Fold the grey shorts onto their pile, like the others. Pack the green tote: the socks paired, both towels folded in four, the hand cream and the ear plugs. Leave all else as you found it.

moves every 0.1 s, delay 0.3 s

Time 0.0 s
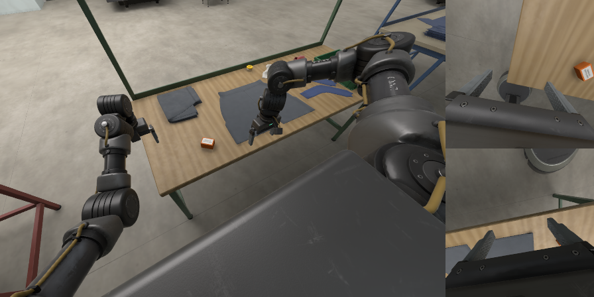C555 R545645365500600500413500451110e598550351 L416640350500600500587500549110e429610277 E471555

hold
B500500497
B500500489
B500500477
R502500500 B500500464
L503499501 B500500454
B500500445
R502500499 B500500438
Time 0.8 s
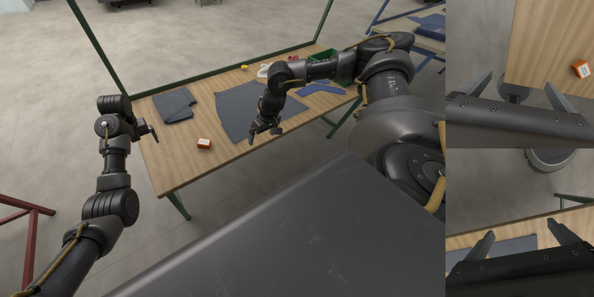C555 R545645365500600500413500451110e597550353 L416640350500600500587500549110e429610276 E471555

B500500430
L501500499 B500500426
B500500422
L501500500 B500500420
B500500421
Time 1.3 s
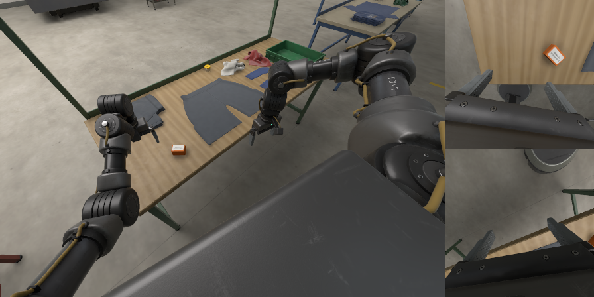C555 R545645364500600500413500451110e599550351 L416640350500600500587500549110e429609277 E471555

B500500423
B500500426
B500500431
B500500439
L499500499 B500500447
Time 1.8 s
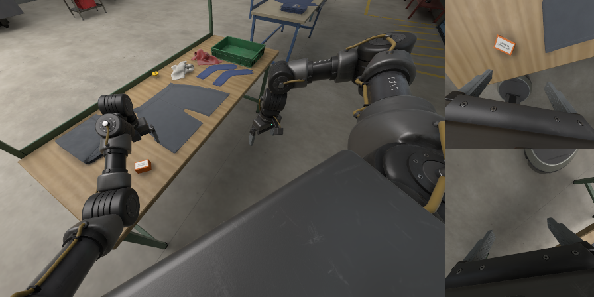C555 R545645364500600500413500451110e594550353 L416640350500600500587500549110e427609275 E471555

B500500457
L498500499 B500500467
R498499500 B500500478
L498500499 B500500490
R497500500 L498500499
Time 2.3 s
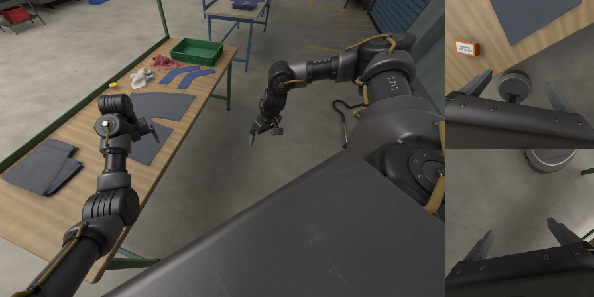C555 R545645364500600500413500451110e596551352 L416640350500600500587500549110e428609276 E471555

hold
hold
hold
hold
E501500
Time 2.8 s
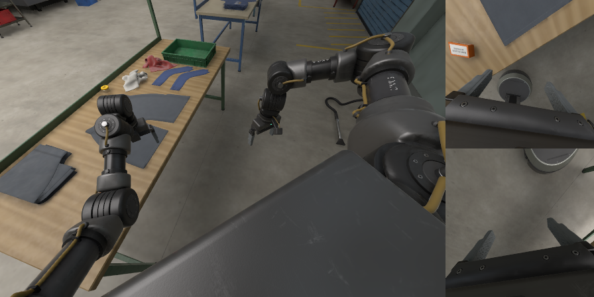C555 R545645364500600500413500451110e598551351 L416640350500600500587500549110e429610277 E471555

E514500
E542500
E575501
E600501
E608501
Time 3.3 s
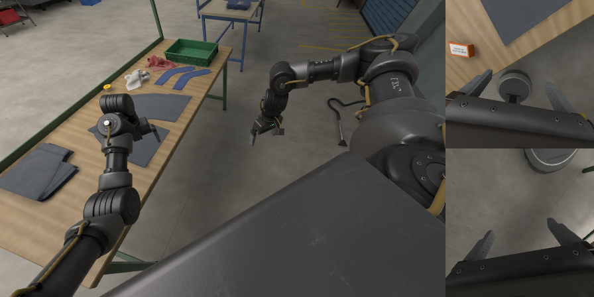C555 R548645363500600500411500454110e601551348 L419640352500600500589500546110e430610279 E472555

E595501
E565501
hold
hold
hold
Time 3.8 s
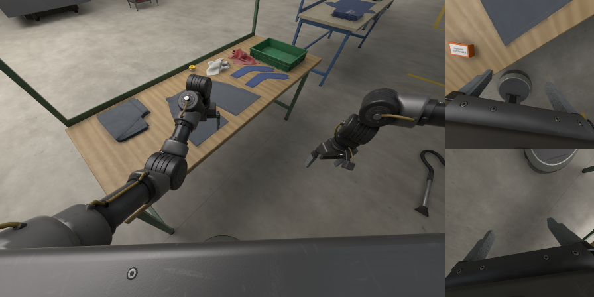C555 R605645325500600500400500501110e645550287 L486640376500600500600500499110e461609307 E500555

hold
hold
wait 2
B503500500
B509500500
B517500500
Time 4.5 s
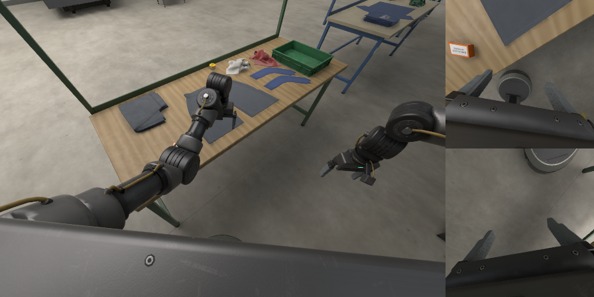C555 R612645316500600500400500509110e649550275 L498640377500600500600500491110e467609309 E505555

B525500500
B532500500
B539500501
B545500501
B551500501
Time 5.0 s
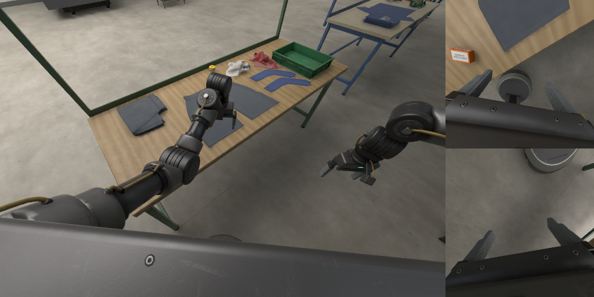C555 R612645316500600500400500509110e649551274 L498640377500600500600500491110e467610309 E505555

B557500500
B561500501
B565500501
B568500501
B570500500
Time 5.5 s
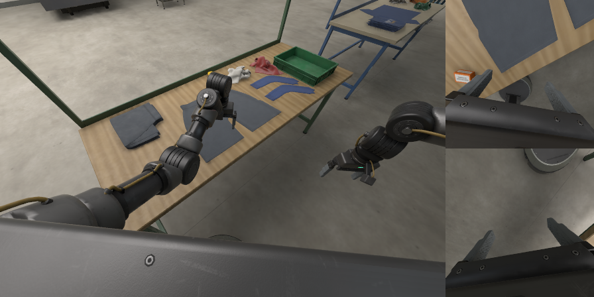C555 R612645316500600500400500509110e649550273 L498640377500600500600500491110e467610307 E505555

B571500501
B573500501
B571500501
B571500501
B569500501
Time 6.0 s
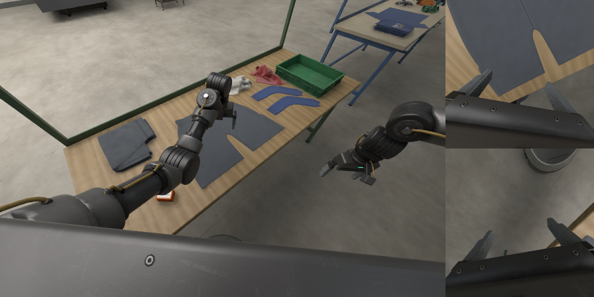C555 R612645316500600500400500509110e648550272 L498640377500600500600500491110e467609306 E505555

B565500501
B562500500
B558500500
B551500500
B546500501
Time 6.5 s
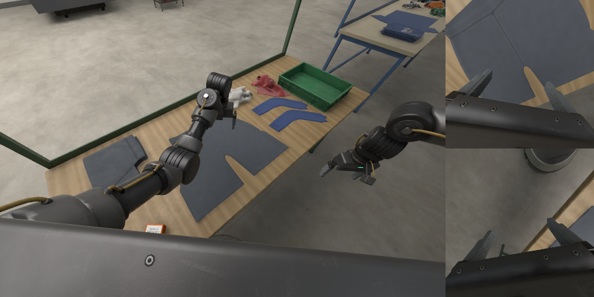C555 R612645316500600500400500509110e648550271 L498640377500600500600500491110e467609306 E505555

B541500501
B533500501
B526500500
B519500500
B512500500
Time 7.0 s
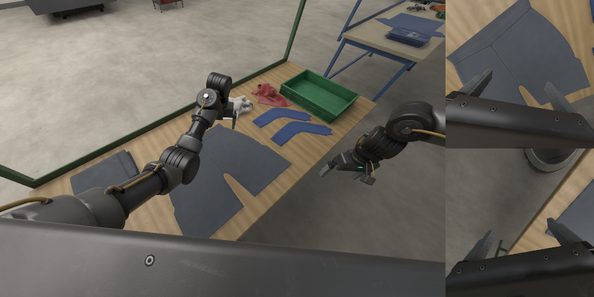C555 R612645316500600500400500509110e648550273 L498640377500600500600500491110e467609307 E505555

hold
hold
hold
hold
hold
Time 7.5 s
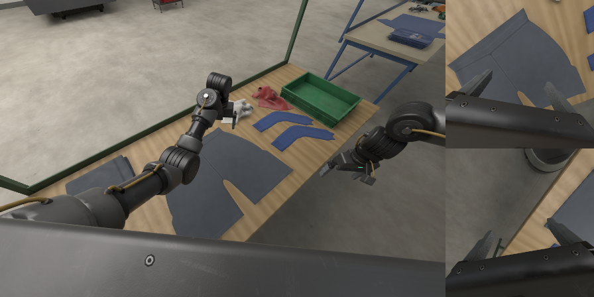C555 R612645316500600500400500509110e649550275 L498640377500600500600500491110e467609309 E505555

hold
hold
hold
hold
R500503500e500503500 L500503500e500503500
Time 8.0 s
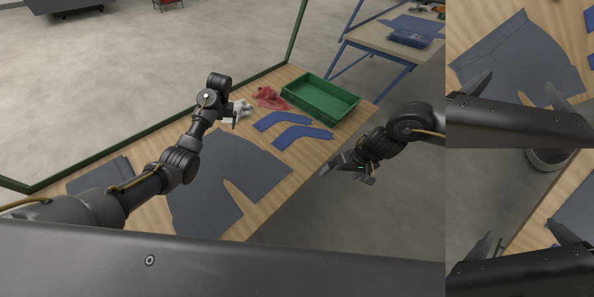C555 R612645316500600500400500509110e649550275 L498640377500600500600500491110e467609309 E505555

R500510500e500510500 L500510500e500510500
R500519500e500518500 L500519500e500518500
R500525500e500524500 L500526500e500523499
R500527500e500525501 L500528500e499524499
R500524500e500523501 L500524500e500522500
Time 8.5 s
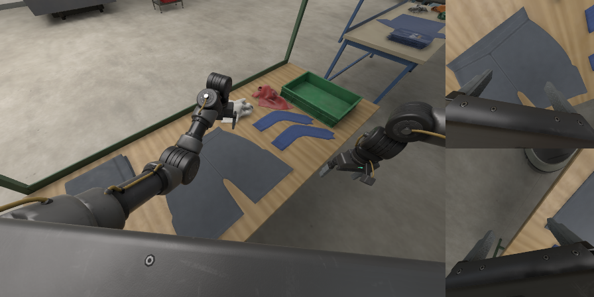C555 R612645316500600500400500509110e649550275 L498640377500600500600500491110e467609310 E505555

R500522500e500522500 L499521500e500521500
R499519500e500520500 L500519500e500520500
R500516500e500518499 L500516500e500520501
R500509500e501512499 L500509500e501514502
hold
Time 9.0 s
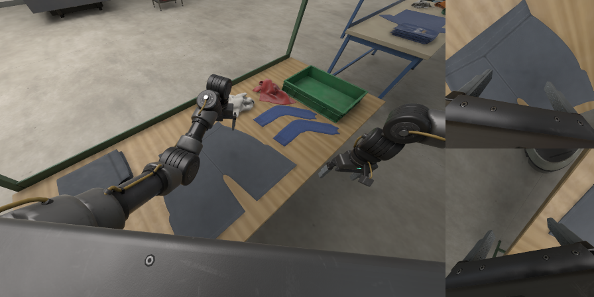C555 R612647316500600500400500509110e649552276 L498642377500600500600500491110e467610309 E505555

hold
hold
R499500499
hold
L500500501
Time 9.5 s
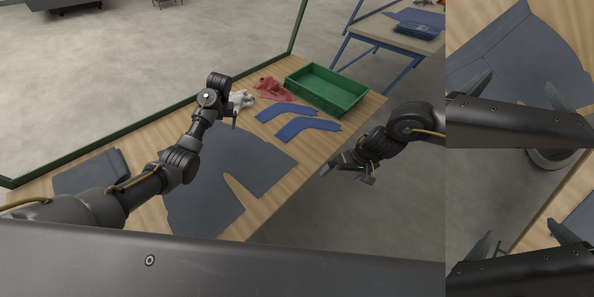C555 R612645316500600500400500509110e649550275 L498640377500600500600500491110e467609310 E505555

L500498503503500501500
L501494510508501501500
L503490518514502502500
L507484525519503503500
L513477529525505502500
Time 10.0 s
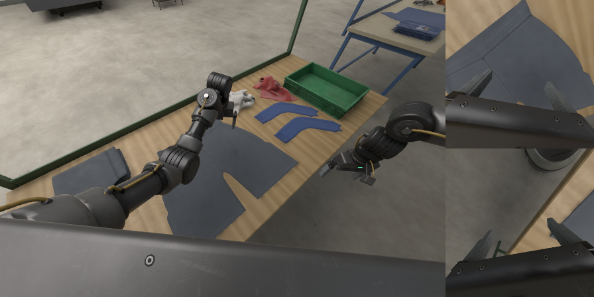C555 R612645316500600500400500509110e649550275 L498639378499600503600501491110e467609310 E505555

L522471530529508500500
L533466526532512498500
L545464516533517496500e483499507
L555467501531523493500e478498509
R500500500 L549472493527528494500e468493514
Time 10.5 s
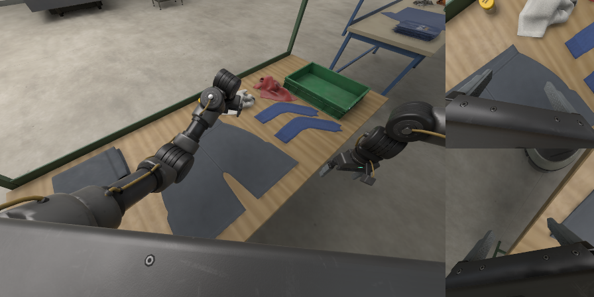C555 R612645316500600500400500509110e649550275 L503630390498593537599508485110e462610311 E505555

L522476499523528500500e454485520
L494481507520526506500e441475525
L476492507515524510500e435468524
L465505501510524512500e432463520
L454516493503523514500e431460514
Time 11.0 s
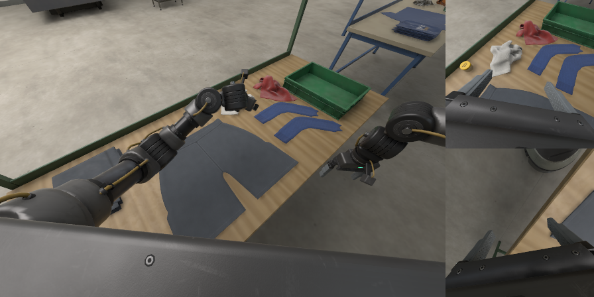C555 R612645316500600500400500509110e648550275 L523613393528560574585520451110e448606318 E505555

L442526486496520515500e432456508
L429533481491516516500e434455501
L417537475486512516500e436456494
L409537469482509515500e441459488
L408532463480505514500e445462483
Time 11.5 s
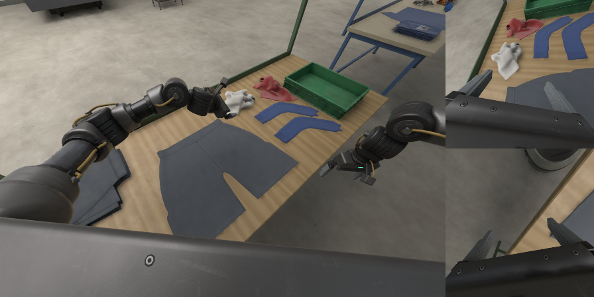C555 R612645316500600500400500509110e649550275 L506618391543560567556541428110e415588327 E505555

L408529458479501513500e450467479
L415523455479498511500e457470478
L424518454479496508500e462473477
L434512456481495506500e469479478
L445508460484495505500e475484480
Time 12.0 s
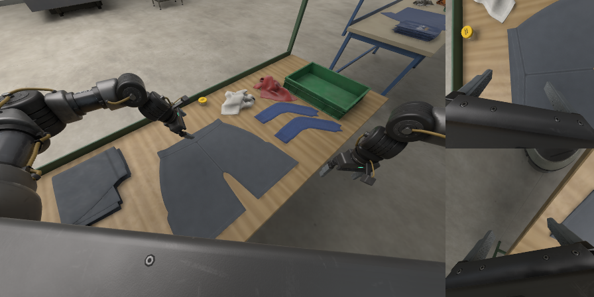C555 R612645316500600500400500509110e649550275 L458637372530588537537525410110e385568320 E505555

L458505466487495504500e482489484
L471503475490496503500e488492489
L483502485494498502500e493493494
L492501494497499501500e497498497
L498499499e499499499
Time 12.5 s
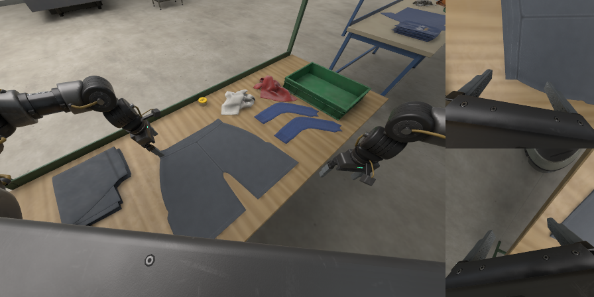C555 R612645316500600500400500509110e649551275 L431643353520597514542505409110e369559309 E505555

hold
hold
hold
R491499500500496501500 L501501500
R481499499501492502497 L501502501500500500496
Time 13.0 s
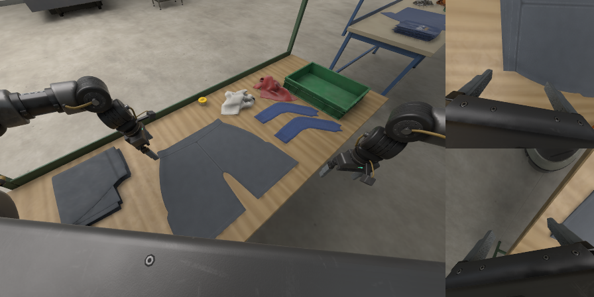C555 R612645316500600500400500509110e649550275 L426643349519598509544500410110e367557307 E505555

R469498498501487502500 L501503501
R461498498501484503500 L501504501500500500494
R456498497501481504500 L501505501
R456498496501481504496 L501505502500500500497
R456498494501481504500e484499523 L501504501
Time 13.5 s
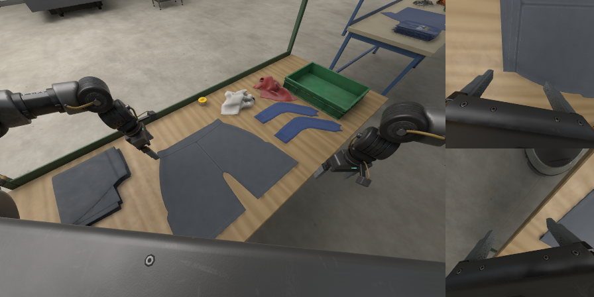C555 R603645316498600501400498496107e647551278 L426644350519598509544500410104e367558308 E505555

R456498493501481504500 L502504501
R456498492501481504500 L501505501
R456499492501482504496 L501505501500500500495
R456499491501482504500 L501505501
R456499490501482504500 L501504501500500500497
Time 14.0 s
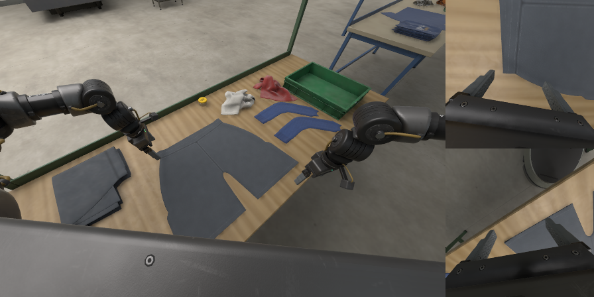C555 R581644313491600501408492463103e639551289 L427646350519598509544500410101e369559308 E505555

R456500488501481504500e470502526 L501504501
R456500487501481504496e469504525 L501505501
R457499486501481504500e467503524 L501505500
R457499484501481504500e467507522 L501505500500500500495
R458499484501481504500e465507521 L501505500
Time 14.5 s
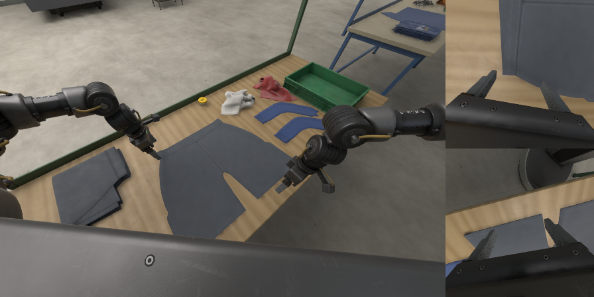C555 R558643308484599499425487435095e627554302 L428648351519598509544500410093e369560309 E505555

R457499483501481504495 L501505501
R458501481501482504500 L500506500
R458499481502482504500 L500504500500500500495
R459500480502482504500 L500505499
R459501479502481504495 L500505500
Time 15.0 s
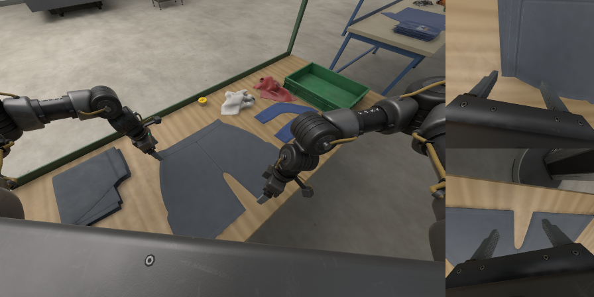C555 R536643300479598494453485413090e609557314 L428652351519598509544500410088e370562310 E505555

R458503477502481504500 L500506500
R458505477502482505497e454510509 L500506500500500500496
R457508476503482505500e452515506 L500506500
R457509476503482505497e452516503 L500506500
R457511474503481505500 L500506500
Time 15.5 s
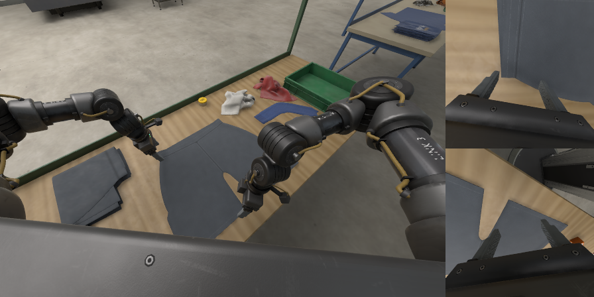C555 R515644289475596490484486402082e587562322 L428654351518598509544500410079e371563310 E505555

R457512474503481505497 L500506499501500500496
R457514472502482504500 L500505499
R457514472502482504497 L500506499
R457515471503482505500 L500506500
R458516471503483505500 L500506500500500500496
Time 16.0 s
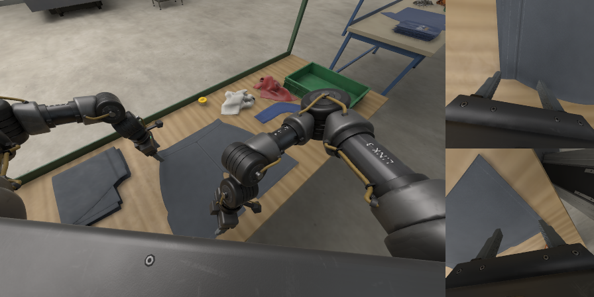C555 R492649276471595486518491402076e562570323 L428657351519598509544500410075e371565310 E505555

R462515472503484504500 L501505500
R467513475502486504497 L501505500
R474510480502489503500e477516486 L500504500
R482507486501492502500e486518487 L500503500
R490504492e494514492
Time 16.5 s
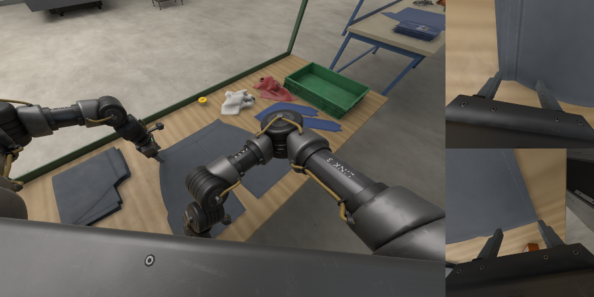C555 R473657263470593481545497411073e539581316 L428660351519598509544500410071e372567310 E505555

R497502498500499501500
hold
R501499500
hold
R500501500 L500500499
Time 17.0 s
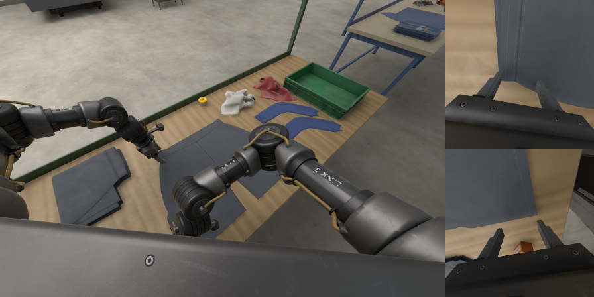C555 R464660257469593479556500417070e532588311 L428661351519598509544500410071e372568310 E505555

R499503500e501507497 L500502499
R499504500e502510496 L501503499
R498505500e501511495 L501504499
R498505499e501510495 L501505499
R498505499e500509495 L501505499
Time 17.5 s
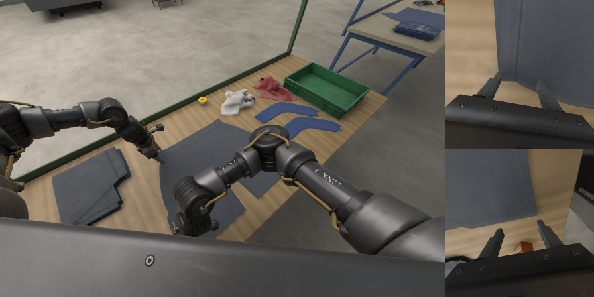C555 R464661257469593479556500417070e533589311 L428662351519598509544500410071e372568310 E505555

R498506499 L501505499
R499506500 L500505499
R499506500 L500505499499500500500
R499505499 L500505499
R499506499 L501505499
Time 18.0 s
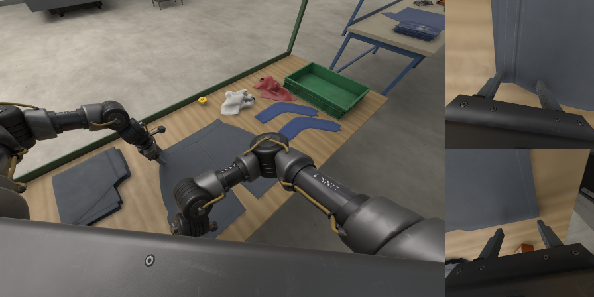C555 R463664257469593479556500417070e533593308 L429664350519598509544500410071e372569310 E505555

R499506499 L500505499
R500506500 L500505500
R501506500 L500506500
R501506500 L501506500
R500506500 L501506500
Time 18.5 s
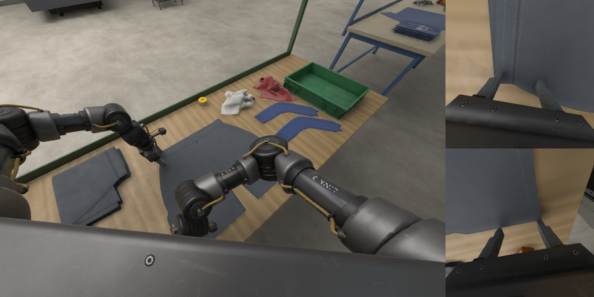C555 R463667256469593479556500417070e533595307 L428667350519598509544500410071e373571310 E505555

R500506500 L500505500500500500497
R500506500 L500506500500501500509
R500500500 L500500500500500500500
hold
L500500500
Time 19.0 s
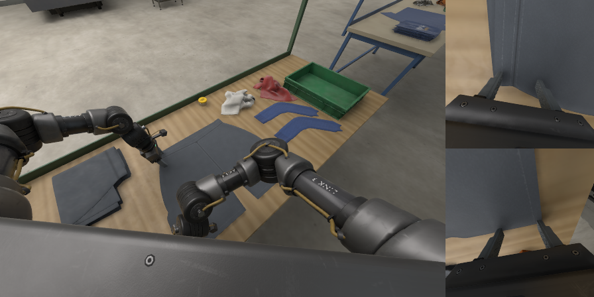C555 R463669257469593479556500417070e534597307 L428669350518598509544500410068e374572310 E505555

hold
hold
hold
L500501500
R500501500 L500502500
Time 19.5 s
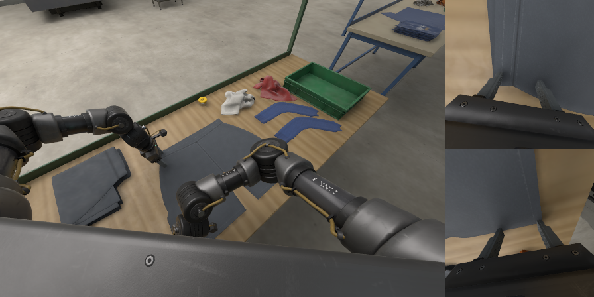C555 R463669256469593479556500417070e534597307 L428669350518598509544500410070e373572310 E505555

R500502499
L501502500
R499502500 L501503500
hold
R499502500500500500492 L500503500499501499492
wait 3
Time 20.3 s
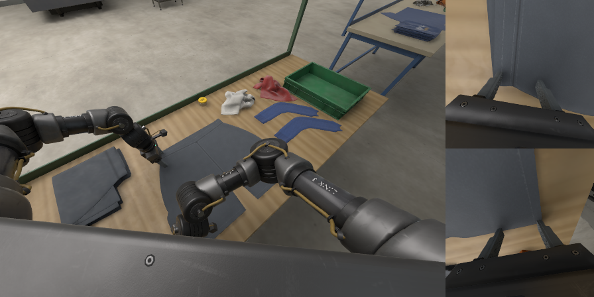C555 R463669257469593479556500417070e534597307 L428670350518598509544501410070e373573310 E505555

R500503500500500500492 L501503499500500500493
hold
hold
R500502500
R500502500500500500493 L500503499499500499492
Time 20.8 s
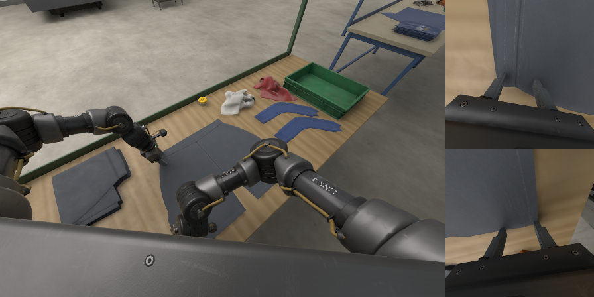C555 R462669257469593479556500417055e534597307 L428670351518598509543501410056e373573310 E505555

hold
R500503500
hold
R500503500501500499492 L500503499499500500493
hold
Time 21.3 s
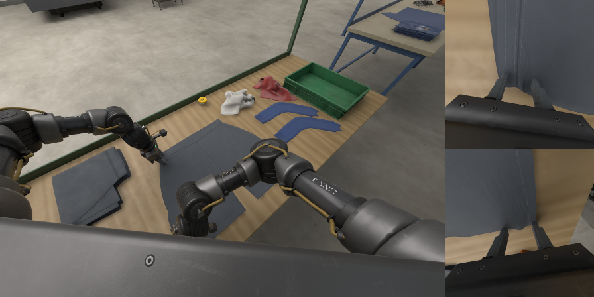C555 R462669257469593479556500417049e534597307 L429669350519598509543500410048e373573310 E505555

R500502500500500500500
hold
R500503500500500500492 L500504499499500500492
hold
L500503499
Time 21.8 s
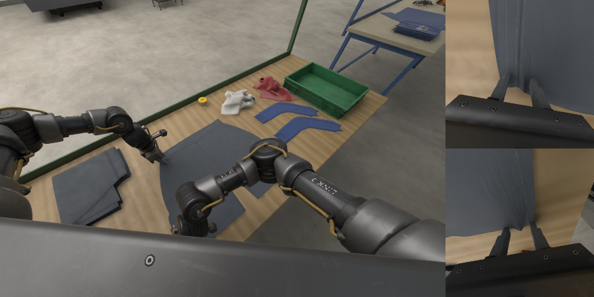C555 R462669256469593479556500417042e533597307 L429669350519598509544500410042e373573310 E505555

hold
R500502500500500500493 L500503499500500500492
hold
R500503500
L499504500
R500503501500500500492 L499504500499500500492
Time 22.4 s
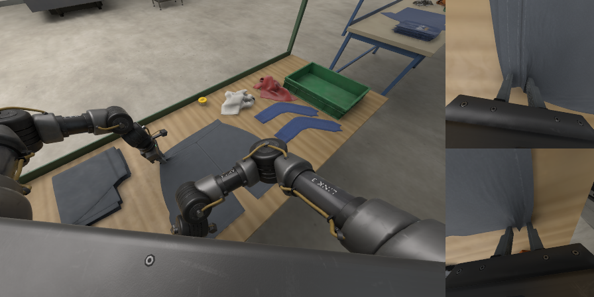C555 R462669256469593479555500417028e533597306 L429669350519598509544500410028e373573310 E505555

hold
hold
L499503499
R500503501500500500492 L499503499499500500492
L499504500
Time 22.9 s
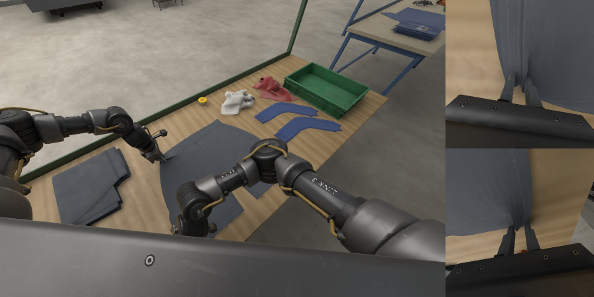C555 R462669257469593479555500417021e533597307 L429670351518598509544500410021e373573311 E505555

R500503500
L499503500
R500503500501499499493 L499503500500500500493
hold
R500503500500500500500 L499504500
hold
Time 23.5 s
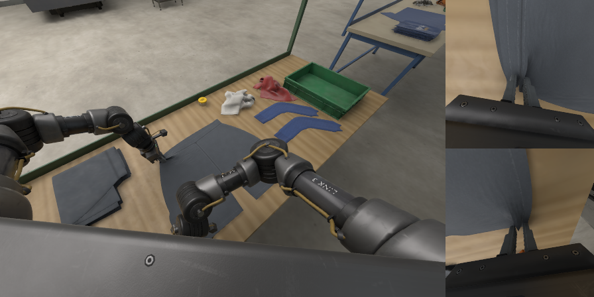C555 R462669257468593479555500417015e534598307 L429669350518598509544500410015e373573311 E505555

L499503501
hold
hold
hold
L499504501
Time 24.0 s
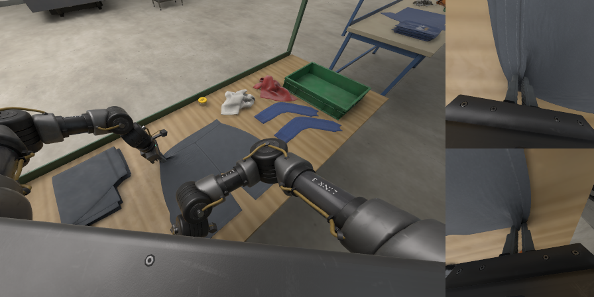C555 R462669257468593479556500417009e533597307 L429669350519598509544500410009e373573310 E505555

hold
hold
L499503501
hold
hold
hold
hold
hold
hold
L499504501
hold
L499503501
hold
hold
hold
hold
hold
hold
hold
hold
hold
L499504501
hold
L499503501
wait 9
L499504501
hold
L499503501
hold
hold
hold
hold
hold
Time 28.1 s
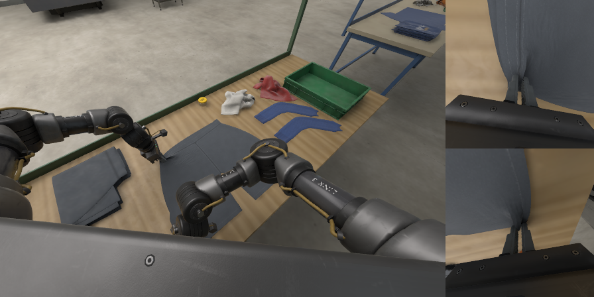C555 R462669257468593480556501417009e534597307 L429670350519598509544500410009e373573311 E505555

hold
hold
hold
hold
L499504501
hold
L499503501
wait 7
R500502500
R501498500 L499500501
R501493501 L500497502
R502486501 L501491503501500500500
R504481502499499500500 L502486504
R506478503499499501495 L503484503
R506478504499500501500 L504485503501500501500
R507479505499500500500 L504486504
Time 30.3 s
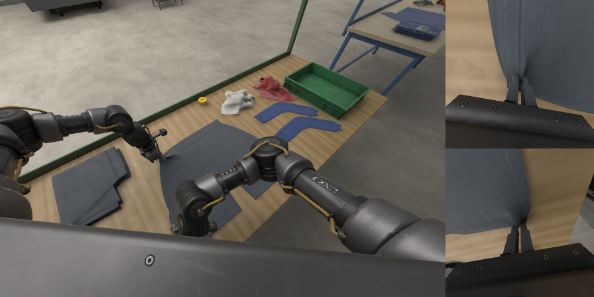C555 R463666257469593479556500417006e534596307 L429668350519598509544500410007e374572310 E505555

R507480506498500499500 L505487505502499501500
R508481507 L505488505
R509482506498500500500 L505489504501498501500
R509484506 L505490504501498501500
R509486506 L505492504
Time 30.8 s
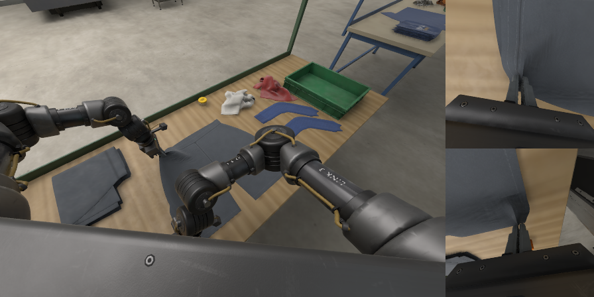C555 R466655259468592478556499417002e536589312 L431661352518598511544502410007e374568311 E505555

R507489505499499500500 L504493504501499500500
R505492504 L502495503
L501498501
hold
R501500500
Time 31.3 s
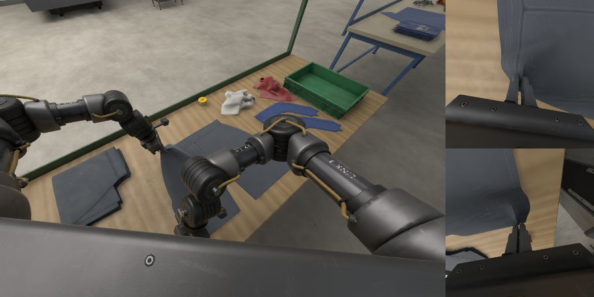C555 R470647262468592476556498417002e540583316 L433656354517598513547504412007e375566313 E505555

hold
hold
R500500499
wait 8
L501498499
L502498498
L503497497
L503497497
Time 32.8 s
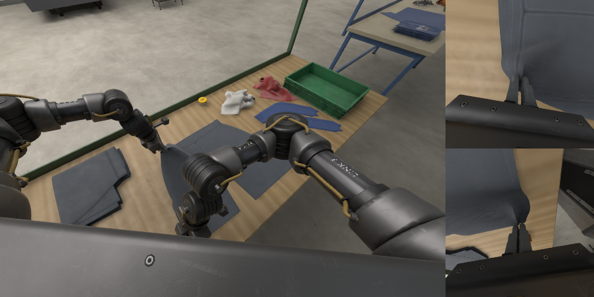C555 R471646263468592475557497418002e541582316 L434655354517598513547504412007e375566313 E505555

hold
L502499498
hold
hold
hold
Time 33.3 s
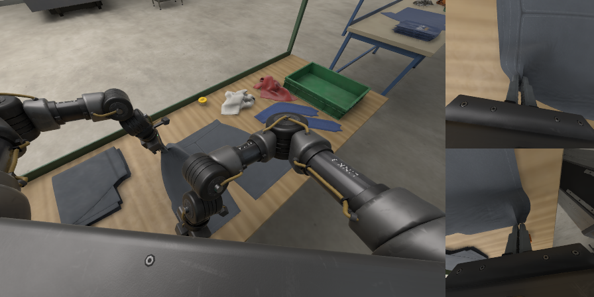C555 R471646263468592475557497418002e541582316 L435654353516598513547504412007e375566313 E505555

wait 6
L500499500
R502497501 L501498501
R505491504499500500500 L503495502501499500500
R509483508 L506491504
R513477512499500501500e516470513 L508487506501498501500
R517473514e520462515 L510485508501497501500
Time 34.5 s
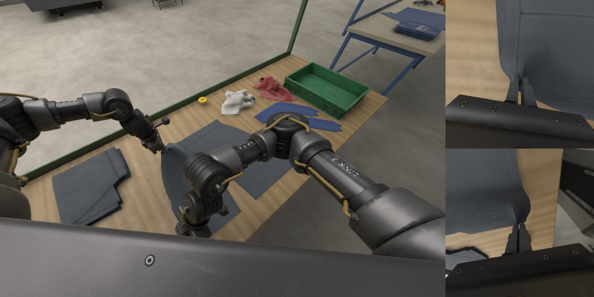C555 R472645263468592475557497418002e542582316 L435654353517598513547504412007e375566313 E505555

R519472515499499501500e525466513 L511485508
R519474515498499501500 L511486508501498500500
R520476517 L512486510501497500500
R521478518499499501500 L513488511501496501500
R524481519499499502500 L513490511501497501500
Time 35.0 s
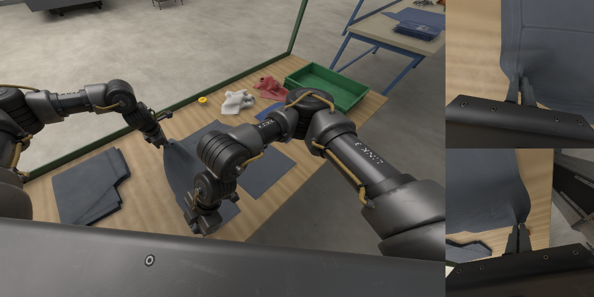C555 R479633270467591474557497418002e550569322 L439647356515598515550506414007e378563316 E505555

R525484520 L514491511502497500500e514493510
R525485521499499501500 L514491511502497500500
R525486521499499501500 L514492512502497500500
R525487521499499502500 L513492512501497500500
R526489521 L513493512501497500500
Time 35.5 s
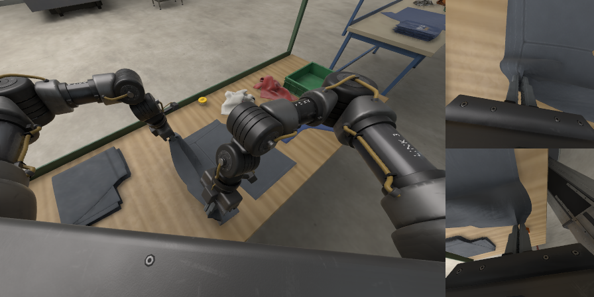C555 R489624278466589472558496419002e568560324 L445642361514597518554508416007e384560321 E505555

R526489522500499501500 L514494512502497500500
R527490522499499501500 L515494512502497500500
R527491522499499501500 L515494513502497500500
R527493522500499501500 L514495513501497500500
R527494522500499502500 L514496513501497500500
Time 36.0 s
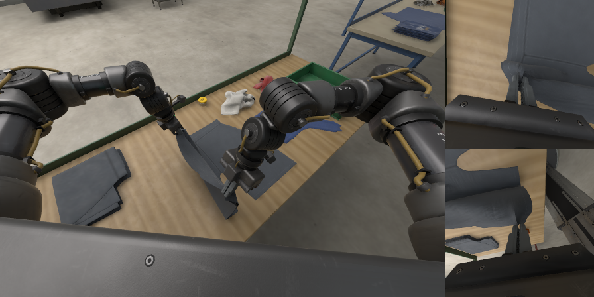C555 R504617291464588470560497420002e588555322 L453638368513597521559510420007e392558325 E505555

R527495522 L515497513502497500500
R527497522499499501500 L516498513502497500500
R527499522500499501500 L516499513502497499500
R527502523501499502500 L515501514502497499500
R527505523e521496490 L515502514502497499500
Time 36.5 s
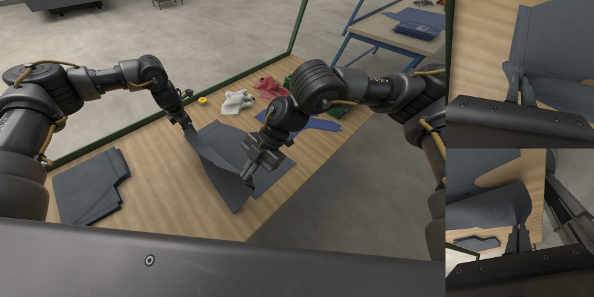C555 R518614302462587468561498421002e604553316 L461636375512596524563512424007e400557330 E505555

R527507522501499501500 L517503513502497499500
R527509522501499501500 L516504513502497499500
R527511521501499501500 L516505513502497499500
R526513521501499501500 L515506513502497499500
R526514521501499501500 L515507513503497499500e518503504
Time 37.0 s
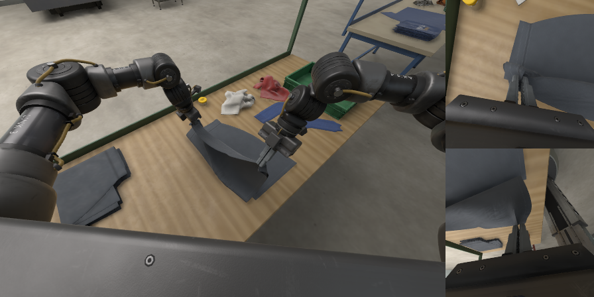C555 R532615314460586468563500422002e615551311 L469637382512595528568513427007e409558333 E505555

R525515520501499501500 L515508513503498498500e515502503
R525516520501499501500 L515508512502498498500e517504503
R524517520501500501500 L514508512502497499500
R524517520501500501500 L515508512502497499500
R524518519501499502500 L514509512502497499500
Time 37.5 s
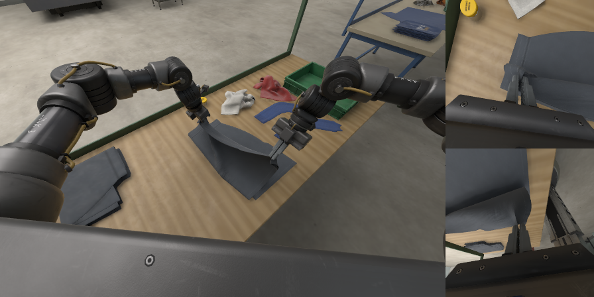C555 R545622324458585468564503423002e621552307 L477641389512594532571514431007e418560335 E505555

R524519519 L514509511502497499500
R523520519501499501500 L513510511503498499500
R522521518502499500500 L513510511503498498500
R521523517 L512512510502498498500
R520524516501499500500 L512513509502498498500
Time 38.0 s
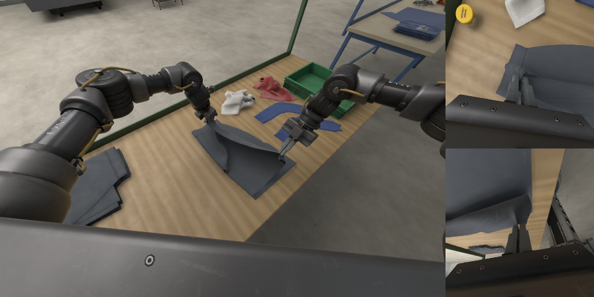C555 R556631333456584469565505424002e621555306 L484645394512593534575514435007e428564336 E505555

R519526516 L511513509502498498500
R518527515501499500500 L511513509502498498500
R517526513 L510514508502498499500
R515524511 L509513507502498499500
R512521510501499500500 L506511506502498499500
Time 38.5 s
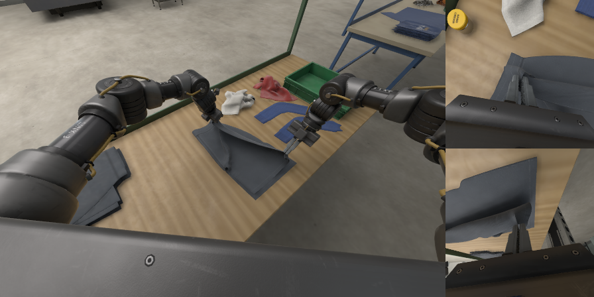C555 R567643342456584469566507425002e617559309 L490651399514591538577514438007e436569335 E505555

R509517508 L505508504
R506511504 L502505503
hold
R501500500
R500499500
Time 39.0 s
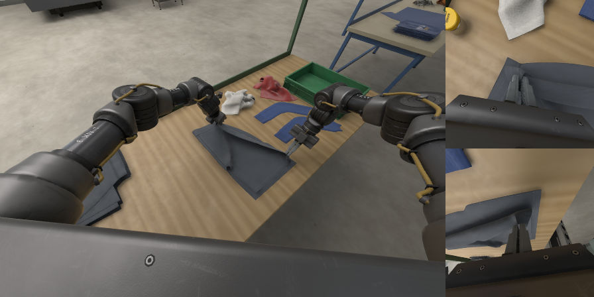C555 R575655348456584469567508426002e608565313 L495658403515590541579514441007e443574334 E505555

hold
hold
hold
hold
hold
hold
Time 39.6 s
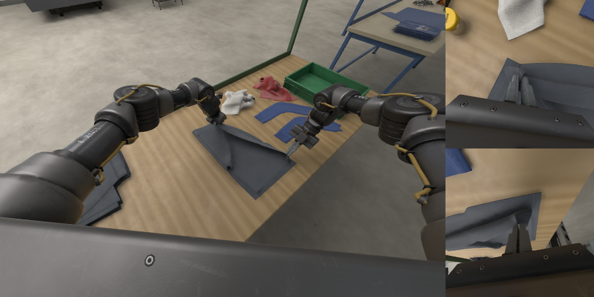C555 R575656349456585470567508426002e607566314 L495658403515590541579514441007e444574334 E505555

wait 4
L500499500
R500499500e502498500 Le498500501
Re504500499 Le497501502
Re505503499 L500499500e496504502
Re506505498 Le495505503
Re507505498 Le494507503
Re507507498 Le494507503
Re506507498 Le495507502
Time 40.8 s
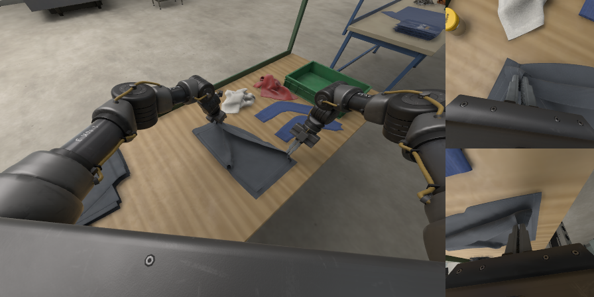C555 R575653349456585470567508426002e609564313 L495655403515590541579514441007e443572334 E505555

Re505507498 Le496507502
Re504506499 L500500500e496507502
Le498507501
R500500499e501504499 Le498504501
R500500500e501503501 L500500500
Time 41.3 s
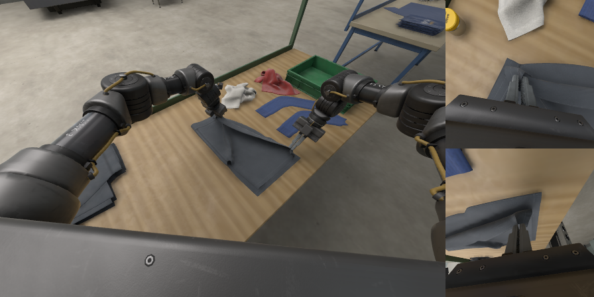C555 R575643349456585470567508426002e612557312 L495645403515590541579514441007e440566335 E505555

hold
hold
hold
hold
hold
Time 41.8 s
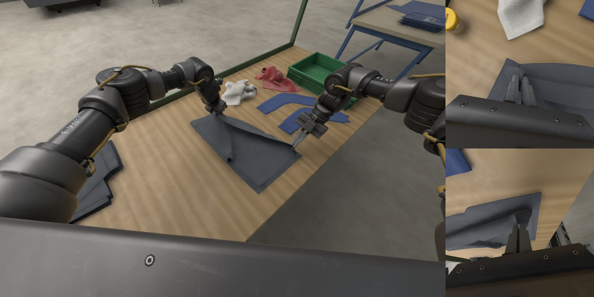C555 R575638349456585470567508426002e613554312 L495641403515590541579514441007e439563336 E505555

Le497511498
Le498520497
Le497525495
Le499523495
Le500521495
Le501522494
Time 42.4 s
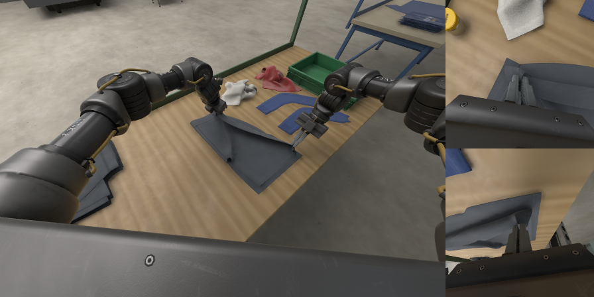C555 R575638349456585470567508426002e613554312 L495641403515590541579514441007e439567335 E505555

Le502523493
L500500500e503524492
Le504522492
Le505521492
Le506521491
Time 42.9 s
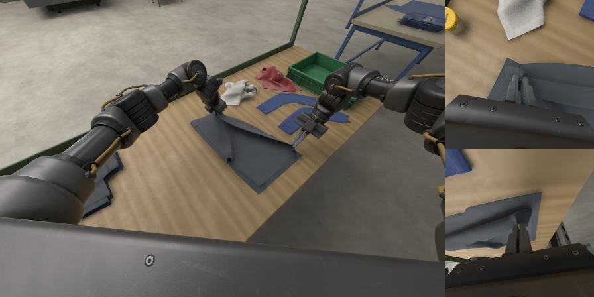C555 R575638349456585470567508426002e613554312 L495641403515590541579514441007e439579333 E505555

Le507522490
Le508521490
Le509521489
Le510521488
Le511521487
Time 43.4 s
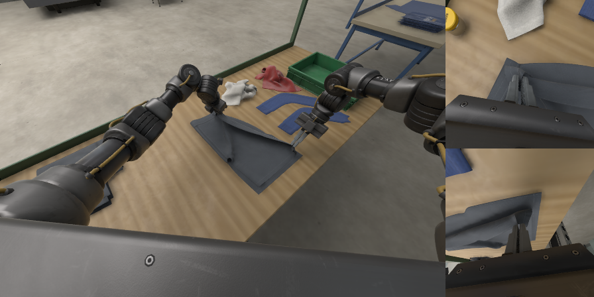C555 R575638349456585470567508426002e613554312 L495641403515590541579514441007e442590328 E505555

Le511520487
Le511519486
Le511518486
Le511517487
Le510515488
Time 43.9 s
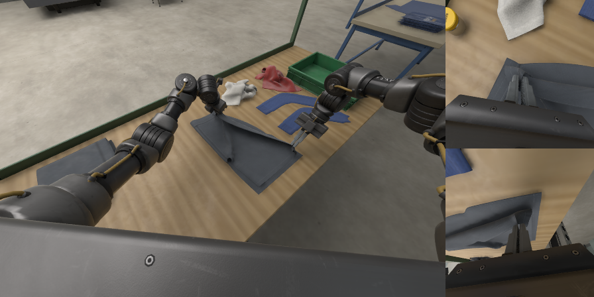C555 R575638349456585470567508426002e613554312 L495641403515590541579514441007e448600322 E505555

Le510513488
Le509511488
Le509510490
R500501500500500501500 L500500500500499501500
R501502501500500502500 L501502500499499503500
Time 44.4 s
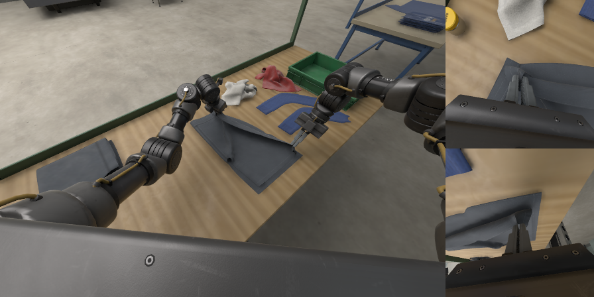C555 R575638349456585470567508426002e613554312 L495641403515590541579514441007e454607316 E505555

R501504501499501504500 L502503500498499506500
R501506502498501507500e495503502 L502506500496499508500
R502508503498501508500e493504503 L503507500495498509500
R503507503499501508500e494508502 L504506500494498509500
R502507503499501508500 L504506499494498509500
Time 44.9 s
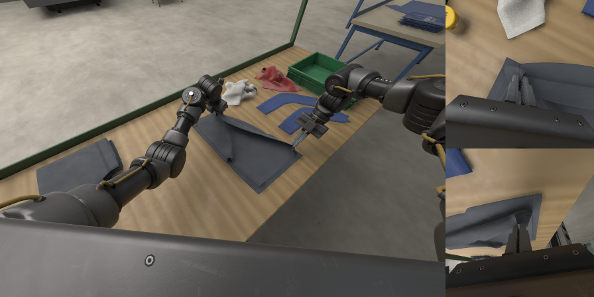C555 R575639349454583469567510426002e613555312 L495641403511591539579516441007e456608315 E505555

R502507502499501508500 L503505498495498510500
R502508503499501508500 L503506498495498510500
R502508503499501508500 L504506499494498509500
R502507503499501507500 L505505500494499508495
R502506503499501507500 L504504499495499508500
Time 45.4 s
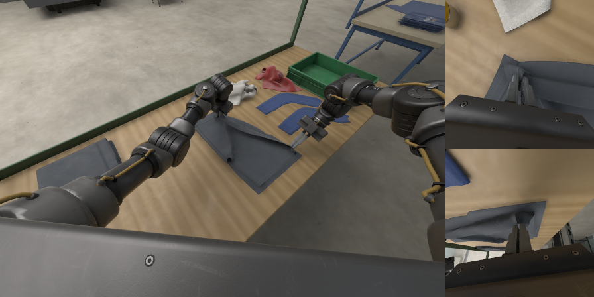C555 R576643350443575468564516425002e608560314 L497645403496595531578522442007e460598320 E505555

R502505501499501506500 L502503499497499506500e526466504
R501504500500500504500 L501502499498499504500e526471500
R501502500500500502500 L499501498499500503500e521478499
Le511490499
hold
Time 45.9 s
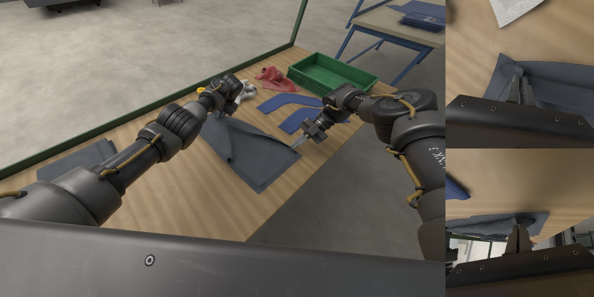C555 R577647352432566468560523423002e603566315 L499648402480596522576529442005e472581324 E505555

hold
hold
hold
R500500500
hold
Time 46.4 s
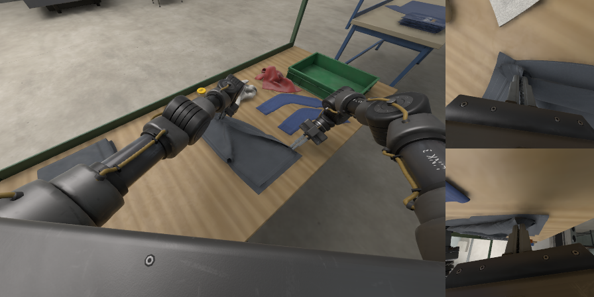C555 R578648352431565467559525423002e603568315 L499649402477595521575531442005e477576324 E505555

hold
L500500500500500500520
hold
hold
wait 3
L500500500500500500525
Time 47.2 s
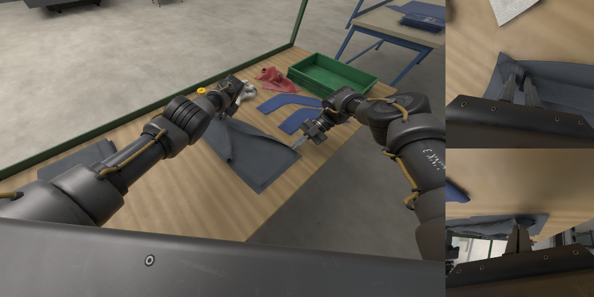C555 R577648352431565467559524423002e603568316 L499649402477595521575531441019e477576324 E505555

L500499500e497507501
L500498499e495513501
L500498499e495512500
L500497500e497507501
L500494500e496508500
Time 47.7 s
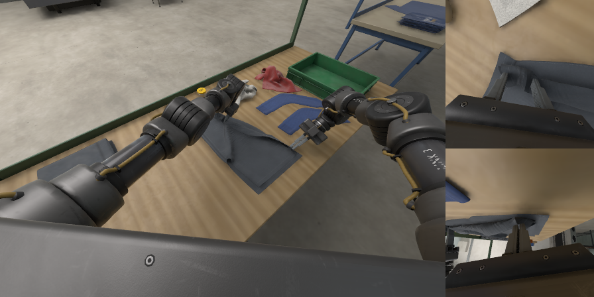C555 R577647352431565468559525423002e603568316 L499648402477595521575531442049e477576324 E505555

L501490500500500499505e491515498
L501485498502500495500e481534494
L500482494503501492500
L498480490505502489504
L497478486506502488500
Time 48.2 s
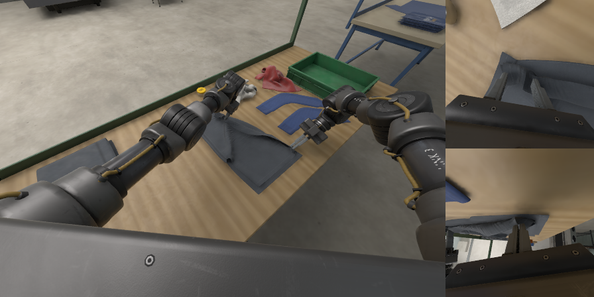C555 R577647352431565468559525423002e603567316 L499645402478595521575530442050e474582323 E505555

L496482486505501489500
R500500500 L498490492
hold
hold
L500500500e505497500
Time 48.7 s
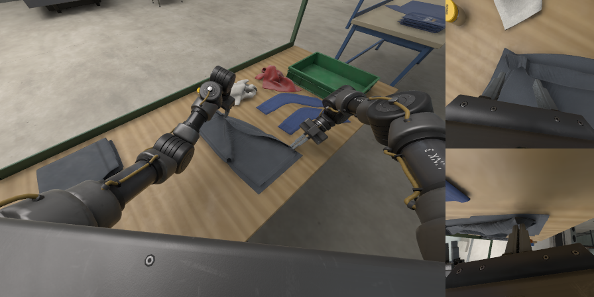C555 R578647352431565467559524423002e603567316 L498634397497595529579521442059e463603316 E505555

Le507495500
L500499499500501500503
L497494494500502498500
L492488487500503496500e490511496
L492488487500502495500e491508498
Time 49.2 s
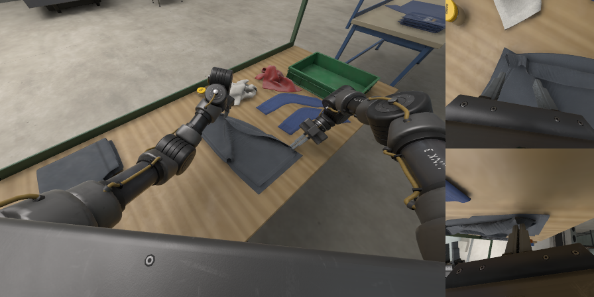C555 R577647352431565467559524423002e603567315 L498635396497596529579520442059e464604315 E505555

L497493493e497500502
Le501495503
L501500500
L497497496499501500503e497496503
L492492489499503499500e488502503
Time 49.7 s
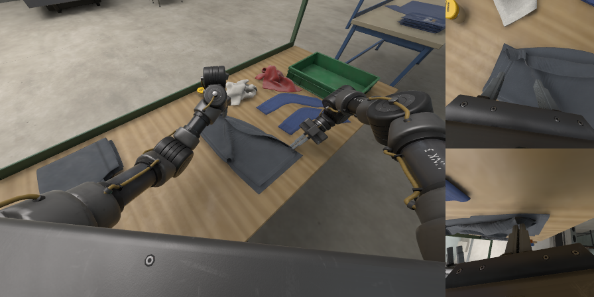C555 R578647352431565468559524423002e603567316 L496630392503596529578516439062e462606315 E505555

L492492490499503499500
L496497494
hold
hold
hold
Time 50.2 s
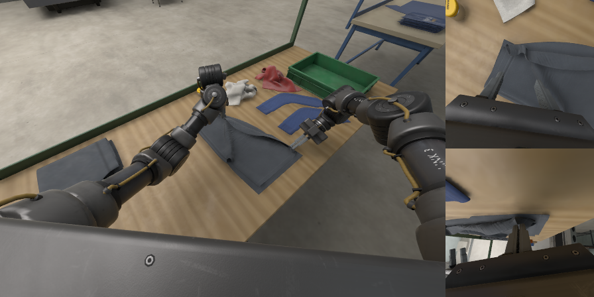C555 R577647352431565467559524423002e603567316 L494628389505596528576515437065e459606316 E505555

hold
hold
hold
hold
R501500499
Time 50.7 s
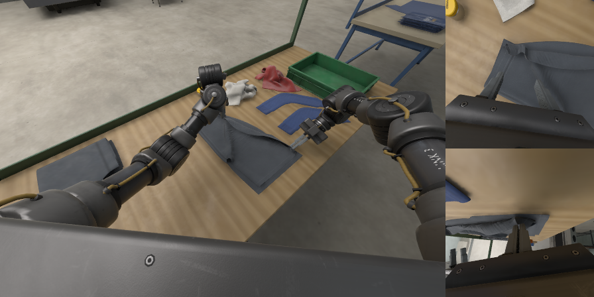C555 R577647352431565467559524423002e603567316 L494628389505596527576514437065e459606316 E505555

R503501498
R505501497
R506501497
R507501496 L500500500
R507502496
R507502496
R506502496500500500500
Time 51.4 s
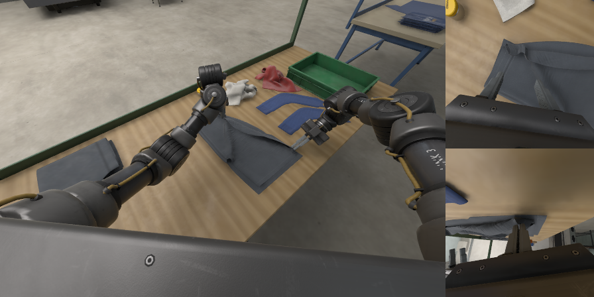C555 R579647351431565468559525423002e604567315 L494628389505596527576514437065e459606316 E505555

R505502497
R503502498500500500518
hold
hold
hold
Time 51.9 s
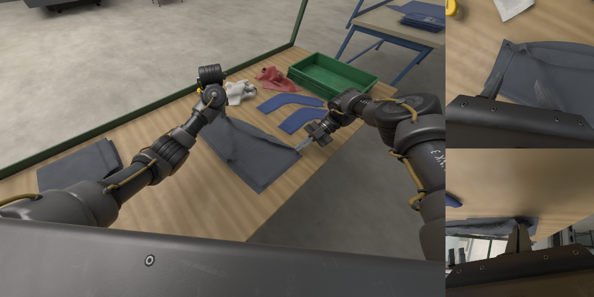C555 R582648349431564468559525423002e607567314 L494628389505596527576514437065e459606316 E505555

hold
hold
R500499500500500500525
hold
hold
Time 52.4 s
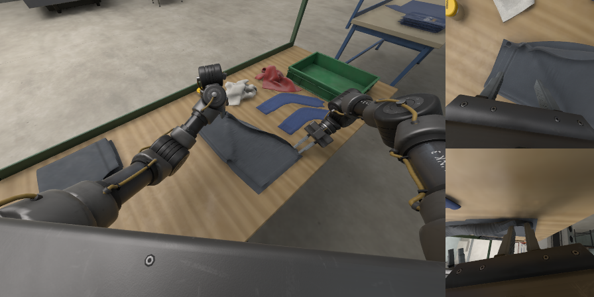C555 R582648349431564468559525423020e607568314 L494628389505596527576514437065e458606316 E505555

hold
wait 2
R500499501
R503496503501500498500
R506491506503500495505
R509484509504500492500
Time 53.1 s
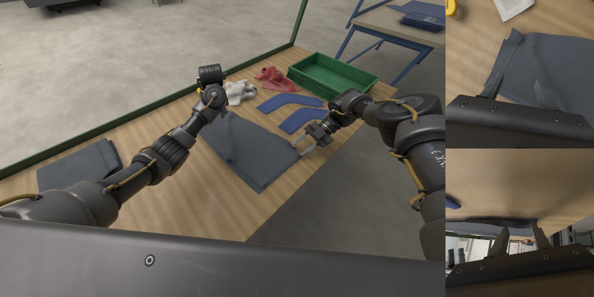C555 R583648349431564468559525423045e607567314 L494628389505596527576514437065e458606316 E505555

R509480511505501490511
R505478511506502489500
R499479510508503489507
R494478511509504488500e527485486
R492478514509504488505e520487489
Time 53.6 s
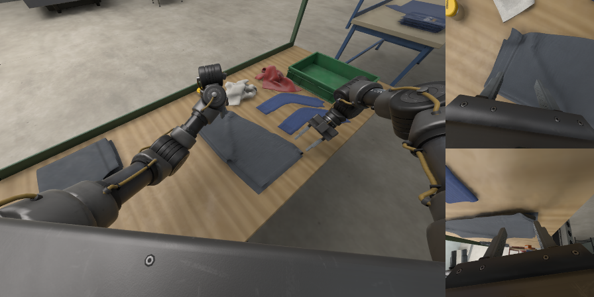C555 R586643353437573472561523424056e609560314 L494628389505596527576514437065e458606316 E505555

R490481515507504490500e510487494
R488484515507504492500
R489488513506503493500
R492491509504502495500
R496496505
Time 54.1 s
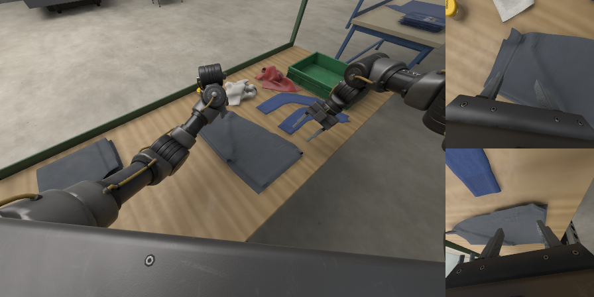C555 R582631360453587487560521423068e619551308 L494628389505596527576514437065e458605316 E505555

R499499501500500499503
R500500500500500500500
hold
hold
hold
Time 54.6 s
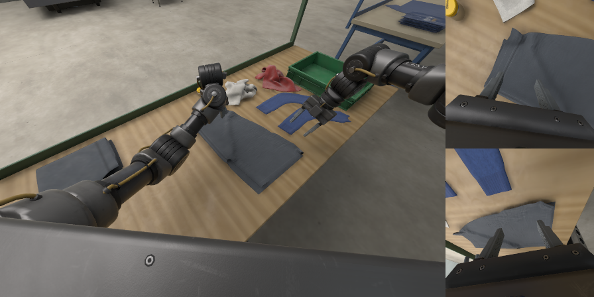C555 R580628363458591493559521422070e619548308 L494628389505596527576514437065e458605316 E505555

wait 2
L500499501
L501496502502501501500
L502492505505504504500
L504489508508506506500
L506485511510508508500
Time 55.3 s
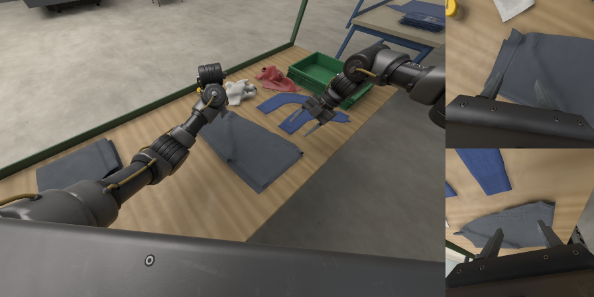C555 R580628363458590493559522422071e619548308 L494628389505596528576514437065e458605316 E505555

L509481513513509510500
L512476514515512512500
L517473514517514514500
L523470513519517515500
L529468511521519516500e493492505
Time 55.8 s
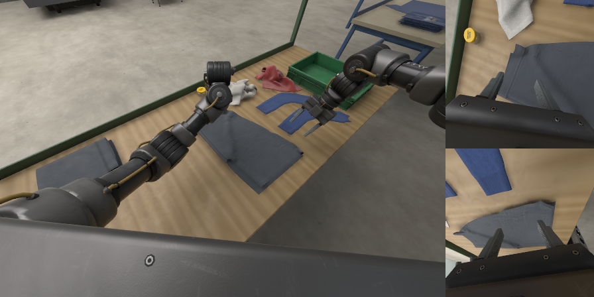C555 R580628363458590493559522422071e619548308 L496621394498591541566532432065e458603318 E505555

L536469507522522517500e491492506
L542471501523525518500
L549477494523528519500
L555484486522531521500e491488509
L558496476521534522500e489487510
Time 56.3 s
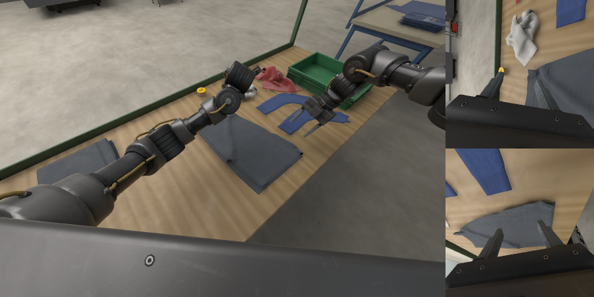C555 R580628363458590493559522422071e619548308 L511606400494567574525573437065e456599321 E505555

L557509466518536522500e488487509
L556522456514538519500e488483510
L548527454507534509500e488480511
L536524459498526497500e490479510
L524515469489516488500e492480509
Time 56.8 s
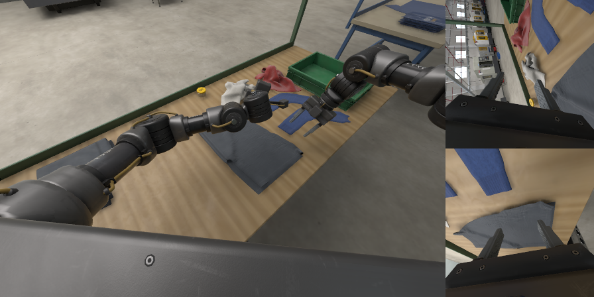C555 R580628363458590493559522422071e619548308 L540603388523538590465589471065e451592326 E505555

L517509475484510484500e494481508
L512507477480506484500e495482507
L508508478478504485500e496481506
L504510479476502488500e496480506
L499512479474500490500e496479506
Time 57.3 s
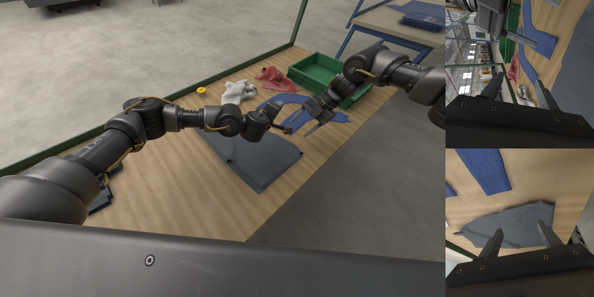C555 R580628363458590493559522422071e619548308 L555612371556540572468591475065e447581331 E505555

L494514479473497492500e498479505
L489515479473495494500e498479504
L485515481472493497500e497479504
L480515483473490499500e497478504
L477516484473488501500e498480503
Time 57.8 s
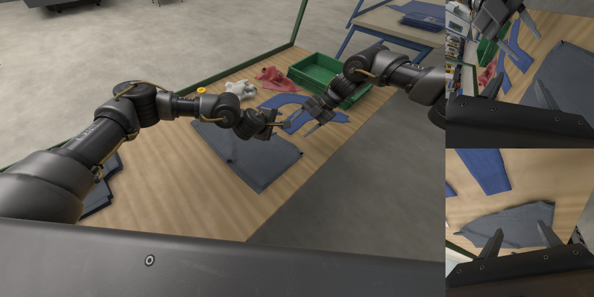C555 R580628363458590493559522422071e619548308 L555618360565555552485576437065e445571334 E505555

L474515485474486503500e497481503
L472513487476484504500e498482502
L469511488478483505500e497480502
L469510489480482506500e499482501
L468508491482481507500e499483501
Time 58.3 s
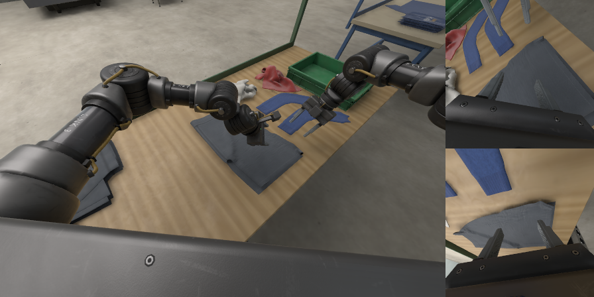C555 R580628363458590493559522422071e619548308 L543626351557576533501540408065e443561336 E505555

Re500499500 L468506492484481507500e498485501
L469504493486481507500e498486501
Re500501500 L470503494488482508500e499487500
L472502495489483507500e499489500
L475500496491484507500e500490500
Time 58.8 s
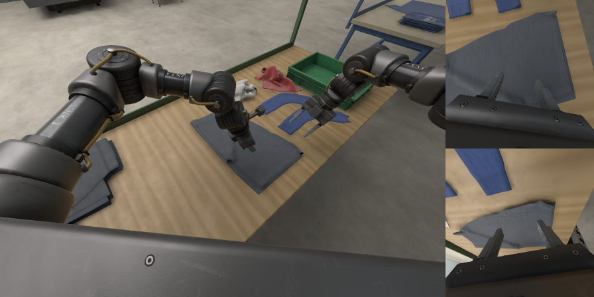C555 R580628363458590493559522422071e619548308 L529630347541589523526513404065e441553337 E505555

L478500497493486506500e500491499
L481500497495488505500e499493500
L483500497496489505500e499495500
L488497498497492504500e500494500
L491501498497494503500e500498500
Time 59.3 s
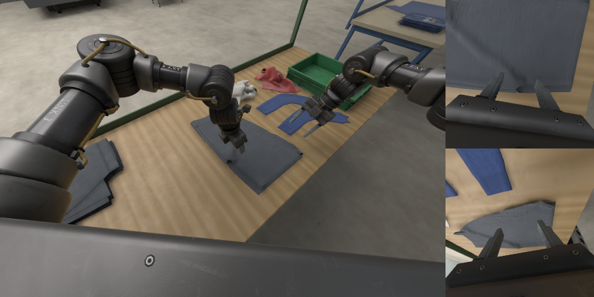C555 R580628363458590493559522422071e619548308 L514631344523596515555501416065e440547337 E505555

Le499498500
L498500500
hold
hold
hold
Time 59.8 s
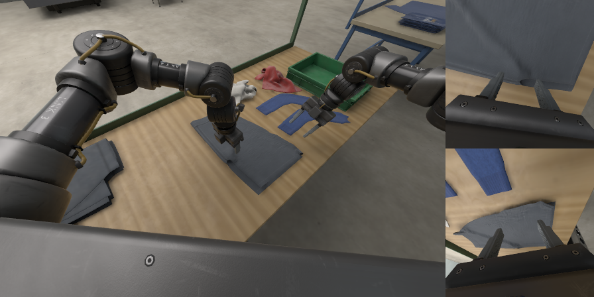C555 R580629363458590493559522422071e619549308 L509631344516598513564500423065e440546337 E505555

R493501502500500498500 L500500500500500500506
R485501504499500496503 L500500500500499500509
R475502507499500494500 L500502500
R468503510499499493505 L499504500500500500500
R465505511499499491500 L499506500
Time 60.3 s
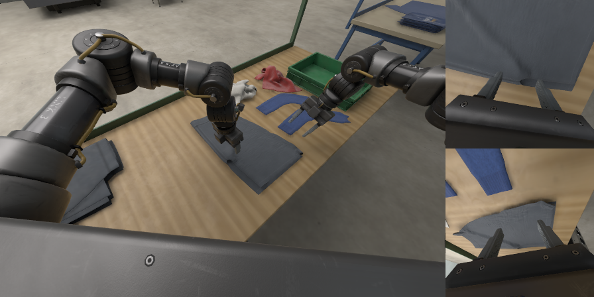C555 R578629364459591493560521422071e618549309 L509631344516598513564500423074e440545337 E505555

R466507510499499491503 L499507500500500500505
R467510509499499490500e456497518 L500509500
R467512509499500490503e453497517 L501511500500500500503
R469514510500500490500 L500514500
R471518509501500492500 L500517500
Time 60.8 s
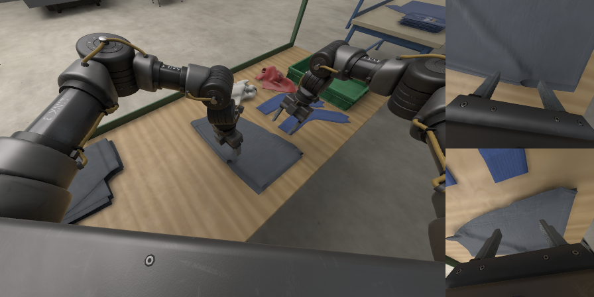C555 R562631368472596490563510423079e603548317 L509634343516598513564500423079e440547337 E505555

R476523507501499494500 L500519499
R482524505501499495503 L500518499500500500503e501509500
R488521503501500496500 L500515500
R492515502 L500510500
R496507501 L500505500
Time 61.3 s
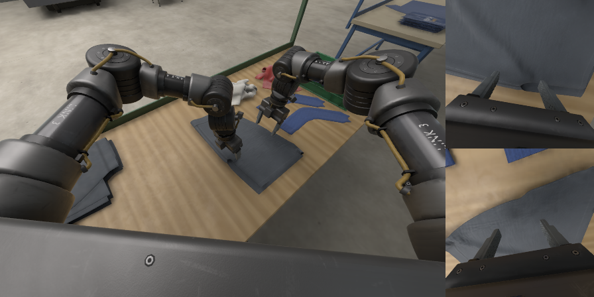C555 R548640373486599490564501423085e580550324 L509641343516598513564500423085e441552337 E505555

hold
hold
hold
R500500500
R500501500 L501501500
R500503500500500499500 L501503501
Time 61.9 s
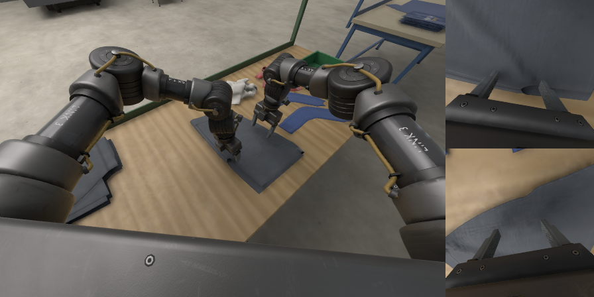C555 R545644373489599491564500423085e573554325 L509644343516598513564500423085e441553337 E505555

R500504500 L502505501
R500505500 L502505502
R500505501 L502505502
R500505501 L502505501
R500505500 L501506500501500500500
R500506500 L500506500
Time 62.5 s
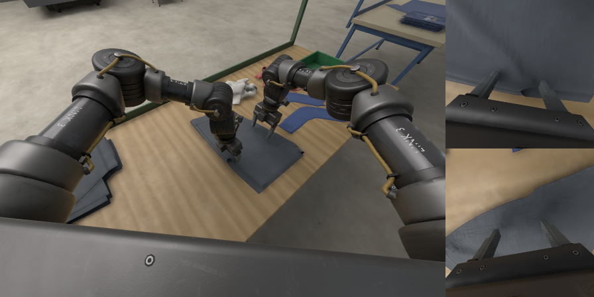C555 R545645373490599491564499423085e572555325 L510645344516598513564500423085e442555337 E505555

R500506500 L500506500
R500506500 L500506500
R500506499 L500506500
R500506499 L500506500
R500506500 L500506500
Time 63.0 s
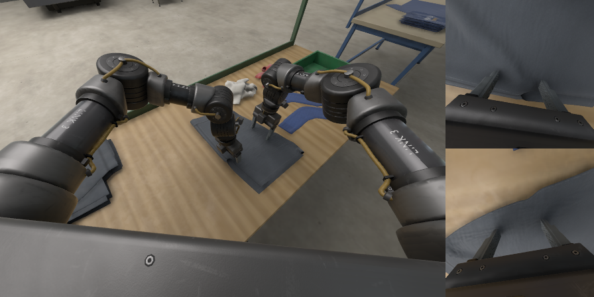C555 R545648374490599491564500423085e570557325 L510648344516598514564500423085e443557336 E505555

R500500500 L500500500
hold
hold
hold
hold
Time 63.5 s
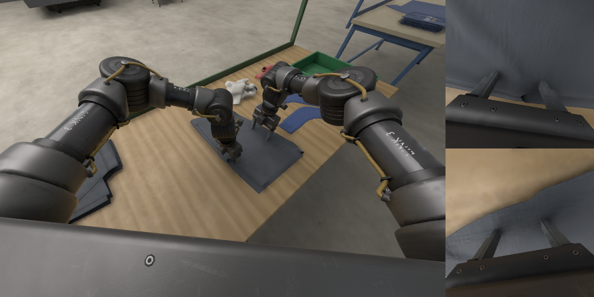C555 R545650374490599491564500423085e570559325 L510650345516598514564501423085e443558337 E505555

hold
hold
R500501500 L501501500
R500502499 L501502500
R500503499
R500503500 L500503500
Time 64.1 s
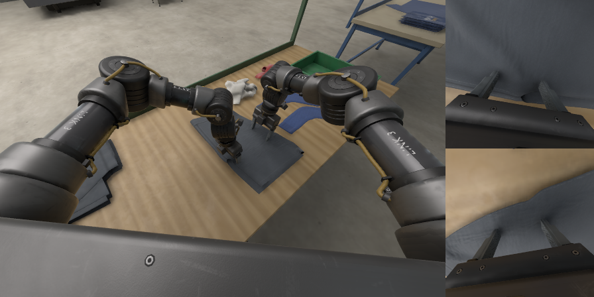C555 R545650374490599491564500423085e570558325 L510650344516598514564501423085e443558336 E505555

R500504500
R500504499500500500490 L501503500500500500490
R500504499500500500490 L501503500499500500490
R500504500499500500490 L501503500499500500490
L500504501500500500490
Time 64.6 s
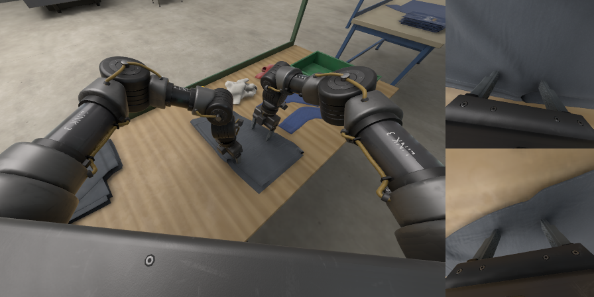C555 R545650374490599491564500423085e570559325 L510650345516598514564501423085e443559337 E505555

R500504500500500500494
hold
hold
R500504500
R500504500499499500490 L500504500499500500490
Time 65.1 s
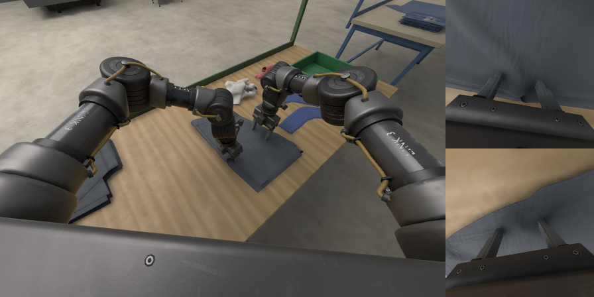C555 R545650374490599492564500423074e570559325 L510650345516598514564501423070e444559337 E505555

R500504500499499500490 L500504500500500500490
R500504500500500500495 L500504500500500500496
hold
hold
hold
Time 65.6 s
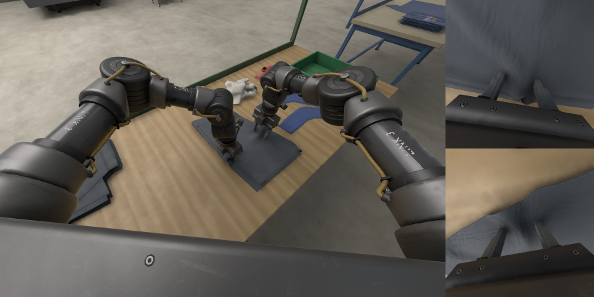C555 R545650374490599491564500424062e570559325 L510650345516598514564501423060e443559337 E505555

R500505500499500501490 L500504501499500500490
R500504500499500501490 L500504501499500500490
R501504500500500500494 L500504500500500500494
hold
R500505501
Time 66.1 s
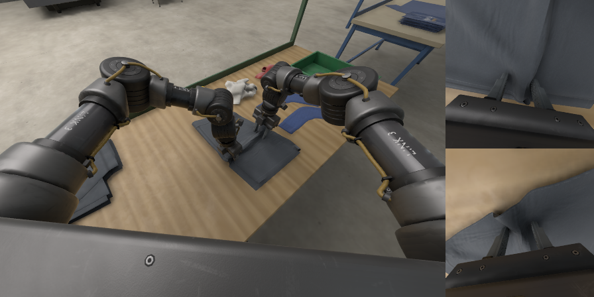C555 R545650374490599491564500423048e571559325 L510650345516598514564500424048e443559337 E505555

R500504501
R500504501499500500490 L500504501499500500490
R500505501499500500490 L500504501499500500490
R500504500500500500495 L500504501499500500495
hold
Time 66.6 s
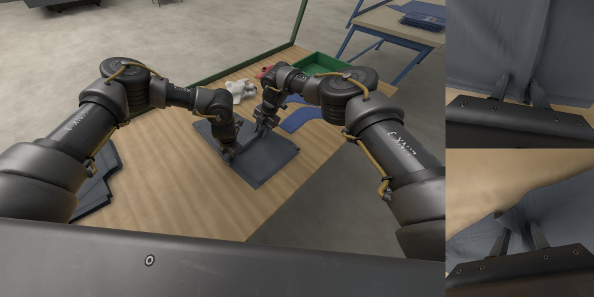C555 R545650374490599492564500423037e571559325 L510650345516598514564501423037e443559337 E505555

R501505500500500501490 L500504500500500500490
R501504500499500500490 L500504500500500500490
R501504501499500500492 L500504500500500500493
R500505501
R500505501500500500492 L499505501499500500492
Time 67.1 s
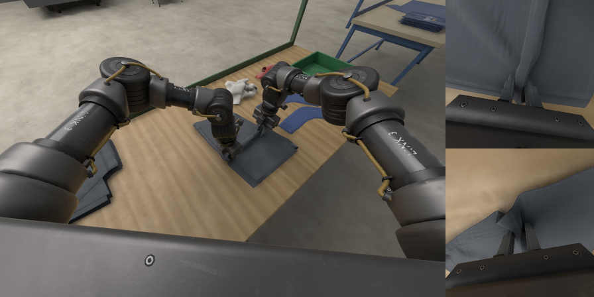C555 R545650374490599492564500423022e571559325 L510650345516598514564500424021e443559337 E505555

R500504501500500500492 L499505501499500500492
R500505501500500500493 L499505501499500501494
R500505501500500500493 L499504501500500501494
R500504501500500500493 L499505501500500500494
R500505501500500500494 L499505501500500500494
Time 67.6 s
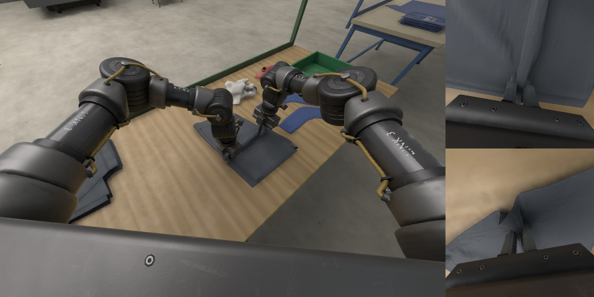C555 R545650374490599491564500423013e570559325 L511650345516598514564500424012e443559337 E505555

R500505501500500500494 L499504501499500500494
R500505501500500501494 L499505501
hold
hold
hold
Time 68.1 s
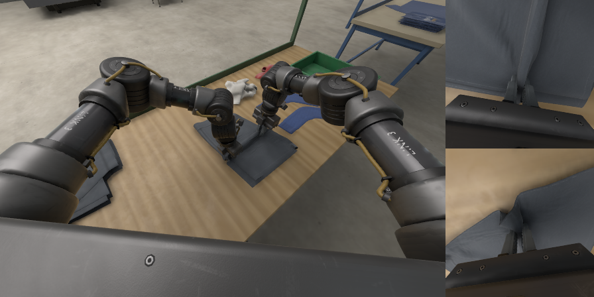C555 R545650374490599492564500423012e570559325 L511650345516598514564500423011e443559337 E505555

hold
R500498501 L499498501
R500489501499500500500 L499490501500500500500
R500478501499500501500 L499479502
R500469500499500501495 L500469501501500499500
R500463500499500501495 L500463500
R500462499499500501495 L500463499501500499500
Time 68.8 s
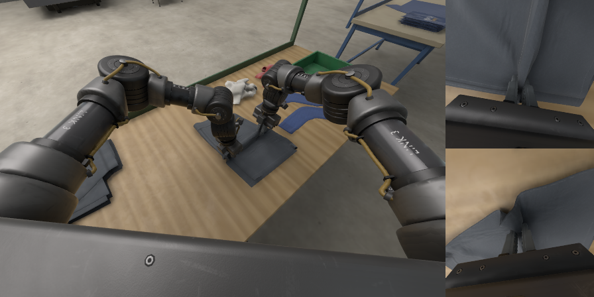C555 R545648373489599491564500423010e571557325 L510648345516598514564500424008e443557336 E505555

R499463499499500502500e505472499 L500465500501501499500e497473498
R500465500499500502500e507471498 L500465501502501499500
R500465500500500503500 L501464501503501498500
R500464499501501503500 L501464500503501498500
R500463499502502503500e514472494 L500464500503501498500
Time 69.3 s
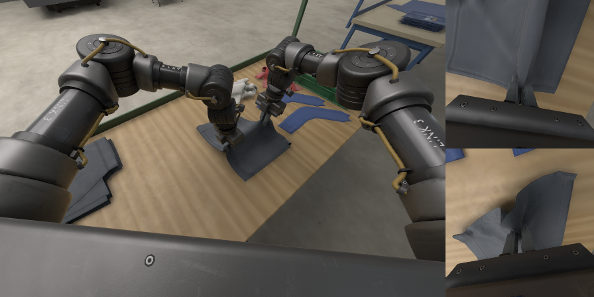C555 R545631374487599490564500423009e574545324 L510631345518597515564500423008e440546337 E505555

R500464499502502503500e514472493 L499464500503500498500
R500464499502501503500 L499465500503501498500e494471494
R500464499502501503500 L499464500504501498500e494463491
R501464499502501504500e511475491 L499464501504501497500e493466491
R502465498502502504500e512475490 L500465501505502497500e491473492
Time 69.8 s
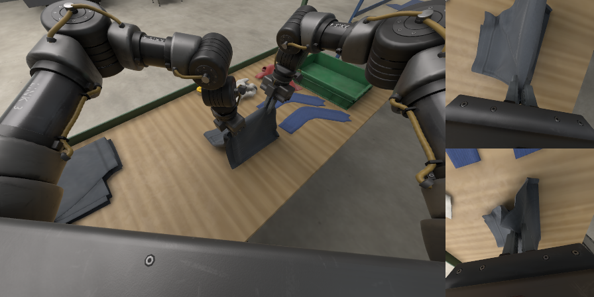C555 R545613373482598492562505422009e580531322 L510613345522596520563502422008e437533335 E505555

R503470498501507503500e513481491 L499470503506506499500
R503477498500511502500e513488492 L499476505507510500500
R505480498500514501500e514489492 L498481510508512501500
R506482497500515501500e515487491 L497482515508513501500
R507482496500515501500e516488491 L496483517508513501500
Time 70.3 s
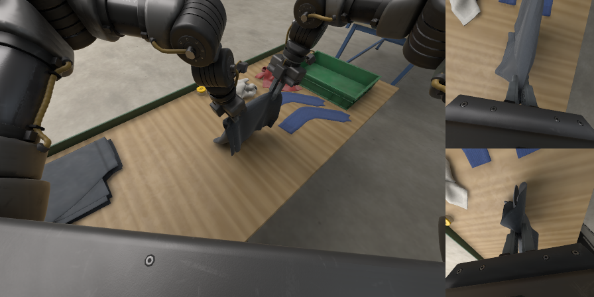C555 R545595373477597496558511419009e586520317 L510595346526593527560506420008e433518331 E505555

R507484495499515501500 L496483519509513501500
R508485495500515501500 L496485520509513501500
R508487495500515501500e516493490 L497487521509513501500e489503500
R508489495500514501500e515490489 L498489521509513502500e490505501
R507490494499514501500e514492490 L500490519509513502500
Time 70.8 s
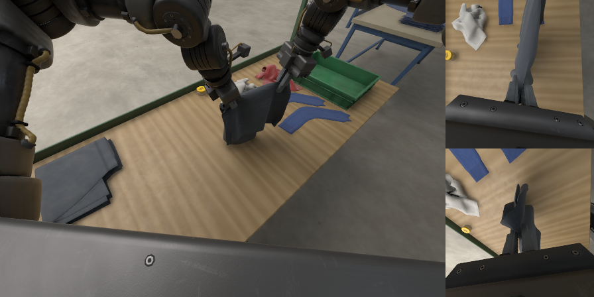C555 R548586371475597502535511407009e594514313 L509586353531589533540519411008e427514329 E505555

R506492494499515501500e514497492 L502492517508513502500
R506494494499515501500 L503494515508513502500
R505495494499514501500 L504495514509513502500
R505495493499514501500 L505495514509513503500
R504496493498514501500 L506496515508512503500
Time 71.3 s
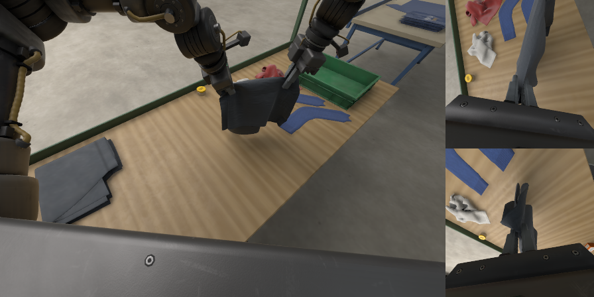C555 R552580368475596508510511401009e601511308 L508581363537585538518534408008e423515329 E505555

R504496492498514501500e509496493 L507496515508512503500
R503496491498514501500e509492491 L508497515509512503500
R503496491499514501500e509493491 L509497515509513504500
R503497491499514501500 L509497516509513504500
R503497491498514501500 L510497516509513503500
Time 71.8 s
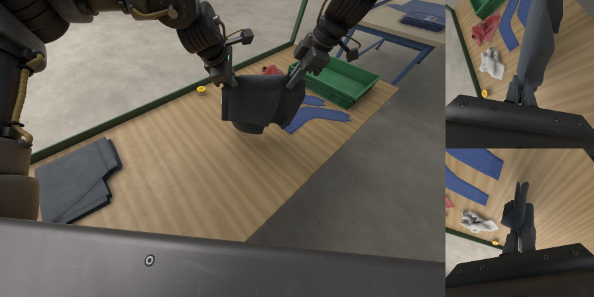C555 R554578365476596512485508402009e607511305 L511578371541581541495547412008e423516329 E505555

R502497492498514502500 L511497515508512503500
R501497492498514502500 L511498515508512504500
R500498492498514501500 L512498514509512504500
R500498492499514501500e502494495 L512498513509513503500
R499498494499515501500e500490494 L512498513509513503500
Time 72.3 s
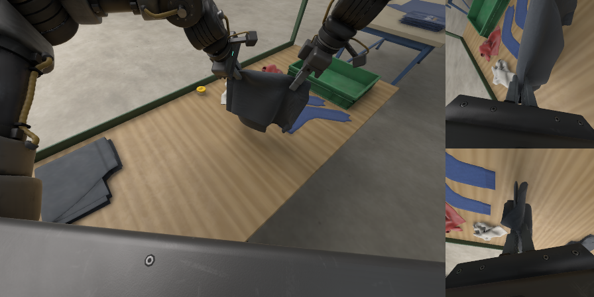C555 R556577361477596516460505408009e611509302 L516577379546578543473558423008e426517330 E505555

R498498495499515501500e500492496 L512498512509512503500
R497499495498514501500e499497499 L513498511509512504500
R498500496498514501500 L513499510509512504500
R498499497499514501500 L513499510509511505500
R497499497499514501500 L514499509509511505500
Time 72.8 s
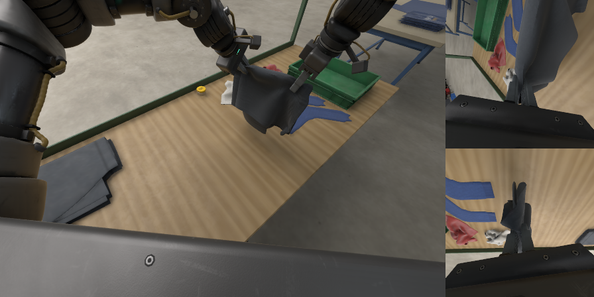C555 R556576358480596519438502422008e613507300 L523577387551574544453566441008e431518331 E505555

R495499496499513502500 L514498508509511505500
R495499496499513502500 L514499506510511505500
R496499496500514501500 L515499506510511505500e516496498
R496500496499514501500e496493498 L516499506510511505500
R495499496499514502500e494488497 L516499505509511505500
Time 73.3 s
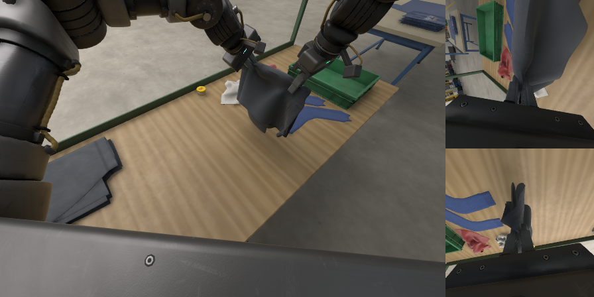C555 R554576356483596521421499439008e612507300 L530576391554572544438569463008e438518331 E505555

R495499497499514502500e494490498 L517500504509511505500
R494499496500514501500 L517499504510511505500
R495499496499514501500 L518500503510512506500
R495499497499514502500 L519500502510512506500
R494500496499514502500 L519500502509511505500
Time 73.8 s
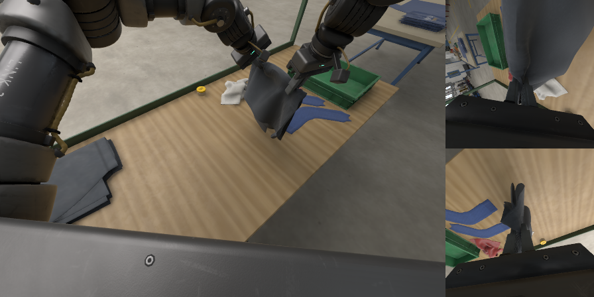C555 R552577354486596523408496461008e610504300 L538577395556570545427567488008e447518330 E505555

R494499496499513501500 L518500501509510504500
R494499497499511501500 L515500501508509504500
R495499498500509501500 L512499501507507504500
R496499498500506501500 L509499500505505503500
L505499500
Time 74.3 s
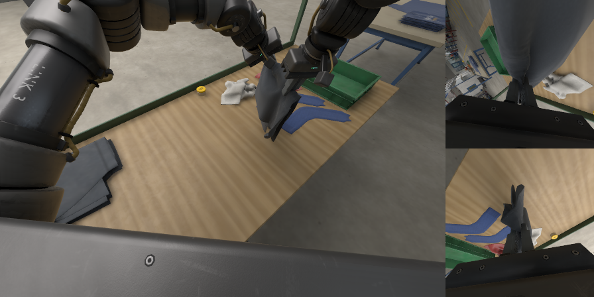C555 R549577353489596525401493484008e607504301 L548577396559568544421559514008e456519329 E505555

hold
hold
hold
hold
hold
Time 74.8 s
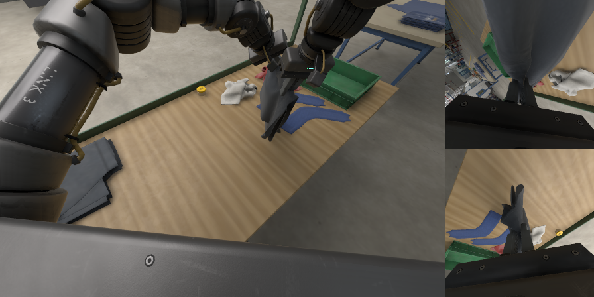C555 R547576352491596526401492494008e605503302 L552577396559568544420555524008e460519328 E505555

hold
hold
hold
hold
hold
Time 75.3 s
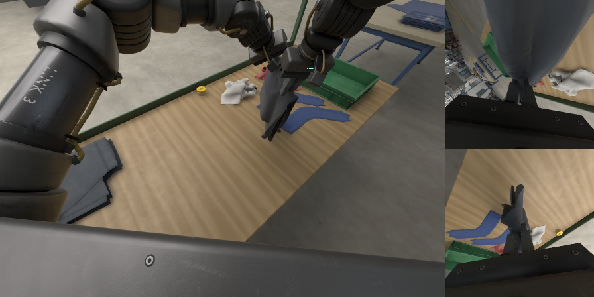C555 R547576352491596526401492494008e605503302 L552577396559568544420555524008e460519328 E505555

hold
hold
hold
R500499500 L500499499
R500499501 L500499497
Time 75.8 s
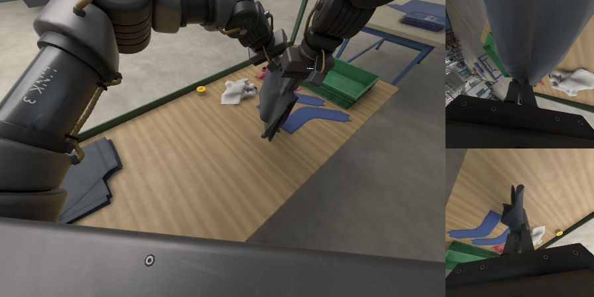C555 R547576352491596526401492494008e605503302 L552577396559568544420555524008e460519328 E505555

R500499501 L500499496
R500499501 L500500496
hold
hold
R499500500500501500500 L499499499
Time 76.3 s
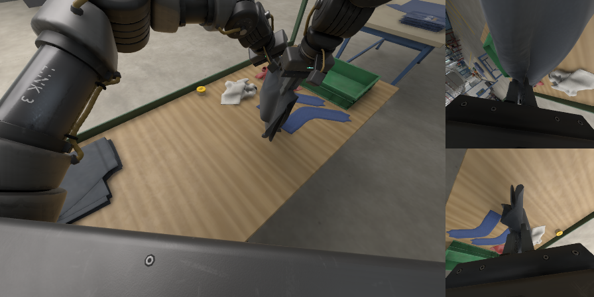C555 R547576353490596526401492493008e605504302 L552577395559567544420555524008e460519328 E505555

hold
hold
hold
hold
hold
hold
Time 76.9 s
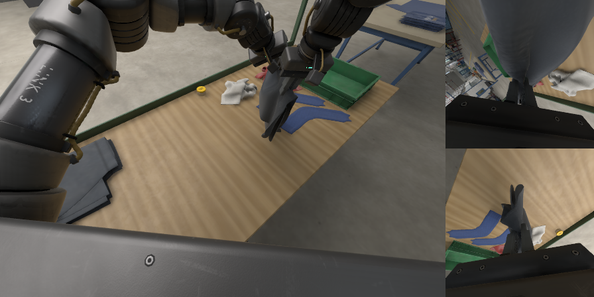C555 R547577353491596526401492494008e605504302 L552577394559567544420555524008e459518328 E505555

B498500500
B490500500
B478500500
R500497496 B465500500
B454500499
B445500499
B439500499
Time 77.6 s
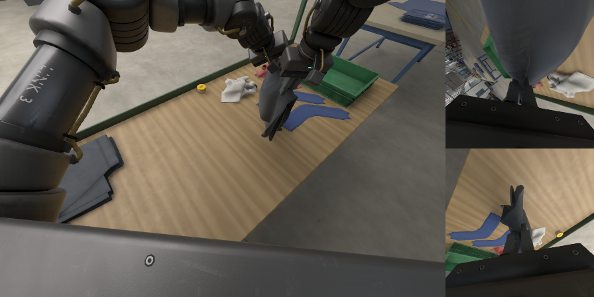C556 R547577353491596525401492494008e605504302 L552578394559568544420555523008e459518328 E505555

B437500500
B436500500
B438500499
B444500499
B452500499
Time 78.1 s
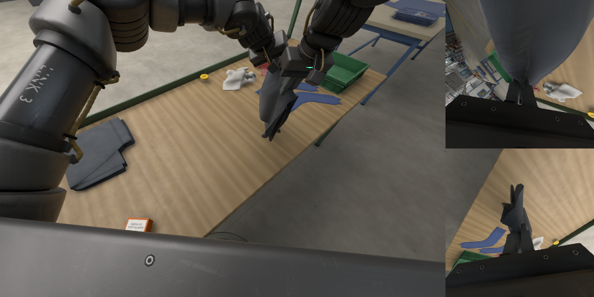C555 R547576353491596526401492494008e605504306 L552577394559567544420555524008e460518332 E505555

B462500500
B474500500
B487500500
B497500504
B501500512
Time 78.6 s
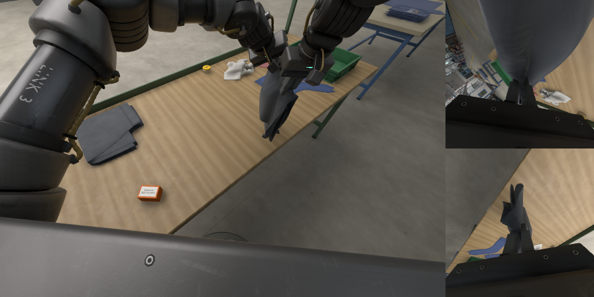C555 R547576353491596526401492494008e605504303 L552576394559567545420555524008e459519329 E505555

B501500524
B500500536
R496498498 L496498498 B500500547
B500500556
B500500564
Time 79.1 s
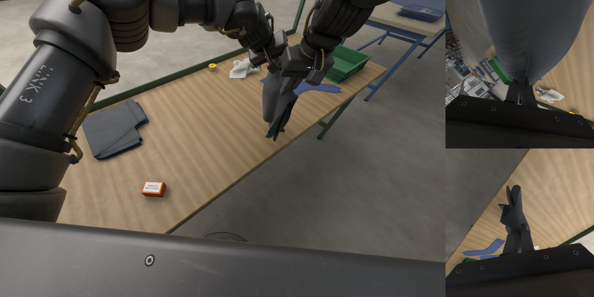C555 R547577353490596525401492494008e605504300 L551577394559568544420555524008e460518328 E505555

R499500501 L499500501 B500500571
B500500575
R498499499500499500500 B500500577
B500500579
B500500579
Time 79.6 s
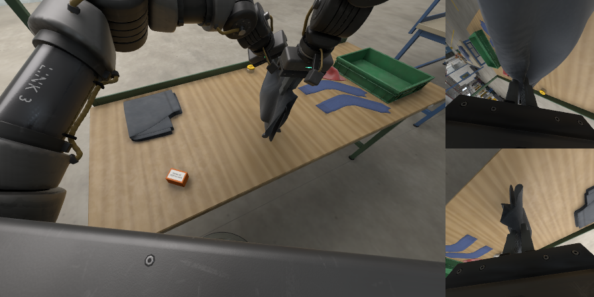C555 R547577353491596525401492494008e607504299 L551577394559567544420555524008e462518329 E505555

B500500578
B500500573
B500500567
B500500560
R501498498 B500500551
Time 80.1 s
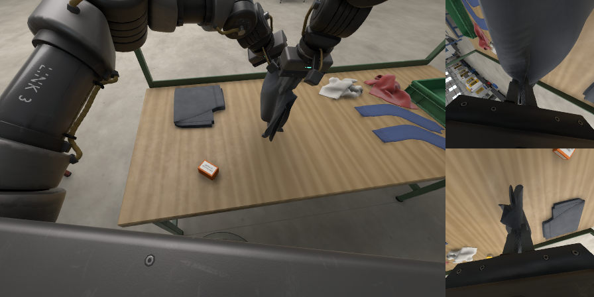C555 R547577353491596525401492494008e607504299 L551577394559567544420555524008e462518329 E505555

R502499499 B500500541
R502499499 L502499499 B500500530
B500500519
R502499499 B501500508
L502500499 B509500501
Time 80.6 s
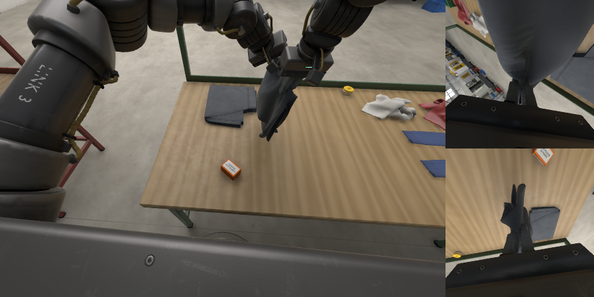C555 R547576353491596525401492494008e606504301 L551577394559567544420555524008e460518329 E505555

B523500499
R501501502500500500500 B538500499
L500504507 B546500500
B546500500
B537500500
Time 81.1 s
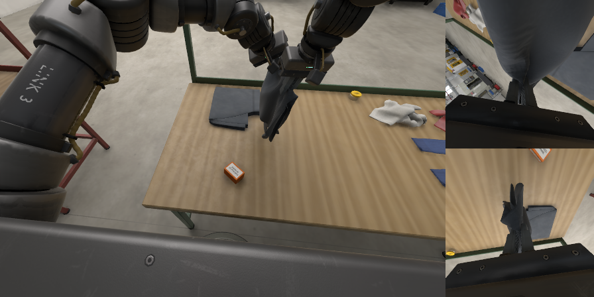C555 R547576354490596526401492494008e605504303 L552576395559567545420555524008e459519328 E505555

B523500499
R499495491
B501500500
hold
B502500500
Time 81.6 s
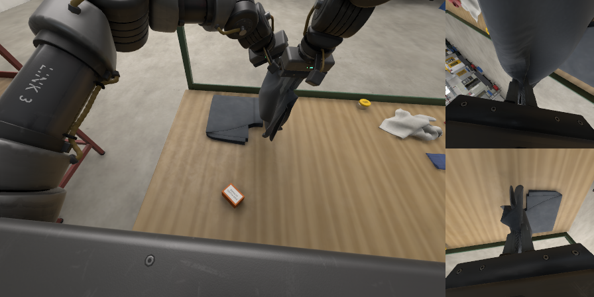C556 R547578351490597524401492494008e605504297 L552579393559568543420555523008e459518323 E505555

B503500500
B505500500
B506500500
B507500500
B507500500
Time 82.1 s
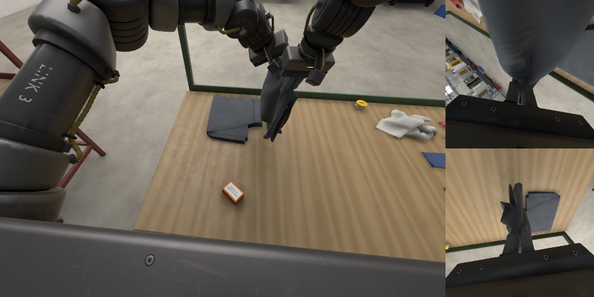C555 R548576353491596526401492494008e605504303 L552576395559567545420555524008e459518329 E505555

B507500500
B508500500
B509500500
B510500500
B510500500
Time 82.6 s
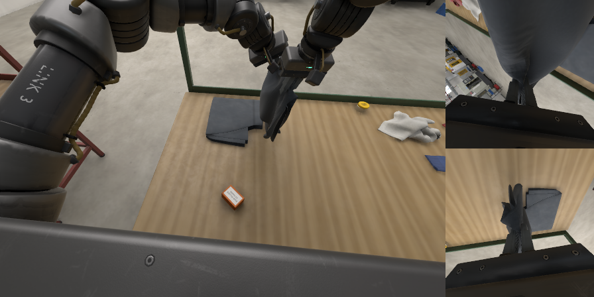C555 R547576353491596526401492494008e605504303 L552576394559567545420555524008e460519329 E505555

B510500500
B510500500
B511500500
B511500500
B511500500
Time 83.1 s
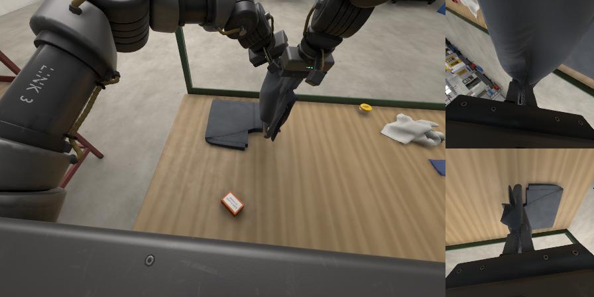C555 R547576353491596526401492494008e605504302 L552577394559567544420555524008e459519328 E505555

B511500500
B511500500
B511500500
B510500500
B510500500
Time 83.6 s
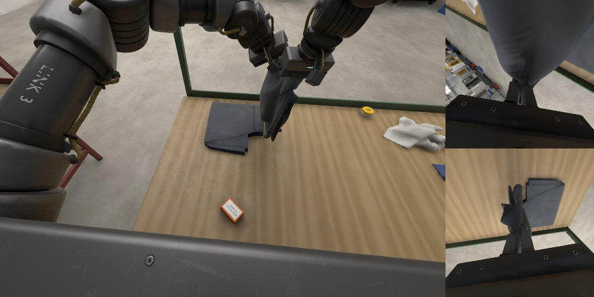C555 R547577353491596525401492494008e605504302 L552577394559567544420555524008e459519327 E505555

B510500499
B509500499
B508500500
B508500500
B507500500
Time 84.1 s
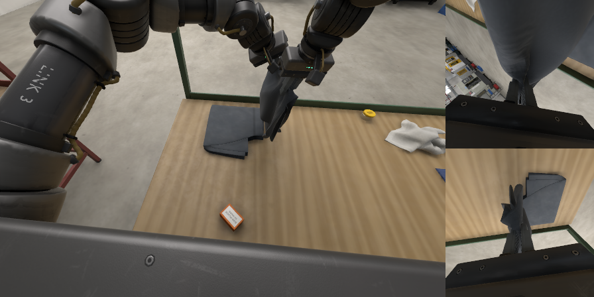C555 R547576353491596526401492494008e605504302 L552577394559567544420555524008e459519328 E505555

B506500500
B505500500
B505500500
B504500500
hold
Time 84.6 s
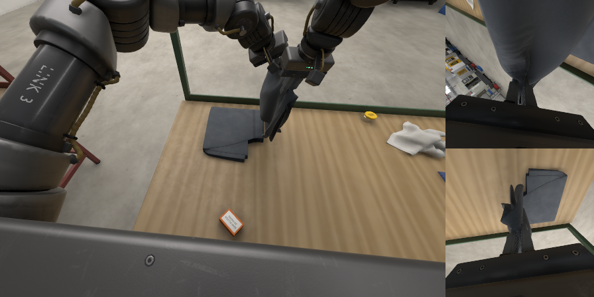C555 R547577353491596525401492494008e605504302 L552577394559567544420555524008e459519328 E505555

B501500500
hold
hold
hold
hold
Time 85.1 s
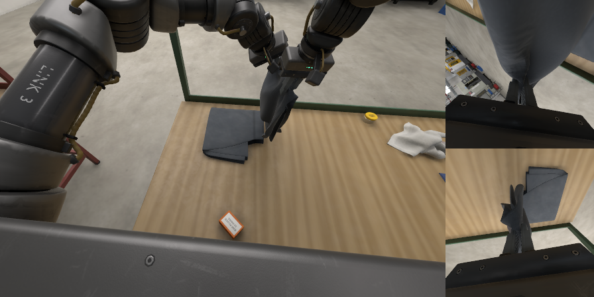C555 R547577353491596525401492494008e605504302 L552577394559567544420555524008e459519328 E505555

hold
hold
hold
hold
hold
hold
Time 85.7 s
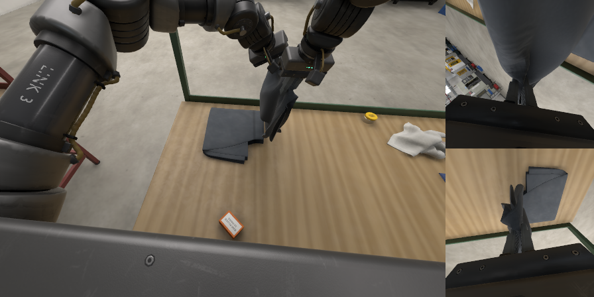C555 R547576353491596526401492494008e605504302 L552577394559567544420555524008e459519328 E505555

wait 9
R502503500 L501503501
R504507502 L503506502
R506513503 L505512503
R506516504 L505515504
R503518503500501500500 L502518503
R498518502 L499518502500500499500
R493518501500501500500 L493517501
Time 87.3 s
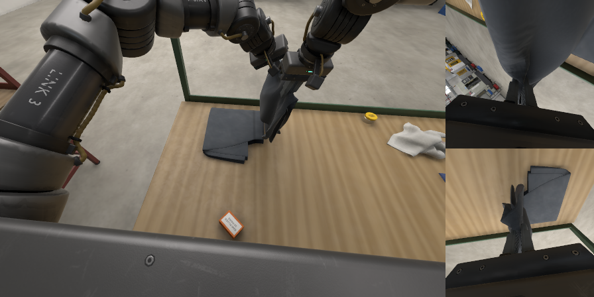C555 R549580354491596525401492494008e606506303 L553580395559567544420555524008e461521328 E505555

R489516501500501500500 L489516501
R487515501499502500500 L486514501
R485514501 L486514501
R486514500 L485515501
R485514500500501500500 L486515501
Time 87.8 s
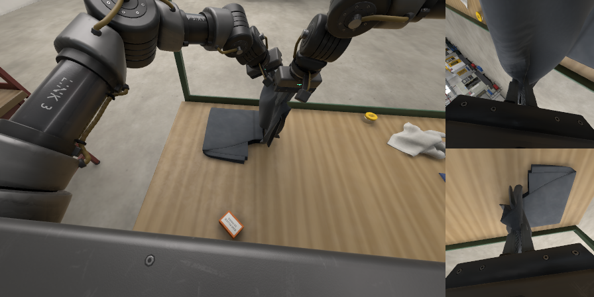C555 R548589355491596525400492496008e605512307 L551589396560567544420555524008e459527331 E505555

R486514500e488506508 L486514501
R486514501e486506508 L486515501
R486514501e488506507 L485515500
R486515501500501501500 L485514500
R486513501 L486513501
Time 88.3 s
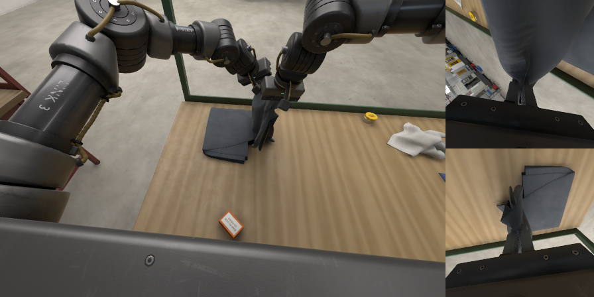C555 R540597356492597524400492498008e599516312 L544597397560567544420555524008e453530333 E505555

R485513501 L485514502
R484513501500500500500 L485513501
R484513501e487515509 L484513501e489504502
R484512501500501500500e490520509 L484512501
R485512501e489523509 L484512502
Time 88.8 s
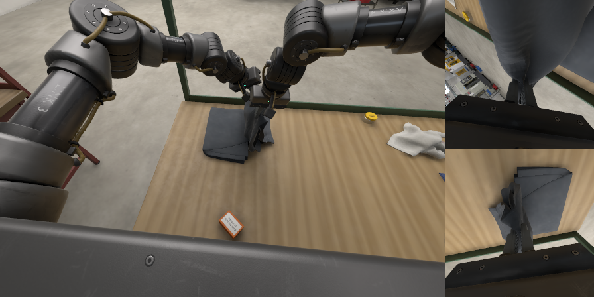C555 R532605357491597524400491499008e592520316 L536605398560567544420555524008e446534335 E505555

R484512501500501500500e489521508 L484512501
R483512501e487522508 L484512501
R483511501500501501500e486519507 L483511502
R483511501e485518506 L483511501
R484509501501501500500e485515505 L484509501
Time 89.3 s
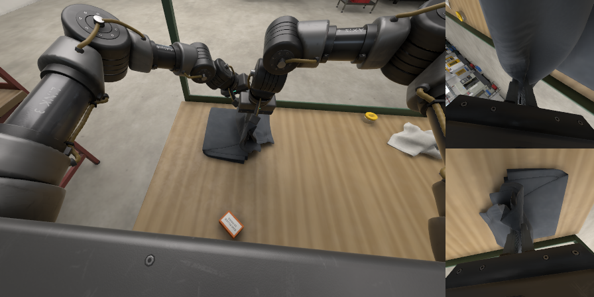C555 R524611357492597524400491501008e586530320 L528611398560567544420555524008e440537336 E505555

R486508501501501500500 L486509501e487510501
R489506501 L489506501e486510500
R492505501 L491505500e490507500
Le494504500
hold
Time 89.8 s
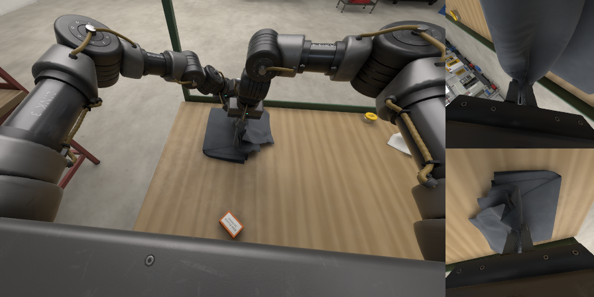C555 R516616358491597525400490503008e579538323 L520617399560567544420555524008e433541336 E505555

hold
hold
hold
hold
hold
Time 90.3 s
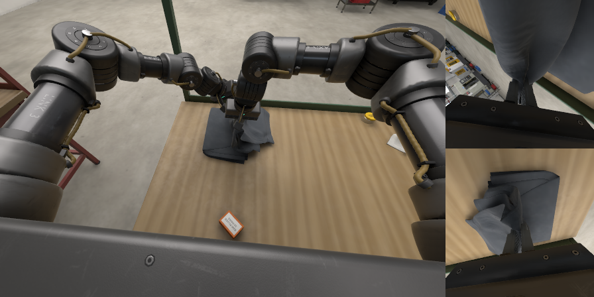C555 R514618358491596525401490503008e577539323 L518618399560567544420555524008e430543336 E505555

L500499500
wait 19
R496501500499500500500 L497502500
R492503500 L493504501
R487506501 L488506501
R484508501500500501500 L484507502
R483509502 L482509502
R484509501 L483510502
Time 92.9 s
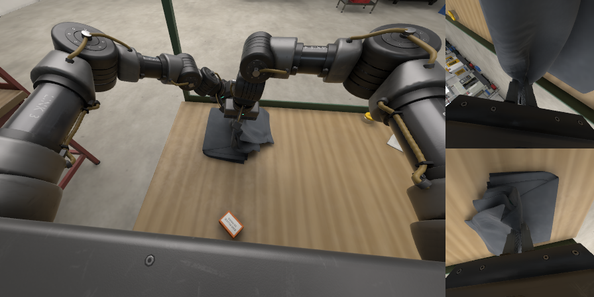C555 R513618358491597524401490503008e575540324 L517618399560567544420555524008e429544336 E505555

R484510501500500501500 L484510501
R484510501 L484510501
R484510502500500501500 L484510501
R484510501 L484510502
R484510501500500501500 L484510502
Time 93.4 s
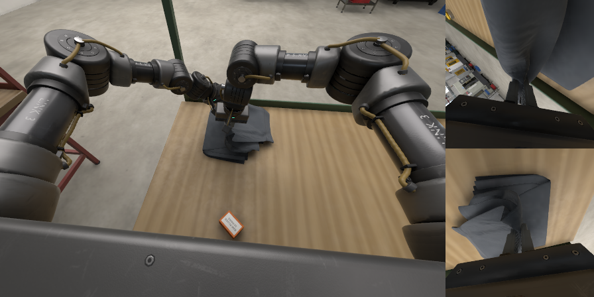C555 R505623359490597523401489503008e568543325 L509623400560567544420555524008e423547336 E505555

R484510501 L484510502
R485511501501500502500 L484511501e488512498
R484511501501500502500 L485511501e487514497
R485511501501500502500 L485512501e489511497
R485511501501501502500 L486511501
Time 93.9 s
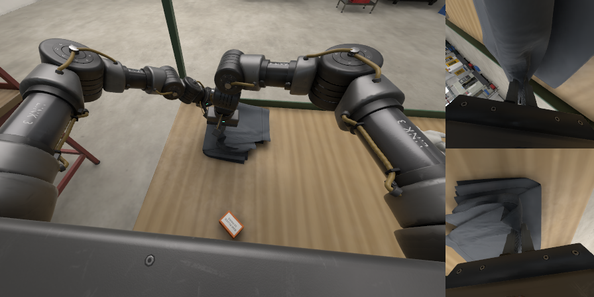C555 R497629360489597523401488504008e560548325 L501628401560567544420555524008e418550335 E505555

R487511501 L486511501
R488510500 L488511501
R490507500501500501500 L491508501
R493505500 L493506500
R496503500 L496503500
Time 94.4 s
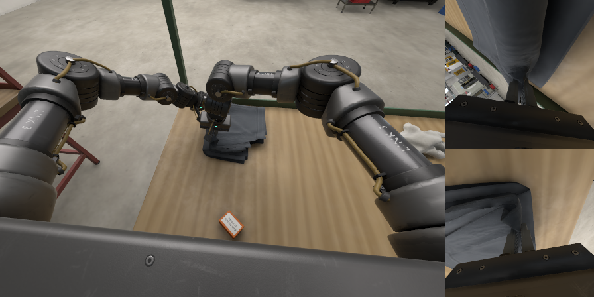C555 R490635361487596525401485505008e554553324 L493634402560567544420555524008e412555334 E505555

R499501500500500501500
hold
hold
hold
R498500500500500500514
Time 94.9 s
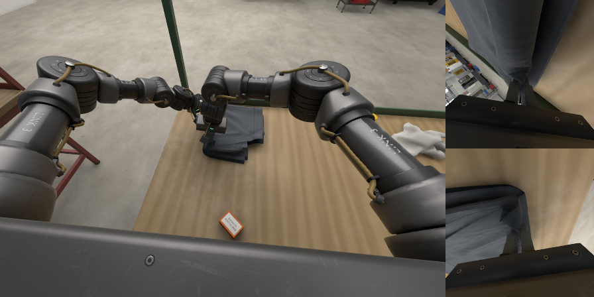C555 R486637361486596525401485505008e551555324 L491637402560567544420556524008e411557333 E505555

R496500500500500500524
R495499500 L499500500
R495497500 L498501500
R493493501 L497502500
R491489501 L497502500501500500518
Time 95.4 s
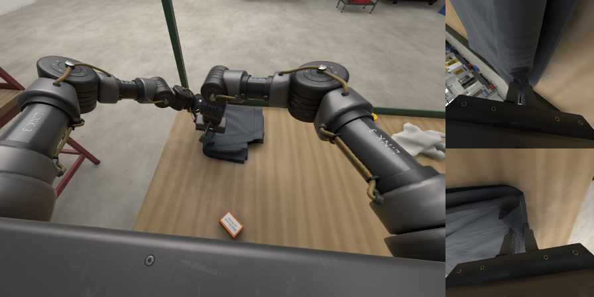C555 R485637361486596525401484505024e550555324 L491637402560567544420555524008e411557333 E505555

R491486501
R492483500 L499500500500500500522
R497480499
R502479497500500500503 L501498499
R507479496500499500500 L497493496
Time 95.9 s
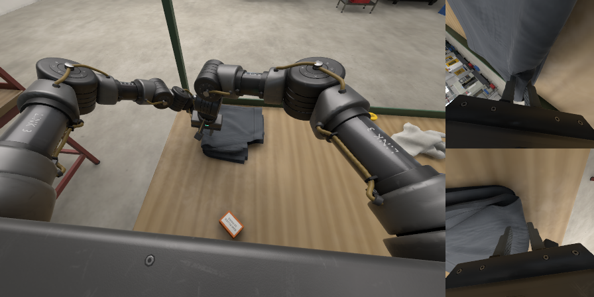C555 R482632361486596525401484505032e547553323 L489638402560566544420555525025e410558333 E505555

R513480496500498499508 L491487492
R521477494500497497500 L484480488
R528474492500496496500e525476501 L479476485500499500503
R534476490500495497500e533475501 L478475484497497500500e474475490
R539481490500495498503e539478500 L479477484494494500506
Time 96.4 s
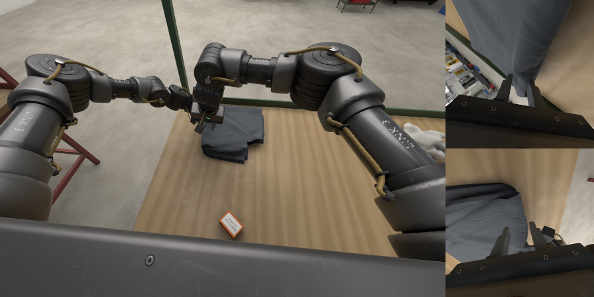C555 R485622360486596525401485503040e549546323 L487634400560567544420555525030e407556332 E505555

R542485489500495499500e542483499 L481477485493493500500
R543489489500495499500e542486497 L482480485492493500500
R541489489500495499500e541483494 L482480487493493500500
R541490489500495498500e539478491 L482482488493492500505
R542491488500495498500e539481489 L483483488493492500500
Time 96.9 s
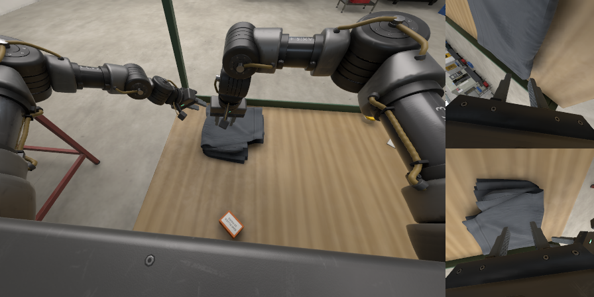C555 R501612356488596525401489495043e567535324 L477623393557569544419557515036e395544327 E505555

R542491488500496499504 L485484488493493500500
R542493488500496499500 L487486489493493500500
R542494489501496499505 L488487491493493500504
R543495489501496498500e540492483 L489489492493494500500
R543496488500496498500e539484479 L490490492494494500503
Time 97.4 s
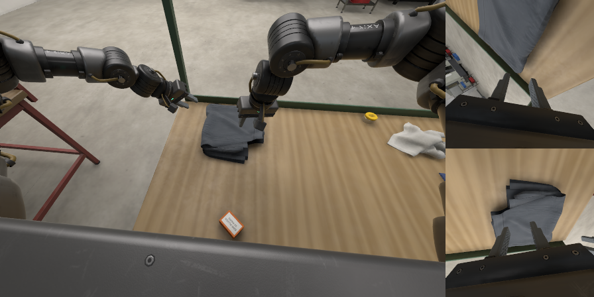C555 R525606349488596525401491486043e588527319 L467613386551575543419558496041e388535322 E505555

R542496488500496499500e537488478 L491491493494494500500
R542497488500496499500e538495477 L492493494494494500500
R539499489500496499500 L494495495494494499500
R535500491500497499503 L496496496495495500500
R527499493500498499500 L497498498496496500500
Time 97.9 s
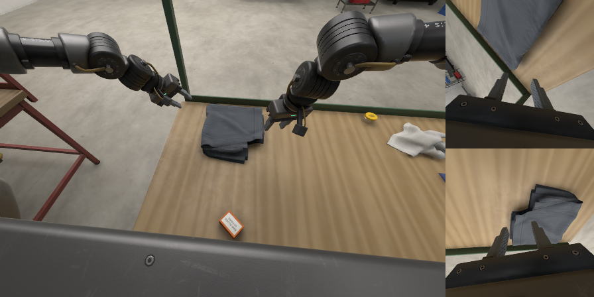C555 R547604343488596525403494479048e609523310 L462608382546579539420557480048e385530319 E505555

R520499494 L498499499497497500503
R510500497
hold
R500500500500499500500
hold
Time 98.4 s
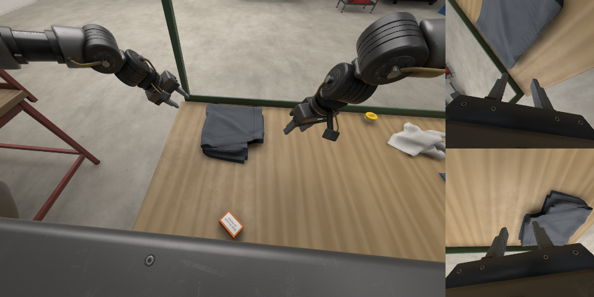C555 R561604339488596525403495475051e623523300 L460606381544582537422555470049e384528318 E505555

hold
L500500499
hold
hold
hold
R500498500 L500498500
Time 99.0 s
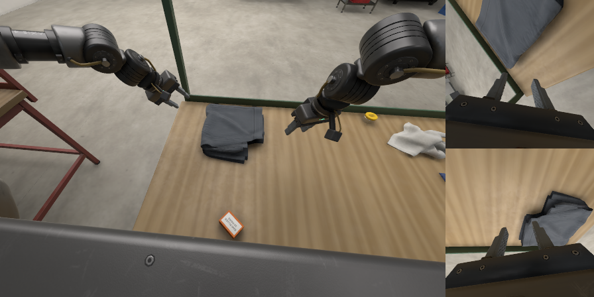C555 R562604339488596525404495474051e624524299 L460606381544582537422555470051e384528318 E505555

R500494500e499492501 L500494500e500493500
R500487500e499485501 L500487500e500486500
R500481500e499479501 L500481500e500480500
R500477499e499477500 L500476499e500477499
R500471500e499474499 L500471499e500474498
R500473500e499475499 L500473499e500475499
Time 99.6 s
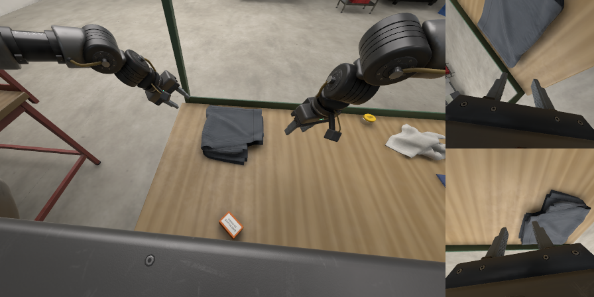C555 R562604339488596525404495474051e624525299 L460607381544582537422555470051e384529318 E505555

R500476500e500478500 L500476500e500477500
R500477499e500478500 L500477500e500478500
R500478500e500478500 L500478501e500478500
R500479500e499478501 L500479500e500479500
R500478500e499477501 L500478499e500478500
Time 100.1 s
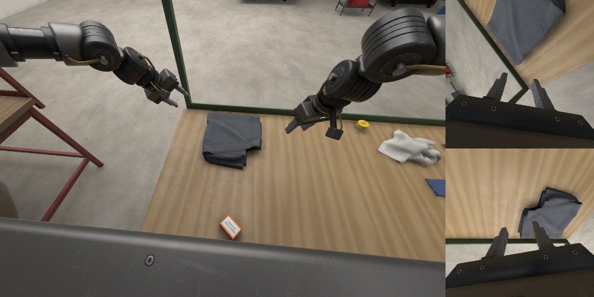C555 R562602339488596525404495474051e624522299 L460605381544582537422555470051e384527318 E505555

R500477500e499477501 L500477500e500477500
R500476500e500476500 L500476500e500476500
R500476499e500477500 L500476500e500476500
R500476499e500476500 L500476500e500476500
R500478500e499477501 L500478500e500477500
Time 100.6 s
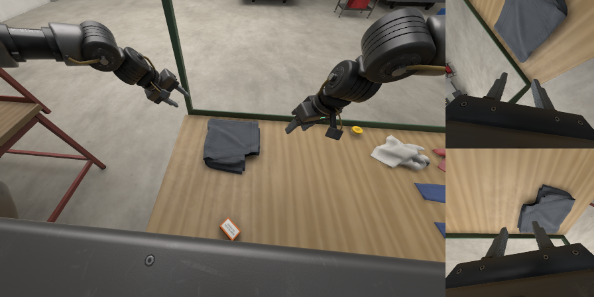C555 R562603339488596525404495474051e624524299 L460605381544582537422555470051e384528318 E505555

R500482500e499480502 L500482499e500479501
R500488500e499486502 L500488500e500485501
hold
L500499500
hold
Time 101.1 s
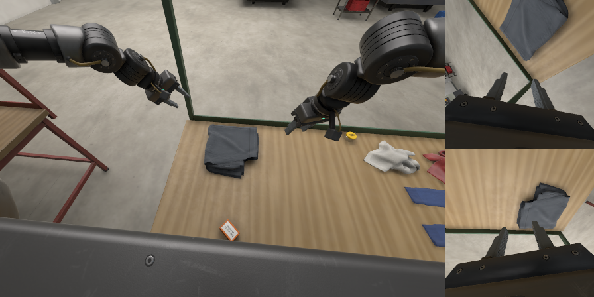C555 R561603339488596525404495474051e624523299 L460606381544582537422555470051e384528318 E505555

hold
hold
B499500500
B491500500
B477500500
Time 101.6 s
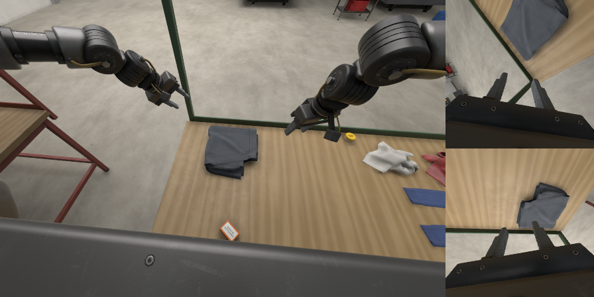C555 R561604339488596525404495474051e624524299 L460607381544582537422555470051e384528318 E505555

B461500500
B450500500
B445500500
B447500500
B454500500
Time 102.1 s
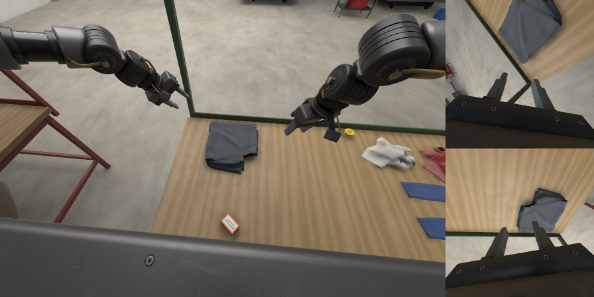C556 R561605338488596524404494474051e624524296 L460608380544582536422555469051e384528315 E505555

B467500500
B484500500
B496500498
B501500493
B501500486
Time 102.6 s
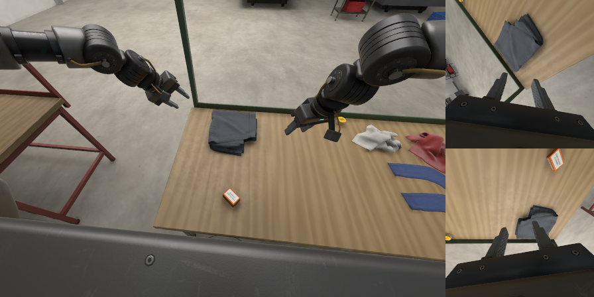C555 R562604340488596526404495474051e625524303 L460606381544582537422555470051e384528322 E505555

B500500478
R502498496 L502497496 B499500471
R502499498 B500500464
B500500459
R501501502 B500500453
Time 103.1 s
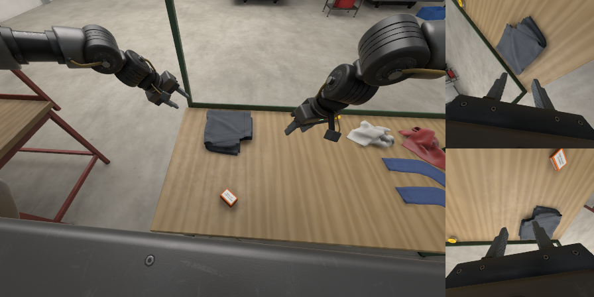C555 R562604339488596525404495474051e624524301 L460607381544582537422555470051e383528317 E505555

L501501501 B500500447
R501499498500501500500 B500500442
B500500437
B500500432
B500500428
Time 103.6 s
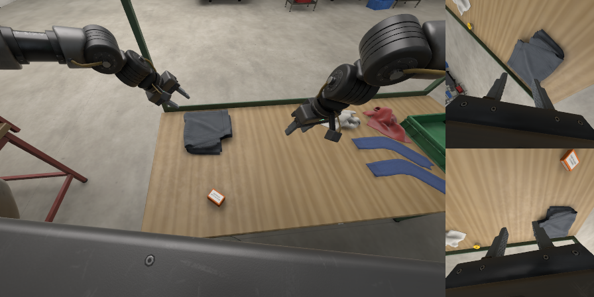C555 R562604339488596525404495474051e623524301 L461607381544582537422555469051e383528315 E505555

L501500501 B500500424
B500500422
R501500499 B500500420
B500500416
B500500415
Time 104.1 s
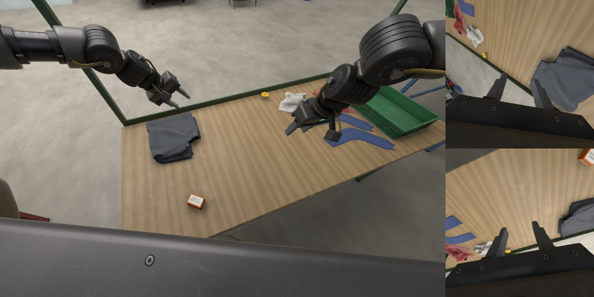C555 R562604338488596525403495475051e622524302 L461607381544582537422555470051e382528315 E505555

B500500415
B500500414
B500500414
B500500415
B500500416
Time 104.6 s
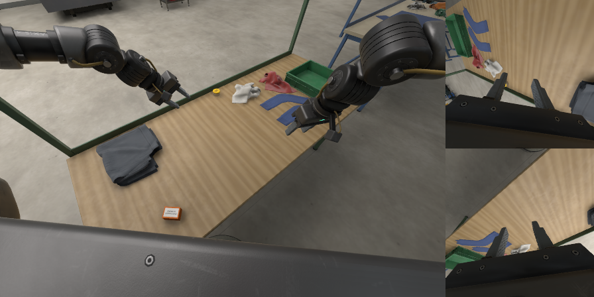C555 R562604339488596525403495475051e622524303 L461607381544582537422555470051e381528315 E505555

B500500419
B500500421
B500500423
B500500426
B500500432
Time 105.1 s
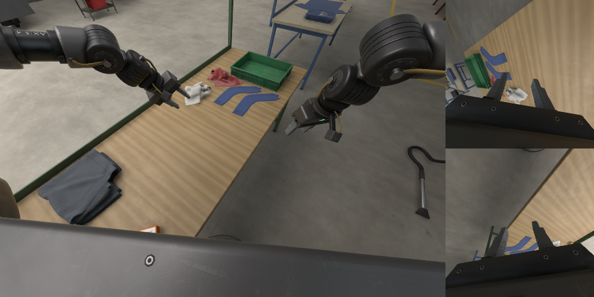C555 R562604339488596525403495475051e622524302 L461607381544582537422555469051e382528315 E505555

B500500436
B500500441
L498500499 B500500445
R499499500 B500500451
B500500457
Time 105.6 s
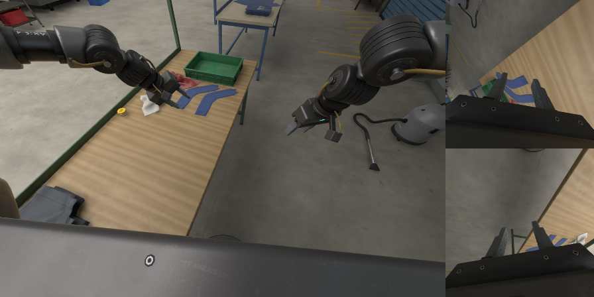C555 R562604339488596525403495475051e623524302 L461607381544582537422555469051e382528316 E505555

B500500463
R499500500 B500500470
R498500500 L499500500 B500500477
L498500500 B500500484
R498500500 L497500500 B500500490
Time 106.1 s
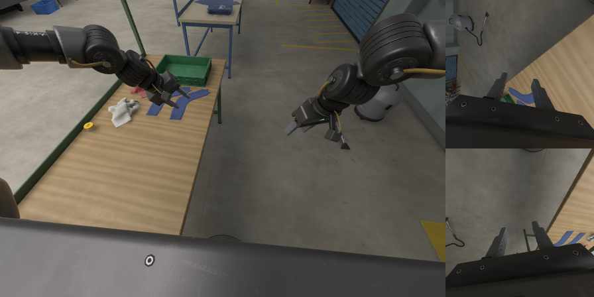C555 R562604339488596525403495475051e624524299 L461607381544582537422555470051e384528318 E505555

hold
B503500499
B507500501
B512500501
L501501502 B517500500
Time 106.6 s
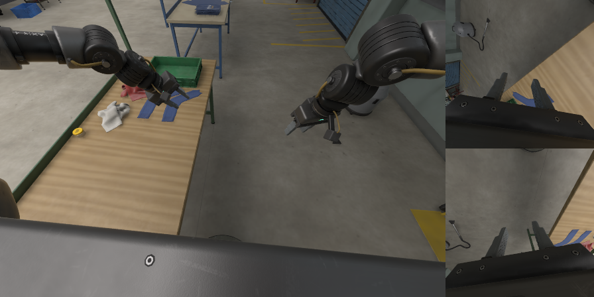C555 R561604339488596525403495475051e624524299 L460607381544582537422555470051e384528318 E505555

B521500500
B526500500
B530500500
B534500500
B538500500
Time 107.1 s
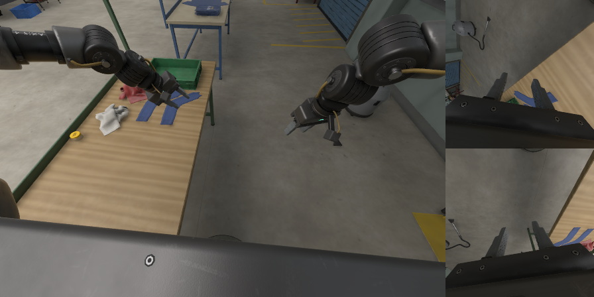C555 R561604339488596525403495475051e624524298 L460607381544582537422555470051e384528317 E505555

B542500500
B546500500
B549500500
B553500500
B556500500
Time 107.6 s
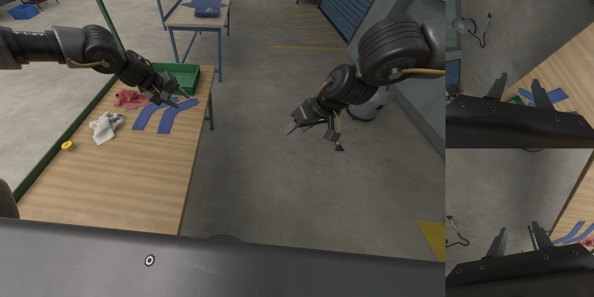C555 R562604339488596525403495475051e624524297 L460607381544582537422555470051e384528316 E505555

B558500500
B561500500
B564500499
L500500500 B567500499
B568500500
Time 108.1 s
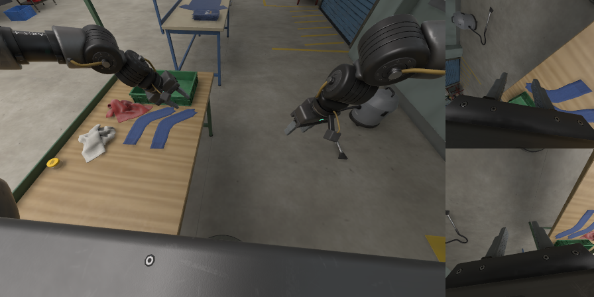C555 R562604339488596525403495475051e624524296 L460607381544582537422555470051e384528315 E505555

B570500500
B571500500
B571500500
B573500500
B574500499
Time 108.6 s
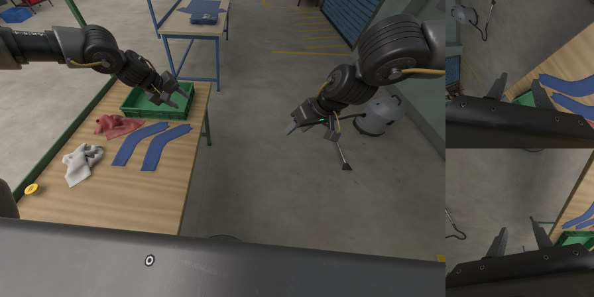C555 R561604339488596525403495475051e624524296 L460607381544582537422555470051e384528315 E505555

B574500499
B574500500
B573500500
B572500500
B571500500
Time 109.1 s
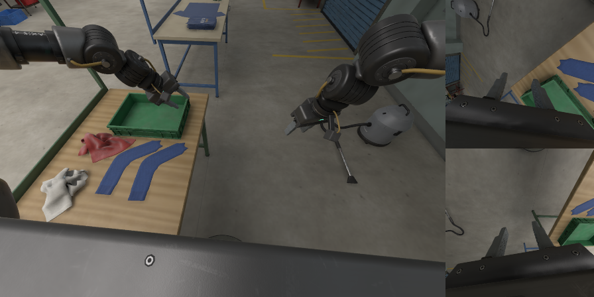C555 R562604339488596525403495475051e624524295 L460607381544582537422555470051e384528314 E505555

B570500500
B568500499
B566500499
B565500500
B563500500
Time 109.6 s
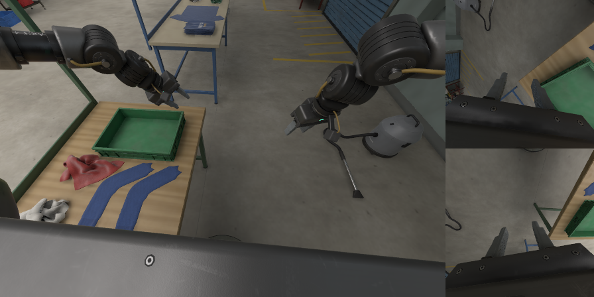C555 R562604339488596525403495475051e624524296 L460607381544582537422555470051e384528315 E505555

B559500500
B557500500
B553500500
B552500500
B548500500
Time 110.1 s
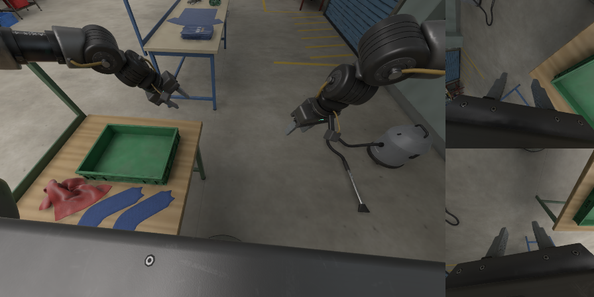C555 R561604339488596525403495475051e624524296 L460607381544582537422555469051e384528315 E505555

B544500500
B539500499
B536500499
B532500500
B527500500
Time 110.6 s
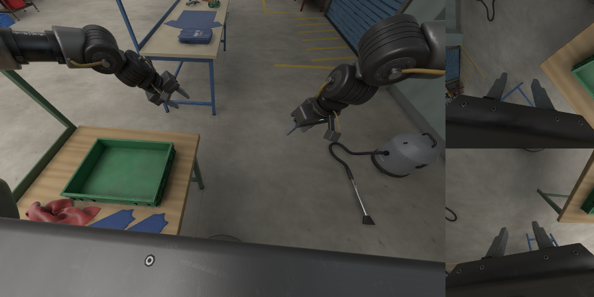C555 R561604339488596525403495475051e624524297 L460607380544582537422555469051e384528315 E505555

B522500500
B518500500
B514500500
B509500500
B505500500
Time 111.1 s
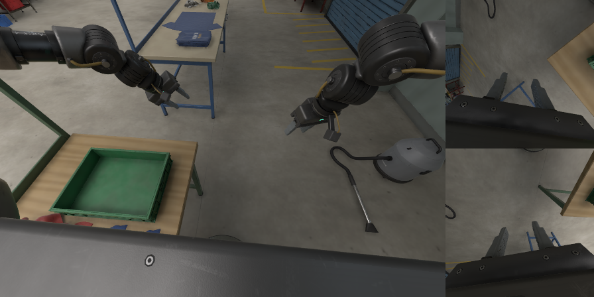C555 R561604339488596525403495475051e624524298 L460607381544582537422555469051e384528317 E505555

B502500502
B500500507
B499500514
B500500521
R498499500500499500500 L498500500 B500500528
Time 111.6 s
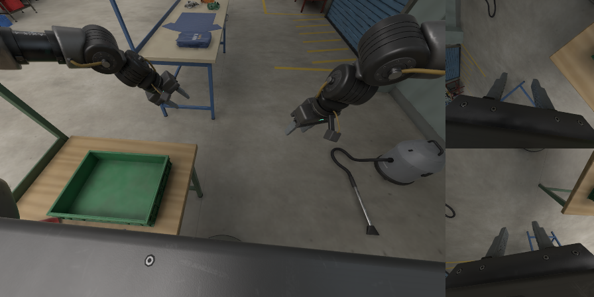C555 R561604339488596525403495475051e624524299 L460607381544582537422555470051e384528318 E505555

R498500501 B500500535
B500500541
B500500546
L499499499 B500500552
B500500558
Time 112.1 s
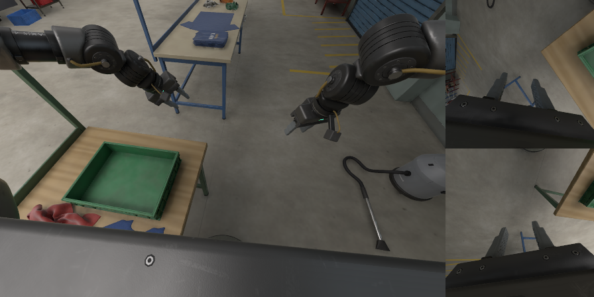C555 R561604339488596525404495474051e625524297 L460607381544582537422555469051e385528320 E505555

R499499500 L498500499 B500500562
B500500567
B500500571
R499500500 B500500576
B500500578
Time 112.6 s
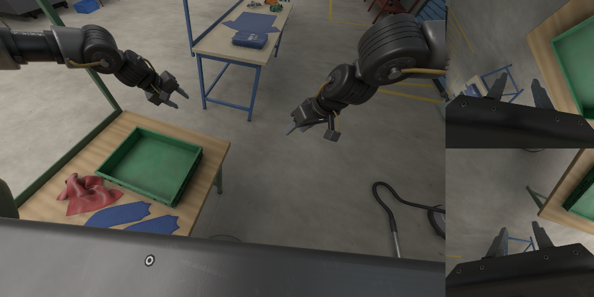C555 R561604339488596525404495474051e624524299 L460607381544582537422555470051e383528318 E505555

B500500581
B500500583
B500500584
B500500585
B500500586
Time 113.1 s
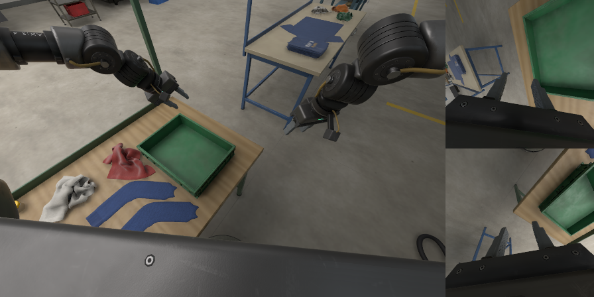C555 R561604339488596525404495474051e626524296 L460607380544582537422555470051e387528321 E505555

B500500587
B500500586
B500500585
B500500582
B500500579
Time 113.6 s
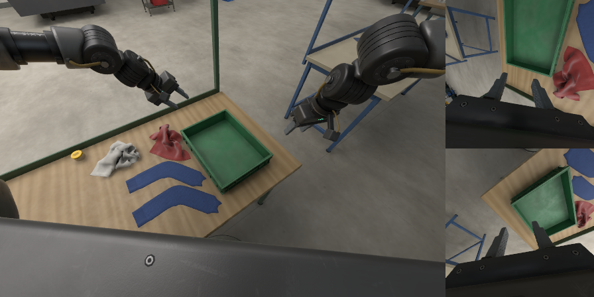C555 R561604339488596525404495474051e626524295 L460607380544582537422555470051e387528321 E505555

B500500577
B500500574
B500500569
B500500565
B500500560
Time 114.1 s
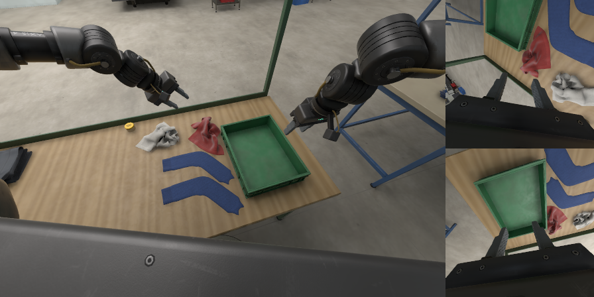C555 R561604339488596525404495474051e626524296 L460607380544582537422555470051e386528321 E505555

R501500499 B500500555
B500500550
B500500543
R501500499 L501500500 B500500537
B500500531
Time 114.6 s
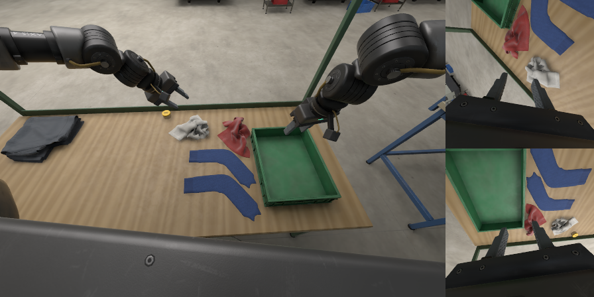C555 R561604339488596525404495474051e626524297 L460607380544582537422555470051e386528320 E505555

L502500500 B500500525
B500500517
R502499499 L502499500 B500500510
hold
hold
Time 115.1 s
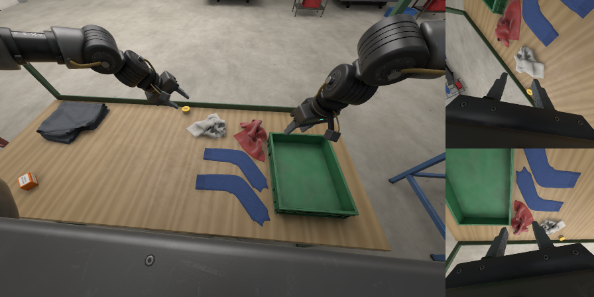C555 R561604339488596525404495474051e625524299 L460607381544582537422555470051e385528319 E505555

L501500500
hold
hold
R499500500 L500501500
R496504499498499499500 L503505498498498500500
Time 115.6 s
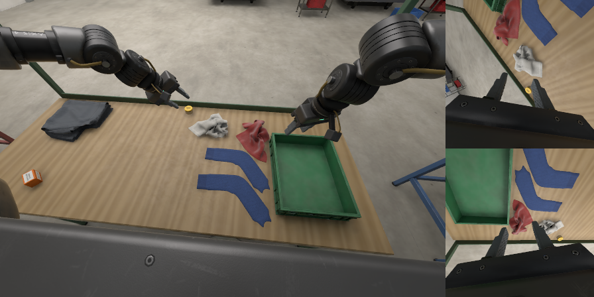C555 R561604339488596525404495474051e624524299 L460607381544582537422555470051e384528318 E505555

R492509499496498498500 L507511496495495500500
R486516499493498497500 L511519494492492500500
R483521500491497496503 L514525493490489499503
R482526499490496495500 L515529492489488499500
R482527499490496495500 L515530492489488499503
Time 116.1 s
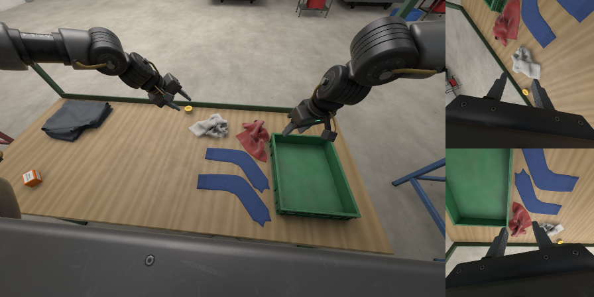C555 R559607339489597521404495472051e622524302 L462610380542584535424554464051e386529320 E505555

R484528498490497495500 L515530492489488500500
R485529497490497495503e467513519 L515531492489488500500e521513513
R487530497490496495500e465507517 L515532492489488499500
R489531498490496495500e466507515 L515532494489488499503
R490532498490496495500e467515514 L515533494489489499500
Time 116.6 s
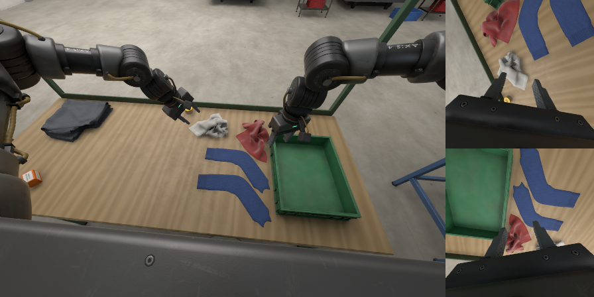C555 R551620338497600503406498467057e607530313 L470625376537589526435545439055e396536326 E505555

R492533497491497495503e468523513 L514533495490489500500
R495535496491497495500e471525511 L514534495489488500500
R497536497491496496500 L515534496489488500500
R498538496491497496500 L514537496491488502500
R499538497493497497500 L513537497492488504500
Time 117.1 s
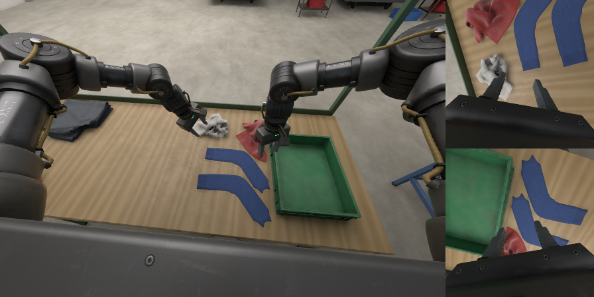C555 R546635337505599486408500462060e590537321 L477640373534593517449533421058e407546332 E505555

R499542497495497497500 L513539498493487505500
R500544497495498497500 L513539498493487506500
R500545497495498497500 L513539498493487506500
R500544497496498498500e473534498 L511538499493488506500
R500542497496498498500 L510536499494489505500
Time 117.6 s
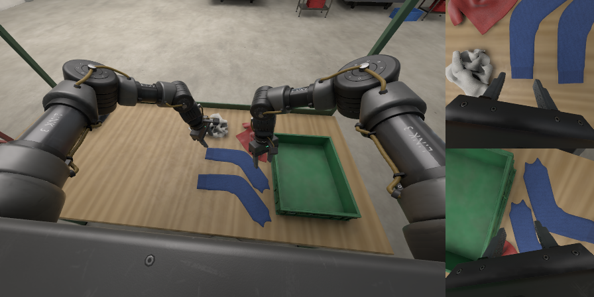C555 R544655335513595473410500456060e576553324 L484659371527596508467517407058e422560335 E505555

R500537498497498498500 L508531499495491505500
R500529498498498498500e481532492 L506524499496493504500
R500520498498499499500 L505517500497495503500
R500511499 L503509500
hold
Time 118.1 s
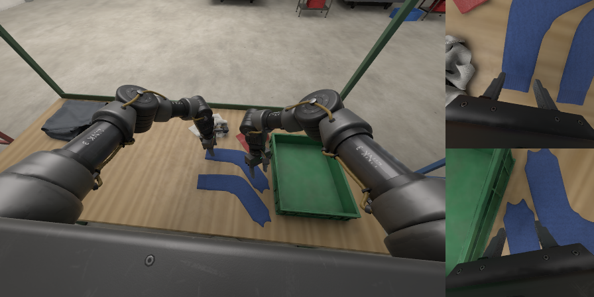C555 R544679334518592465412500453060e562571322 L489680370516599500487502401058e441575333 E505555

R500500500
hold
hold
R500501500 L500501501
R500503500 L500503501
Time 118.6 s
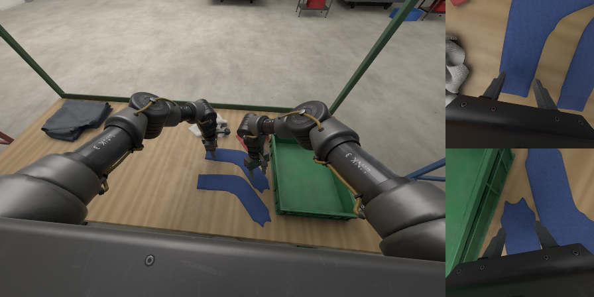C555 R544683333519591464412500453060e558578321 L490683371514599498490500401058e448579332 E505555

R500505500 L500506500
R500506500 L500506500
R500506499 L500506500
R500506500 L500506500
R501506500 L500506500
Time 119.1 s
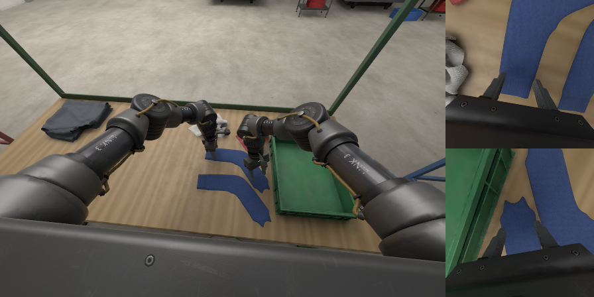C555 R544684333519591464412500453060e558579320 L490685371514599498490500401058e449580331 E505555

R500506500 L500506500
R500506500500499500500 L500506499
R499506499 L500506499
R500506500 L500506500
R500506500 L500506501
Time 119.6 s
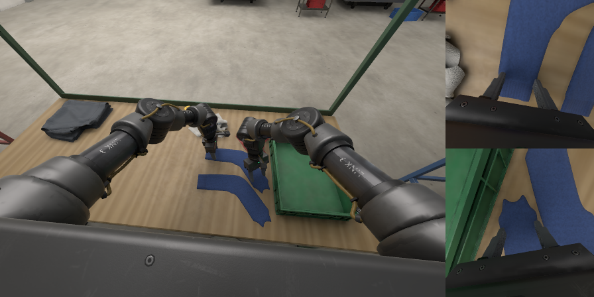C555 R544687333519591464412500453060e556582319 L490688371514599499490500401058e451583330 E505555

R501506500e497510496 L500506500
R500506500 L500506500500499500500
R500506500 L500506500
R500500499 L500500499500500500500
hold
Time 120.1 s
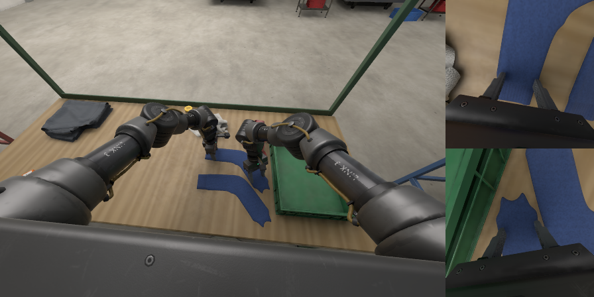C555 R544690333519591464412500452060e554585318 L490691371514599499490500401058e453586328 E505555

hold
hold
hold
hold
hold
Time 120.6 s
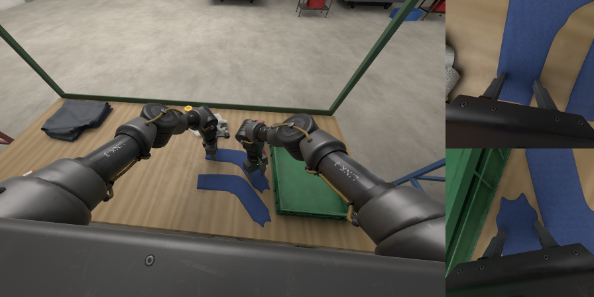C555 R544690333519591464412500452060e554586317 L490691371514599499490500400058e453586328 E505555

R500501500 L500501500
R500502500 L500502500
hold
R500502499 L500502500
R501503499500500500500 L500503500
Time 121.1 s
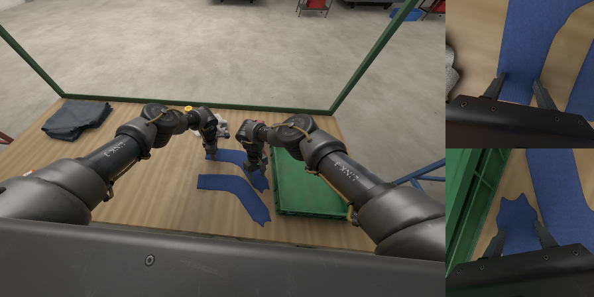C555 R544690333519591464412500452060e554586317 L490691371514599499490500400058e453586328 E505555

R501503500500500500490 L500503500500500500490
hold
hold
R500502500
R500502499500500500497
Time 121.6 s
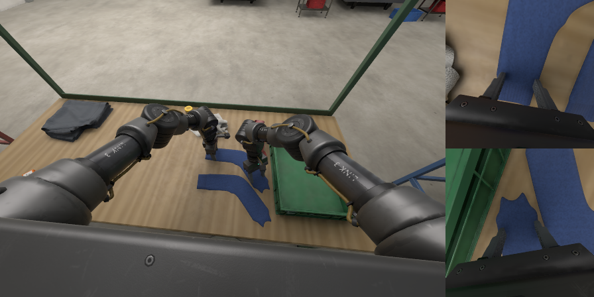C555 R545690334520591465412500452060e554586318 L490691371514599499490500400058e454586329 E505555

R500503499
R500503500500500500490 L500503500500500500490
hold
L500503500500500500497
hold
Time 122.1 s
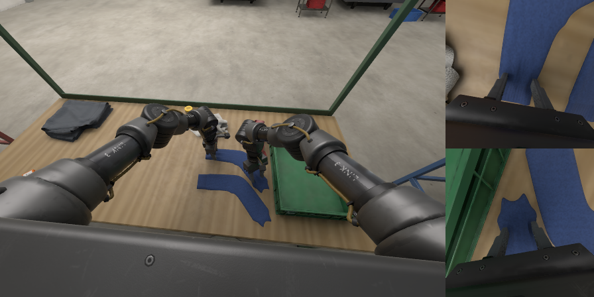C555 R545690334520592465412501452041e554586318 L490691371514599499490500400042e453586329 E505555

R500502500500500500490 L500503500500500500490
R500502500500500500490
R501503500499500500497 L500503500500500499497
hold
R500503500500500500500 L499503500499500500500
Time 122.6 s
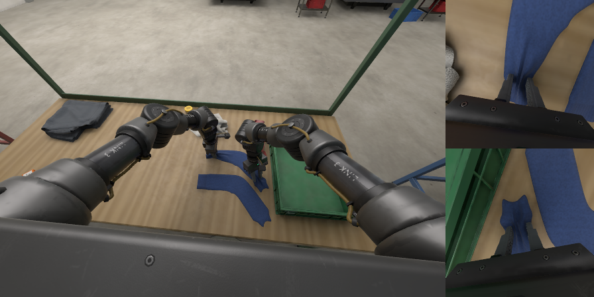C555 R544690334520592465412501452028e554586318 L490691371514599499490501400027e453586329 E505555

hold
R500503499500500501490 L500503500500500500490
hold
R500502500500500500497
hold
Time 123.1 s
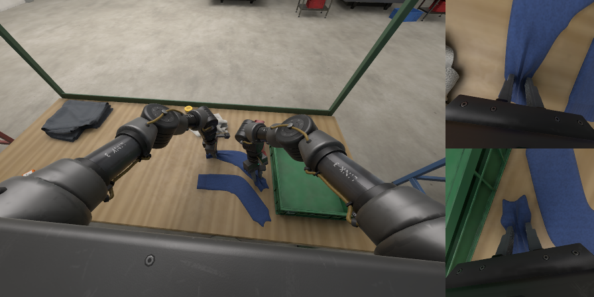C555 R545690334520591465412501452019e553587317 L490691371514599499490500400018e453586329 E505555

R500503500500500500493 L499503500499500500493
R500503500500500500493 L499503500500500500493
hold
hold
hold
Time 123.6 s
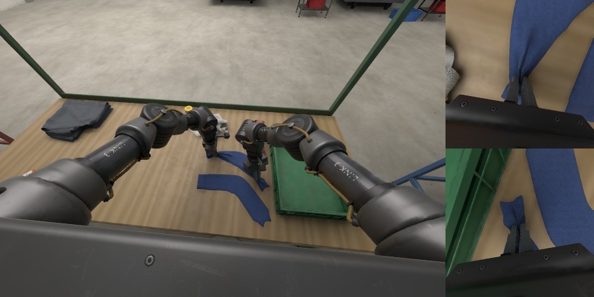C555 R545690334520591465412501452005e554586318 L490691371515599499490500400007e453586329 E505555

hold
R500503500499500501490 L500503500499499501500
hold
hold
hold
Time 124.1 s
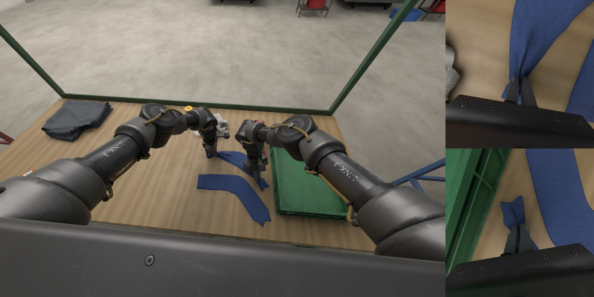C555 R545690334520591465412501452004e554586318 L490691371515599499490501400007e452586329 E505555

L500504500
hold
L499503500
hold
hold
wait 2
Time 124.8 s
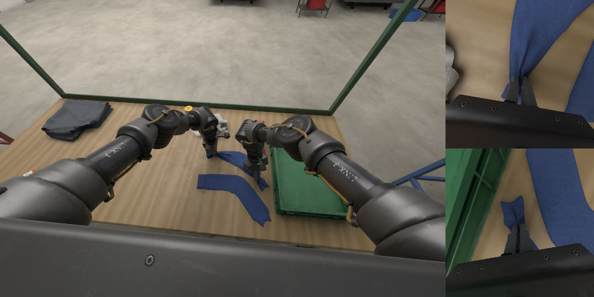C555 R545690334520591464412500452004e553587318 L491691371514599499491500400007e454586329 E505555

hold
L500504500
hold
L500503500
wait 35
R499498498 L499499499
R499493497 L499494498
R499485495 L499486496
R498480492 L499479492500501500500
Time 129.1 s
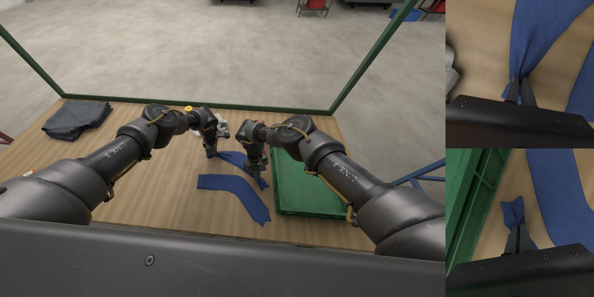C555 R545690334520591464412500452004e553587317 L491691371514599499491500400007e454586329 E505555

R496479488 L498478488
R496482485 L497481484
R496486482500500500500 L495486481
R497490481 L495490479
R497493480 L495493477
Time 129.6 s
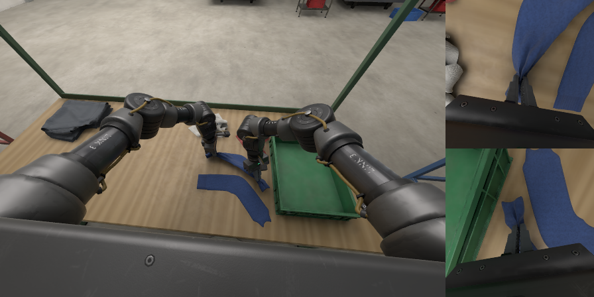C555 R543682329519591464412500452004e561580320 L490683367514599499490500401007e445580332 E505555

R497494480 L494494476
R497495479e509493501 L495495476
R498497478e505490502 L496497476
R498499479500499500500e502494502 L497500476500499500500
R498502478499498500500 L497502475500498500500
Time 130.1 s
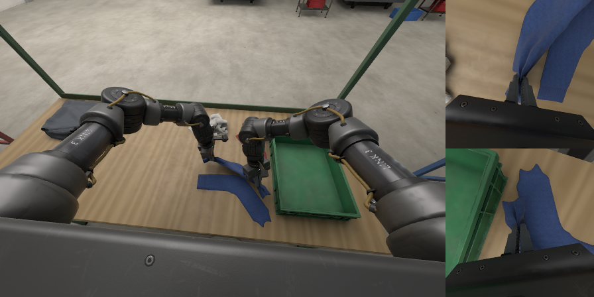C555 R542678321520592465412500452004e569577321 L487679357514599499490500401007e432576333 E505555

R498504479499497500500 L498505476499497500500e491504498
R499506480500497500500 L499507477499497500500e495505498
R499508481500497500500 L499509477500497500500
R499510481500497500500 L499510478500497500500
R498512481 L498512479
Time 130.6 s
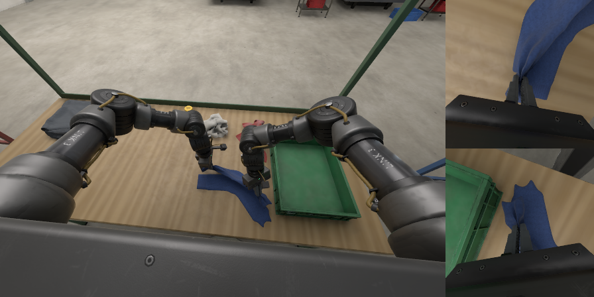C555 R541678309521591465414500450004e571575321 L486679344514599499493500400007e426577333 E505555

R498513481 L496514481
R498514484500499500500 L494514484
R497514487 L494514487
R497512491 L494511491
R498509494 L495509494
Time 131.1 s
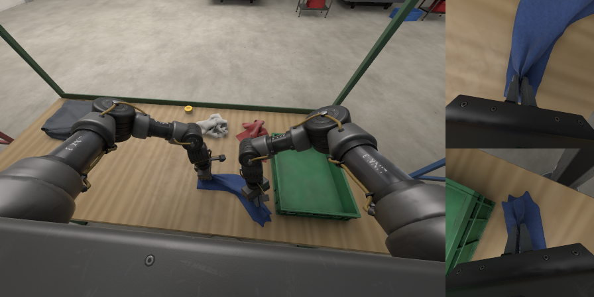C555 R540684299522591466415501447004e571581320 L484685333514599499496500400007e423582331 E505555

R499505497
L500502499500499500500
hold
hold
hold
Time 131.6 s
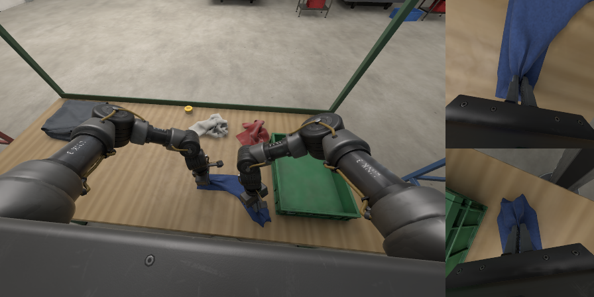C555 R539689296522591466416500446004e570586318 L482689329514599499496500400007e421586329 E505555

hold
hold
hold
hold
hold
R500500500500500500521 L500500500500500500518
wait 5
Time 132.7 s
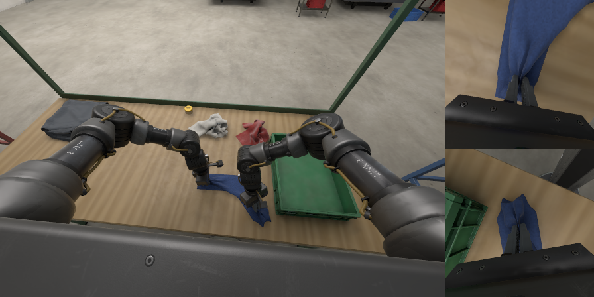C555 R539688296522591466416500446004e569586318 L482689329514599499497500400009e421586329 E505555

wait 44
R500500500500500500520 L500500500500500500520
hold
hold
hold
hold
hold
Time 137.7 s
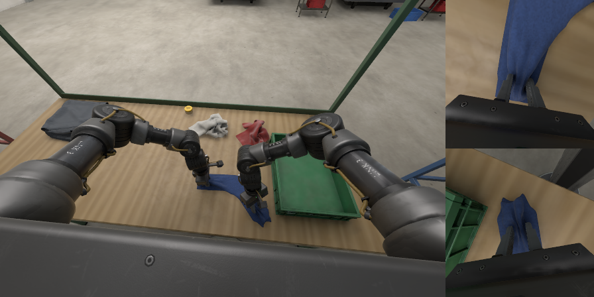C555 R539689296522591466416500446027e569586318 L482689330514599499497500400035e421586329 E505555

R500500499500500500515 L500500499500500500515
hold
hold
hold
R500495500501499501500 L500494500
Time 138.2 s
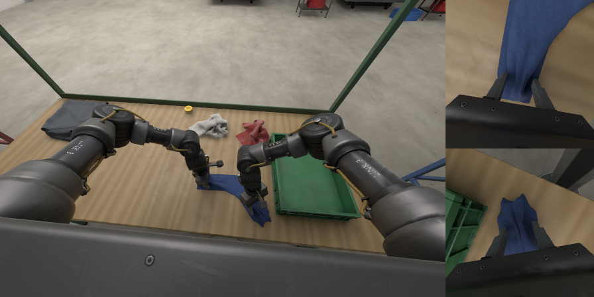C555 R539689296522591466416500446059e569586318 L482689329514599499497500400058e421586329 E505555

R500487501501498503500 L500485500
R500480501502495504500 L500476501e496482506
R500477501503491506500 L500471501e495478507
R499479502503487507500 L498473501500501500500
R497485504502484507500 L496479501500501499500
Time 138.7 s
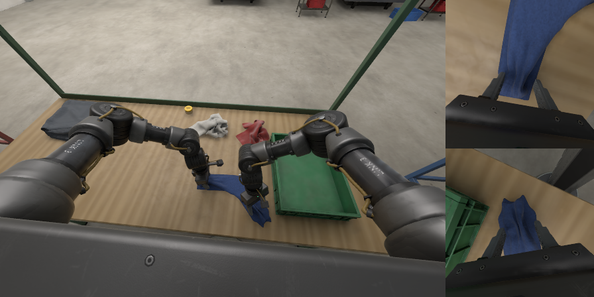C555 R539685296520592467417499445060e571584318 L482686329514599499497500400060e421585329 E505555

R496491505501482506503 L494485503
R495494506500481506500 L492489504
R494495508500481506504 L491491506501501499500
R493495509500482506500 L490492507
R493496509501482505500 L488492508
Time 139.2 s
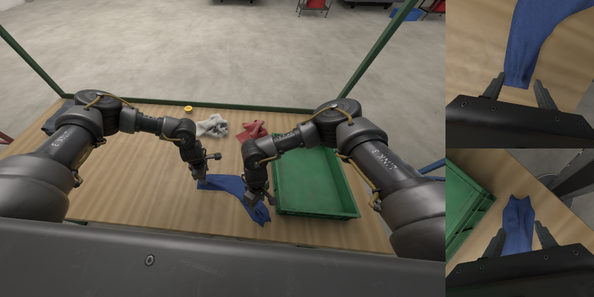C555 R538677297517596476435493425063e575576321 L480674330515599500496500400060e417576331 E505555

R492496510501482505500 L487493508
R491497511501482506503 L486494508500501499500
R491497512501482506500 L486495508
R492498511501482506500 L486495508
R492498511501482506500 L486494509501501500500
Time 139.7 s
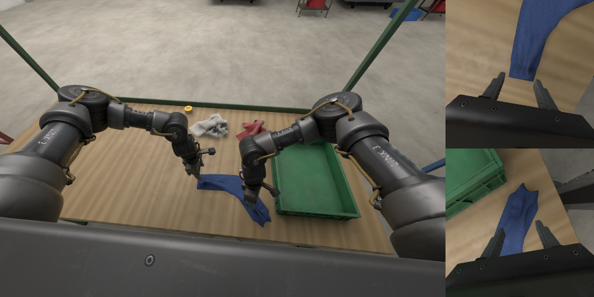C555 R534675302515597482464488408067e573572322 L475671334516599500495501400060e411573331 E505555

R492499511500482506503 L487494509
R492499510500481506500 L488494508501500499500e487491497
R493500509501481505500 L489494507
R494500509502482504500 L488493507501500499500
R495501509502482503500 L490492507501500499500
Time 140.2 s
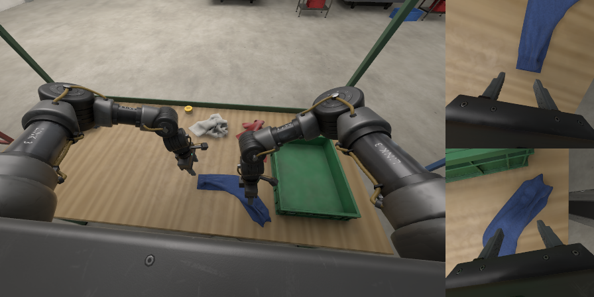C555 R530674308509599487496487401070e572569323 L468668339517599501494502400060e404570329 E505555

R495502509501481503500 L490492507501499499500
R495502509501481502500 L491493508500499499500
R494503509502481502500e499505499 L490493508500499498500
R495504509502481503500e500505499 L490493508501499498500
R495505508502481503500e497501500 L490493507501499499500
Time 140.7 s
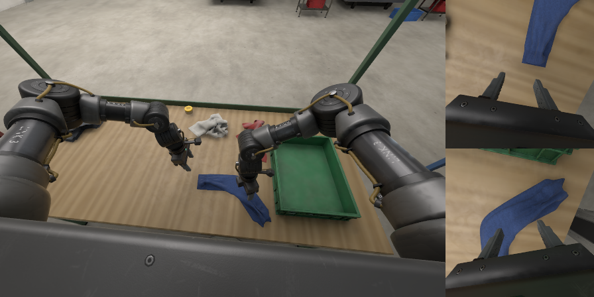C555 R527675313506599491530490405070e570568323 L462664342519598503495504400060e398566328 E505555

R495505509502481502500e496500500 L491493507501498499500
R495505509501481502500e499504499 L491493508
R495506509501481503500e503509498 L491493508501499499500
R495507508502482503500e503509498 L491494508
R496507508502483503500e500506499 L492494507500499499500
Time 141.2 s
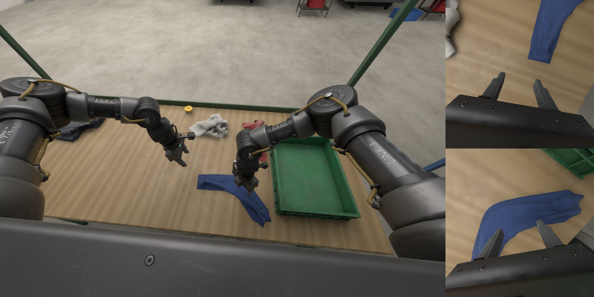C555 R524677317504600496561494421070e568569323 L457661346521598504497505400060e392564325 E505555

R496507508501483502500e497501500 L492494507500499499500
R497506507501486502500e497502500 L493495506501499499500
R497504505501489501500e500504499 L495497505501499499500
R499503503501493501500 L497498502
L499499501
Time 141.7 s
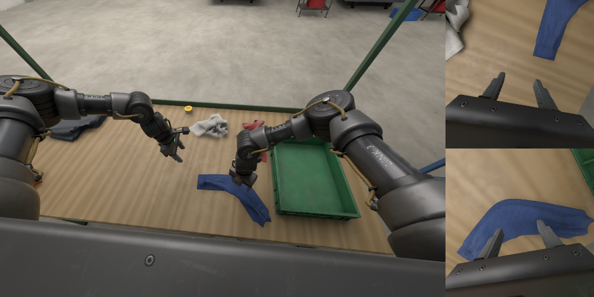C555 R521681322501600499583499444070e568572322 L453657350523597505499506400060e388561323 E505555

R500501500
hold
hold
hold
R500502500
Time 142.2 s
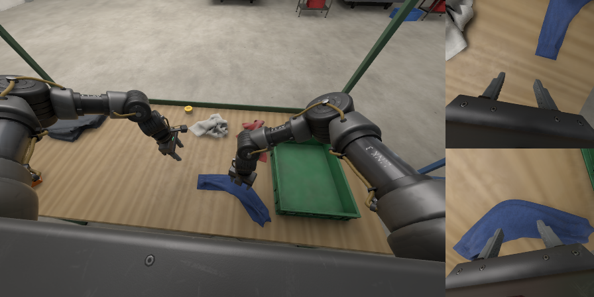C555 R521682323500600500587500451070e569573322 L452657351524597506500506400060e387561323 E505555

R500504500
R501506500
R500506500
R500506500
R500506499
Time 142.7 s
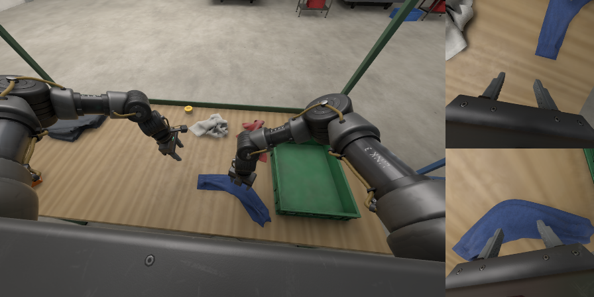C555 R521683323500600500587500451070e568574322 L452657351524597506500506400060e387561323 E505555

R500506499
R500506500
R500506500
R500506500
R500505500
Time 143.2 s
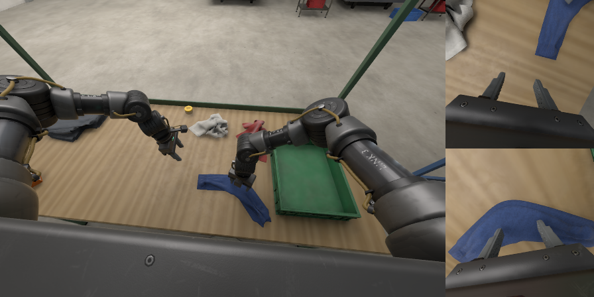C555 R521686323500600500587500451070e568576321 L452657351524597506499506400060e387561323 E505555

R500505500
R500506500e500507498
R500506500e501510497
R500506500e503512496
R500506500e501510497
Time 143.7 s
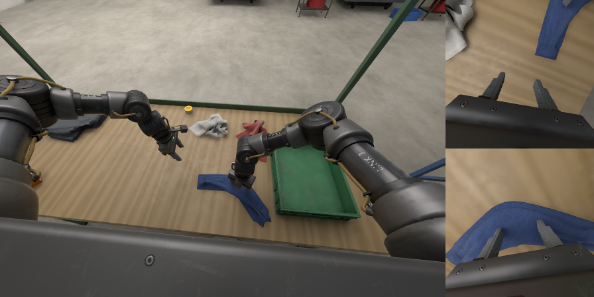C555 R521689323500600500587500451070e567579321 L452657351524597506499506400060e387561323 E505555

R500506499e501509497
R500499500e499498501
hold
hold
R500501499
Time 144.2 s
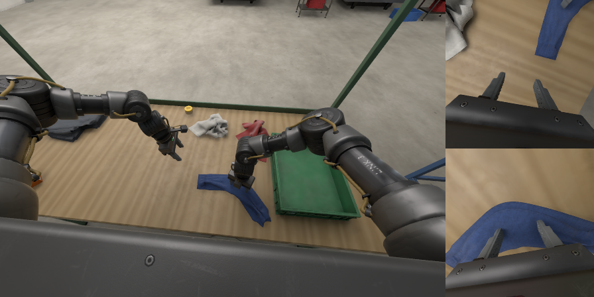C555 R521691323500600500587500451070e568583320 L452657352524597506499506400060e387561323 E505555

hold
hold
hold
R500502500
R500503500
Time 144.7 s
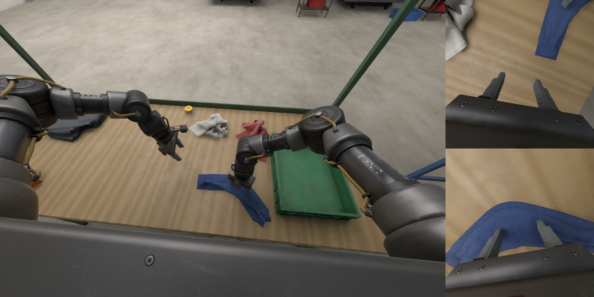C555 R521690323500600500587500451070e568581320 L452657351524597506499506400060e387560323 E505555

hold
hold
hold
R500503500500500500490
R500503499500500500490
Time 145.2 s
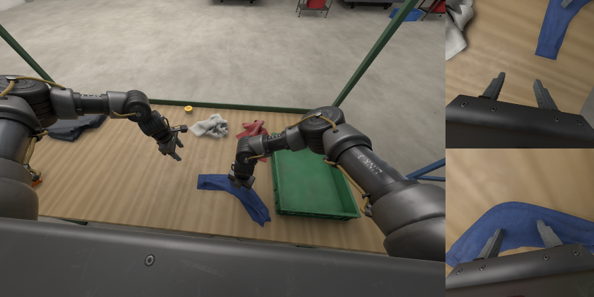C555 R521691323500600500587500451070e568582320 L452657351524597506500506400060e387561323 E505555

R500503499500500500490
R500503500500500500490
R501503500500500500495
hold
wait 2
R501503500500500500490
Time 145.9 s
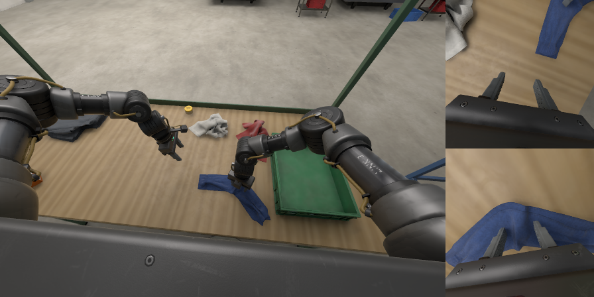C555 R521691323500600500587500451057e568582320 L452657351524597506500506400060e387561323 E505555

R501503500500500500490
R501503500500500500495
hold
hold
hold
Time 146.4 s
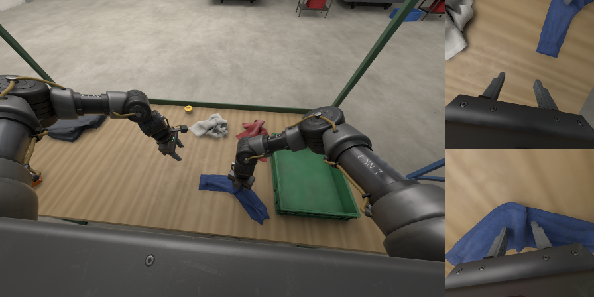C555 R521691323500600500587500451047e568582320 L452657351524597506499506400060e387561323 E505555

R500503500500500500490
R500503500500500500490
R501503500500500500495
hold
hold
hold
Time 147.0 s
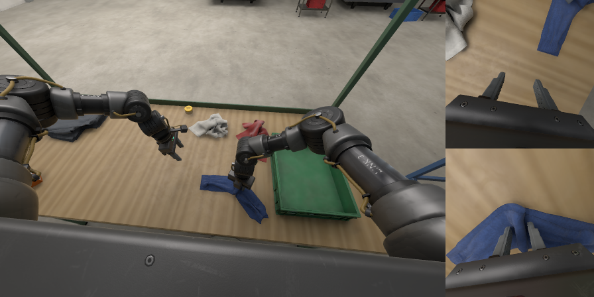C555 R521691323500600500587500451033e568582320 L452657351524597506500506400060e387561323 E505555

R501503500500501499490
R501503500500501499490
R500503500500500500495
hold
hold
hold
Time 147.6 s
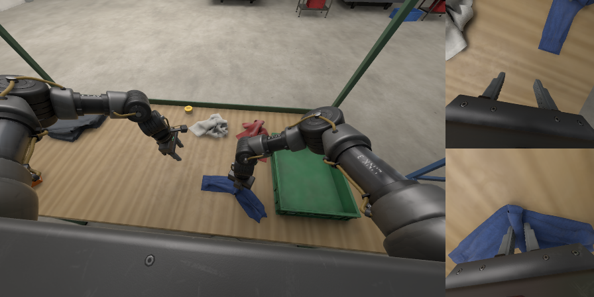C555 R521691323500600500587500450020e568582320 L452657351524597506500506400060e387561323 E505555

R500503500500500500492
R500503500500500500492
hold
hold
hold
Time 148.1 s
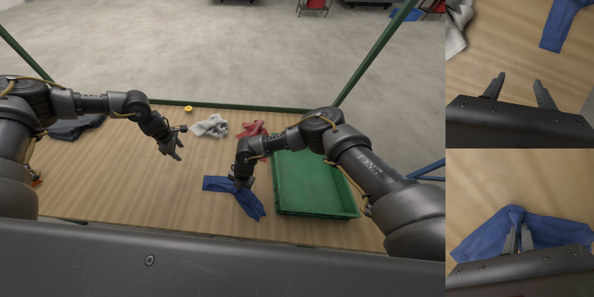C555 R521691323500600500587500450009e568582320 L452657351524597506500506400060e387561323 E505555

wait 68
R500496500
R500486500500500501500
R500473501500500502500
R501464500500500503500
R500459500500500503500
R500459500500500503500
R500459500e511468505
R501459500499500503500e511467504
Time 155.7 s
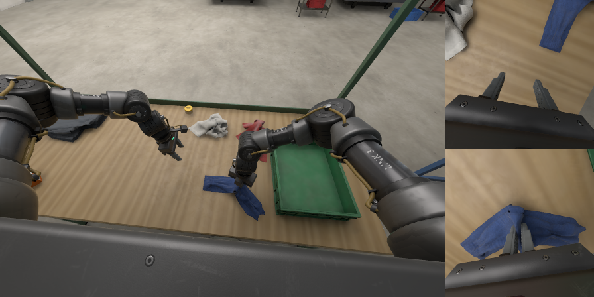C555 R521681323497600500587502450008e572575321 L452657351524597506499506400060e387560322 E505555

R501460500499499503500e514470502
R502460500500499504500e518471500
R504460500501499505500
R505460500500499505500
R506460500500499504500
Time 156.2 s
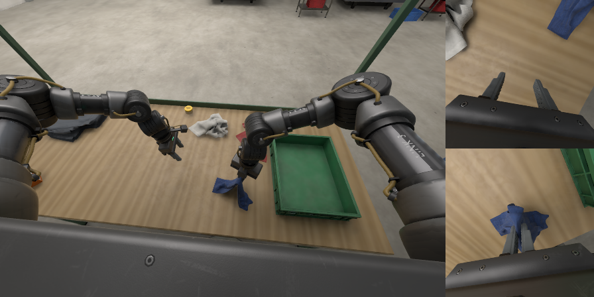C555 R521662323493600500587506450008e579560323 L452657351524597506499506400060e387560323 E505555

R508461500500499504500
R510462500501498505500
R513463499501498506500
R520467497501496505500
R526471496501494504500e536478482
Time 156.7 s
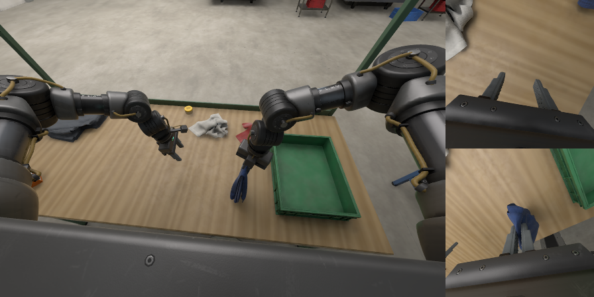C555 R524640323485599501587514452008e590546321 L452657351524597506499506400060e387561323 E505555

R530475495501494503500
R533479494501494503500
R535483493502494503500
R537486493502494503500
R537490492502495503500
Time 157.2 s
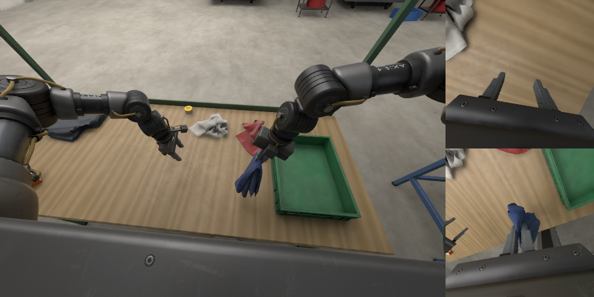C555 R534623322476597502589522460008e608534313 L452657351524597506499506400060e387561323 E505555

R538494492501494503500
R539498492501494502500
R539502492502495501500e533504466
R538505491502495501500e532506465
R539507492502495502500e528510464
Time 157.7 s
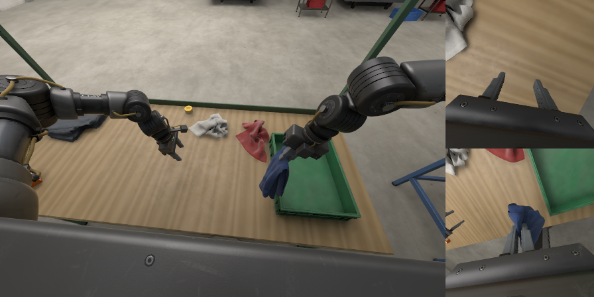C555 R553617318471596503591529470008e629533298 L452657351524597506499506400060e387561323 E505555

R538510491501495502500e527512464
R536515491501495502500e522514467
R527523493502495502500
R518530496502496502500
R510534498502497502500
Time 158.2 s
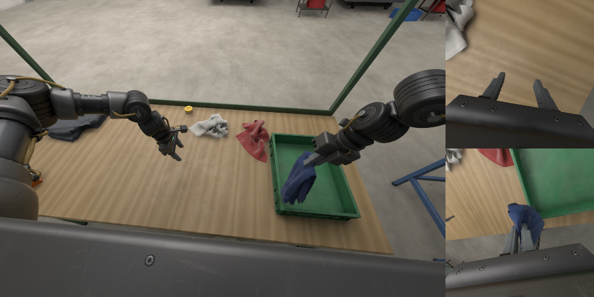C555 R573619314468595503592532479008e645537279 L452657351524597506500506400060e387561323 E505555

R505532498501498502500
R502526499
R501518500501499501500
R500509500
hold
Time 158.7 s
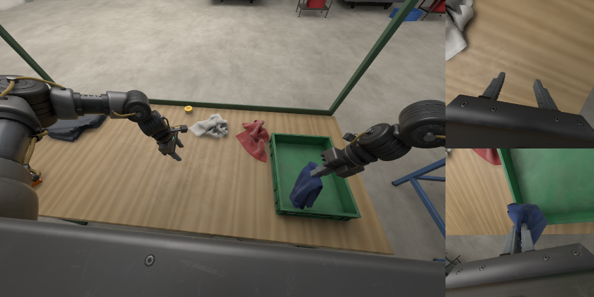C555 R582634311464593503592536486008e651547271 L452657351524597506499506400060e387561323 E505555

hold
hold
hold
hold
hold
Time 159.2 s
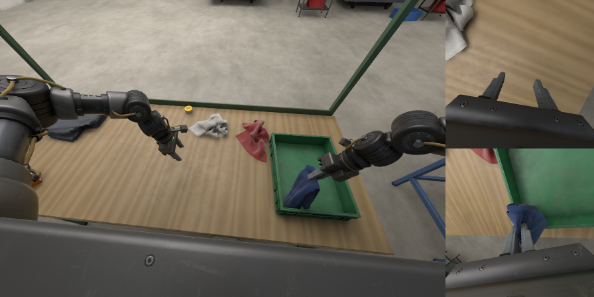C555 R582639311463593503592537487008e651550271 L452657351524597506500506400060e387561323 E505555

hold
hold
hold
hold
hold
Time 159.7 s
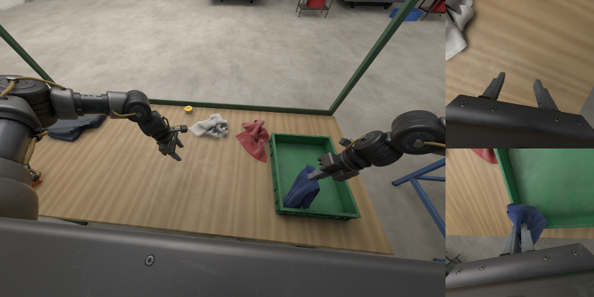C555 R582639311463593503592537487008e651550271 L452657351524597506499506400060e387561323 E505555

hold
hold
hold
hold
hold
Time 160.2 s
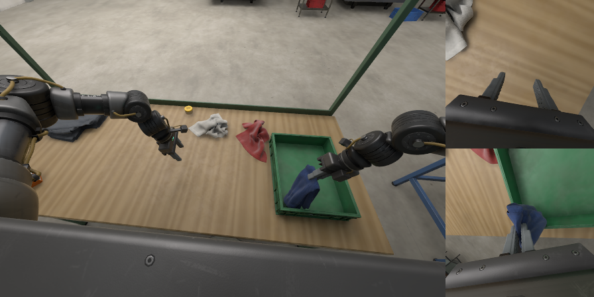C555 R582639311463593503592537487008e651550271 L452657351524597506499506400060e387561323 E505555

R500504502
R501509505500499500500
R502515509501498500500
R504519510501498500500
R507522507501498499500e496507507
R509522503
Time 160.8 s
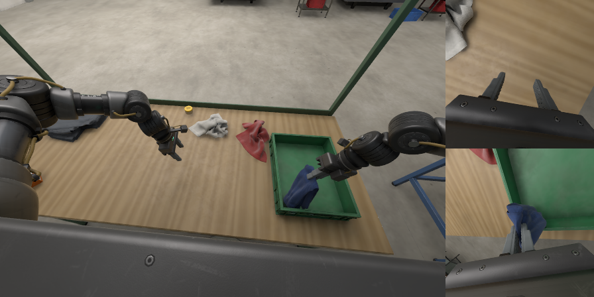C555 R583641313463593503592537488008e650551272 L452657351524597506500506400060e387561323 E505555

R513521500
R516520499501500499500
R518518498
R519517498500500498500
R519516498
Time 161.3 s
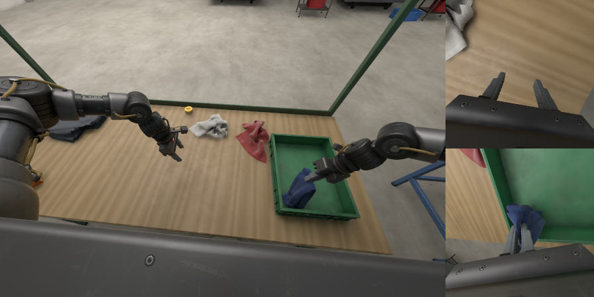C555 R587653315464593503593536491008e649556275 L452658351524597506500506400060e387561323 E505555

R519516499500500498500
R518517498
R518518498500500498500
R518518497500500498500
R518517498500500498500
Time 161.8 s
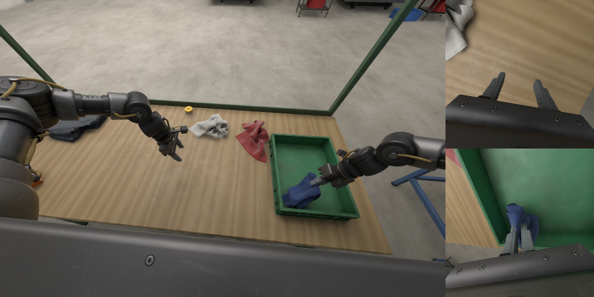C555 R596661314466594503594534491008e650560272 L452658351524597506500506400060e387561323 E505555

R519517497500500498500
R518517497500500497500
R518517497500500497500
R518517498500500497500
R519517497500500497500e499505502
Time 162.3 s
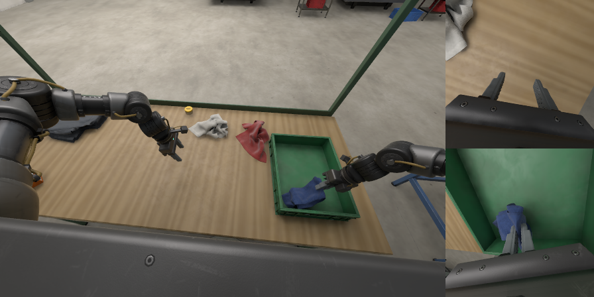C555 R606671313469595503595531491008e650563270 L452658351524597506500506400060e387561323 E505555

R519517496500500497500e499504502
R518516497500500497500
R516514498500500497500
R512511497500500497500
R508507498
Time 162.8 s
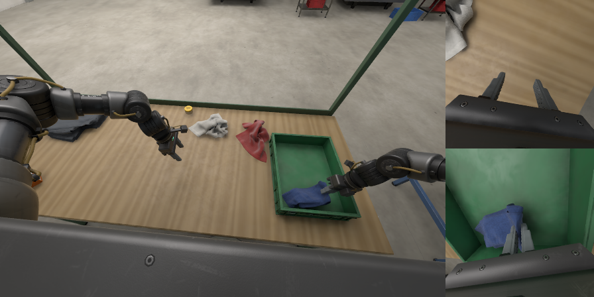C555 R616679311474597503596526491008e650565271 L452657351524597506499506400060e387561323 E505555

R504504499500500498500
hold
R500500500
hold
hold
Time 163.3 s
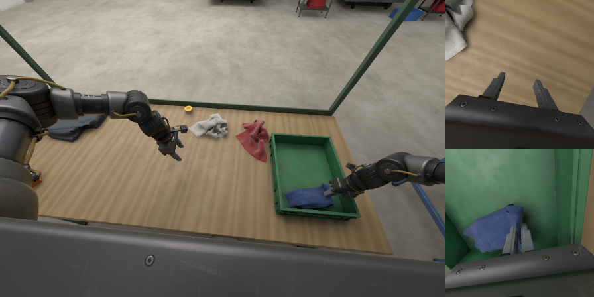C555 R620684311478597502597522490008e649568271 L452657351524597506500506400060e387561323 E505555

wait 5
R501502496
R502503492500500500514
R502503493
hold
hold
R499499500500500500513
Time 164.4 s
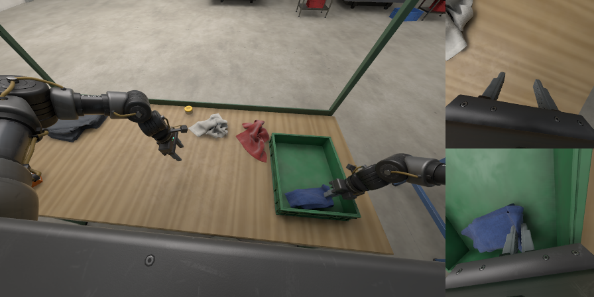C555 R621684309478598502597522490008e650568270 L452657351524597506499506400060e387561322 E505555

hold
R500500500
hold
R501499500
R504491500
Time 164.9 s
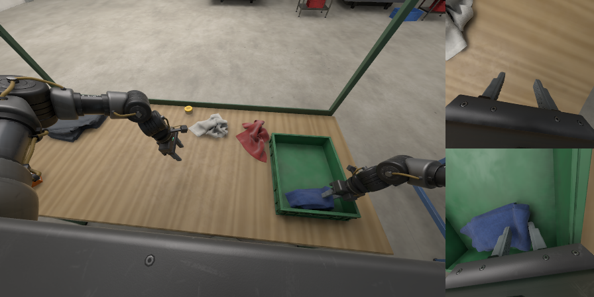C555 R621685309478598502597522490035e650568270 L452657351524597506499506400060e387561323 E505555

R507481500
R506469500499502500500
R502460501499504500505
R493458505498509500500
R482461511497512500506
R473466515496514500500
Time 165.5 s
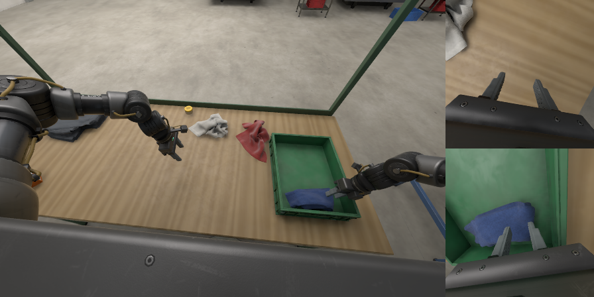C555 R623678309478598502597522490035e652564267 L452657351524597506499506400060e387561322 E505555

R469470518496515500500
R469477517497516500500
R471482515497516500500
R471485513498516500500
R471486513498516499503
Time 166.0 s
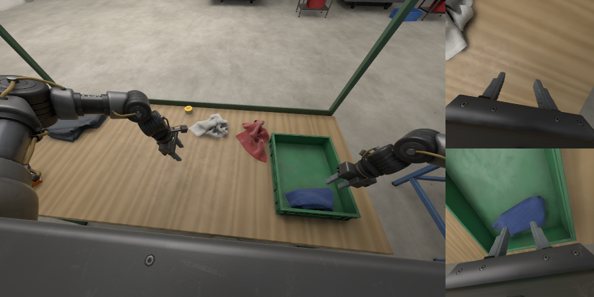C555 R615660313479598502593521471045e652556267 L452657351524597506500506400060e387561323 E505555

R471488513498516499500
R470489514498517499504
R469491513498517500500e485496524
R470492512499516500500
R472494510499515500500
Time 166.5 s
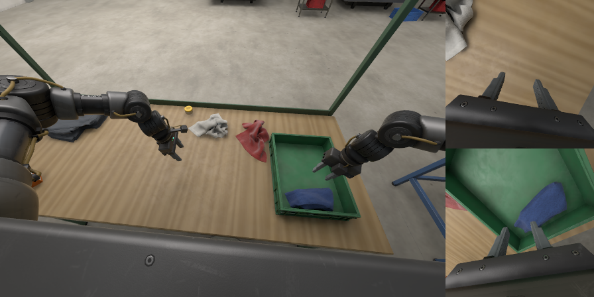C555 R599651322481598504580518443048e648554277 L452657351524597506499506400060e387561323 E505555

R475497508499514500500
R480498507499511500500
R485499505499508500500
hold
R498500500
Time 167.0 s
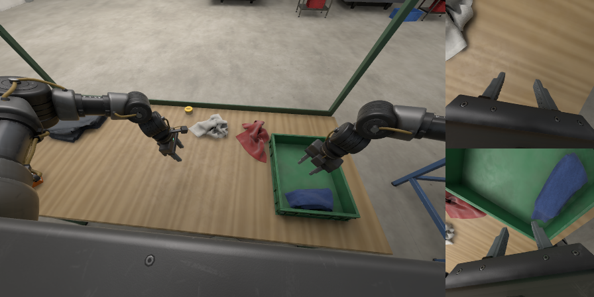C555 R584648327483598507561516422049e640555288 L452658351524597506500506400060e387561323 E505555

hold
hold
R500499500e499498502 L500499500e499501500
Le499502500
hold
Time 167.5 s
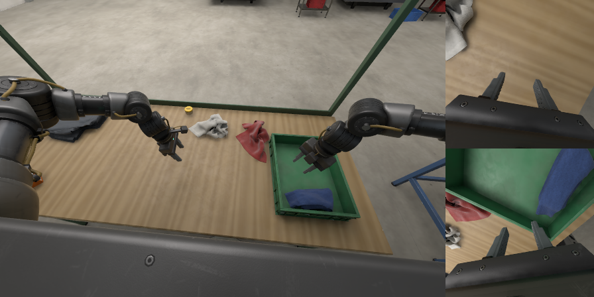C555 R580648329484598507555515418049e638555291 L452658351524597506499506400060e387561323 E505555

Re500502500 Le499502500
hold
Re501506499 Le497505499
Re501507499 L500498500e498506500
Re501509498 Le497508499
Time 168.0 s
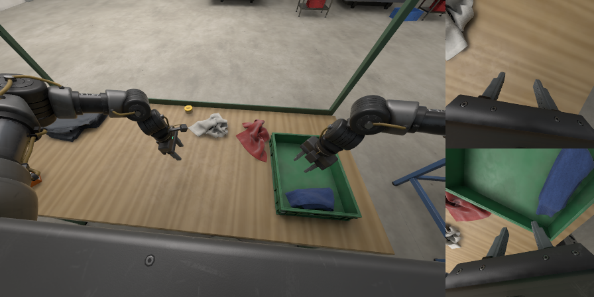C555 R580645329483598507555516418049e638553291 L452656351524597506499506400060e387560322 E505555

R500498500e501506499 Le497506500
Re500506498 Le497507500
Re500508498 Le497508500
Re500509498 Le497508499
Re500508498 Le498506499
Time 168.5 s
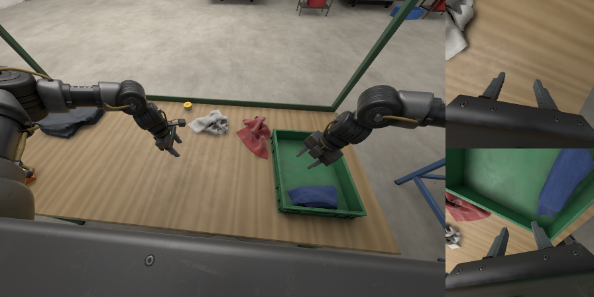C555 R580637329483598507555516418049e638548290 L452648351524597506500506400060e385555322 E505555

Re500507498 Le498506498
Re500509498 Le499508498
R500500500e500509498 Le499508498
Re499509498 Le499507499
Re499509498 Le499508498
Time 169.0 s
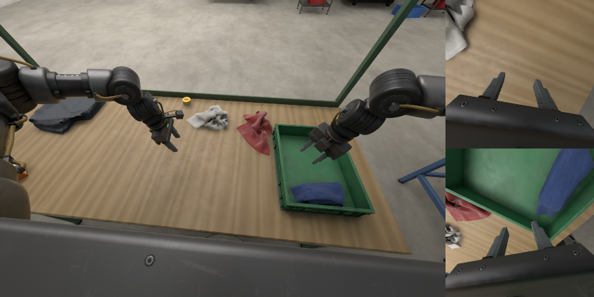C555 R580627329483598508555516418049e639542289 L452637351524597506500506400060e384548321 E505555

Re499509498 Le499509498
Re499508498 Le499508498
Re499508498 Le500507498
Re499508498 L500501500e500508498
R500501500e499508498 Le500508498
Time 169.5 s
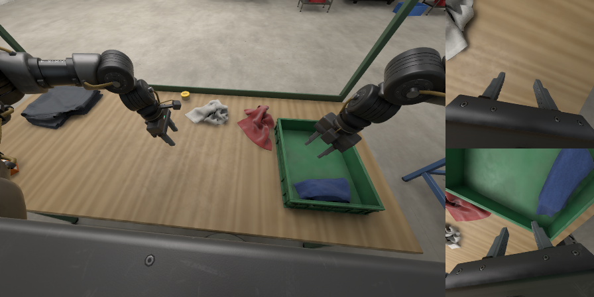C555 R580617329484598507555516418049e639536288 L452627351524597506500506400060e383542320 E505555

Re499506499 Le500505498
Re499504500 Le501504498
hold
hold
hold
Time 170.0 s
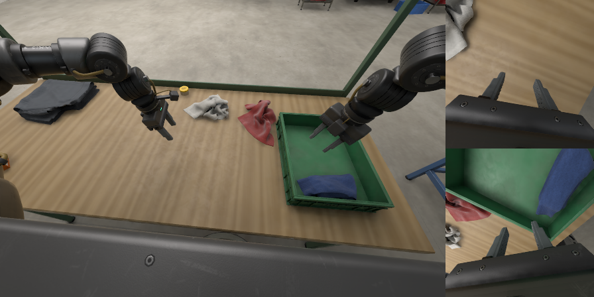C555 R580608329484598507555515418049e639531286 L452618351524597506500506400060e383537319 E505555

hold
R497501502500499499500 L504501503501503500500
R494501505500498499500e492494507 L508501506503507500500
R491501509500497499500e486489511 L513500510505513500500
R489501512500496499500e485486512 L516500513507516500497
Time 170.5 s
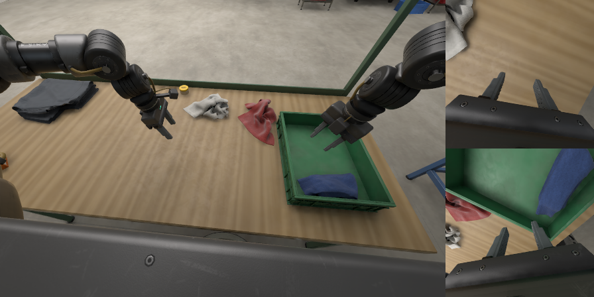C555 R580607329484598507555515418049e639530286 L452617351524597506499506400060e383536319 E505555

R487501513500495499500e483490515 L518500515507517501500
R488503513500495499500e484495515 L518501514507517501500
R488503512500495498500e485499515 L519500514507518500500
R488503512500495498500e485501515 L518500514507517500500
R488504512501495499500e485500513 L518500513507517500500
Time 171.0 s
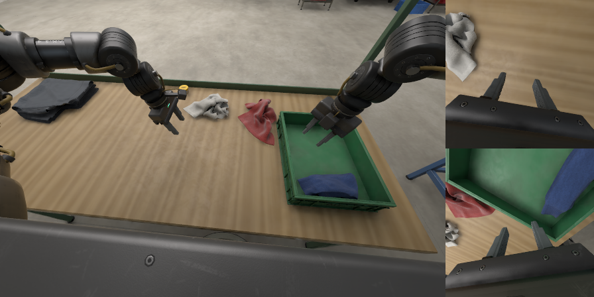C555 R575607334485599506561514422049e633525292 L459617357525596509475516405057e389536323 E505555

R489505511500495499500e486499512 L518500513508517500497
R490505511500495498500 L518500513508517500500
R489505511500495498500 L519499513507517501500
R489505510501495499500 L519500513507517501500
R490505510501496499500 L519500513507518500500
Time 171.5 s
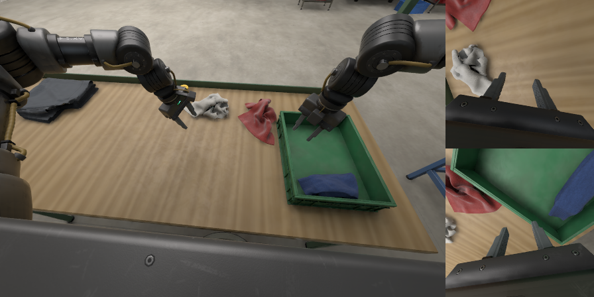C555 R569609340487599505568512428049e625525299 L469617364528595514447527420056e396536327 E505555

R491506510500496499500 L518500512507518500500
R491506509500495498500 L519500512507517500500
R491506509500495498500 L519501512507517500497
R492506509501495499500 L519501512507517500500
R493507509500495499500 L518500511508517501500e515497504
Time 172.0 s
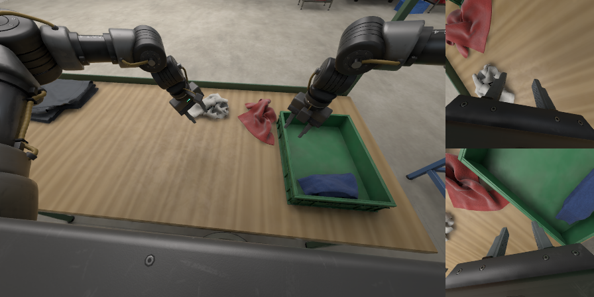C555 R564612346490599504574510434049e617525305 L478617371532593515425535444054e404536330 E505555

R494507508500495499500 L519500511508517501500e517496504
R493507507500496499500 L519500511508517501500
R494507507500496499500 L519501512508517501500
R494508508500496498500 L519502512509516502500
R494508508500497498500 L518504511510516502500
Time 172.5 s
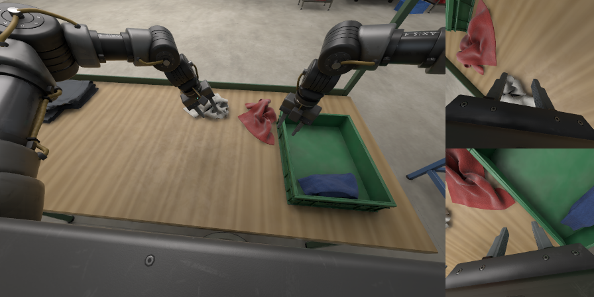C555 R560615350492600503580509441049e611527310 L488617377536592517412539474051e412535333 E505555

R494509507500497499500 L519505511510516502500
R495510506500496499500 L519506511510516502500
R495511506500496499500 L519508511510516502500
R494511506500497499500 L519510511510515502500
R495512507500497499500 L518511511509515502500
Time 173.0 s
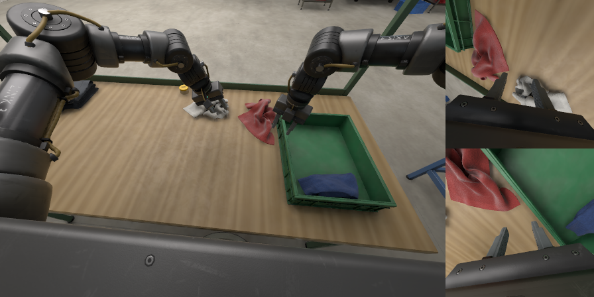C555 R557619354494600502584506445049e605529314 L497619382538590520408538504051e422536335 E505555

R495513506500496499500 L519511510510516503500
R495514506500496499500 L519512510510516503500
R495514506500497499500 L520514510510516502497
R496515505500497498500 L519514510510516502500
R496515505500497498500 L519515510510516502500
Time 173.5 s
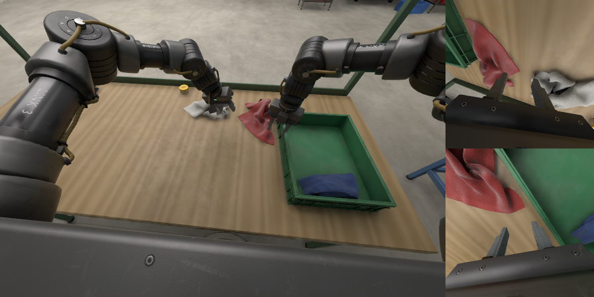C555 R554626357496600502587505452049e600533317 L508624388541588525413530539051e432539336 E505555

R496515505499496499500 L519516509510516502500
R497516505499496499500 L519516509510515502500
R497516505500497499500 L520517509510516502500
R497516504500497499500 L520517509510516502500
R498515503500497499500 L517516508509514502500
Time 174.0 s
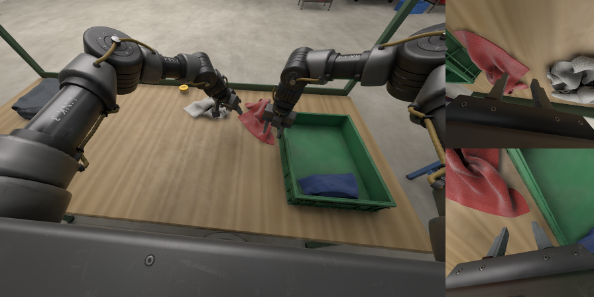C555 R553634360498600500590502457049e594538320 L518632394545585527427517567048e442545336 E505555

R499514503500497499500 L516514507508512502500e518520496
R499511502500498499500 L513512505506510502500e514520495
R499508501 L509509503504507501500e511514497
R499504501500499500500 L504504502503504500500
hold
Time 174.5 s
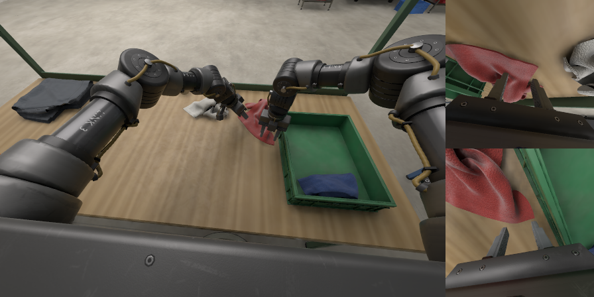C555 R551642362500600500592500462049e589543322 L527640398549582528447503584048e453555335 E505555

hold
R500500499
hold
R500501500 L500501500
R501502502 L500503500
R501504504 L500504500499500501500
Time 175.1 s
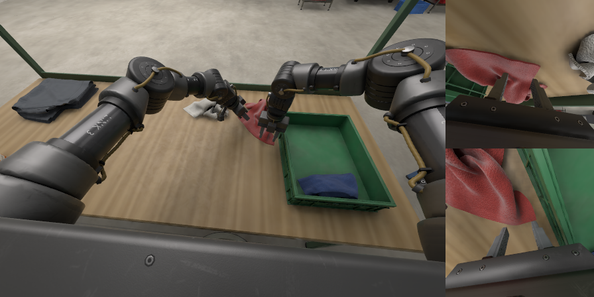C555 R551644362500600500593500463049e587545322 L529642398550582528451500587048e456559334 E505555

R501505504 L500504500
R501505503 L500505500
R501505502501500500500 L500506500
R500505501 L500506500
R500505500 L499506500
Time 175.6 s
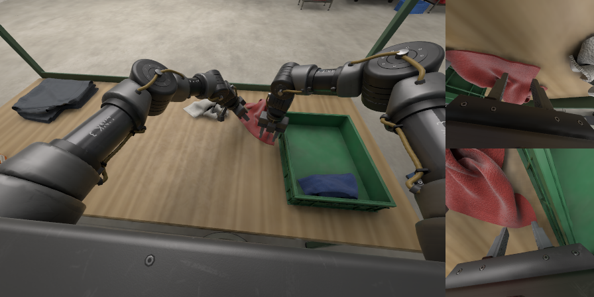C555 R551645364500600499593500463049e586546322 L529644398550582528451500587048e457560334 E505555

R500506500 L499506500
R499506500 L500506500
R499506500 L500506500e501509499
R500506500 L500506500
R500506500 L500506499
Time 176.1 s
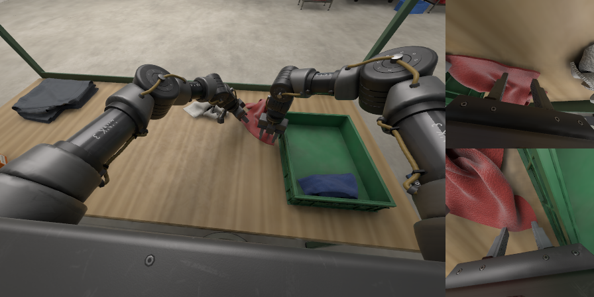C555 R552648364500600500593500463049e586548323 L529647399550582528451500587048e458562333 E505555

R500506500 L500505500
R500506500 L500506500
R500500500 L500500500
hold
R500500500 L500500500
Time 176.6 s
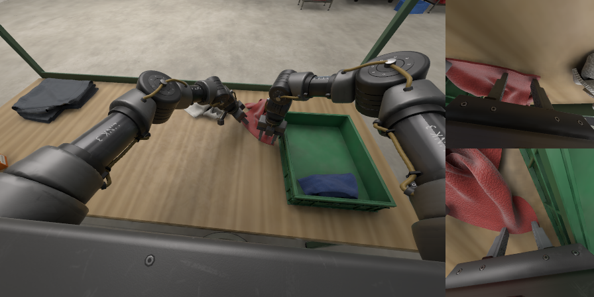C555 R552651364500600500593500463048e586550323 L529650399550582528451500587048e459566333 E505555

hold
hold
hold
hold
R500501500 L501501500
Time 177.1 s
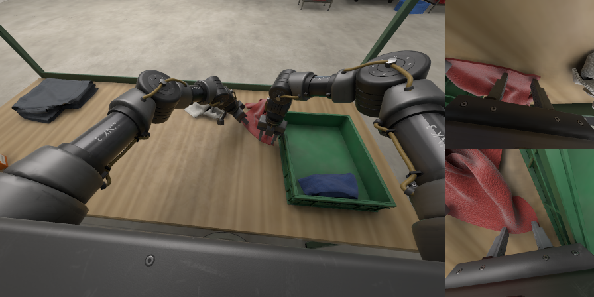C555 R552651364500600500593500463049e586550323 L529649399550582528451500587048e459565333 E505555

R500502500 L501502501
hold
R500502500 L501502500
R500503500 L501503500
R500503500500500500490 L501503500500500500490
hold
R500503500 L501503501
R500503500499500500495
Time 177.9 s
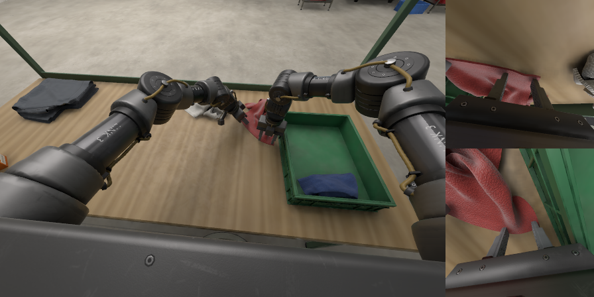C555 R552651364500600501593500463048e586551323 L529650399550582528451500587048e459566333 E505555

L500503501500499500497
R500504500
R500504500500500500490 L500504501500500500490
hold
R501503500500500500497
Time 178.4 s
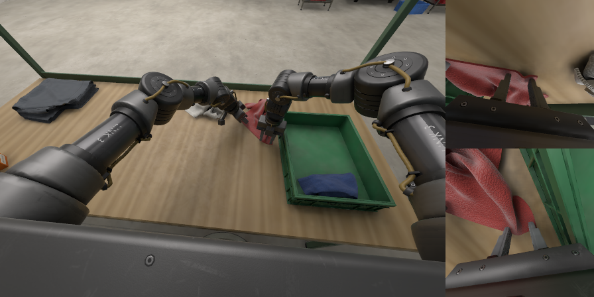C555 R551651365500600500593500463037e585551323 L529650399550582528451500587036e460566333 E505555

hold
R501504500499500500490 L500504501500500501490
L500504501500500501490
R502504499499500500497 L500504501500499501497
hold
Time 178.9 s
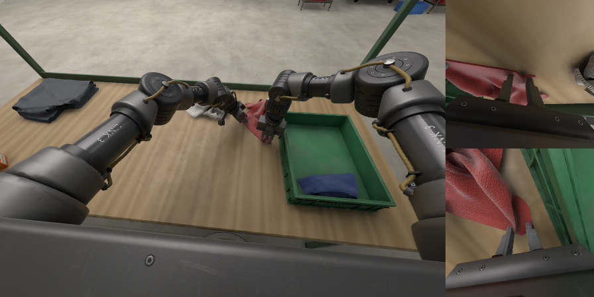C555 R551651365500600501593500463026e585551323 L529650399550582528451500587027e460566333 E505555

R501504499499500500492 L499504501499500500492
R501504499499500500492 L499504501499500500492
R502504499499500499495
L499504502
hold
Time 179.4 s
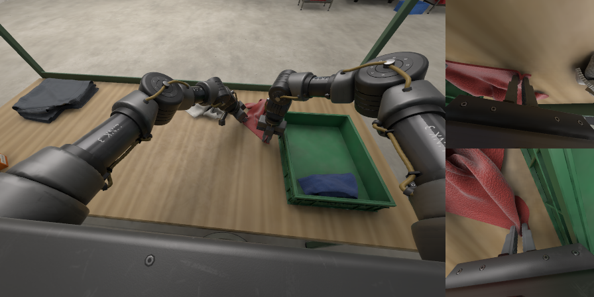C555 R551651365500600501593501463009e585551323 L530650399550582528451500587007e460567333 E505555

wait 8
R502505499
hold
R502504499
L499505503
hold
L498504502
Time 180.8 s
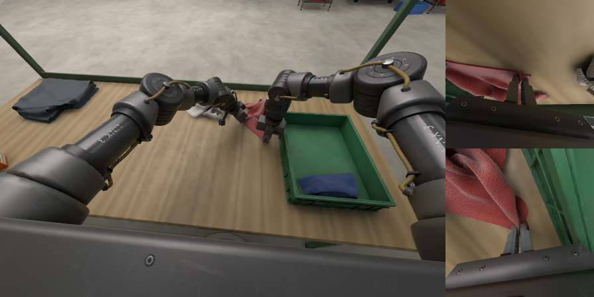C555 R551651365500600501593500463006e585551323 L530650399550582528451501587007e460567333 E505555

R502504499499500500500
hold
R502505499 L498505502
hold
R502504499
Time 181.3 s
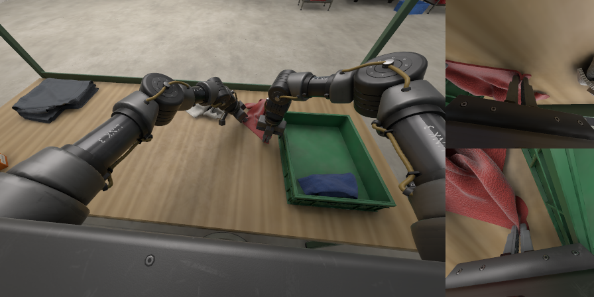C555 R551651365500600501593500463006e585551323 L530650399550582527451501587007e460567333 E505555

hold
hold
L498504502
hold
hold
L498505502
hold
R502505499
hold
R502504499
hold
hold
R502505499
hold
R502504499
hold
hold
L498504502
R502505499
hold
R502504499 L498505502
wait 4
R502505499
hold
hold
R502504499
hold
hold
hold
R501497499500501500500 L498499501
R500489500501501502500 L497491499500499501500
R498478500502501503500 L495480497500497501500
R497468500503501504500 L494470494500495500500
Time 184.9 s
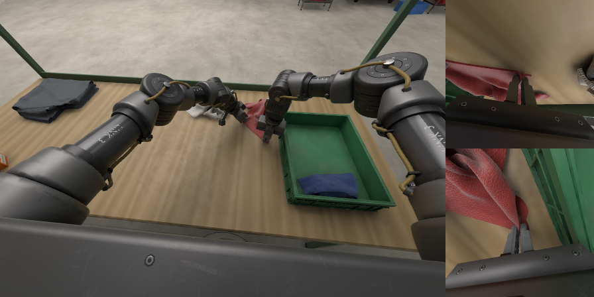C555 R551651365500600501593501463006e585551323 L530650399551582528451501587007e460567333 E505555

R495463499503499504500 L491465492498493499495
R495464500504499504500 L489465492497492499500
R495467500504498504500 L487466493496491499500
R496469500504498504500 L486468492496491498500
R496469499504498504500 L486468491496491498500
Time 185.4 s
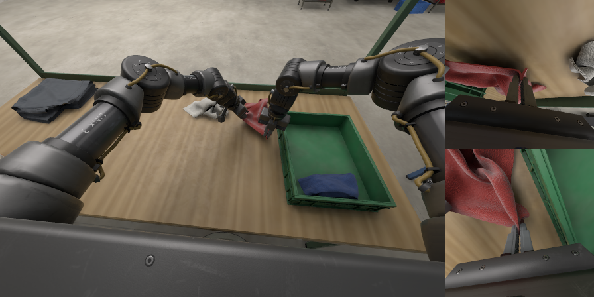C555 R550639365495600505593507463006e592543321 L528640396549582530446502584006e452557335 E505555

R495469498505498504500 L485468490496491499500
R494470498506498503500e511481492 L485469489497490499500
R494470498506497502500e508479492 L485470488497490499500
R494470498506497501500 L485470486497489499500
R492471497507496501500 L484471485498489499500
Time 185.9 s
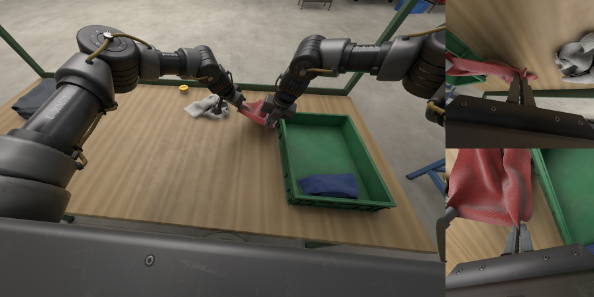C555 R547623364488598512593516467006e599534317 L521623392546583532433509574004e440543336 E505555

R491472496507496501500 L484473483498489499500
R491473495507496501500 L484473482498489499500e484477494
R491473495507496501500 L484473482498489499500e486475493
R491474495507496501500 L485473482498489499500
R490474495507496501500 L486474480498489499500
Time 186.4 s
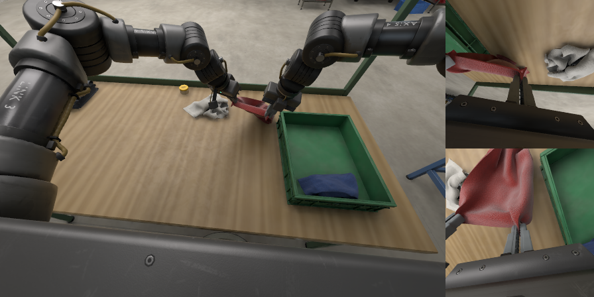C555 R544608363484596523594522475005e603524313 L513608385541583537421513559004e430532335 E505555

R490474494507496501500 L485474480498489499500
R491473494508497500500 L486474480498489499500
R491473494508497498500 L487473480497489499500
R491473494508497497500 L488473479497488499500
R490474494507497497500e492479493 L488474479498488499500
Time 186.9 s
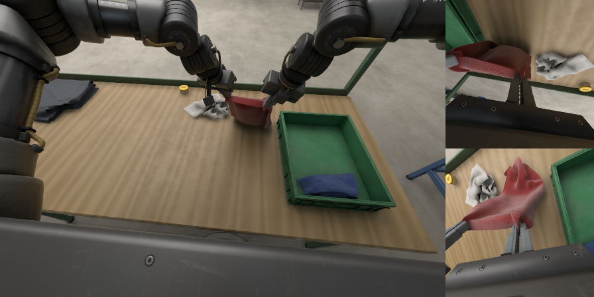C555 R539596361481593533595525483005e605517309 L506595376536584541412516544004e423521331 E505555

R491476494507497498500e493480492 L489476480498489499500
R492479494506497498500 L491479481498491499500
R494483495505497498500 L493484485498493499500
R496488497504498499500 L495489490499495499500
R498494499 L498495495499497500500
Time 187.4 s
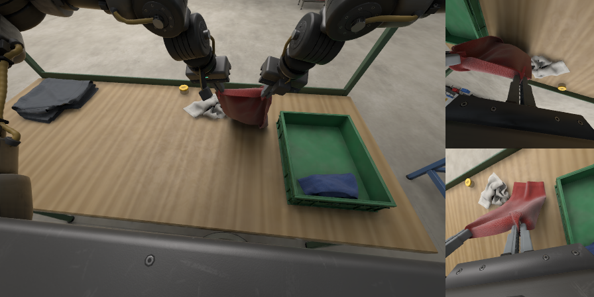C555 R534582358482588544597524491005e602507306 L499582365529584545405520525004e420509326 E505555

L499498498
R500500500
hold
L500500500
R500500500500500499500
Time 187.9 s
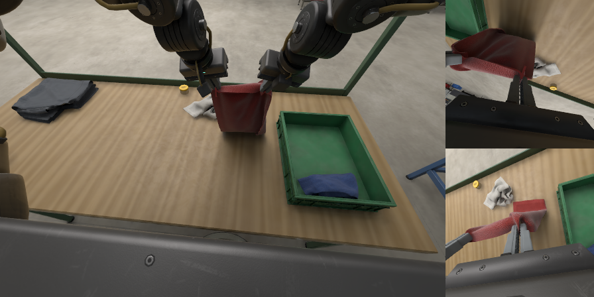C555 R532575356482585549597522496005e601503304 L496575360526585546404521515004e419505323 E505555

R500500500
hold
hold
hold
hold
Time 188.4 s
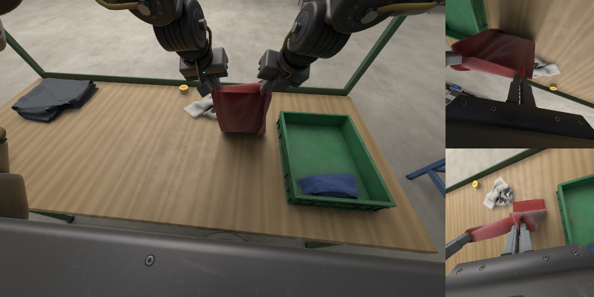C555 R532575356483585549598522496005e601503304 L496575360526585546403521515004e419505323 E505555

R500499500 L500499500
R500495500e500495500 L500495500e501493499
R500489500e500489500 L500490500e501487499
R500483499e500483500 L500483499e500482500
R500478499e500479500 L500478499e500479500
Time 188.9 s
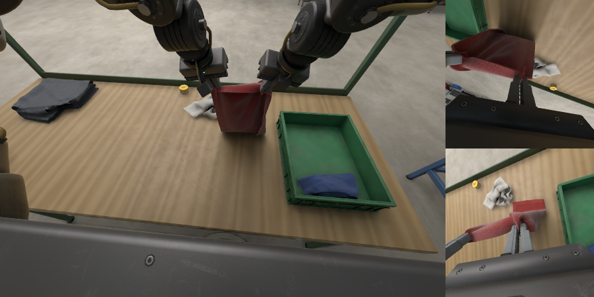C555 R532575356483585549598522496005e601503304 L496575360526585546403521515004e419505323 E505555

R500473499e500475498 L499473500e500475499
R500472500e500475498 L499472500e500474498
R500475500e500477499 L500475500e500477499
R500478500e500478500 L500478500e500478500
R500479500e500478500 L500479500e500478500
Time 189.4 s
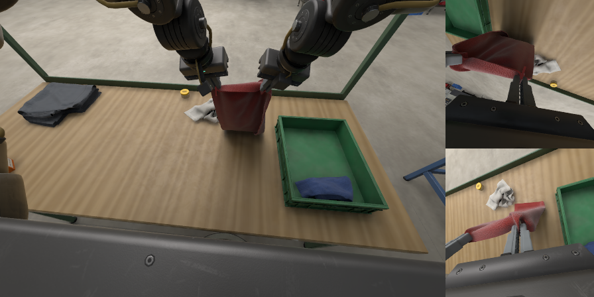C555 R532575356483585549598522496005e601502304 L496574360526585546404521515004e419504323 E505555

R500479500e500479500 L500479500e500478500
R500478500e500479500 L500479499e500479500
R500480499e500480500 L500480499e500480501
R500479500e500479500 L500479499e500479500
R500479500e500479500 L500479500e500479500
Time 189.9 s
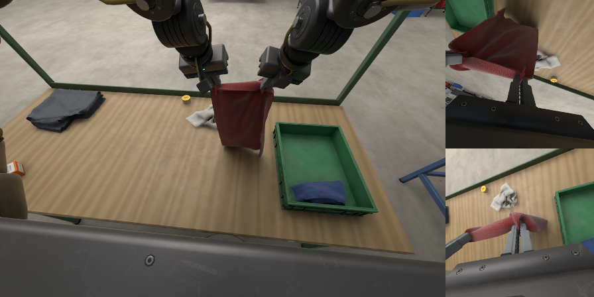C555 R532574356483585549598522496005e600502303 L496574360526585546404521515004e419503322 E505555

R500479500e500479500 L500479500e500479500
R500480499e500479500 L500479500e500479500
R500479500e501479500 L499479500e500479500
R500478500e500479500 L499479500e500479500
R500479500e500479500 L500479499e500479500
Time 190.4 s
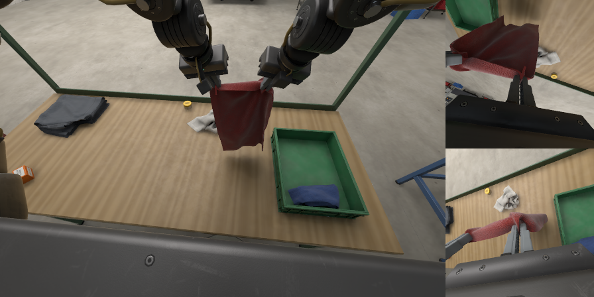C555 R532574356483585549598522496005e601501303 L496574360526585546404521515004e419502322 E505555

R500481499e500480501 L500481499e501480501
R500485499e500482502 L500485500e501482502
R500490500e500488502 L500491500e500488502
hold
hold
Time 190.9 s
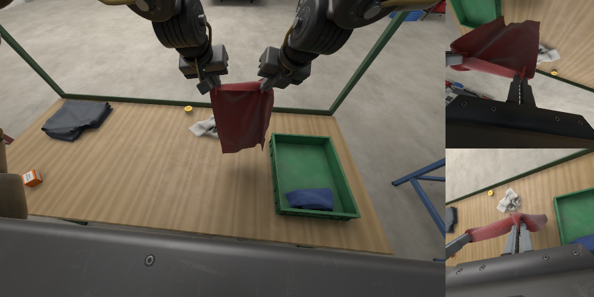C555 R532574356483585549598522496005e601502303 L496574360526585546404521515004e419503322 E505555

hold
hold
hold
hold
hold
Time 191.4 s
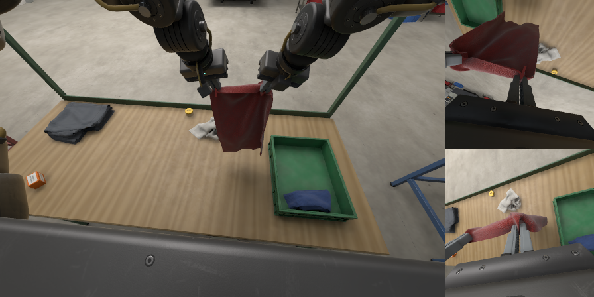C555 R532576356483585549598522496005e601503304 L496576360526585546404521515004e419504323 E505555

hold
hold
hold
hold
hold
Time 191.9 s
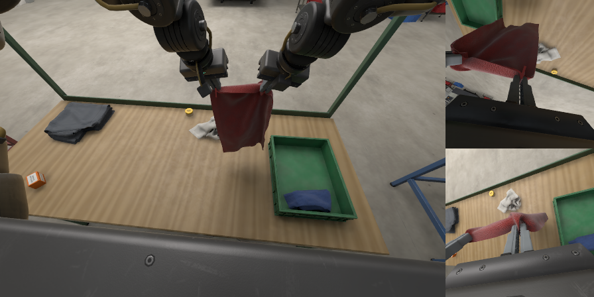C555 R532576356483585549598522496005e601503304 L496575360526585546404521515004e419504323 E505555

hold
hold
hold
hold
hold
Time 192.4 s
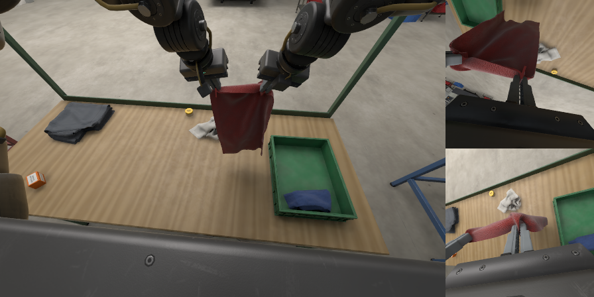C555 R532576356483585549598522496005e601503304 L496575360526585546404521515004e419504323 E505555

hold
hold
hold
hold
hold
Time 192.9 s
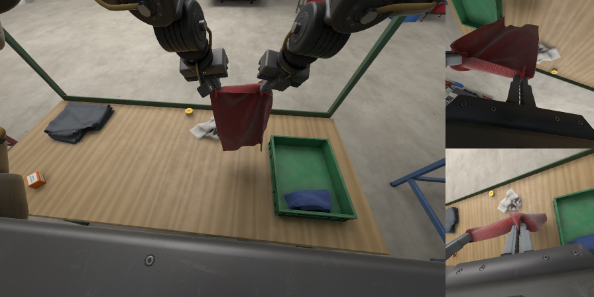C555 R532576356483585549598522496005e601503304 L496575360526585546404521515004e419504323 E505555

hold
hold
hold
hold
hold
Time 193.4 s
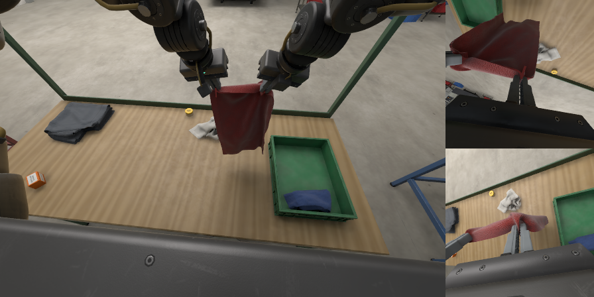C555 R532576356483585549598522496005e601503304 L496575360526585546404521515004e419504323 E505555

hold
hold
hold
R500502494499500500500 L500501494499499500500
R501504487498500500500 L500503488498500500500
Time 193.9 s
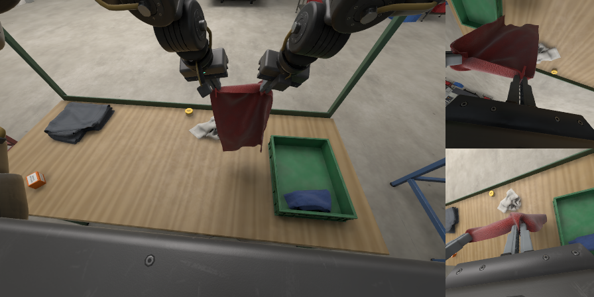C555 R532576356483585549598522496005e601503304 L496575360526585546404521515004e419504323 E505555

R501505479497499500500 L500506480497500501500
R501506474496499501500 L500508474495500501500
R501508471495499501500 L501508470494500501500
R502510470494500500500 L501509470494501500500
R500510471494500500500 L500509471494501500500
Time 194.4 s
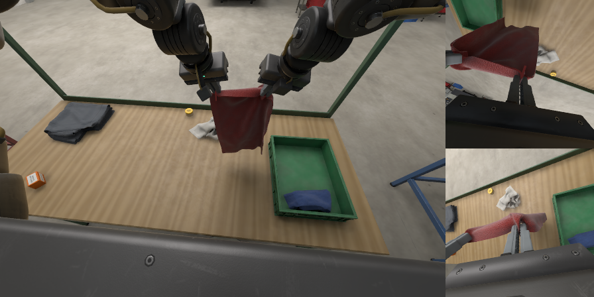C555 R532577351483586547598522496005e602503303 L496577355526586544403521515004e419504323 E505555

R499509472494499500500e501497497 L498510472494500500500
R498510472494499500500 L497510471493500501500
R498510471494499500500 L498510471493500501500
R497509470494499501500 L498509471494501501500e503497499
R497508471494499501500 L498509471494501501500
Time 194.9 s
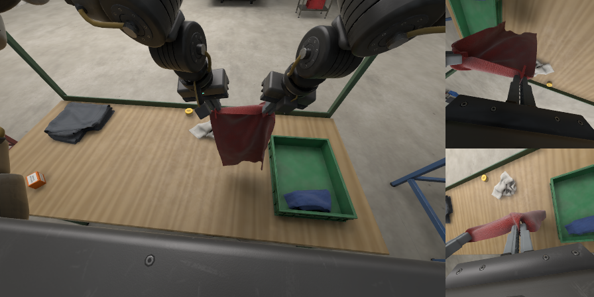C555 R532582337481590539597522495005e603502302 L496581341526590535403522513004e420504323 E505555

R497508471494499500500 L498508471494501501500
R497509471494499500500 L497509471494500501500
R497510472494499500500 L497510472494500500500
R497512473493499501500 L497512473493501500500
R498517479493499501500e498508506 L498517479493501501500
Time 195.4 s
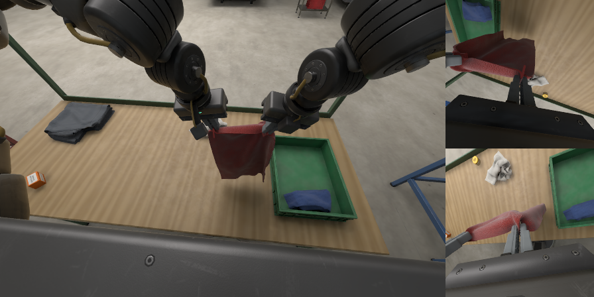C555 R531586322480594529597523494005e603502303 L495586326524594525403522512004e422503323 E505555

R499521489493499501500 L499521489493501501500
R501524502 L500524502
R501524512499500500500 L501524512499500500500
R502523517 L501524517
R502522519502500500500 L501522519502499500500e501519508
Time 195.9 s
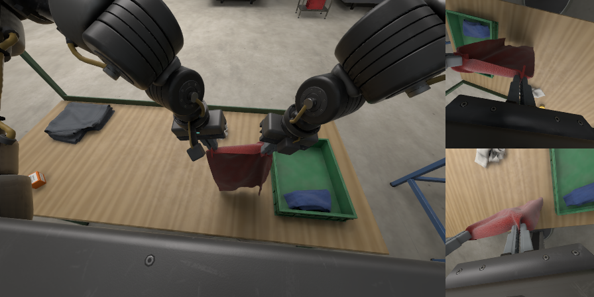C555 R530594311479596518597523492005e602506306 L494594315523596514403522511004e424508326 E505555

R502521519503500500500 L502520519503499499500e501517506
R502519520503500499500 L502519520
R502518521503501499500 L502518521503500500500
R502518523503501500500 L502518523503500500500
R502517524503500500500 L502517524503499499500
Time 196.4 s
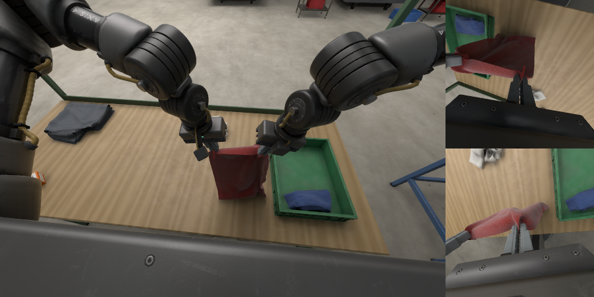C555 R531606318479596518597523493005e602517311 L495606322524596514403522511004e424519330 E505555

R503516524503500500500e501515504 L502516524503499499500
R503515524503500500500e501512503 L502515524503499500500
R502515524504501500500 L502515524503499500500
R502515524 L502516524503500500500
R502515525503500500500 L502515525503500499500
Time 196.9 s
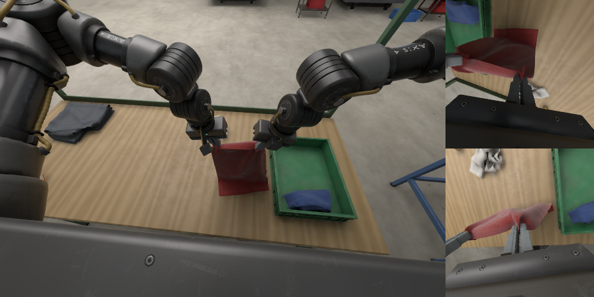C555 R532615330480595522597522493005e603526314 L496615334524595519403522511004e423528333 E505555

R503516525503500500500 L502516525503499499500
R503516524503500500500 L502515525503499499500
R503516523503500499500 L502516523503500500500
R502516523504500500500 L502516523503500500500e504512502
R501516523504501500500 L502516523504499500500e505512502
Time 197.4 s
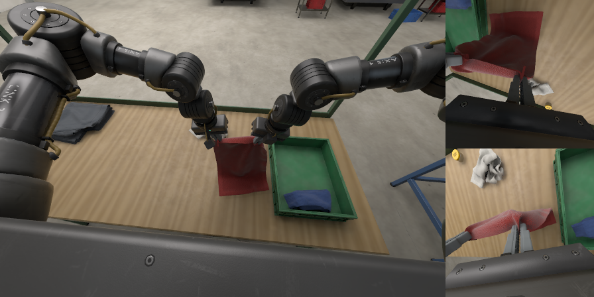C555 R533623343480594527597523494005e603534316 L497623347525594523403522512004e423536335 E505555

R502516523504501500500 L502516523504499499500e504513502
R502516523504500499500 L502517523504499499500e502513501
R503516524505500499500 L501516524504499499500
R502516524505501500500 L502516523504499500500
R502516523504501500500 L502516523504500500500
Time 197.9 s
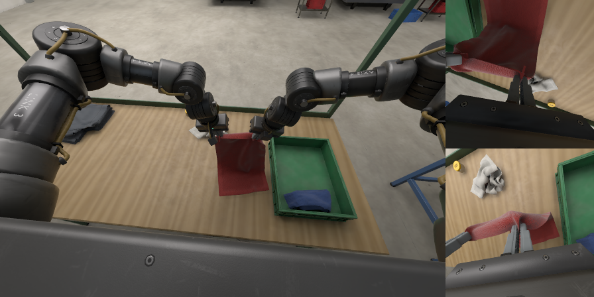C555 R534631354481593532597523494005e601542317 L498631358524593528403522513004e425543336 E505555

R503517522504500500500 L502518522504500500500
R503518522504500500500 L502518522504499499500
R502518522505500500500e493513503 L502518522505499499500e503510501
R502518521505501499500 L502518522505499499500e506515500
R502518521505501499500 L502519521505499499500
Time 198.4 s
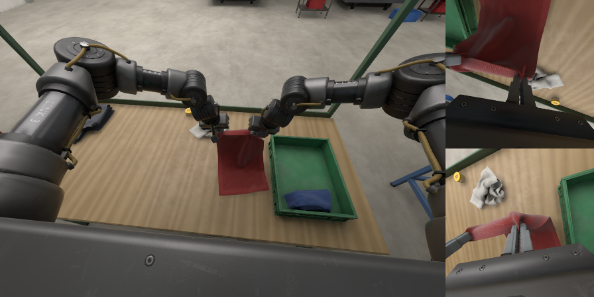C555 R535640367482590539597522495005e599550319 L499640371525590535403521514004e427550336 E505555

R502520520505501500500 L501520520505499499500
R501518519506500500500 L501518519506500500500
R502517516505500500500 L502516516505500500500
R502513512504500500500 L502512512504499500500
R501509509503501500500 L500509508503499500500
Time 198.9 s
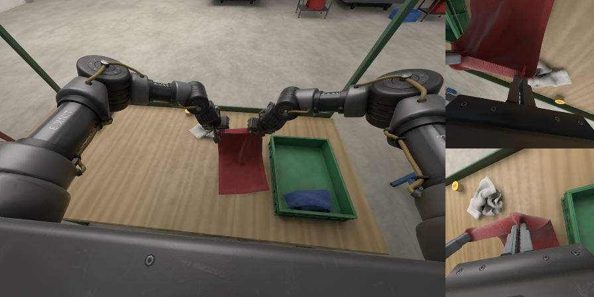C555 R536650378483587546597522495005e596558320 L500650382526587542403522514004e431559336 E505555

L500505504
R500501501
hold
hold
hold
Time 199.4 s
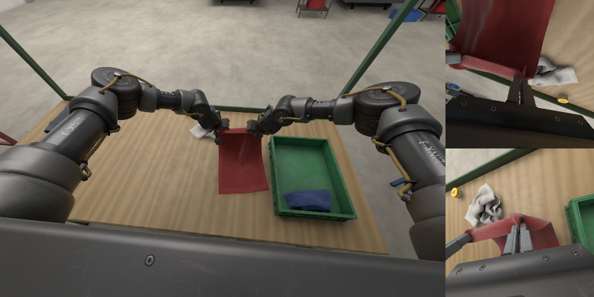C555 R537657384483584551597522496005e593564320 L501657388525584548403521515004e433565336 E505555

hold
hold
R500498495500499499500 L500499494500500499500
R501497490498499498500 L501498488
R503497483497498498500 L502498480500499498500
R504497478496498497500 L503498475500498498500
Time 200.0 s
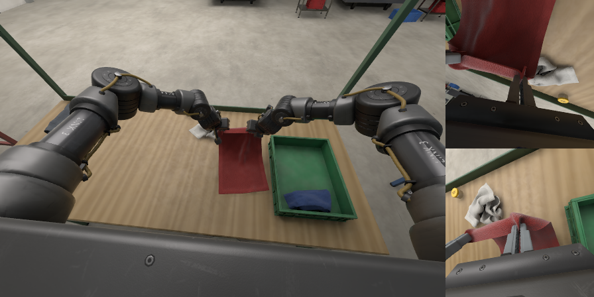C555 R537657384483584551597522496005e593564320 L501656388526584548403521515004e433565336 E505555

R505498475495498497500 L503499473499498497500
R504499476495498497500 L504499473
R504500476495498497500 L503500472499498498500
R504501476495498497500e502492500 L503500472500498498500e497501500
R504503476495498497500 L503502473500498497500e499503499
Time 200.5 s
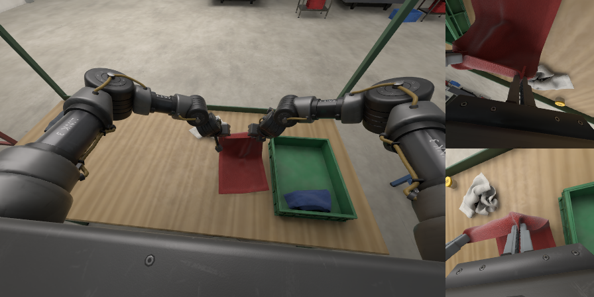C555 R539655374485588546598518498005e596561319 L502656377528583548404525513004e429565336 E505555

R504505476495498497500 L504505473
R504508476496498497500 L504508473500499498500
R504510477496498497500 L504509474500498498500
R504511478496498497500 L503511475500498498500
R504512478496498498500 L503512476500499498500
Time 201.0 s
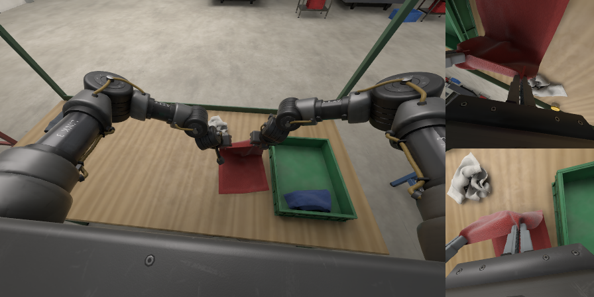C555 R541657362488592538599513500005e598558319 L504657363530582548405528510004e428567335 E505555

R503513478496498498500 L503514476500499498500
R503514478496499497500 L503514476500498498500
R502514478496499497500 L502514476500498498500
R502514479496498497500 L502514477e504514497
R502515479496498498500 L502515477499499499500e506514496
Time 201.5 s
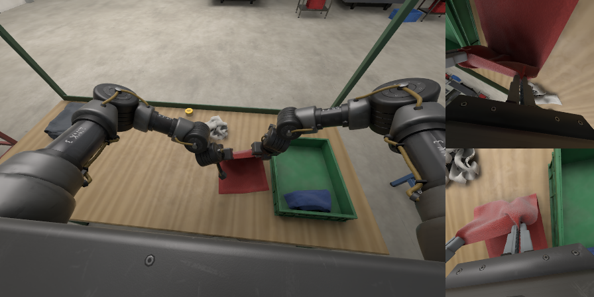C555 R542663351491595531600509503005e599561318 L506663350531581549405532508004e429574334 E505555

R503516479496499498500 L502516477e506516495
R503517480497499498500 L502517478500499499500e505517494
R502518480497499498500 L502518478
R502518481497499498500 L501518479500499499500
R502518481497499498500 L501519480
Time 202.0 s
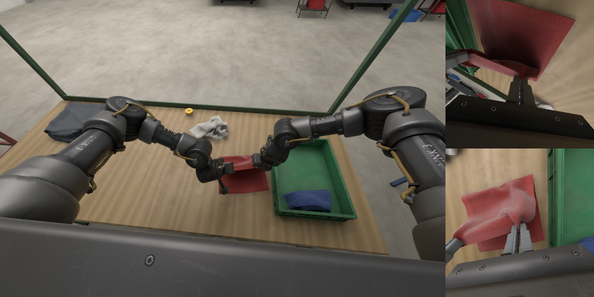C555 R544671340494597524600505504005e598566318 L506671338532581550406533506004e431582331 E505555

R501520481497499498500e495513499 L501519481500499499500
R501520482496499498500e493513499 L501520481
R502521482496499498500e494514498 L501520482500499500500
R501521483496500498500 L501521482
R501520485496500499500e499520494 L500520484
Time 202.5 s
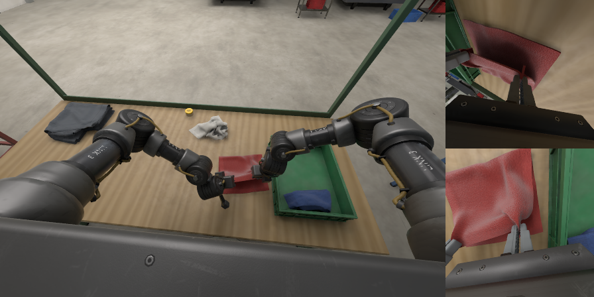C555 R544681330497598519600502506005e596573317 L507681328532580550406535505004e434591328 E505555

R501518487496500499500e502522492 L500518486
R502515490497500499500e502518493 L500514489
R501511492 L500511493e503508495
R500505496 L500506496e500506497
hold
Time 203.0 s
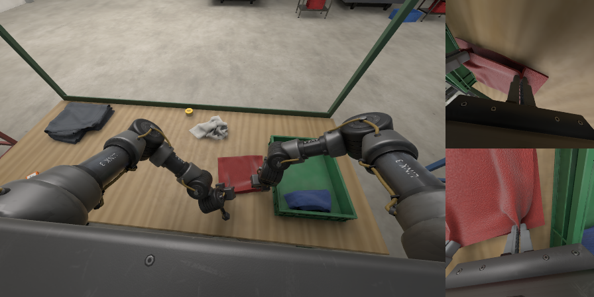C555 R545691322499599512600500506005e595582315 L508691320532580551406534504004e439597325 E505555

hold
hold
hold
R500503500497500499500 L500502500499499502500
R500505500495501499511 L499503500498498504512
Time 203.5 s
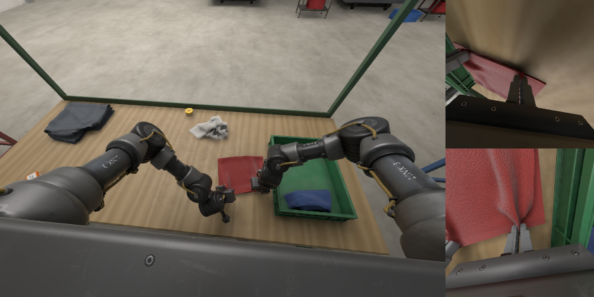C555 R545693321499599511600500506005e595585314 L508692319532580551406535504004e440599323 E505555

R501505500494501500500 L498504499497498506500
R503504500495500500523 L496503500497498507526
R506503500496499500500 L493502499497498509500
R507502500497500500518 L490501499497498510526
R507501500497500499500 L488502500497498511500
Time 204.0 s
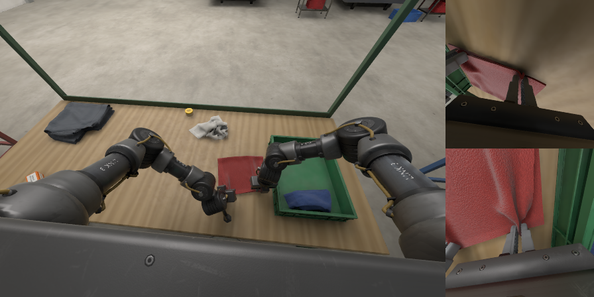C555 R546694321500600505600500505015e593585314 L508694318526583549404529501013e438603321 E505555

R505501500497500499500 L489500500497498510500
L492500500498498506500
R503500500 L497498500
R502493500 L499492500
R501485500 L499484500
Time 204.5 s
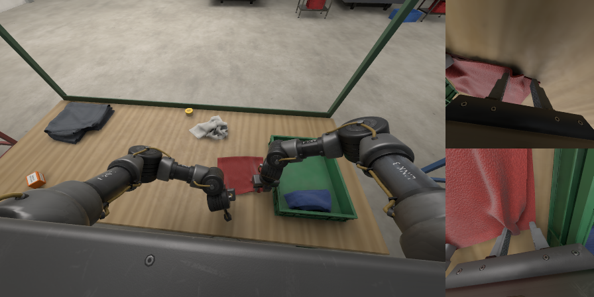C555 R548695321500600500600500506041e594585314 L503694318510589545401513497046e437613313 E505555

R498480500501500500500 L497482500499501500500
R496477499501500501505 L495483499498502500500
R495470500502500502500 L492479499496503499500e496485513
R495464500502500503509 L489473500495504498500e493470524
R497464502502500504500 L481471503495505498500e484461529
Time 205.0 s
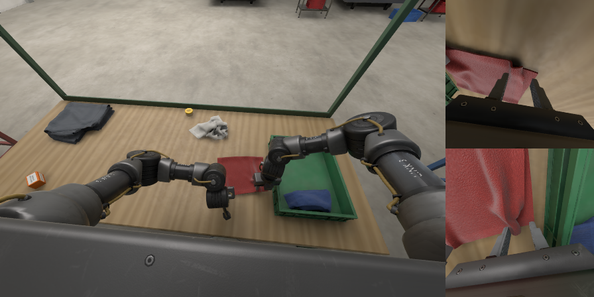C555 R548688321500600500600500506040e595581315 L501688318510589544401512497046e436616311 E505555

R500467503501500504512 L474472505494506499500e473457529
R503472504501500504500 L469475509495505499500e464455526
R504476505501500503503 L467478513495504498500e457455519
R506482506501500503500 L466482515496504498500e450465508
R507486507500500503503 L466485517496504498500
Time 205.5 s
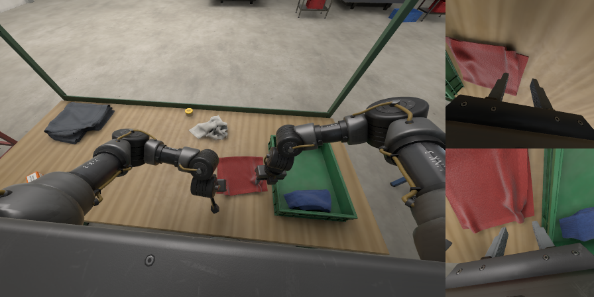C555 R547672322494600503600506506052e602570315 L492674319516592535401515504046e429602321 E505555

R510489509500500503500 L466488518496503498500
R511491509501500502500 L466490519497503498500
R511494508501500502500 L468492518497503499500
R510496507501500502500 L470495516498503499500
R508498506500500502500 L477497513498502499500
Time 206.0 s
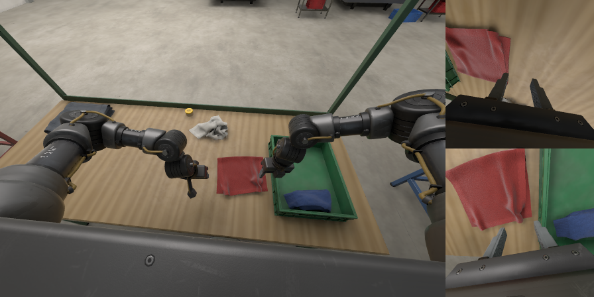C555 R551663326489599505599511506058e610564313 L475666328521594528402519509046e405586324 E505555

R506499505500500501503 L483499509
R503500502 L492499505
L497500502
hold
hold
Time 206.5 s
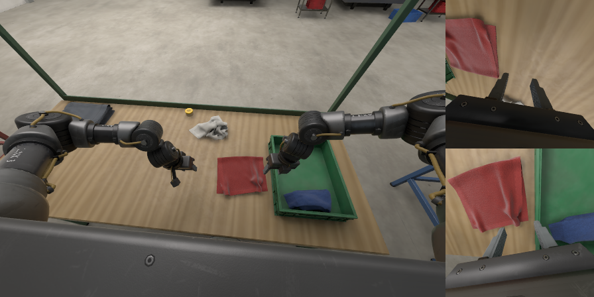C555 R555662329486599505599513506061e615562310 L463664335523594524403521512046e388581318 E505555

R500500500
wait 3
B500500495
B500500481
R501500499 B500500462
R503500499 L502499500 B500500448
L504499500 B500500443
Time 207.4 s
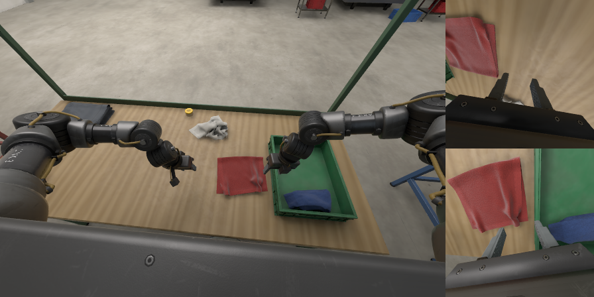C555 R555662329486599505599513506061e616562310 L462664335523594524403520512046e387581318 E505555

B500500448
B500500460
B500500479
L496500499
R496500501
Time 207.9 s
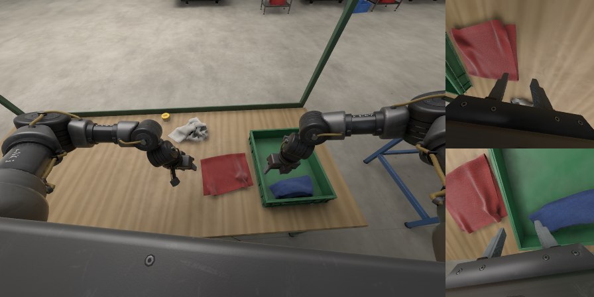C555 R555662329486599505599514506061e615562310 L463664335523594524403520512046e386581318 E505555

R498500501 L498500500
hold
hold
hold
hold
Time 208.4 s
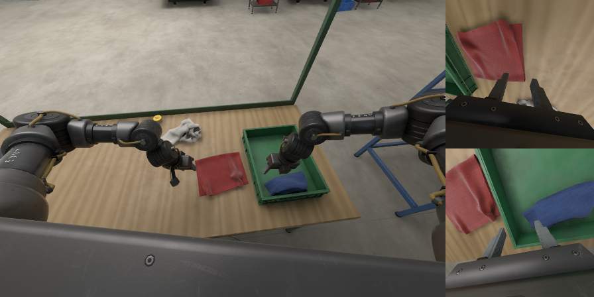C555 R555662329486599505599513506061e616562310 L463664335523594524403521512046e388581317 E505555

hold
R497500500500504500500 L502500502499499500500
R494500499499508501500 L505500505
R490500498498513502500 L509501509498498501500
R487500499498516502500 L510502510498497501503
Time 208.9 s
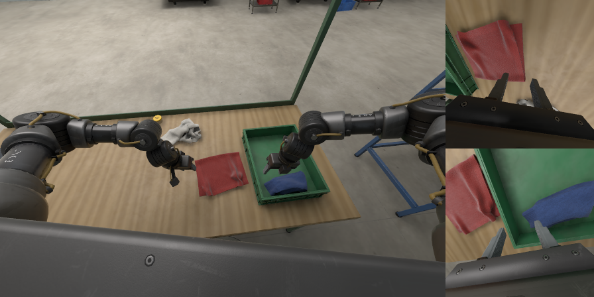C555 R555662329486599505599513506061e615562310 L462664335523594524403520512046e387581317 E505555

R486500499498518502500 L511502511497496501500
R485500499498519502500 L510502511497496501500
R486500498498519502500 L510502511497496501500
R486500498498519502500 L510503510498496501500
R486500498498519502500 L510503510498496501500
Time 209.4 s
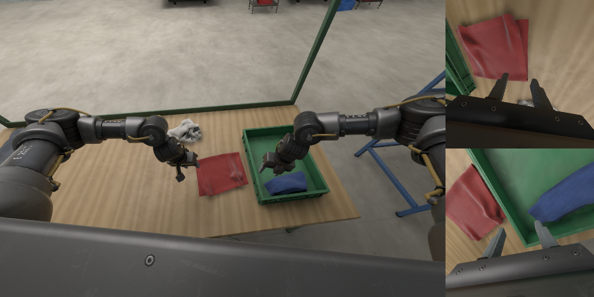C555 R550662328485599506597516483061e613564311 L466665339521595521402520507049e393581321 E505555

R486501498498519502500 L510503510497496501500
R486501499498519502500 L510503510497497501500
R487500499498519502500e491503504 L510503509497497501503
R487500499498518502500e489501505 L510503509498497501500
R486500499498518502503e490504504 L509503509498496501500
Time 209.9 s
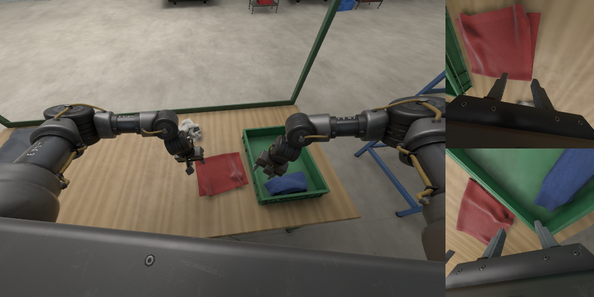C555 R543662328484598508587518454061e608568313 L471666344518597519402518500049e401581325 E505555

R487501499498519502500e490507503 L508504508497496501500
R487501498498519502500 L509504507497496501500
R488501498498519502500 L508504507497497501500
R488500499498519502500 L508504507498497501500
R487500499498518502500 L507504507498496501503
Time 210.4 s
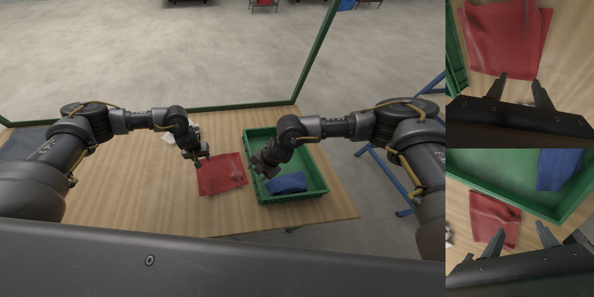C555 R536662327483598510563518425064e603570315 L476668349515598514402516492052e409582328 E505555

R487501499498518502500 L508504505497496501500
R488501498498519502500 L507505505497496501500
R488501499498519502500 L507505505498497501500
R488501499499518502500 L507505504498498501500
R488502499499518502500 L507505504498499501500
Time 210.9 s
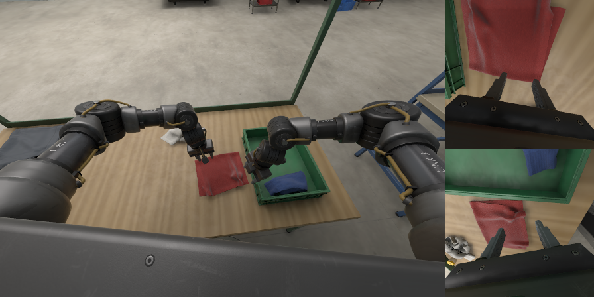C555 R529663327483598512534517408064e598573316 L481670352512599510402514485055e417582329 E505555

R488504499499519503500 L506505504498500501500
R489505500499519503500e489506501 L506505504498500501503
R489506500499519503500 L506506504498499502500
R489506500499519502500 L506506504498499502500
R489508499499519502500 L506506504498500501500
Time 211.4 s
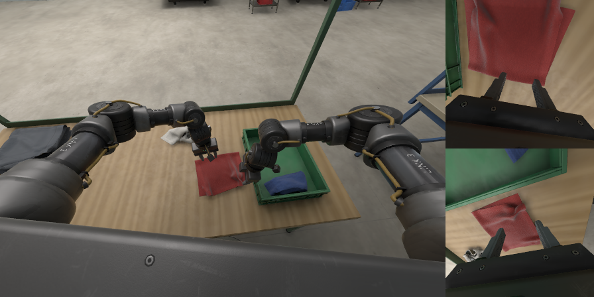C555 R523664326484598515501515401064e593577317 L484673355510599506402511481055e424583330 E505555

R488508500500518503500 L506506504498500501500
R489510501500518503500 L506507504498499501500
R489511501499519503500 L506507503498499501500
R490512500499519502500 L506508503498500501500
R489512500499518502500 L505508503498500501503
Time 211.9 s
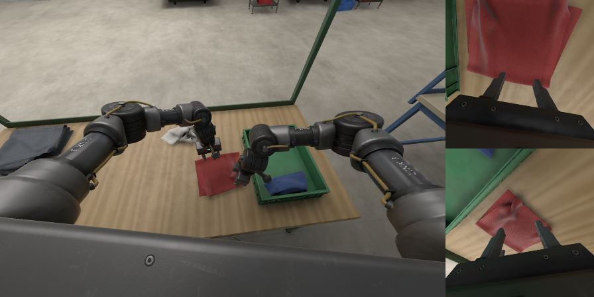C555 R517668326485597519468513406064e586582317 L487677357508600502402508480058e432584331 E505555

R489512501499518503500 L505508503498499501500
R489513502500519503500 L504508502498499501500
R490514501500519503500e485512496 L505509502498500501500
R490515501499519502500 L505509502498500501500
R490515500499518502500 L505509502498500501500
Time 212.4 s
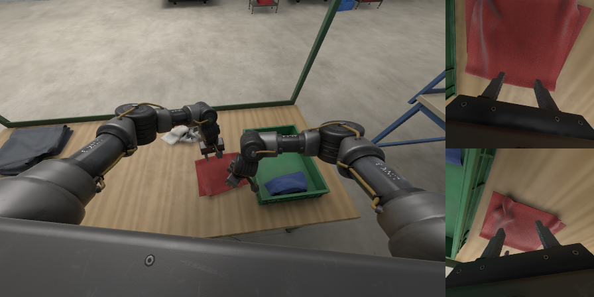C555 R512674327487597522438509422064e580590315 L490681359506600499402506479061e440586330 E505555

R490516501499519503500 L504509502498499502500
R491516501499519503500 L504509502
R491516501500519503500 L504509501498500501503
R491515501500517502500 L503509500498500501500
R492514501500515502500 L503508500
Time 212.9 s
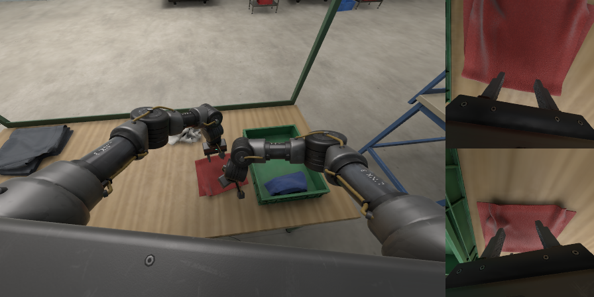C555 R506681327491597524415505447064e572597313 L492686360504600495403503478061e449588328 E505555

R494511501499512502500 L502507500499499501500
R496508500500509502500 L501505501
R498503501
R499501500500501500500 L501500500
hold
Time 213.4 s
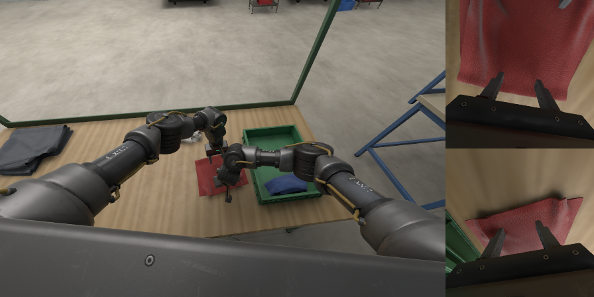C555 R502689328494597525404501473064e566604309 L494690360502600492403501477064e459590325 E505555

hold
hold
R501501499 L500501500
R501503499 L500503500
R501505500 L500505500
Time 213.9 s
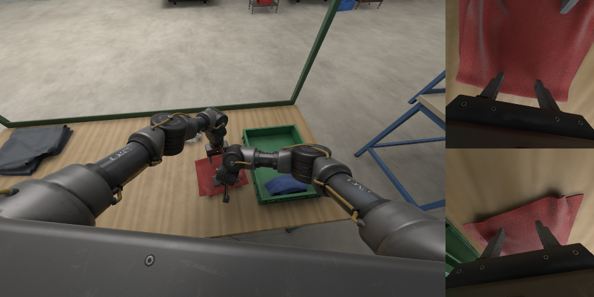C555 R502690328494597525403500477064e565605308 L494690360502600492403500477064e461590324 E505555

R500506500 L500506500
R500506500 L500507499
R500506500e499500501 L500507499
R500506500 L500506499
R500506500 L500506500
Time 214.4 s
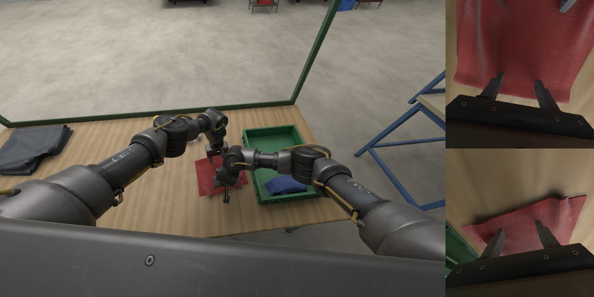C555 R502692328494597525403500477064e565605308 L494692360502600492403500477064e463591323 E505555

R500506499 L500506500500501500497
R500506500 L500507500500501500496
R500499500 L500499500500500500509
hold
hold
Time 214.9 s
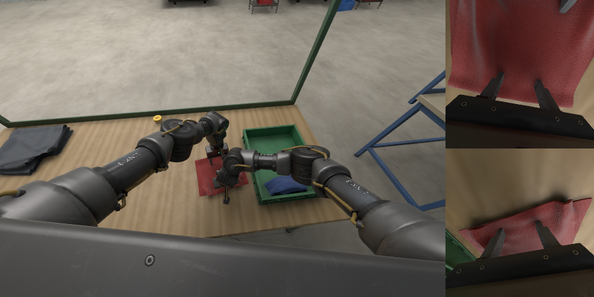C555 R502694328494597525403500477064e565606307 L494695360502600492403500477064e468593321 E505555

hold
hold
hold
L500501500
R499502501 L500502501
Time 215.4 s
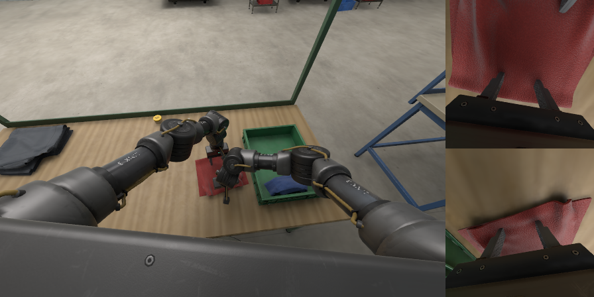C555 R502694328494597525403500477064e565606307 L494695360502600491403500477063e467593321 E505555

L500502500
R500502500 L500502500
hold
L500503500
R500502501500500500490 L500503500500500500490
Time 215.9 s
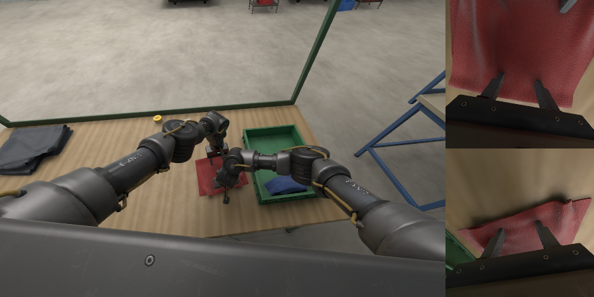C555 R502694328494597525403500477064e565606308 L494695360502600492403500477063e468593321 E505555

R500503501500500500490 L500503500500500500490
R500503500500500500490 L500503500500500500490
hold
hold
hold
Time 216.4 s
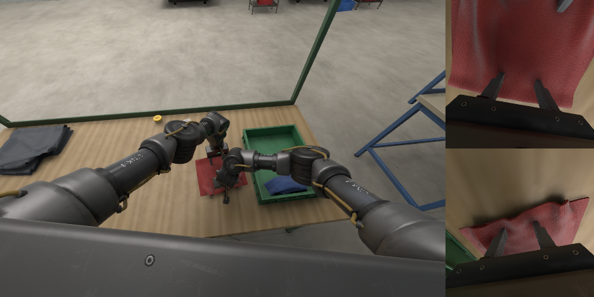C555 R502694329494597525403500477054e565606308 L494695361502600492403500477063e470594320 E505555

R500503501
hold
L500503499499500500497
hold
R500503500500500500490 L500503499500500500490
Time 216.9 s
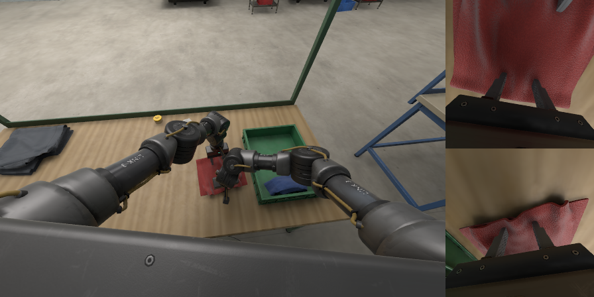C555 R502694329494597526403500477051e565606308 L494695361502600492403500477054e470594320 E505555

R500503500500500500490 L499503499500500500490
R500503501500500500490 L499503499500500500497
R501503501499500500497
hold
R501503501500500500500
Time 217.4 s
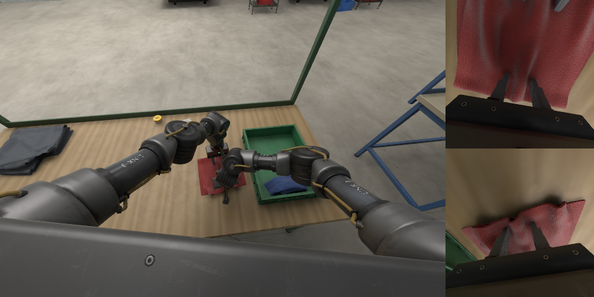C555 R501694329494596526403500477042e565606308 L494695361502600492403500477040e470594320 E505555

R501503500500500500490 L499504499499500500490
R501503500500500500490 L499503499499500500490
R500503500500500500497 L499503499500500500496
hold
hold
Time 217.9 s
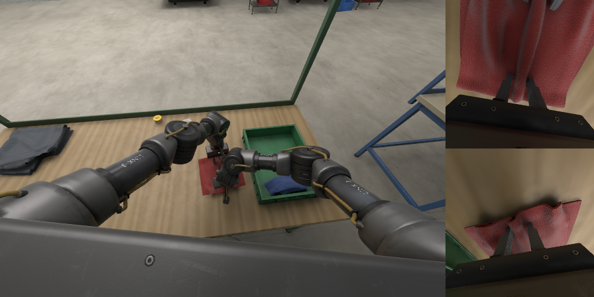C555 R502694329494597525403500477030e565606308 L494695361502600492403500477031e470594320 E505555

hold
R500503501500500500490 L500503500499500500490
R500503501500500500490 L500503500499500500490
R501503500499500500495 L500503499500500501495
hold
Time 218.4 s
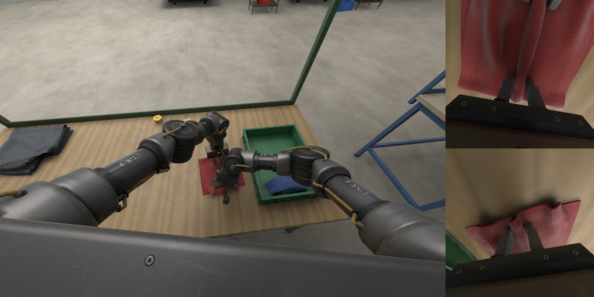C555 R502694329494596526403500477028e565606308 L494695361502600492403501477028e468594321 E505555

hold
L499503499
hold
R500504501
hold
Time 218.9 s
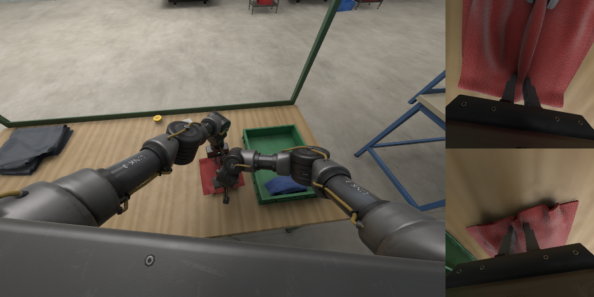C555 R502694329494597525403500478019e565606307 L495695361502600492403500477017e471594319 E505555

R500503500
R500503500500500500492 L499503499499500500492
R500503500500500500492 L499503499499500500492
R501503501500500500493 L499504499500500500492
R501503501500500500493 L499503499500500500493
R501503501500500500494 L499503499499500500493
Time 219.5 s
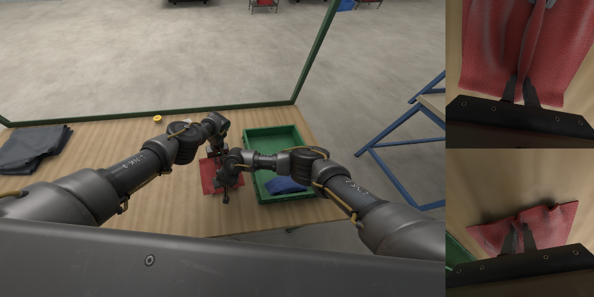C555 R502694329494597525403500478014e565606308 L494695361502600492403500477017e471594319 E505555

R501503501500500500494 L499503499499500500493
R501503501500500500494
L499504499
hold
hold
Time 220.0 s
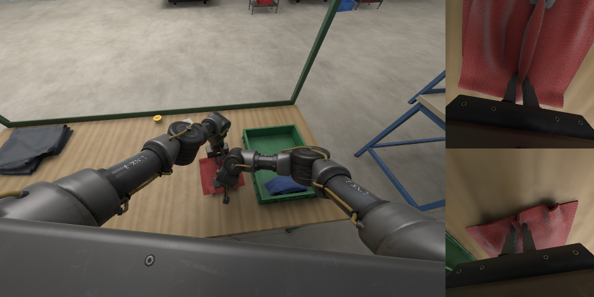C555 R502694329494597525403500477011e565606307 L495695361502600492403500477013e472594319 E505555

R501497501 L499497499e483496510
R501489501500500499500 L499488499e470490519
R500478501 L499477499e464484522
R499469501500499499500 L499467500499500499500e467479520
R500465500500498499500 L499463499498499499500e473479516
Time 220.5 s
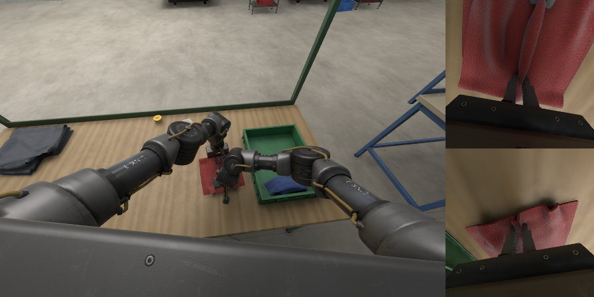C555 R502694329494596525403499477011e565606308 L494694361502600492403500477013e469593320 E505555

R501465500499497500500e500477514 L499463498498497500500
R502465502499495500500e501466519 L498464500498495500500
R503465504500493500500e501457521 L497464502498493499500
R503466505500491500500e502454520 L494466502498492499500e481475511
R504466506499491500500e505457516 L493466502498491500500e484471510
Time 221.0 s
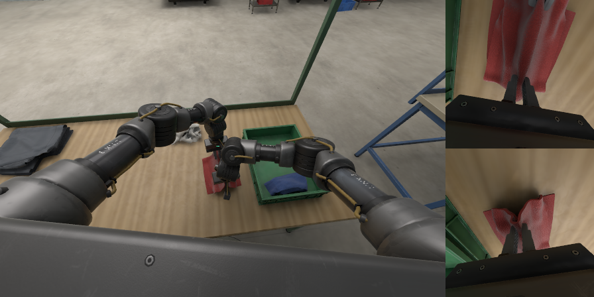C555 R502681329494597525403501475010e566599312 L494681360503599490403500476012e454584329 E505555

R506467507499490499500e507458514 L493467502499490499500e483473510
R507470508500488499500e509463510 L494470502499488499500e481476507
R508476509501485498500e511471507 L495476502500486498500e479480505
R507480510502484498500 L496480502500484497500e479483504
R508483512502484498500 L495484501501484497500e477486502
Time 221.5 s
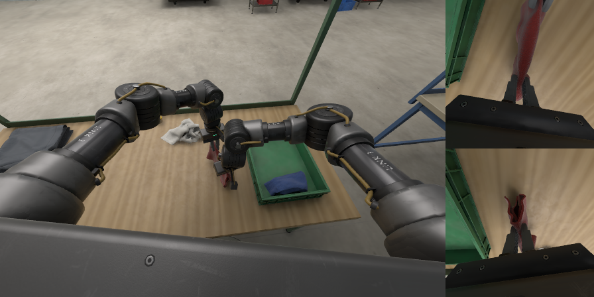C555 R504661331490597524408501461009e568577321 L491661361505599488408500461012e444571334 E505555

R509484513502483498500 L495485501501484497500e476487500
R510486514502483497500 L495486501501484496500e477491501
R510487515502483497500 L496487501501483496500
R510488516502484498500 L496487501501484497500
R510489517502484498500 L496489501502484497500
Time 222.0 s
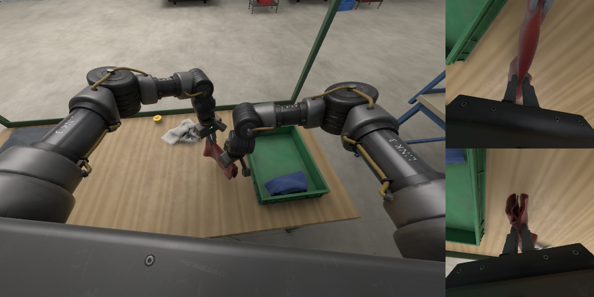C555 R508651337487596523422505437009e575565323 L489651362512599492422505438012e433563336 E505555

R510490517502484497500 L497490502502484497500
R510491517502483497500 L498491502501484497500
R509492517502483498500 L499492502501484497500
R509493518503483498500 L499493502502484497500
R508493519503484499500 L500494503503484498500
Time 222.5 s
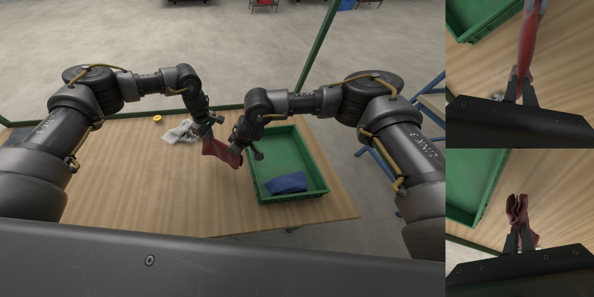C555 R513645345485596523444511418009e581559323 L487645363520598499444511418012e422561335 E505555

R507493519504484499500 L501494504504484499500
R507494519504484500500 L502494504504484500500
R507494520504484500500 L503494504504484500500
R507494521504484500500 L504494504504484500500
R506494522505483500500 L504495504504484500500
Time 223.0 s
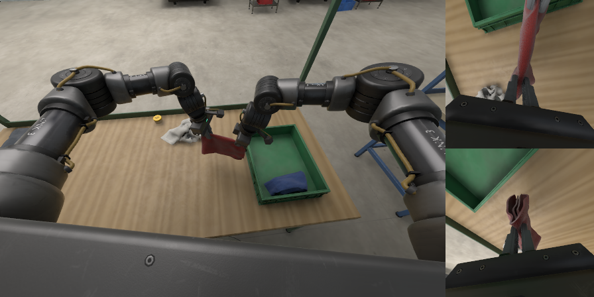C555 R517641355481596522471516406008e586555323 L486641364522597510470516406011e417562334 E505555

R506495522505483499500 L504495505504484500500e507493502
R505495523505484499500 L505495505504484500495e510488503
R505495524504484500500 L506495505505484500495e515486504
R505496524504483500500 L507496505505484500495e515488504
R505496525504483500500 L508496506504483500500e519488503
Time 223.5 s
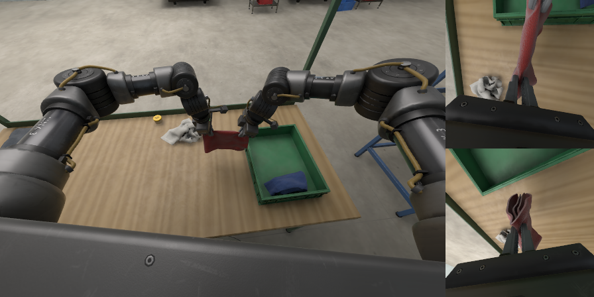C555 R521638365475594523499523403008e589552322 L488639367518596522497523403009e419562335 E505555

R504496525505484500500 L509496506504483500500e521490503
R504498523504485500500 L509498505504485500500e521491503
R503500520504487499500 L507500504504487500500e521490502
R502497518503489500500 L506497504503489500500
R501499512502492500500 L505499502502492500500
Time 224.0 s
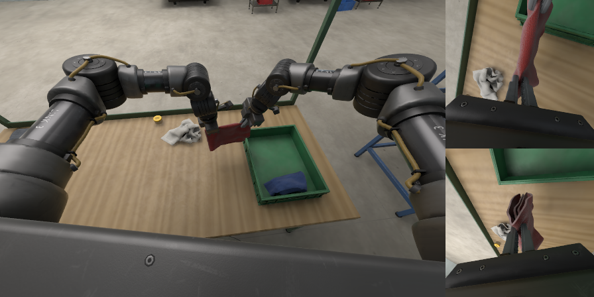C555 R523637378469593522526530408008e586551322 L492637370510594533525530408008e428556336 E505555

R501501506
R500500502 L501499501501498500500
R500500500501500499500
hold
hold
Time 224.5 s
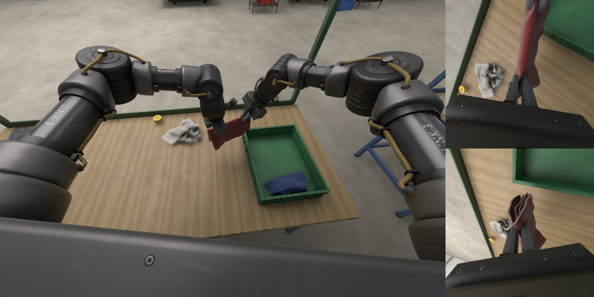C555 R524636386465592520541534415008e582551323 L495636371504592539540534415008e435553337 E505555

R500500500500499500500
hold
hold
hold
hold
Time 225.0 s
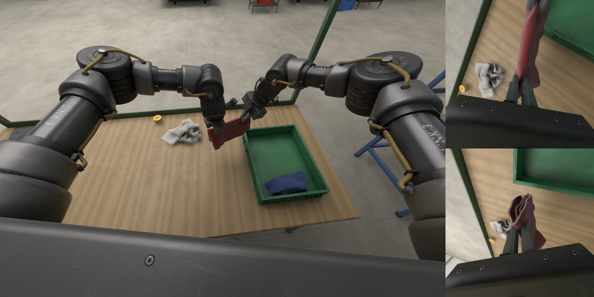C555 R524636386466592520541534415008e581550324 L495636371504592539540534415008e436553337 E505555

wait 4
B505500493
B514500478
R502500501 L501501501 B525499460
R505502503 B534498446
L505503504 B540498438
B543498435
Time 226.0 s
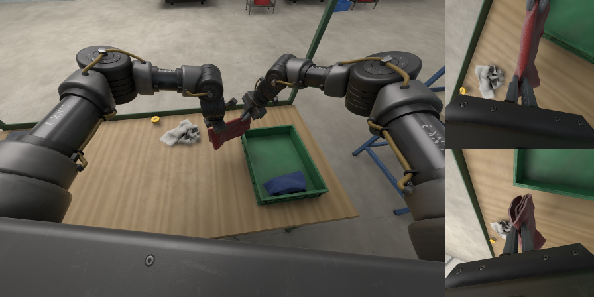C555 R524636387466592520542534416008e582551325 L495636372504592540540535415008e437553338 E505555

R501500500 B542498436
L500498498 B536498443
R499498496500501500500 B528499456
R499498497 L499498497 B517499474
L497498496
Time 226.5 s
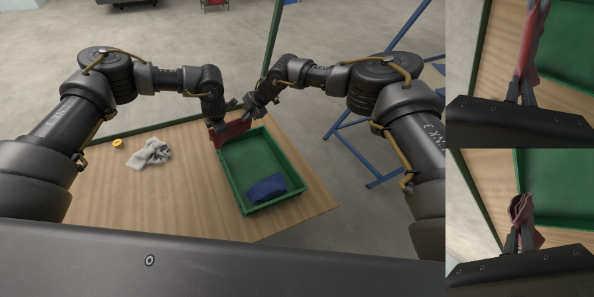C555 R524636386466592520542534416008e581550322 L495637371504592539541534415008e436553336 E505555

R495497497 L495498496
hold
hold
hold
hold
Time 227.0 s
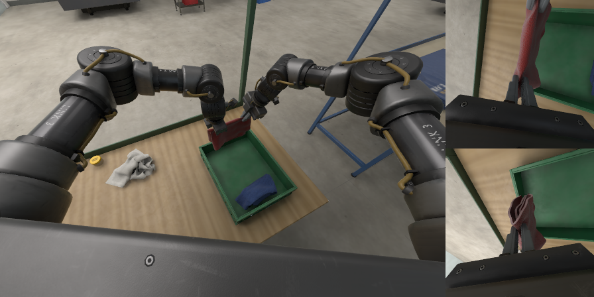C555 R524636386466592520541534415008e581551323 L495636371504592539541534415008e435553336 E505555

hold
R499499499
hold
hold
hold
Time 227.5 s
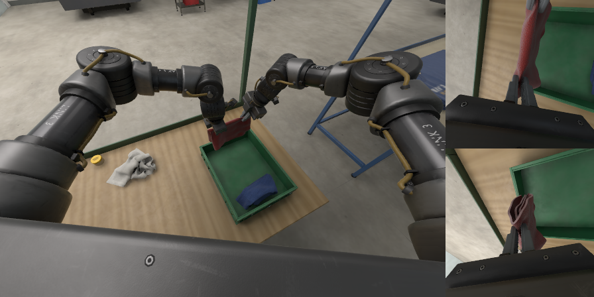C555 R524636386466592520541534415008e581550323 L495636371504592539541534415008e435553336 E505555

hold
hold
hold
hold
hold
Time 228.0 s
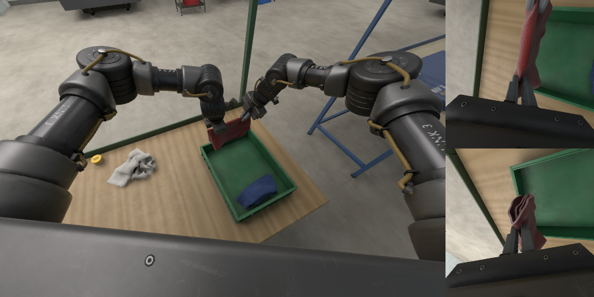C555 R524636386466592520541534415008e581550323 L495636371504592539541534415008e436553337 E505555

hold
hold
hold
hold
hold
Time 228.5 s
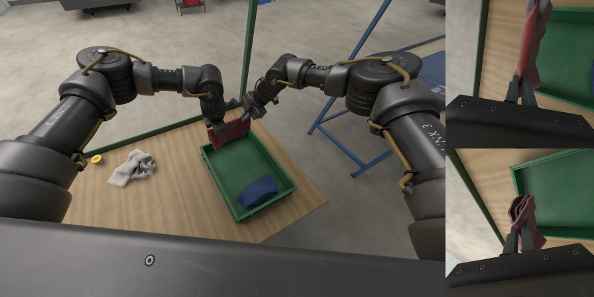C555 R524636386466592520541534415008e581550324 L495636371504592539541534415008e436553337 E505555

hold
hold
hold
hold
hold
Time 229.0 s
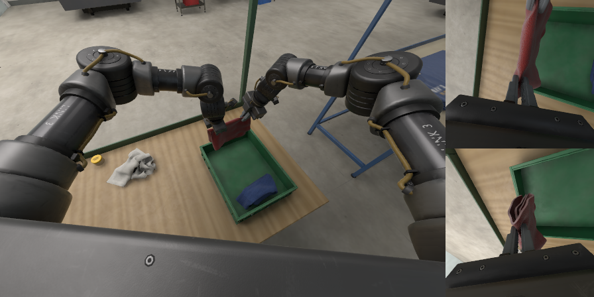C555 R524636386466592520541534415008e581550324 L495636371504592539541534415008e436553337 E505555

hold
hold
R500501500 L500501500
R500506500e500506500 L500506500e500506500
R500515500e500515500 L500514500e500515500
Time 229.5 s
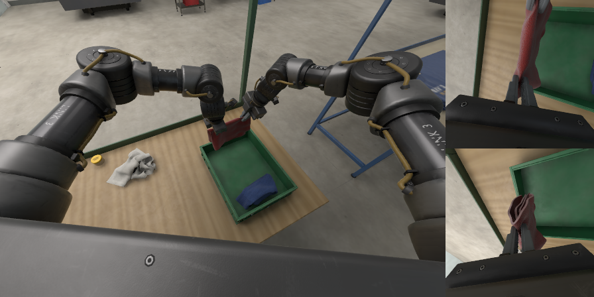C555 R524636386466592520541534415008e581550323 L495636371504592539541534415008e436553337 E505555

R501523500e501522499 L500522499e500523500
R501527500e501526500 L500527500e500527500
R501528500e500527501 L500528500e500527500
R500523500e499523500 L500523500e500522500
R500517500e500517500 L500518499e500517501
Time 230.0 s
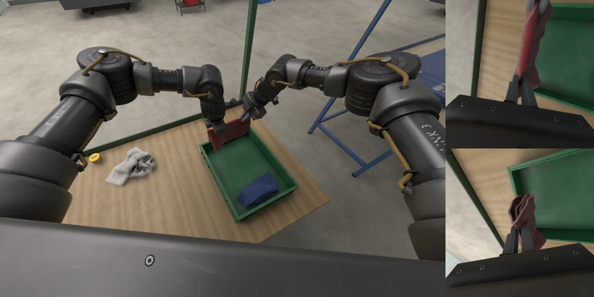C555 R524636386466592520542534416008e581551324 L495636371504592539541534415008e436553337 E505555

R500518500e500519500 L500519499e500519500
R500519499e500521500 L500520499e500521501
R500514500e501516500 L500514500e499515501
Re501507500 Le500507501
hold
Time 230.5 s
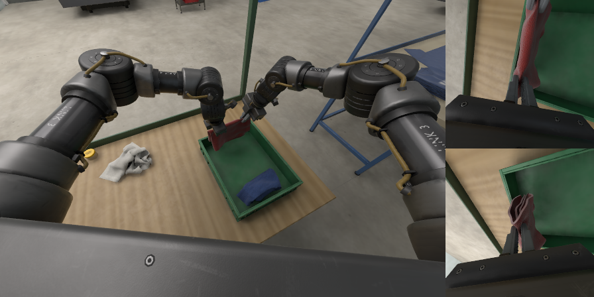C555 R524638386466592520542534415008e581552324 L495638371504592539541534415008e436554337 E505555

hold
hold
hold
hold
hold
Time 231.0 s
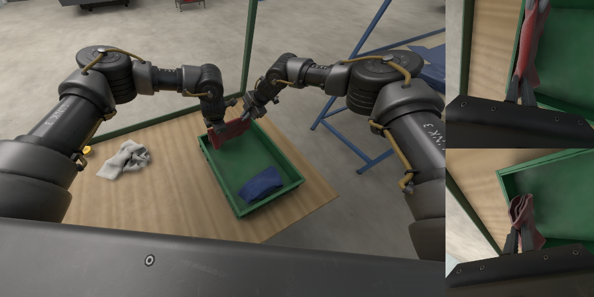C555 R524636386466592520541534415008e581550323 L495636371504592539541534415008e436553337 E505555

hold
hold
hold
hold
hold
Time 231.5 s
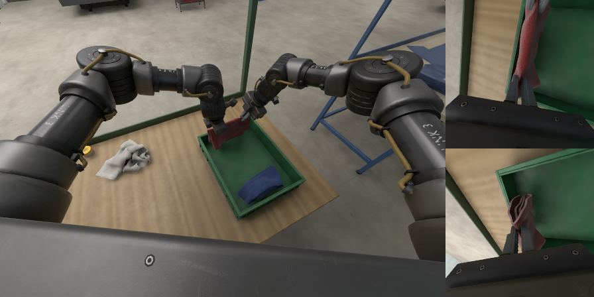C555 R524636386466592520541534415008e581550323 L495636371504592539541534415008e436553337 E505555

hold
hold
R501501500503500501500 L500501500503500501500
R501503500505500503500 L501502500505500502500e508496500
R503506500508500505500 L502505500508500504500e516493501
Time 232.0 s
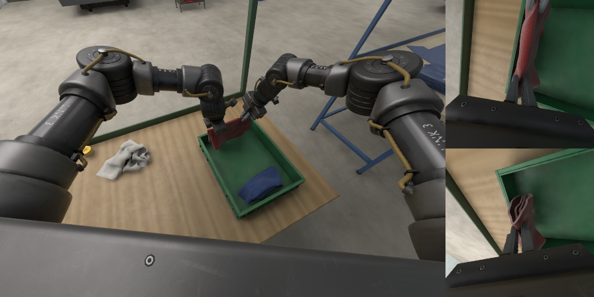C555 R524636386466592520541534415008e581550323 L495636371504592539541534415008e436553337 E505555

R504507499511500506500 L504506499511500506500e524495499
R505508498513500507500 L504508497513500507500e529498499
R504509496513500507500 L504509496513500506500e531499497
R504510495512500506500 L503510495511500506500e531503496
R504512494510500505500 L503511494510500505500e532503496
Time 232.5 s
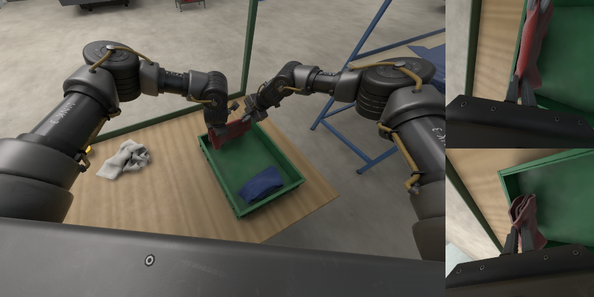C555 R525638386461587529540544420008e590553322 L496638371499587549539545420008e442551337 E505555

R505512492507500504500 L504511492508500504500e531503494
R506514489505500503500 L505513490505500502500e525505494
R506515487504500502500 L505514487503500502500
R506514487503500501500 L505514487503500502500
R506514488503500501500 L506514487
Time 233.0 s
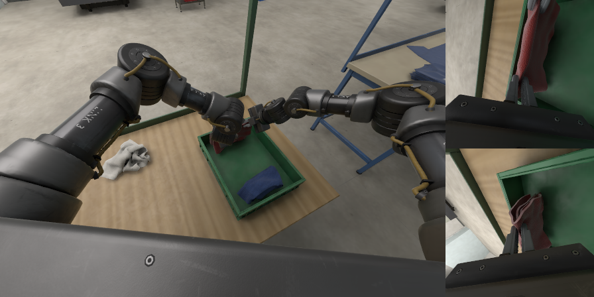C555 R527643383453577544535562430008e603562316 L498643369492576564534562430008e457552334 E505555

R506514488 L506515487502499501500
R506515487501501501500 L506515488
R506514488 L506515487
R506515487 L506515487
R506515487 L506514487
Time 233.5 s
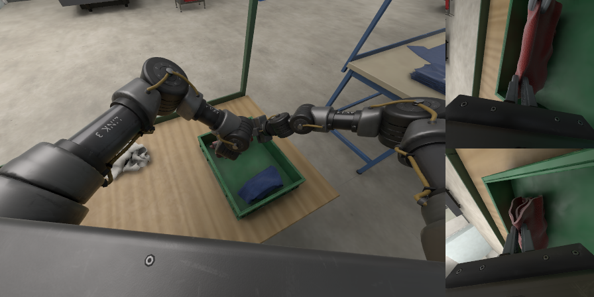C555 R530651377452573548533566433008e609569312 L501651362490573567533566433008e466559332 E505555

R507515487 L506515487
R507515487 L506514487
R507514487 L506514486
R507514486 L506514486
R506512488 L506513487
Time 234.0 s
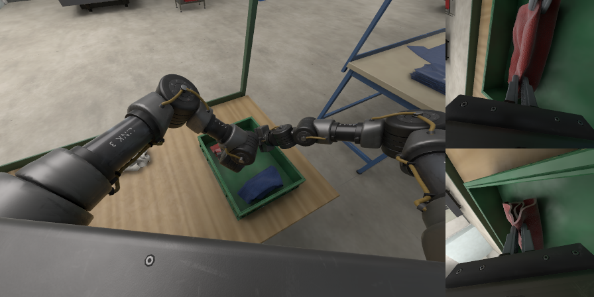C555 R533659370452573549532566433008e613574309 L504658356490573568533567433008e472566328 E505555

R505511489 L505511489
R504509491 L504509490
R503506493 L503506493
R502504496
L500501499
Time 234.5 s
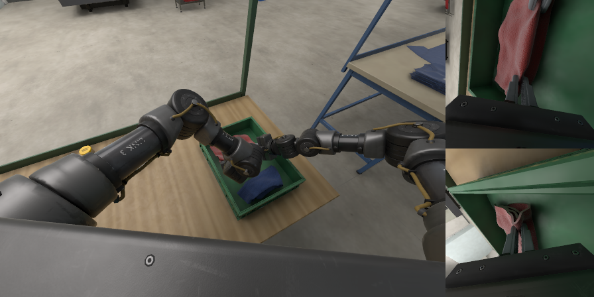C555 R536665364451573549532567433008e616579305 L507665349490573568533567433008e476573325 E505555

L500500500
hold
hold
hold
hold
R500500500501499500510 L500500500500500500510
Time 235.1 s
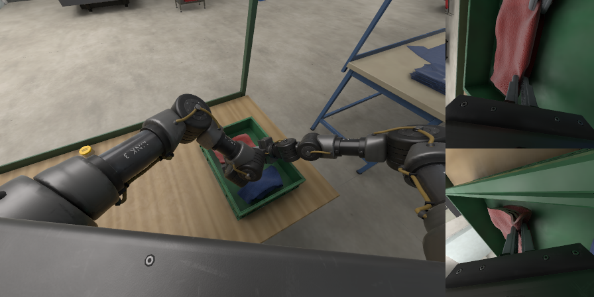C555 R537667362451573549532567433008e617580304 L508667348490573568533567433008e478575324 E505555

Re499497501
R500500500500500500500
hold
R499500499500500500512 L499500500500500500512
R500498500 L500498500
L500498500
hold
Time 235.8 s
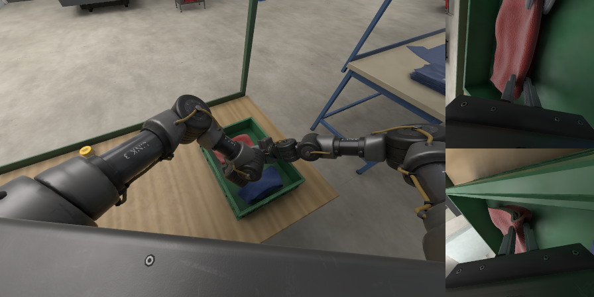C555 R537668362451572549533567433018e617580304 L508667348489573568533567433018e478575323 E505555

R502497496 L501496496499501500500
R505491490 L503491490496502499500
R510482485500500499500 L503483485491503499500
R514472483500500498500 L501474481487505499500e489461514
R514464487499499495504 L496465484487508500504e487447515
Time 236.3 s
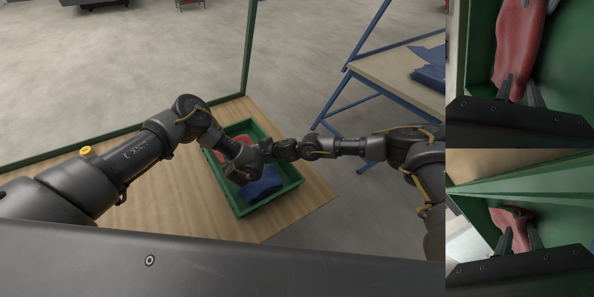C555 R537667362451572549533567434030e618579304 L508667347490573567533567433030e478575324 E505555

R513460493499499490500 L489460489489512502500e484439512
R512460499499499487508 L481459495491514503508
R512460502498499486500 L476460498492514503500e465450511
R513465504499497485500 L472466498493515504500e461461509
R513473505500495485500 L472474498495517505500
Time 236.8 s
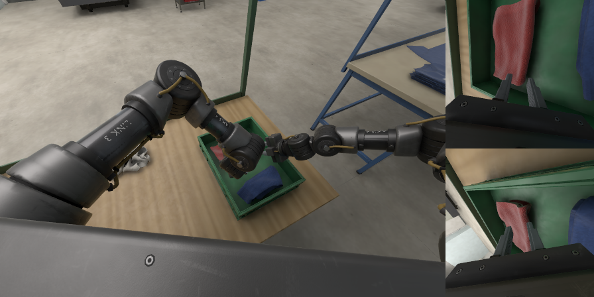C555 R544652355456576548538564433032e625567302 L507652340497584554523553418034e472555330 E505555

R514481505501492486500 L471482500497517506500
R513488506503489487500 L470487501500517508500
R512490507504487488503e496483502 L469490503501517508503
R512491507504486489500e497483501 L468491504501517508500
R512491507504486489500 L466492505502517508500
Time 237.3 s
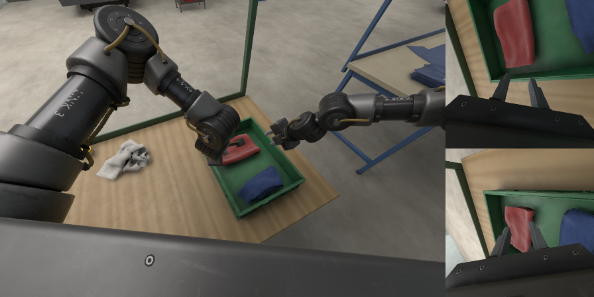C555 R550637356472584546555553436038e622548306 L495637339503589545499545411038e453536334 E505555

R512493508504486489500 L463494505502517508500
R512494509504487489500 L463494506502517507500
R513495509504487488500 L461495508501517508500
R512496509504487489500 L462496508502516508500e447499492
R510498509504488490500 L464498508502515507500e449500489
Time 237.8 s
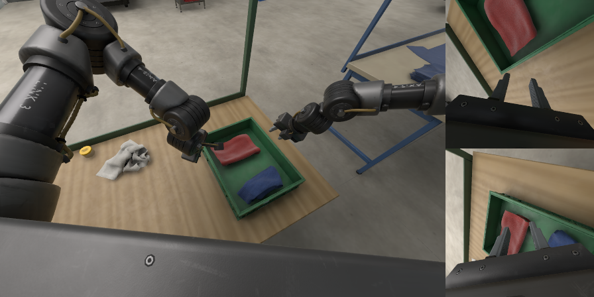C555 R557632360479586546580542457041e621541306 L477632341505589546463544419041e434532335 E505555

R509499508503490492500 L470499507501513506500
R507499507502492494500 L476499505501510504500
R505499505502495496500 L485499503501506503500
R502500502501498498500 L493500501
R501500500 L499500501500501501500
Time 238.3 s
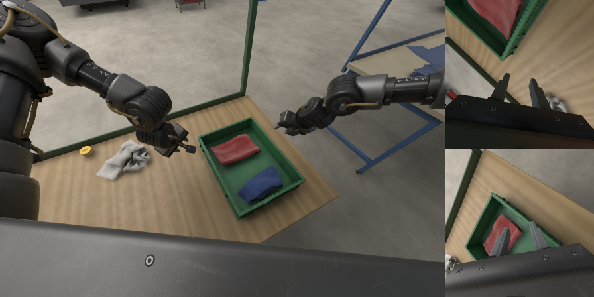C555 R563631365485586548594528479041e621538306 L459631345507588547437540434041e408532331 E505555

hold
hold
R496500498498502502500 L508500500499497498500
R492500497497505504503 L517500500499493497503
R489502496495508506500 L528501500499489495500
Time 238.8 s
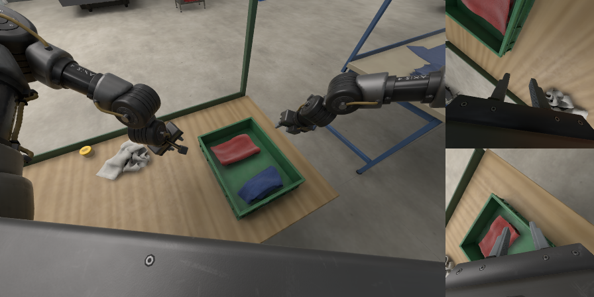C555 R564630366486586548595525483041e620537306 L454630346507588547432538438041e401533329 E505555

R487504496493510508504 L536502501498486494504
R486506495491511509500 L540504501498484493500e550499511
R485506495491512509500 L539505500498484493500e550500508
R484507495491512509500 L536506500498484493500
R483508494491512509504 L535507500497483493503
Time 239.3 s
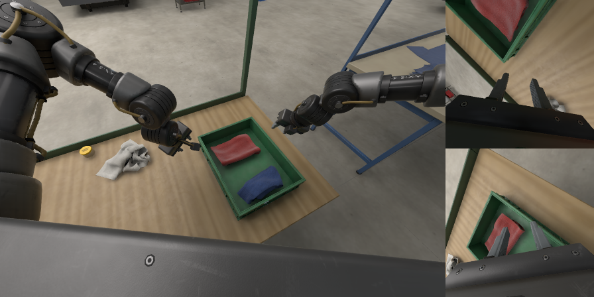C555 R560631365483588544591531472045e619538308 L465631346506589546444541428045e415532333 E505555

R484509495492512510500 L534508500497483493500
R486511495492512509500 L532509499498484493500
R487511495491512509500e495511504 L531509498498484493500
R486511495491511509500e496509503 L528509498498483493503
R486512495492510508500 L526512498498483494500
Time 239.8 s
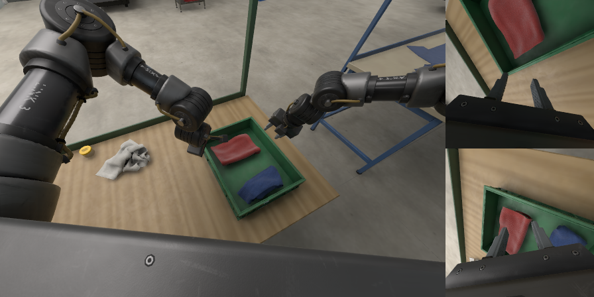C555 R552635362477591534577539449049e615542310 L483634346504590544473543414048e437534335 E505555

R486514495493509507504 L526514498498483495500
R486516495493508506500 L527517497497482496500
R487518494493508505506 L526519497497482497504e531518495
R488521495494508505500 L523522497498483497500e530520494
R489523496494508505500 L519525497498483497500e525523494
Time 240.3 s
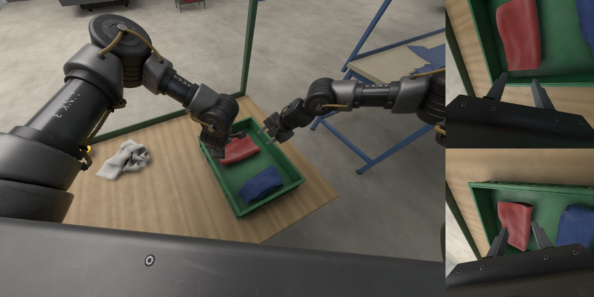C555 R545641360469592526559540430049e613548312 L498640345501591541504541409051e452541335 E505555

R492526498494507505500 L512528497498484497500e516525496
R493526501495506504500 L507528499498486497500
R495530503497504503500 L501531502499491498500
R496528506 L499529505
R498524505500500500500 L497524505
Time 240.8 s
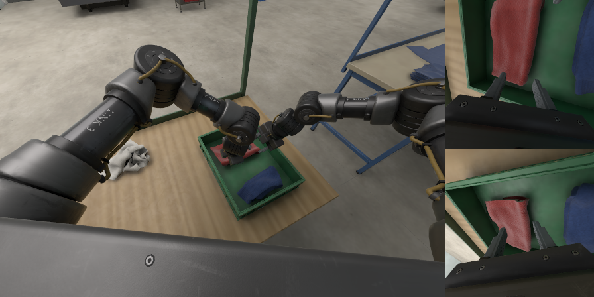C555 R539653358464591520545536418055e609559314 L509652344494593536535536413055e465553332 E505555

R498518503 L497517504
R499509501 L498509502
R499503500
hold
hold
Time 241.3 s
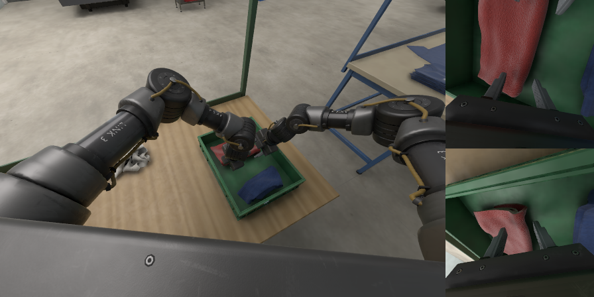C555 R538665360462591518541534415055e605569314 L509665345493594534542534416055e466564331 E505555

hold
R500500500
R500502501 L500502501
R500504501 L499504501
R500505501 L499506501
R499506501 L499506501
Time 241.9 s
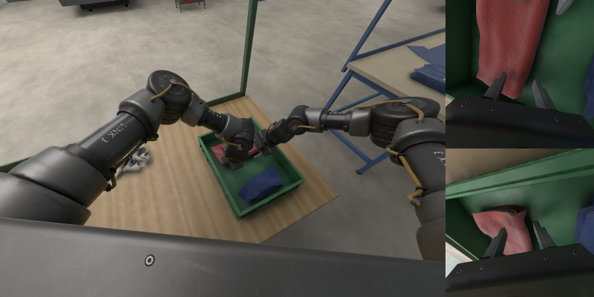C555 R537666360462591519541534416055e605569314 L508666346493594534542534416055e466564331 E505555

R499506501 L499506501500501500500
R500506501 L499506501
R500504501 L499505501
R500502500
hold
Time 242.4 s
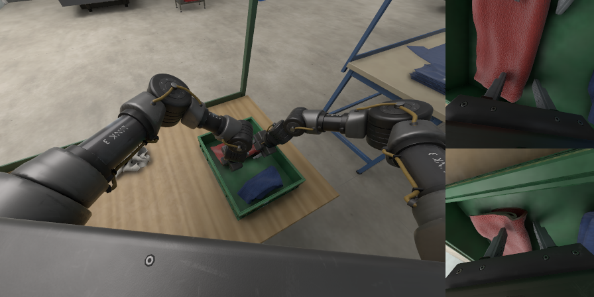C555 R537669361462591518541534416055e603571314 L508669346493594535541534416055e466566331 E505555

hold
R500500500500500500487 L500499500500500500487
hold
L500500500
hold
hold
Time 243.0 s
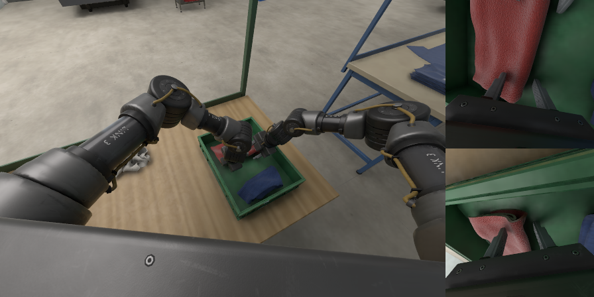C555 R537670361462591518541534416050e603572314 L508670347493594535541534416055e465567331 E505555

hold
R500499500500500500486 L500500499500500500486
hold
hold
hold
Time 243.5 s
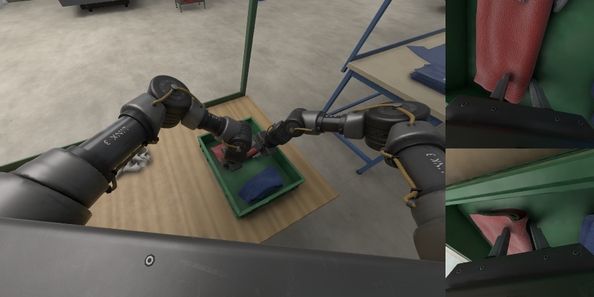C555 R537670361462591518541534416042e603572314 L508670347493594535541534416042e465567331 E505555

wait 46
R500500500500500500490 L500500500500500500490
R500500500500500500490 L500500500500500500490
R500500500500500500490 L500500500500500500490
R500500500500500500490 L500500500500500500495
R500500499500500500496
hold
R500500500500500500492 L500500500500500500492
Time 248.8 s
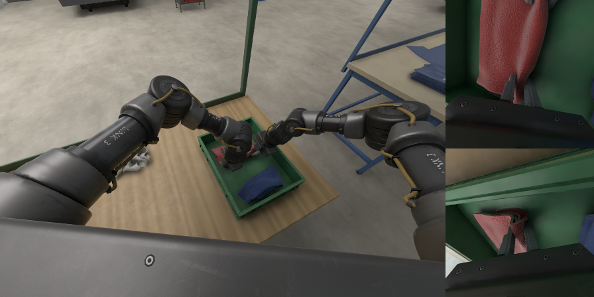C555 R537670361462591518541534416019e603572314 L508670347493594535541534416019e465567331 E505555

R500500500500500500492 L500500500500500500492
R500500500500500500494 L500500500500500500494
R500500500500500500494 L500500500500500500494
R500500500500500500494 L500500499500500500495
L500500499500500500495
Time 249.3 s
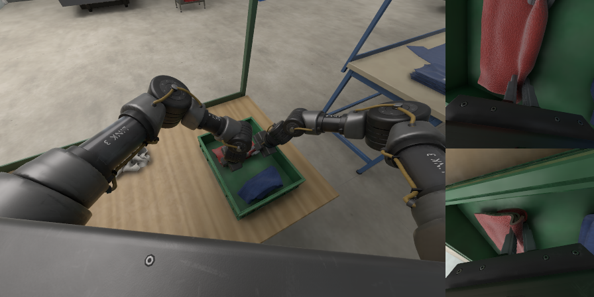C555 R537670361462591518541534416013e603572314 L508670347493594535541534416012e465567331 E505555

L500500500500500500495
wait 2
R501499499 L500500498
R502498497501500501500 L501498496501500501500
R503497494503500501500 L503496493502500501500
R503496491504500502500 L504495492504500502500
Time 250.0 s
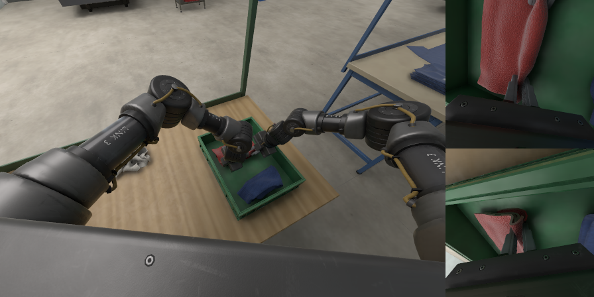C555 R537670361462591518541534416012e603572314 L508670347493594535541534416010e466567331 E505555

R504496490504500502500 L504496491504500502500
R505497490503499502500 L504498490504500502500
R505498490503500502500e512498494 L504499490503500502500
R504499490503500502500e512500493 L505499490503500502500
R504499491503500502500 L504500491503500502500
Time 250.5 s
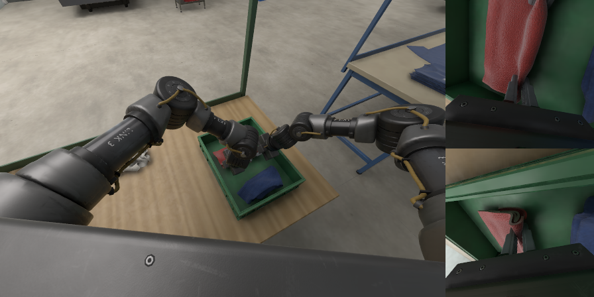C555 R539668357460589523540540418011e609572312 L509668343491592539540539417010e469567329 E505555

R504500492 L504500492503500501500
R503500493502500501500 L503500493502500501500
R502500495 L502500495
hold
hold
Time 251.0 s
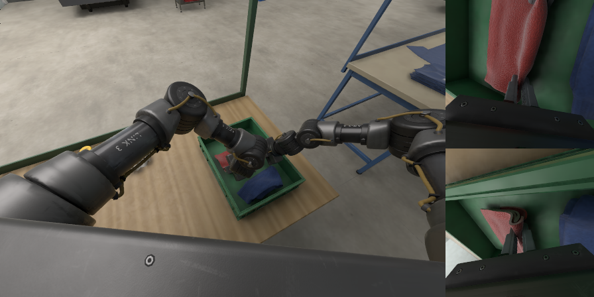C555 R541668353458587527539544419011e615572308 L512668338489589544539544419010e475569326 E505555

hold
R499496502 L499495501
R499490503499500499500 L498490503
R497484505498500499500 L497484505499500499500
R496481507497500499500 L496481507498500499500
R495479510497500498500 L495478509497500499500
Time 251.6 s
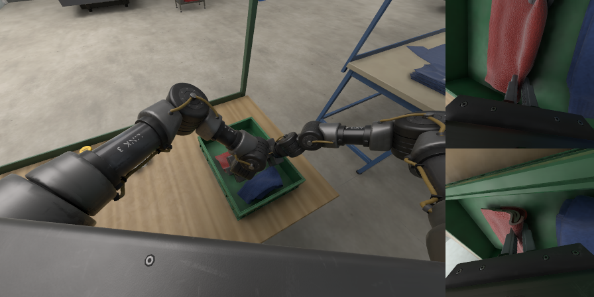C555 R542668352457586527539545420011e616572307 L512668337488589544539544419010e477569326 E505555

R494479510497500498500 L495479510497499499500
R494479511497500498500 L495480511497499498500
R494480512497500499500 L494481512497500498500e486477507
R493481513498500499500 L493481513e489473506
R493481514498500499500 L493481514498500499500e489476505
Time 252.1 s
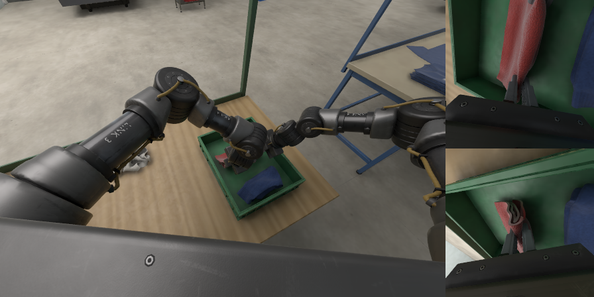C555 R540658356460588523541540418011e613565311 L510658341490591540540541418010e471561330 E505555

R493482514498500498500 L493482514497500499500e486482505
R492482515498500499500 L493482515497500499500
R492484516498500499500e483486509 L491484516498500499500
R492486517498500499500 L491486517498500499500
R491489518498500498500 L491489518498500498500
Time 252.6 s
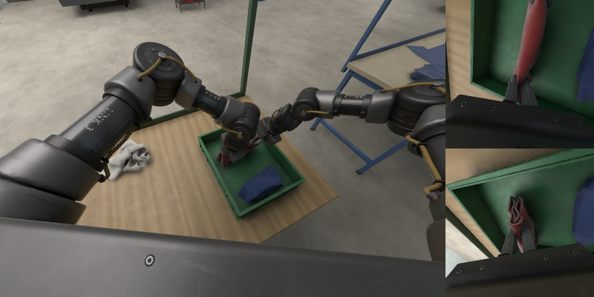C555 R536648363462590520541536416011e607558315 L507648348492593536541536416010e464550333 E505555

R490493519498501499500 L490492519498500498500
R489496521498501499500 L489496521
R489499521 L489499522
R490500520 L490500519
R492500517 L491500517
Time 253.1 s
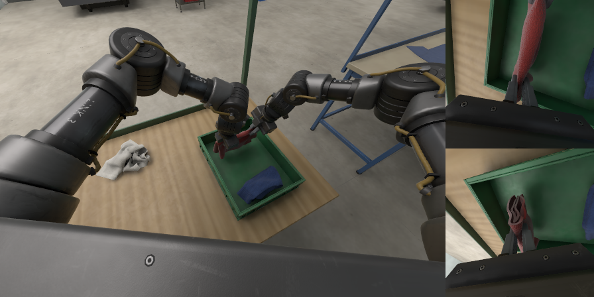C555 R532642372463592516542532415011e597553319 L502642357494594533542532415010e455545335 E505555

R493499514 L493499514
R495499510 L495500510
R498500505
L499500501
R500500500
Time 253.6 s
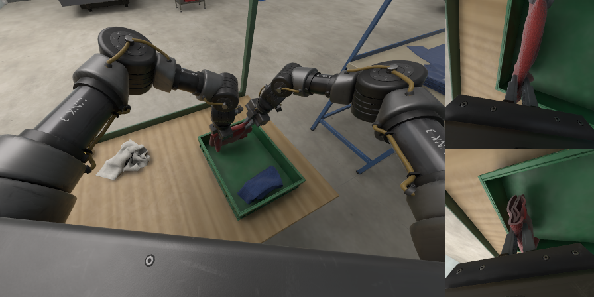C555 R527642381464592515542531414011e586554322 L498642366494594532542532415010e450545335 E505555

hold
hold
hold
hold
hold
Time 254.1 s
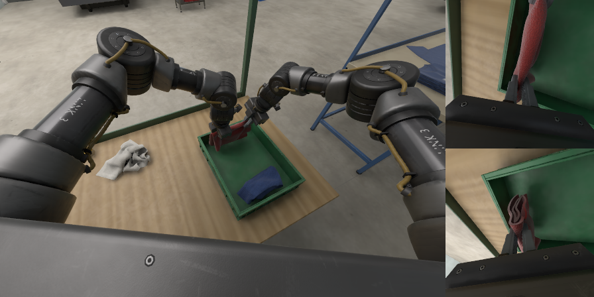C555 R526642383464592516542531414011e584555323 L497642368494594532542532415010e450545336 E505555

hold
hold
hold
hold
hold
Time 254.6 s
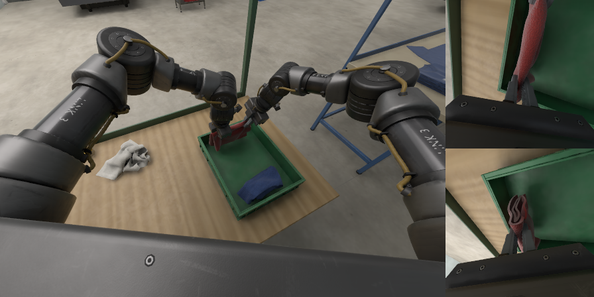C555 R526642383464592516542531415011e584555323 L497642368494594532542532415010e450545336 E505555

hold
hold
hold
hold
hold
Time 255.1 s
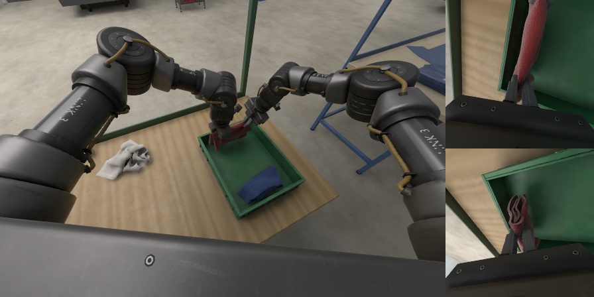C555 R526642383464592516542531414011e584555323 L497642368494594532542532415010e450545336 E505555

hold
hold
hold
hold
hold
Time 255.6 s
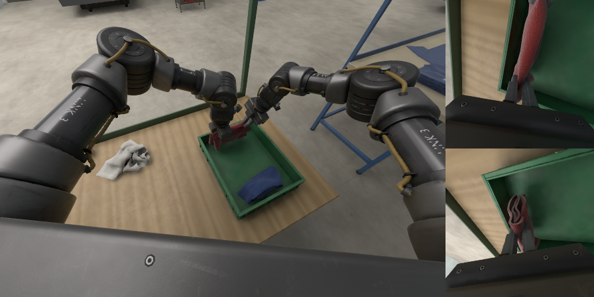C555 R526642383464592516542531414011e584555323 L497642368494594532542532415010e450545336 E505555

hold
hold
hold
hold
hold
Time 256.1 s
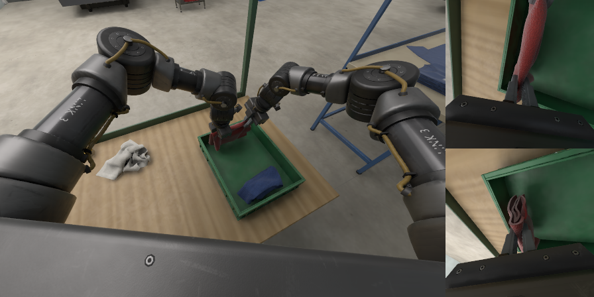C555 R526642383464592516542531414011e584555323 L497642368494594532542532415010e450545336 E505555

R500501499503500501500 L500501499502500501500
R501502499505500503500 L501502499505500503500
R501504498508500505500 L502504498508500505500
R502505498511500506500 L503505497511500506500
R502506497513500506500 L501506497512500506500
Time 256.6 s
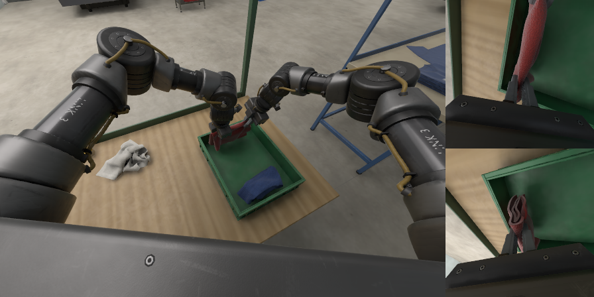C555 R527642382464592517542532415011e585555323 L497642368494594533542533415010e450545336 E505555

R502505497513499506500 L501506498512500506500
R501505497512500506500 L500506498512500507500
R500505498512500507500e524515488 L501505497513500507500
R501506497513500507500e522516488 L502505497513500506500
R502505497513500506500 L502505497512500506500
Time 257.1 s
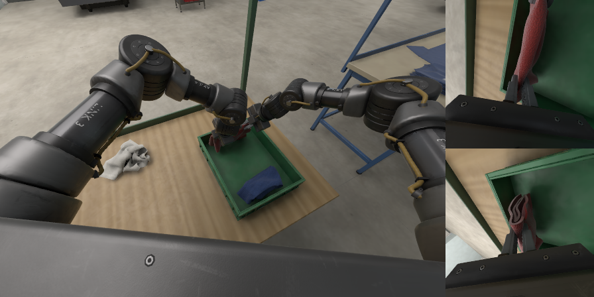C555 R527645381455583533538551423011e598561318 L497645367485586549538551423010e459548334 E505555

R502504497512500506500 L501504497511500506500
R501504497510500505500 L501504498511500506500
R501503498508500504500 L500503498509500505500
R500502498506500503500 L500502498506500503500
R501501499504500502500 L500501499
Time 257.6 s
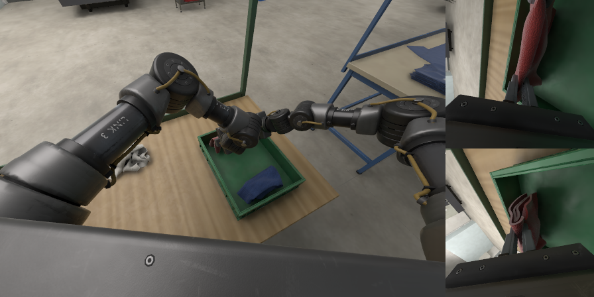C555 R527647380447569549532570436011e608569313 L498647365477572566532569435010e473555329 E505555

L500500500501500501500
hold
hold
hold
hold
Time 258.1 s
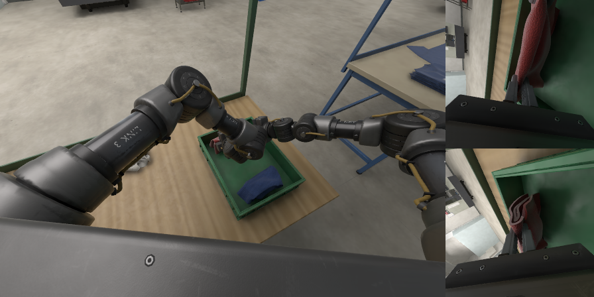C555 R528648379444562555528577443011e612573309 L499648365474565572528576442010e479559326 E505555

R499499500 L500500500501500500500
R498499500
hold
hold
R500500500
hold
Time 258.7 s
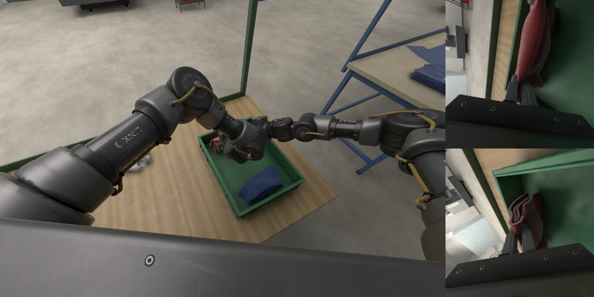C555 R528648379444562555529577442011e612573310 L499648365474564572528577442010e479559326 E505555

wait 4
R501500498 L500500498501502499500
R502501496500501499500 L501501496501504497500e496495503
R503502494500502498500 L502502494501506495500
R503503493500503498500 L503502493502507494500
R503503492500503498500 L503503491502508493500
R504504491500503497500 L503504491502508493500
R505504491500503497500 L505504491502508493500
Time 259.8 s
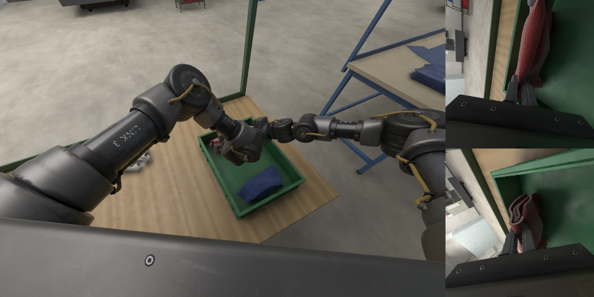C555 R528648378445563555529576442011e612573309 L499648364478564573528576442010e478558327 E505555

R506504490500502498500 L506504491502507493500
R506505490499501498500 L506504490500505495500
R505505489 L505505489
R505505489499501499500 L505505489
R506506489 L506505489499500500500
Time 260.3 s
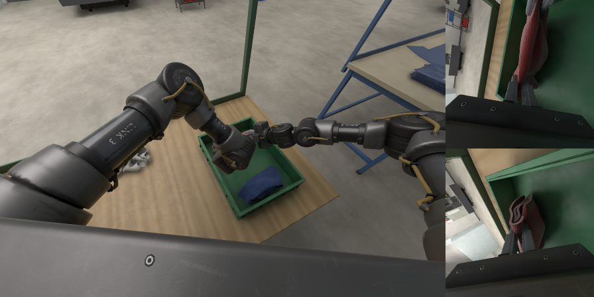C555 R530650374451565558529575440011e614574308 L501650360496563577529575440010e474559329 E505555

R506505490499500499500 L505505490
R505505491 L505505490499500499500
R503503493499500500500 L503504492499500499500
R502503495499500500500 L502502495
L501501497
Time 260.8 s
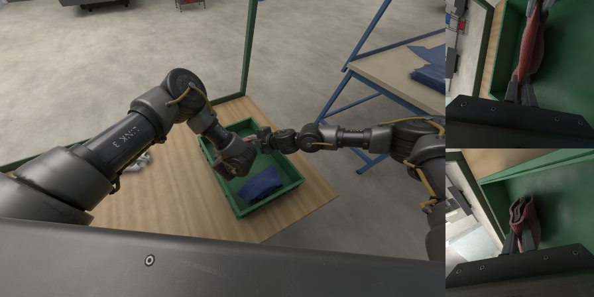C555 R533653369453567557530573439011e617575306 L504653355501564577530573438010e476562327 E505555

hold
hold
hold
hold
R501501498 L500501498499500500500
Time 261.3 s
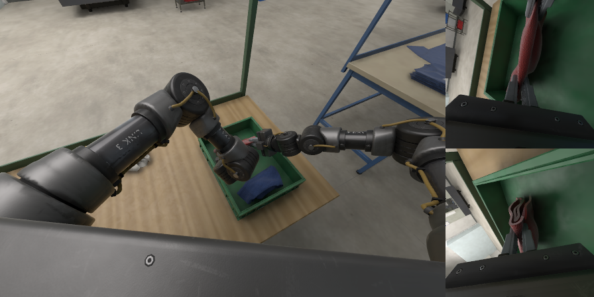C555 R534655366453568556531572438011e618575305 L505654352501565576530572438010e477563327 E505555

R502503496499500499500 L502502496
R504505493 L503505493499500499500e506501497
R504506491499501499500 L504506491499500499500e507503496
R505507490498501499500 L505507490498499499500
R504508490498500499500 L505508490
R504508491498500499500 L504508491498500499500
R504508491e502500499 L504508491
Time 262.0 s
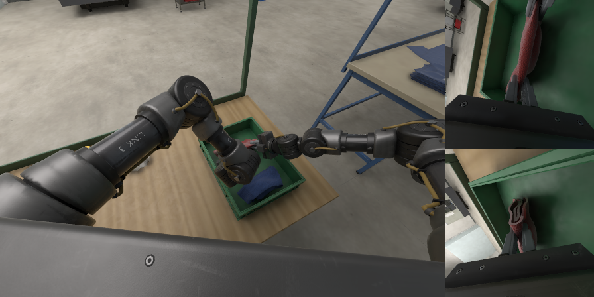C555 R536656364454569555531571437011e619576304 L506656349502566575531571437009e479564326 E505555

R504508491498500499500e502500499 L504508491498500499500
R504509491498500499500e502502498 L504509491498500499500
R504508492498500499500 L504508492498500499500
R504508493 L503507493e497511499
R502506495499500499500 L502506494499500499500e494512500
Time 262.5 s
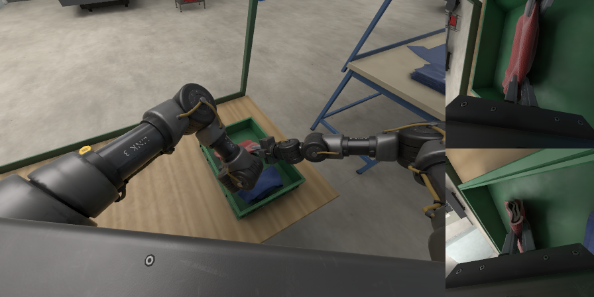C555 R538660359455571553532569435011e621576303 L509660345502568573532569435009e481568324 E505555

R501504497 L501504497499500499500e493510501
R500502499 L501502498e496505501
R501501499499500500500
hold
hold
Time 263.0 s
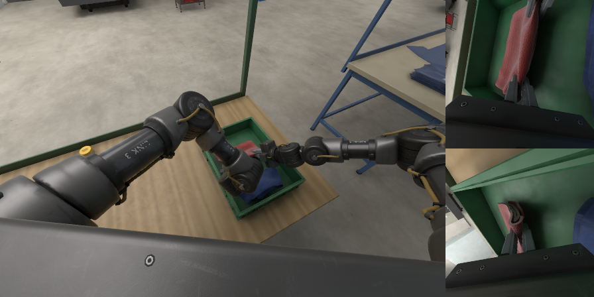C555 R539664356456573552533567433011e621578302 L510664342503570571533567433009e480573323 E505555

hold
hold
R499500500500500500510 L499500500500500500510
R500500500500500500507 L500500500500500500508
R500500500
hold
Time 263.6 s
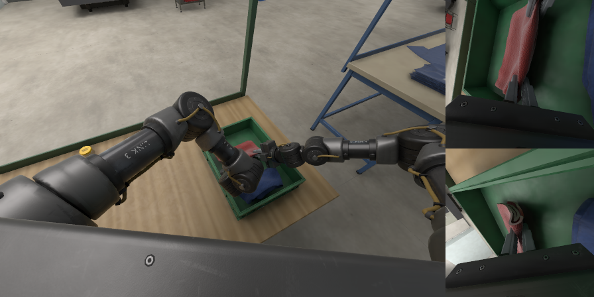C555 R540664356456573551533567433011e621578302 L510664341503570571533567433009e479573323 E505555

hold
hold
R500499500500500500512 L499499500500500500512
R500498500
L500498500
hold
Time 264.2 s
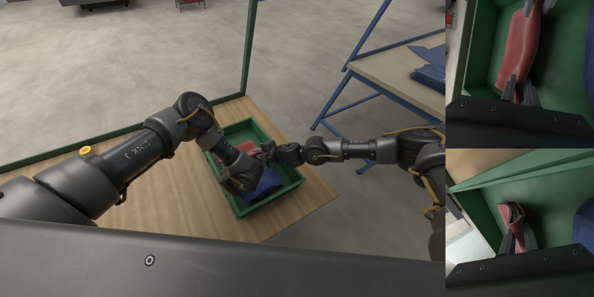C555 R539664356456573551533567433018e621578302 L510664341503570571533567433018e479573323 E505555

R502496496 L501496496498500500500
R505491490 L502493490496501499500
R510482485500500499500 L501484484493502499500e496481507
R513473483500500498500 L499475480489504499500e494464509
R513466489499499495505 L492467483488506502505e487451515
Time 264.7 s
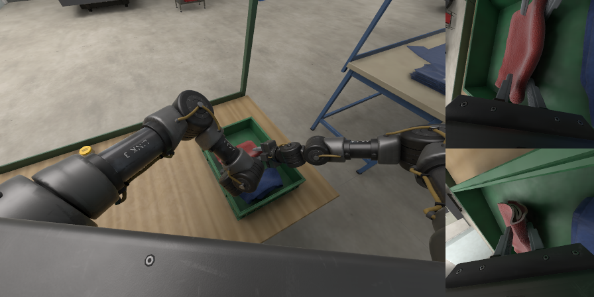C555 R540663355456573551533567433030e622577301 L511663340503571570533565432030e479572323 E505555

R511464499498498491500 L483463491489510505500e475449515
R511464507497497488508 L475463500490512507508e467448516
R511466511497497487500 L469465505491513508500e458451514
R511471512498496487510 L468470506493514508500
R512479511500494487500 L467478505495515509500
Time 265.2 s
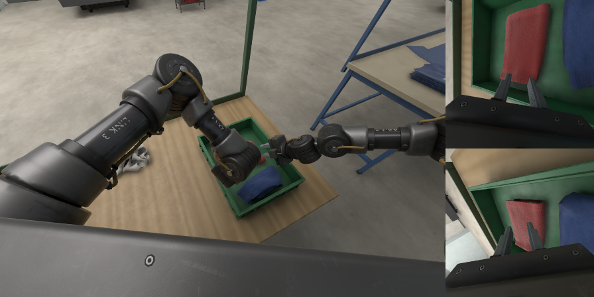C555 R545649350460577550538564433030e627565300 L507650334507581558525555420035e473554329 E505555

R512485510501491487500 L468484506497516509500
R512488510502488488500 L468488507499516509500
R511490510503487489500 L467490508501516509503
R511492511504487489500 L466492508501517509500
R511492510504486489500e496487502 L466492508501517509500
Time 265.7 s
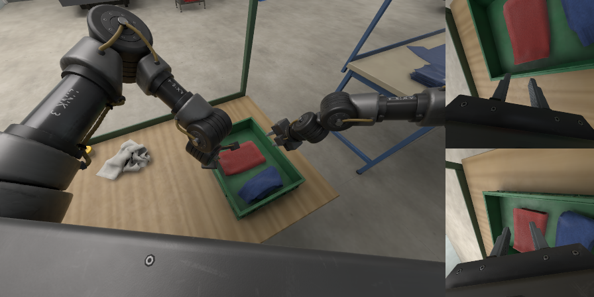C555 R552636356474585546560551438040e623548305 L490636337507588546492547412038e451537335 E505555

R511493510504486489500e495486502 L465493508501516509500
R511494510504486489500e495488502 L465494508502516509500
R511495510505487489500e497492501 L464495509502517509500
R511495510504487489500 L466496510501516508500
R510497509504488490500 L468498509501515508500
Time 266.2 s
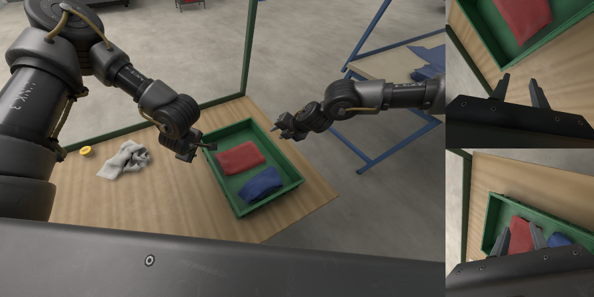C555 R558632361480587546582540459040e622541306 L473632341507589546460545420041e430533335 E505555

R508498508503490492500 L472499507501513507500e462502489
R507499506502493494500 L478499505501510505500e471501490
R505500503502495496500 L487499504501506503500e481500493
R502500501 L495500502
hold
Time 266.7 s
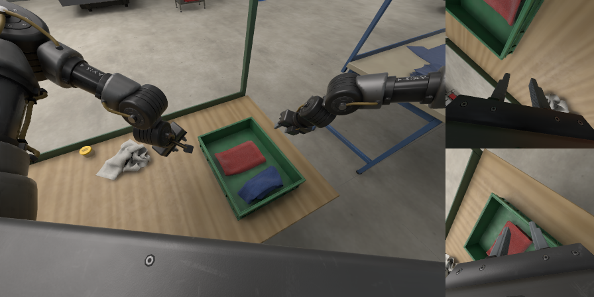C555 R563630365485587548594527479040e621538306 L457631345507588546435539435041e406533330 E505555

hold
B500500501
B500500506
B500500515
B500500526
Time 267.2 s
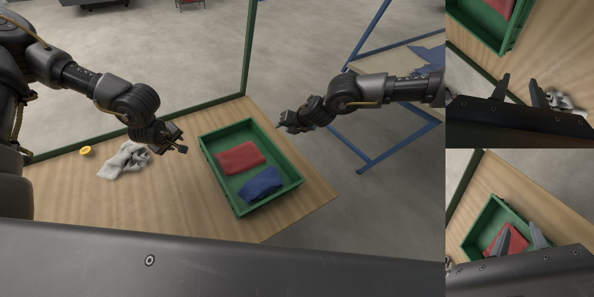C555 R564630366486586549595525483040e620537306 L454630346507588547432539437041e401533328 E505555

R498500500 L498500499 B500500536
B500500546
B500500555
L498500500 B500500562
R499499500 B501500568
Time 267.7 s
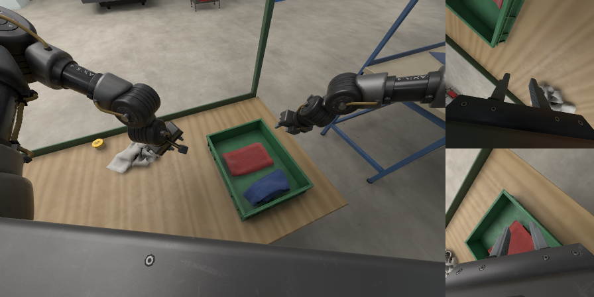C555 R564630366486586549595526483040e621537304 L454630346507588546432538437041e403533330 E505555

B501500573
B501500579
R499500500 B501500581
B501500581
B501500580
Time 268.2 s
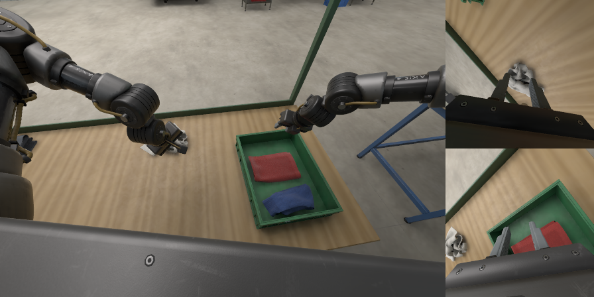C555 R564630366486586549595525483040e622537303 L454630346507588546432539437041e404533331 E505555

L500499499 B501500579
B501500576
B501500569
B501500563
B501500555
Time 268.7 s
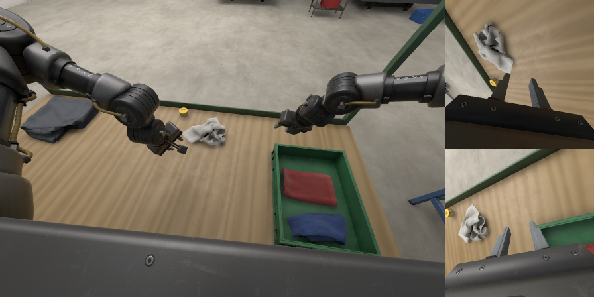C555 R564630366486586548595525483040e622537303 L454630346507588546432539437041e404533331 E505555

B501500548
L502500500 B500499539
R502500499 B500499529
B501499517
R503500499 L502499500 B502499507
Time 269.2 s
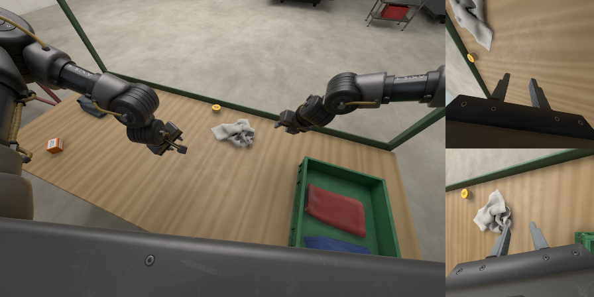C555 R564630366486586548595525483040e621537305 L454630346507588546432539437041e402533330 E505555

B509499502
B521499500
B529500504
R500503505499500500500 B524500510
L498503503499500500500 B512500510
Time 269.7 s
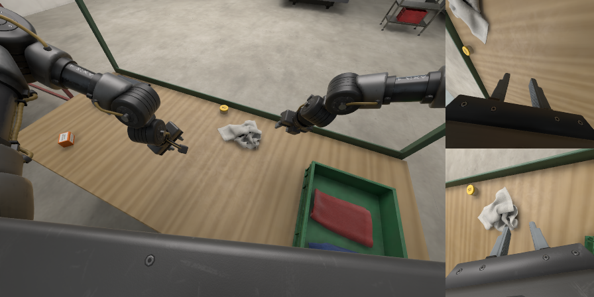C555 R564630367486586549595525483040e620538307 L455630346507588547432539437041e400533328 E505555

hold
L498495490
hold
hold
hold
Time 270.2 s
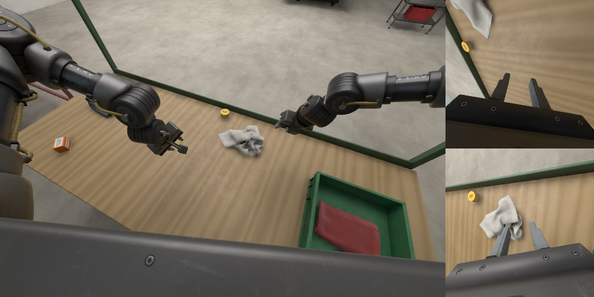C556 R564631364486587548595525482040e621537302 L454631344507589545433538437041e401533325 E505555

hold
hold
hold
hold
hold
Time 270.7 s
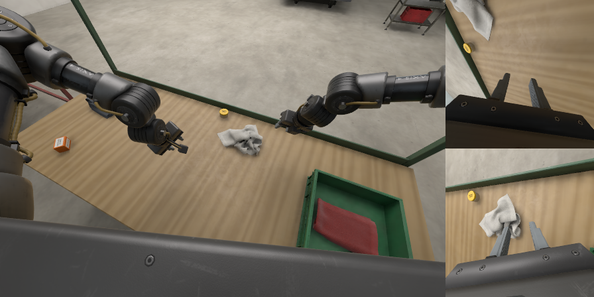C555 R564631366486587548595525482040e620537305 L454631345507589546432538437041e401533327 E505555

R501504501 L501503501
R500511503e500509500 L500510503e500509500
R500518501e500517500 L499518501e500517500
R500523499e500523500 L499524499e500524500
R500525499e500526500 L500526499e500527501
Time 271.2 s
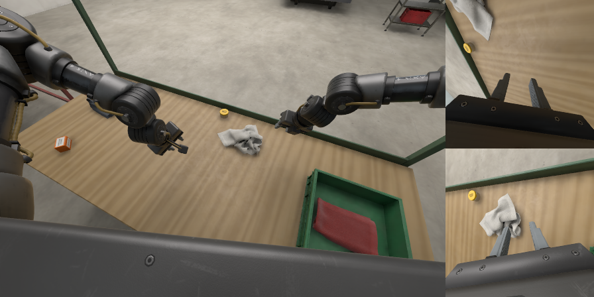C555 R564630366486586548595525483040e620538307 L454630346507588546432538437041e401533329 E505555

R500525500e500525500 L501525500e500526501
R500523500e500523500 L500523501e500523500
R500522500e500522500 L500522500e500522500
R500521500e500521500 L500520499e500521500
R500517500e500518500 L500517499e500517499
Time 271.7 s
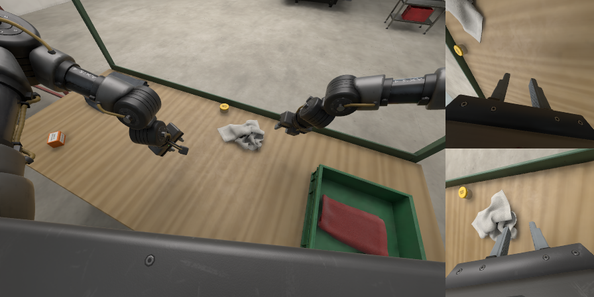C555 R564632366486586548595525483040e620538307 L454632346507588546432538437041e401534329 E505555

R500510499e500512499 L500510500e500511499
hold
hold
hold
hold
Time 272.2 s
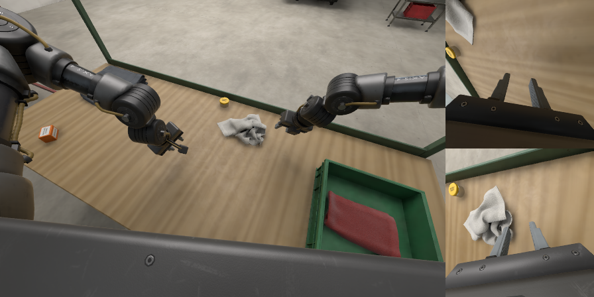C555 R564630366486586548595525483040e620537306 L454630346507588546432538437041e401533328 E505555

hold
R500497503500499499503 L504499506499501501500
R500494506500499498500 L509497513499502502500
R500490511501498496500 L515494522498504503500
R500489514501497495500 L519494527497505504503
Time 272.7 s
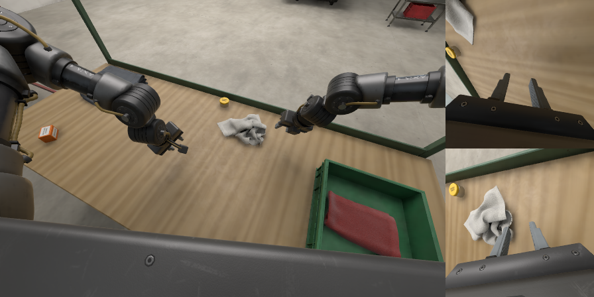C555 R564630366486586548595525483040e620537306 L454631346507589546432538437041e401533328 E505555

R499489517501496494500 L522494530497505504500
R497491518501496494500 L523495530497505504500
R495493519501497493500 L523497530497506504500e526495506
R494495519501497493500 L523498530497506504500
R493496520501497494500 L523498529497506504500
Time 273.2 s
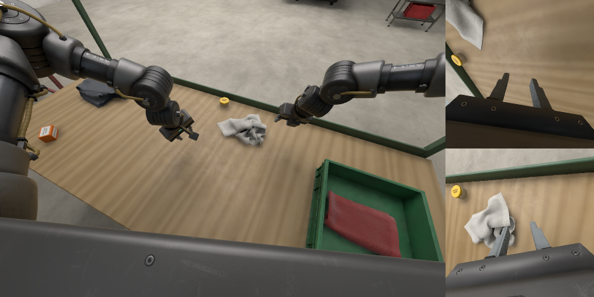C555 R564625373490587549598518488043e616534309 L463628358505591542426531441044e408532330 E505555

R492497521501496494500 L524498529497506504500
R491499522501496494500 L525500528497506505500
R490501523501496494500 L525501528498506505500
R487504524500495496500e477510511 L525504528498505506500
R485508525500495498500e479517511 L524507527498504506500
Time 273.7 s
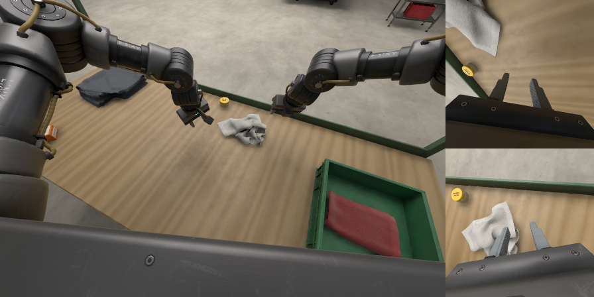C555 R560623383497587550600506494043e605532314 L475627374502593536418521447044e422530334 E505555

R483514525500495499500 L524512525498504506500
R482519524501495499500 L524516523498504506500
R480522524501495499500 L522519521498504506500
R479522523501495499500 L520520519498503505500
R481521521501496500500 L517519516499503504500e543533490
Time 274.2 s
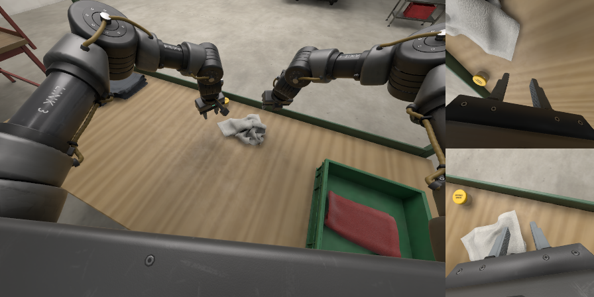C555 R554626395498587549600501502043e593538320 L487630386495595531412511453044e444536335 E505555

R483519518500496500500 L515517514499502504500e542536487
R487516513500497500500 L511513510499502503500e537532488
R491509510501498500500e484515502 L509507507500501502500e531523487
R496507504e493514500 L504505503e517516491
hold
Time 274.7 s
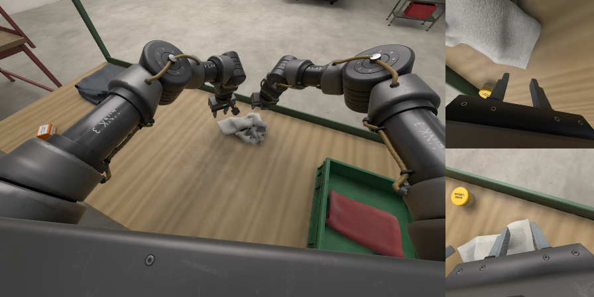C555 R543637407494587549599500511043e578549324 L498639395488595528409501459044e468550331 E505555

L500500501501500500500
R499500500
hold
hold
R500501499 L500501500
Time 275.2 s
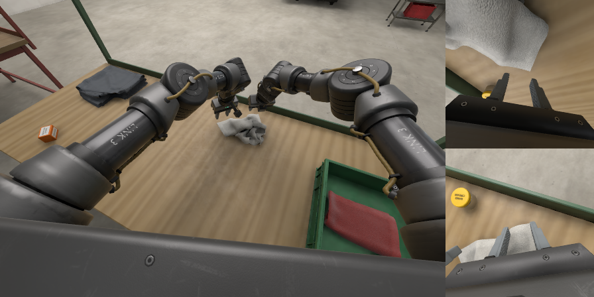C555 R542641409494587550599500512043e574555324 L499642397487595528409500460044e476558327 E505555

R500504500 L501502501501500501500
R500506500 L501504501502500501500
R500506500 L501505501503500501500
R500505500 L500504501503500501500
R499505500 L501504500502500501500
R500506500 L501504501502500501500
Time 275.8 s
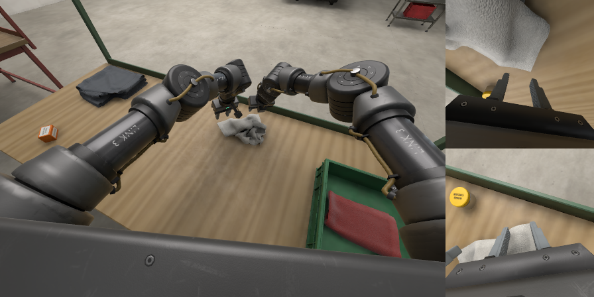C555 R542642409494587550599500512043e573556324 L500643397487595529408500460044e477559327 E505555

R500506500 L501505501503500501500
R500507500 L500505501
R500506500500500499500 L500505500502500501500
R500506500 L500506500
R500505500 L500506499
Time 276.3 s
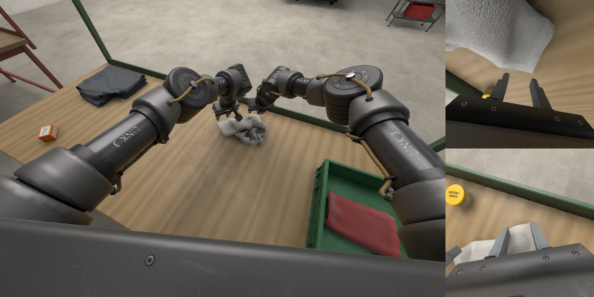C555 R542645409494587550599500512043e572558324 L500645398485593534409500460044e477560327 E505555

R501506500 L500505500
R500506500 L500505500e502508498
R500506499 L500506500e502508497
R500506499 L500506499e501506497
R500506500 L500505500e502505497
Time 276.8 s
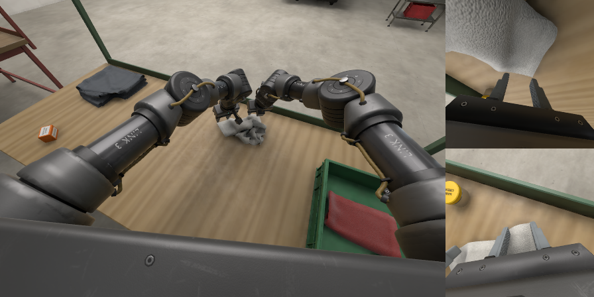C555 R542648409495587550599499512043e571561324 L500648398484592535409500460044e477563326 E505555

R500506500 L500506500e502506497
R499506500 L500506500e503507496
R500506500 L500506500
R500506500 L500506500
R500500500 L500499500
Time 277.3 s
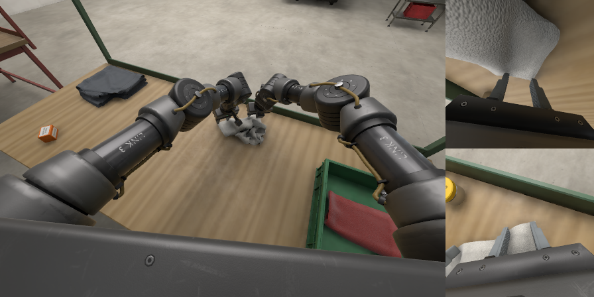C555 R542651409495587550599499512043e570563324 L500651398484592536409500460044e479566325 E505555

hold
hold
hold
hold
hold
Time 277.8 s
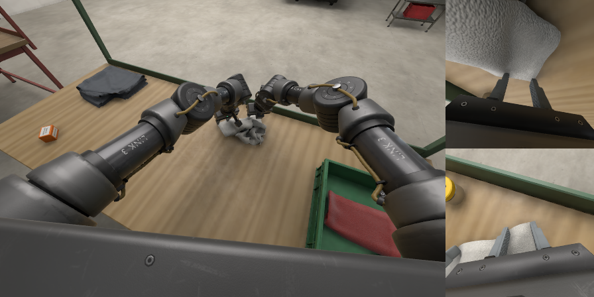C555 R542652409495586550599499512043e570564324 L500652398484592536409500460044e479568325 E505555

hold
R500501500 L500501501
R500502500 L500502501
L500503501
R500502501
hold
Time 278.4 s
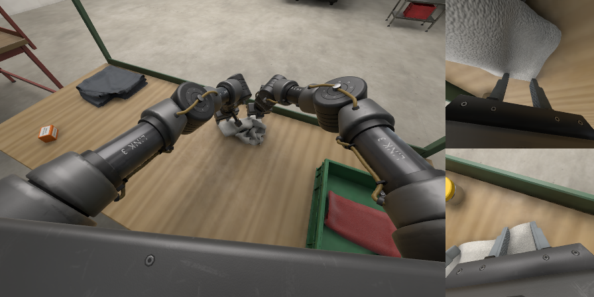C555 R542652409495587550599499512043e570564324 L500652398484592535409500460044e480568324 E505555

R500503501499500500490 L499503501500500500490
hold
R500503501500500500500
hold
hold
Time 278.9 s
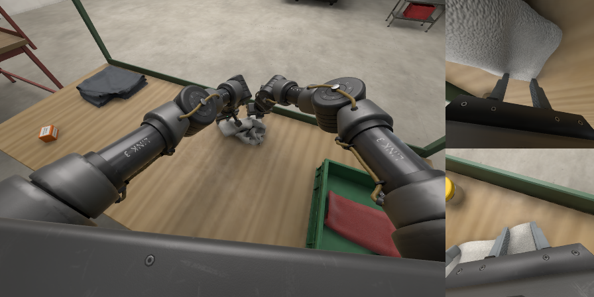C555 R542652409494587550599500512043e569565324 L500652399484592536408500460044e481569324 E505555

L500504501
R501503501500500500490 L500504501500500500490
hold
hold
R501503502
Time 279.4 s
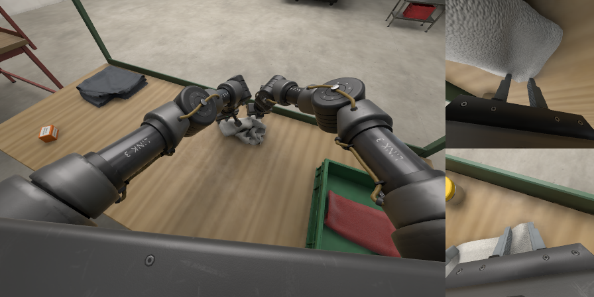C555 R542652410494587550599500512033e569565324 L500653399484592536408500460034e481570324 E505555

R501504502499500500490 L498504500499500500490
hold
R502503501
hold
R502504501500500499493 L498504500500500501492
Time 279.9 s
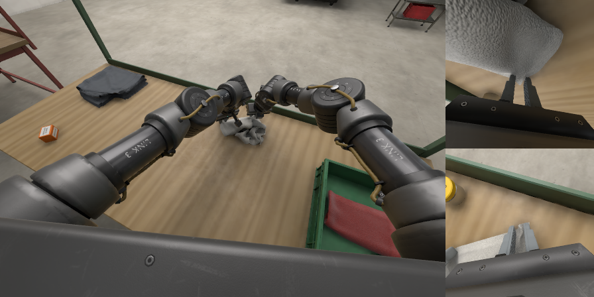C555 R541652410494587550599500512015e569565324 L500653399485592536408501460016e481570324 E505555

R501504501500501499493 L498504500500500501492
hold
L498504499
hold
hold
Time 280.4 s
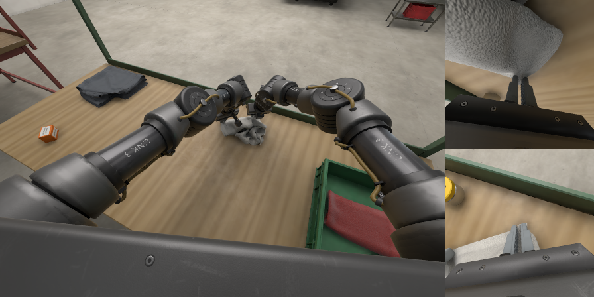C555 R542652410494586550599500512008e569565324 L500652399485592536408501460008e481569324 E505555

hold
L498505500
hold
L498504499
hold
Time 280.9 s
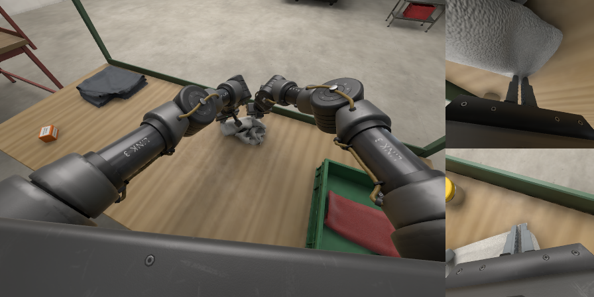C555 R541652410494587550599500512007e568565324 L500652399485592537408501460007e480569324 E505555

hold
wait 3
L498505500
hold
L498504499
hold
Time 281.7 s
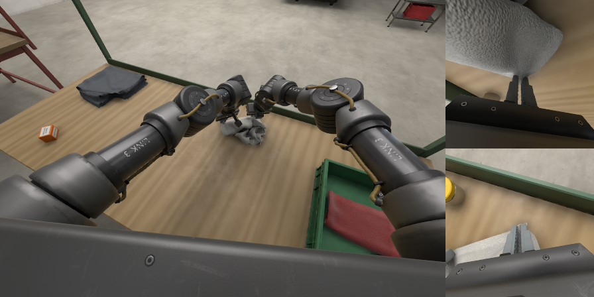C555 R542652410494586550599500512007e568565324 L500652399485592537408501460007e481569324 E505555

hold
hold
L498505500
hold
L498504499
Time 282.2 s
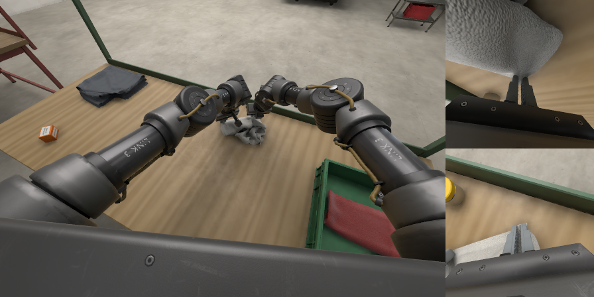C555 R542652410495587550599500512007e568565324 L500652399485592537408501460007e481569324 E505555

R501504501
hold
hold
L498505500
hold
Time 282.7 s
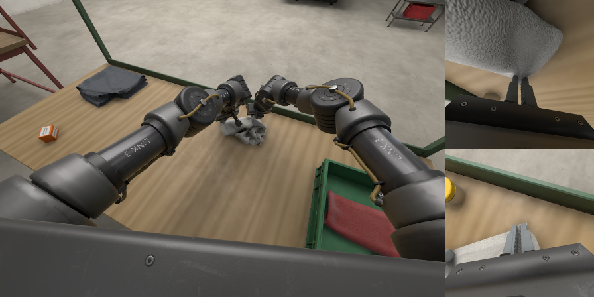C555 R542652410494586550599500512007e568565324 L500653399485592537408501460007e481569324 E505555

L498504499
hold
hold
hold
L498505500
hold
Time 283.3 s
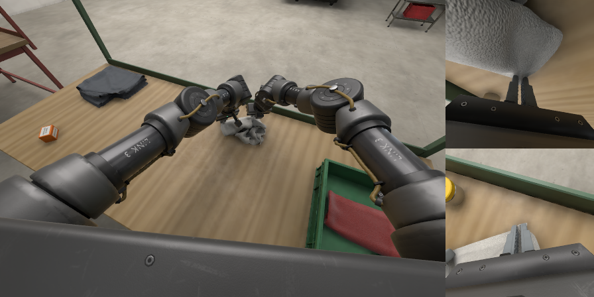C555 R542652410494586550599500512007e568565324 L500653399485592537408501460007e481569324 E505555

L498504499
hold
hold
hold
L498505500
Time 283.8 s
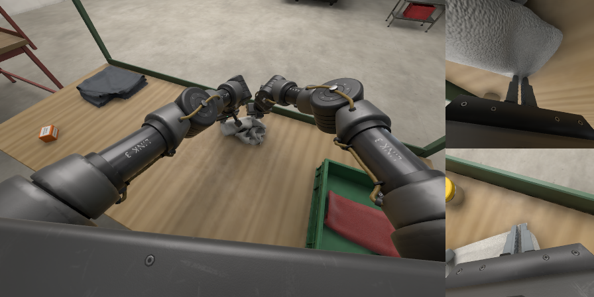C555 R542652410494586550599500512007e568565324 L500652399485592537408501460007e481570324 E505555

hold
hold
L498504499
hold
hold
L498505500
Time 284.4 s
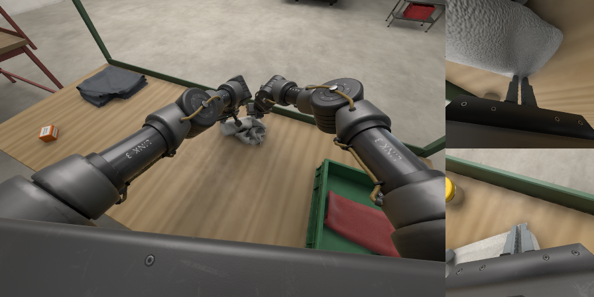C555 R542652410494586550599500512007e568565324 L500653399485592537408501460007e482570324 E505555

hold
L498504499
hold
hold
hold
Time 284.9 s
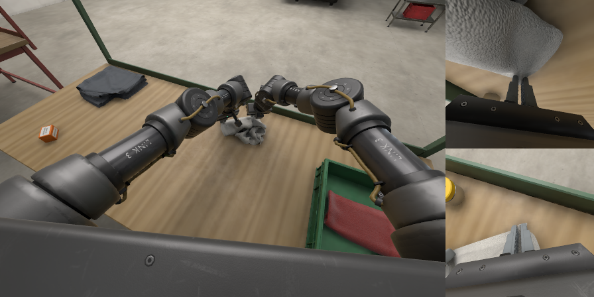C555 R542652410494586550599500512007e568565324 L500653399485592537408501460007e482570324 E505555

hold
L498505500
hold
hold
hold
R501497499499499500500 L498498498
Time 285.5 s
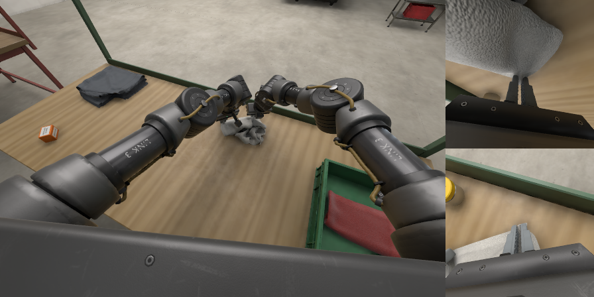C555 R542652410494586550599500512007e569565324 L500653399485592537408501460007e481570324 E505555

R501490498499499501500 L499491496500501499500
R502479496500498502500 L500479495501502498500
R501470493500498502500 L501469494502503498500
R502465490499499502500 L501464491502504498500
R502465489499500502500 L502465490501505498500
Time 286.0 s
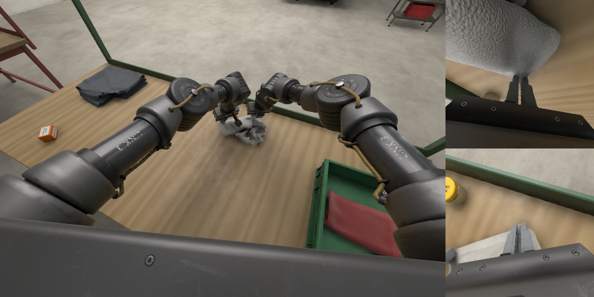C555 R541650408493587549599501513007e570563324 L500650397486592537408501461006e477566326 E505555

R502466489499500502500 L500466492501505497495
R501467489499500502500 L500468493501505497500
R501468488 L499469492501505497500
R500467488499500501500 L499468490501505498500
R499467487499500502500 L498468490501505498500
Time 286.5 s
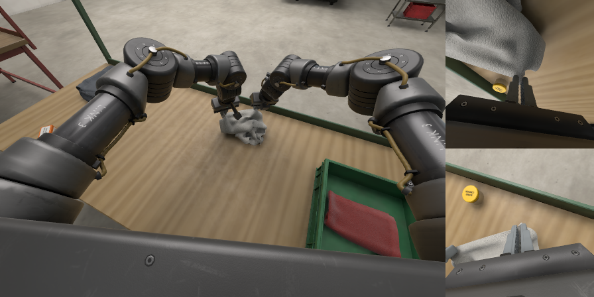C555 R542633403489587548599505514007e582550323 L501633394493591540405507468004e461549333 E505555

R499468487498500502500 L498468490501505498500
R497469488 L497469491501504498500
R495469489499500501500 L496469491501504498500
R493469488499501502500e504476494 L495469491500504498500
R492468487 L493468491500504499500
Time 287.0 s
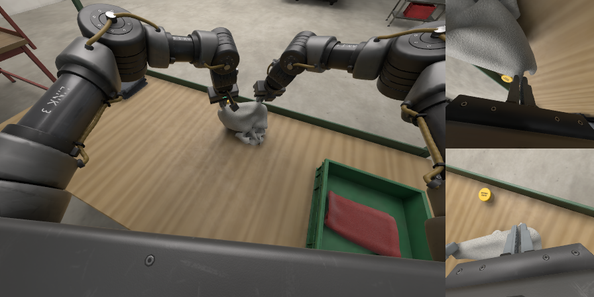C555 R542617397486588546599508514007e589538321 L500617389500590543403511477004e449536335 E505555

R491468488499501501500 L492469491500504499500
R490469488498501501500 L491470491500504499500
R489470488498501502500 L489470492500504499500
R488470489 L487470492500504500500
R488471489499500501500 L487470492501504499500e480475490
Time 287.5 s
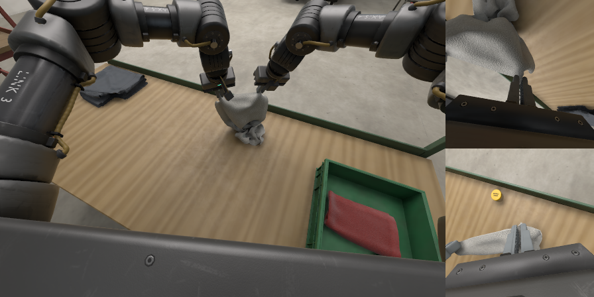C555 R538602392485588546599510513007e591526318 L498602385505590544402513483004e440525333 E505555

R486471488499500502500 L486471492501504499500e481470487
R485471488499501502495 L485471492500504499500e480473487
R484471488499501501500 L484471492500504500500
R483472489499501501500 L482472493500504499500
R483473490499501501500 L482474493500503499500
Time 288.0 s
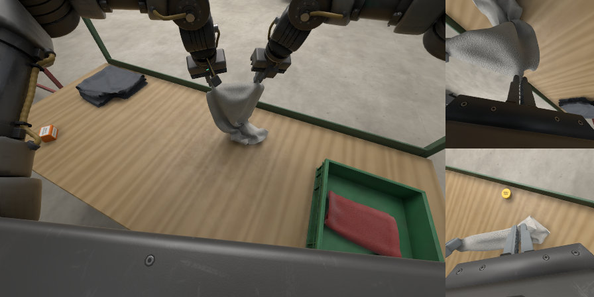C555 R532585385483588544598514511007e590517315 L491585381509589544402515491004e430513329 E505555

R483475490499501502500 L483475494500503499500e480482486
R484478491 L485478494500503500500e484479484
R488483493499500501500 L488482495500503500500e487484487
R492488495 L491487496e490491492
R496494498
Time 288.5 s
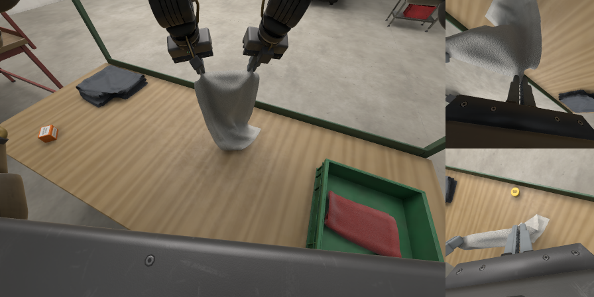C555 R523572380482588543598516509004e585508312 L482572377513589544401516496004e419504323 E505555

R498498500
L500500501
hold
hold
hold
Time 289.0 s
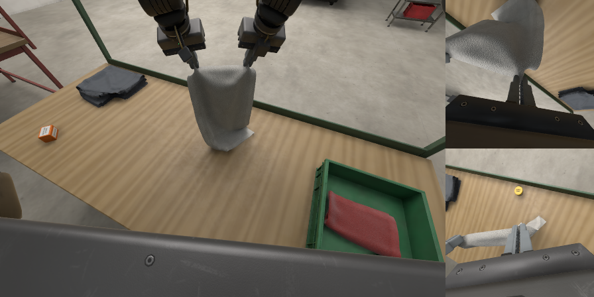C555 R520568378481589542598516509004e582505312 L479568376514589543401517498004e415500319 E505555

hold
hold
hold
hold
R500499499
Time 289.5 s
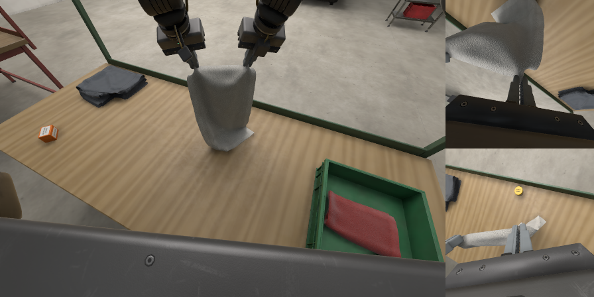C555 R520568378481589542598516509004e582505312 L479568376514589543401516498004e415500319 E505555

R500495499e500494499 L500496499e500496499
R500488500e500487499 L500489500e500489499
R500481500e500481499 L500480500e500481500
R501475499e500477499 L500475499e500477499
R501473499e500476499 L501473499e500476499
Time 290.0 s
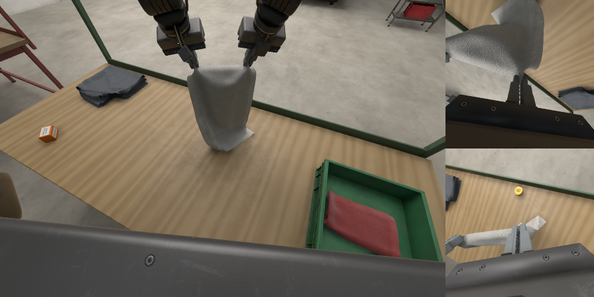C555 R520567378481589542598517509004e582505311 L479568376514589543401516498004e415499319 E505555

R500475500e500477499 L500475499e500477499
R500478500e500478500 L500477500e499478500
R500479500e500478500 L500479500e499478500
R500478500e500478500 L500478500e499478500
R500478500e500479500 L500478499e499478500
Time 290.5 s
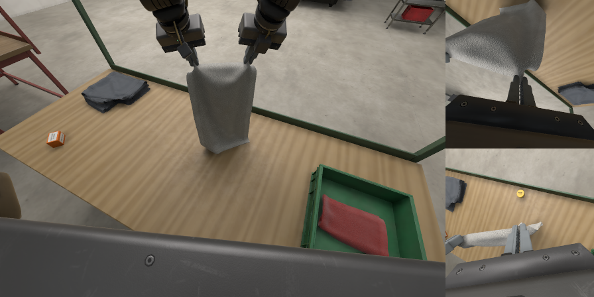C555 R520566378481589542598517509004e581505311 L479566376514589544401516498004e415500319 E505555

R500478499e500479500 L500478499e499479500
R500479499e500479500 L500479500e499479500
R500480500e501479500 L500480500e499479500
R500482500e501480501 L500482500e499480501
R500487500e502484502 L500487500e499484502
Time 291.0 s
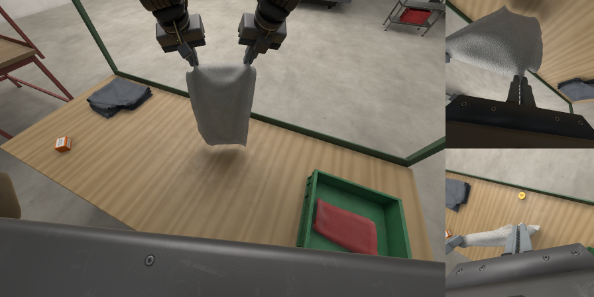C555 R520566378481589542598516509004e581505311 L479566376514589543401516498004e415500318 E505555

hold
hold
hold
hold
hold
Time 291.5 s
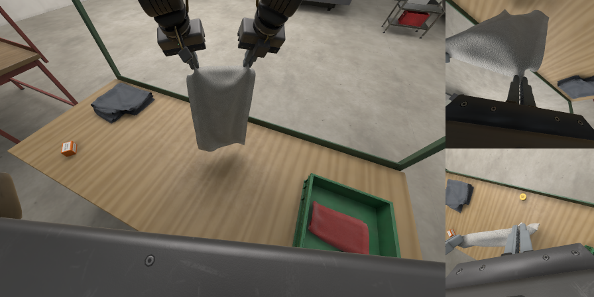C555 R520568378481589542598516509004e582505312 L479568376514589543401516498004e415500319 E505555

hold
hold
hold
hold
hold
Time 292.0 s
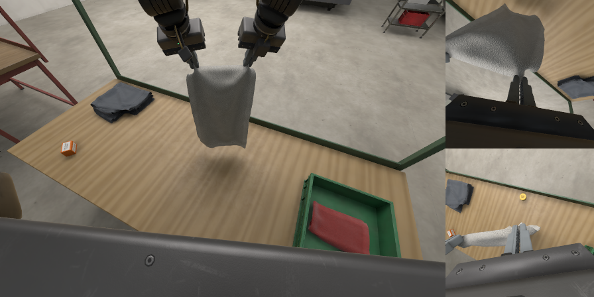C555 R520568378481589542598517509004e582505311 L479568376514589543401516498004e415500319 E505555

hold
hold
hold
hold
hold
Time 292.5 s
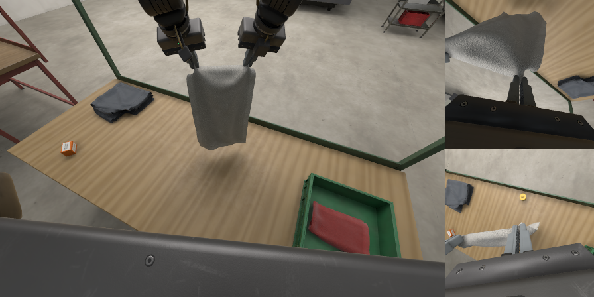C555 R520568378481589542598517509004e582505311 L479568376514589543401516498004e415500319 E505555

hold
hold
hold
hold
hold
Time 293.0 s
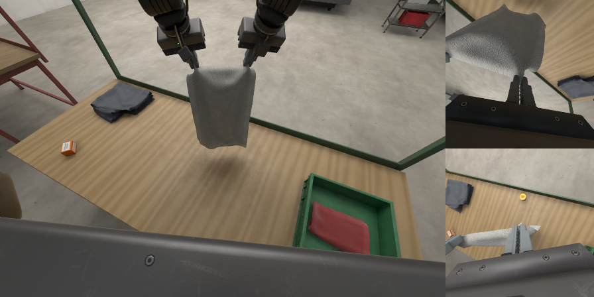C555 R520568378481589542598517509004e582505311 L479568376514589543401516498004e415500319 E505555

hold
hold
hold
hold
hold
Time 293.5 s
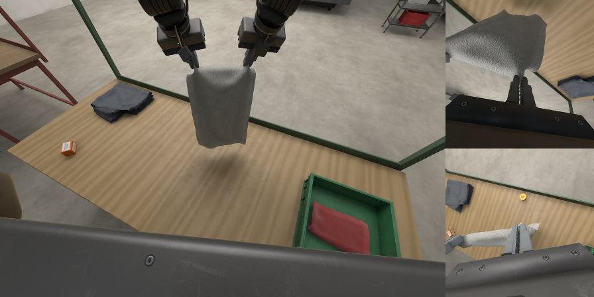C555 R520568378481589542598517509004e582505311 L479568376514589543401516498004e415500319 E505555

hold
hold
hold
hold
hold
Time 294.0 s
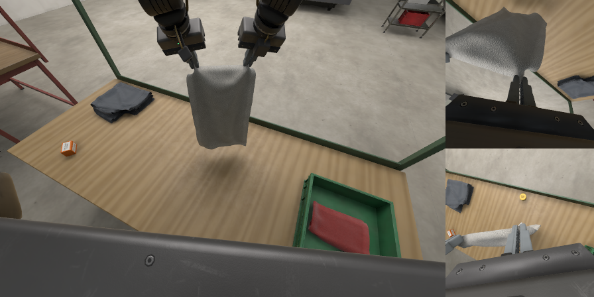C555 R520568378481589542598517509004e582505311 L479568376514589543401516498004e415500319 E505555

hold
hold
hold
hold
hold
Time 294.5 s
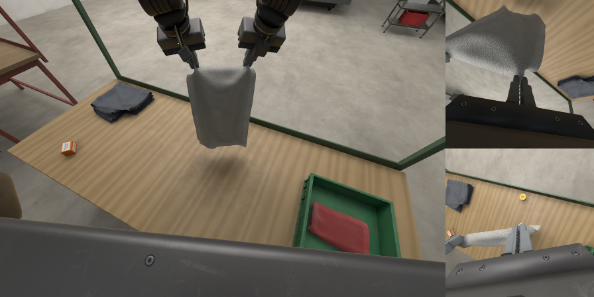C555 R520568378481589542598517509004e582505311 L479568376514589543401516498004e415500319 E505555

hold
hold
hold
hold
hold
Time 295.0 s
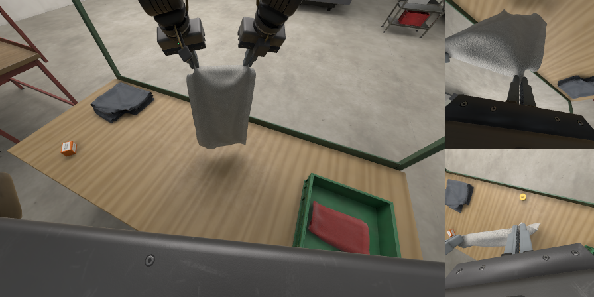C555 R520568378481589542598517509004e582505311 L479568376514589543401516498004e415500319 E505555

hold
hold
hold
hold
hold
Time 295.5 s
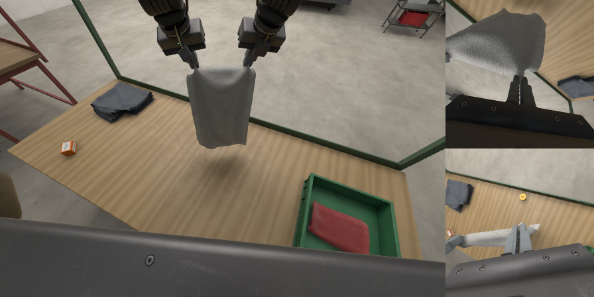C555 R520568378481589542598517509004e582505311 L479568376514589543401516498004e415500319 E505555

hold
R500502505500501500500 L500502505
R499504511 L500504511501501500500
R498509518 L500509519
R498514522 L499513522
R499520516 L499520516
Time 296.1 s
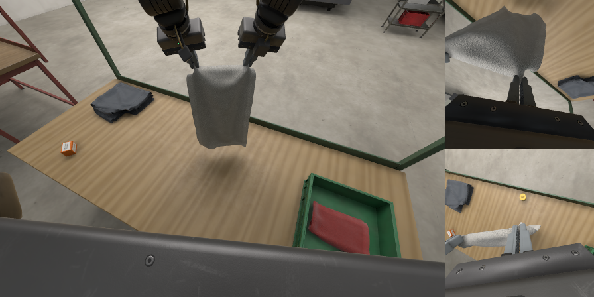C555 R520568379481589542598517509004e581505312 L479568377514589543401516498004e415500319 E505555

R499524506500501501500 L500524506
R500525494 L501526494
R501524486499500500500 L501524486499501499500
R501523481498500500500 L501523481
R501522480498500500500 L501522481498500500500
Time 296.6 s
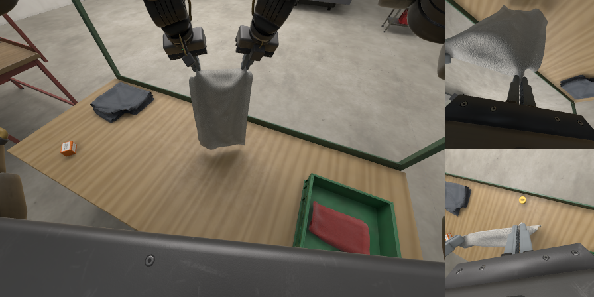C555 R519576386482589542598517508004e578511315 L479576384514589544401516499004e417506323 E505555

R500522480498500500500 L501522481497500500500
R501522480497499500500 L501522480e498506502
R502521479497499500500 L501521479497501500500
R501520477497500500500 L501519477497501500500
R501518476497500500500 L501518476497500500500
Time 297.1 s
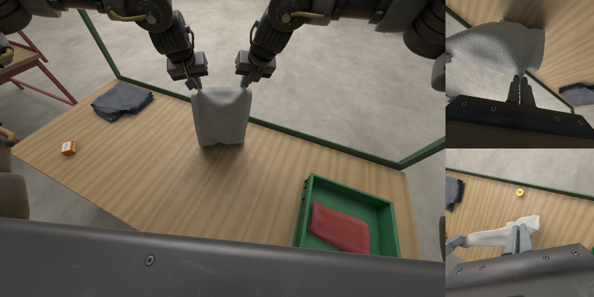C555 R520588378482590540598517508004e583517317 L479588376515590542401517499004e414512326 E505555

R501517476497500500500 L501518476498500500500
R501517476497500500500e507505500 L501518475497501500500
R501517476e505504500 L502517475497501500500
R501517475498500500500 L502517475497500500500
R501517475497500500500 L501517475498500500500
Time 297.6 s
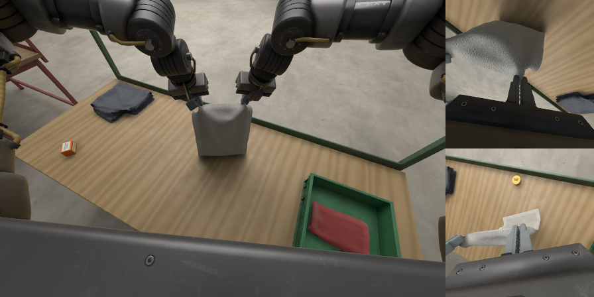C555 R520598367481592535598517507004e587521318 L479598365515591538401517499004e413515327 E505555

R501517475497500500500 L501517475498501500500
R501518475497500500500 L501517476497501500500
R501518476497499500500 L501518477
R501518476497499500500 L501518476497500499500e506506503
R501518476497500500500 L502518476497500499500e506508504
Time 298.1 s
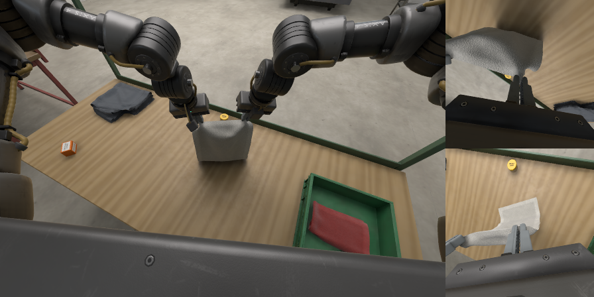C555 R521607354481593532598517507004e590525318 L480607352515593534401517499004e413519329 E505555

R501518476497500500500 L502518476497501500500e508509505
R501518476497500500500 L501518476497501500500
R501518476497500500500 L501518477497500500500
R501518476497500500500 L501518476497500500500
R501518476 L501518476498501500500
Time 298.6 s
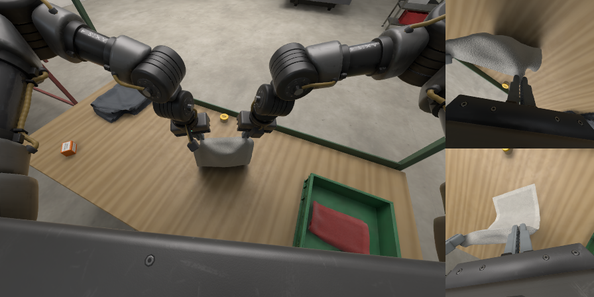C555 R521615343481594528598517507004e591530319 L481616341516594530402518498004e417523331 E505555

R502518476498500500500 L501518476498501500500
R501518476497500500500e495511503 L501519476497500500500
R501518476497499500500e494509502 L501519476497500500500
R501519477497499500500e494511502 L501519476497500500500
R501519476497500500500e494517503 L501519476497501500500
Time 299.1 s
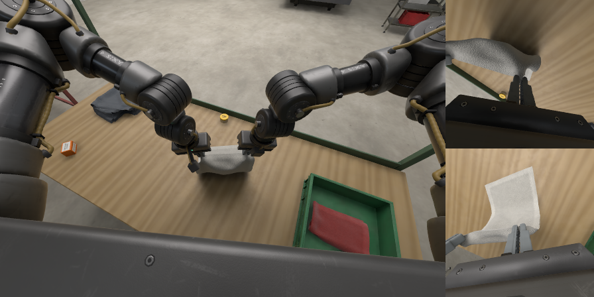C555 R522626329481595523598518506004e590536320 L481626328516595525402517498004e422530334 E505555

R501518477497500500500e496516503 L502518477497501500500
R501519477497500500500e494518503 L502519477497500500500
R501519477497500500500 L501519477497500500500
R501517479497500500500 L501517479
R501516481497500500500 L501516481498500499500
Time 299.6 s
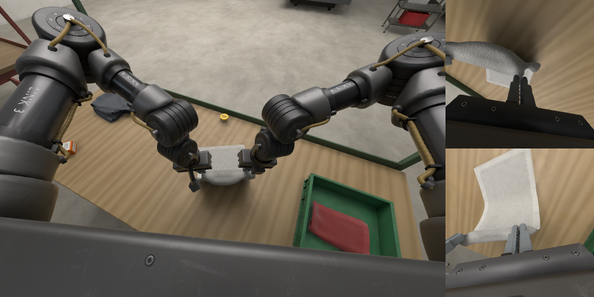C555 R522634319482597519598518506004e588543322 L482635317516597520402517498004e429539336 E505555

R500513485 L501512486498500499500
R500509490499500500500 L500508490
R500505494 L500505494499501500500
hold
hold
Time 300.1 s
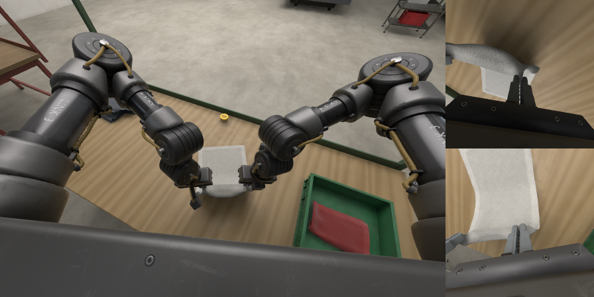C555 R522644308482597514598518505004e585551323 L482644306517597516402518496004e436548337 E505555

hold
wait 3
R500497505 L499497504
R500494512501500500500 L499494510501500500500
R500492519502500500500 L499491518502499500500
R500491524503499500500 L499490523503499500500
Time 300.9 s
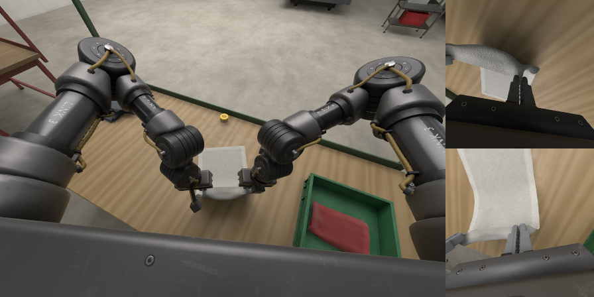C555 R523645306482597513598518505004e585553323 L482645305517597515402518497004e436550337 E505555

R499491528503499500500 L499491526503499500500e486488499
R499493529503500500500 L499493527503499500500e484488498
R499496529503500500500 L499496528503499500500
R499498528503500500500 L498498528503500500500
R499501529504500501500 L498501529504500500500
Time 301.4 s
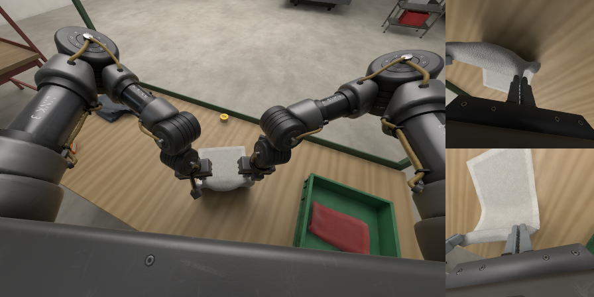C555 R522641318482597517598517507004e588549322 L482641315516597519402517496004e430545337 E505555

R499505529504500501500e502503500 L498505528504499500500e491503500
R498509528505500501500 L498509527505499500500e493508500
R498511527505500500500 L498511526505499500500e492512500
R498515525504500500500 L497514525504500500500
R498514525504500500500 L498514525504500500500
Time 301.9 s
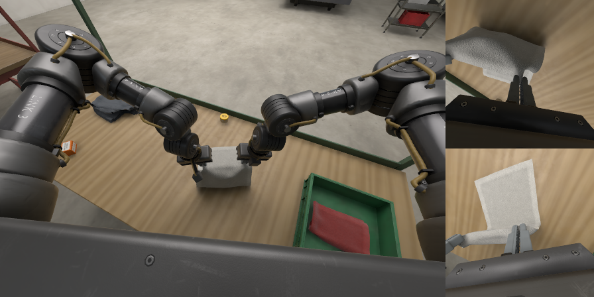C555 R522642332481596523598517508004e590550322 L481642330516596525402517496004e423544336 E505555

R498516524504500501500 L498516524504499500500
R498516523505500501500 L498516523505499500500
R499516524505500501500 L498516523504500500500
R499516523504500500500 L499516523504500500500
R498517523503501500500 L499517522503500500500
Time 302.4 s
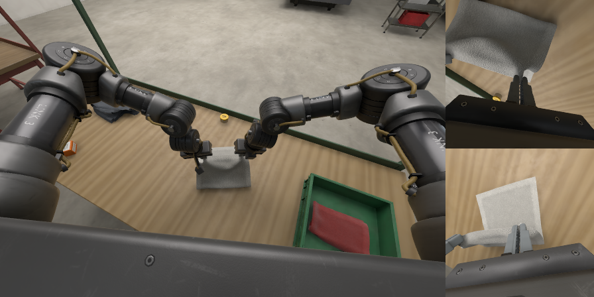C555 R521649344481594529598517509004e589555322 L480649341515594531402517496004e419551335 E505555

R498518522503500500500 L498517522503499500500
R498518521503500501500 L498518522503499500500
R499519520503500501500 L499519521503500500500e503512499
R499520520503500501500 L499520520503500500500
R499520520503500501500 L499520519503500500500
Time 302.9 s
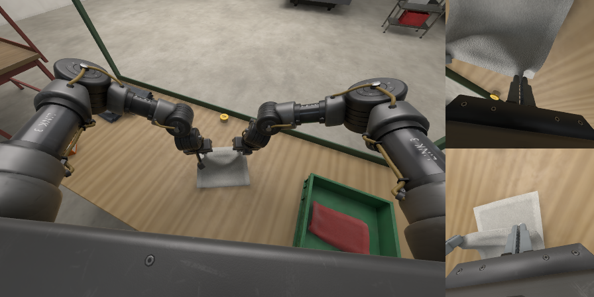C555 R520658357481592535598516510004e587563322 L479658354514592537402517496004e418559335 E505555

R499520519503500500500 L499520518503500500500
R499521519503500500500 L498521518503500500500
R499521518503501499500 L498521518503500501500
R499522517503501498500 L498521518503499502500
R500521516503501498500 L499520516502499503500
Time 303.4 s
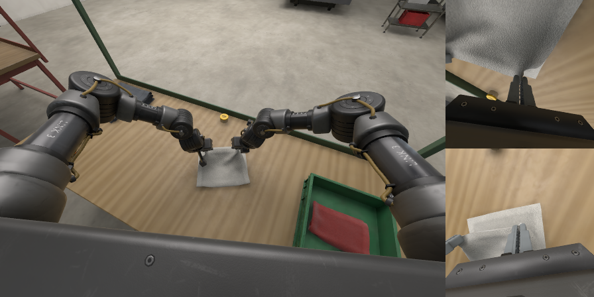C555 R519669367481590539598516511004e583571321 L479669365514590542401517497004e419566334 E505555

R500518514503501498500 L499519514502499503500
R501514510502501498500 L499515510
R500510507 L499510507502500502500
R500506503501500499500 L499505504
R500502501
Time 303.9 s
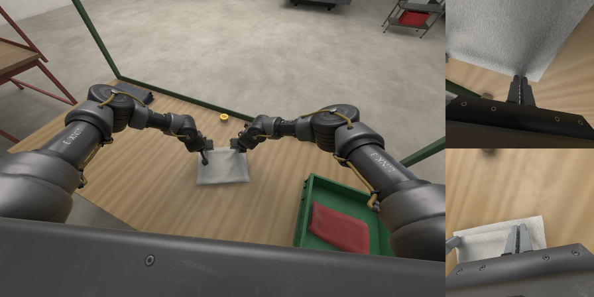C555 R519679375483589543599513510004e575580320 L478678372510589545401513496004e424574333 E505555

hold
hold
R501500503500501499500 L500499502499500501500
R502500505500501498500 L499499504499499502500
R502501506500501497500 L499501505499499503500
R502502506500500497512 L499502504499499503512
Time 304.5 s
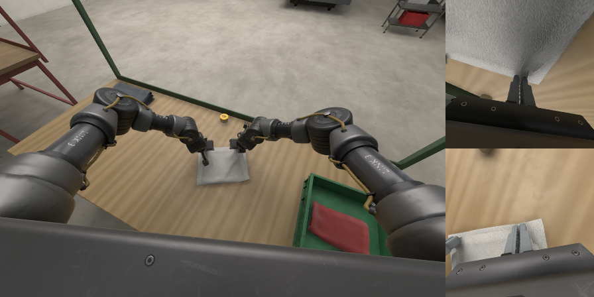C555 R519681377485588544599512510004e572582319 L478681374509588547401512496004e426577333 E505555

R503503503500500497500 L497502503
R505502502500501497526 L495502501500500503526
R507502501500501497500e496497501 L492502500500500503500
R507500500501501497526 L493500499500499503522
R509499501 L491500499500499502500
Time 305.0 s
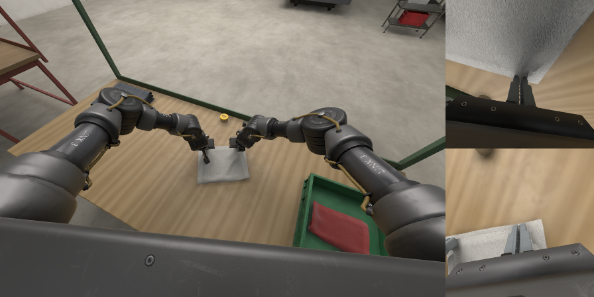C555 R520682380488589544599508510004e569582320 L478681376505589545401509494009e429577333 E505555

R508500500500501498500 L492500499500500502500
R506500500 L493500500500500502500e496503499
R503499500500500499500 L497498500e494504498
R502492499 L498492499
R502484498 L498485497
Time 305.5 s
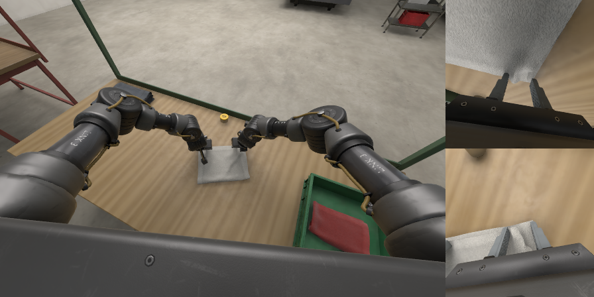C555 R524682380493589545600504508045e569581320 L473682376501589545400504494044e428577333 E505555

R503480497498500500503 L498480496499500499503
R503478495496500501506 L497477494497500498505
R506473491494500502500 L495472491494501497500
R509467489492502504500 L493469489492501497500
R512471487492507505500 L492473489493501497500
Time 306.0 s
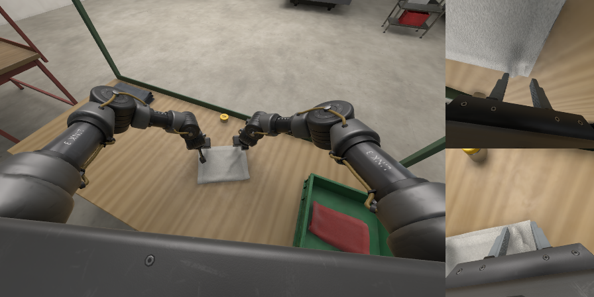C555 R525677379494589544600503508045e571577321 L472677375500589545400504494044e424574333 E505555

R513477485492512506503 L492479490494501498500
R513483484493515506500 L492485491495500498500
R514484485493516506500 L492487492495500498503
R515486484493516506500 L492489493495500498500
R515487483493516506503 L492489493495501498500
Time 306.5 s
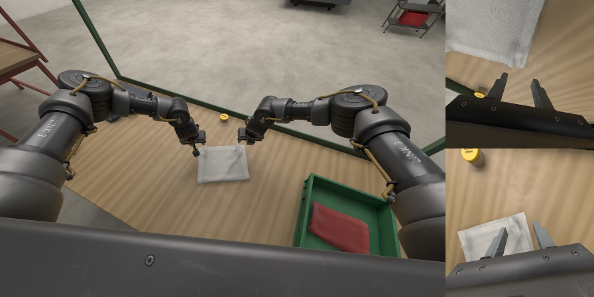C555 R529664374491593535600510501054e582567322 L469665371505593536400508494049e415564333 E505555

R515489481493516506500 L492491493495501498500
R515491480493515506500e522494494 L492492494496501498500
R517492479493515506500 L492494495496500499500
R517493480494515506503 L493495496495500499500
R517495480494515506500 L494496497496501498503
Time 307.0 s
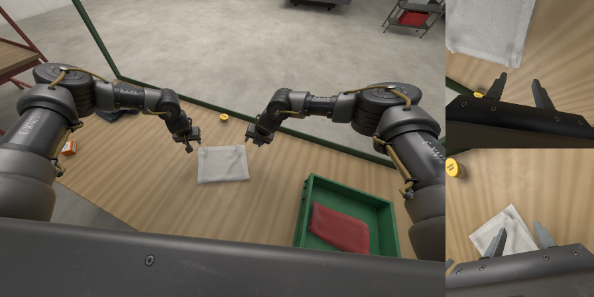C555 R537656365489596526593519468057e594564320 L464658366509596527401511495052e408560332 E505555

R516498481494513505500 L495497498496501498500
R512498484495510504500 L495499499
R508499488497507502500 L496499500498500499500e499495500
R505500494498504501500 Le499495500
hold
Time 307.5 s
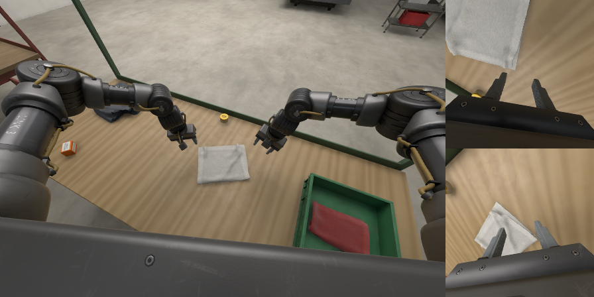C555 R546653355484597519579524443060e606563315 L461655364512597520401513495056e403558331 E505555

hold
L500501500
hold
R498500498500502500500 L502501500
R496501495500505501500 L505501500499500501500
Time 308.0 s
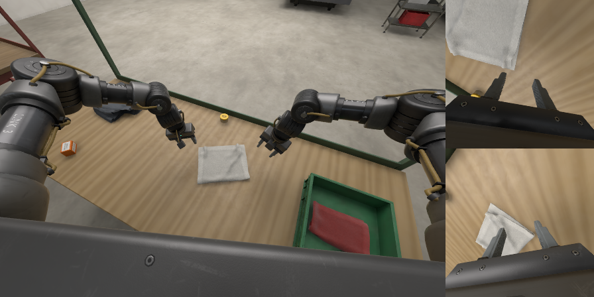C555 R548653352483597517574523437060e610563313 L460655365513598518401514494055e402556331 E505555

R493501490499510502500 L510502500
R491502486498515503500 L515503501498500501500
R489503484498517503500 L518504501498500500500
R488503484498518503500 L517504501498500500500
R487503484498518503503 L516504501498500500500
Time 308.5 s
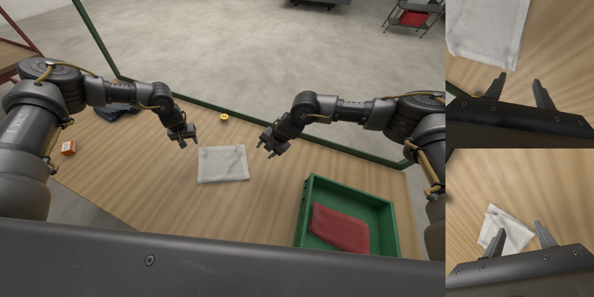C555 R547653350484597517569524432060e610564313 L462656365512598517401513494055e405557331 E505555

R486503485498518503500 L516504501498500501500
R487504485498518502500 L516505501498500501503
R488505487498518503500 L517505501497500501500
R488505488498518503500 L516505501
R487505488497518503500 L515505501498501500500
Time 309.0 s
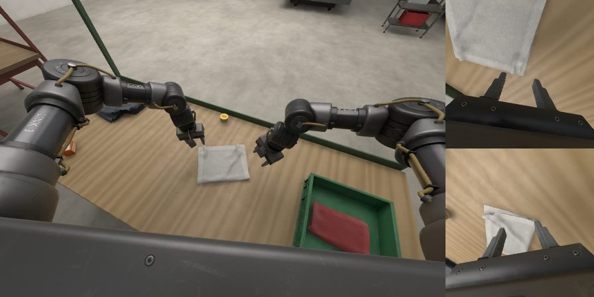C555 R541654342484597519543524413062e608569313 L470658365511598513401512494055e414559334 E505555

R487505489498518503500e487505504 L513505501498501500500
R487505491498518503500 L513505501498500500500
R488505492498518503500 L513506500498500501500
R488505492497518503500 L513506500498500501500
R489505493498518503500 L512505501498500501500
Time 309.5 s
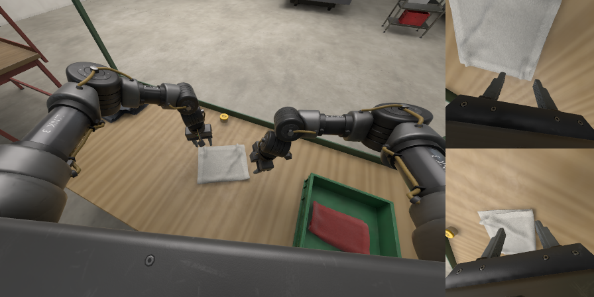C555 R534657335485597520512522403063e602573314 L478661366511599509401511494058e424561335 E505555

R489506495498518503500e486506503 L511505502498500500500
R489506496498518503500e484500505 L510506502498500500500
R489506498499518503500e484497506 L509507501498500501500
R489506499499518503500 L509507501498500502503
R489506499499518503500 L509506501498500502500
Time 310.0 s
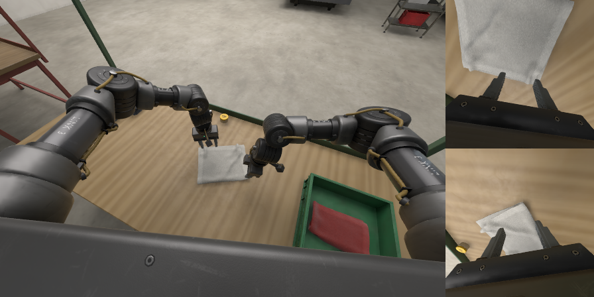C555 R528660332487597521479518404063e595577316 L485664366509599505401510494058e432564336 E505555

R489507498499518503500 L509506501498500501500
R488508499500518503500 L509507501498500501500
R487508500500518503500e482505502 L508507501498500501500
R486508500499519503500e480500504 L508507500498500502500
R487508501499519503500e481499504 L507507501
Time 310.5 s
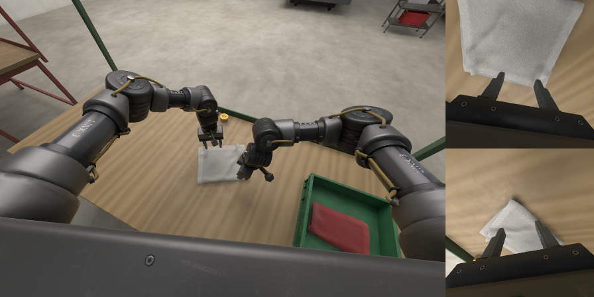C555 R523663331489597523451515414063e588579318 L489667367507600502400507493061e441567335 E505555

R486509501499518503500 L508508501498500501500
R486509502500518503500 L508508501498500501500
R486510501499518503500 L507508501498500502500
R485510502499518503500 L506508501498500502500
R485510503500518503500 L506508501
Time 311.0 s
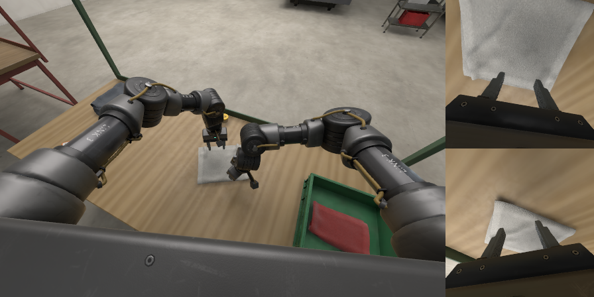C555 R515668331492596525423510437063e579581319 L494671368505600498400505493061e451570334 E505555

R486511504500518503500 L506508501498500501500
R485511504499518503500 L505509501
R485511504499517503500 L505509500498500502500
R486510505500516503500 L503508501
R489508504500513502500 L504506500499501501503
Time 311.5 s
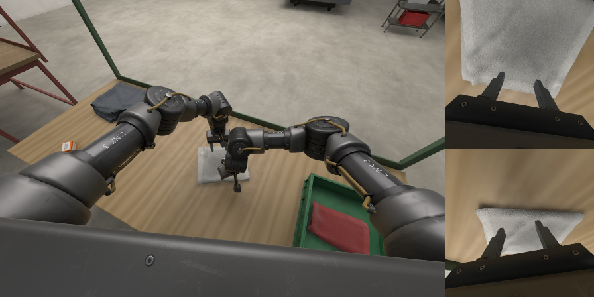C555 R508673333495596526406505465063e569587317 L497675368502600494400502493061e462575330 E505555

R492506504500510502500e489503498 L502504501
R494504502500507501500 L502503500499500500500
hold
hold
hold
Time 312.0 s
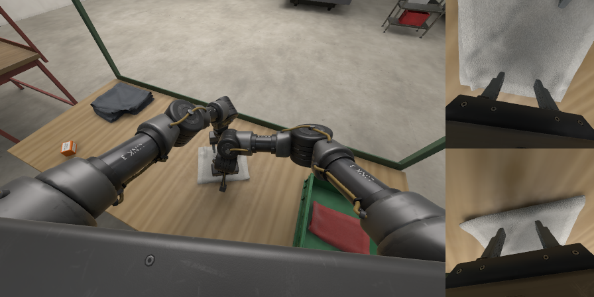C555 R502678335498597526400500490063e561592315 L499679368501600491400500494064e472581324 E505555

hold
hold
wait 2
R500502500 L500502500
R500505500 L500504500
R500506500 L500506500
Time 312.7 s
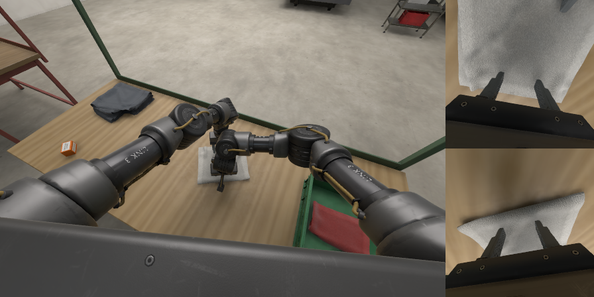C555 R501678335498597526400500493063e560592315 L499679368501600491400500493064e474582323 E505555

R500506500 L500506500
R500506500 L500506499
R500506500 L500505500
R500506500 L500505500
R500506500 L501506500501500500497
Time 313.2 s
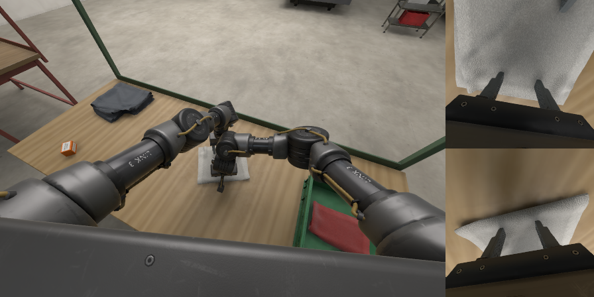C555 R501681335499597526400500493063e560593315 L499682368501600491400500493064e475584322 E505555

R500506500 L500506500501500500509
R500500500 L500500500500500500500
hold
hold
hold
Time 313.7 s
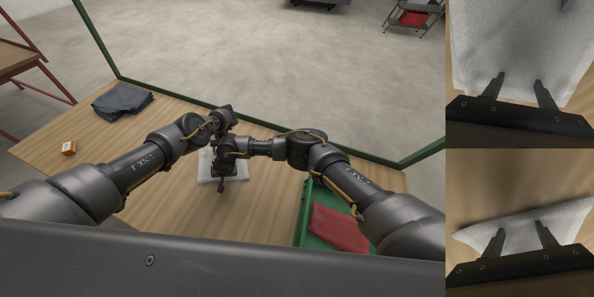C555 R501683336498596526400500493063e560595314 L499684369501600492400500493062e476586321 E505555

hold
hold
hold
R500501500
R500502500 L500502500
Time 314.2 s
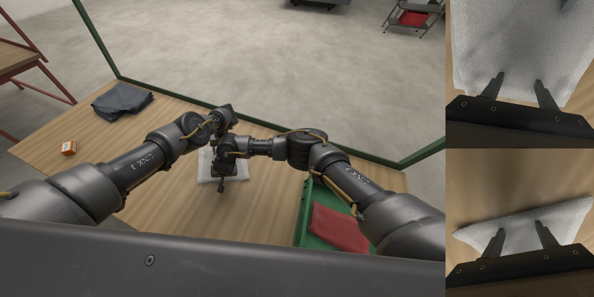C555 R501683336498597526400500493063e560595314 L499683369501600491400500493063e476586321 E505555

L500503500
R500502500
R500503501
R500503501500500500489 L500503500500500501488
hold
L500503500500500500500
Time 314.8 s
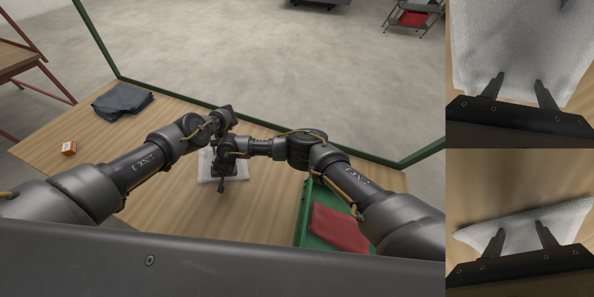C555 R501683336498596526400500493063e560595314 L499684369501600491400500493063e476586321 E505555

hold
R500503501 L499503499
hold
hold
L499504499
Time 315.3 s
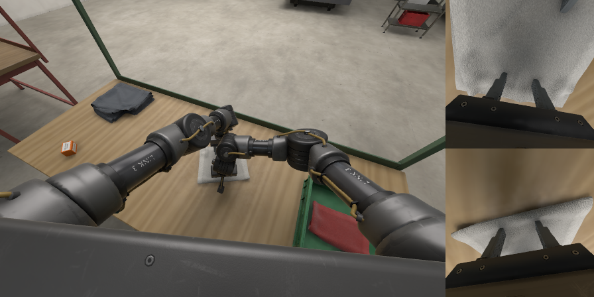C555 R501683336498596526400500493063e560595314 L499684369500600492400500493052e476587320 E505555

R500503501500500500490 L499504499500500500490
R500503501500500500490 L499503499500500500490
R501503500499500500496 L499503499499500500490
L500503500499500500496
R500504501
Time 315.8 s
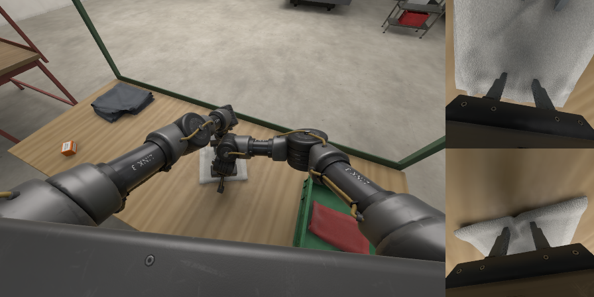C555 R501683336498596526400500493043e560595314 L499684369501600492400500493049e476586321 E505555

R500503501500500500500
hold
hold
R500504501500500500488 L500504499500500500488
hold
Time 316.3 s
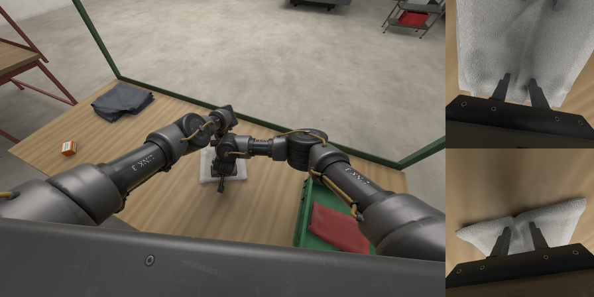C555 R501683336498597526400500493039e560595314 L499684369501600492400500493039e476586321 E505555

R501503500500500500490 L499503499500500500490
R501503500500500500490 L499503499499500501490
R501504500499500500493 L499504500499500501494
hold
hold
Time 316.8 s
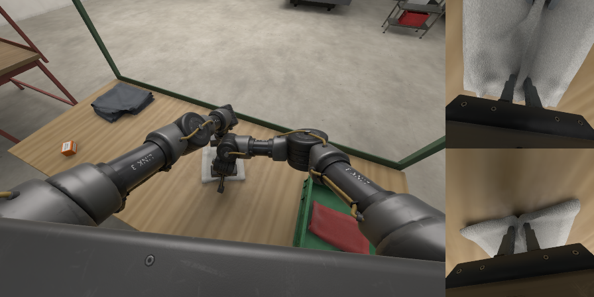C555 R501683336498596526400500493021e560595314 L499684369501600492400500493020e476586321 E505555

R500504500
R500504500500500500491 L499503500500500500492
R500504500500500500491 L499503499500500500492
R501504500499500500494 L499503499500500500493
R501504500499500500494 L499503500499500500493
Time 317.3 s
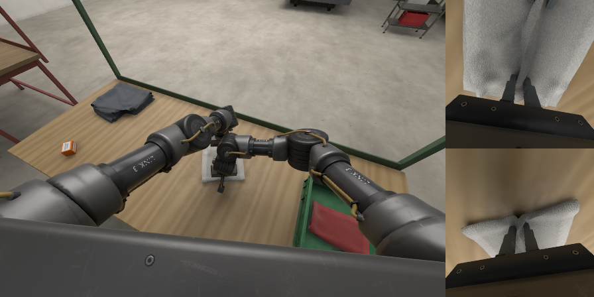C555 R501683336498596526400500493014e560595314 L499684369500600492400500493013e477587320 E505555

R501504500499500500495 L499504500499500500493
R501504499500500499495 L500503499500500500494
R501504499500500499495 L500503499500500500494
L499503500500500500494
R500504499499500500500
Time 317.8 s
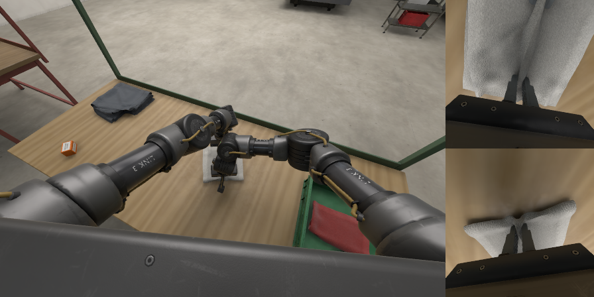C555 R501683336497596526400499493010e560595314 L499684369500600491400500493011e476587320 E505555

L499504499
hold
hold
R500497499 L500496499499500501500e498493504
R500489500 L500488500498500501500e494484509
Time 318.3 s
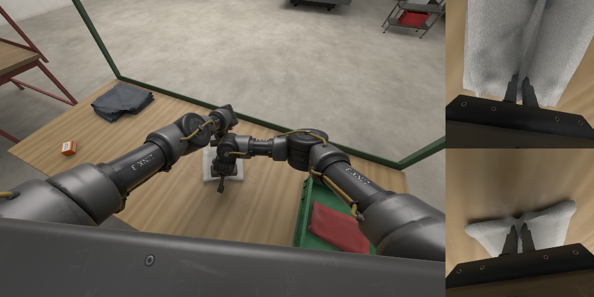C555 R501683336498596527400500493010e560595314 L499684369501600492400500493011e476587321 E505555

R500479501 L499477500498501500500e489477514
R501470500499499500500 L499467500497500499500e487471517
R500464500499498499500e501476511 L500461499497499500500
R501464500499496499500e499468513 L499462499497496500500
R502464501499494499500e501458515 L497463501498494500500
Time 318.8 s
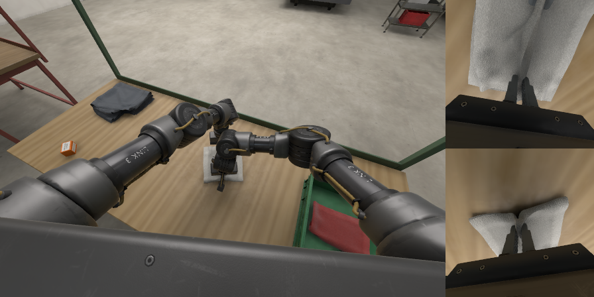C555 R501677336498597526400500493009e561593315 L499678368500599490400500493010e474581323 E505555

R504465502499492500500e504452515 L495463502498492500500
R505465503499490500500e506454512 L494463501497490499495
R506465503499489500500e509456509 L493464501497489499495
R507467505499488499500e512459507 L493467501498488499500
R508472506499486499500e512467504 L493472500498486499500
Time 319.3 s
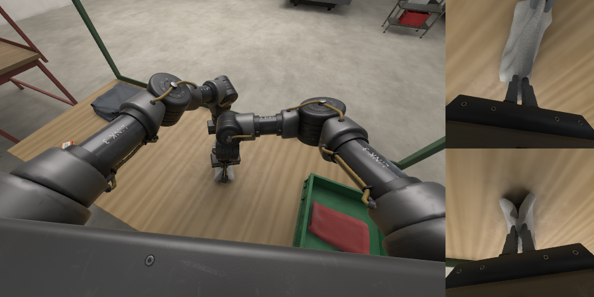C555 R502659337496597525401500484009e562575322 L498659369502599486401499484009e465566331 E505555

R508478507500484498500e513477502 L492479500499485498500
R507483508501483498500e512481501 L493483501500484497500
R507487508502483497500e509486500 L493487500501483496500e463493506
R508488509502483497500 L493488499501483496500
R508489509502483496500 L492488498501483496500
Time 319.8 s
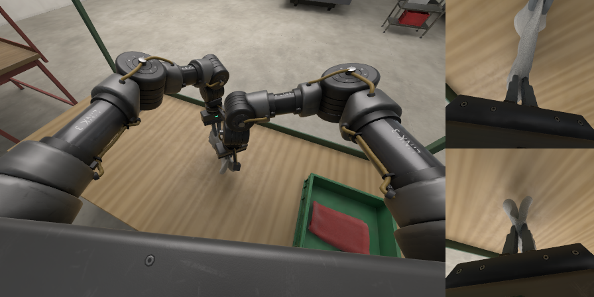C555 R506644339492597523408502460009e567557325 L494644369508598484408501461008e453556335 E505555

R508490510502483497500 L492490497501483496500
R508491511502483497500 L493490498502483496500
R509492511502483497500 L493491498502483496500
R508493511502483497500 L493492497501483496500
R508493511502483497500 L493494496501484496500
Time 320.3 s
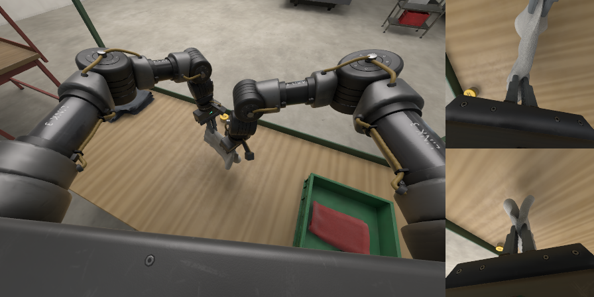C555 R510638344491597523424508435009e572550325 L490638369518598491424508436008e435554337 E505555

R507493511502483497500 L495494496501484496500
R507494511502484497500 L495494496501483497500
R506495511503484497500 L496495497502483497500
R505496511503483498500 L498496497503484497500
R504496512504483499500 L498496497504484498500
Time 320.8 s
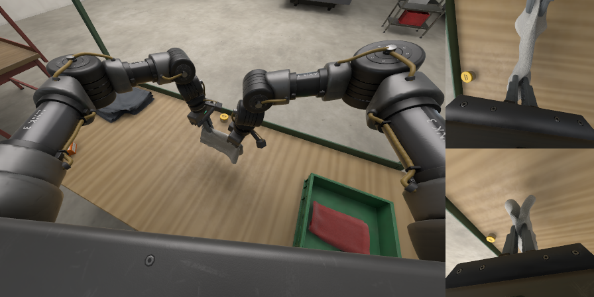C555 R514635350489597524447514416009e577546324 L487634367526596500446515417008e420556335 E505555

R504496512505483499500 L498496497505484499500
R504496512506484500500 L499496496505484500500
R503496512506484500500 L500496496505483500500
R503496512506484500500 L500496496505483499500
R502496513505483500500 L500497496506484499500e500498500
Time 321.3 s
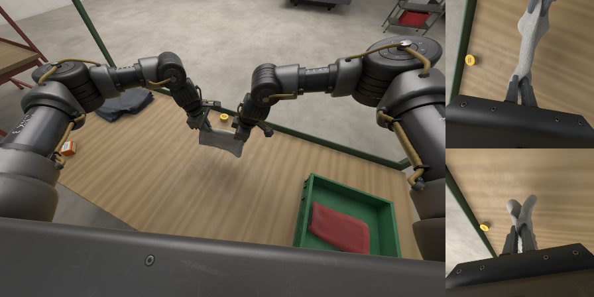C555 R516633356484595526474522406009e582544323 L486632366528595514472522406008e412558333 E505555

R501496512505483501500 L500497496506484500500e506492502
R501496512506484501500 L501496495505484500500e509484504
R501497512506484500500 L503497495505484500500e514482505
R501497513505484500500 L503497495505484500500e518481505
R500497513505484500500 L503497494506484499500e521481506
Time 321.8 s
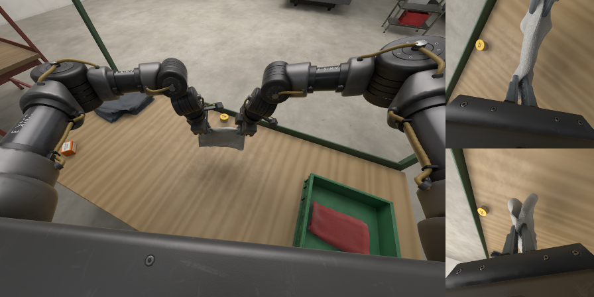C555 R517631363475592529501530405009e587543322 L486631364522593531500531405008e411558333 E505555

R499498513506484500500 L502498494506484499500e525481505
R499497513506483500500 L504497494505484500500e531480504
R499498513506483501500 L505497494505484500500e535479503
R499498512505485501500 L505498493505484500500e538481502
R499499510504487500500 L505498494505486500500e536481500
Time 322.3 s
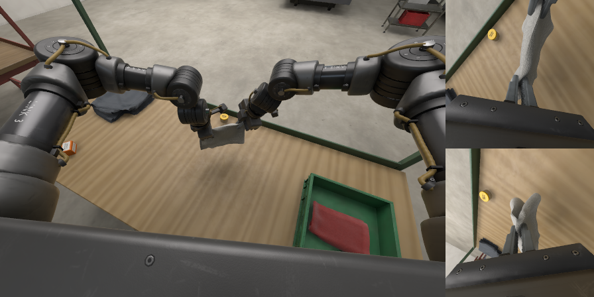C555 R517629369467590530527539412009e590543321 L487629361512589544526540412008e420548335 E505555

R498499508504490500500 L504499495503489500500e529486499
R498500506503492500500 L502500496502492500500e523488498
R499499503502495500500 L500499498502495500500
R500500501
hold
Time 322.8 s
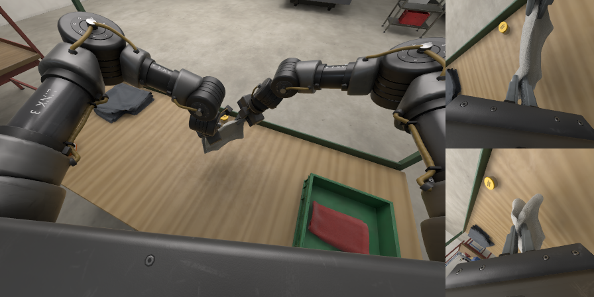C555 R516629375460587528546546424009e590544321 L489629358501585552545546424008e438539336 E505555

hold
hold
hold
hold
hold
hold
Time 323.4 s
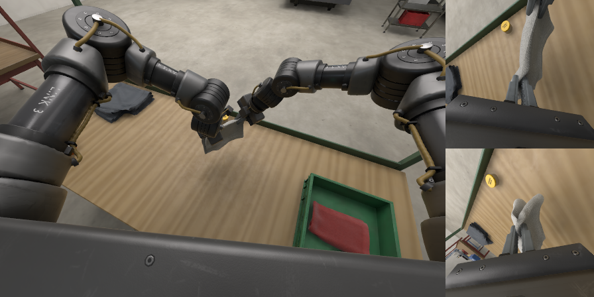C555 R517629375459587528548547426009e591544321 L489629358500585553547547425008e441537336 E505555

B500500498
B500500491
B500500481
B500500471
L502500499 B500500462
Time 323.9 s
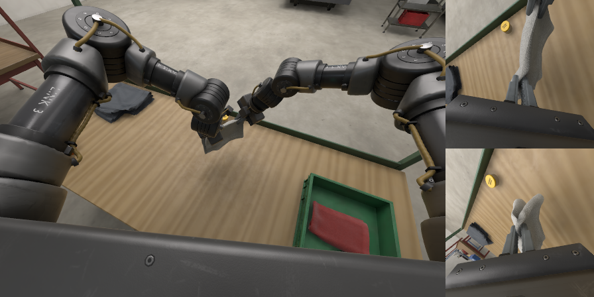C555 R517629375459587528548546426009e591544321 L489629358500585553547547425008e441537336 E505555

R503499500 L503500499500500500500 B500500453
B500500446
L501499500 B500500439
R501500499 B500500433
R501500499500501500500 B500500427
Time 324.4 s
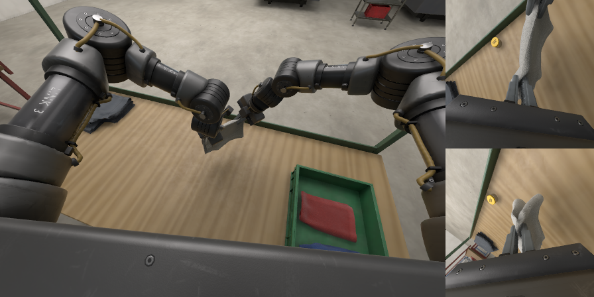C555 R517629375459587528548546426009e589544323 L490629358500585553547547425008e439537334 E505555

B500500422
B500500421
R501499499 B500500419
B500500418
L500499499 B500500418
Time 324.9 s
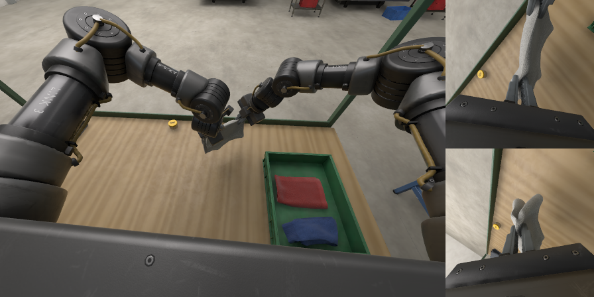C555 R517629375459587528548546426009e588544324 L490629358500585553547547426008e438537334 E505555

L501499499500501500500 B500500421
B500500423
L499500499 B500500428
B500500433
R498500500500501500500 B500500439
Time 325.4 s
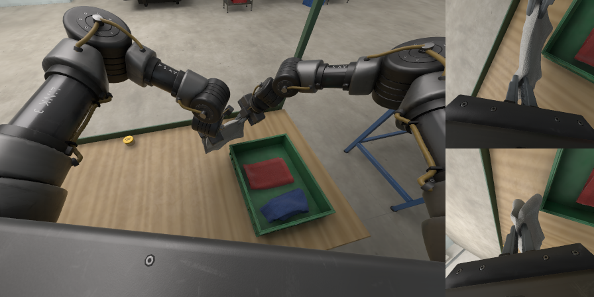C555 R517629375459587528548546426009e588544323 L490629358500585553547547425008e438537334 E505555

B500500446
B500500454
B500500464
B500500473
R498499500 L498500500 B500500482
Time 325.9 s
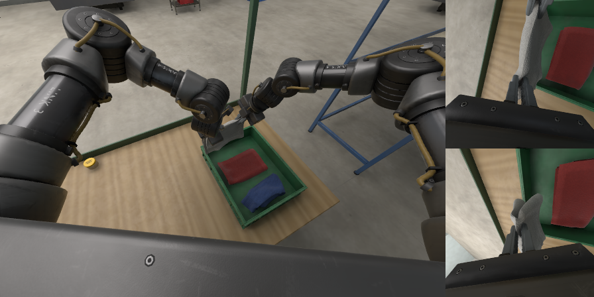C555 R517629375459587528548546425009e589544323 L490629358500585553547547425008e439538335 E505555

R497499500500500500500 L497500500 B500500492
hold
hold
hold
hold
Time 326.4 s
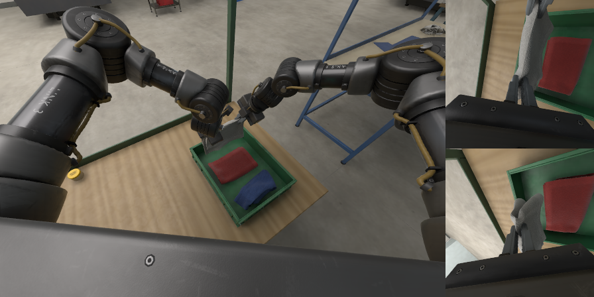C555 R516629375459587528548547426009e590544321 L489629358500585553547547425008e441538336 E505555

hold
hold
hold
hold
hold
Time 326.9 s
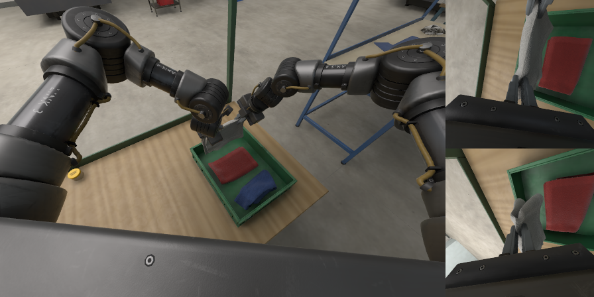C555 R516629375459587528548546426009e590544321 L489629358500585553547547425008e441538336 E505555

hold
hold
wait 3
R500503500501500501500 L500503500501500501500
R499506500502501501500 L500507500502501501500e510498499
R499511500504501502500 L500511500504501502500e517497498
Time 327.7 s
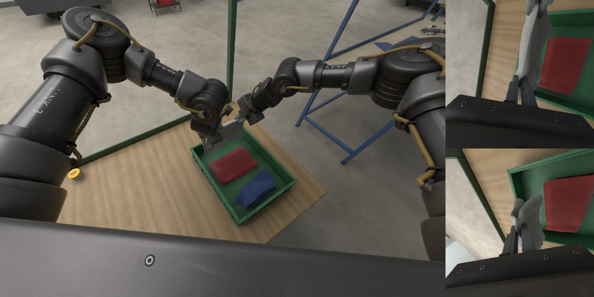C555 R516629375459587528548546426009e591544321 L489629358500585553547547425008e441538336 E505555

R499514500505501503500 L499513500505501502500e519505499
R500516500506500504500 L499515500506500503500e518513500
R500515501506500504500 L499516501506500503500e518516500
R499516501506501504500 L499517501506500503500e519517499
R499516501506501503500 L499516501506501503500e518515498
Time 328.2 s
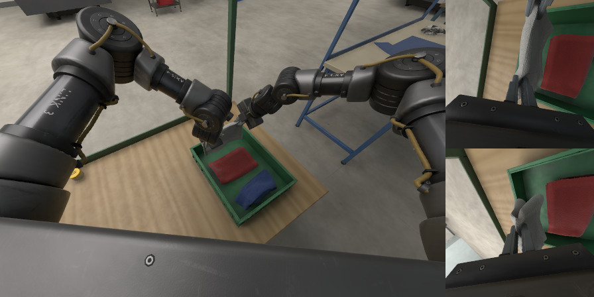C555 R516633375457585532547551428009e592548321 L489633358499582557545552427008e446538335 E505555

R500516500506501503500 L499516500506501503500e519517498
R500515500506500504500 L500515500506500503500
R500515500506500504500 L500515500506500503500
R500516500506500503500 L500515500506500503500
R501516500506501503500 L500516499505500503500
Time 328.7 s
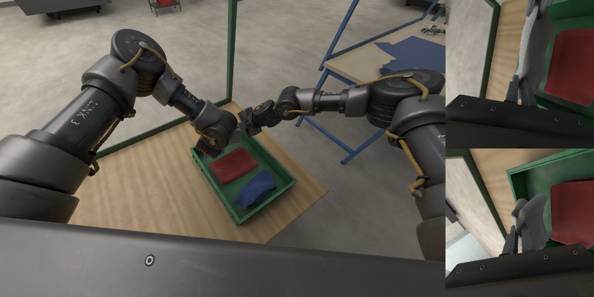C555 R516642376452578541542561433009e596557319 L489642359495575566542562434008e455546335 E505555

R501516499505500503500 L500516498505500503500
R501515497504500503500 L501515497505500502500
R502514496504500503500 L502515496504500502500
R504513493504500502500 L504513494503500502500
R506511491503500502500 L506511492503500502500e523510491
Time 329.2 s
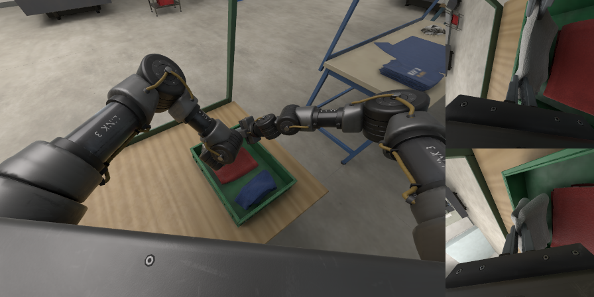C555 R516650376448571548539569439009e599567317 L489650358491568573539569439008e463556333 E505555

R507508488 L508508488e528505488
R509505487501500501500 L508505486e527501488
R509504486 L509504485e524500489
R508505486 L509505486e522502489
R508506487500500500500 L508506486499500500500e517504490
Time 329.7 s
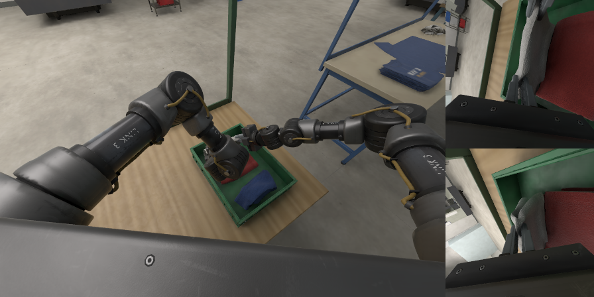C555 R518656371446567551537573442009e603574314 L492656354490565576537573443008e473563328 E505555

R509506487499500499500 L508506487e513503493
R508506488499500499500 L507506488499500500500e511505493
R507506489499500499500 L507506489499500499500e510503494
R505505491499500499500 L505504491499500499500e506503496
R503502494 L504503494
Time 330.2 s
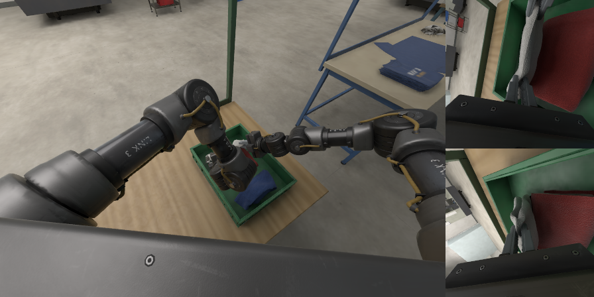C555 R523659365447568550537572442009e609575311 L496659347490566575537572442008e483564323 E505555

R502502496 L502502497499500500500
hold
R500500500
hold
hold
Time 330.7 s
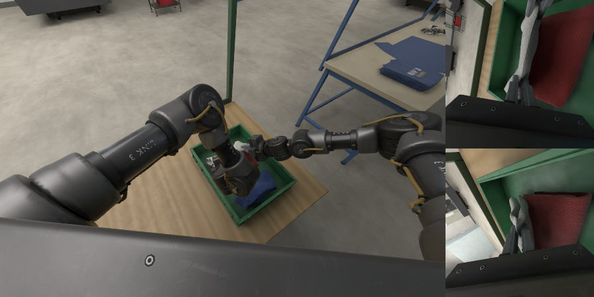C555 R525661361448569549538571441009e611576309 L498661344491567574538571440008e486566321 E505555

hold
hold
hold
R501499500
hold
hold
R500500500
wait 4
R501501498500500500500 L501501497499500499500
R502503496499500500500 L502503495498500498500
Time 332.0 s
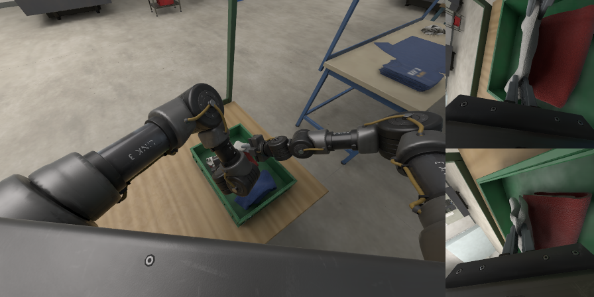C555 R525661361448569549538571441009e611576309 L498661344491567574538571440008e485566322 E505555

R504505493 L504505492497501496500
R505507491499500499500e502500499 L505507490495501495500e488504506
R505508490499500499500 L506508490494501495500e483507508
R505508491498500499500 L505508491494501495500e481507509
R505508491498500499500 L505508491494501494500e482507507
R506508491498500499500 L506508490494501494500e482507507
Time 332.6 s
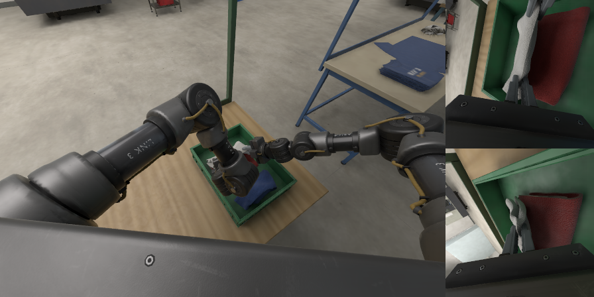C555 R527663359448570548539570440009e612576309 L500663341495571571541566437008e483566323 E505555

R506508491 L506508490495501495500e482509507
R506508491499500499500 L506508491495501495500e482509506
R505507492499500499500 L505507492495501496500e482509505
R504507493498500499500 L504506493495501496500e482509504
R503506495 L503505494496500497500e484509504
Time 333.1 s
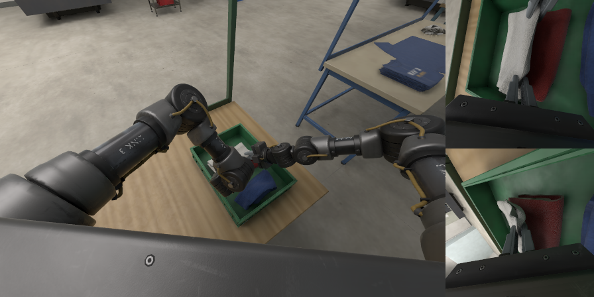C555 R530667354449573546540567438009e614577307 L503667337502577563545556431007e474570326 E505555

R503505496499500499500 L503504496497500497500e487507503
Le491505502
hold
hold
hold
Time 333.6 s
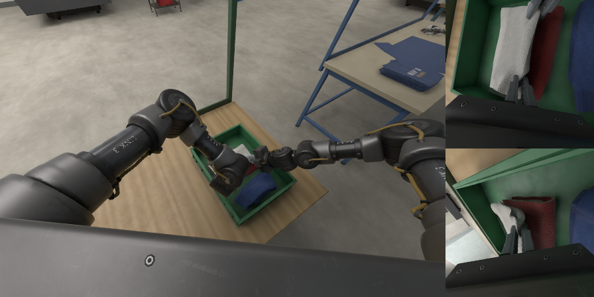C555 R532670351450574545541566437009e615579306 L505670333507581558548548427007e467575328 E505555

hold
R501500498 L501500497
R503500495 L503500495499500500500
R505500492 L505501492
R507500490500501499500 L506501491
R507502490 L506503490
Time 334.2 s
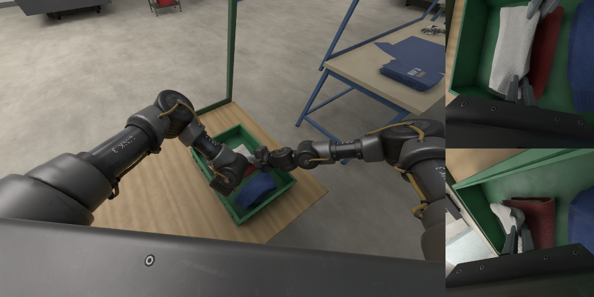C555 R532670351450574545541566437009e615579306 L505670333508581558548547426007e466576328 E505555

R506504490e509507491 L506504490
R504504493e508510490 L504504492
R503503495e507507492 L503503495
R502502498e503504496 L501502498
L500501499
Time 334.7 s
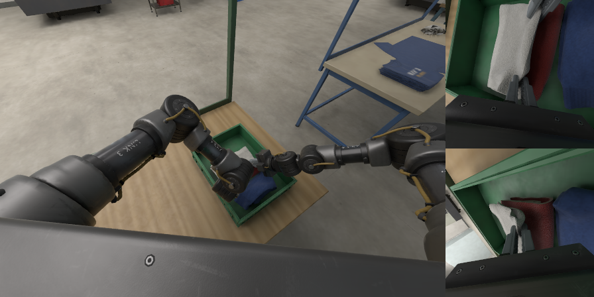C555 R535671347451575545541565436009e618580303 L508671329507582557548547426007e470578326 E505555

hold
hold
hold
R500500499500500500510 L500500499500500500510
R500500500500500500509
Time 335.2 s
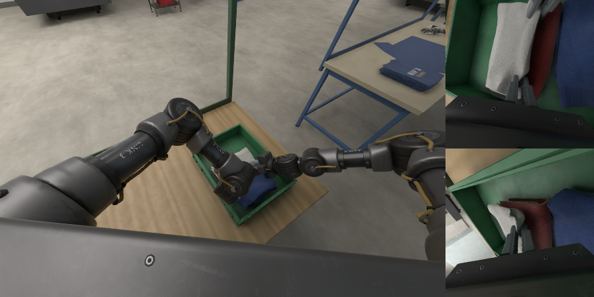C555 R536672345451575545541565436009e620582301 L509672327508582557548547426007e472579325 E505555

hold
hold
R499499500500500500512 L500499501499500500512
L500498500
R500498500
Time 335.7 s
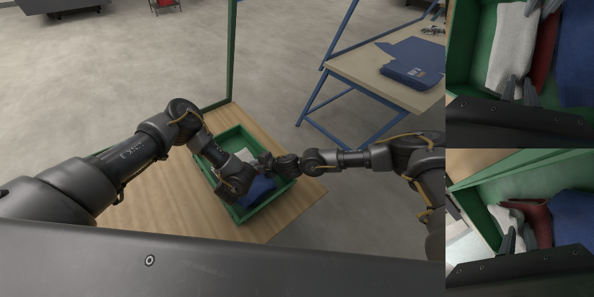C555 R536672345451575545541565436018e620582301 L509672327508582557548547426017e472579325 E505555

L500499500
R502496497 L500497498
R505492492 L501492494498501502500
R509485489 L502485489494501505500e512480501
R513478487 L501478485491501508500e518466501
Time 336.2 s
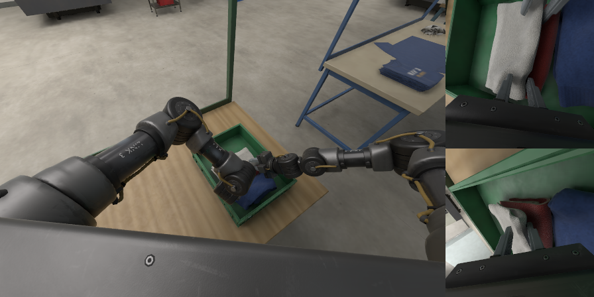C555 R536672345451574545541565436030e620582301 L509672327507582556548547426029e471579325 E505555

R513472492500499498503 L496473487492504509504e516458502
R510470501499498494500 L488470493495509508500e508455503
R506471511499498490507 L479471500498512507505
R504474517499497489500 L472473506499512506500
R505476518499497489503 L469476508500512505503e481469511
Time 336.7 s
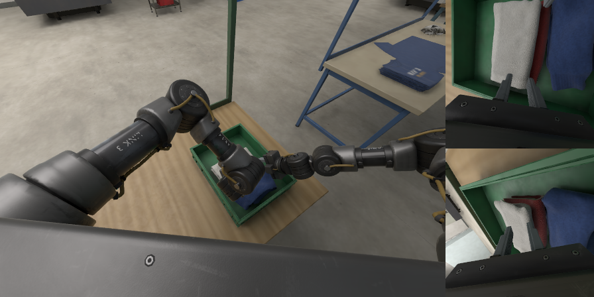C555 R541662340452575545543565437031e626576298 L508662322501588548539543419034e476567326 E505555

R508478517499497489500 L469478508500512505500e484463507
R511480513498501491500 L469480505499507504500
R513481509496506495500 L468481503497499501500
R513482508495510498503 L466482502495493498504
R512483507494511499500e497480503 L464483502494491496500
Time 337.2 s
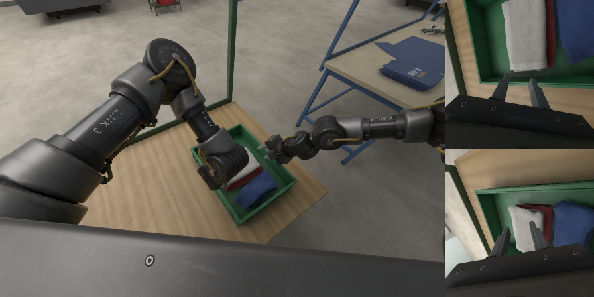C555 R545649348465584542557554438040e623559305 L494649325502589546517545413039e471548330 E505555

R512484507494512499500e495478503 L463485501494490496500
R513485506494512499500 L463486499495490497500
R513487505495511500504 L464486499495491497503
R514488504495511500500 L464487498495491497500
R514489504495511500500 L463489498495491497500
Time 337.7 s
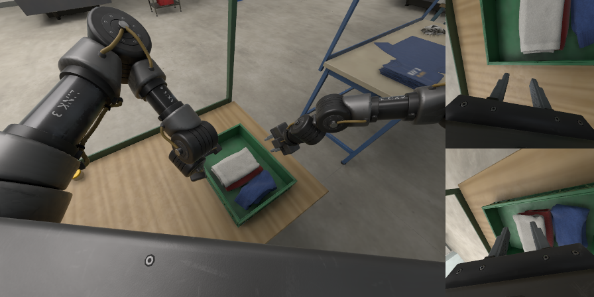C555 R552640352475589539546546424043e621548307 L476641325501592539530537412043e450538335 E505555

R513490503495511499500 L462491497494491497500e442489491
R512492502495510499500 L463493497495491497503
R512494501495510500500 L466494497495492497500
R511496501496508500503 L473496497496494498500
R509498500497506500500 L480497498497495498500
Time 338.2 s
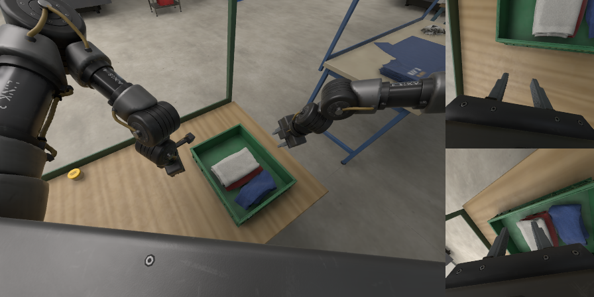C555 R559634354483592535530539413047e620541307 L457634325501595530545527415049e422531334 E505555

R506499500498503500500 L487498499
L494499499
L498500500500499500500
L500500500
hold
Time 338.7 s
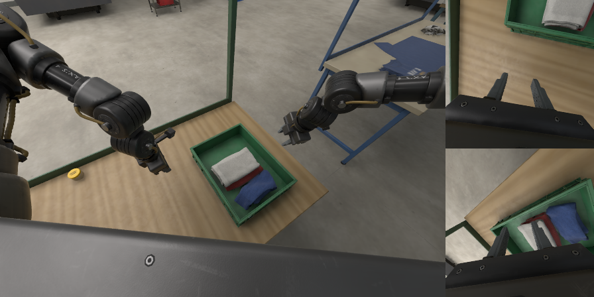C555 R563633354486594531520534408047e621539306 L446633324502597525554521418049e400530327 E505555

hold
hold
L490500501500497500500
L478500502500494499504
L463501503501490498500e448511475
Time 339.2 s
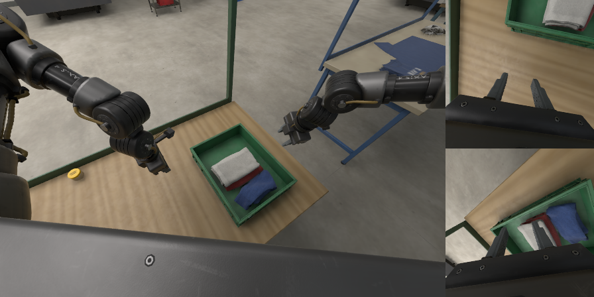C555 R563633354486594531520534408050e620539306 L446633323501597525554521419049e400530327 E505555

R499499499 L453501504501488497507e436520463
L448502504501486497500e433521454
L447502504501485497500
L449502504501485498500
R501500500500501500500 L450502504501485498505e453519444
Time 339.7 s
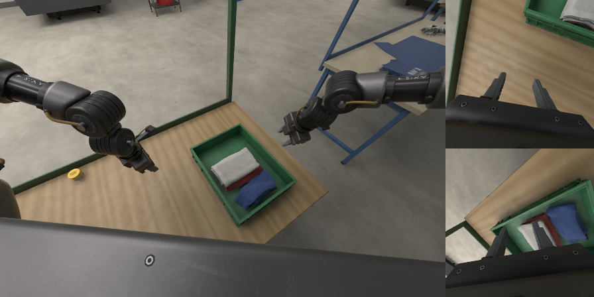C555 R563633354486594531520534408050e620539306 L430633325500596526566519428056e381535318 E505555

L450504504501485498500
L448505504501484497500
L448505504502484497500
L449505503502485498505
L450506503501485498500
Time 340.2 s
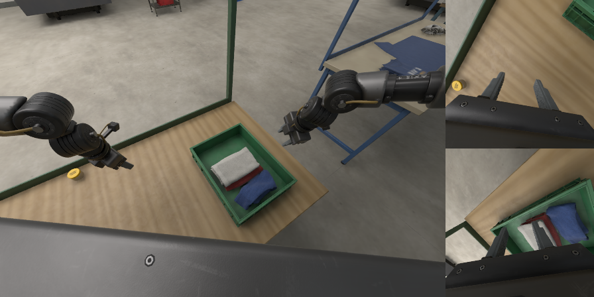C555 R563633354486594531520534408050e620539306 L406634327498596527583517446061e354544290 E505555

L450506504501484497503
L449507504501483497500
L449508503502484498500
L449510503502484498500
L450512503502484497504
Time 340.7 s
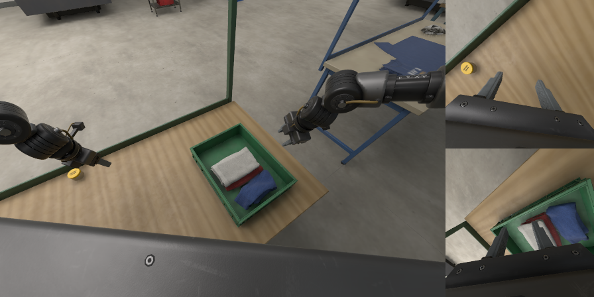C555 R563633354486594531520534408050e620538306 L380637329496596528595513471069e344550267 E505555

L452516503501484497500
L454520502501485498500
L456525502502485498500
L457527502502485498504
L458530502502486498500
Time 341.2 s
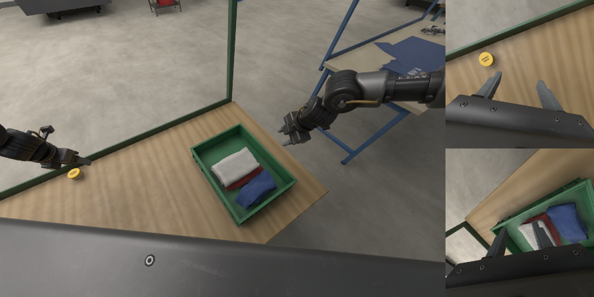C555 R563633354486594531520534408050e621538307 L352644331492596528600507502073e342553257 E505555

L461530502502487498500
L465530501501488498500
L469527501501489498500
L476521502501491499500
L483516500501493499503
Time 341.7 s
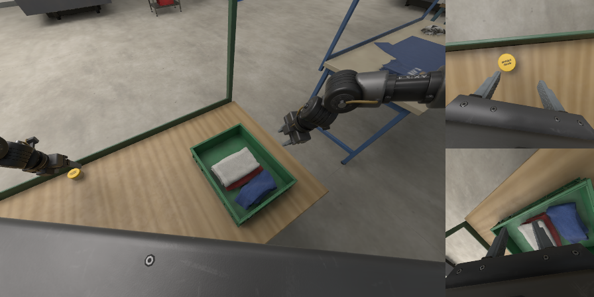C555 R563633354486594531520534408050e621538306 L330659332489595529596503527077e343555261 E505555

L492508500
L497503499
hold
hold
hold
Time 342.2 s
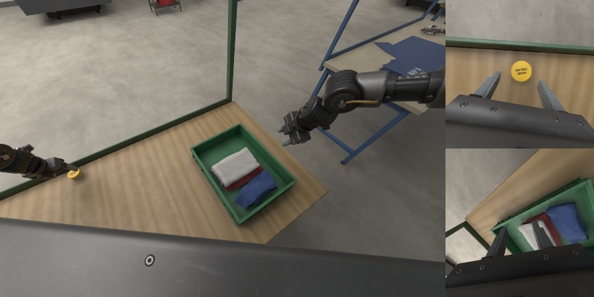C555 R563633354486594531520534408050e621538306 L321667332488595528592500539080e346558269 E505555

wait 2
L500504502
L500510504500500500495
L499518506
L498523507500500500495e508518515
L498525508
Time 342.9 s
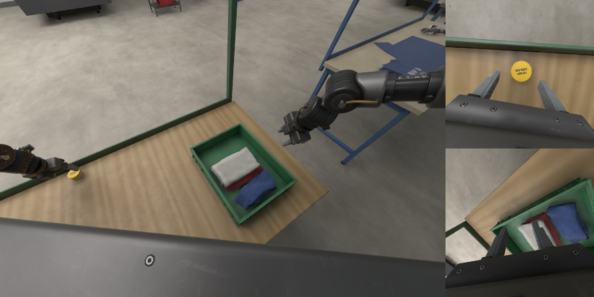C555 R563633354486594531520534408050e620538306 L320668333488595528592500539080e346559270 E505555

L498525507500499500497
L499519507
L499512505
L500505502
hold
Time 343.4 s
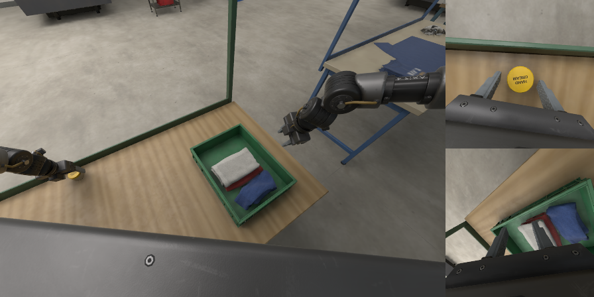C555 R563633354486594531520534408050e620539306 L320679336488595528592500538075e350568278 E505555

hold
L499499500501500500495
hold
L500500500500500500495
L500500500500500500495
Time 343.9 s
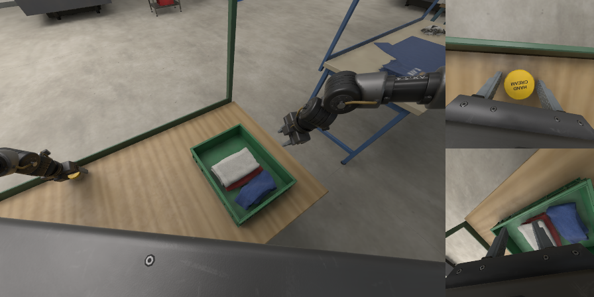C555 R563633354486594531520534408050e620539307 L320683337488595528592500539072e352571281 E505555

hold
L500500499500500500495
L500500500500500500495
hold
L500499500500500500495
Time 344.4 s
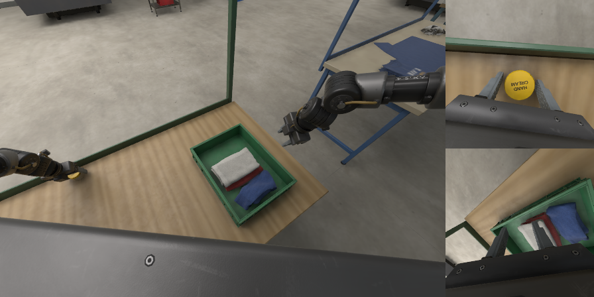C555 R563633354486594531520534408050e620539306 L319683337488595529592500539063e352571281 E505555

hold
L500499500500500500495
hold
L501500500500500500495
L501500500500500500504
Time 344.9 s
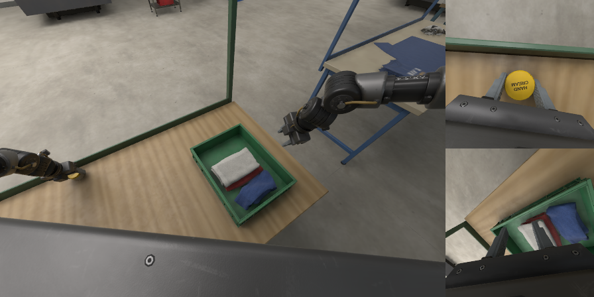C555 R563633354486594531520534408050e620539306 L319683337488595529592500539053e352571280 E505555

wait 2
L502489499
L505477499500501500500
L512464499500503500500
L521458499499504500500
L533461502499506500500
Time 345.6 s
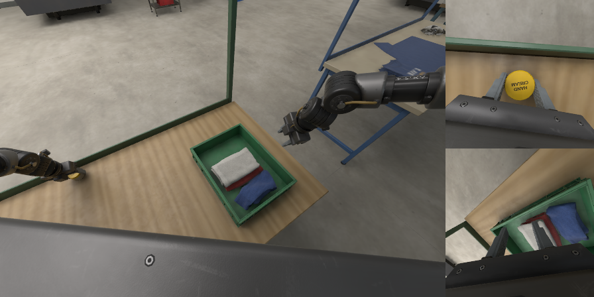C555 R563633354486594531520533408050e620539306 L320682337488595529592500539053e351570280 E505555

L543468506500507500500
L548476509500507500500
L550480511500506500500
L551483512500506500500
L551485512500505499500
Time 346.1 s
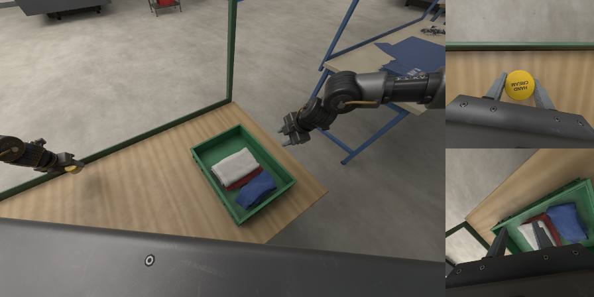C555 R563633354486594531520534408050e620539307 L330665338490595529595500533053e345559270 E505555

L551488511499505499500e505496518
L552489512499505500500e507496522
L552490513500505500500e510497526
L553492513500505500500
L553494513500505500500
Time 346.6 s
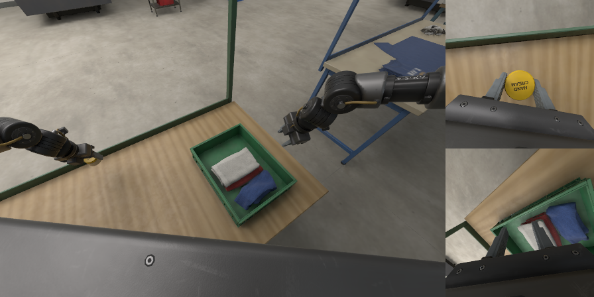C555 R563633354486594531520534408050e620539307 L358655344493595530598500522053e346556273 E505555

L553495512500506500500
L552496512500506499500
L553497512500505499500e522498536
L554499511500505500500
L554499510500506500500
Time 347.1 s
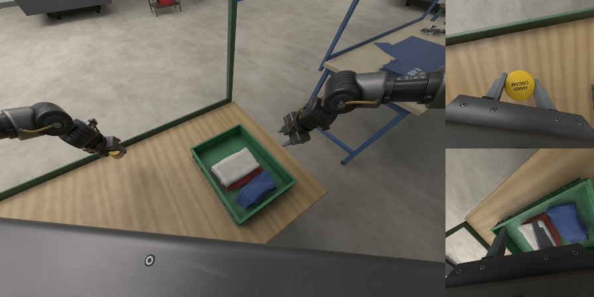C555 R563633354486594531520534408050e620539306 L385652350495595531599501513053e353556288 E505555

L554500509500506500500
L553500509500506500500
L553500509500506500500e536503534
L554499509500506500500e539499534
L553499510500506500500
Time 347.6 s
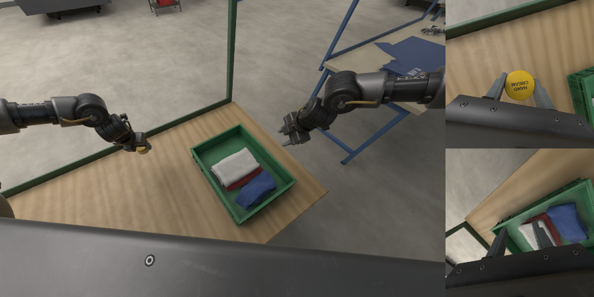C555 R563633354486594531520533408050e620539306 L412651355499595531600500503053e366557306 E505555

L554500509500506500500
L553500509500505500500
L553499509500505499500
L553499510500506499500e547500521
L553499511500506500500
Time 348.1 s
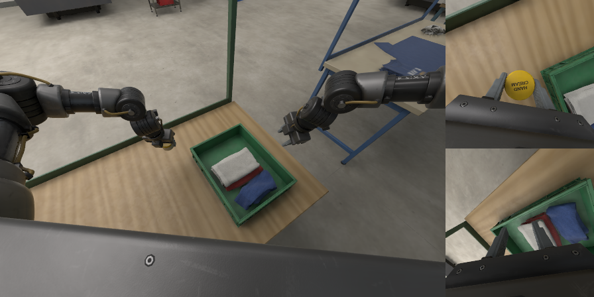C555 R563633354486594531520534408050e620539306 L440651360502595531600501492053e386558322 E505555

L553499512500506500500
L553500511500506500500
L553501512500506500500
L552502514501505500500e550502508
L551505515501505500500
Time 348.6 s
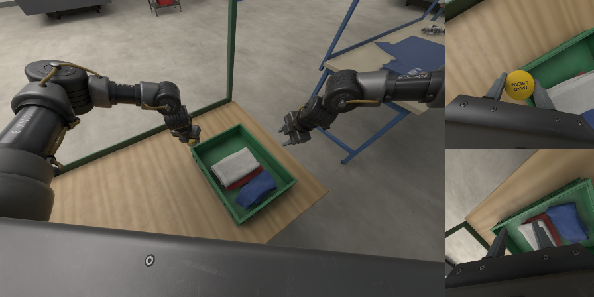C555 R563632354486594531520534408050e620538306 L464650365505595530599500484053e410558333 E505555

L551508515501504499500
L550513515500504500500
L547517515500505500500
L540526513500505500500
L530536510501504500500e542525488
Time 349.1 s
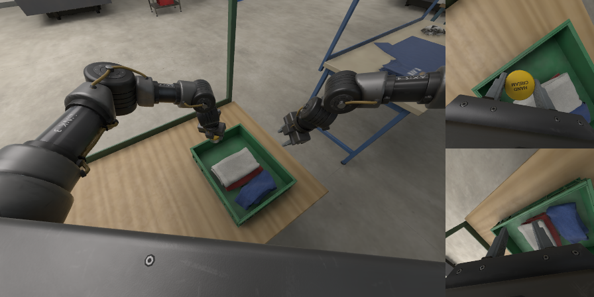C555 R563633354486594531520534408050e620539306 L494653373508595530597500474053e435562336 E505555

L518541507e533528487
L509541505501501499500e524528487
L502534502
L500525501
L499513500
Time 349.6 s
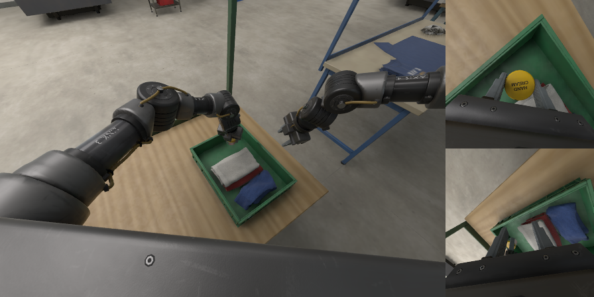C555 R563633354486594531520534408050e620539306 L512668379509595529594501467053e459573331 E505555

L499505499
L499500500
hold
hold
L499501500
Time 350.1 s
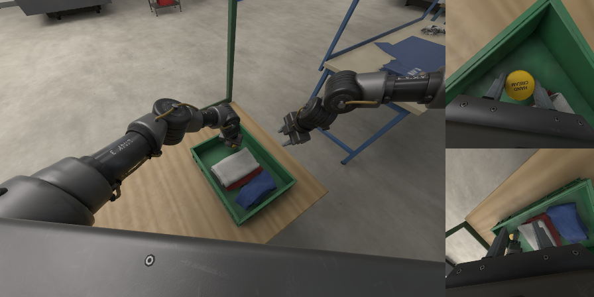C555 R563633354486594531520534408050e620539306 L514679379510595529594500467053e464581327 E505555

L500502500
L500504500
L500504500
L499504500
L500504500
L500504500
L500504500
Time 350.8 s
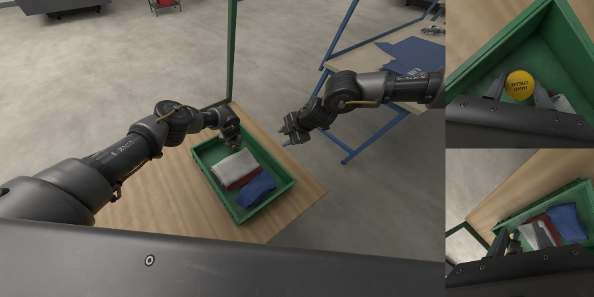C555 R563633354486594531520534408050e620539306 L513681379510595529594500467053e464582327 E505555

L500503500
L500500500
hold
hold
hold
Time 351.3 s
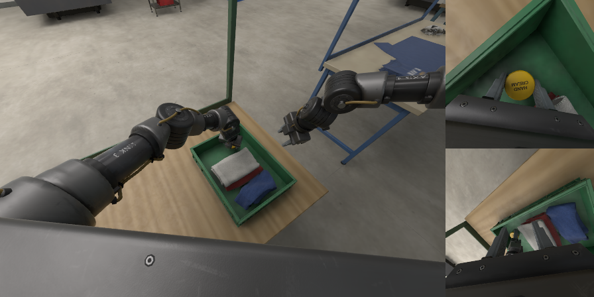C555 R563633354486594531520534408050e620539307 L513682380510595529594500467053e466584326 E505555

hold
hold
L500500499500500501512
hold
hold
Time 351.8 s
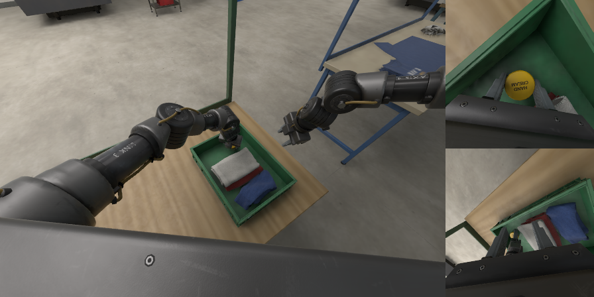C555 R563633354486594531520534408050e620539307 L513682380510595529594500467053e465584326 E505555

hold
L500496500
L500487499
L499474497
L495461494500499500500
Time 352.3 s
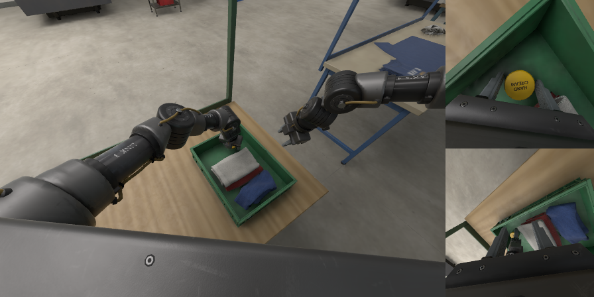C555 R563633354486594531520534408050e620539306 L513682379510595529594501467065e466584326 E505555

L488454491500498500503
L477456488500497500500e460467516
L468461484500496500505e454471513
L460468481499496500500e452474510
L456475479499496500500
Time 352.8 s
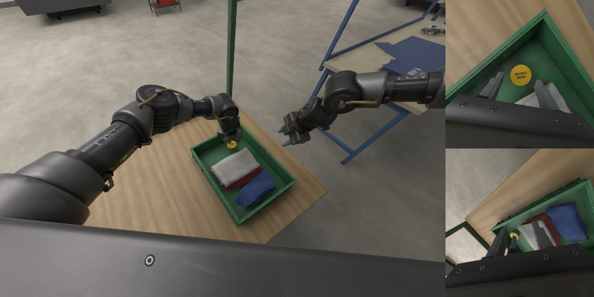C555 R563633354486594531520534408050e620539306 L510665377509595530595501469065e456574332 E505555

L453482478499495500500
L452486477499495500500
L451488477499494500500
L450490477498494501503e454489494
L450491478498494501500e455488492
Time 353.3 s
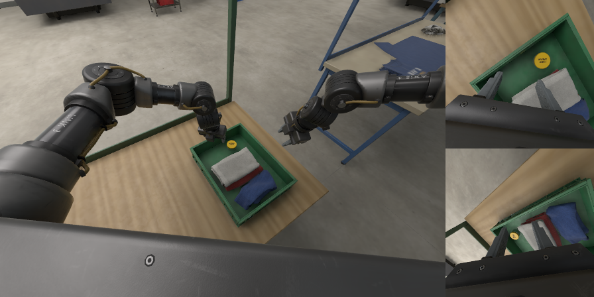C555 R563633354486594531520534408050e620539306 L490651367507595530597500476070e432562336 E505555

L449491478499494500504e453490488
L449492478499494500500
L449492479499495500500
L450493480499495501500
L450494480499495501500
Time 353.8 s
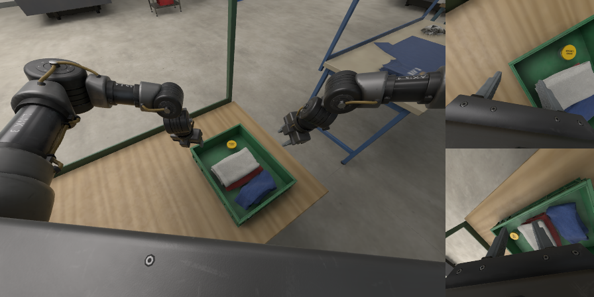C555 R563633354486594531520533408050e620539306 L467647357505595530599500485074e408557332 E505555

L450494480499494500500e455494473
L450495480499495500503e455492470
L449495480499495500500
L449496481499495500500
L449496481499495500500
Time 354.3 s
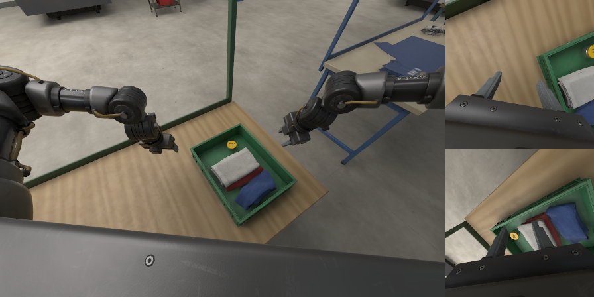C555 R563633354486594531520533408050e620539306 L439643345502596529600500495074e384554321 E505555

L449497481499495501500
L450497482499495501500
L449497482499495500500
L448498482499495500503
L449499482499496500500
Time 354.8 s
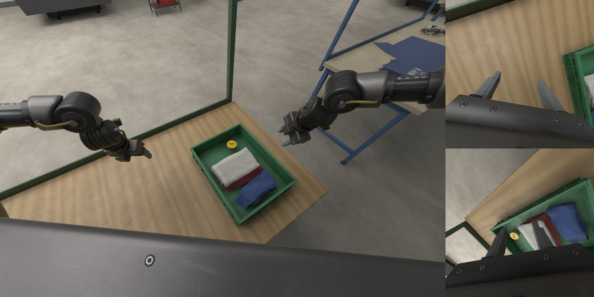C555 R563633354486594531520534408050e621539306 L413640336499596527600500504077e362552301 E505555

L453499483500496500500
L460499486500496501500
L470499489500497501500
L479500493
L489500497499499500500
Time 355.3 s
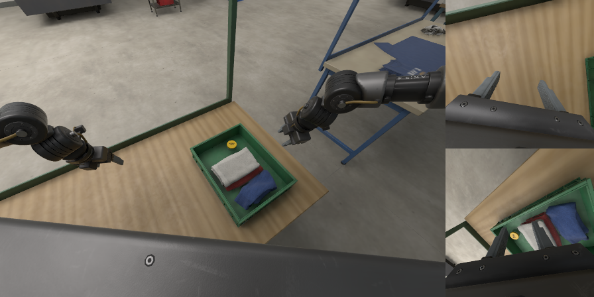C555 R563633354486594531520534408050e621539306 L387640327497596526599500512080e347553274 E505555

hold
hold
hold
hold
E509498
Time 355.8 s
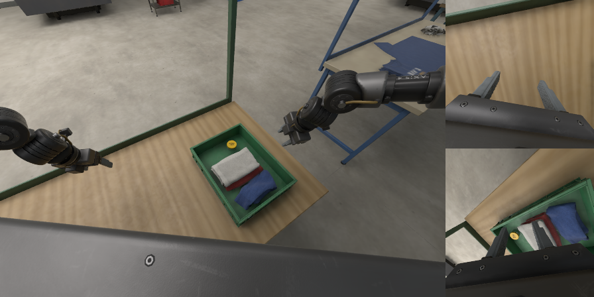C555 R563633354486594531520534408050e620539306 L380639324496597525599500514080e344553264 E505555

E531495
E563491
E596487
E624484
E644481
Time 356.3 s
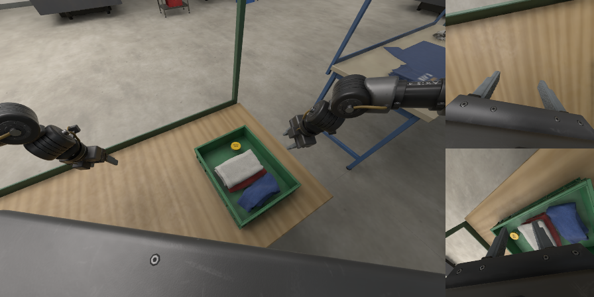C555 R567633352488594532516534407050e623539302 L383640329497597525599500510080e345553270 E507555

E654480
E652480
E640481
E618484
E588488
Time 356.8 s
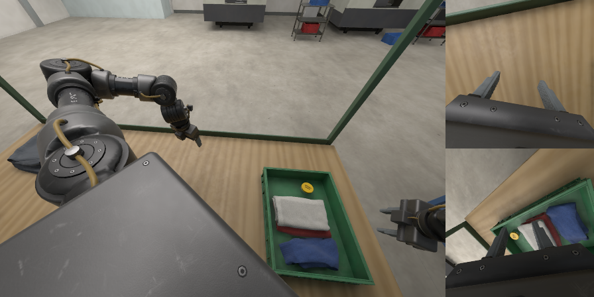C549 R630635276512594532451534420050e639541201 L477641380515597521581500442080e410555362 E549549

E553493
hold
hold
hold
hold
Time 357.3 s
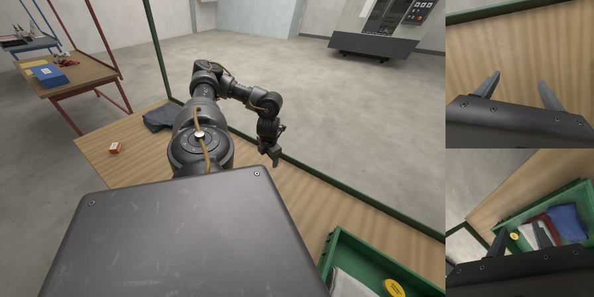C545 R636636203526594522417534456050e606542134 L557643371523597511541500409080e489556388 E579545

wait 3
B495500496
B485500489
B474500480
L496498498 B464501472
R495497497 B454501465
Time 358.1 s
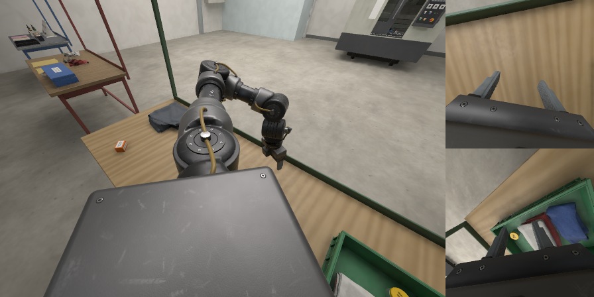C545 R635637200527594521416533457050e604542132 L559643369523597510539501408080e491556388 E580545

L498498498 B447502460
B441502456
B437503452
B433503451
B432503450
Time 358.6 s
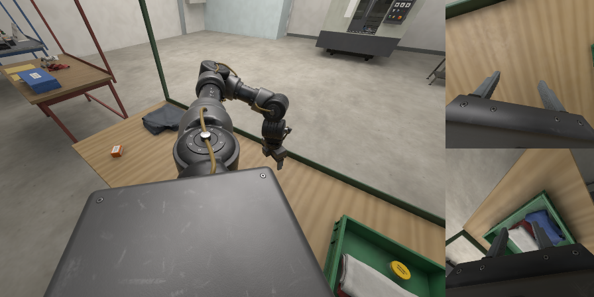C545 R635636200527594521416533457050e604542132 L559643369523597510539501408080e492556389 E580545

R499499499 B432503451
B435503451
B439503455
B445502460
R502501502 B453502466
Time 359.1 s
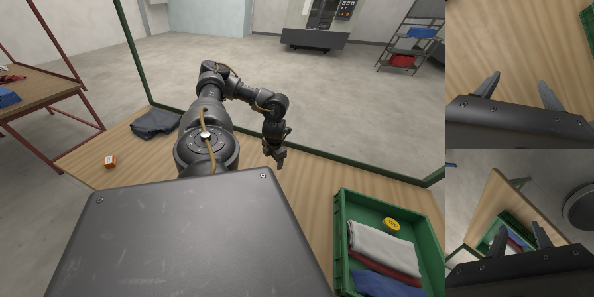C545 R635636200527594521416534457050e598542129 L559643369523597510539501408080e492556388 E580545

B461502471
B470501478
R501501501 B481501488
R502501502 L501501501
B499501503
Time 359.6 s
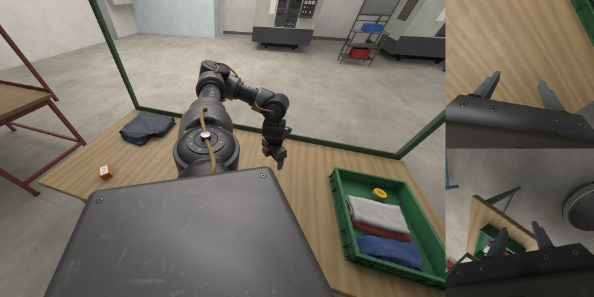C545 R636636200527594521416534457050e605542132 L560643369524597510539500408080e493556389 E580545

B501501512
B500501521
R499499501 L498499500 B500501531
L496499500 B500501541
L497500501 B500501550
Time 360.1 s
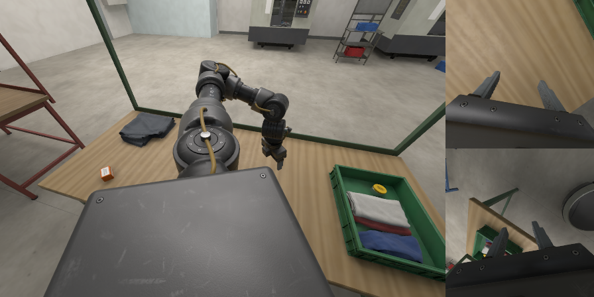C545 R635636200527594521416533457050e603542132 L559643369523597510539501408080e492556389 E580545

B500501557
R501501501 B500501564
L500500501 B500501569
B499501575
R498499501 L498499500 B499501578
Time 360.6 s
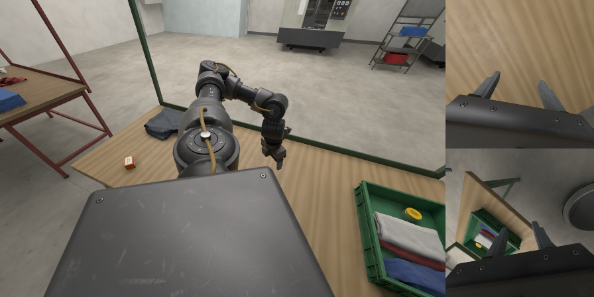C545 R635636200527594521416534457050e604542132 L559643370523597510539501408080e492556389 E580545

B499501580
B500501583
L500500500 B500501582
B500501582
B499501578
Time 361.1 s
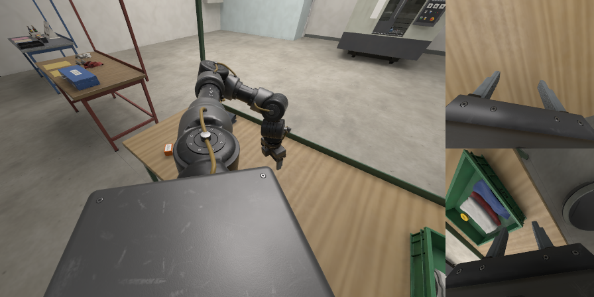C545 R635636201527594521416534457050e604542133 L559643370523597510539500408080e491556389 E580545

B499501575
B499501572
B499501566
L501500499 B499501558
B499501552
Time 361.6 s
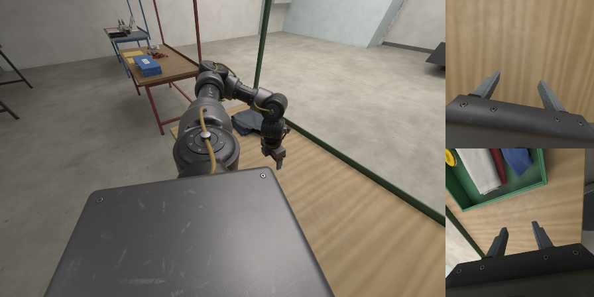C545 R635636201527594521416533457050e604542133 L559643370523597510539500408080e491556388 E580545

R500500498 B499501544
B499501535
L501499499 B499501526
B500501516
R500500498 L502500499 B500501507
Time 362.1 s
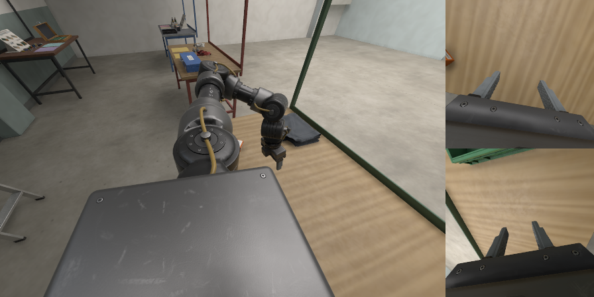C545 R635636201527594521416533457050e606542134 L559643369523597510539500408080e489556388 E580545

hold
hold
R500500499
hold
hold
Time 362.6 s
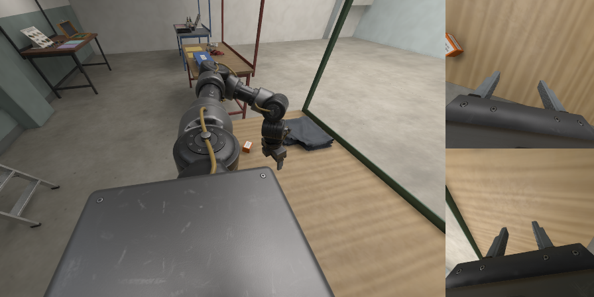C545 R635636200527594521416533457050e604542132 L559643369523597510539500408080e492556388 E580545

hold
hold
hold
hold
L495500508500497500500 B500500500
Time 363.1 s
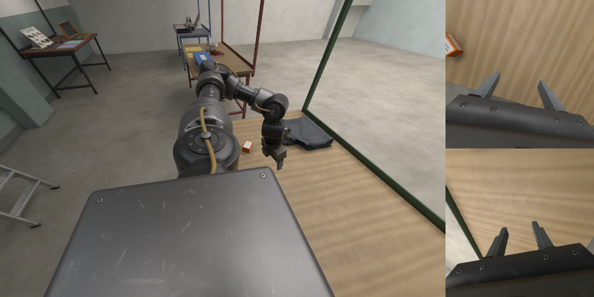C545 R635636200527594521416534457050e604542132 L559643369523597510539500408080e492556388 E580545

L490501518500494500500
L484502529500491500500
L480503536500488499497
L478505540500486499500
L479507541501486499500
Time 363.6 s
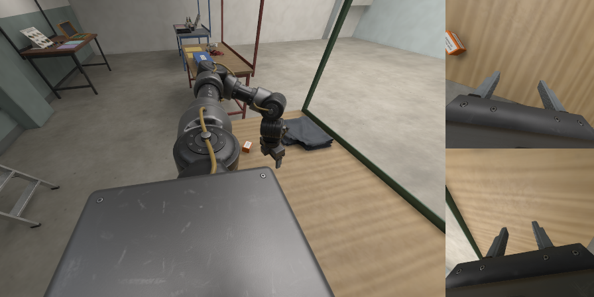C545 R635636200527594521416533457050e604542132 L557643373523597511543501410080e489556389 E580545

L481510541501486500500
L483512541501485500500
L484513542501484499500
L485514542501484499500
L485517541500485500500
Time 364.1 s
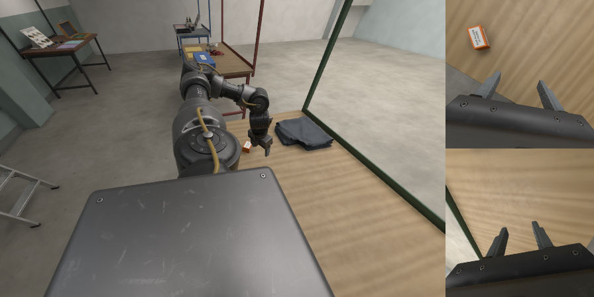C545 R635636200527594521416534457050e604542132 L548646393521596517562500422077e477556387 E580545

L488520539500487500500
L491524537501488500500
L493528534501489500500
L495528529501490500500
L496527525500491500500
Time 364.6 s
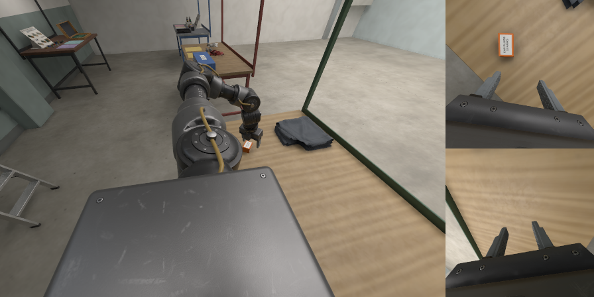C545 R635636200527594521416534457050e604542132 L540655414516596522581500441077e478557387 E580545

L498522518500494500500
L499516513500496500500
L499508506501497500500
L500502502
hold
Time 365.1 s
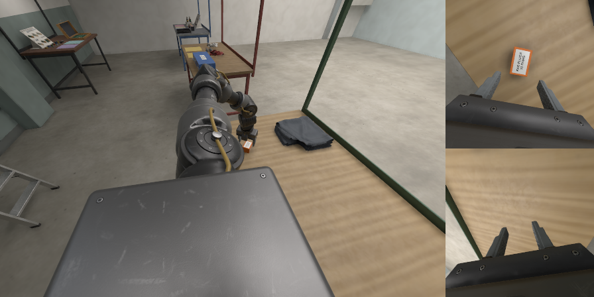C545 R635636200527594521416534457050e604542132 L538669428512596524589500455077e488561388 E580545

hold
L502503502500500499497
L504508506
L505513509e519507501
L507516510500499500497
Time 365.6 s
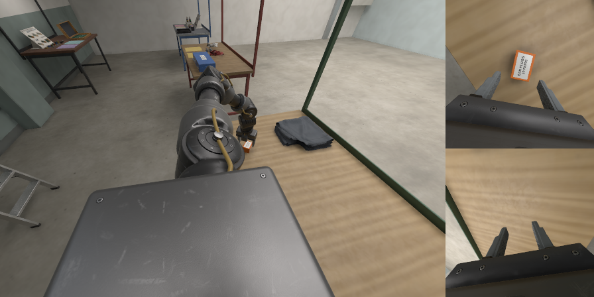C545 R635636200527594521416534457050e604542132 L538671430511596525591500458077e491562388 E580545

L507518511
L504521509500499500497
L503520507
L502518505500500500497
L501514503
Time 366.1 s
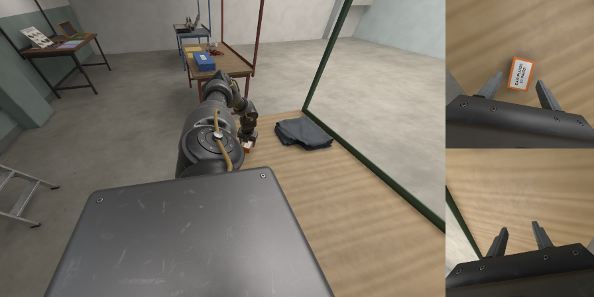C545 R635636200527594521416534457050e604542132 L540677434512596525591500458071e499565388 E580545

L501510501500500500497
L500505501
hold
hold
L500499500500500500497
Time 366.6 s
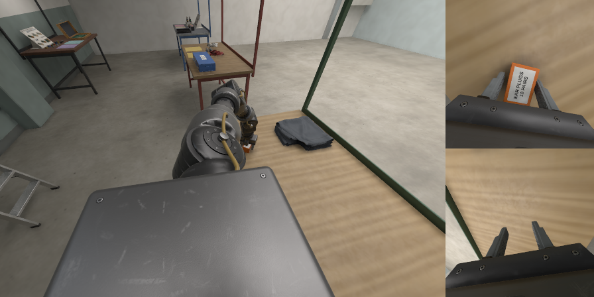C545 R635636200527594521416534457050e604542132 L541686437512596525591500459062e506572386 E580545

hold
L500500500500500500497
hold
L500500499500500500497
hold
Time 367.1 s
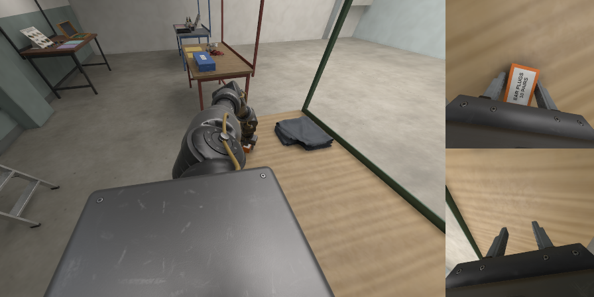C545 R635636200527594521416534457050e604542132 L541686437512596525591499459059e507573386 E580545

L500500500500500500497
hold
L499500500500500500497
hold
L500499500500500500497
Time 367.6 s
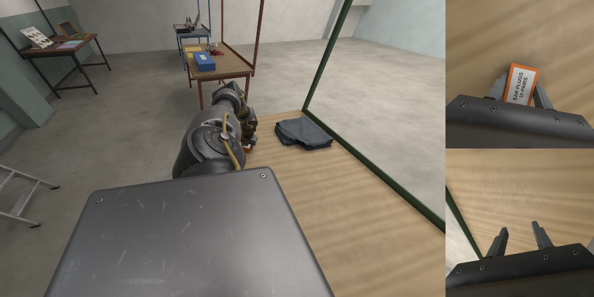C545 R635636200527594521416534457050e604542132 L542686437512596525591499459050e507573386 E580545

hold
hold
hold
L500489498
L502477496500502500500
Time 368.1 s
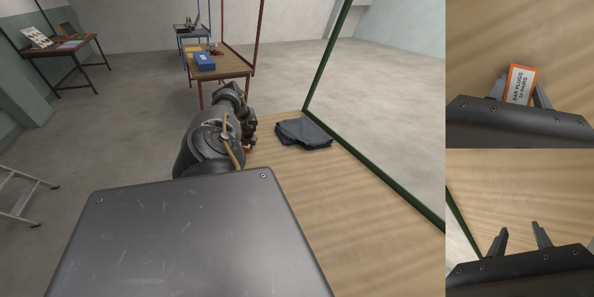C545 R635636200527594521416534457050e604542132 L542686437512596525591499459047e507573386 E580545

L506465490501506500500
L511458482501509501500
L519460474500512501500
L527466468500513500500
L532474464500513500500
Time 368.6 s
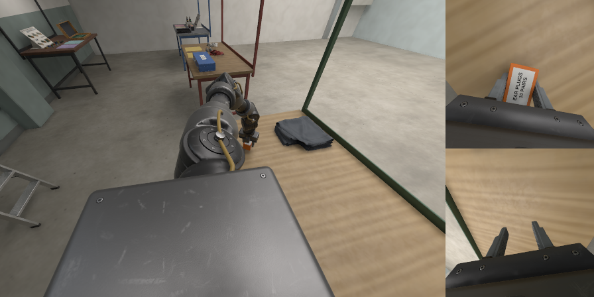C545 R635636200527594521416533457050e604542132 L543676434513596525589500454047e501567387 E580545

L534479462499512500500
L535482461499512500500
L535484461500512500500
L536487460500512500500
L536489460500512501500
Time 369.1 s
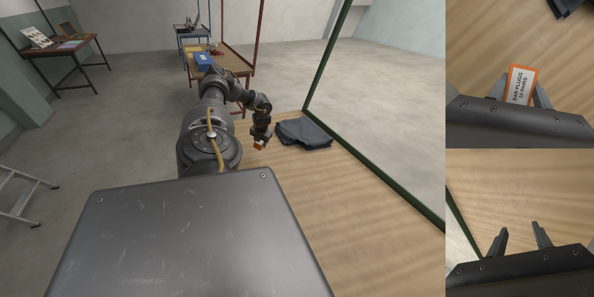C545 R635636200527594521416533457050e604542132 L557661417518596521577500436047e495560388 E580545

L537492459500513501500
L537493459499513500500e532498496
L537495459499514500500e532498495
L536495459500515500500e535497493
L536496459500515500500
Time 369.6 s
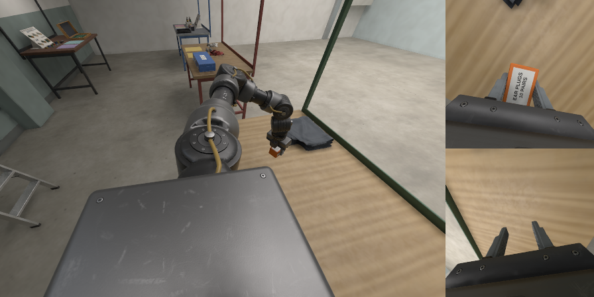C545 R635636200527594521416534457050e604542132 L576655396521596517561501420047e505559388 E580545

L537496459500515500500
L537497458499514500500
L537497458499514500500
L537497460500515500500
L537497459500515500500e538498482
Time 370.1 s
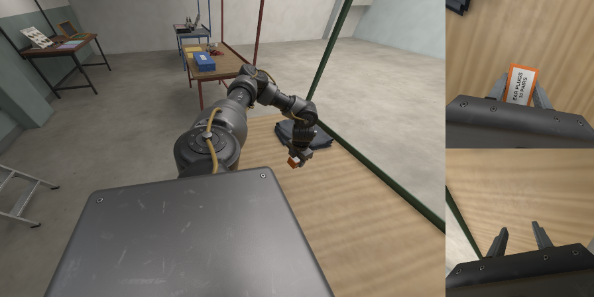C545 R635636200527594521416534457050e604542132 L595653375525596511538501408047e523559384 E580545

L537498459500514499500e539499479
L537498460500514499500e537499478
L534499463500513500500e535500477
L530499466500512500500
L524499474500509500500
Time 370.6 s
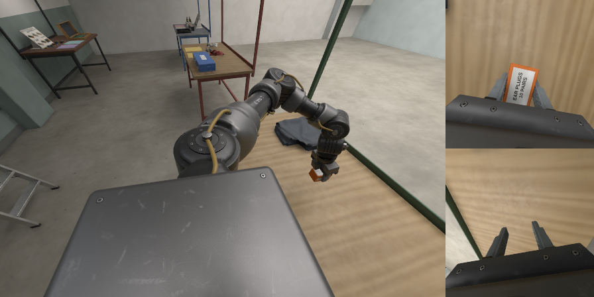C545 R635637200527594521416534457050e604542132 L614652354527596504514500401047e542559375 E580545

L517499481500506500500
L509499490500503500500
hold
hold
hold
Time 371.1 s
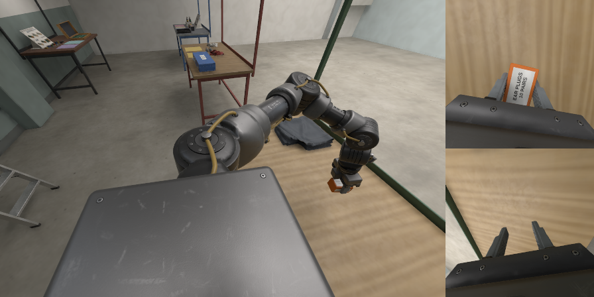C545 R635636200527594521416534457050e604542132 L626651341527596500497501400047e556558365 E580545

hold
E498500
E484502
E458504
E425508
E393511
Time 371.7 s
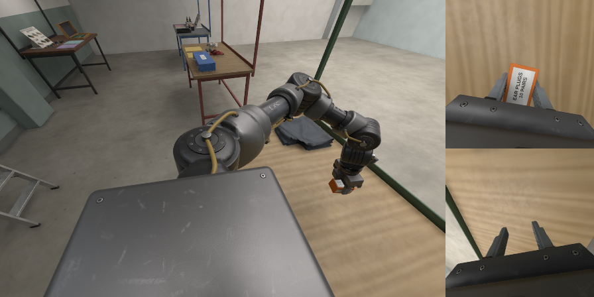C545 R635636200527594521416534457050e604542132 L626651340527596500497500400047e557558364 E580545

E368514
E353515
E351515
E361514
E383512
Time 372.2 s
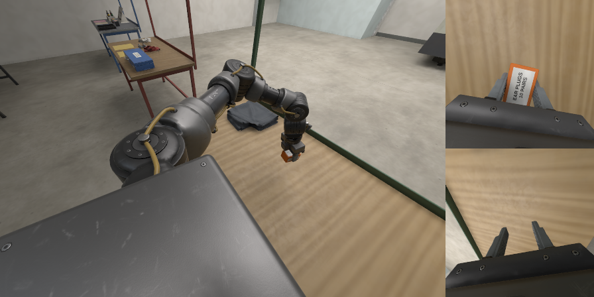C548 R636635256516594530440534428050e634541181 L573650381525596510536500407047e500558376 E557547

E413509
hold
hold
hold
hold
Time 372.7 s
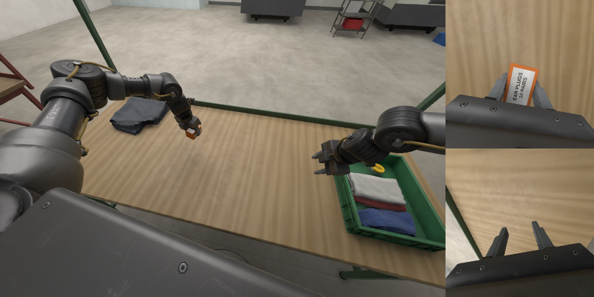C552 R587633338493594533500534406050e633539279 L457649393513596524588500452047e405556342 E517551

hold
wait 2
B500500499
B502500494
B506500484
B510500473
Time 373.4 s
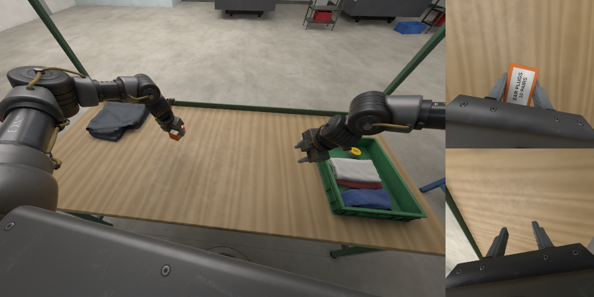C552 R578633345490594533508534406050e629539290 L444649389511596525591500459047e396556334 E512552

R503501501 L503501502500501500500 B513500462
B517499452
B520499443
L502499500 B522499436
R501500499 B525498430
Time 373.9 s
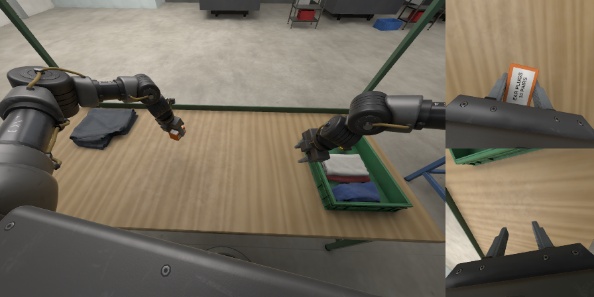C552 R578633345490594533508534406050e628539292 L445649389511596525591500459047e394556331 E512552

B527498425
B528498422
L502500500 B528498420
R501500499 B529498419
B529498420
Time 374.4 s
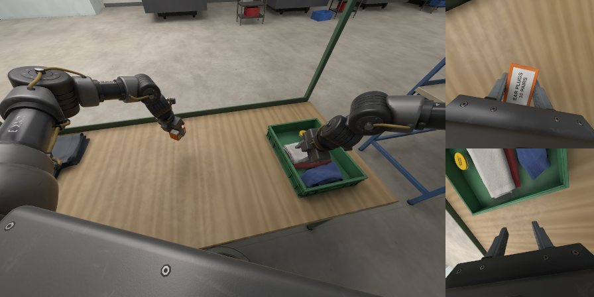C552 R578633344490594533508534406050e627539292 L445649390511596525591500458047e393556330 E512552

B528498422
B526498425
L499499499 B525498429
B523498437
B520498445
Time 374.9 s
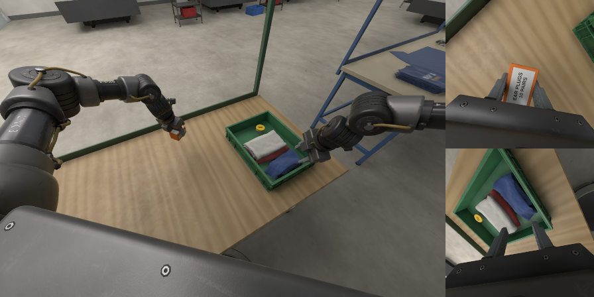C552 R578633344490594533508533406050e627539292 L445649389511596525591500458047e393556330 E512552

B517499454
R498499500 L498499499 B513499464
B510499473
L498499498 B506499483
R498499499 L498499498
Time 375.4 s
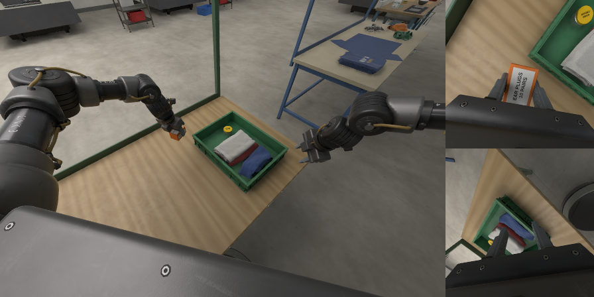C552 R578633344490594533508533406050e629539289 L445649389511596525591500458047e396556334 E512552

hold
hold
hold
hold
L502500501 B500500500
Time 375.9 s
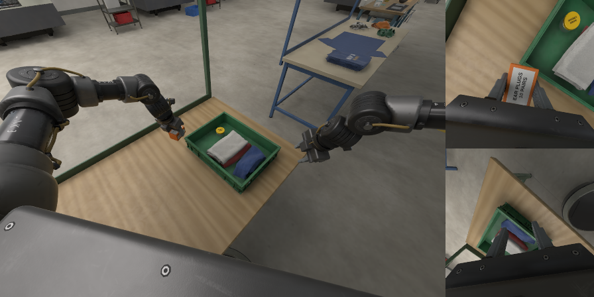C552 R577633345490594533508533406050e629539290 L444649389511596525591500459047e396556334 E512552

L507500503500501500500
L513500505500502500500
L522501508500503500500
L529502511500504500500
L533504513500504500500
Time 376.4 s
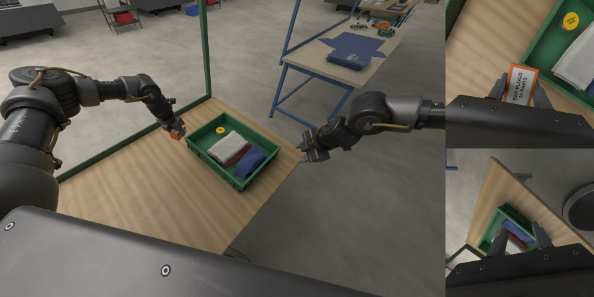C552 R577633345490594533508533406050e629539290 L445648390511596525591500458047e397556334 E512552

L534505514500504500500
L533507513500505500500
L531509512500506500500
L529514511501506500500
L527518510501505500500
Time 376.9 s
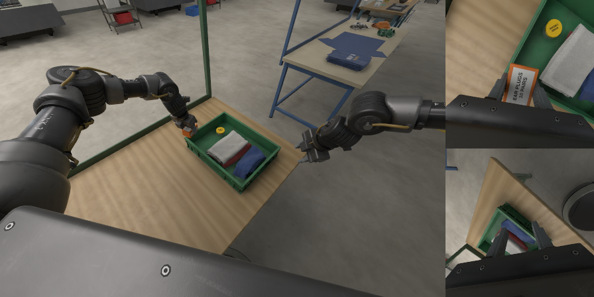C552 R577633345490594533508534406050e629539290 L461650396513596524588500452047e410558340 E512552

L523524509500505500500e533515502
L518528507500504500500e531518501
L511531505501503500500e523521498
L505533502
L502532500500501500500
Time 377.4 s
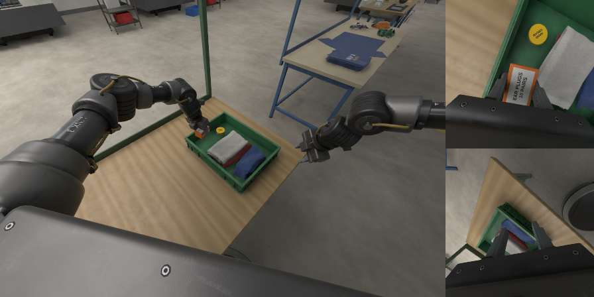C552 R577633345490594533508534406050e629539290 L475660401515596522582500443047e428565343 E512552

L501528500
L501522500
L500515500
L500508500
hold
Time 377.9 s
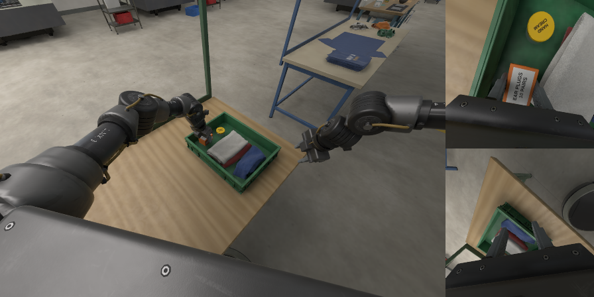C552 R578633345490594533508534406050e629539290 L478676402516596522581500441047e439576341 E512552

hold
hold
L500501500
L500502500
L500504500
L499504500
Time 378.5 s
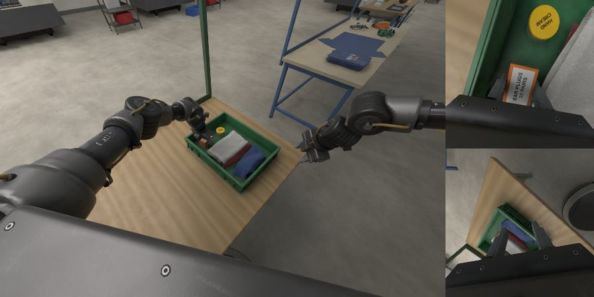C552 R578633345490594533508534406050e629539290 L478679402516596522581500441047e441580340 E512552

L499505499
L500504500501500499500
L500504500
L500504500
L500504500
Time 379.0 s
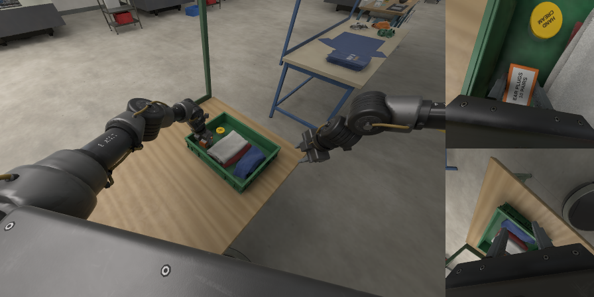C552 R577633345490594533508534406050e629539290 L477681402516596522581500441047e442581339 E512552

L500504499
L500499500
hold
hold
hold
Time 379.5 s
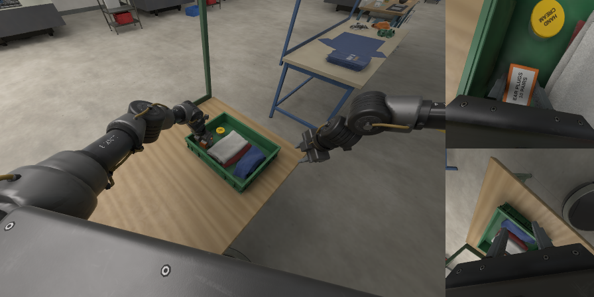C552 R578633345490594533508534406050e629539290 L477682403517596523581500441047e443583339 E512552

L500500499
hold
L500500499500500500511
hold
hold
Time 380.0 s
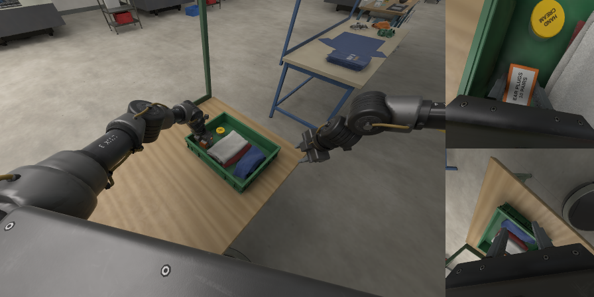C552 R578633345490594533508533406050e629539290 L477682402517596523581500441047e442583339 E512552

hold
L500495500
L499487499
L498476497
L495465494
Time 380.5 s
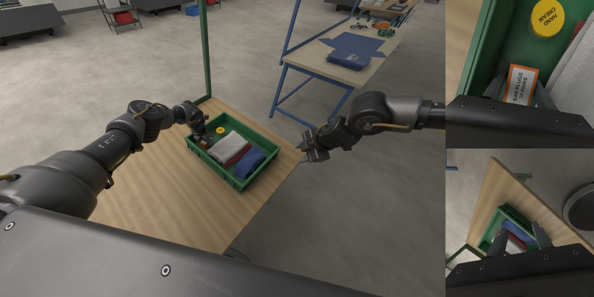C552 R578633345490594533508534406050e629539290 L477682402517596523581500441058e442583339 E512552

L492459490499499500507
L489457486
L488459482499498500512e466468502
L485462479499497500500
L483465476499497501500
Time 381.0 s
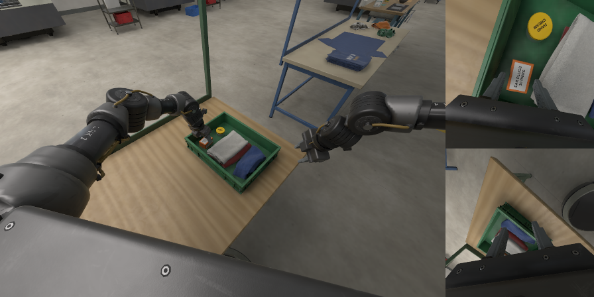C552 R577633345490594533508533406050e629539290 L475669400516596523581500442058e431573341 E512552

L481468473499497501500
L480471471499497500503
L479472469499497500500
L479474468498498501500
Re500500500 L479476466498498501500e471482488
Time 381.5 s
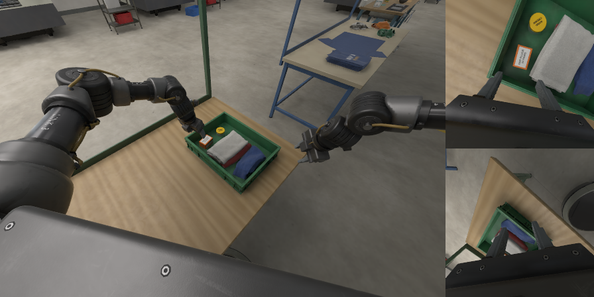C552 R577633345490594533508533406050e629539290 L468650389514596523584500445070e412559340 E512552

Re500500500 L479478466499497500503e471483486
L478481465499497500500
L476483463498497501500
L476485462498497501500
L477488463498498500503
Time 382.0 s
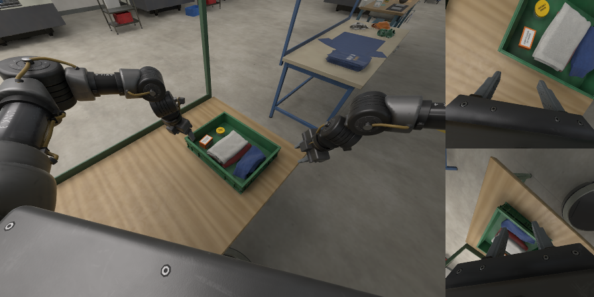C552 R577633345490594533508533406050e629539290 L457636373513596523586500449076e395550334 E512552

L479491466499498500500
L482494470499498500500
L486496477
L491498485499499501500
hold
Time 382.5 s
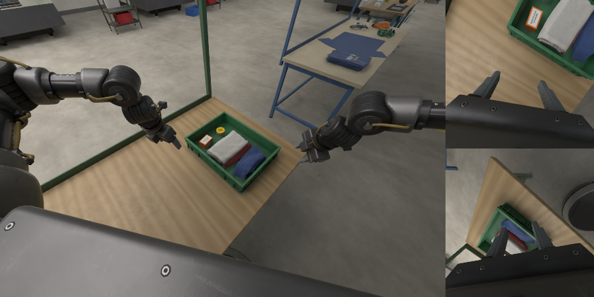C552 R578633345490594533508534406050e629539290 L445629355512597522588500453079e381546325 E512552

hold
hold
hold
hold
hold
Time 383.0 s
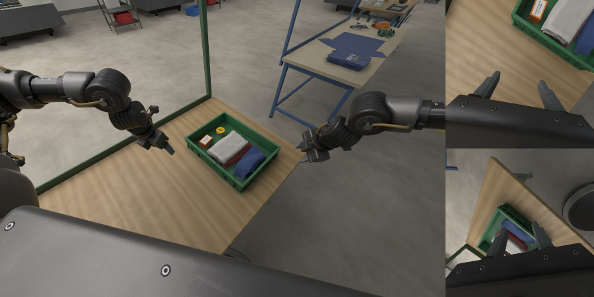C552 R578633345490594533508534406050e629539290 L441628348511597522589500455079e377546322 E512552

hold
hold
hold
hold
hold
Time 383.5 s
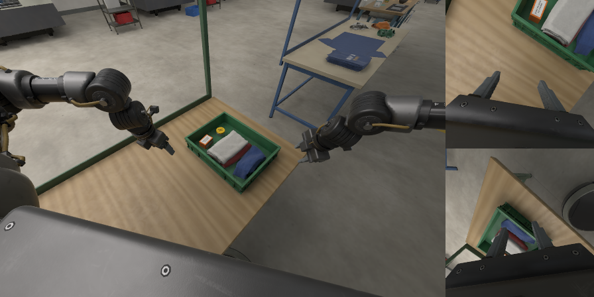C552 R578633345490594533508534406050e629539290 L441628348510597522589500455079e377546322 E512552

hold
hold
hold
hold
hold
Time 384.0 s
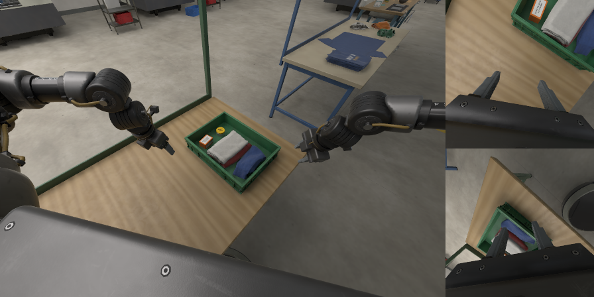C552 R578633345490594533508534406050e629539290 L441628348510597522589500455079e377546322 E512552

done
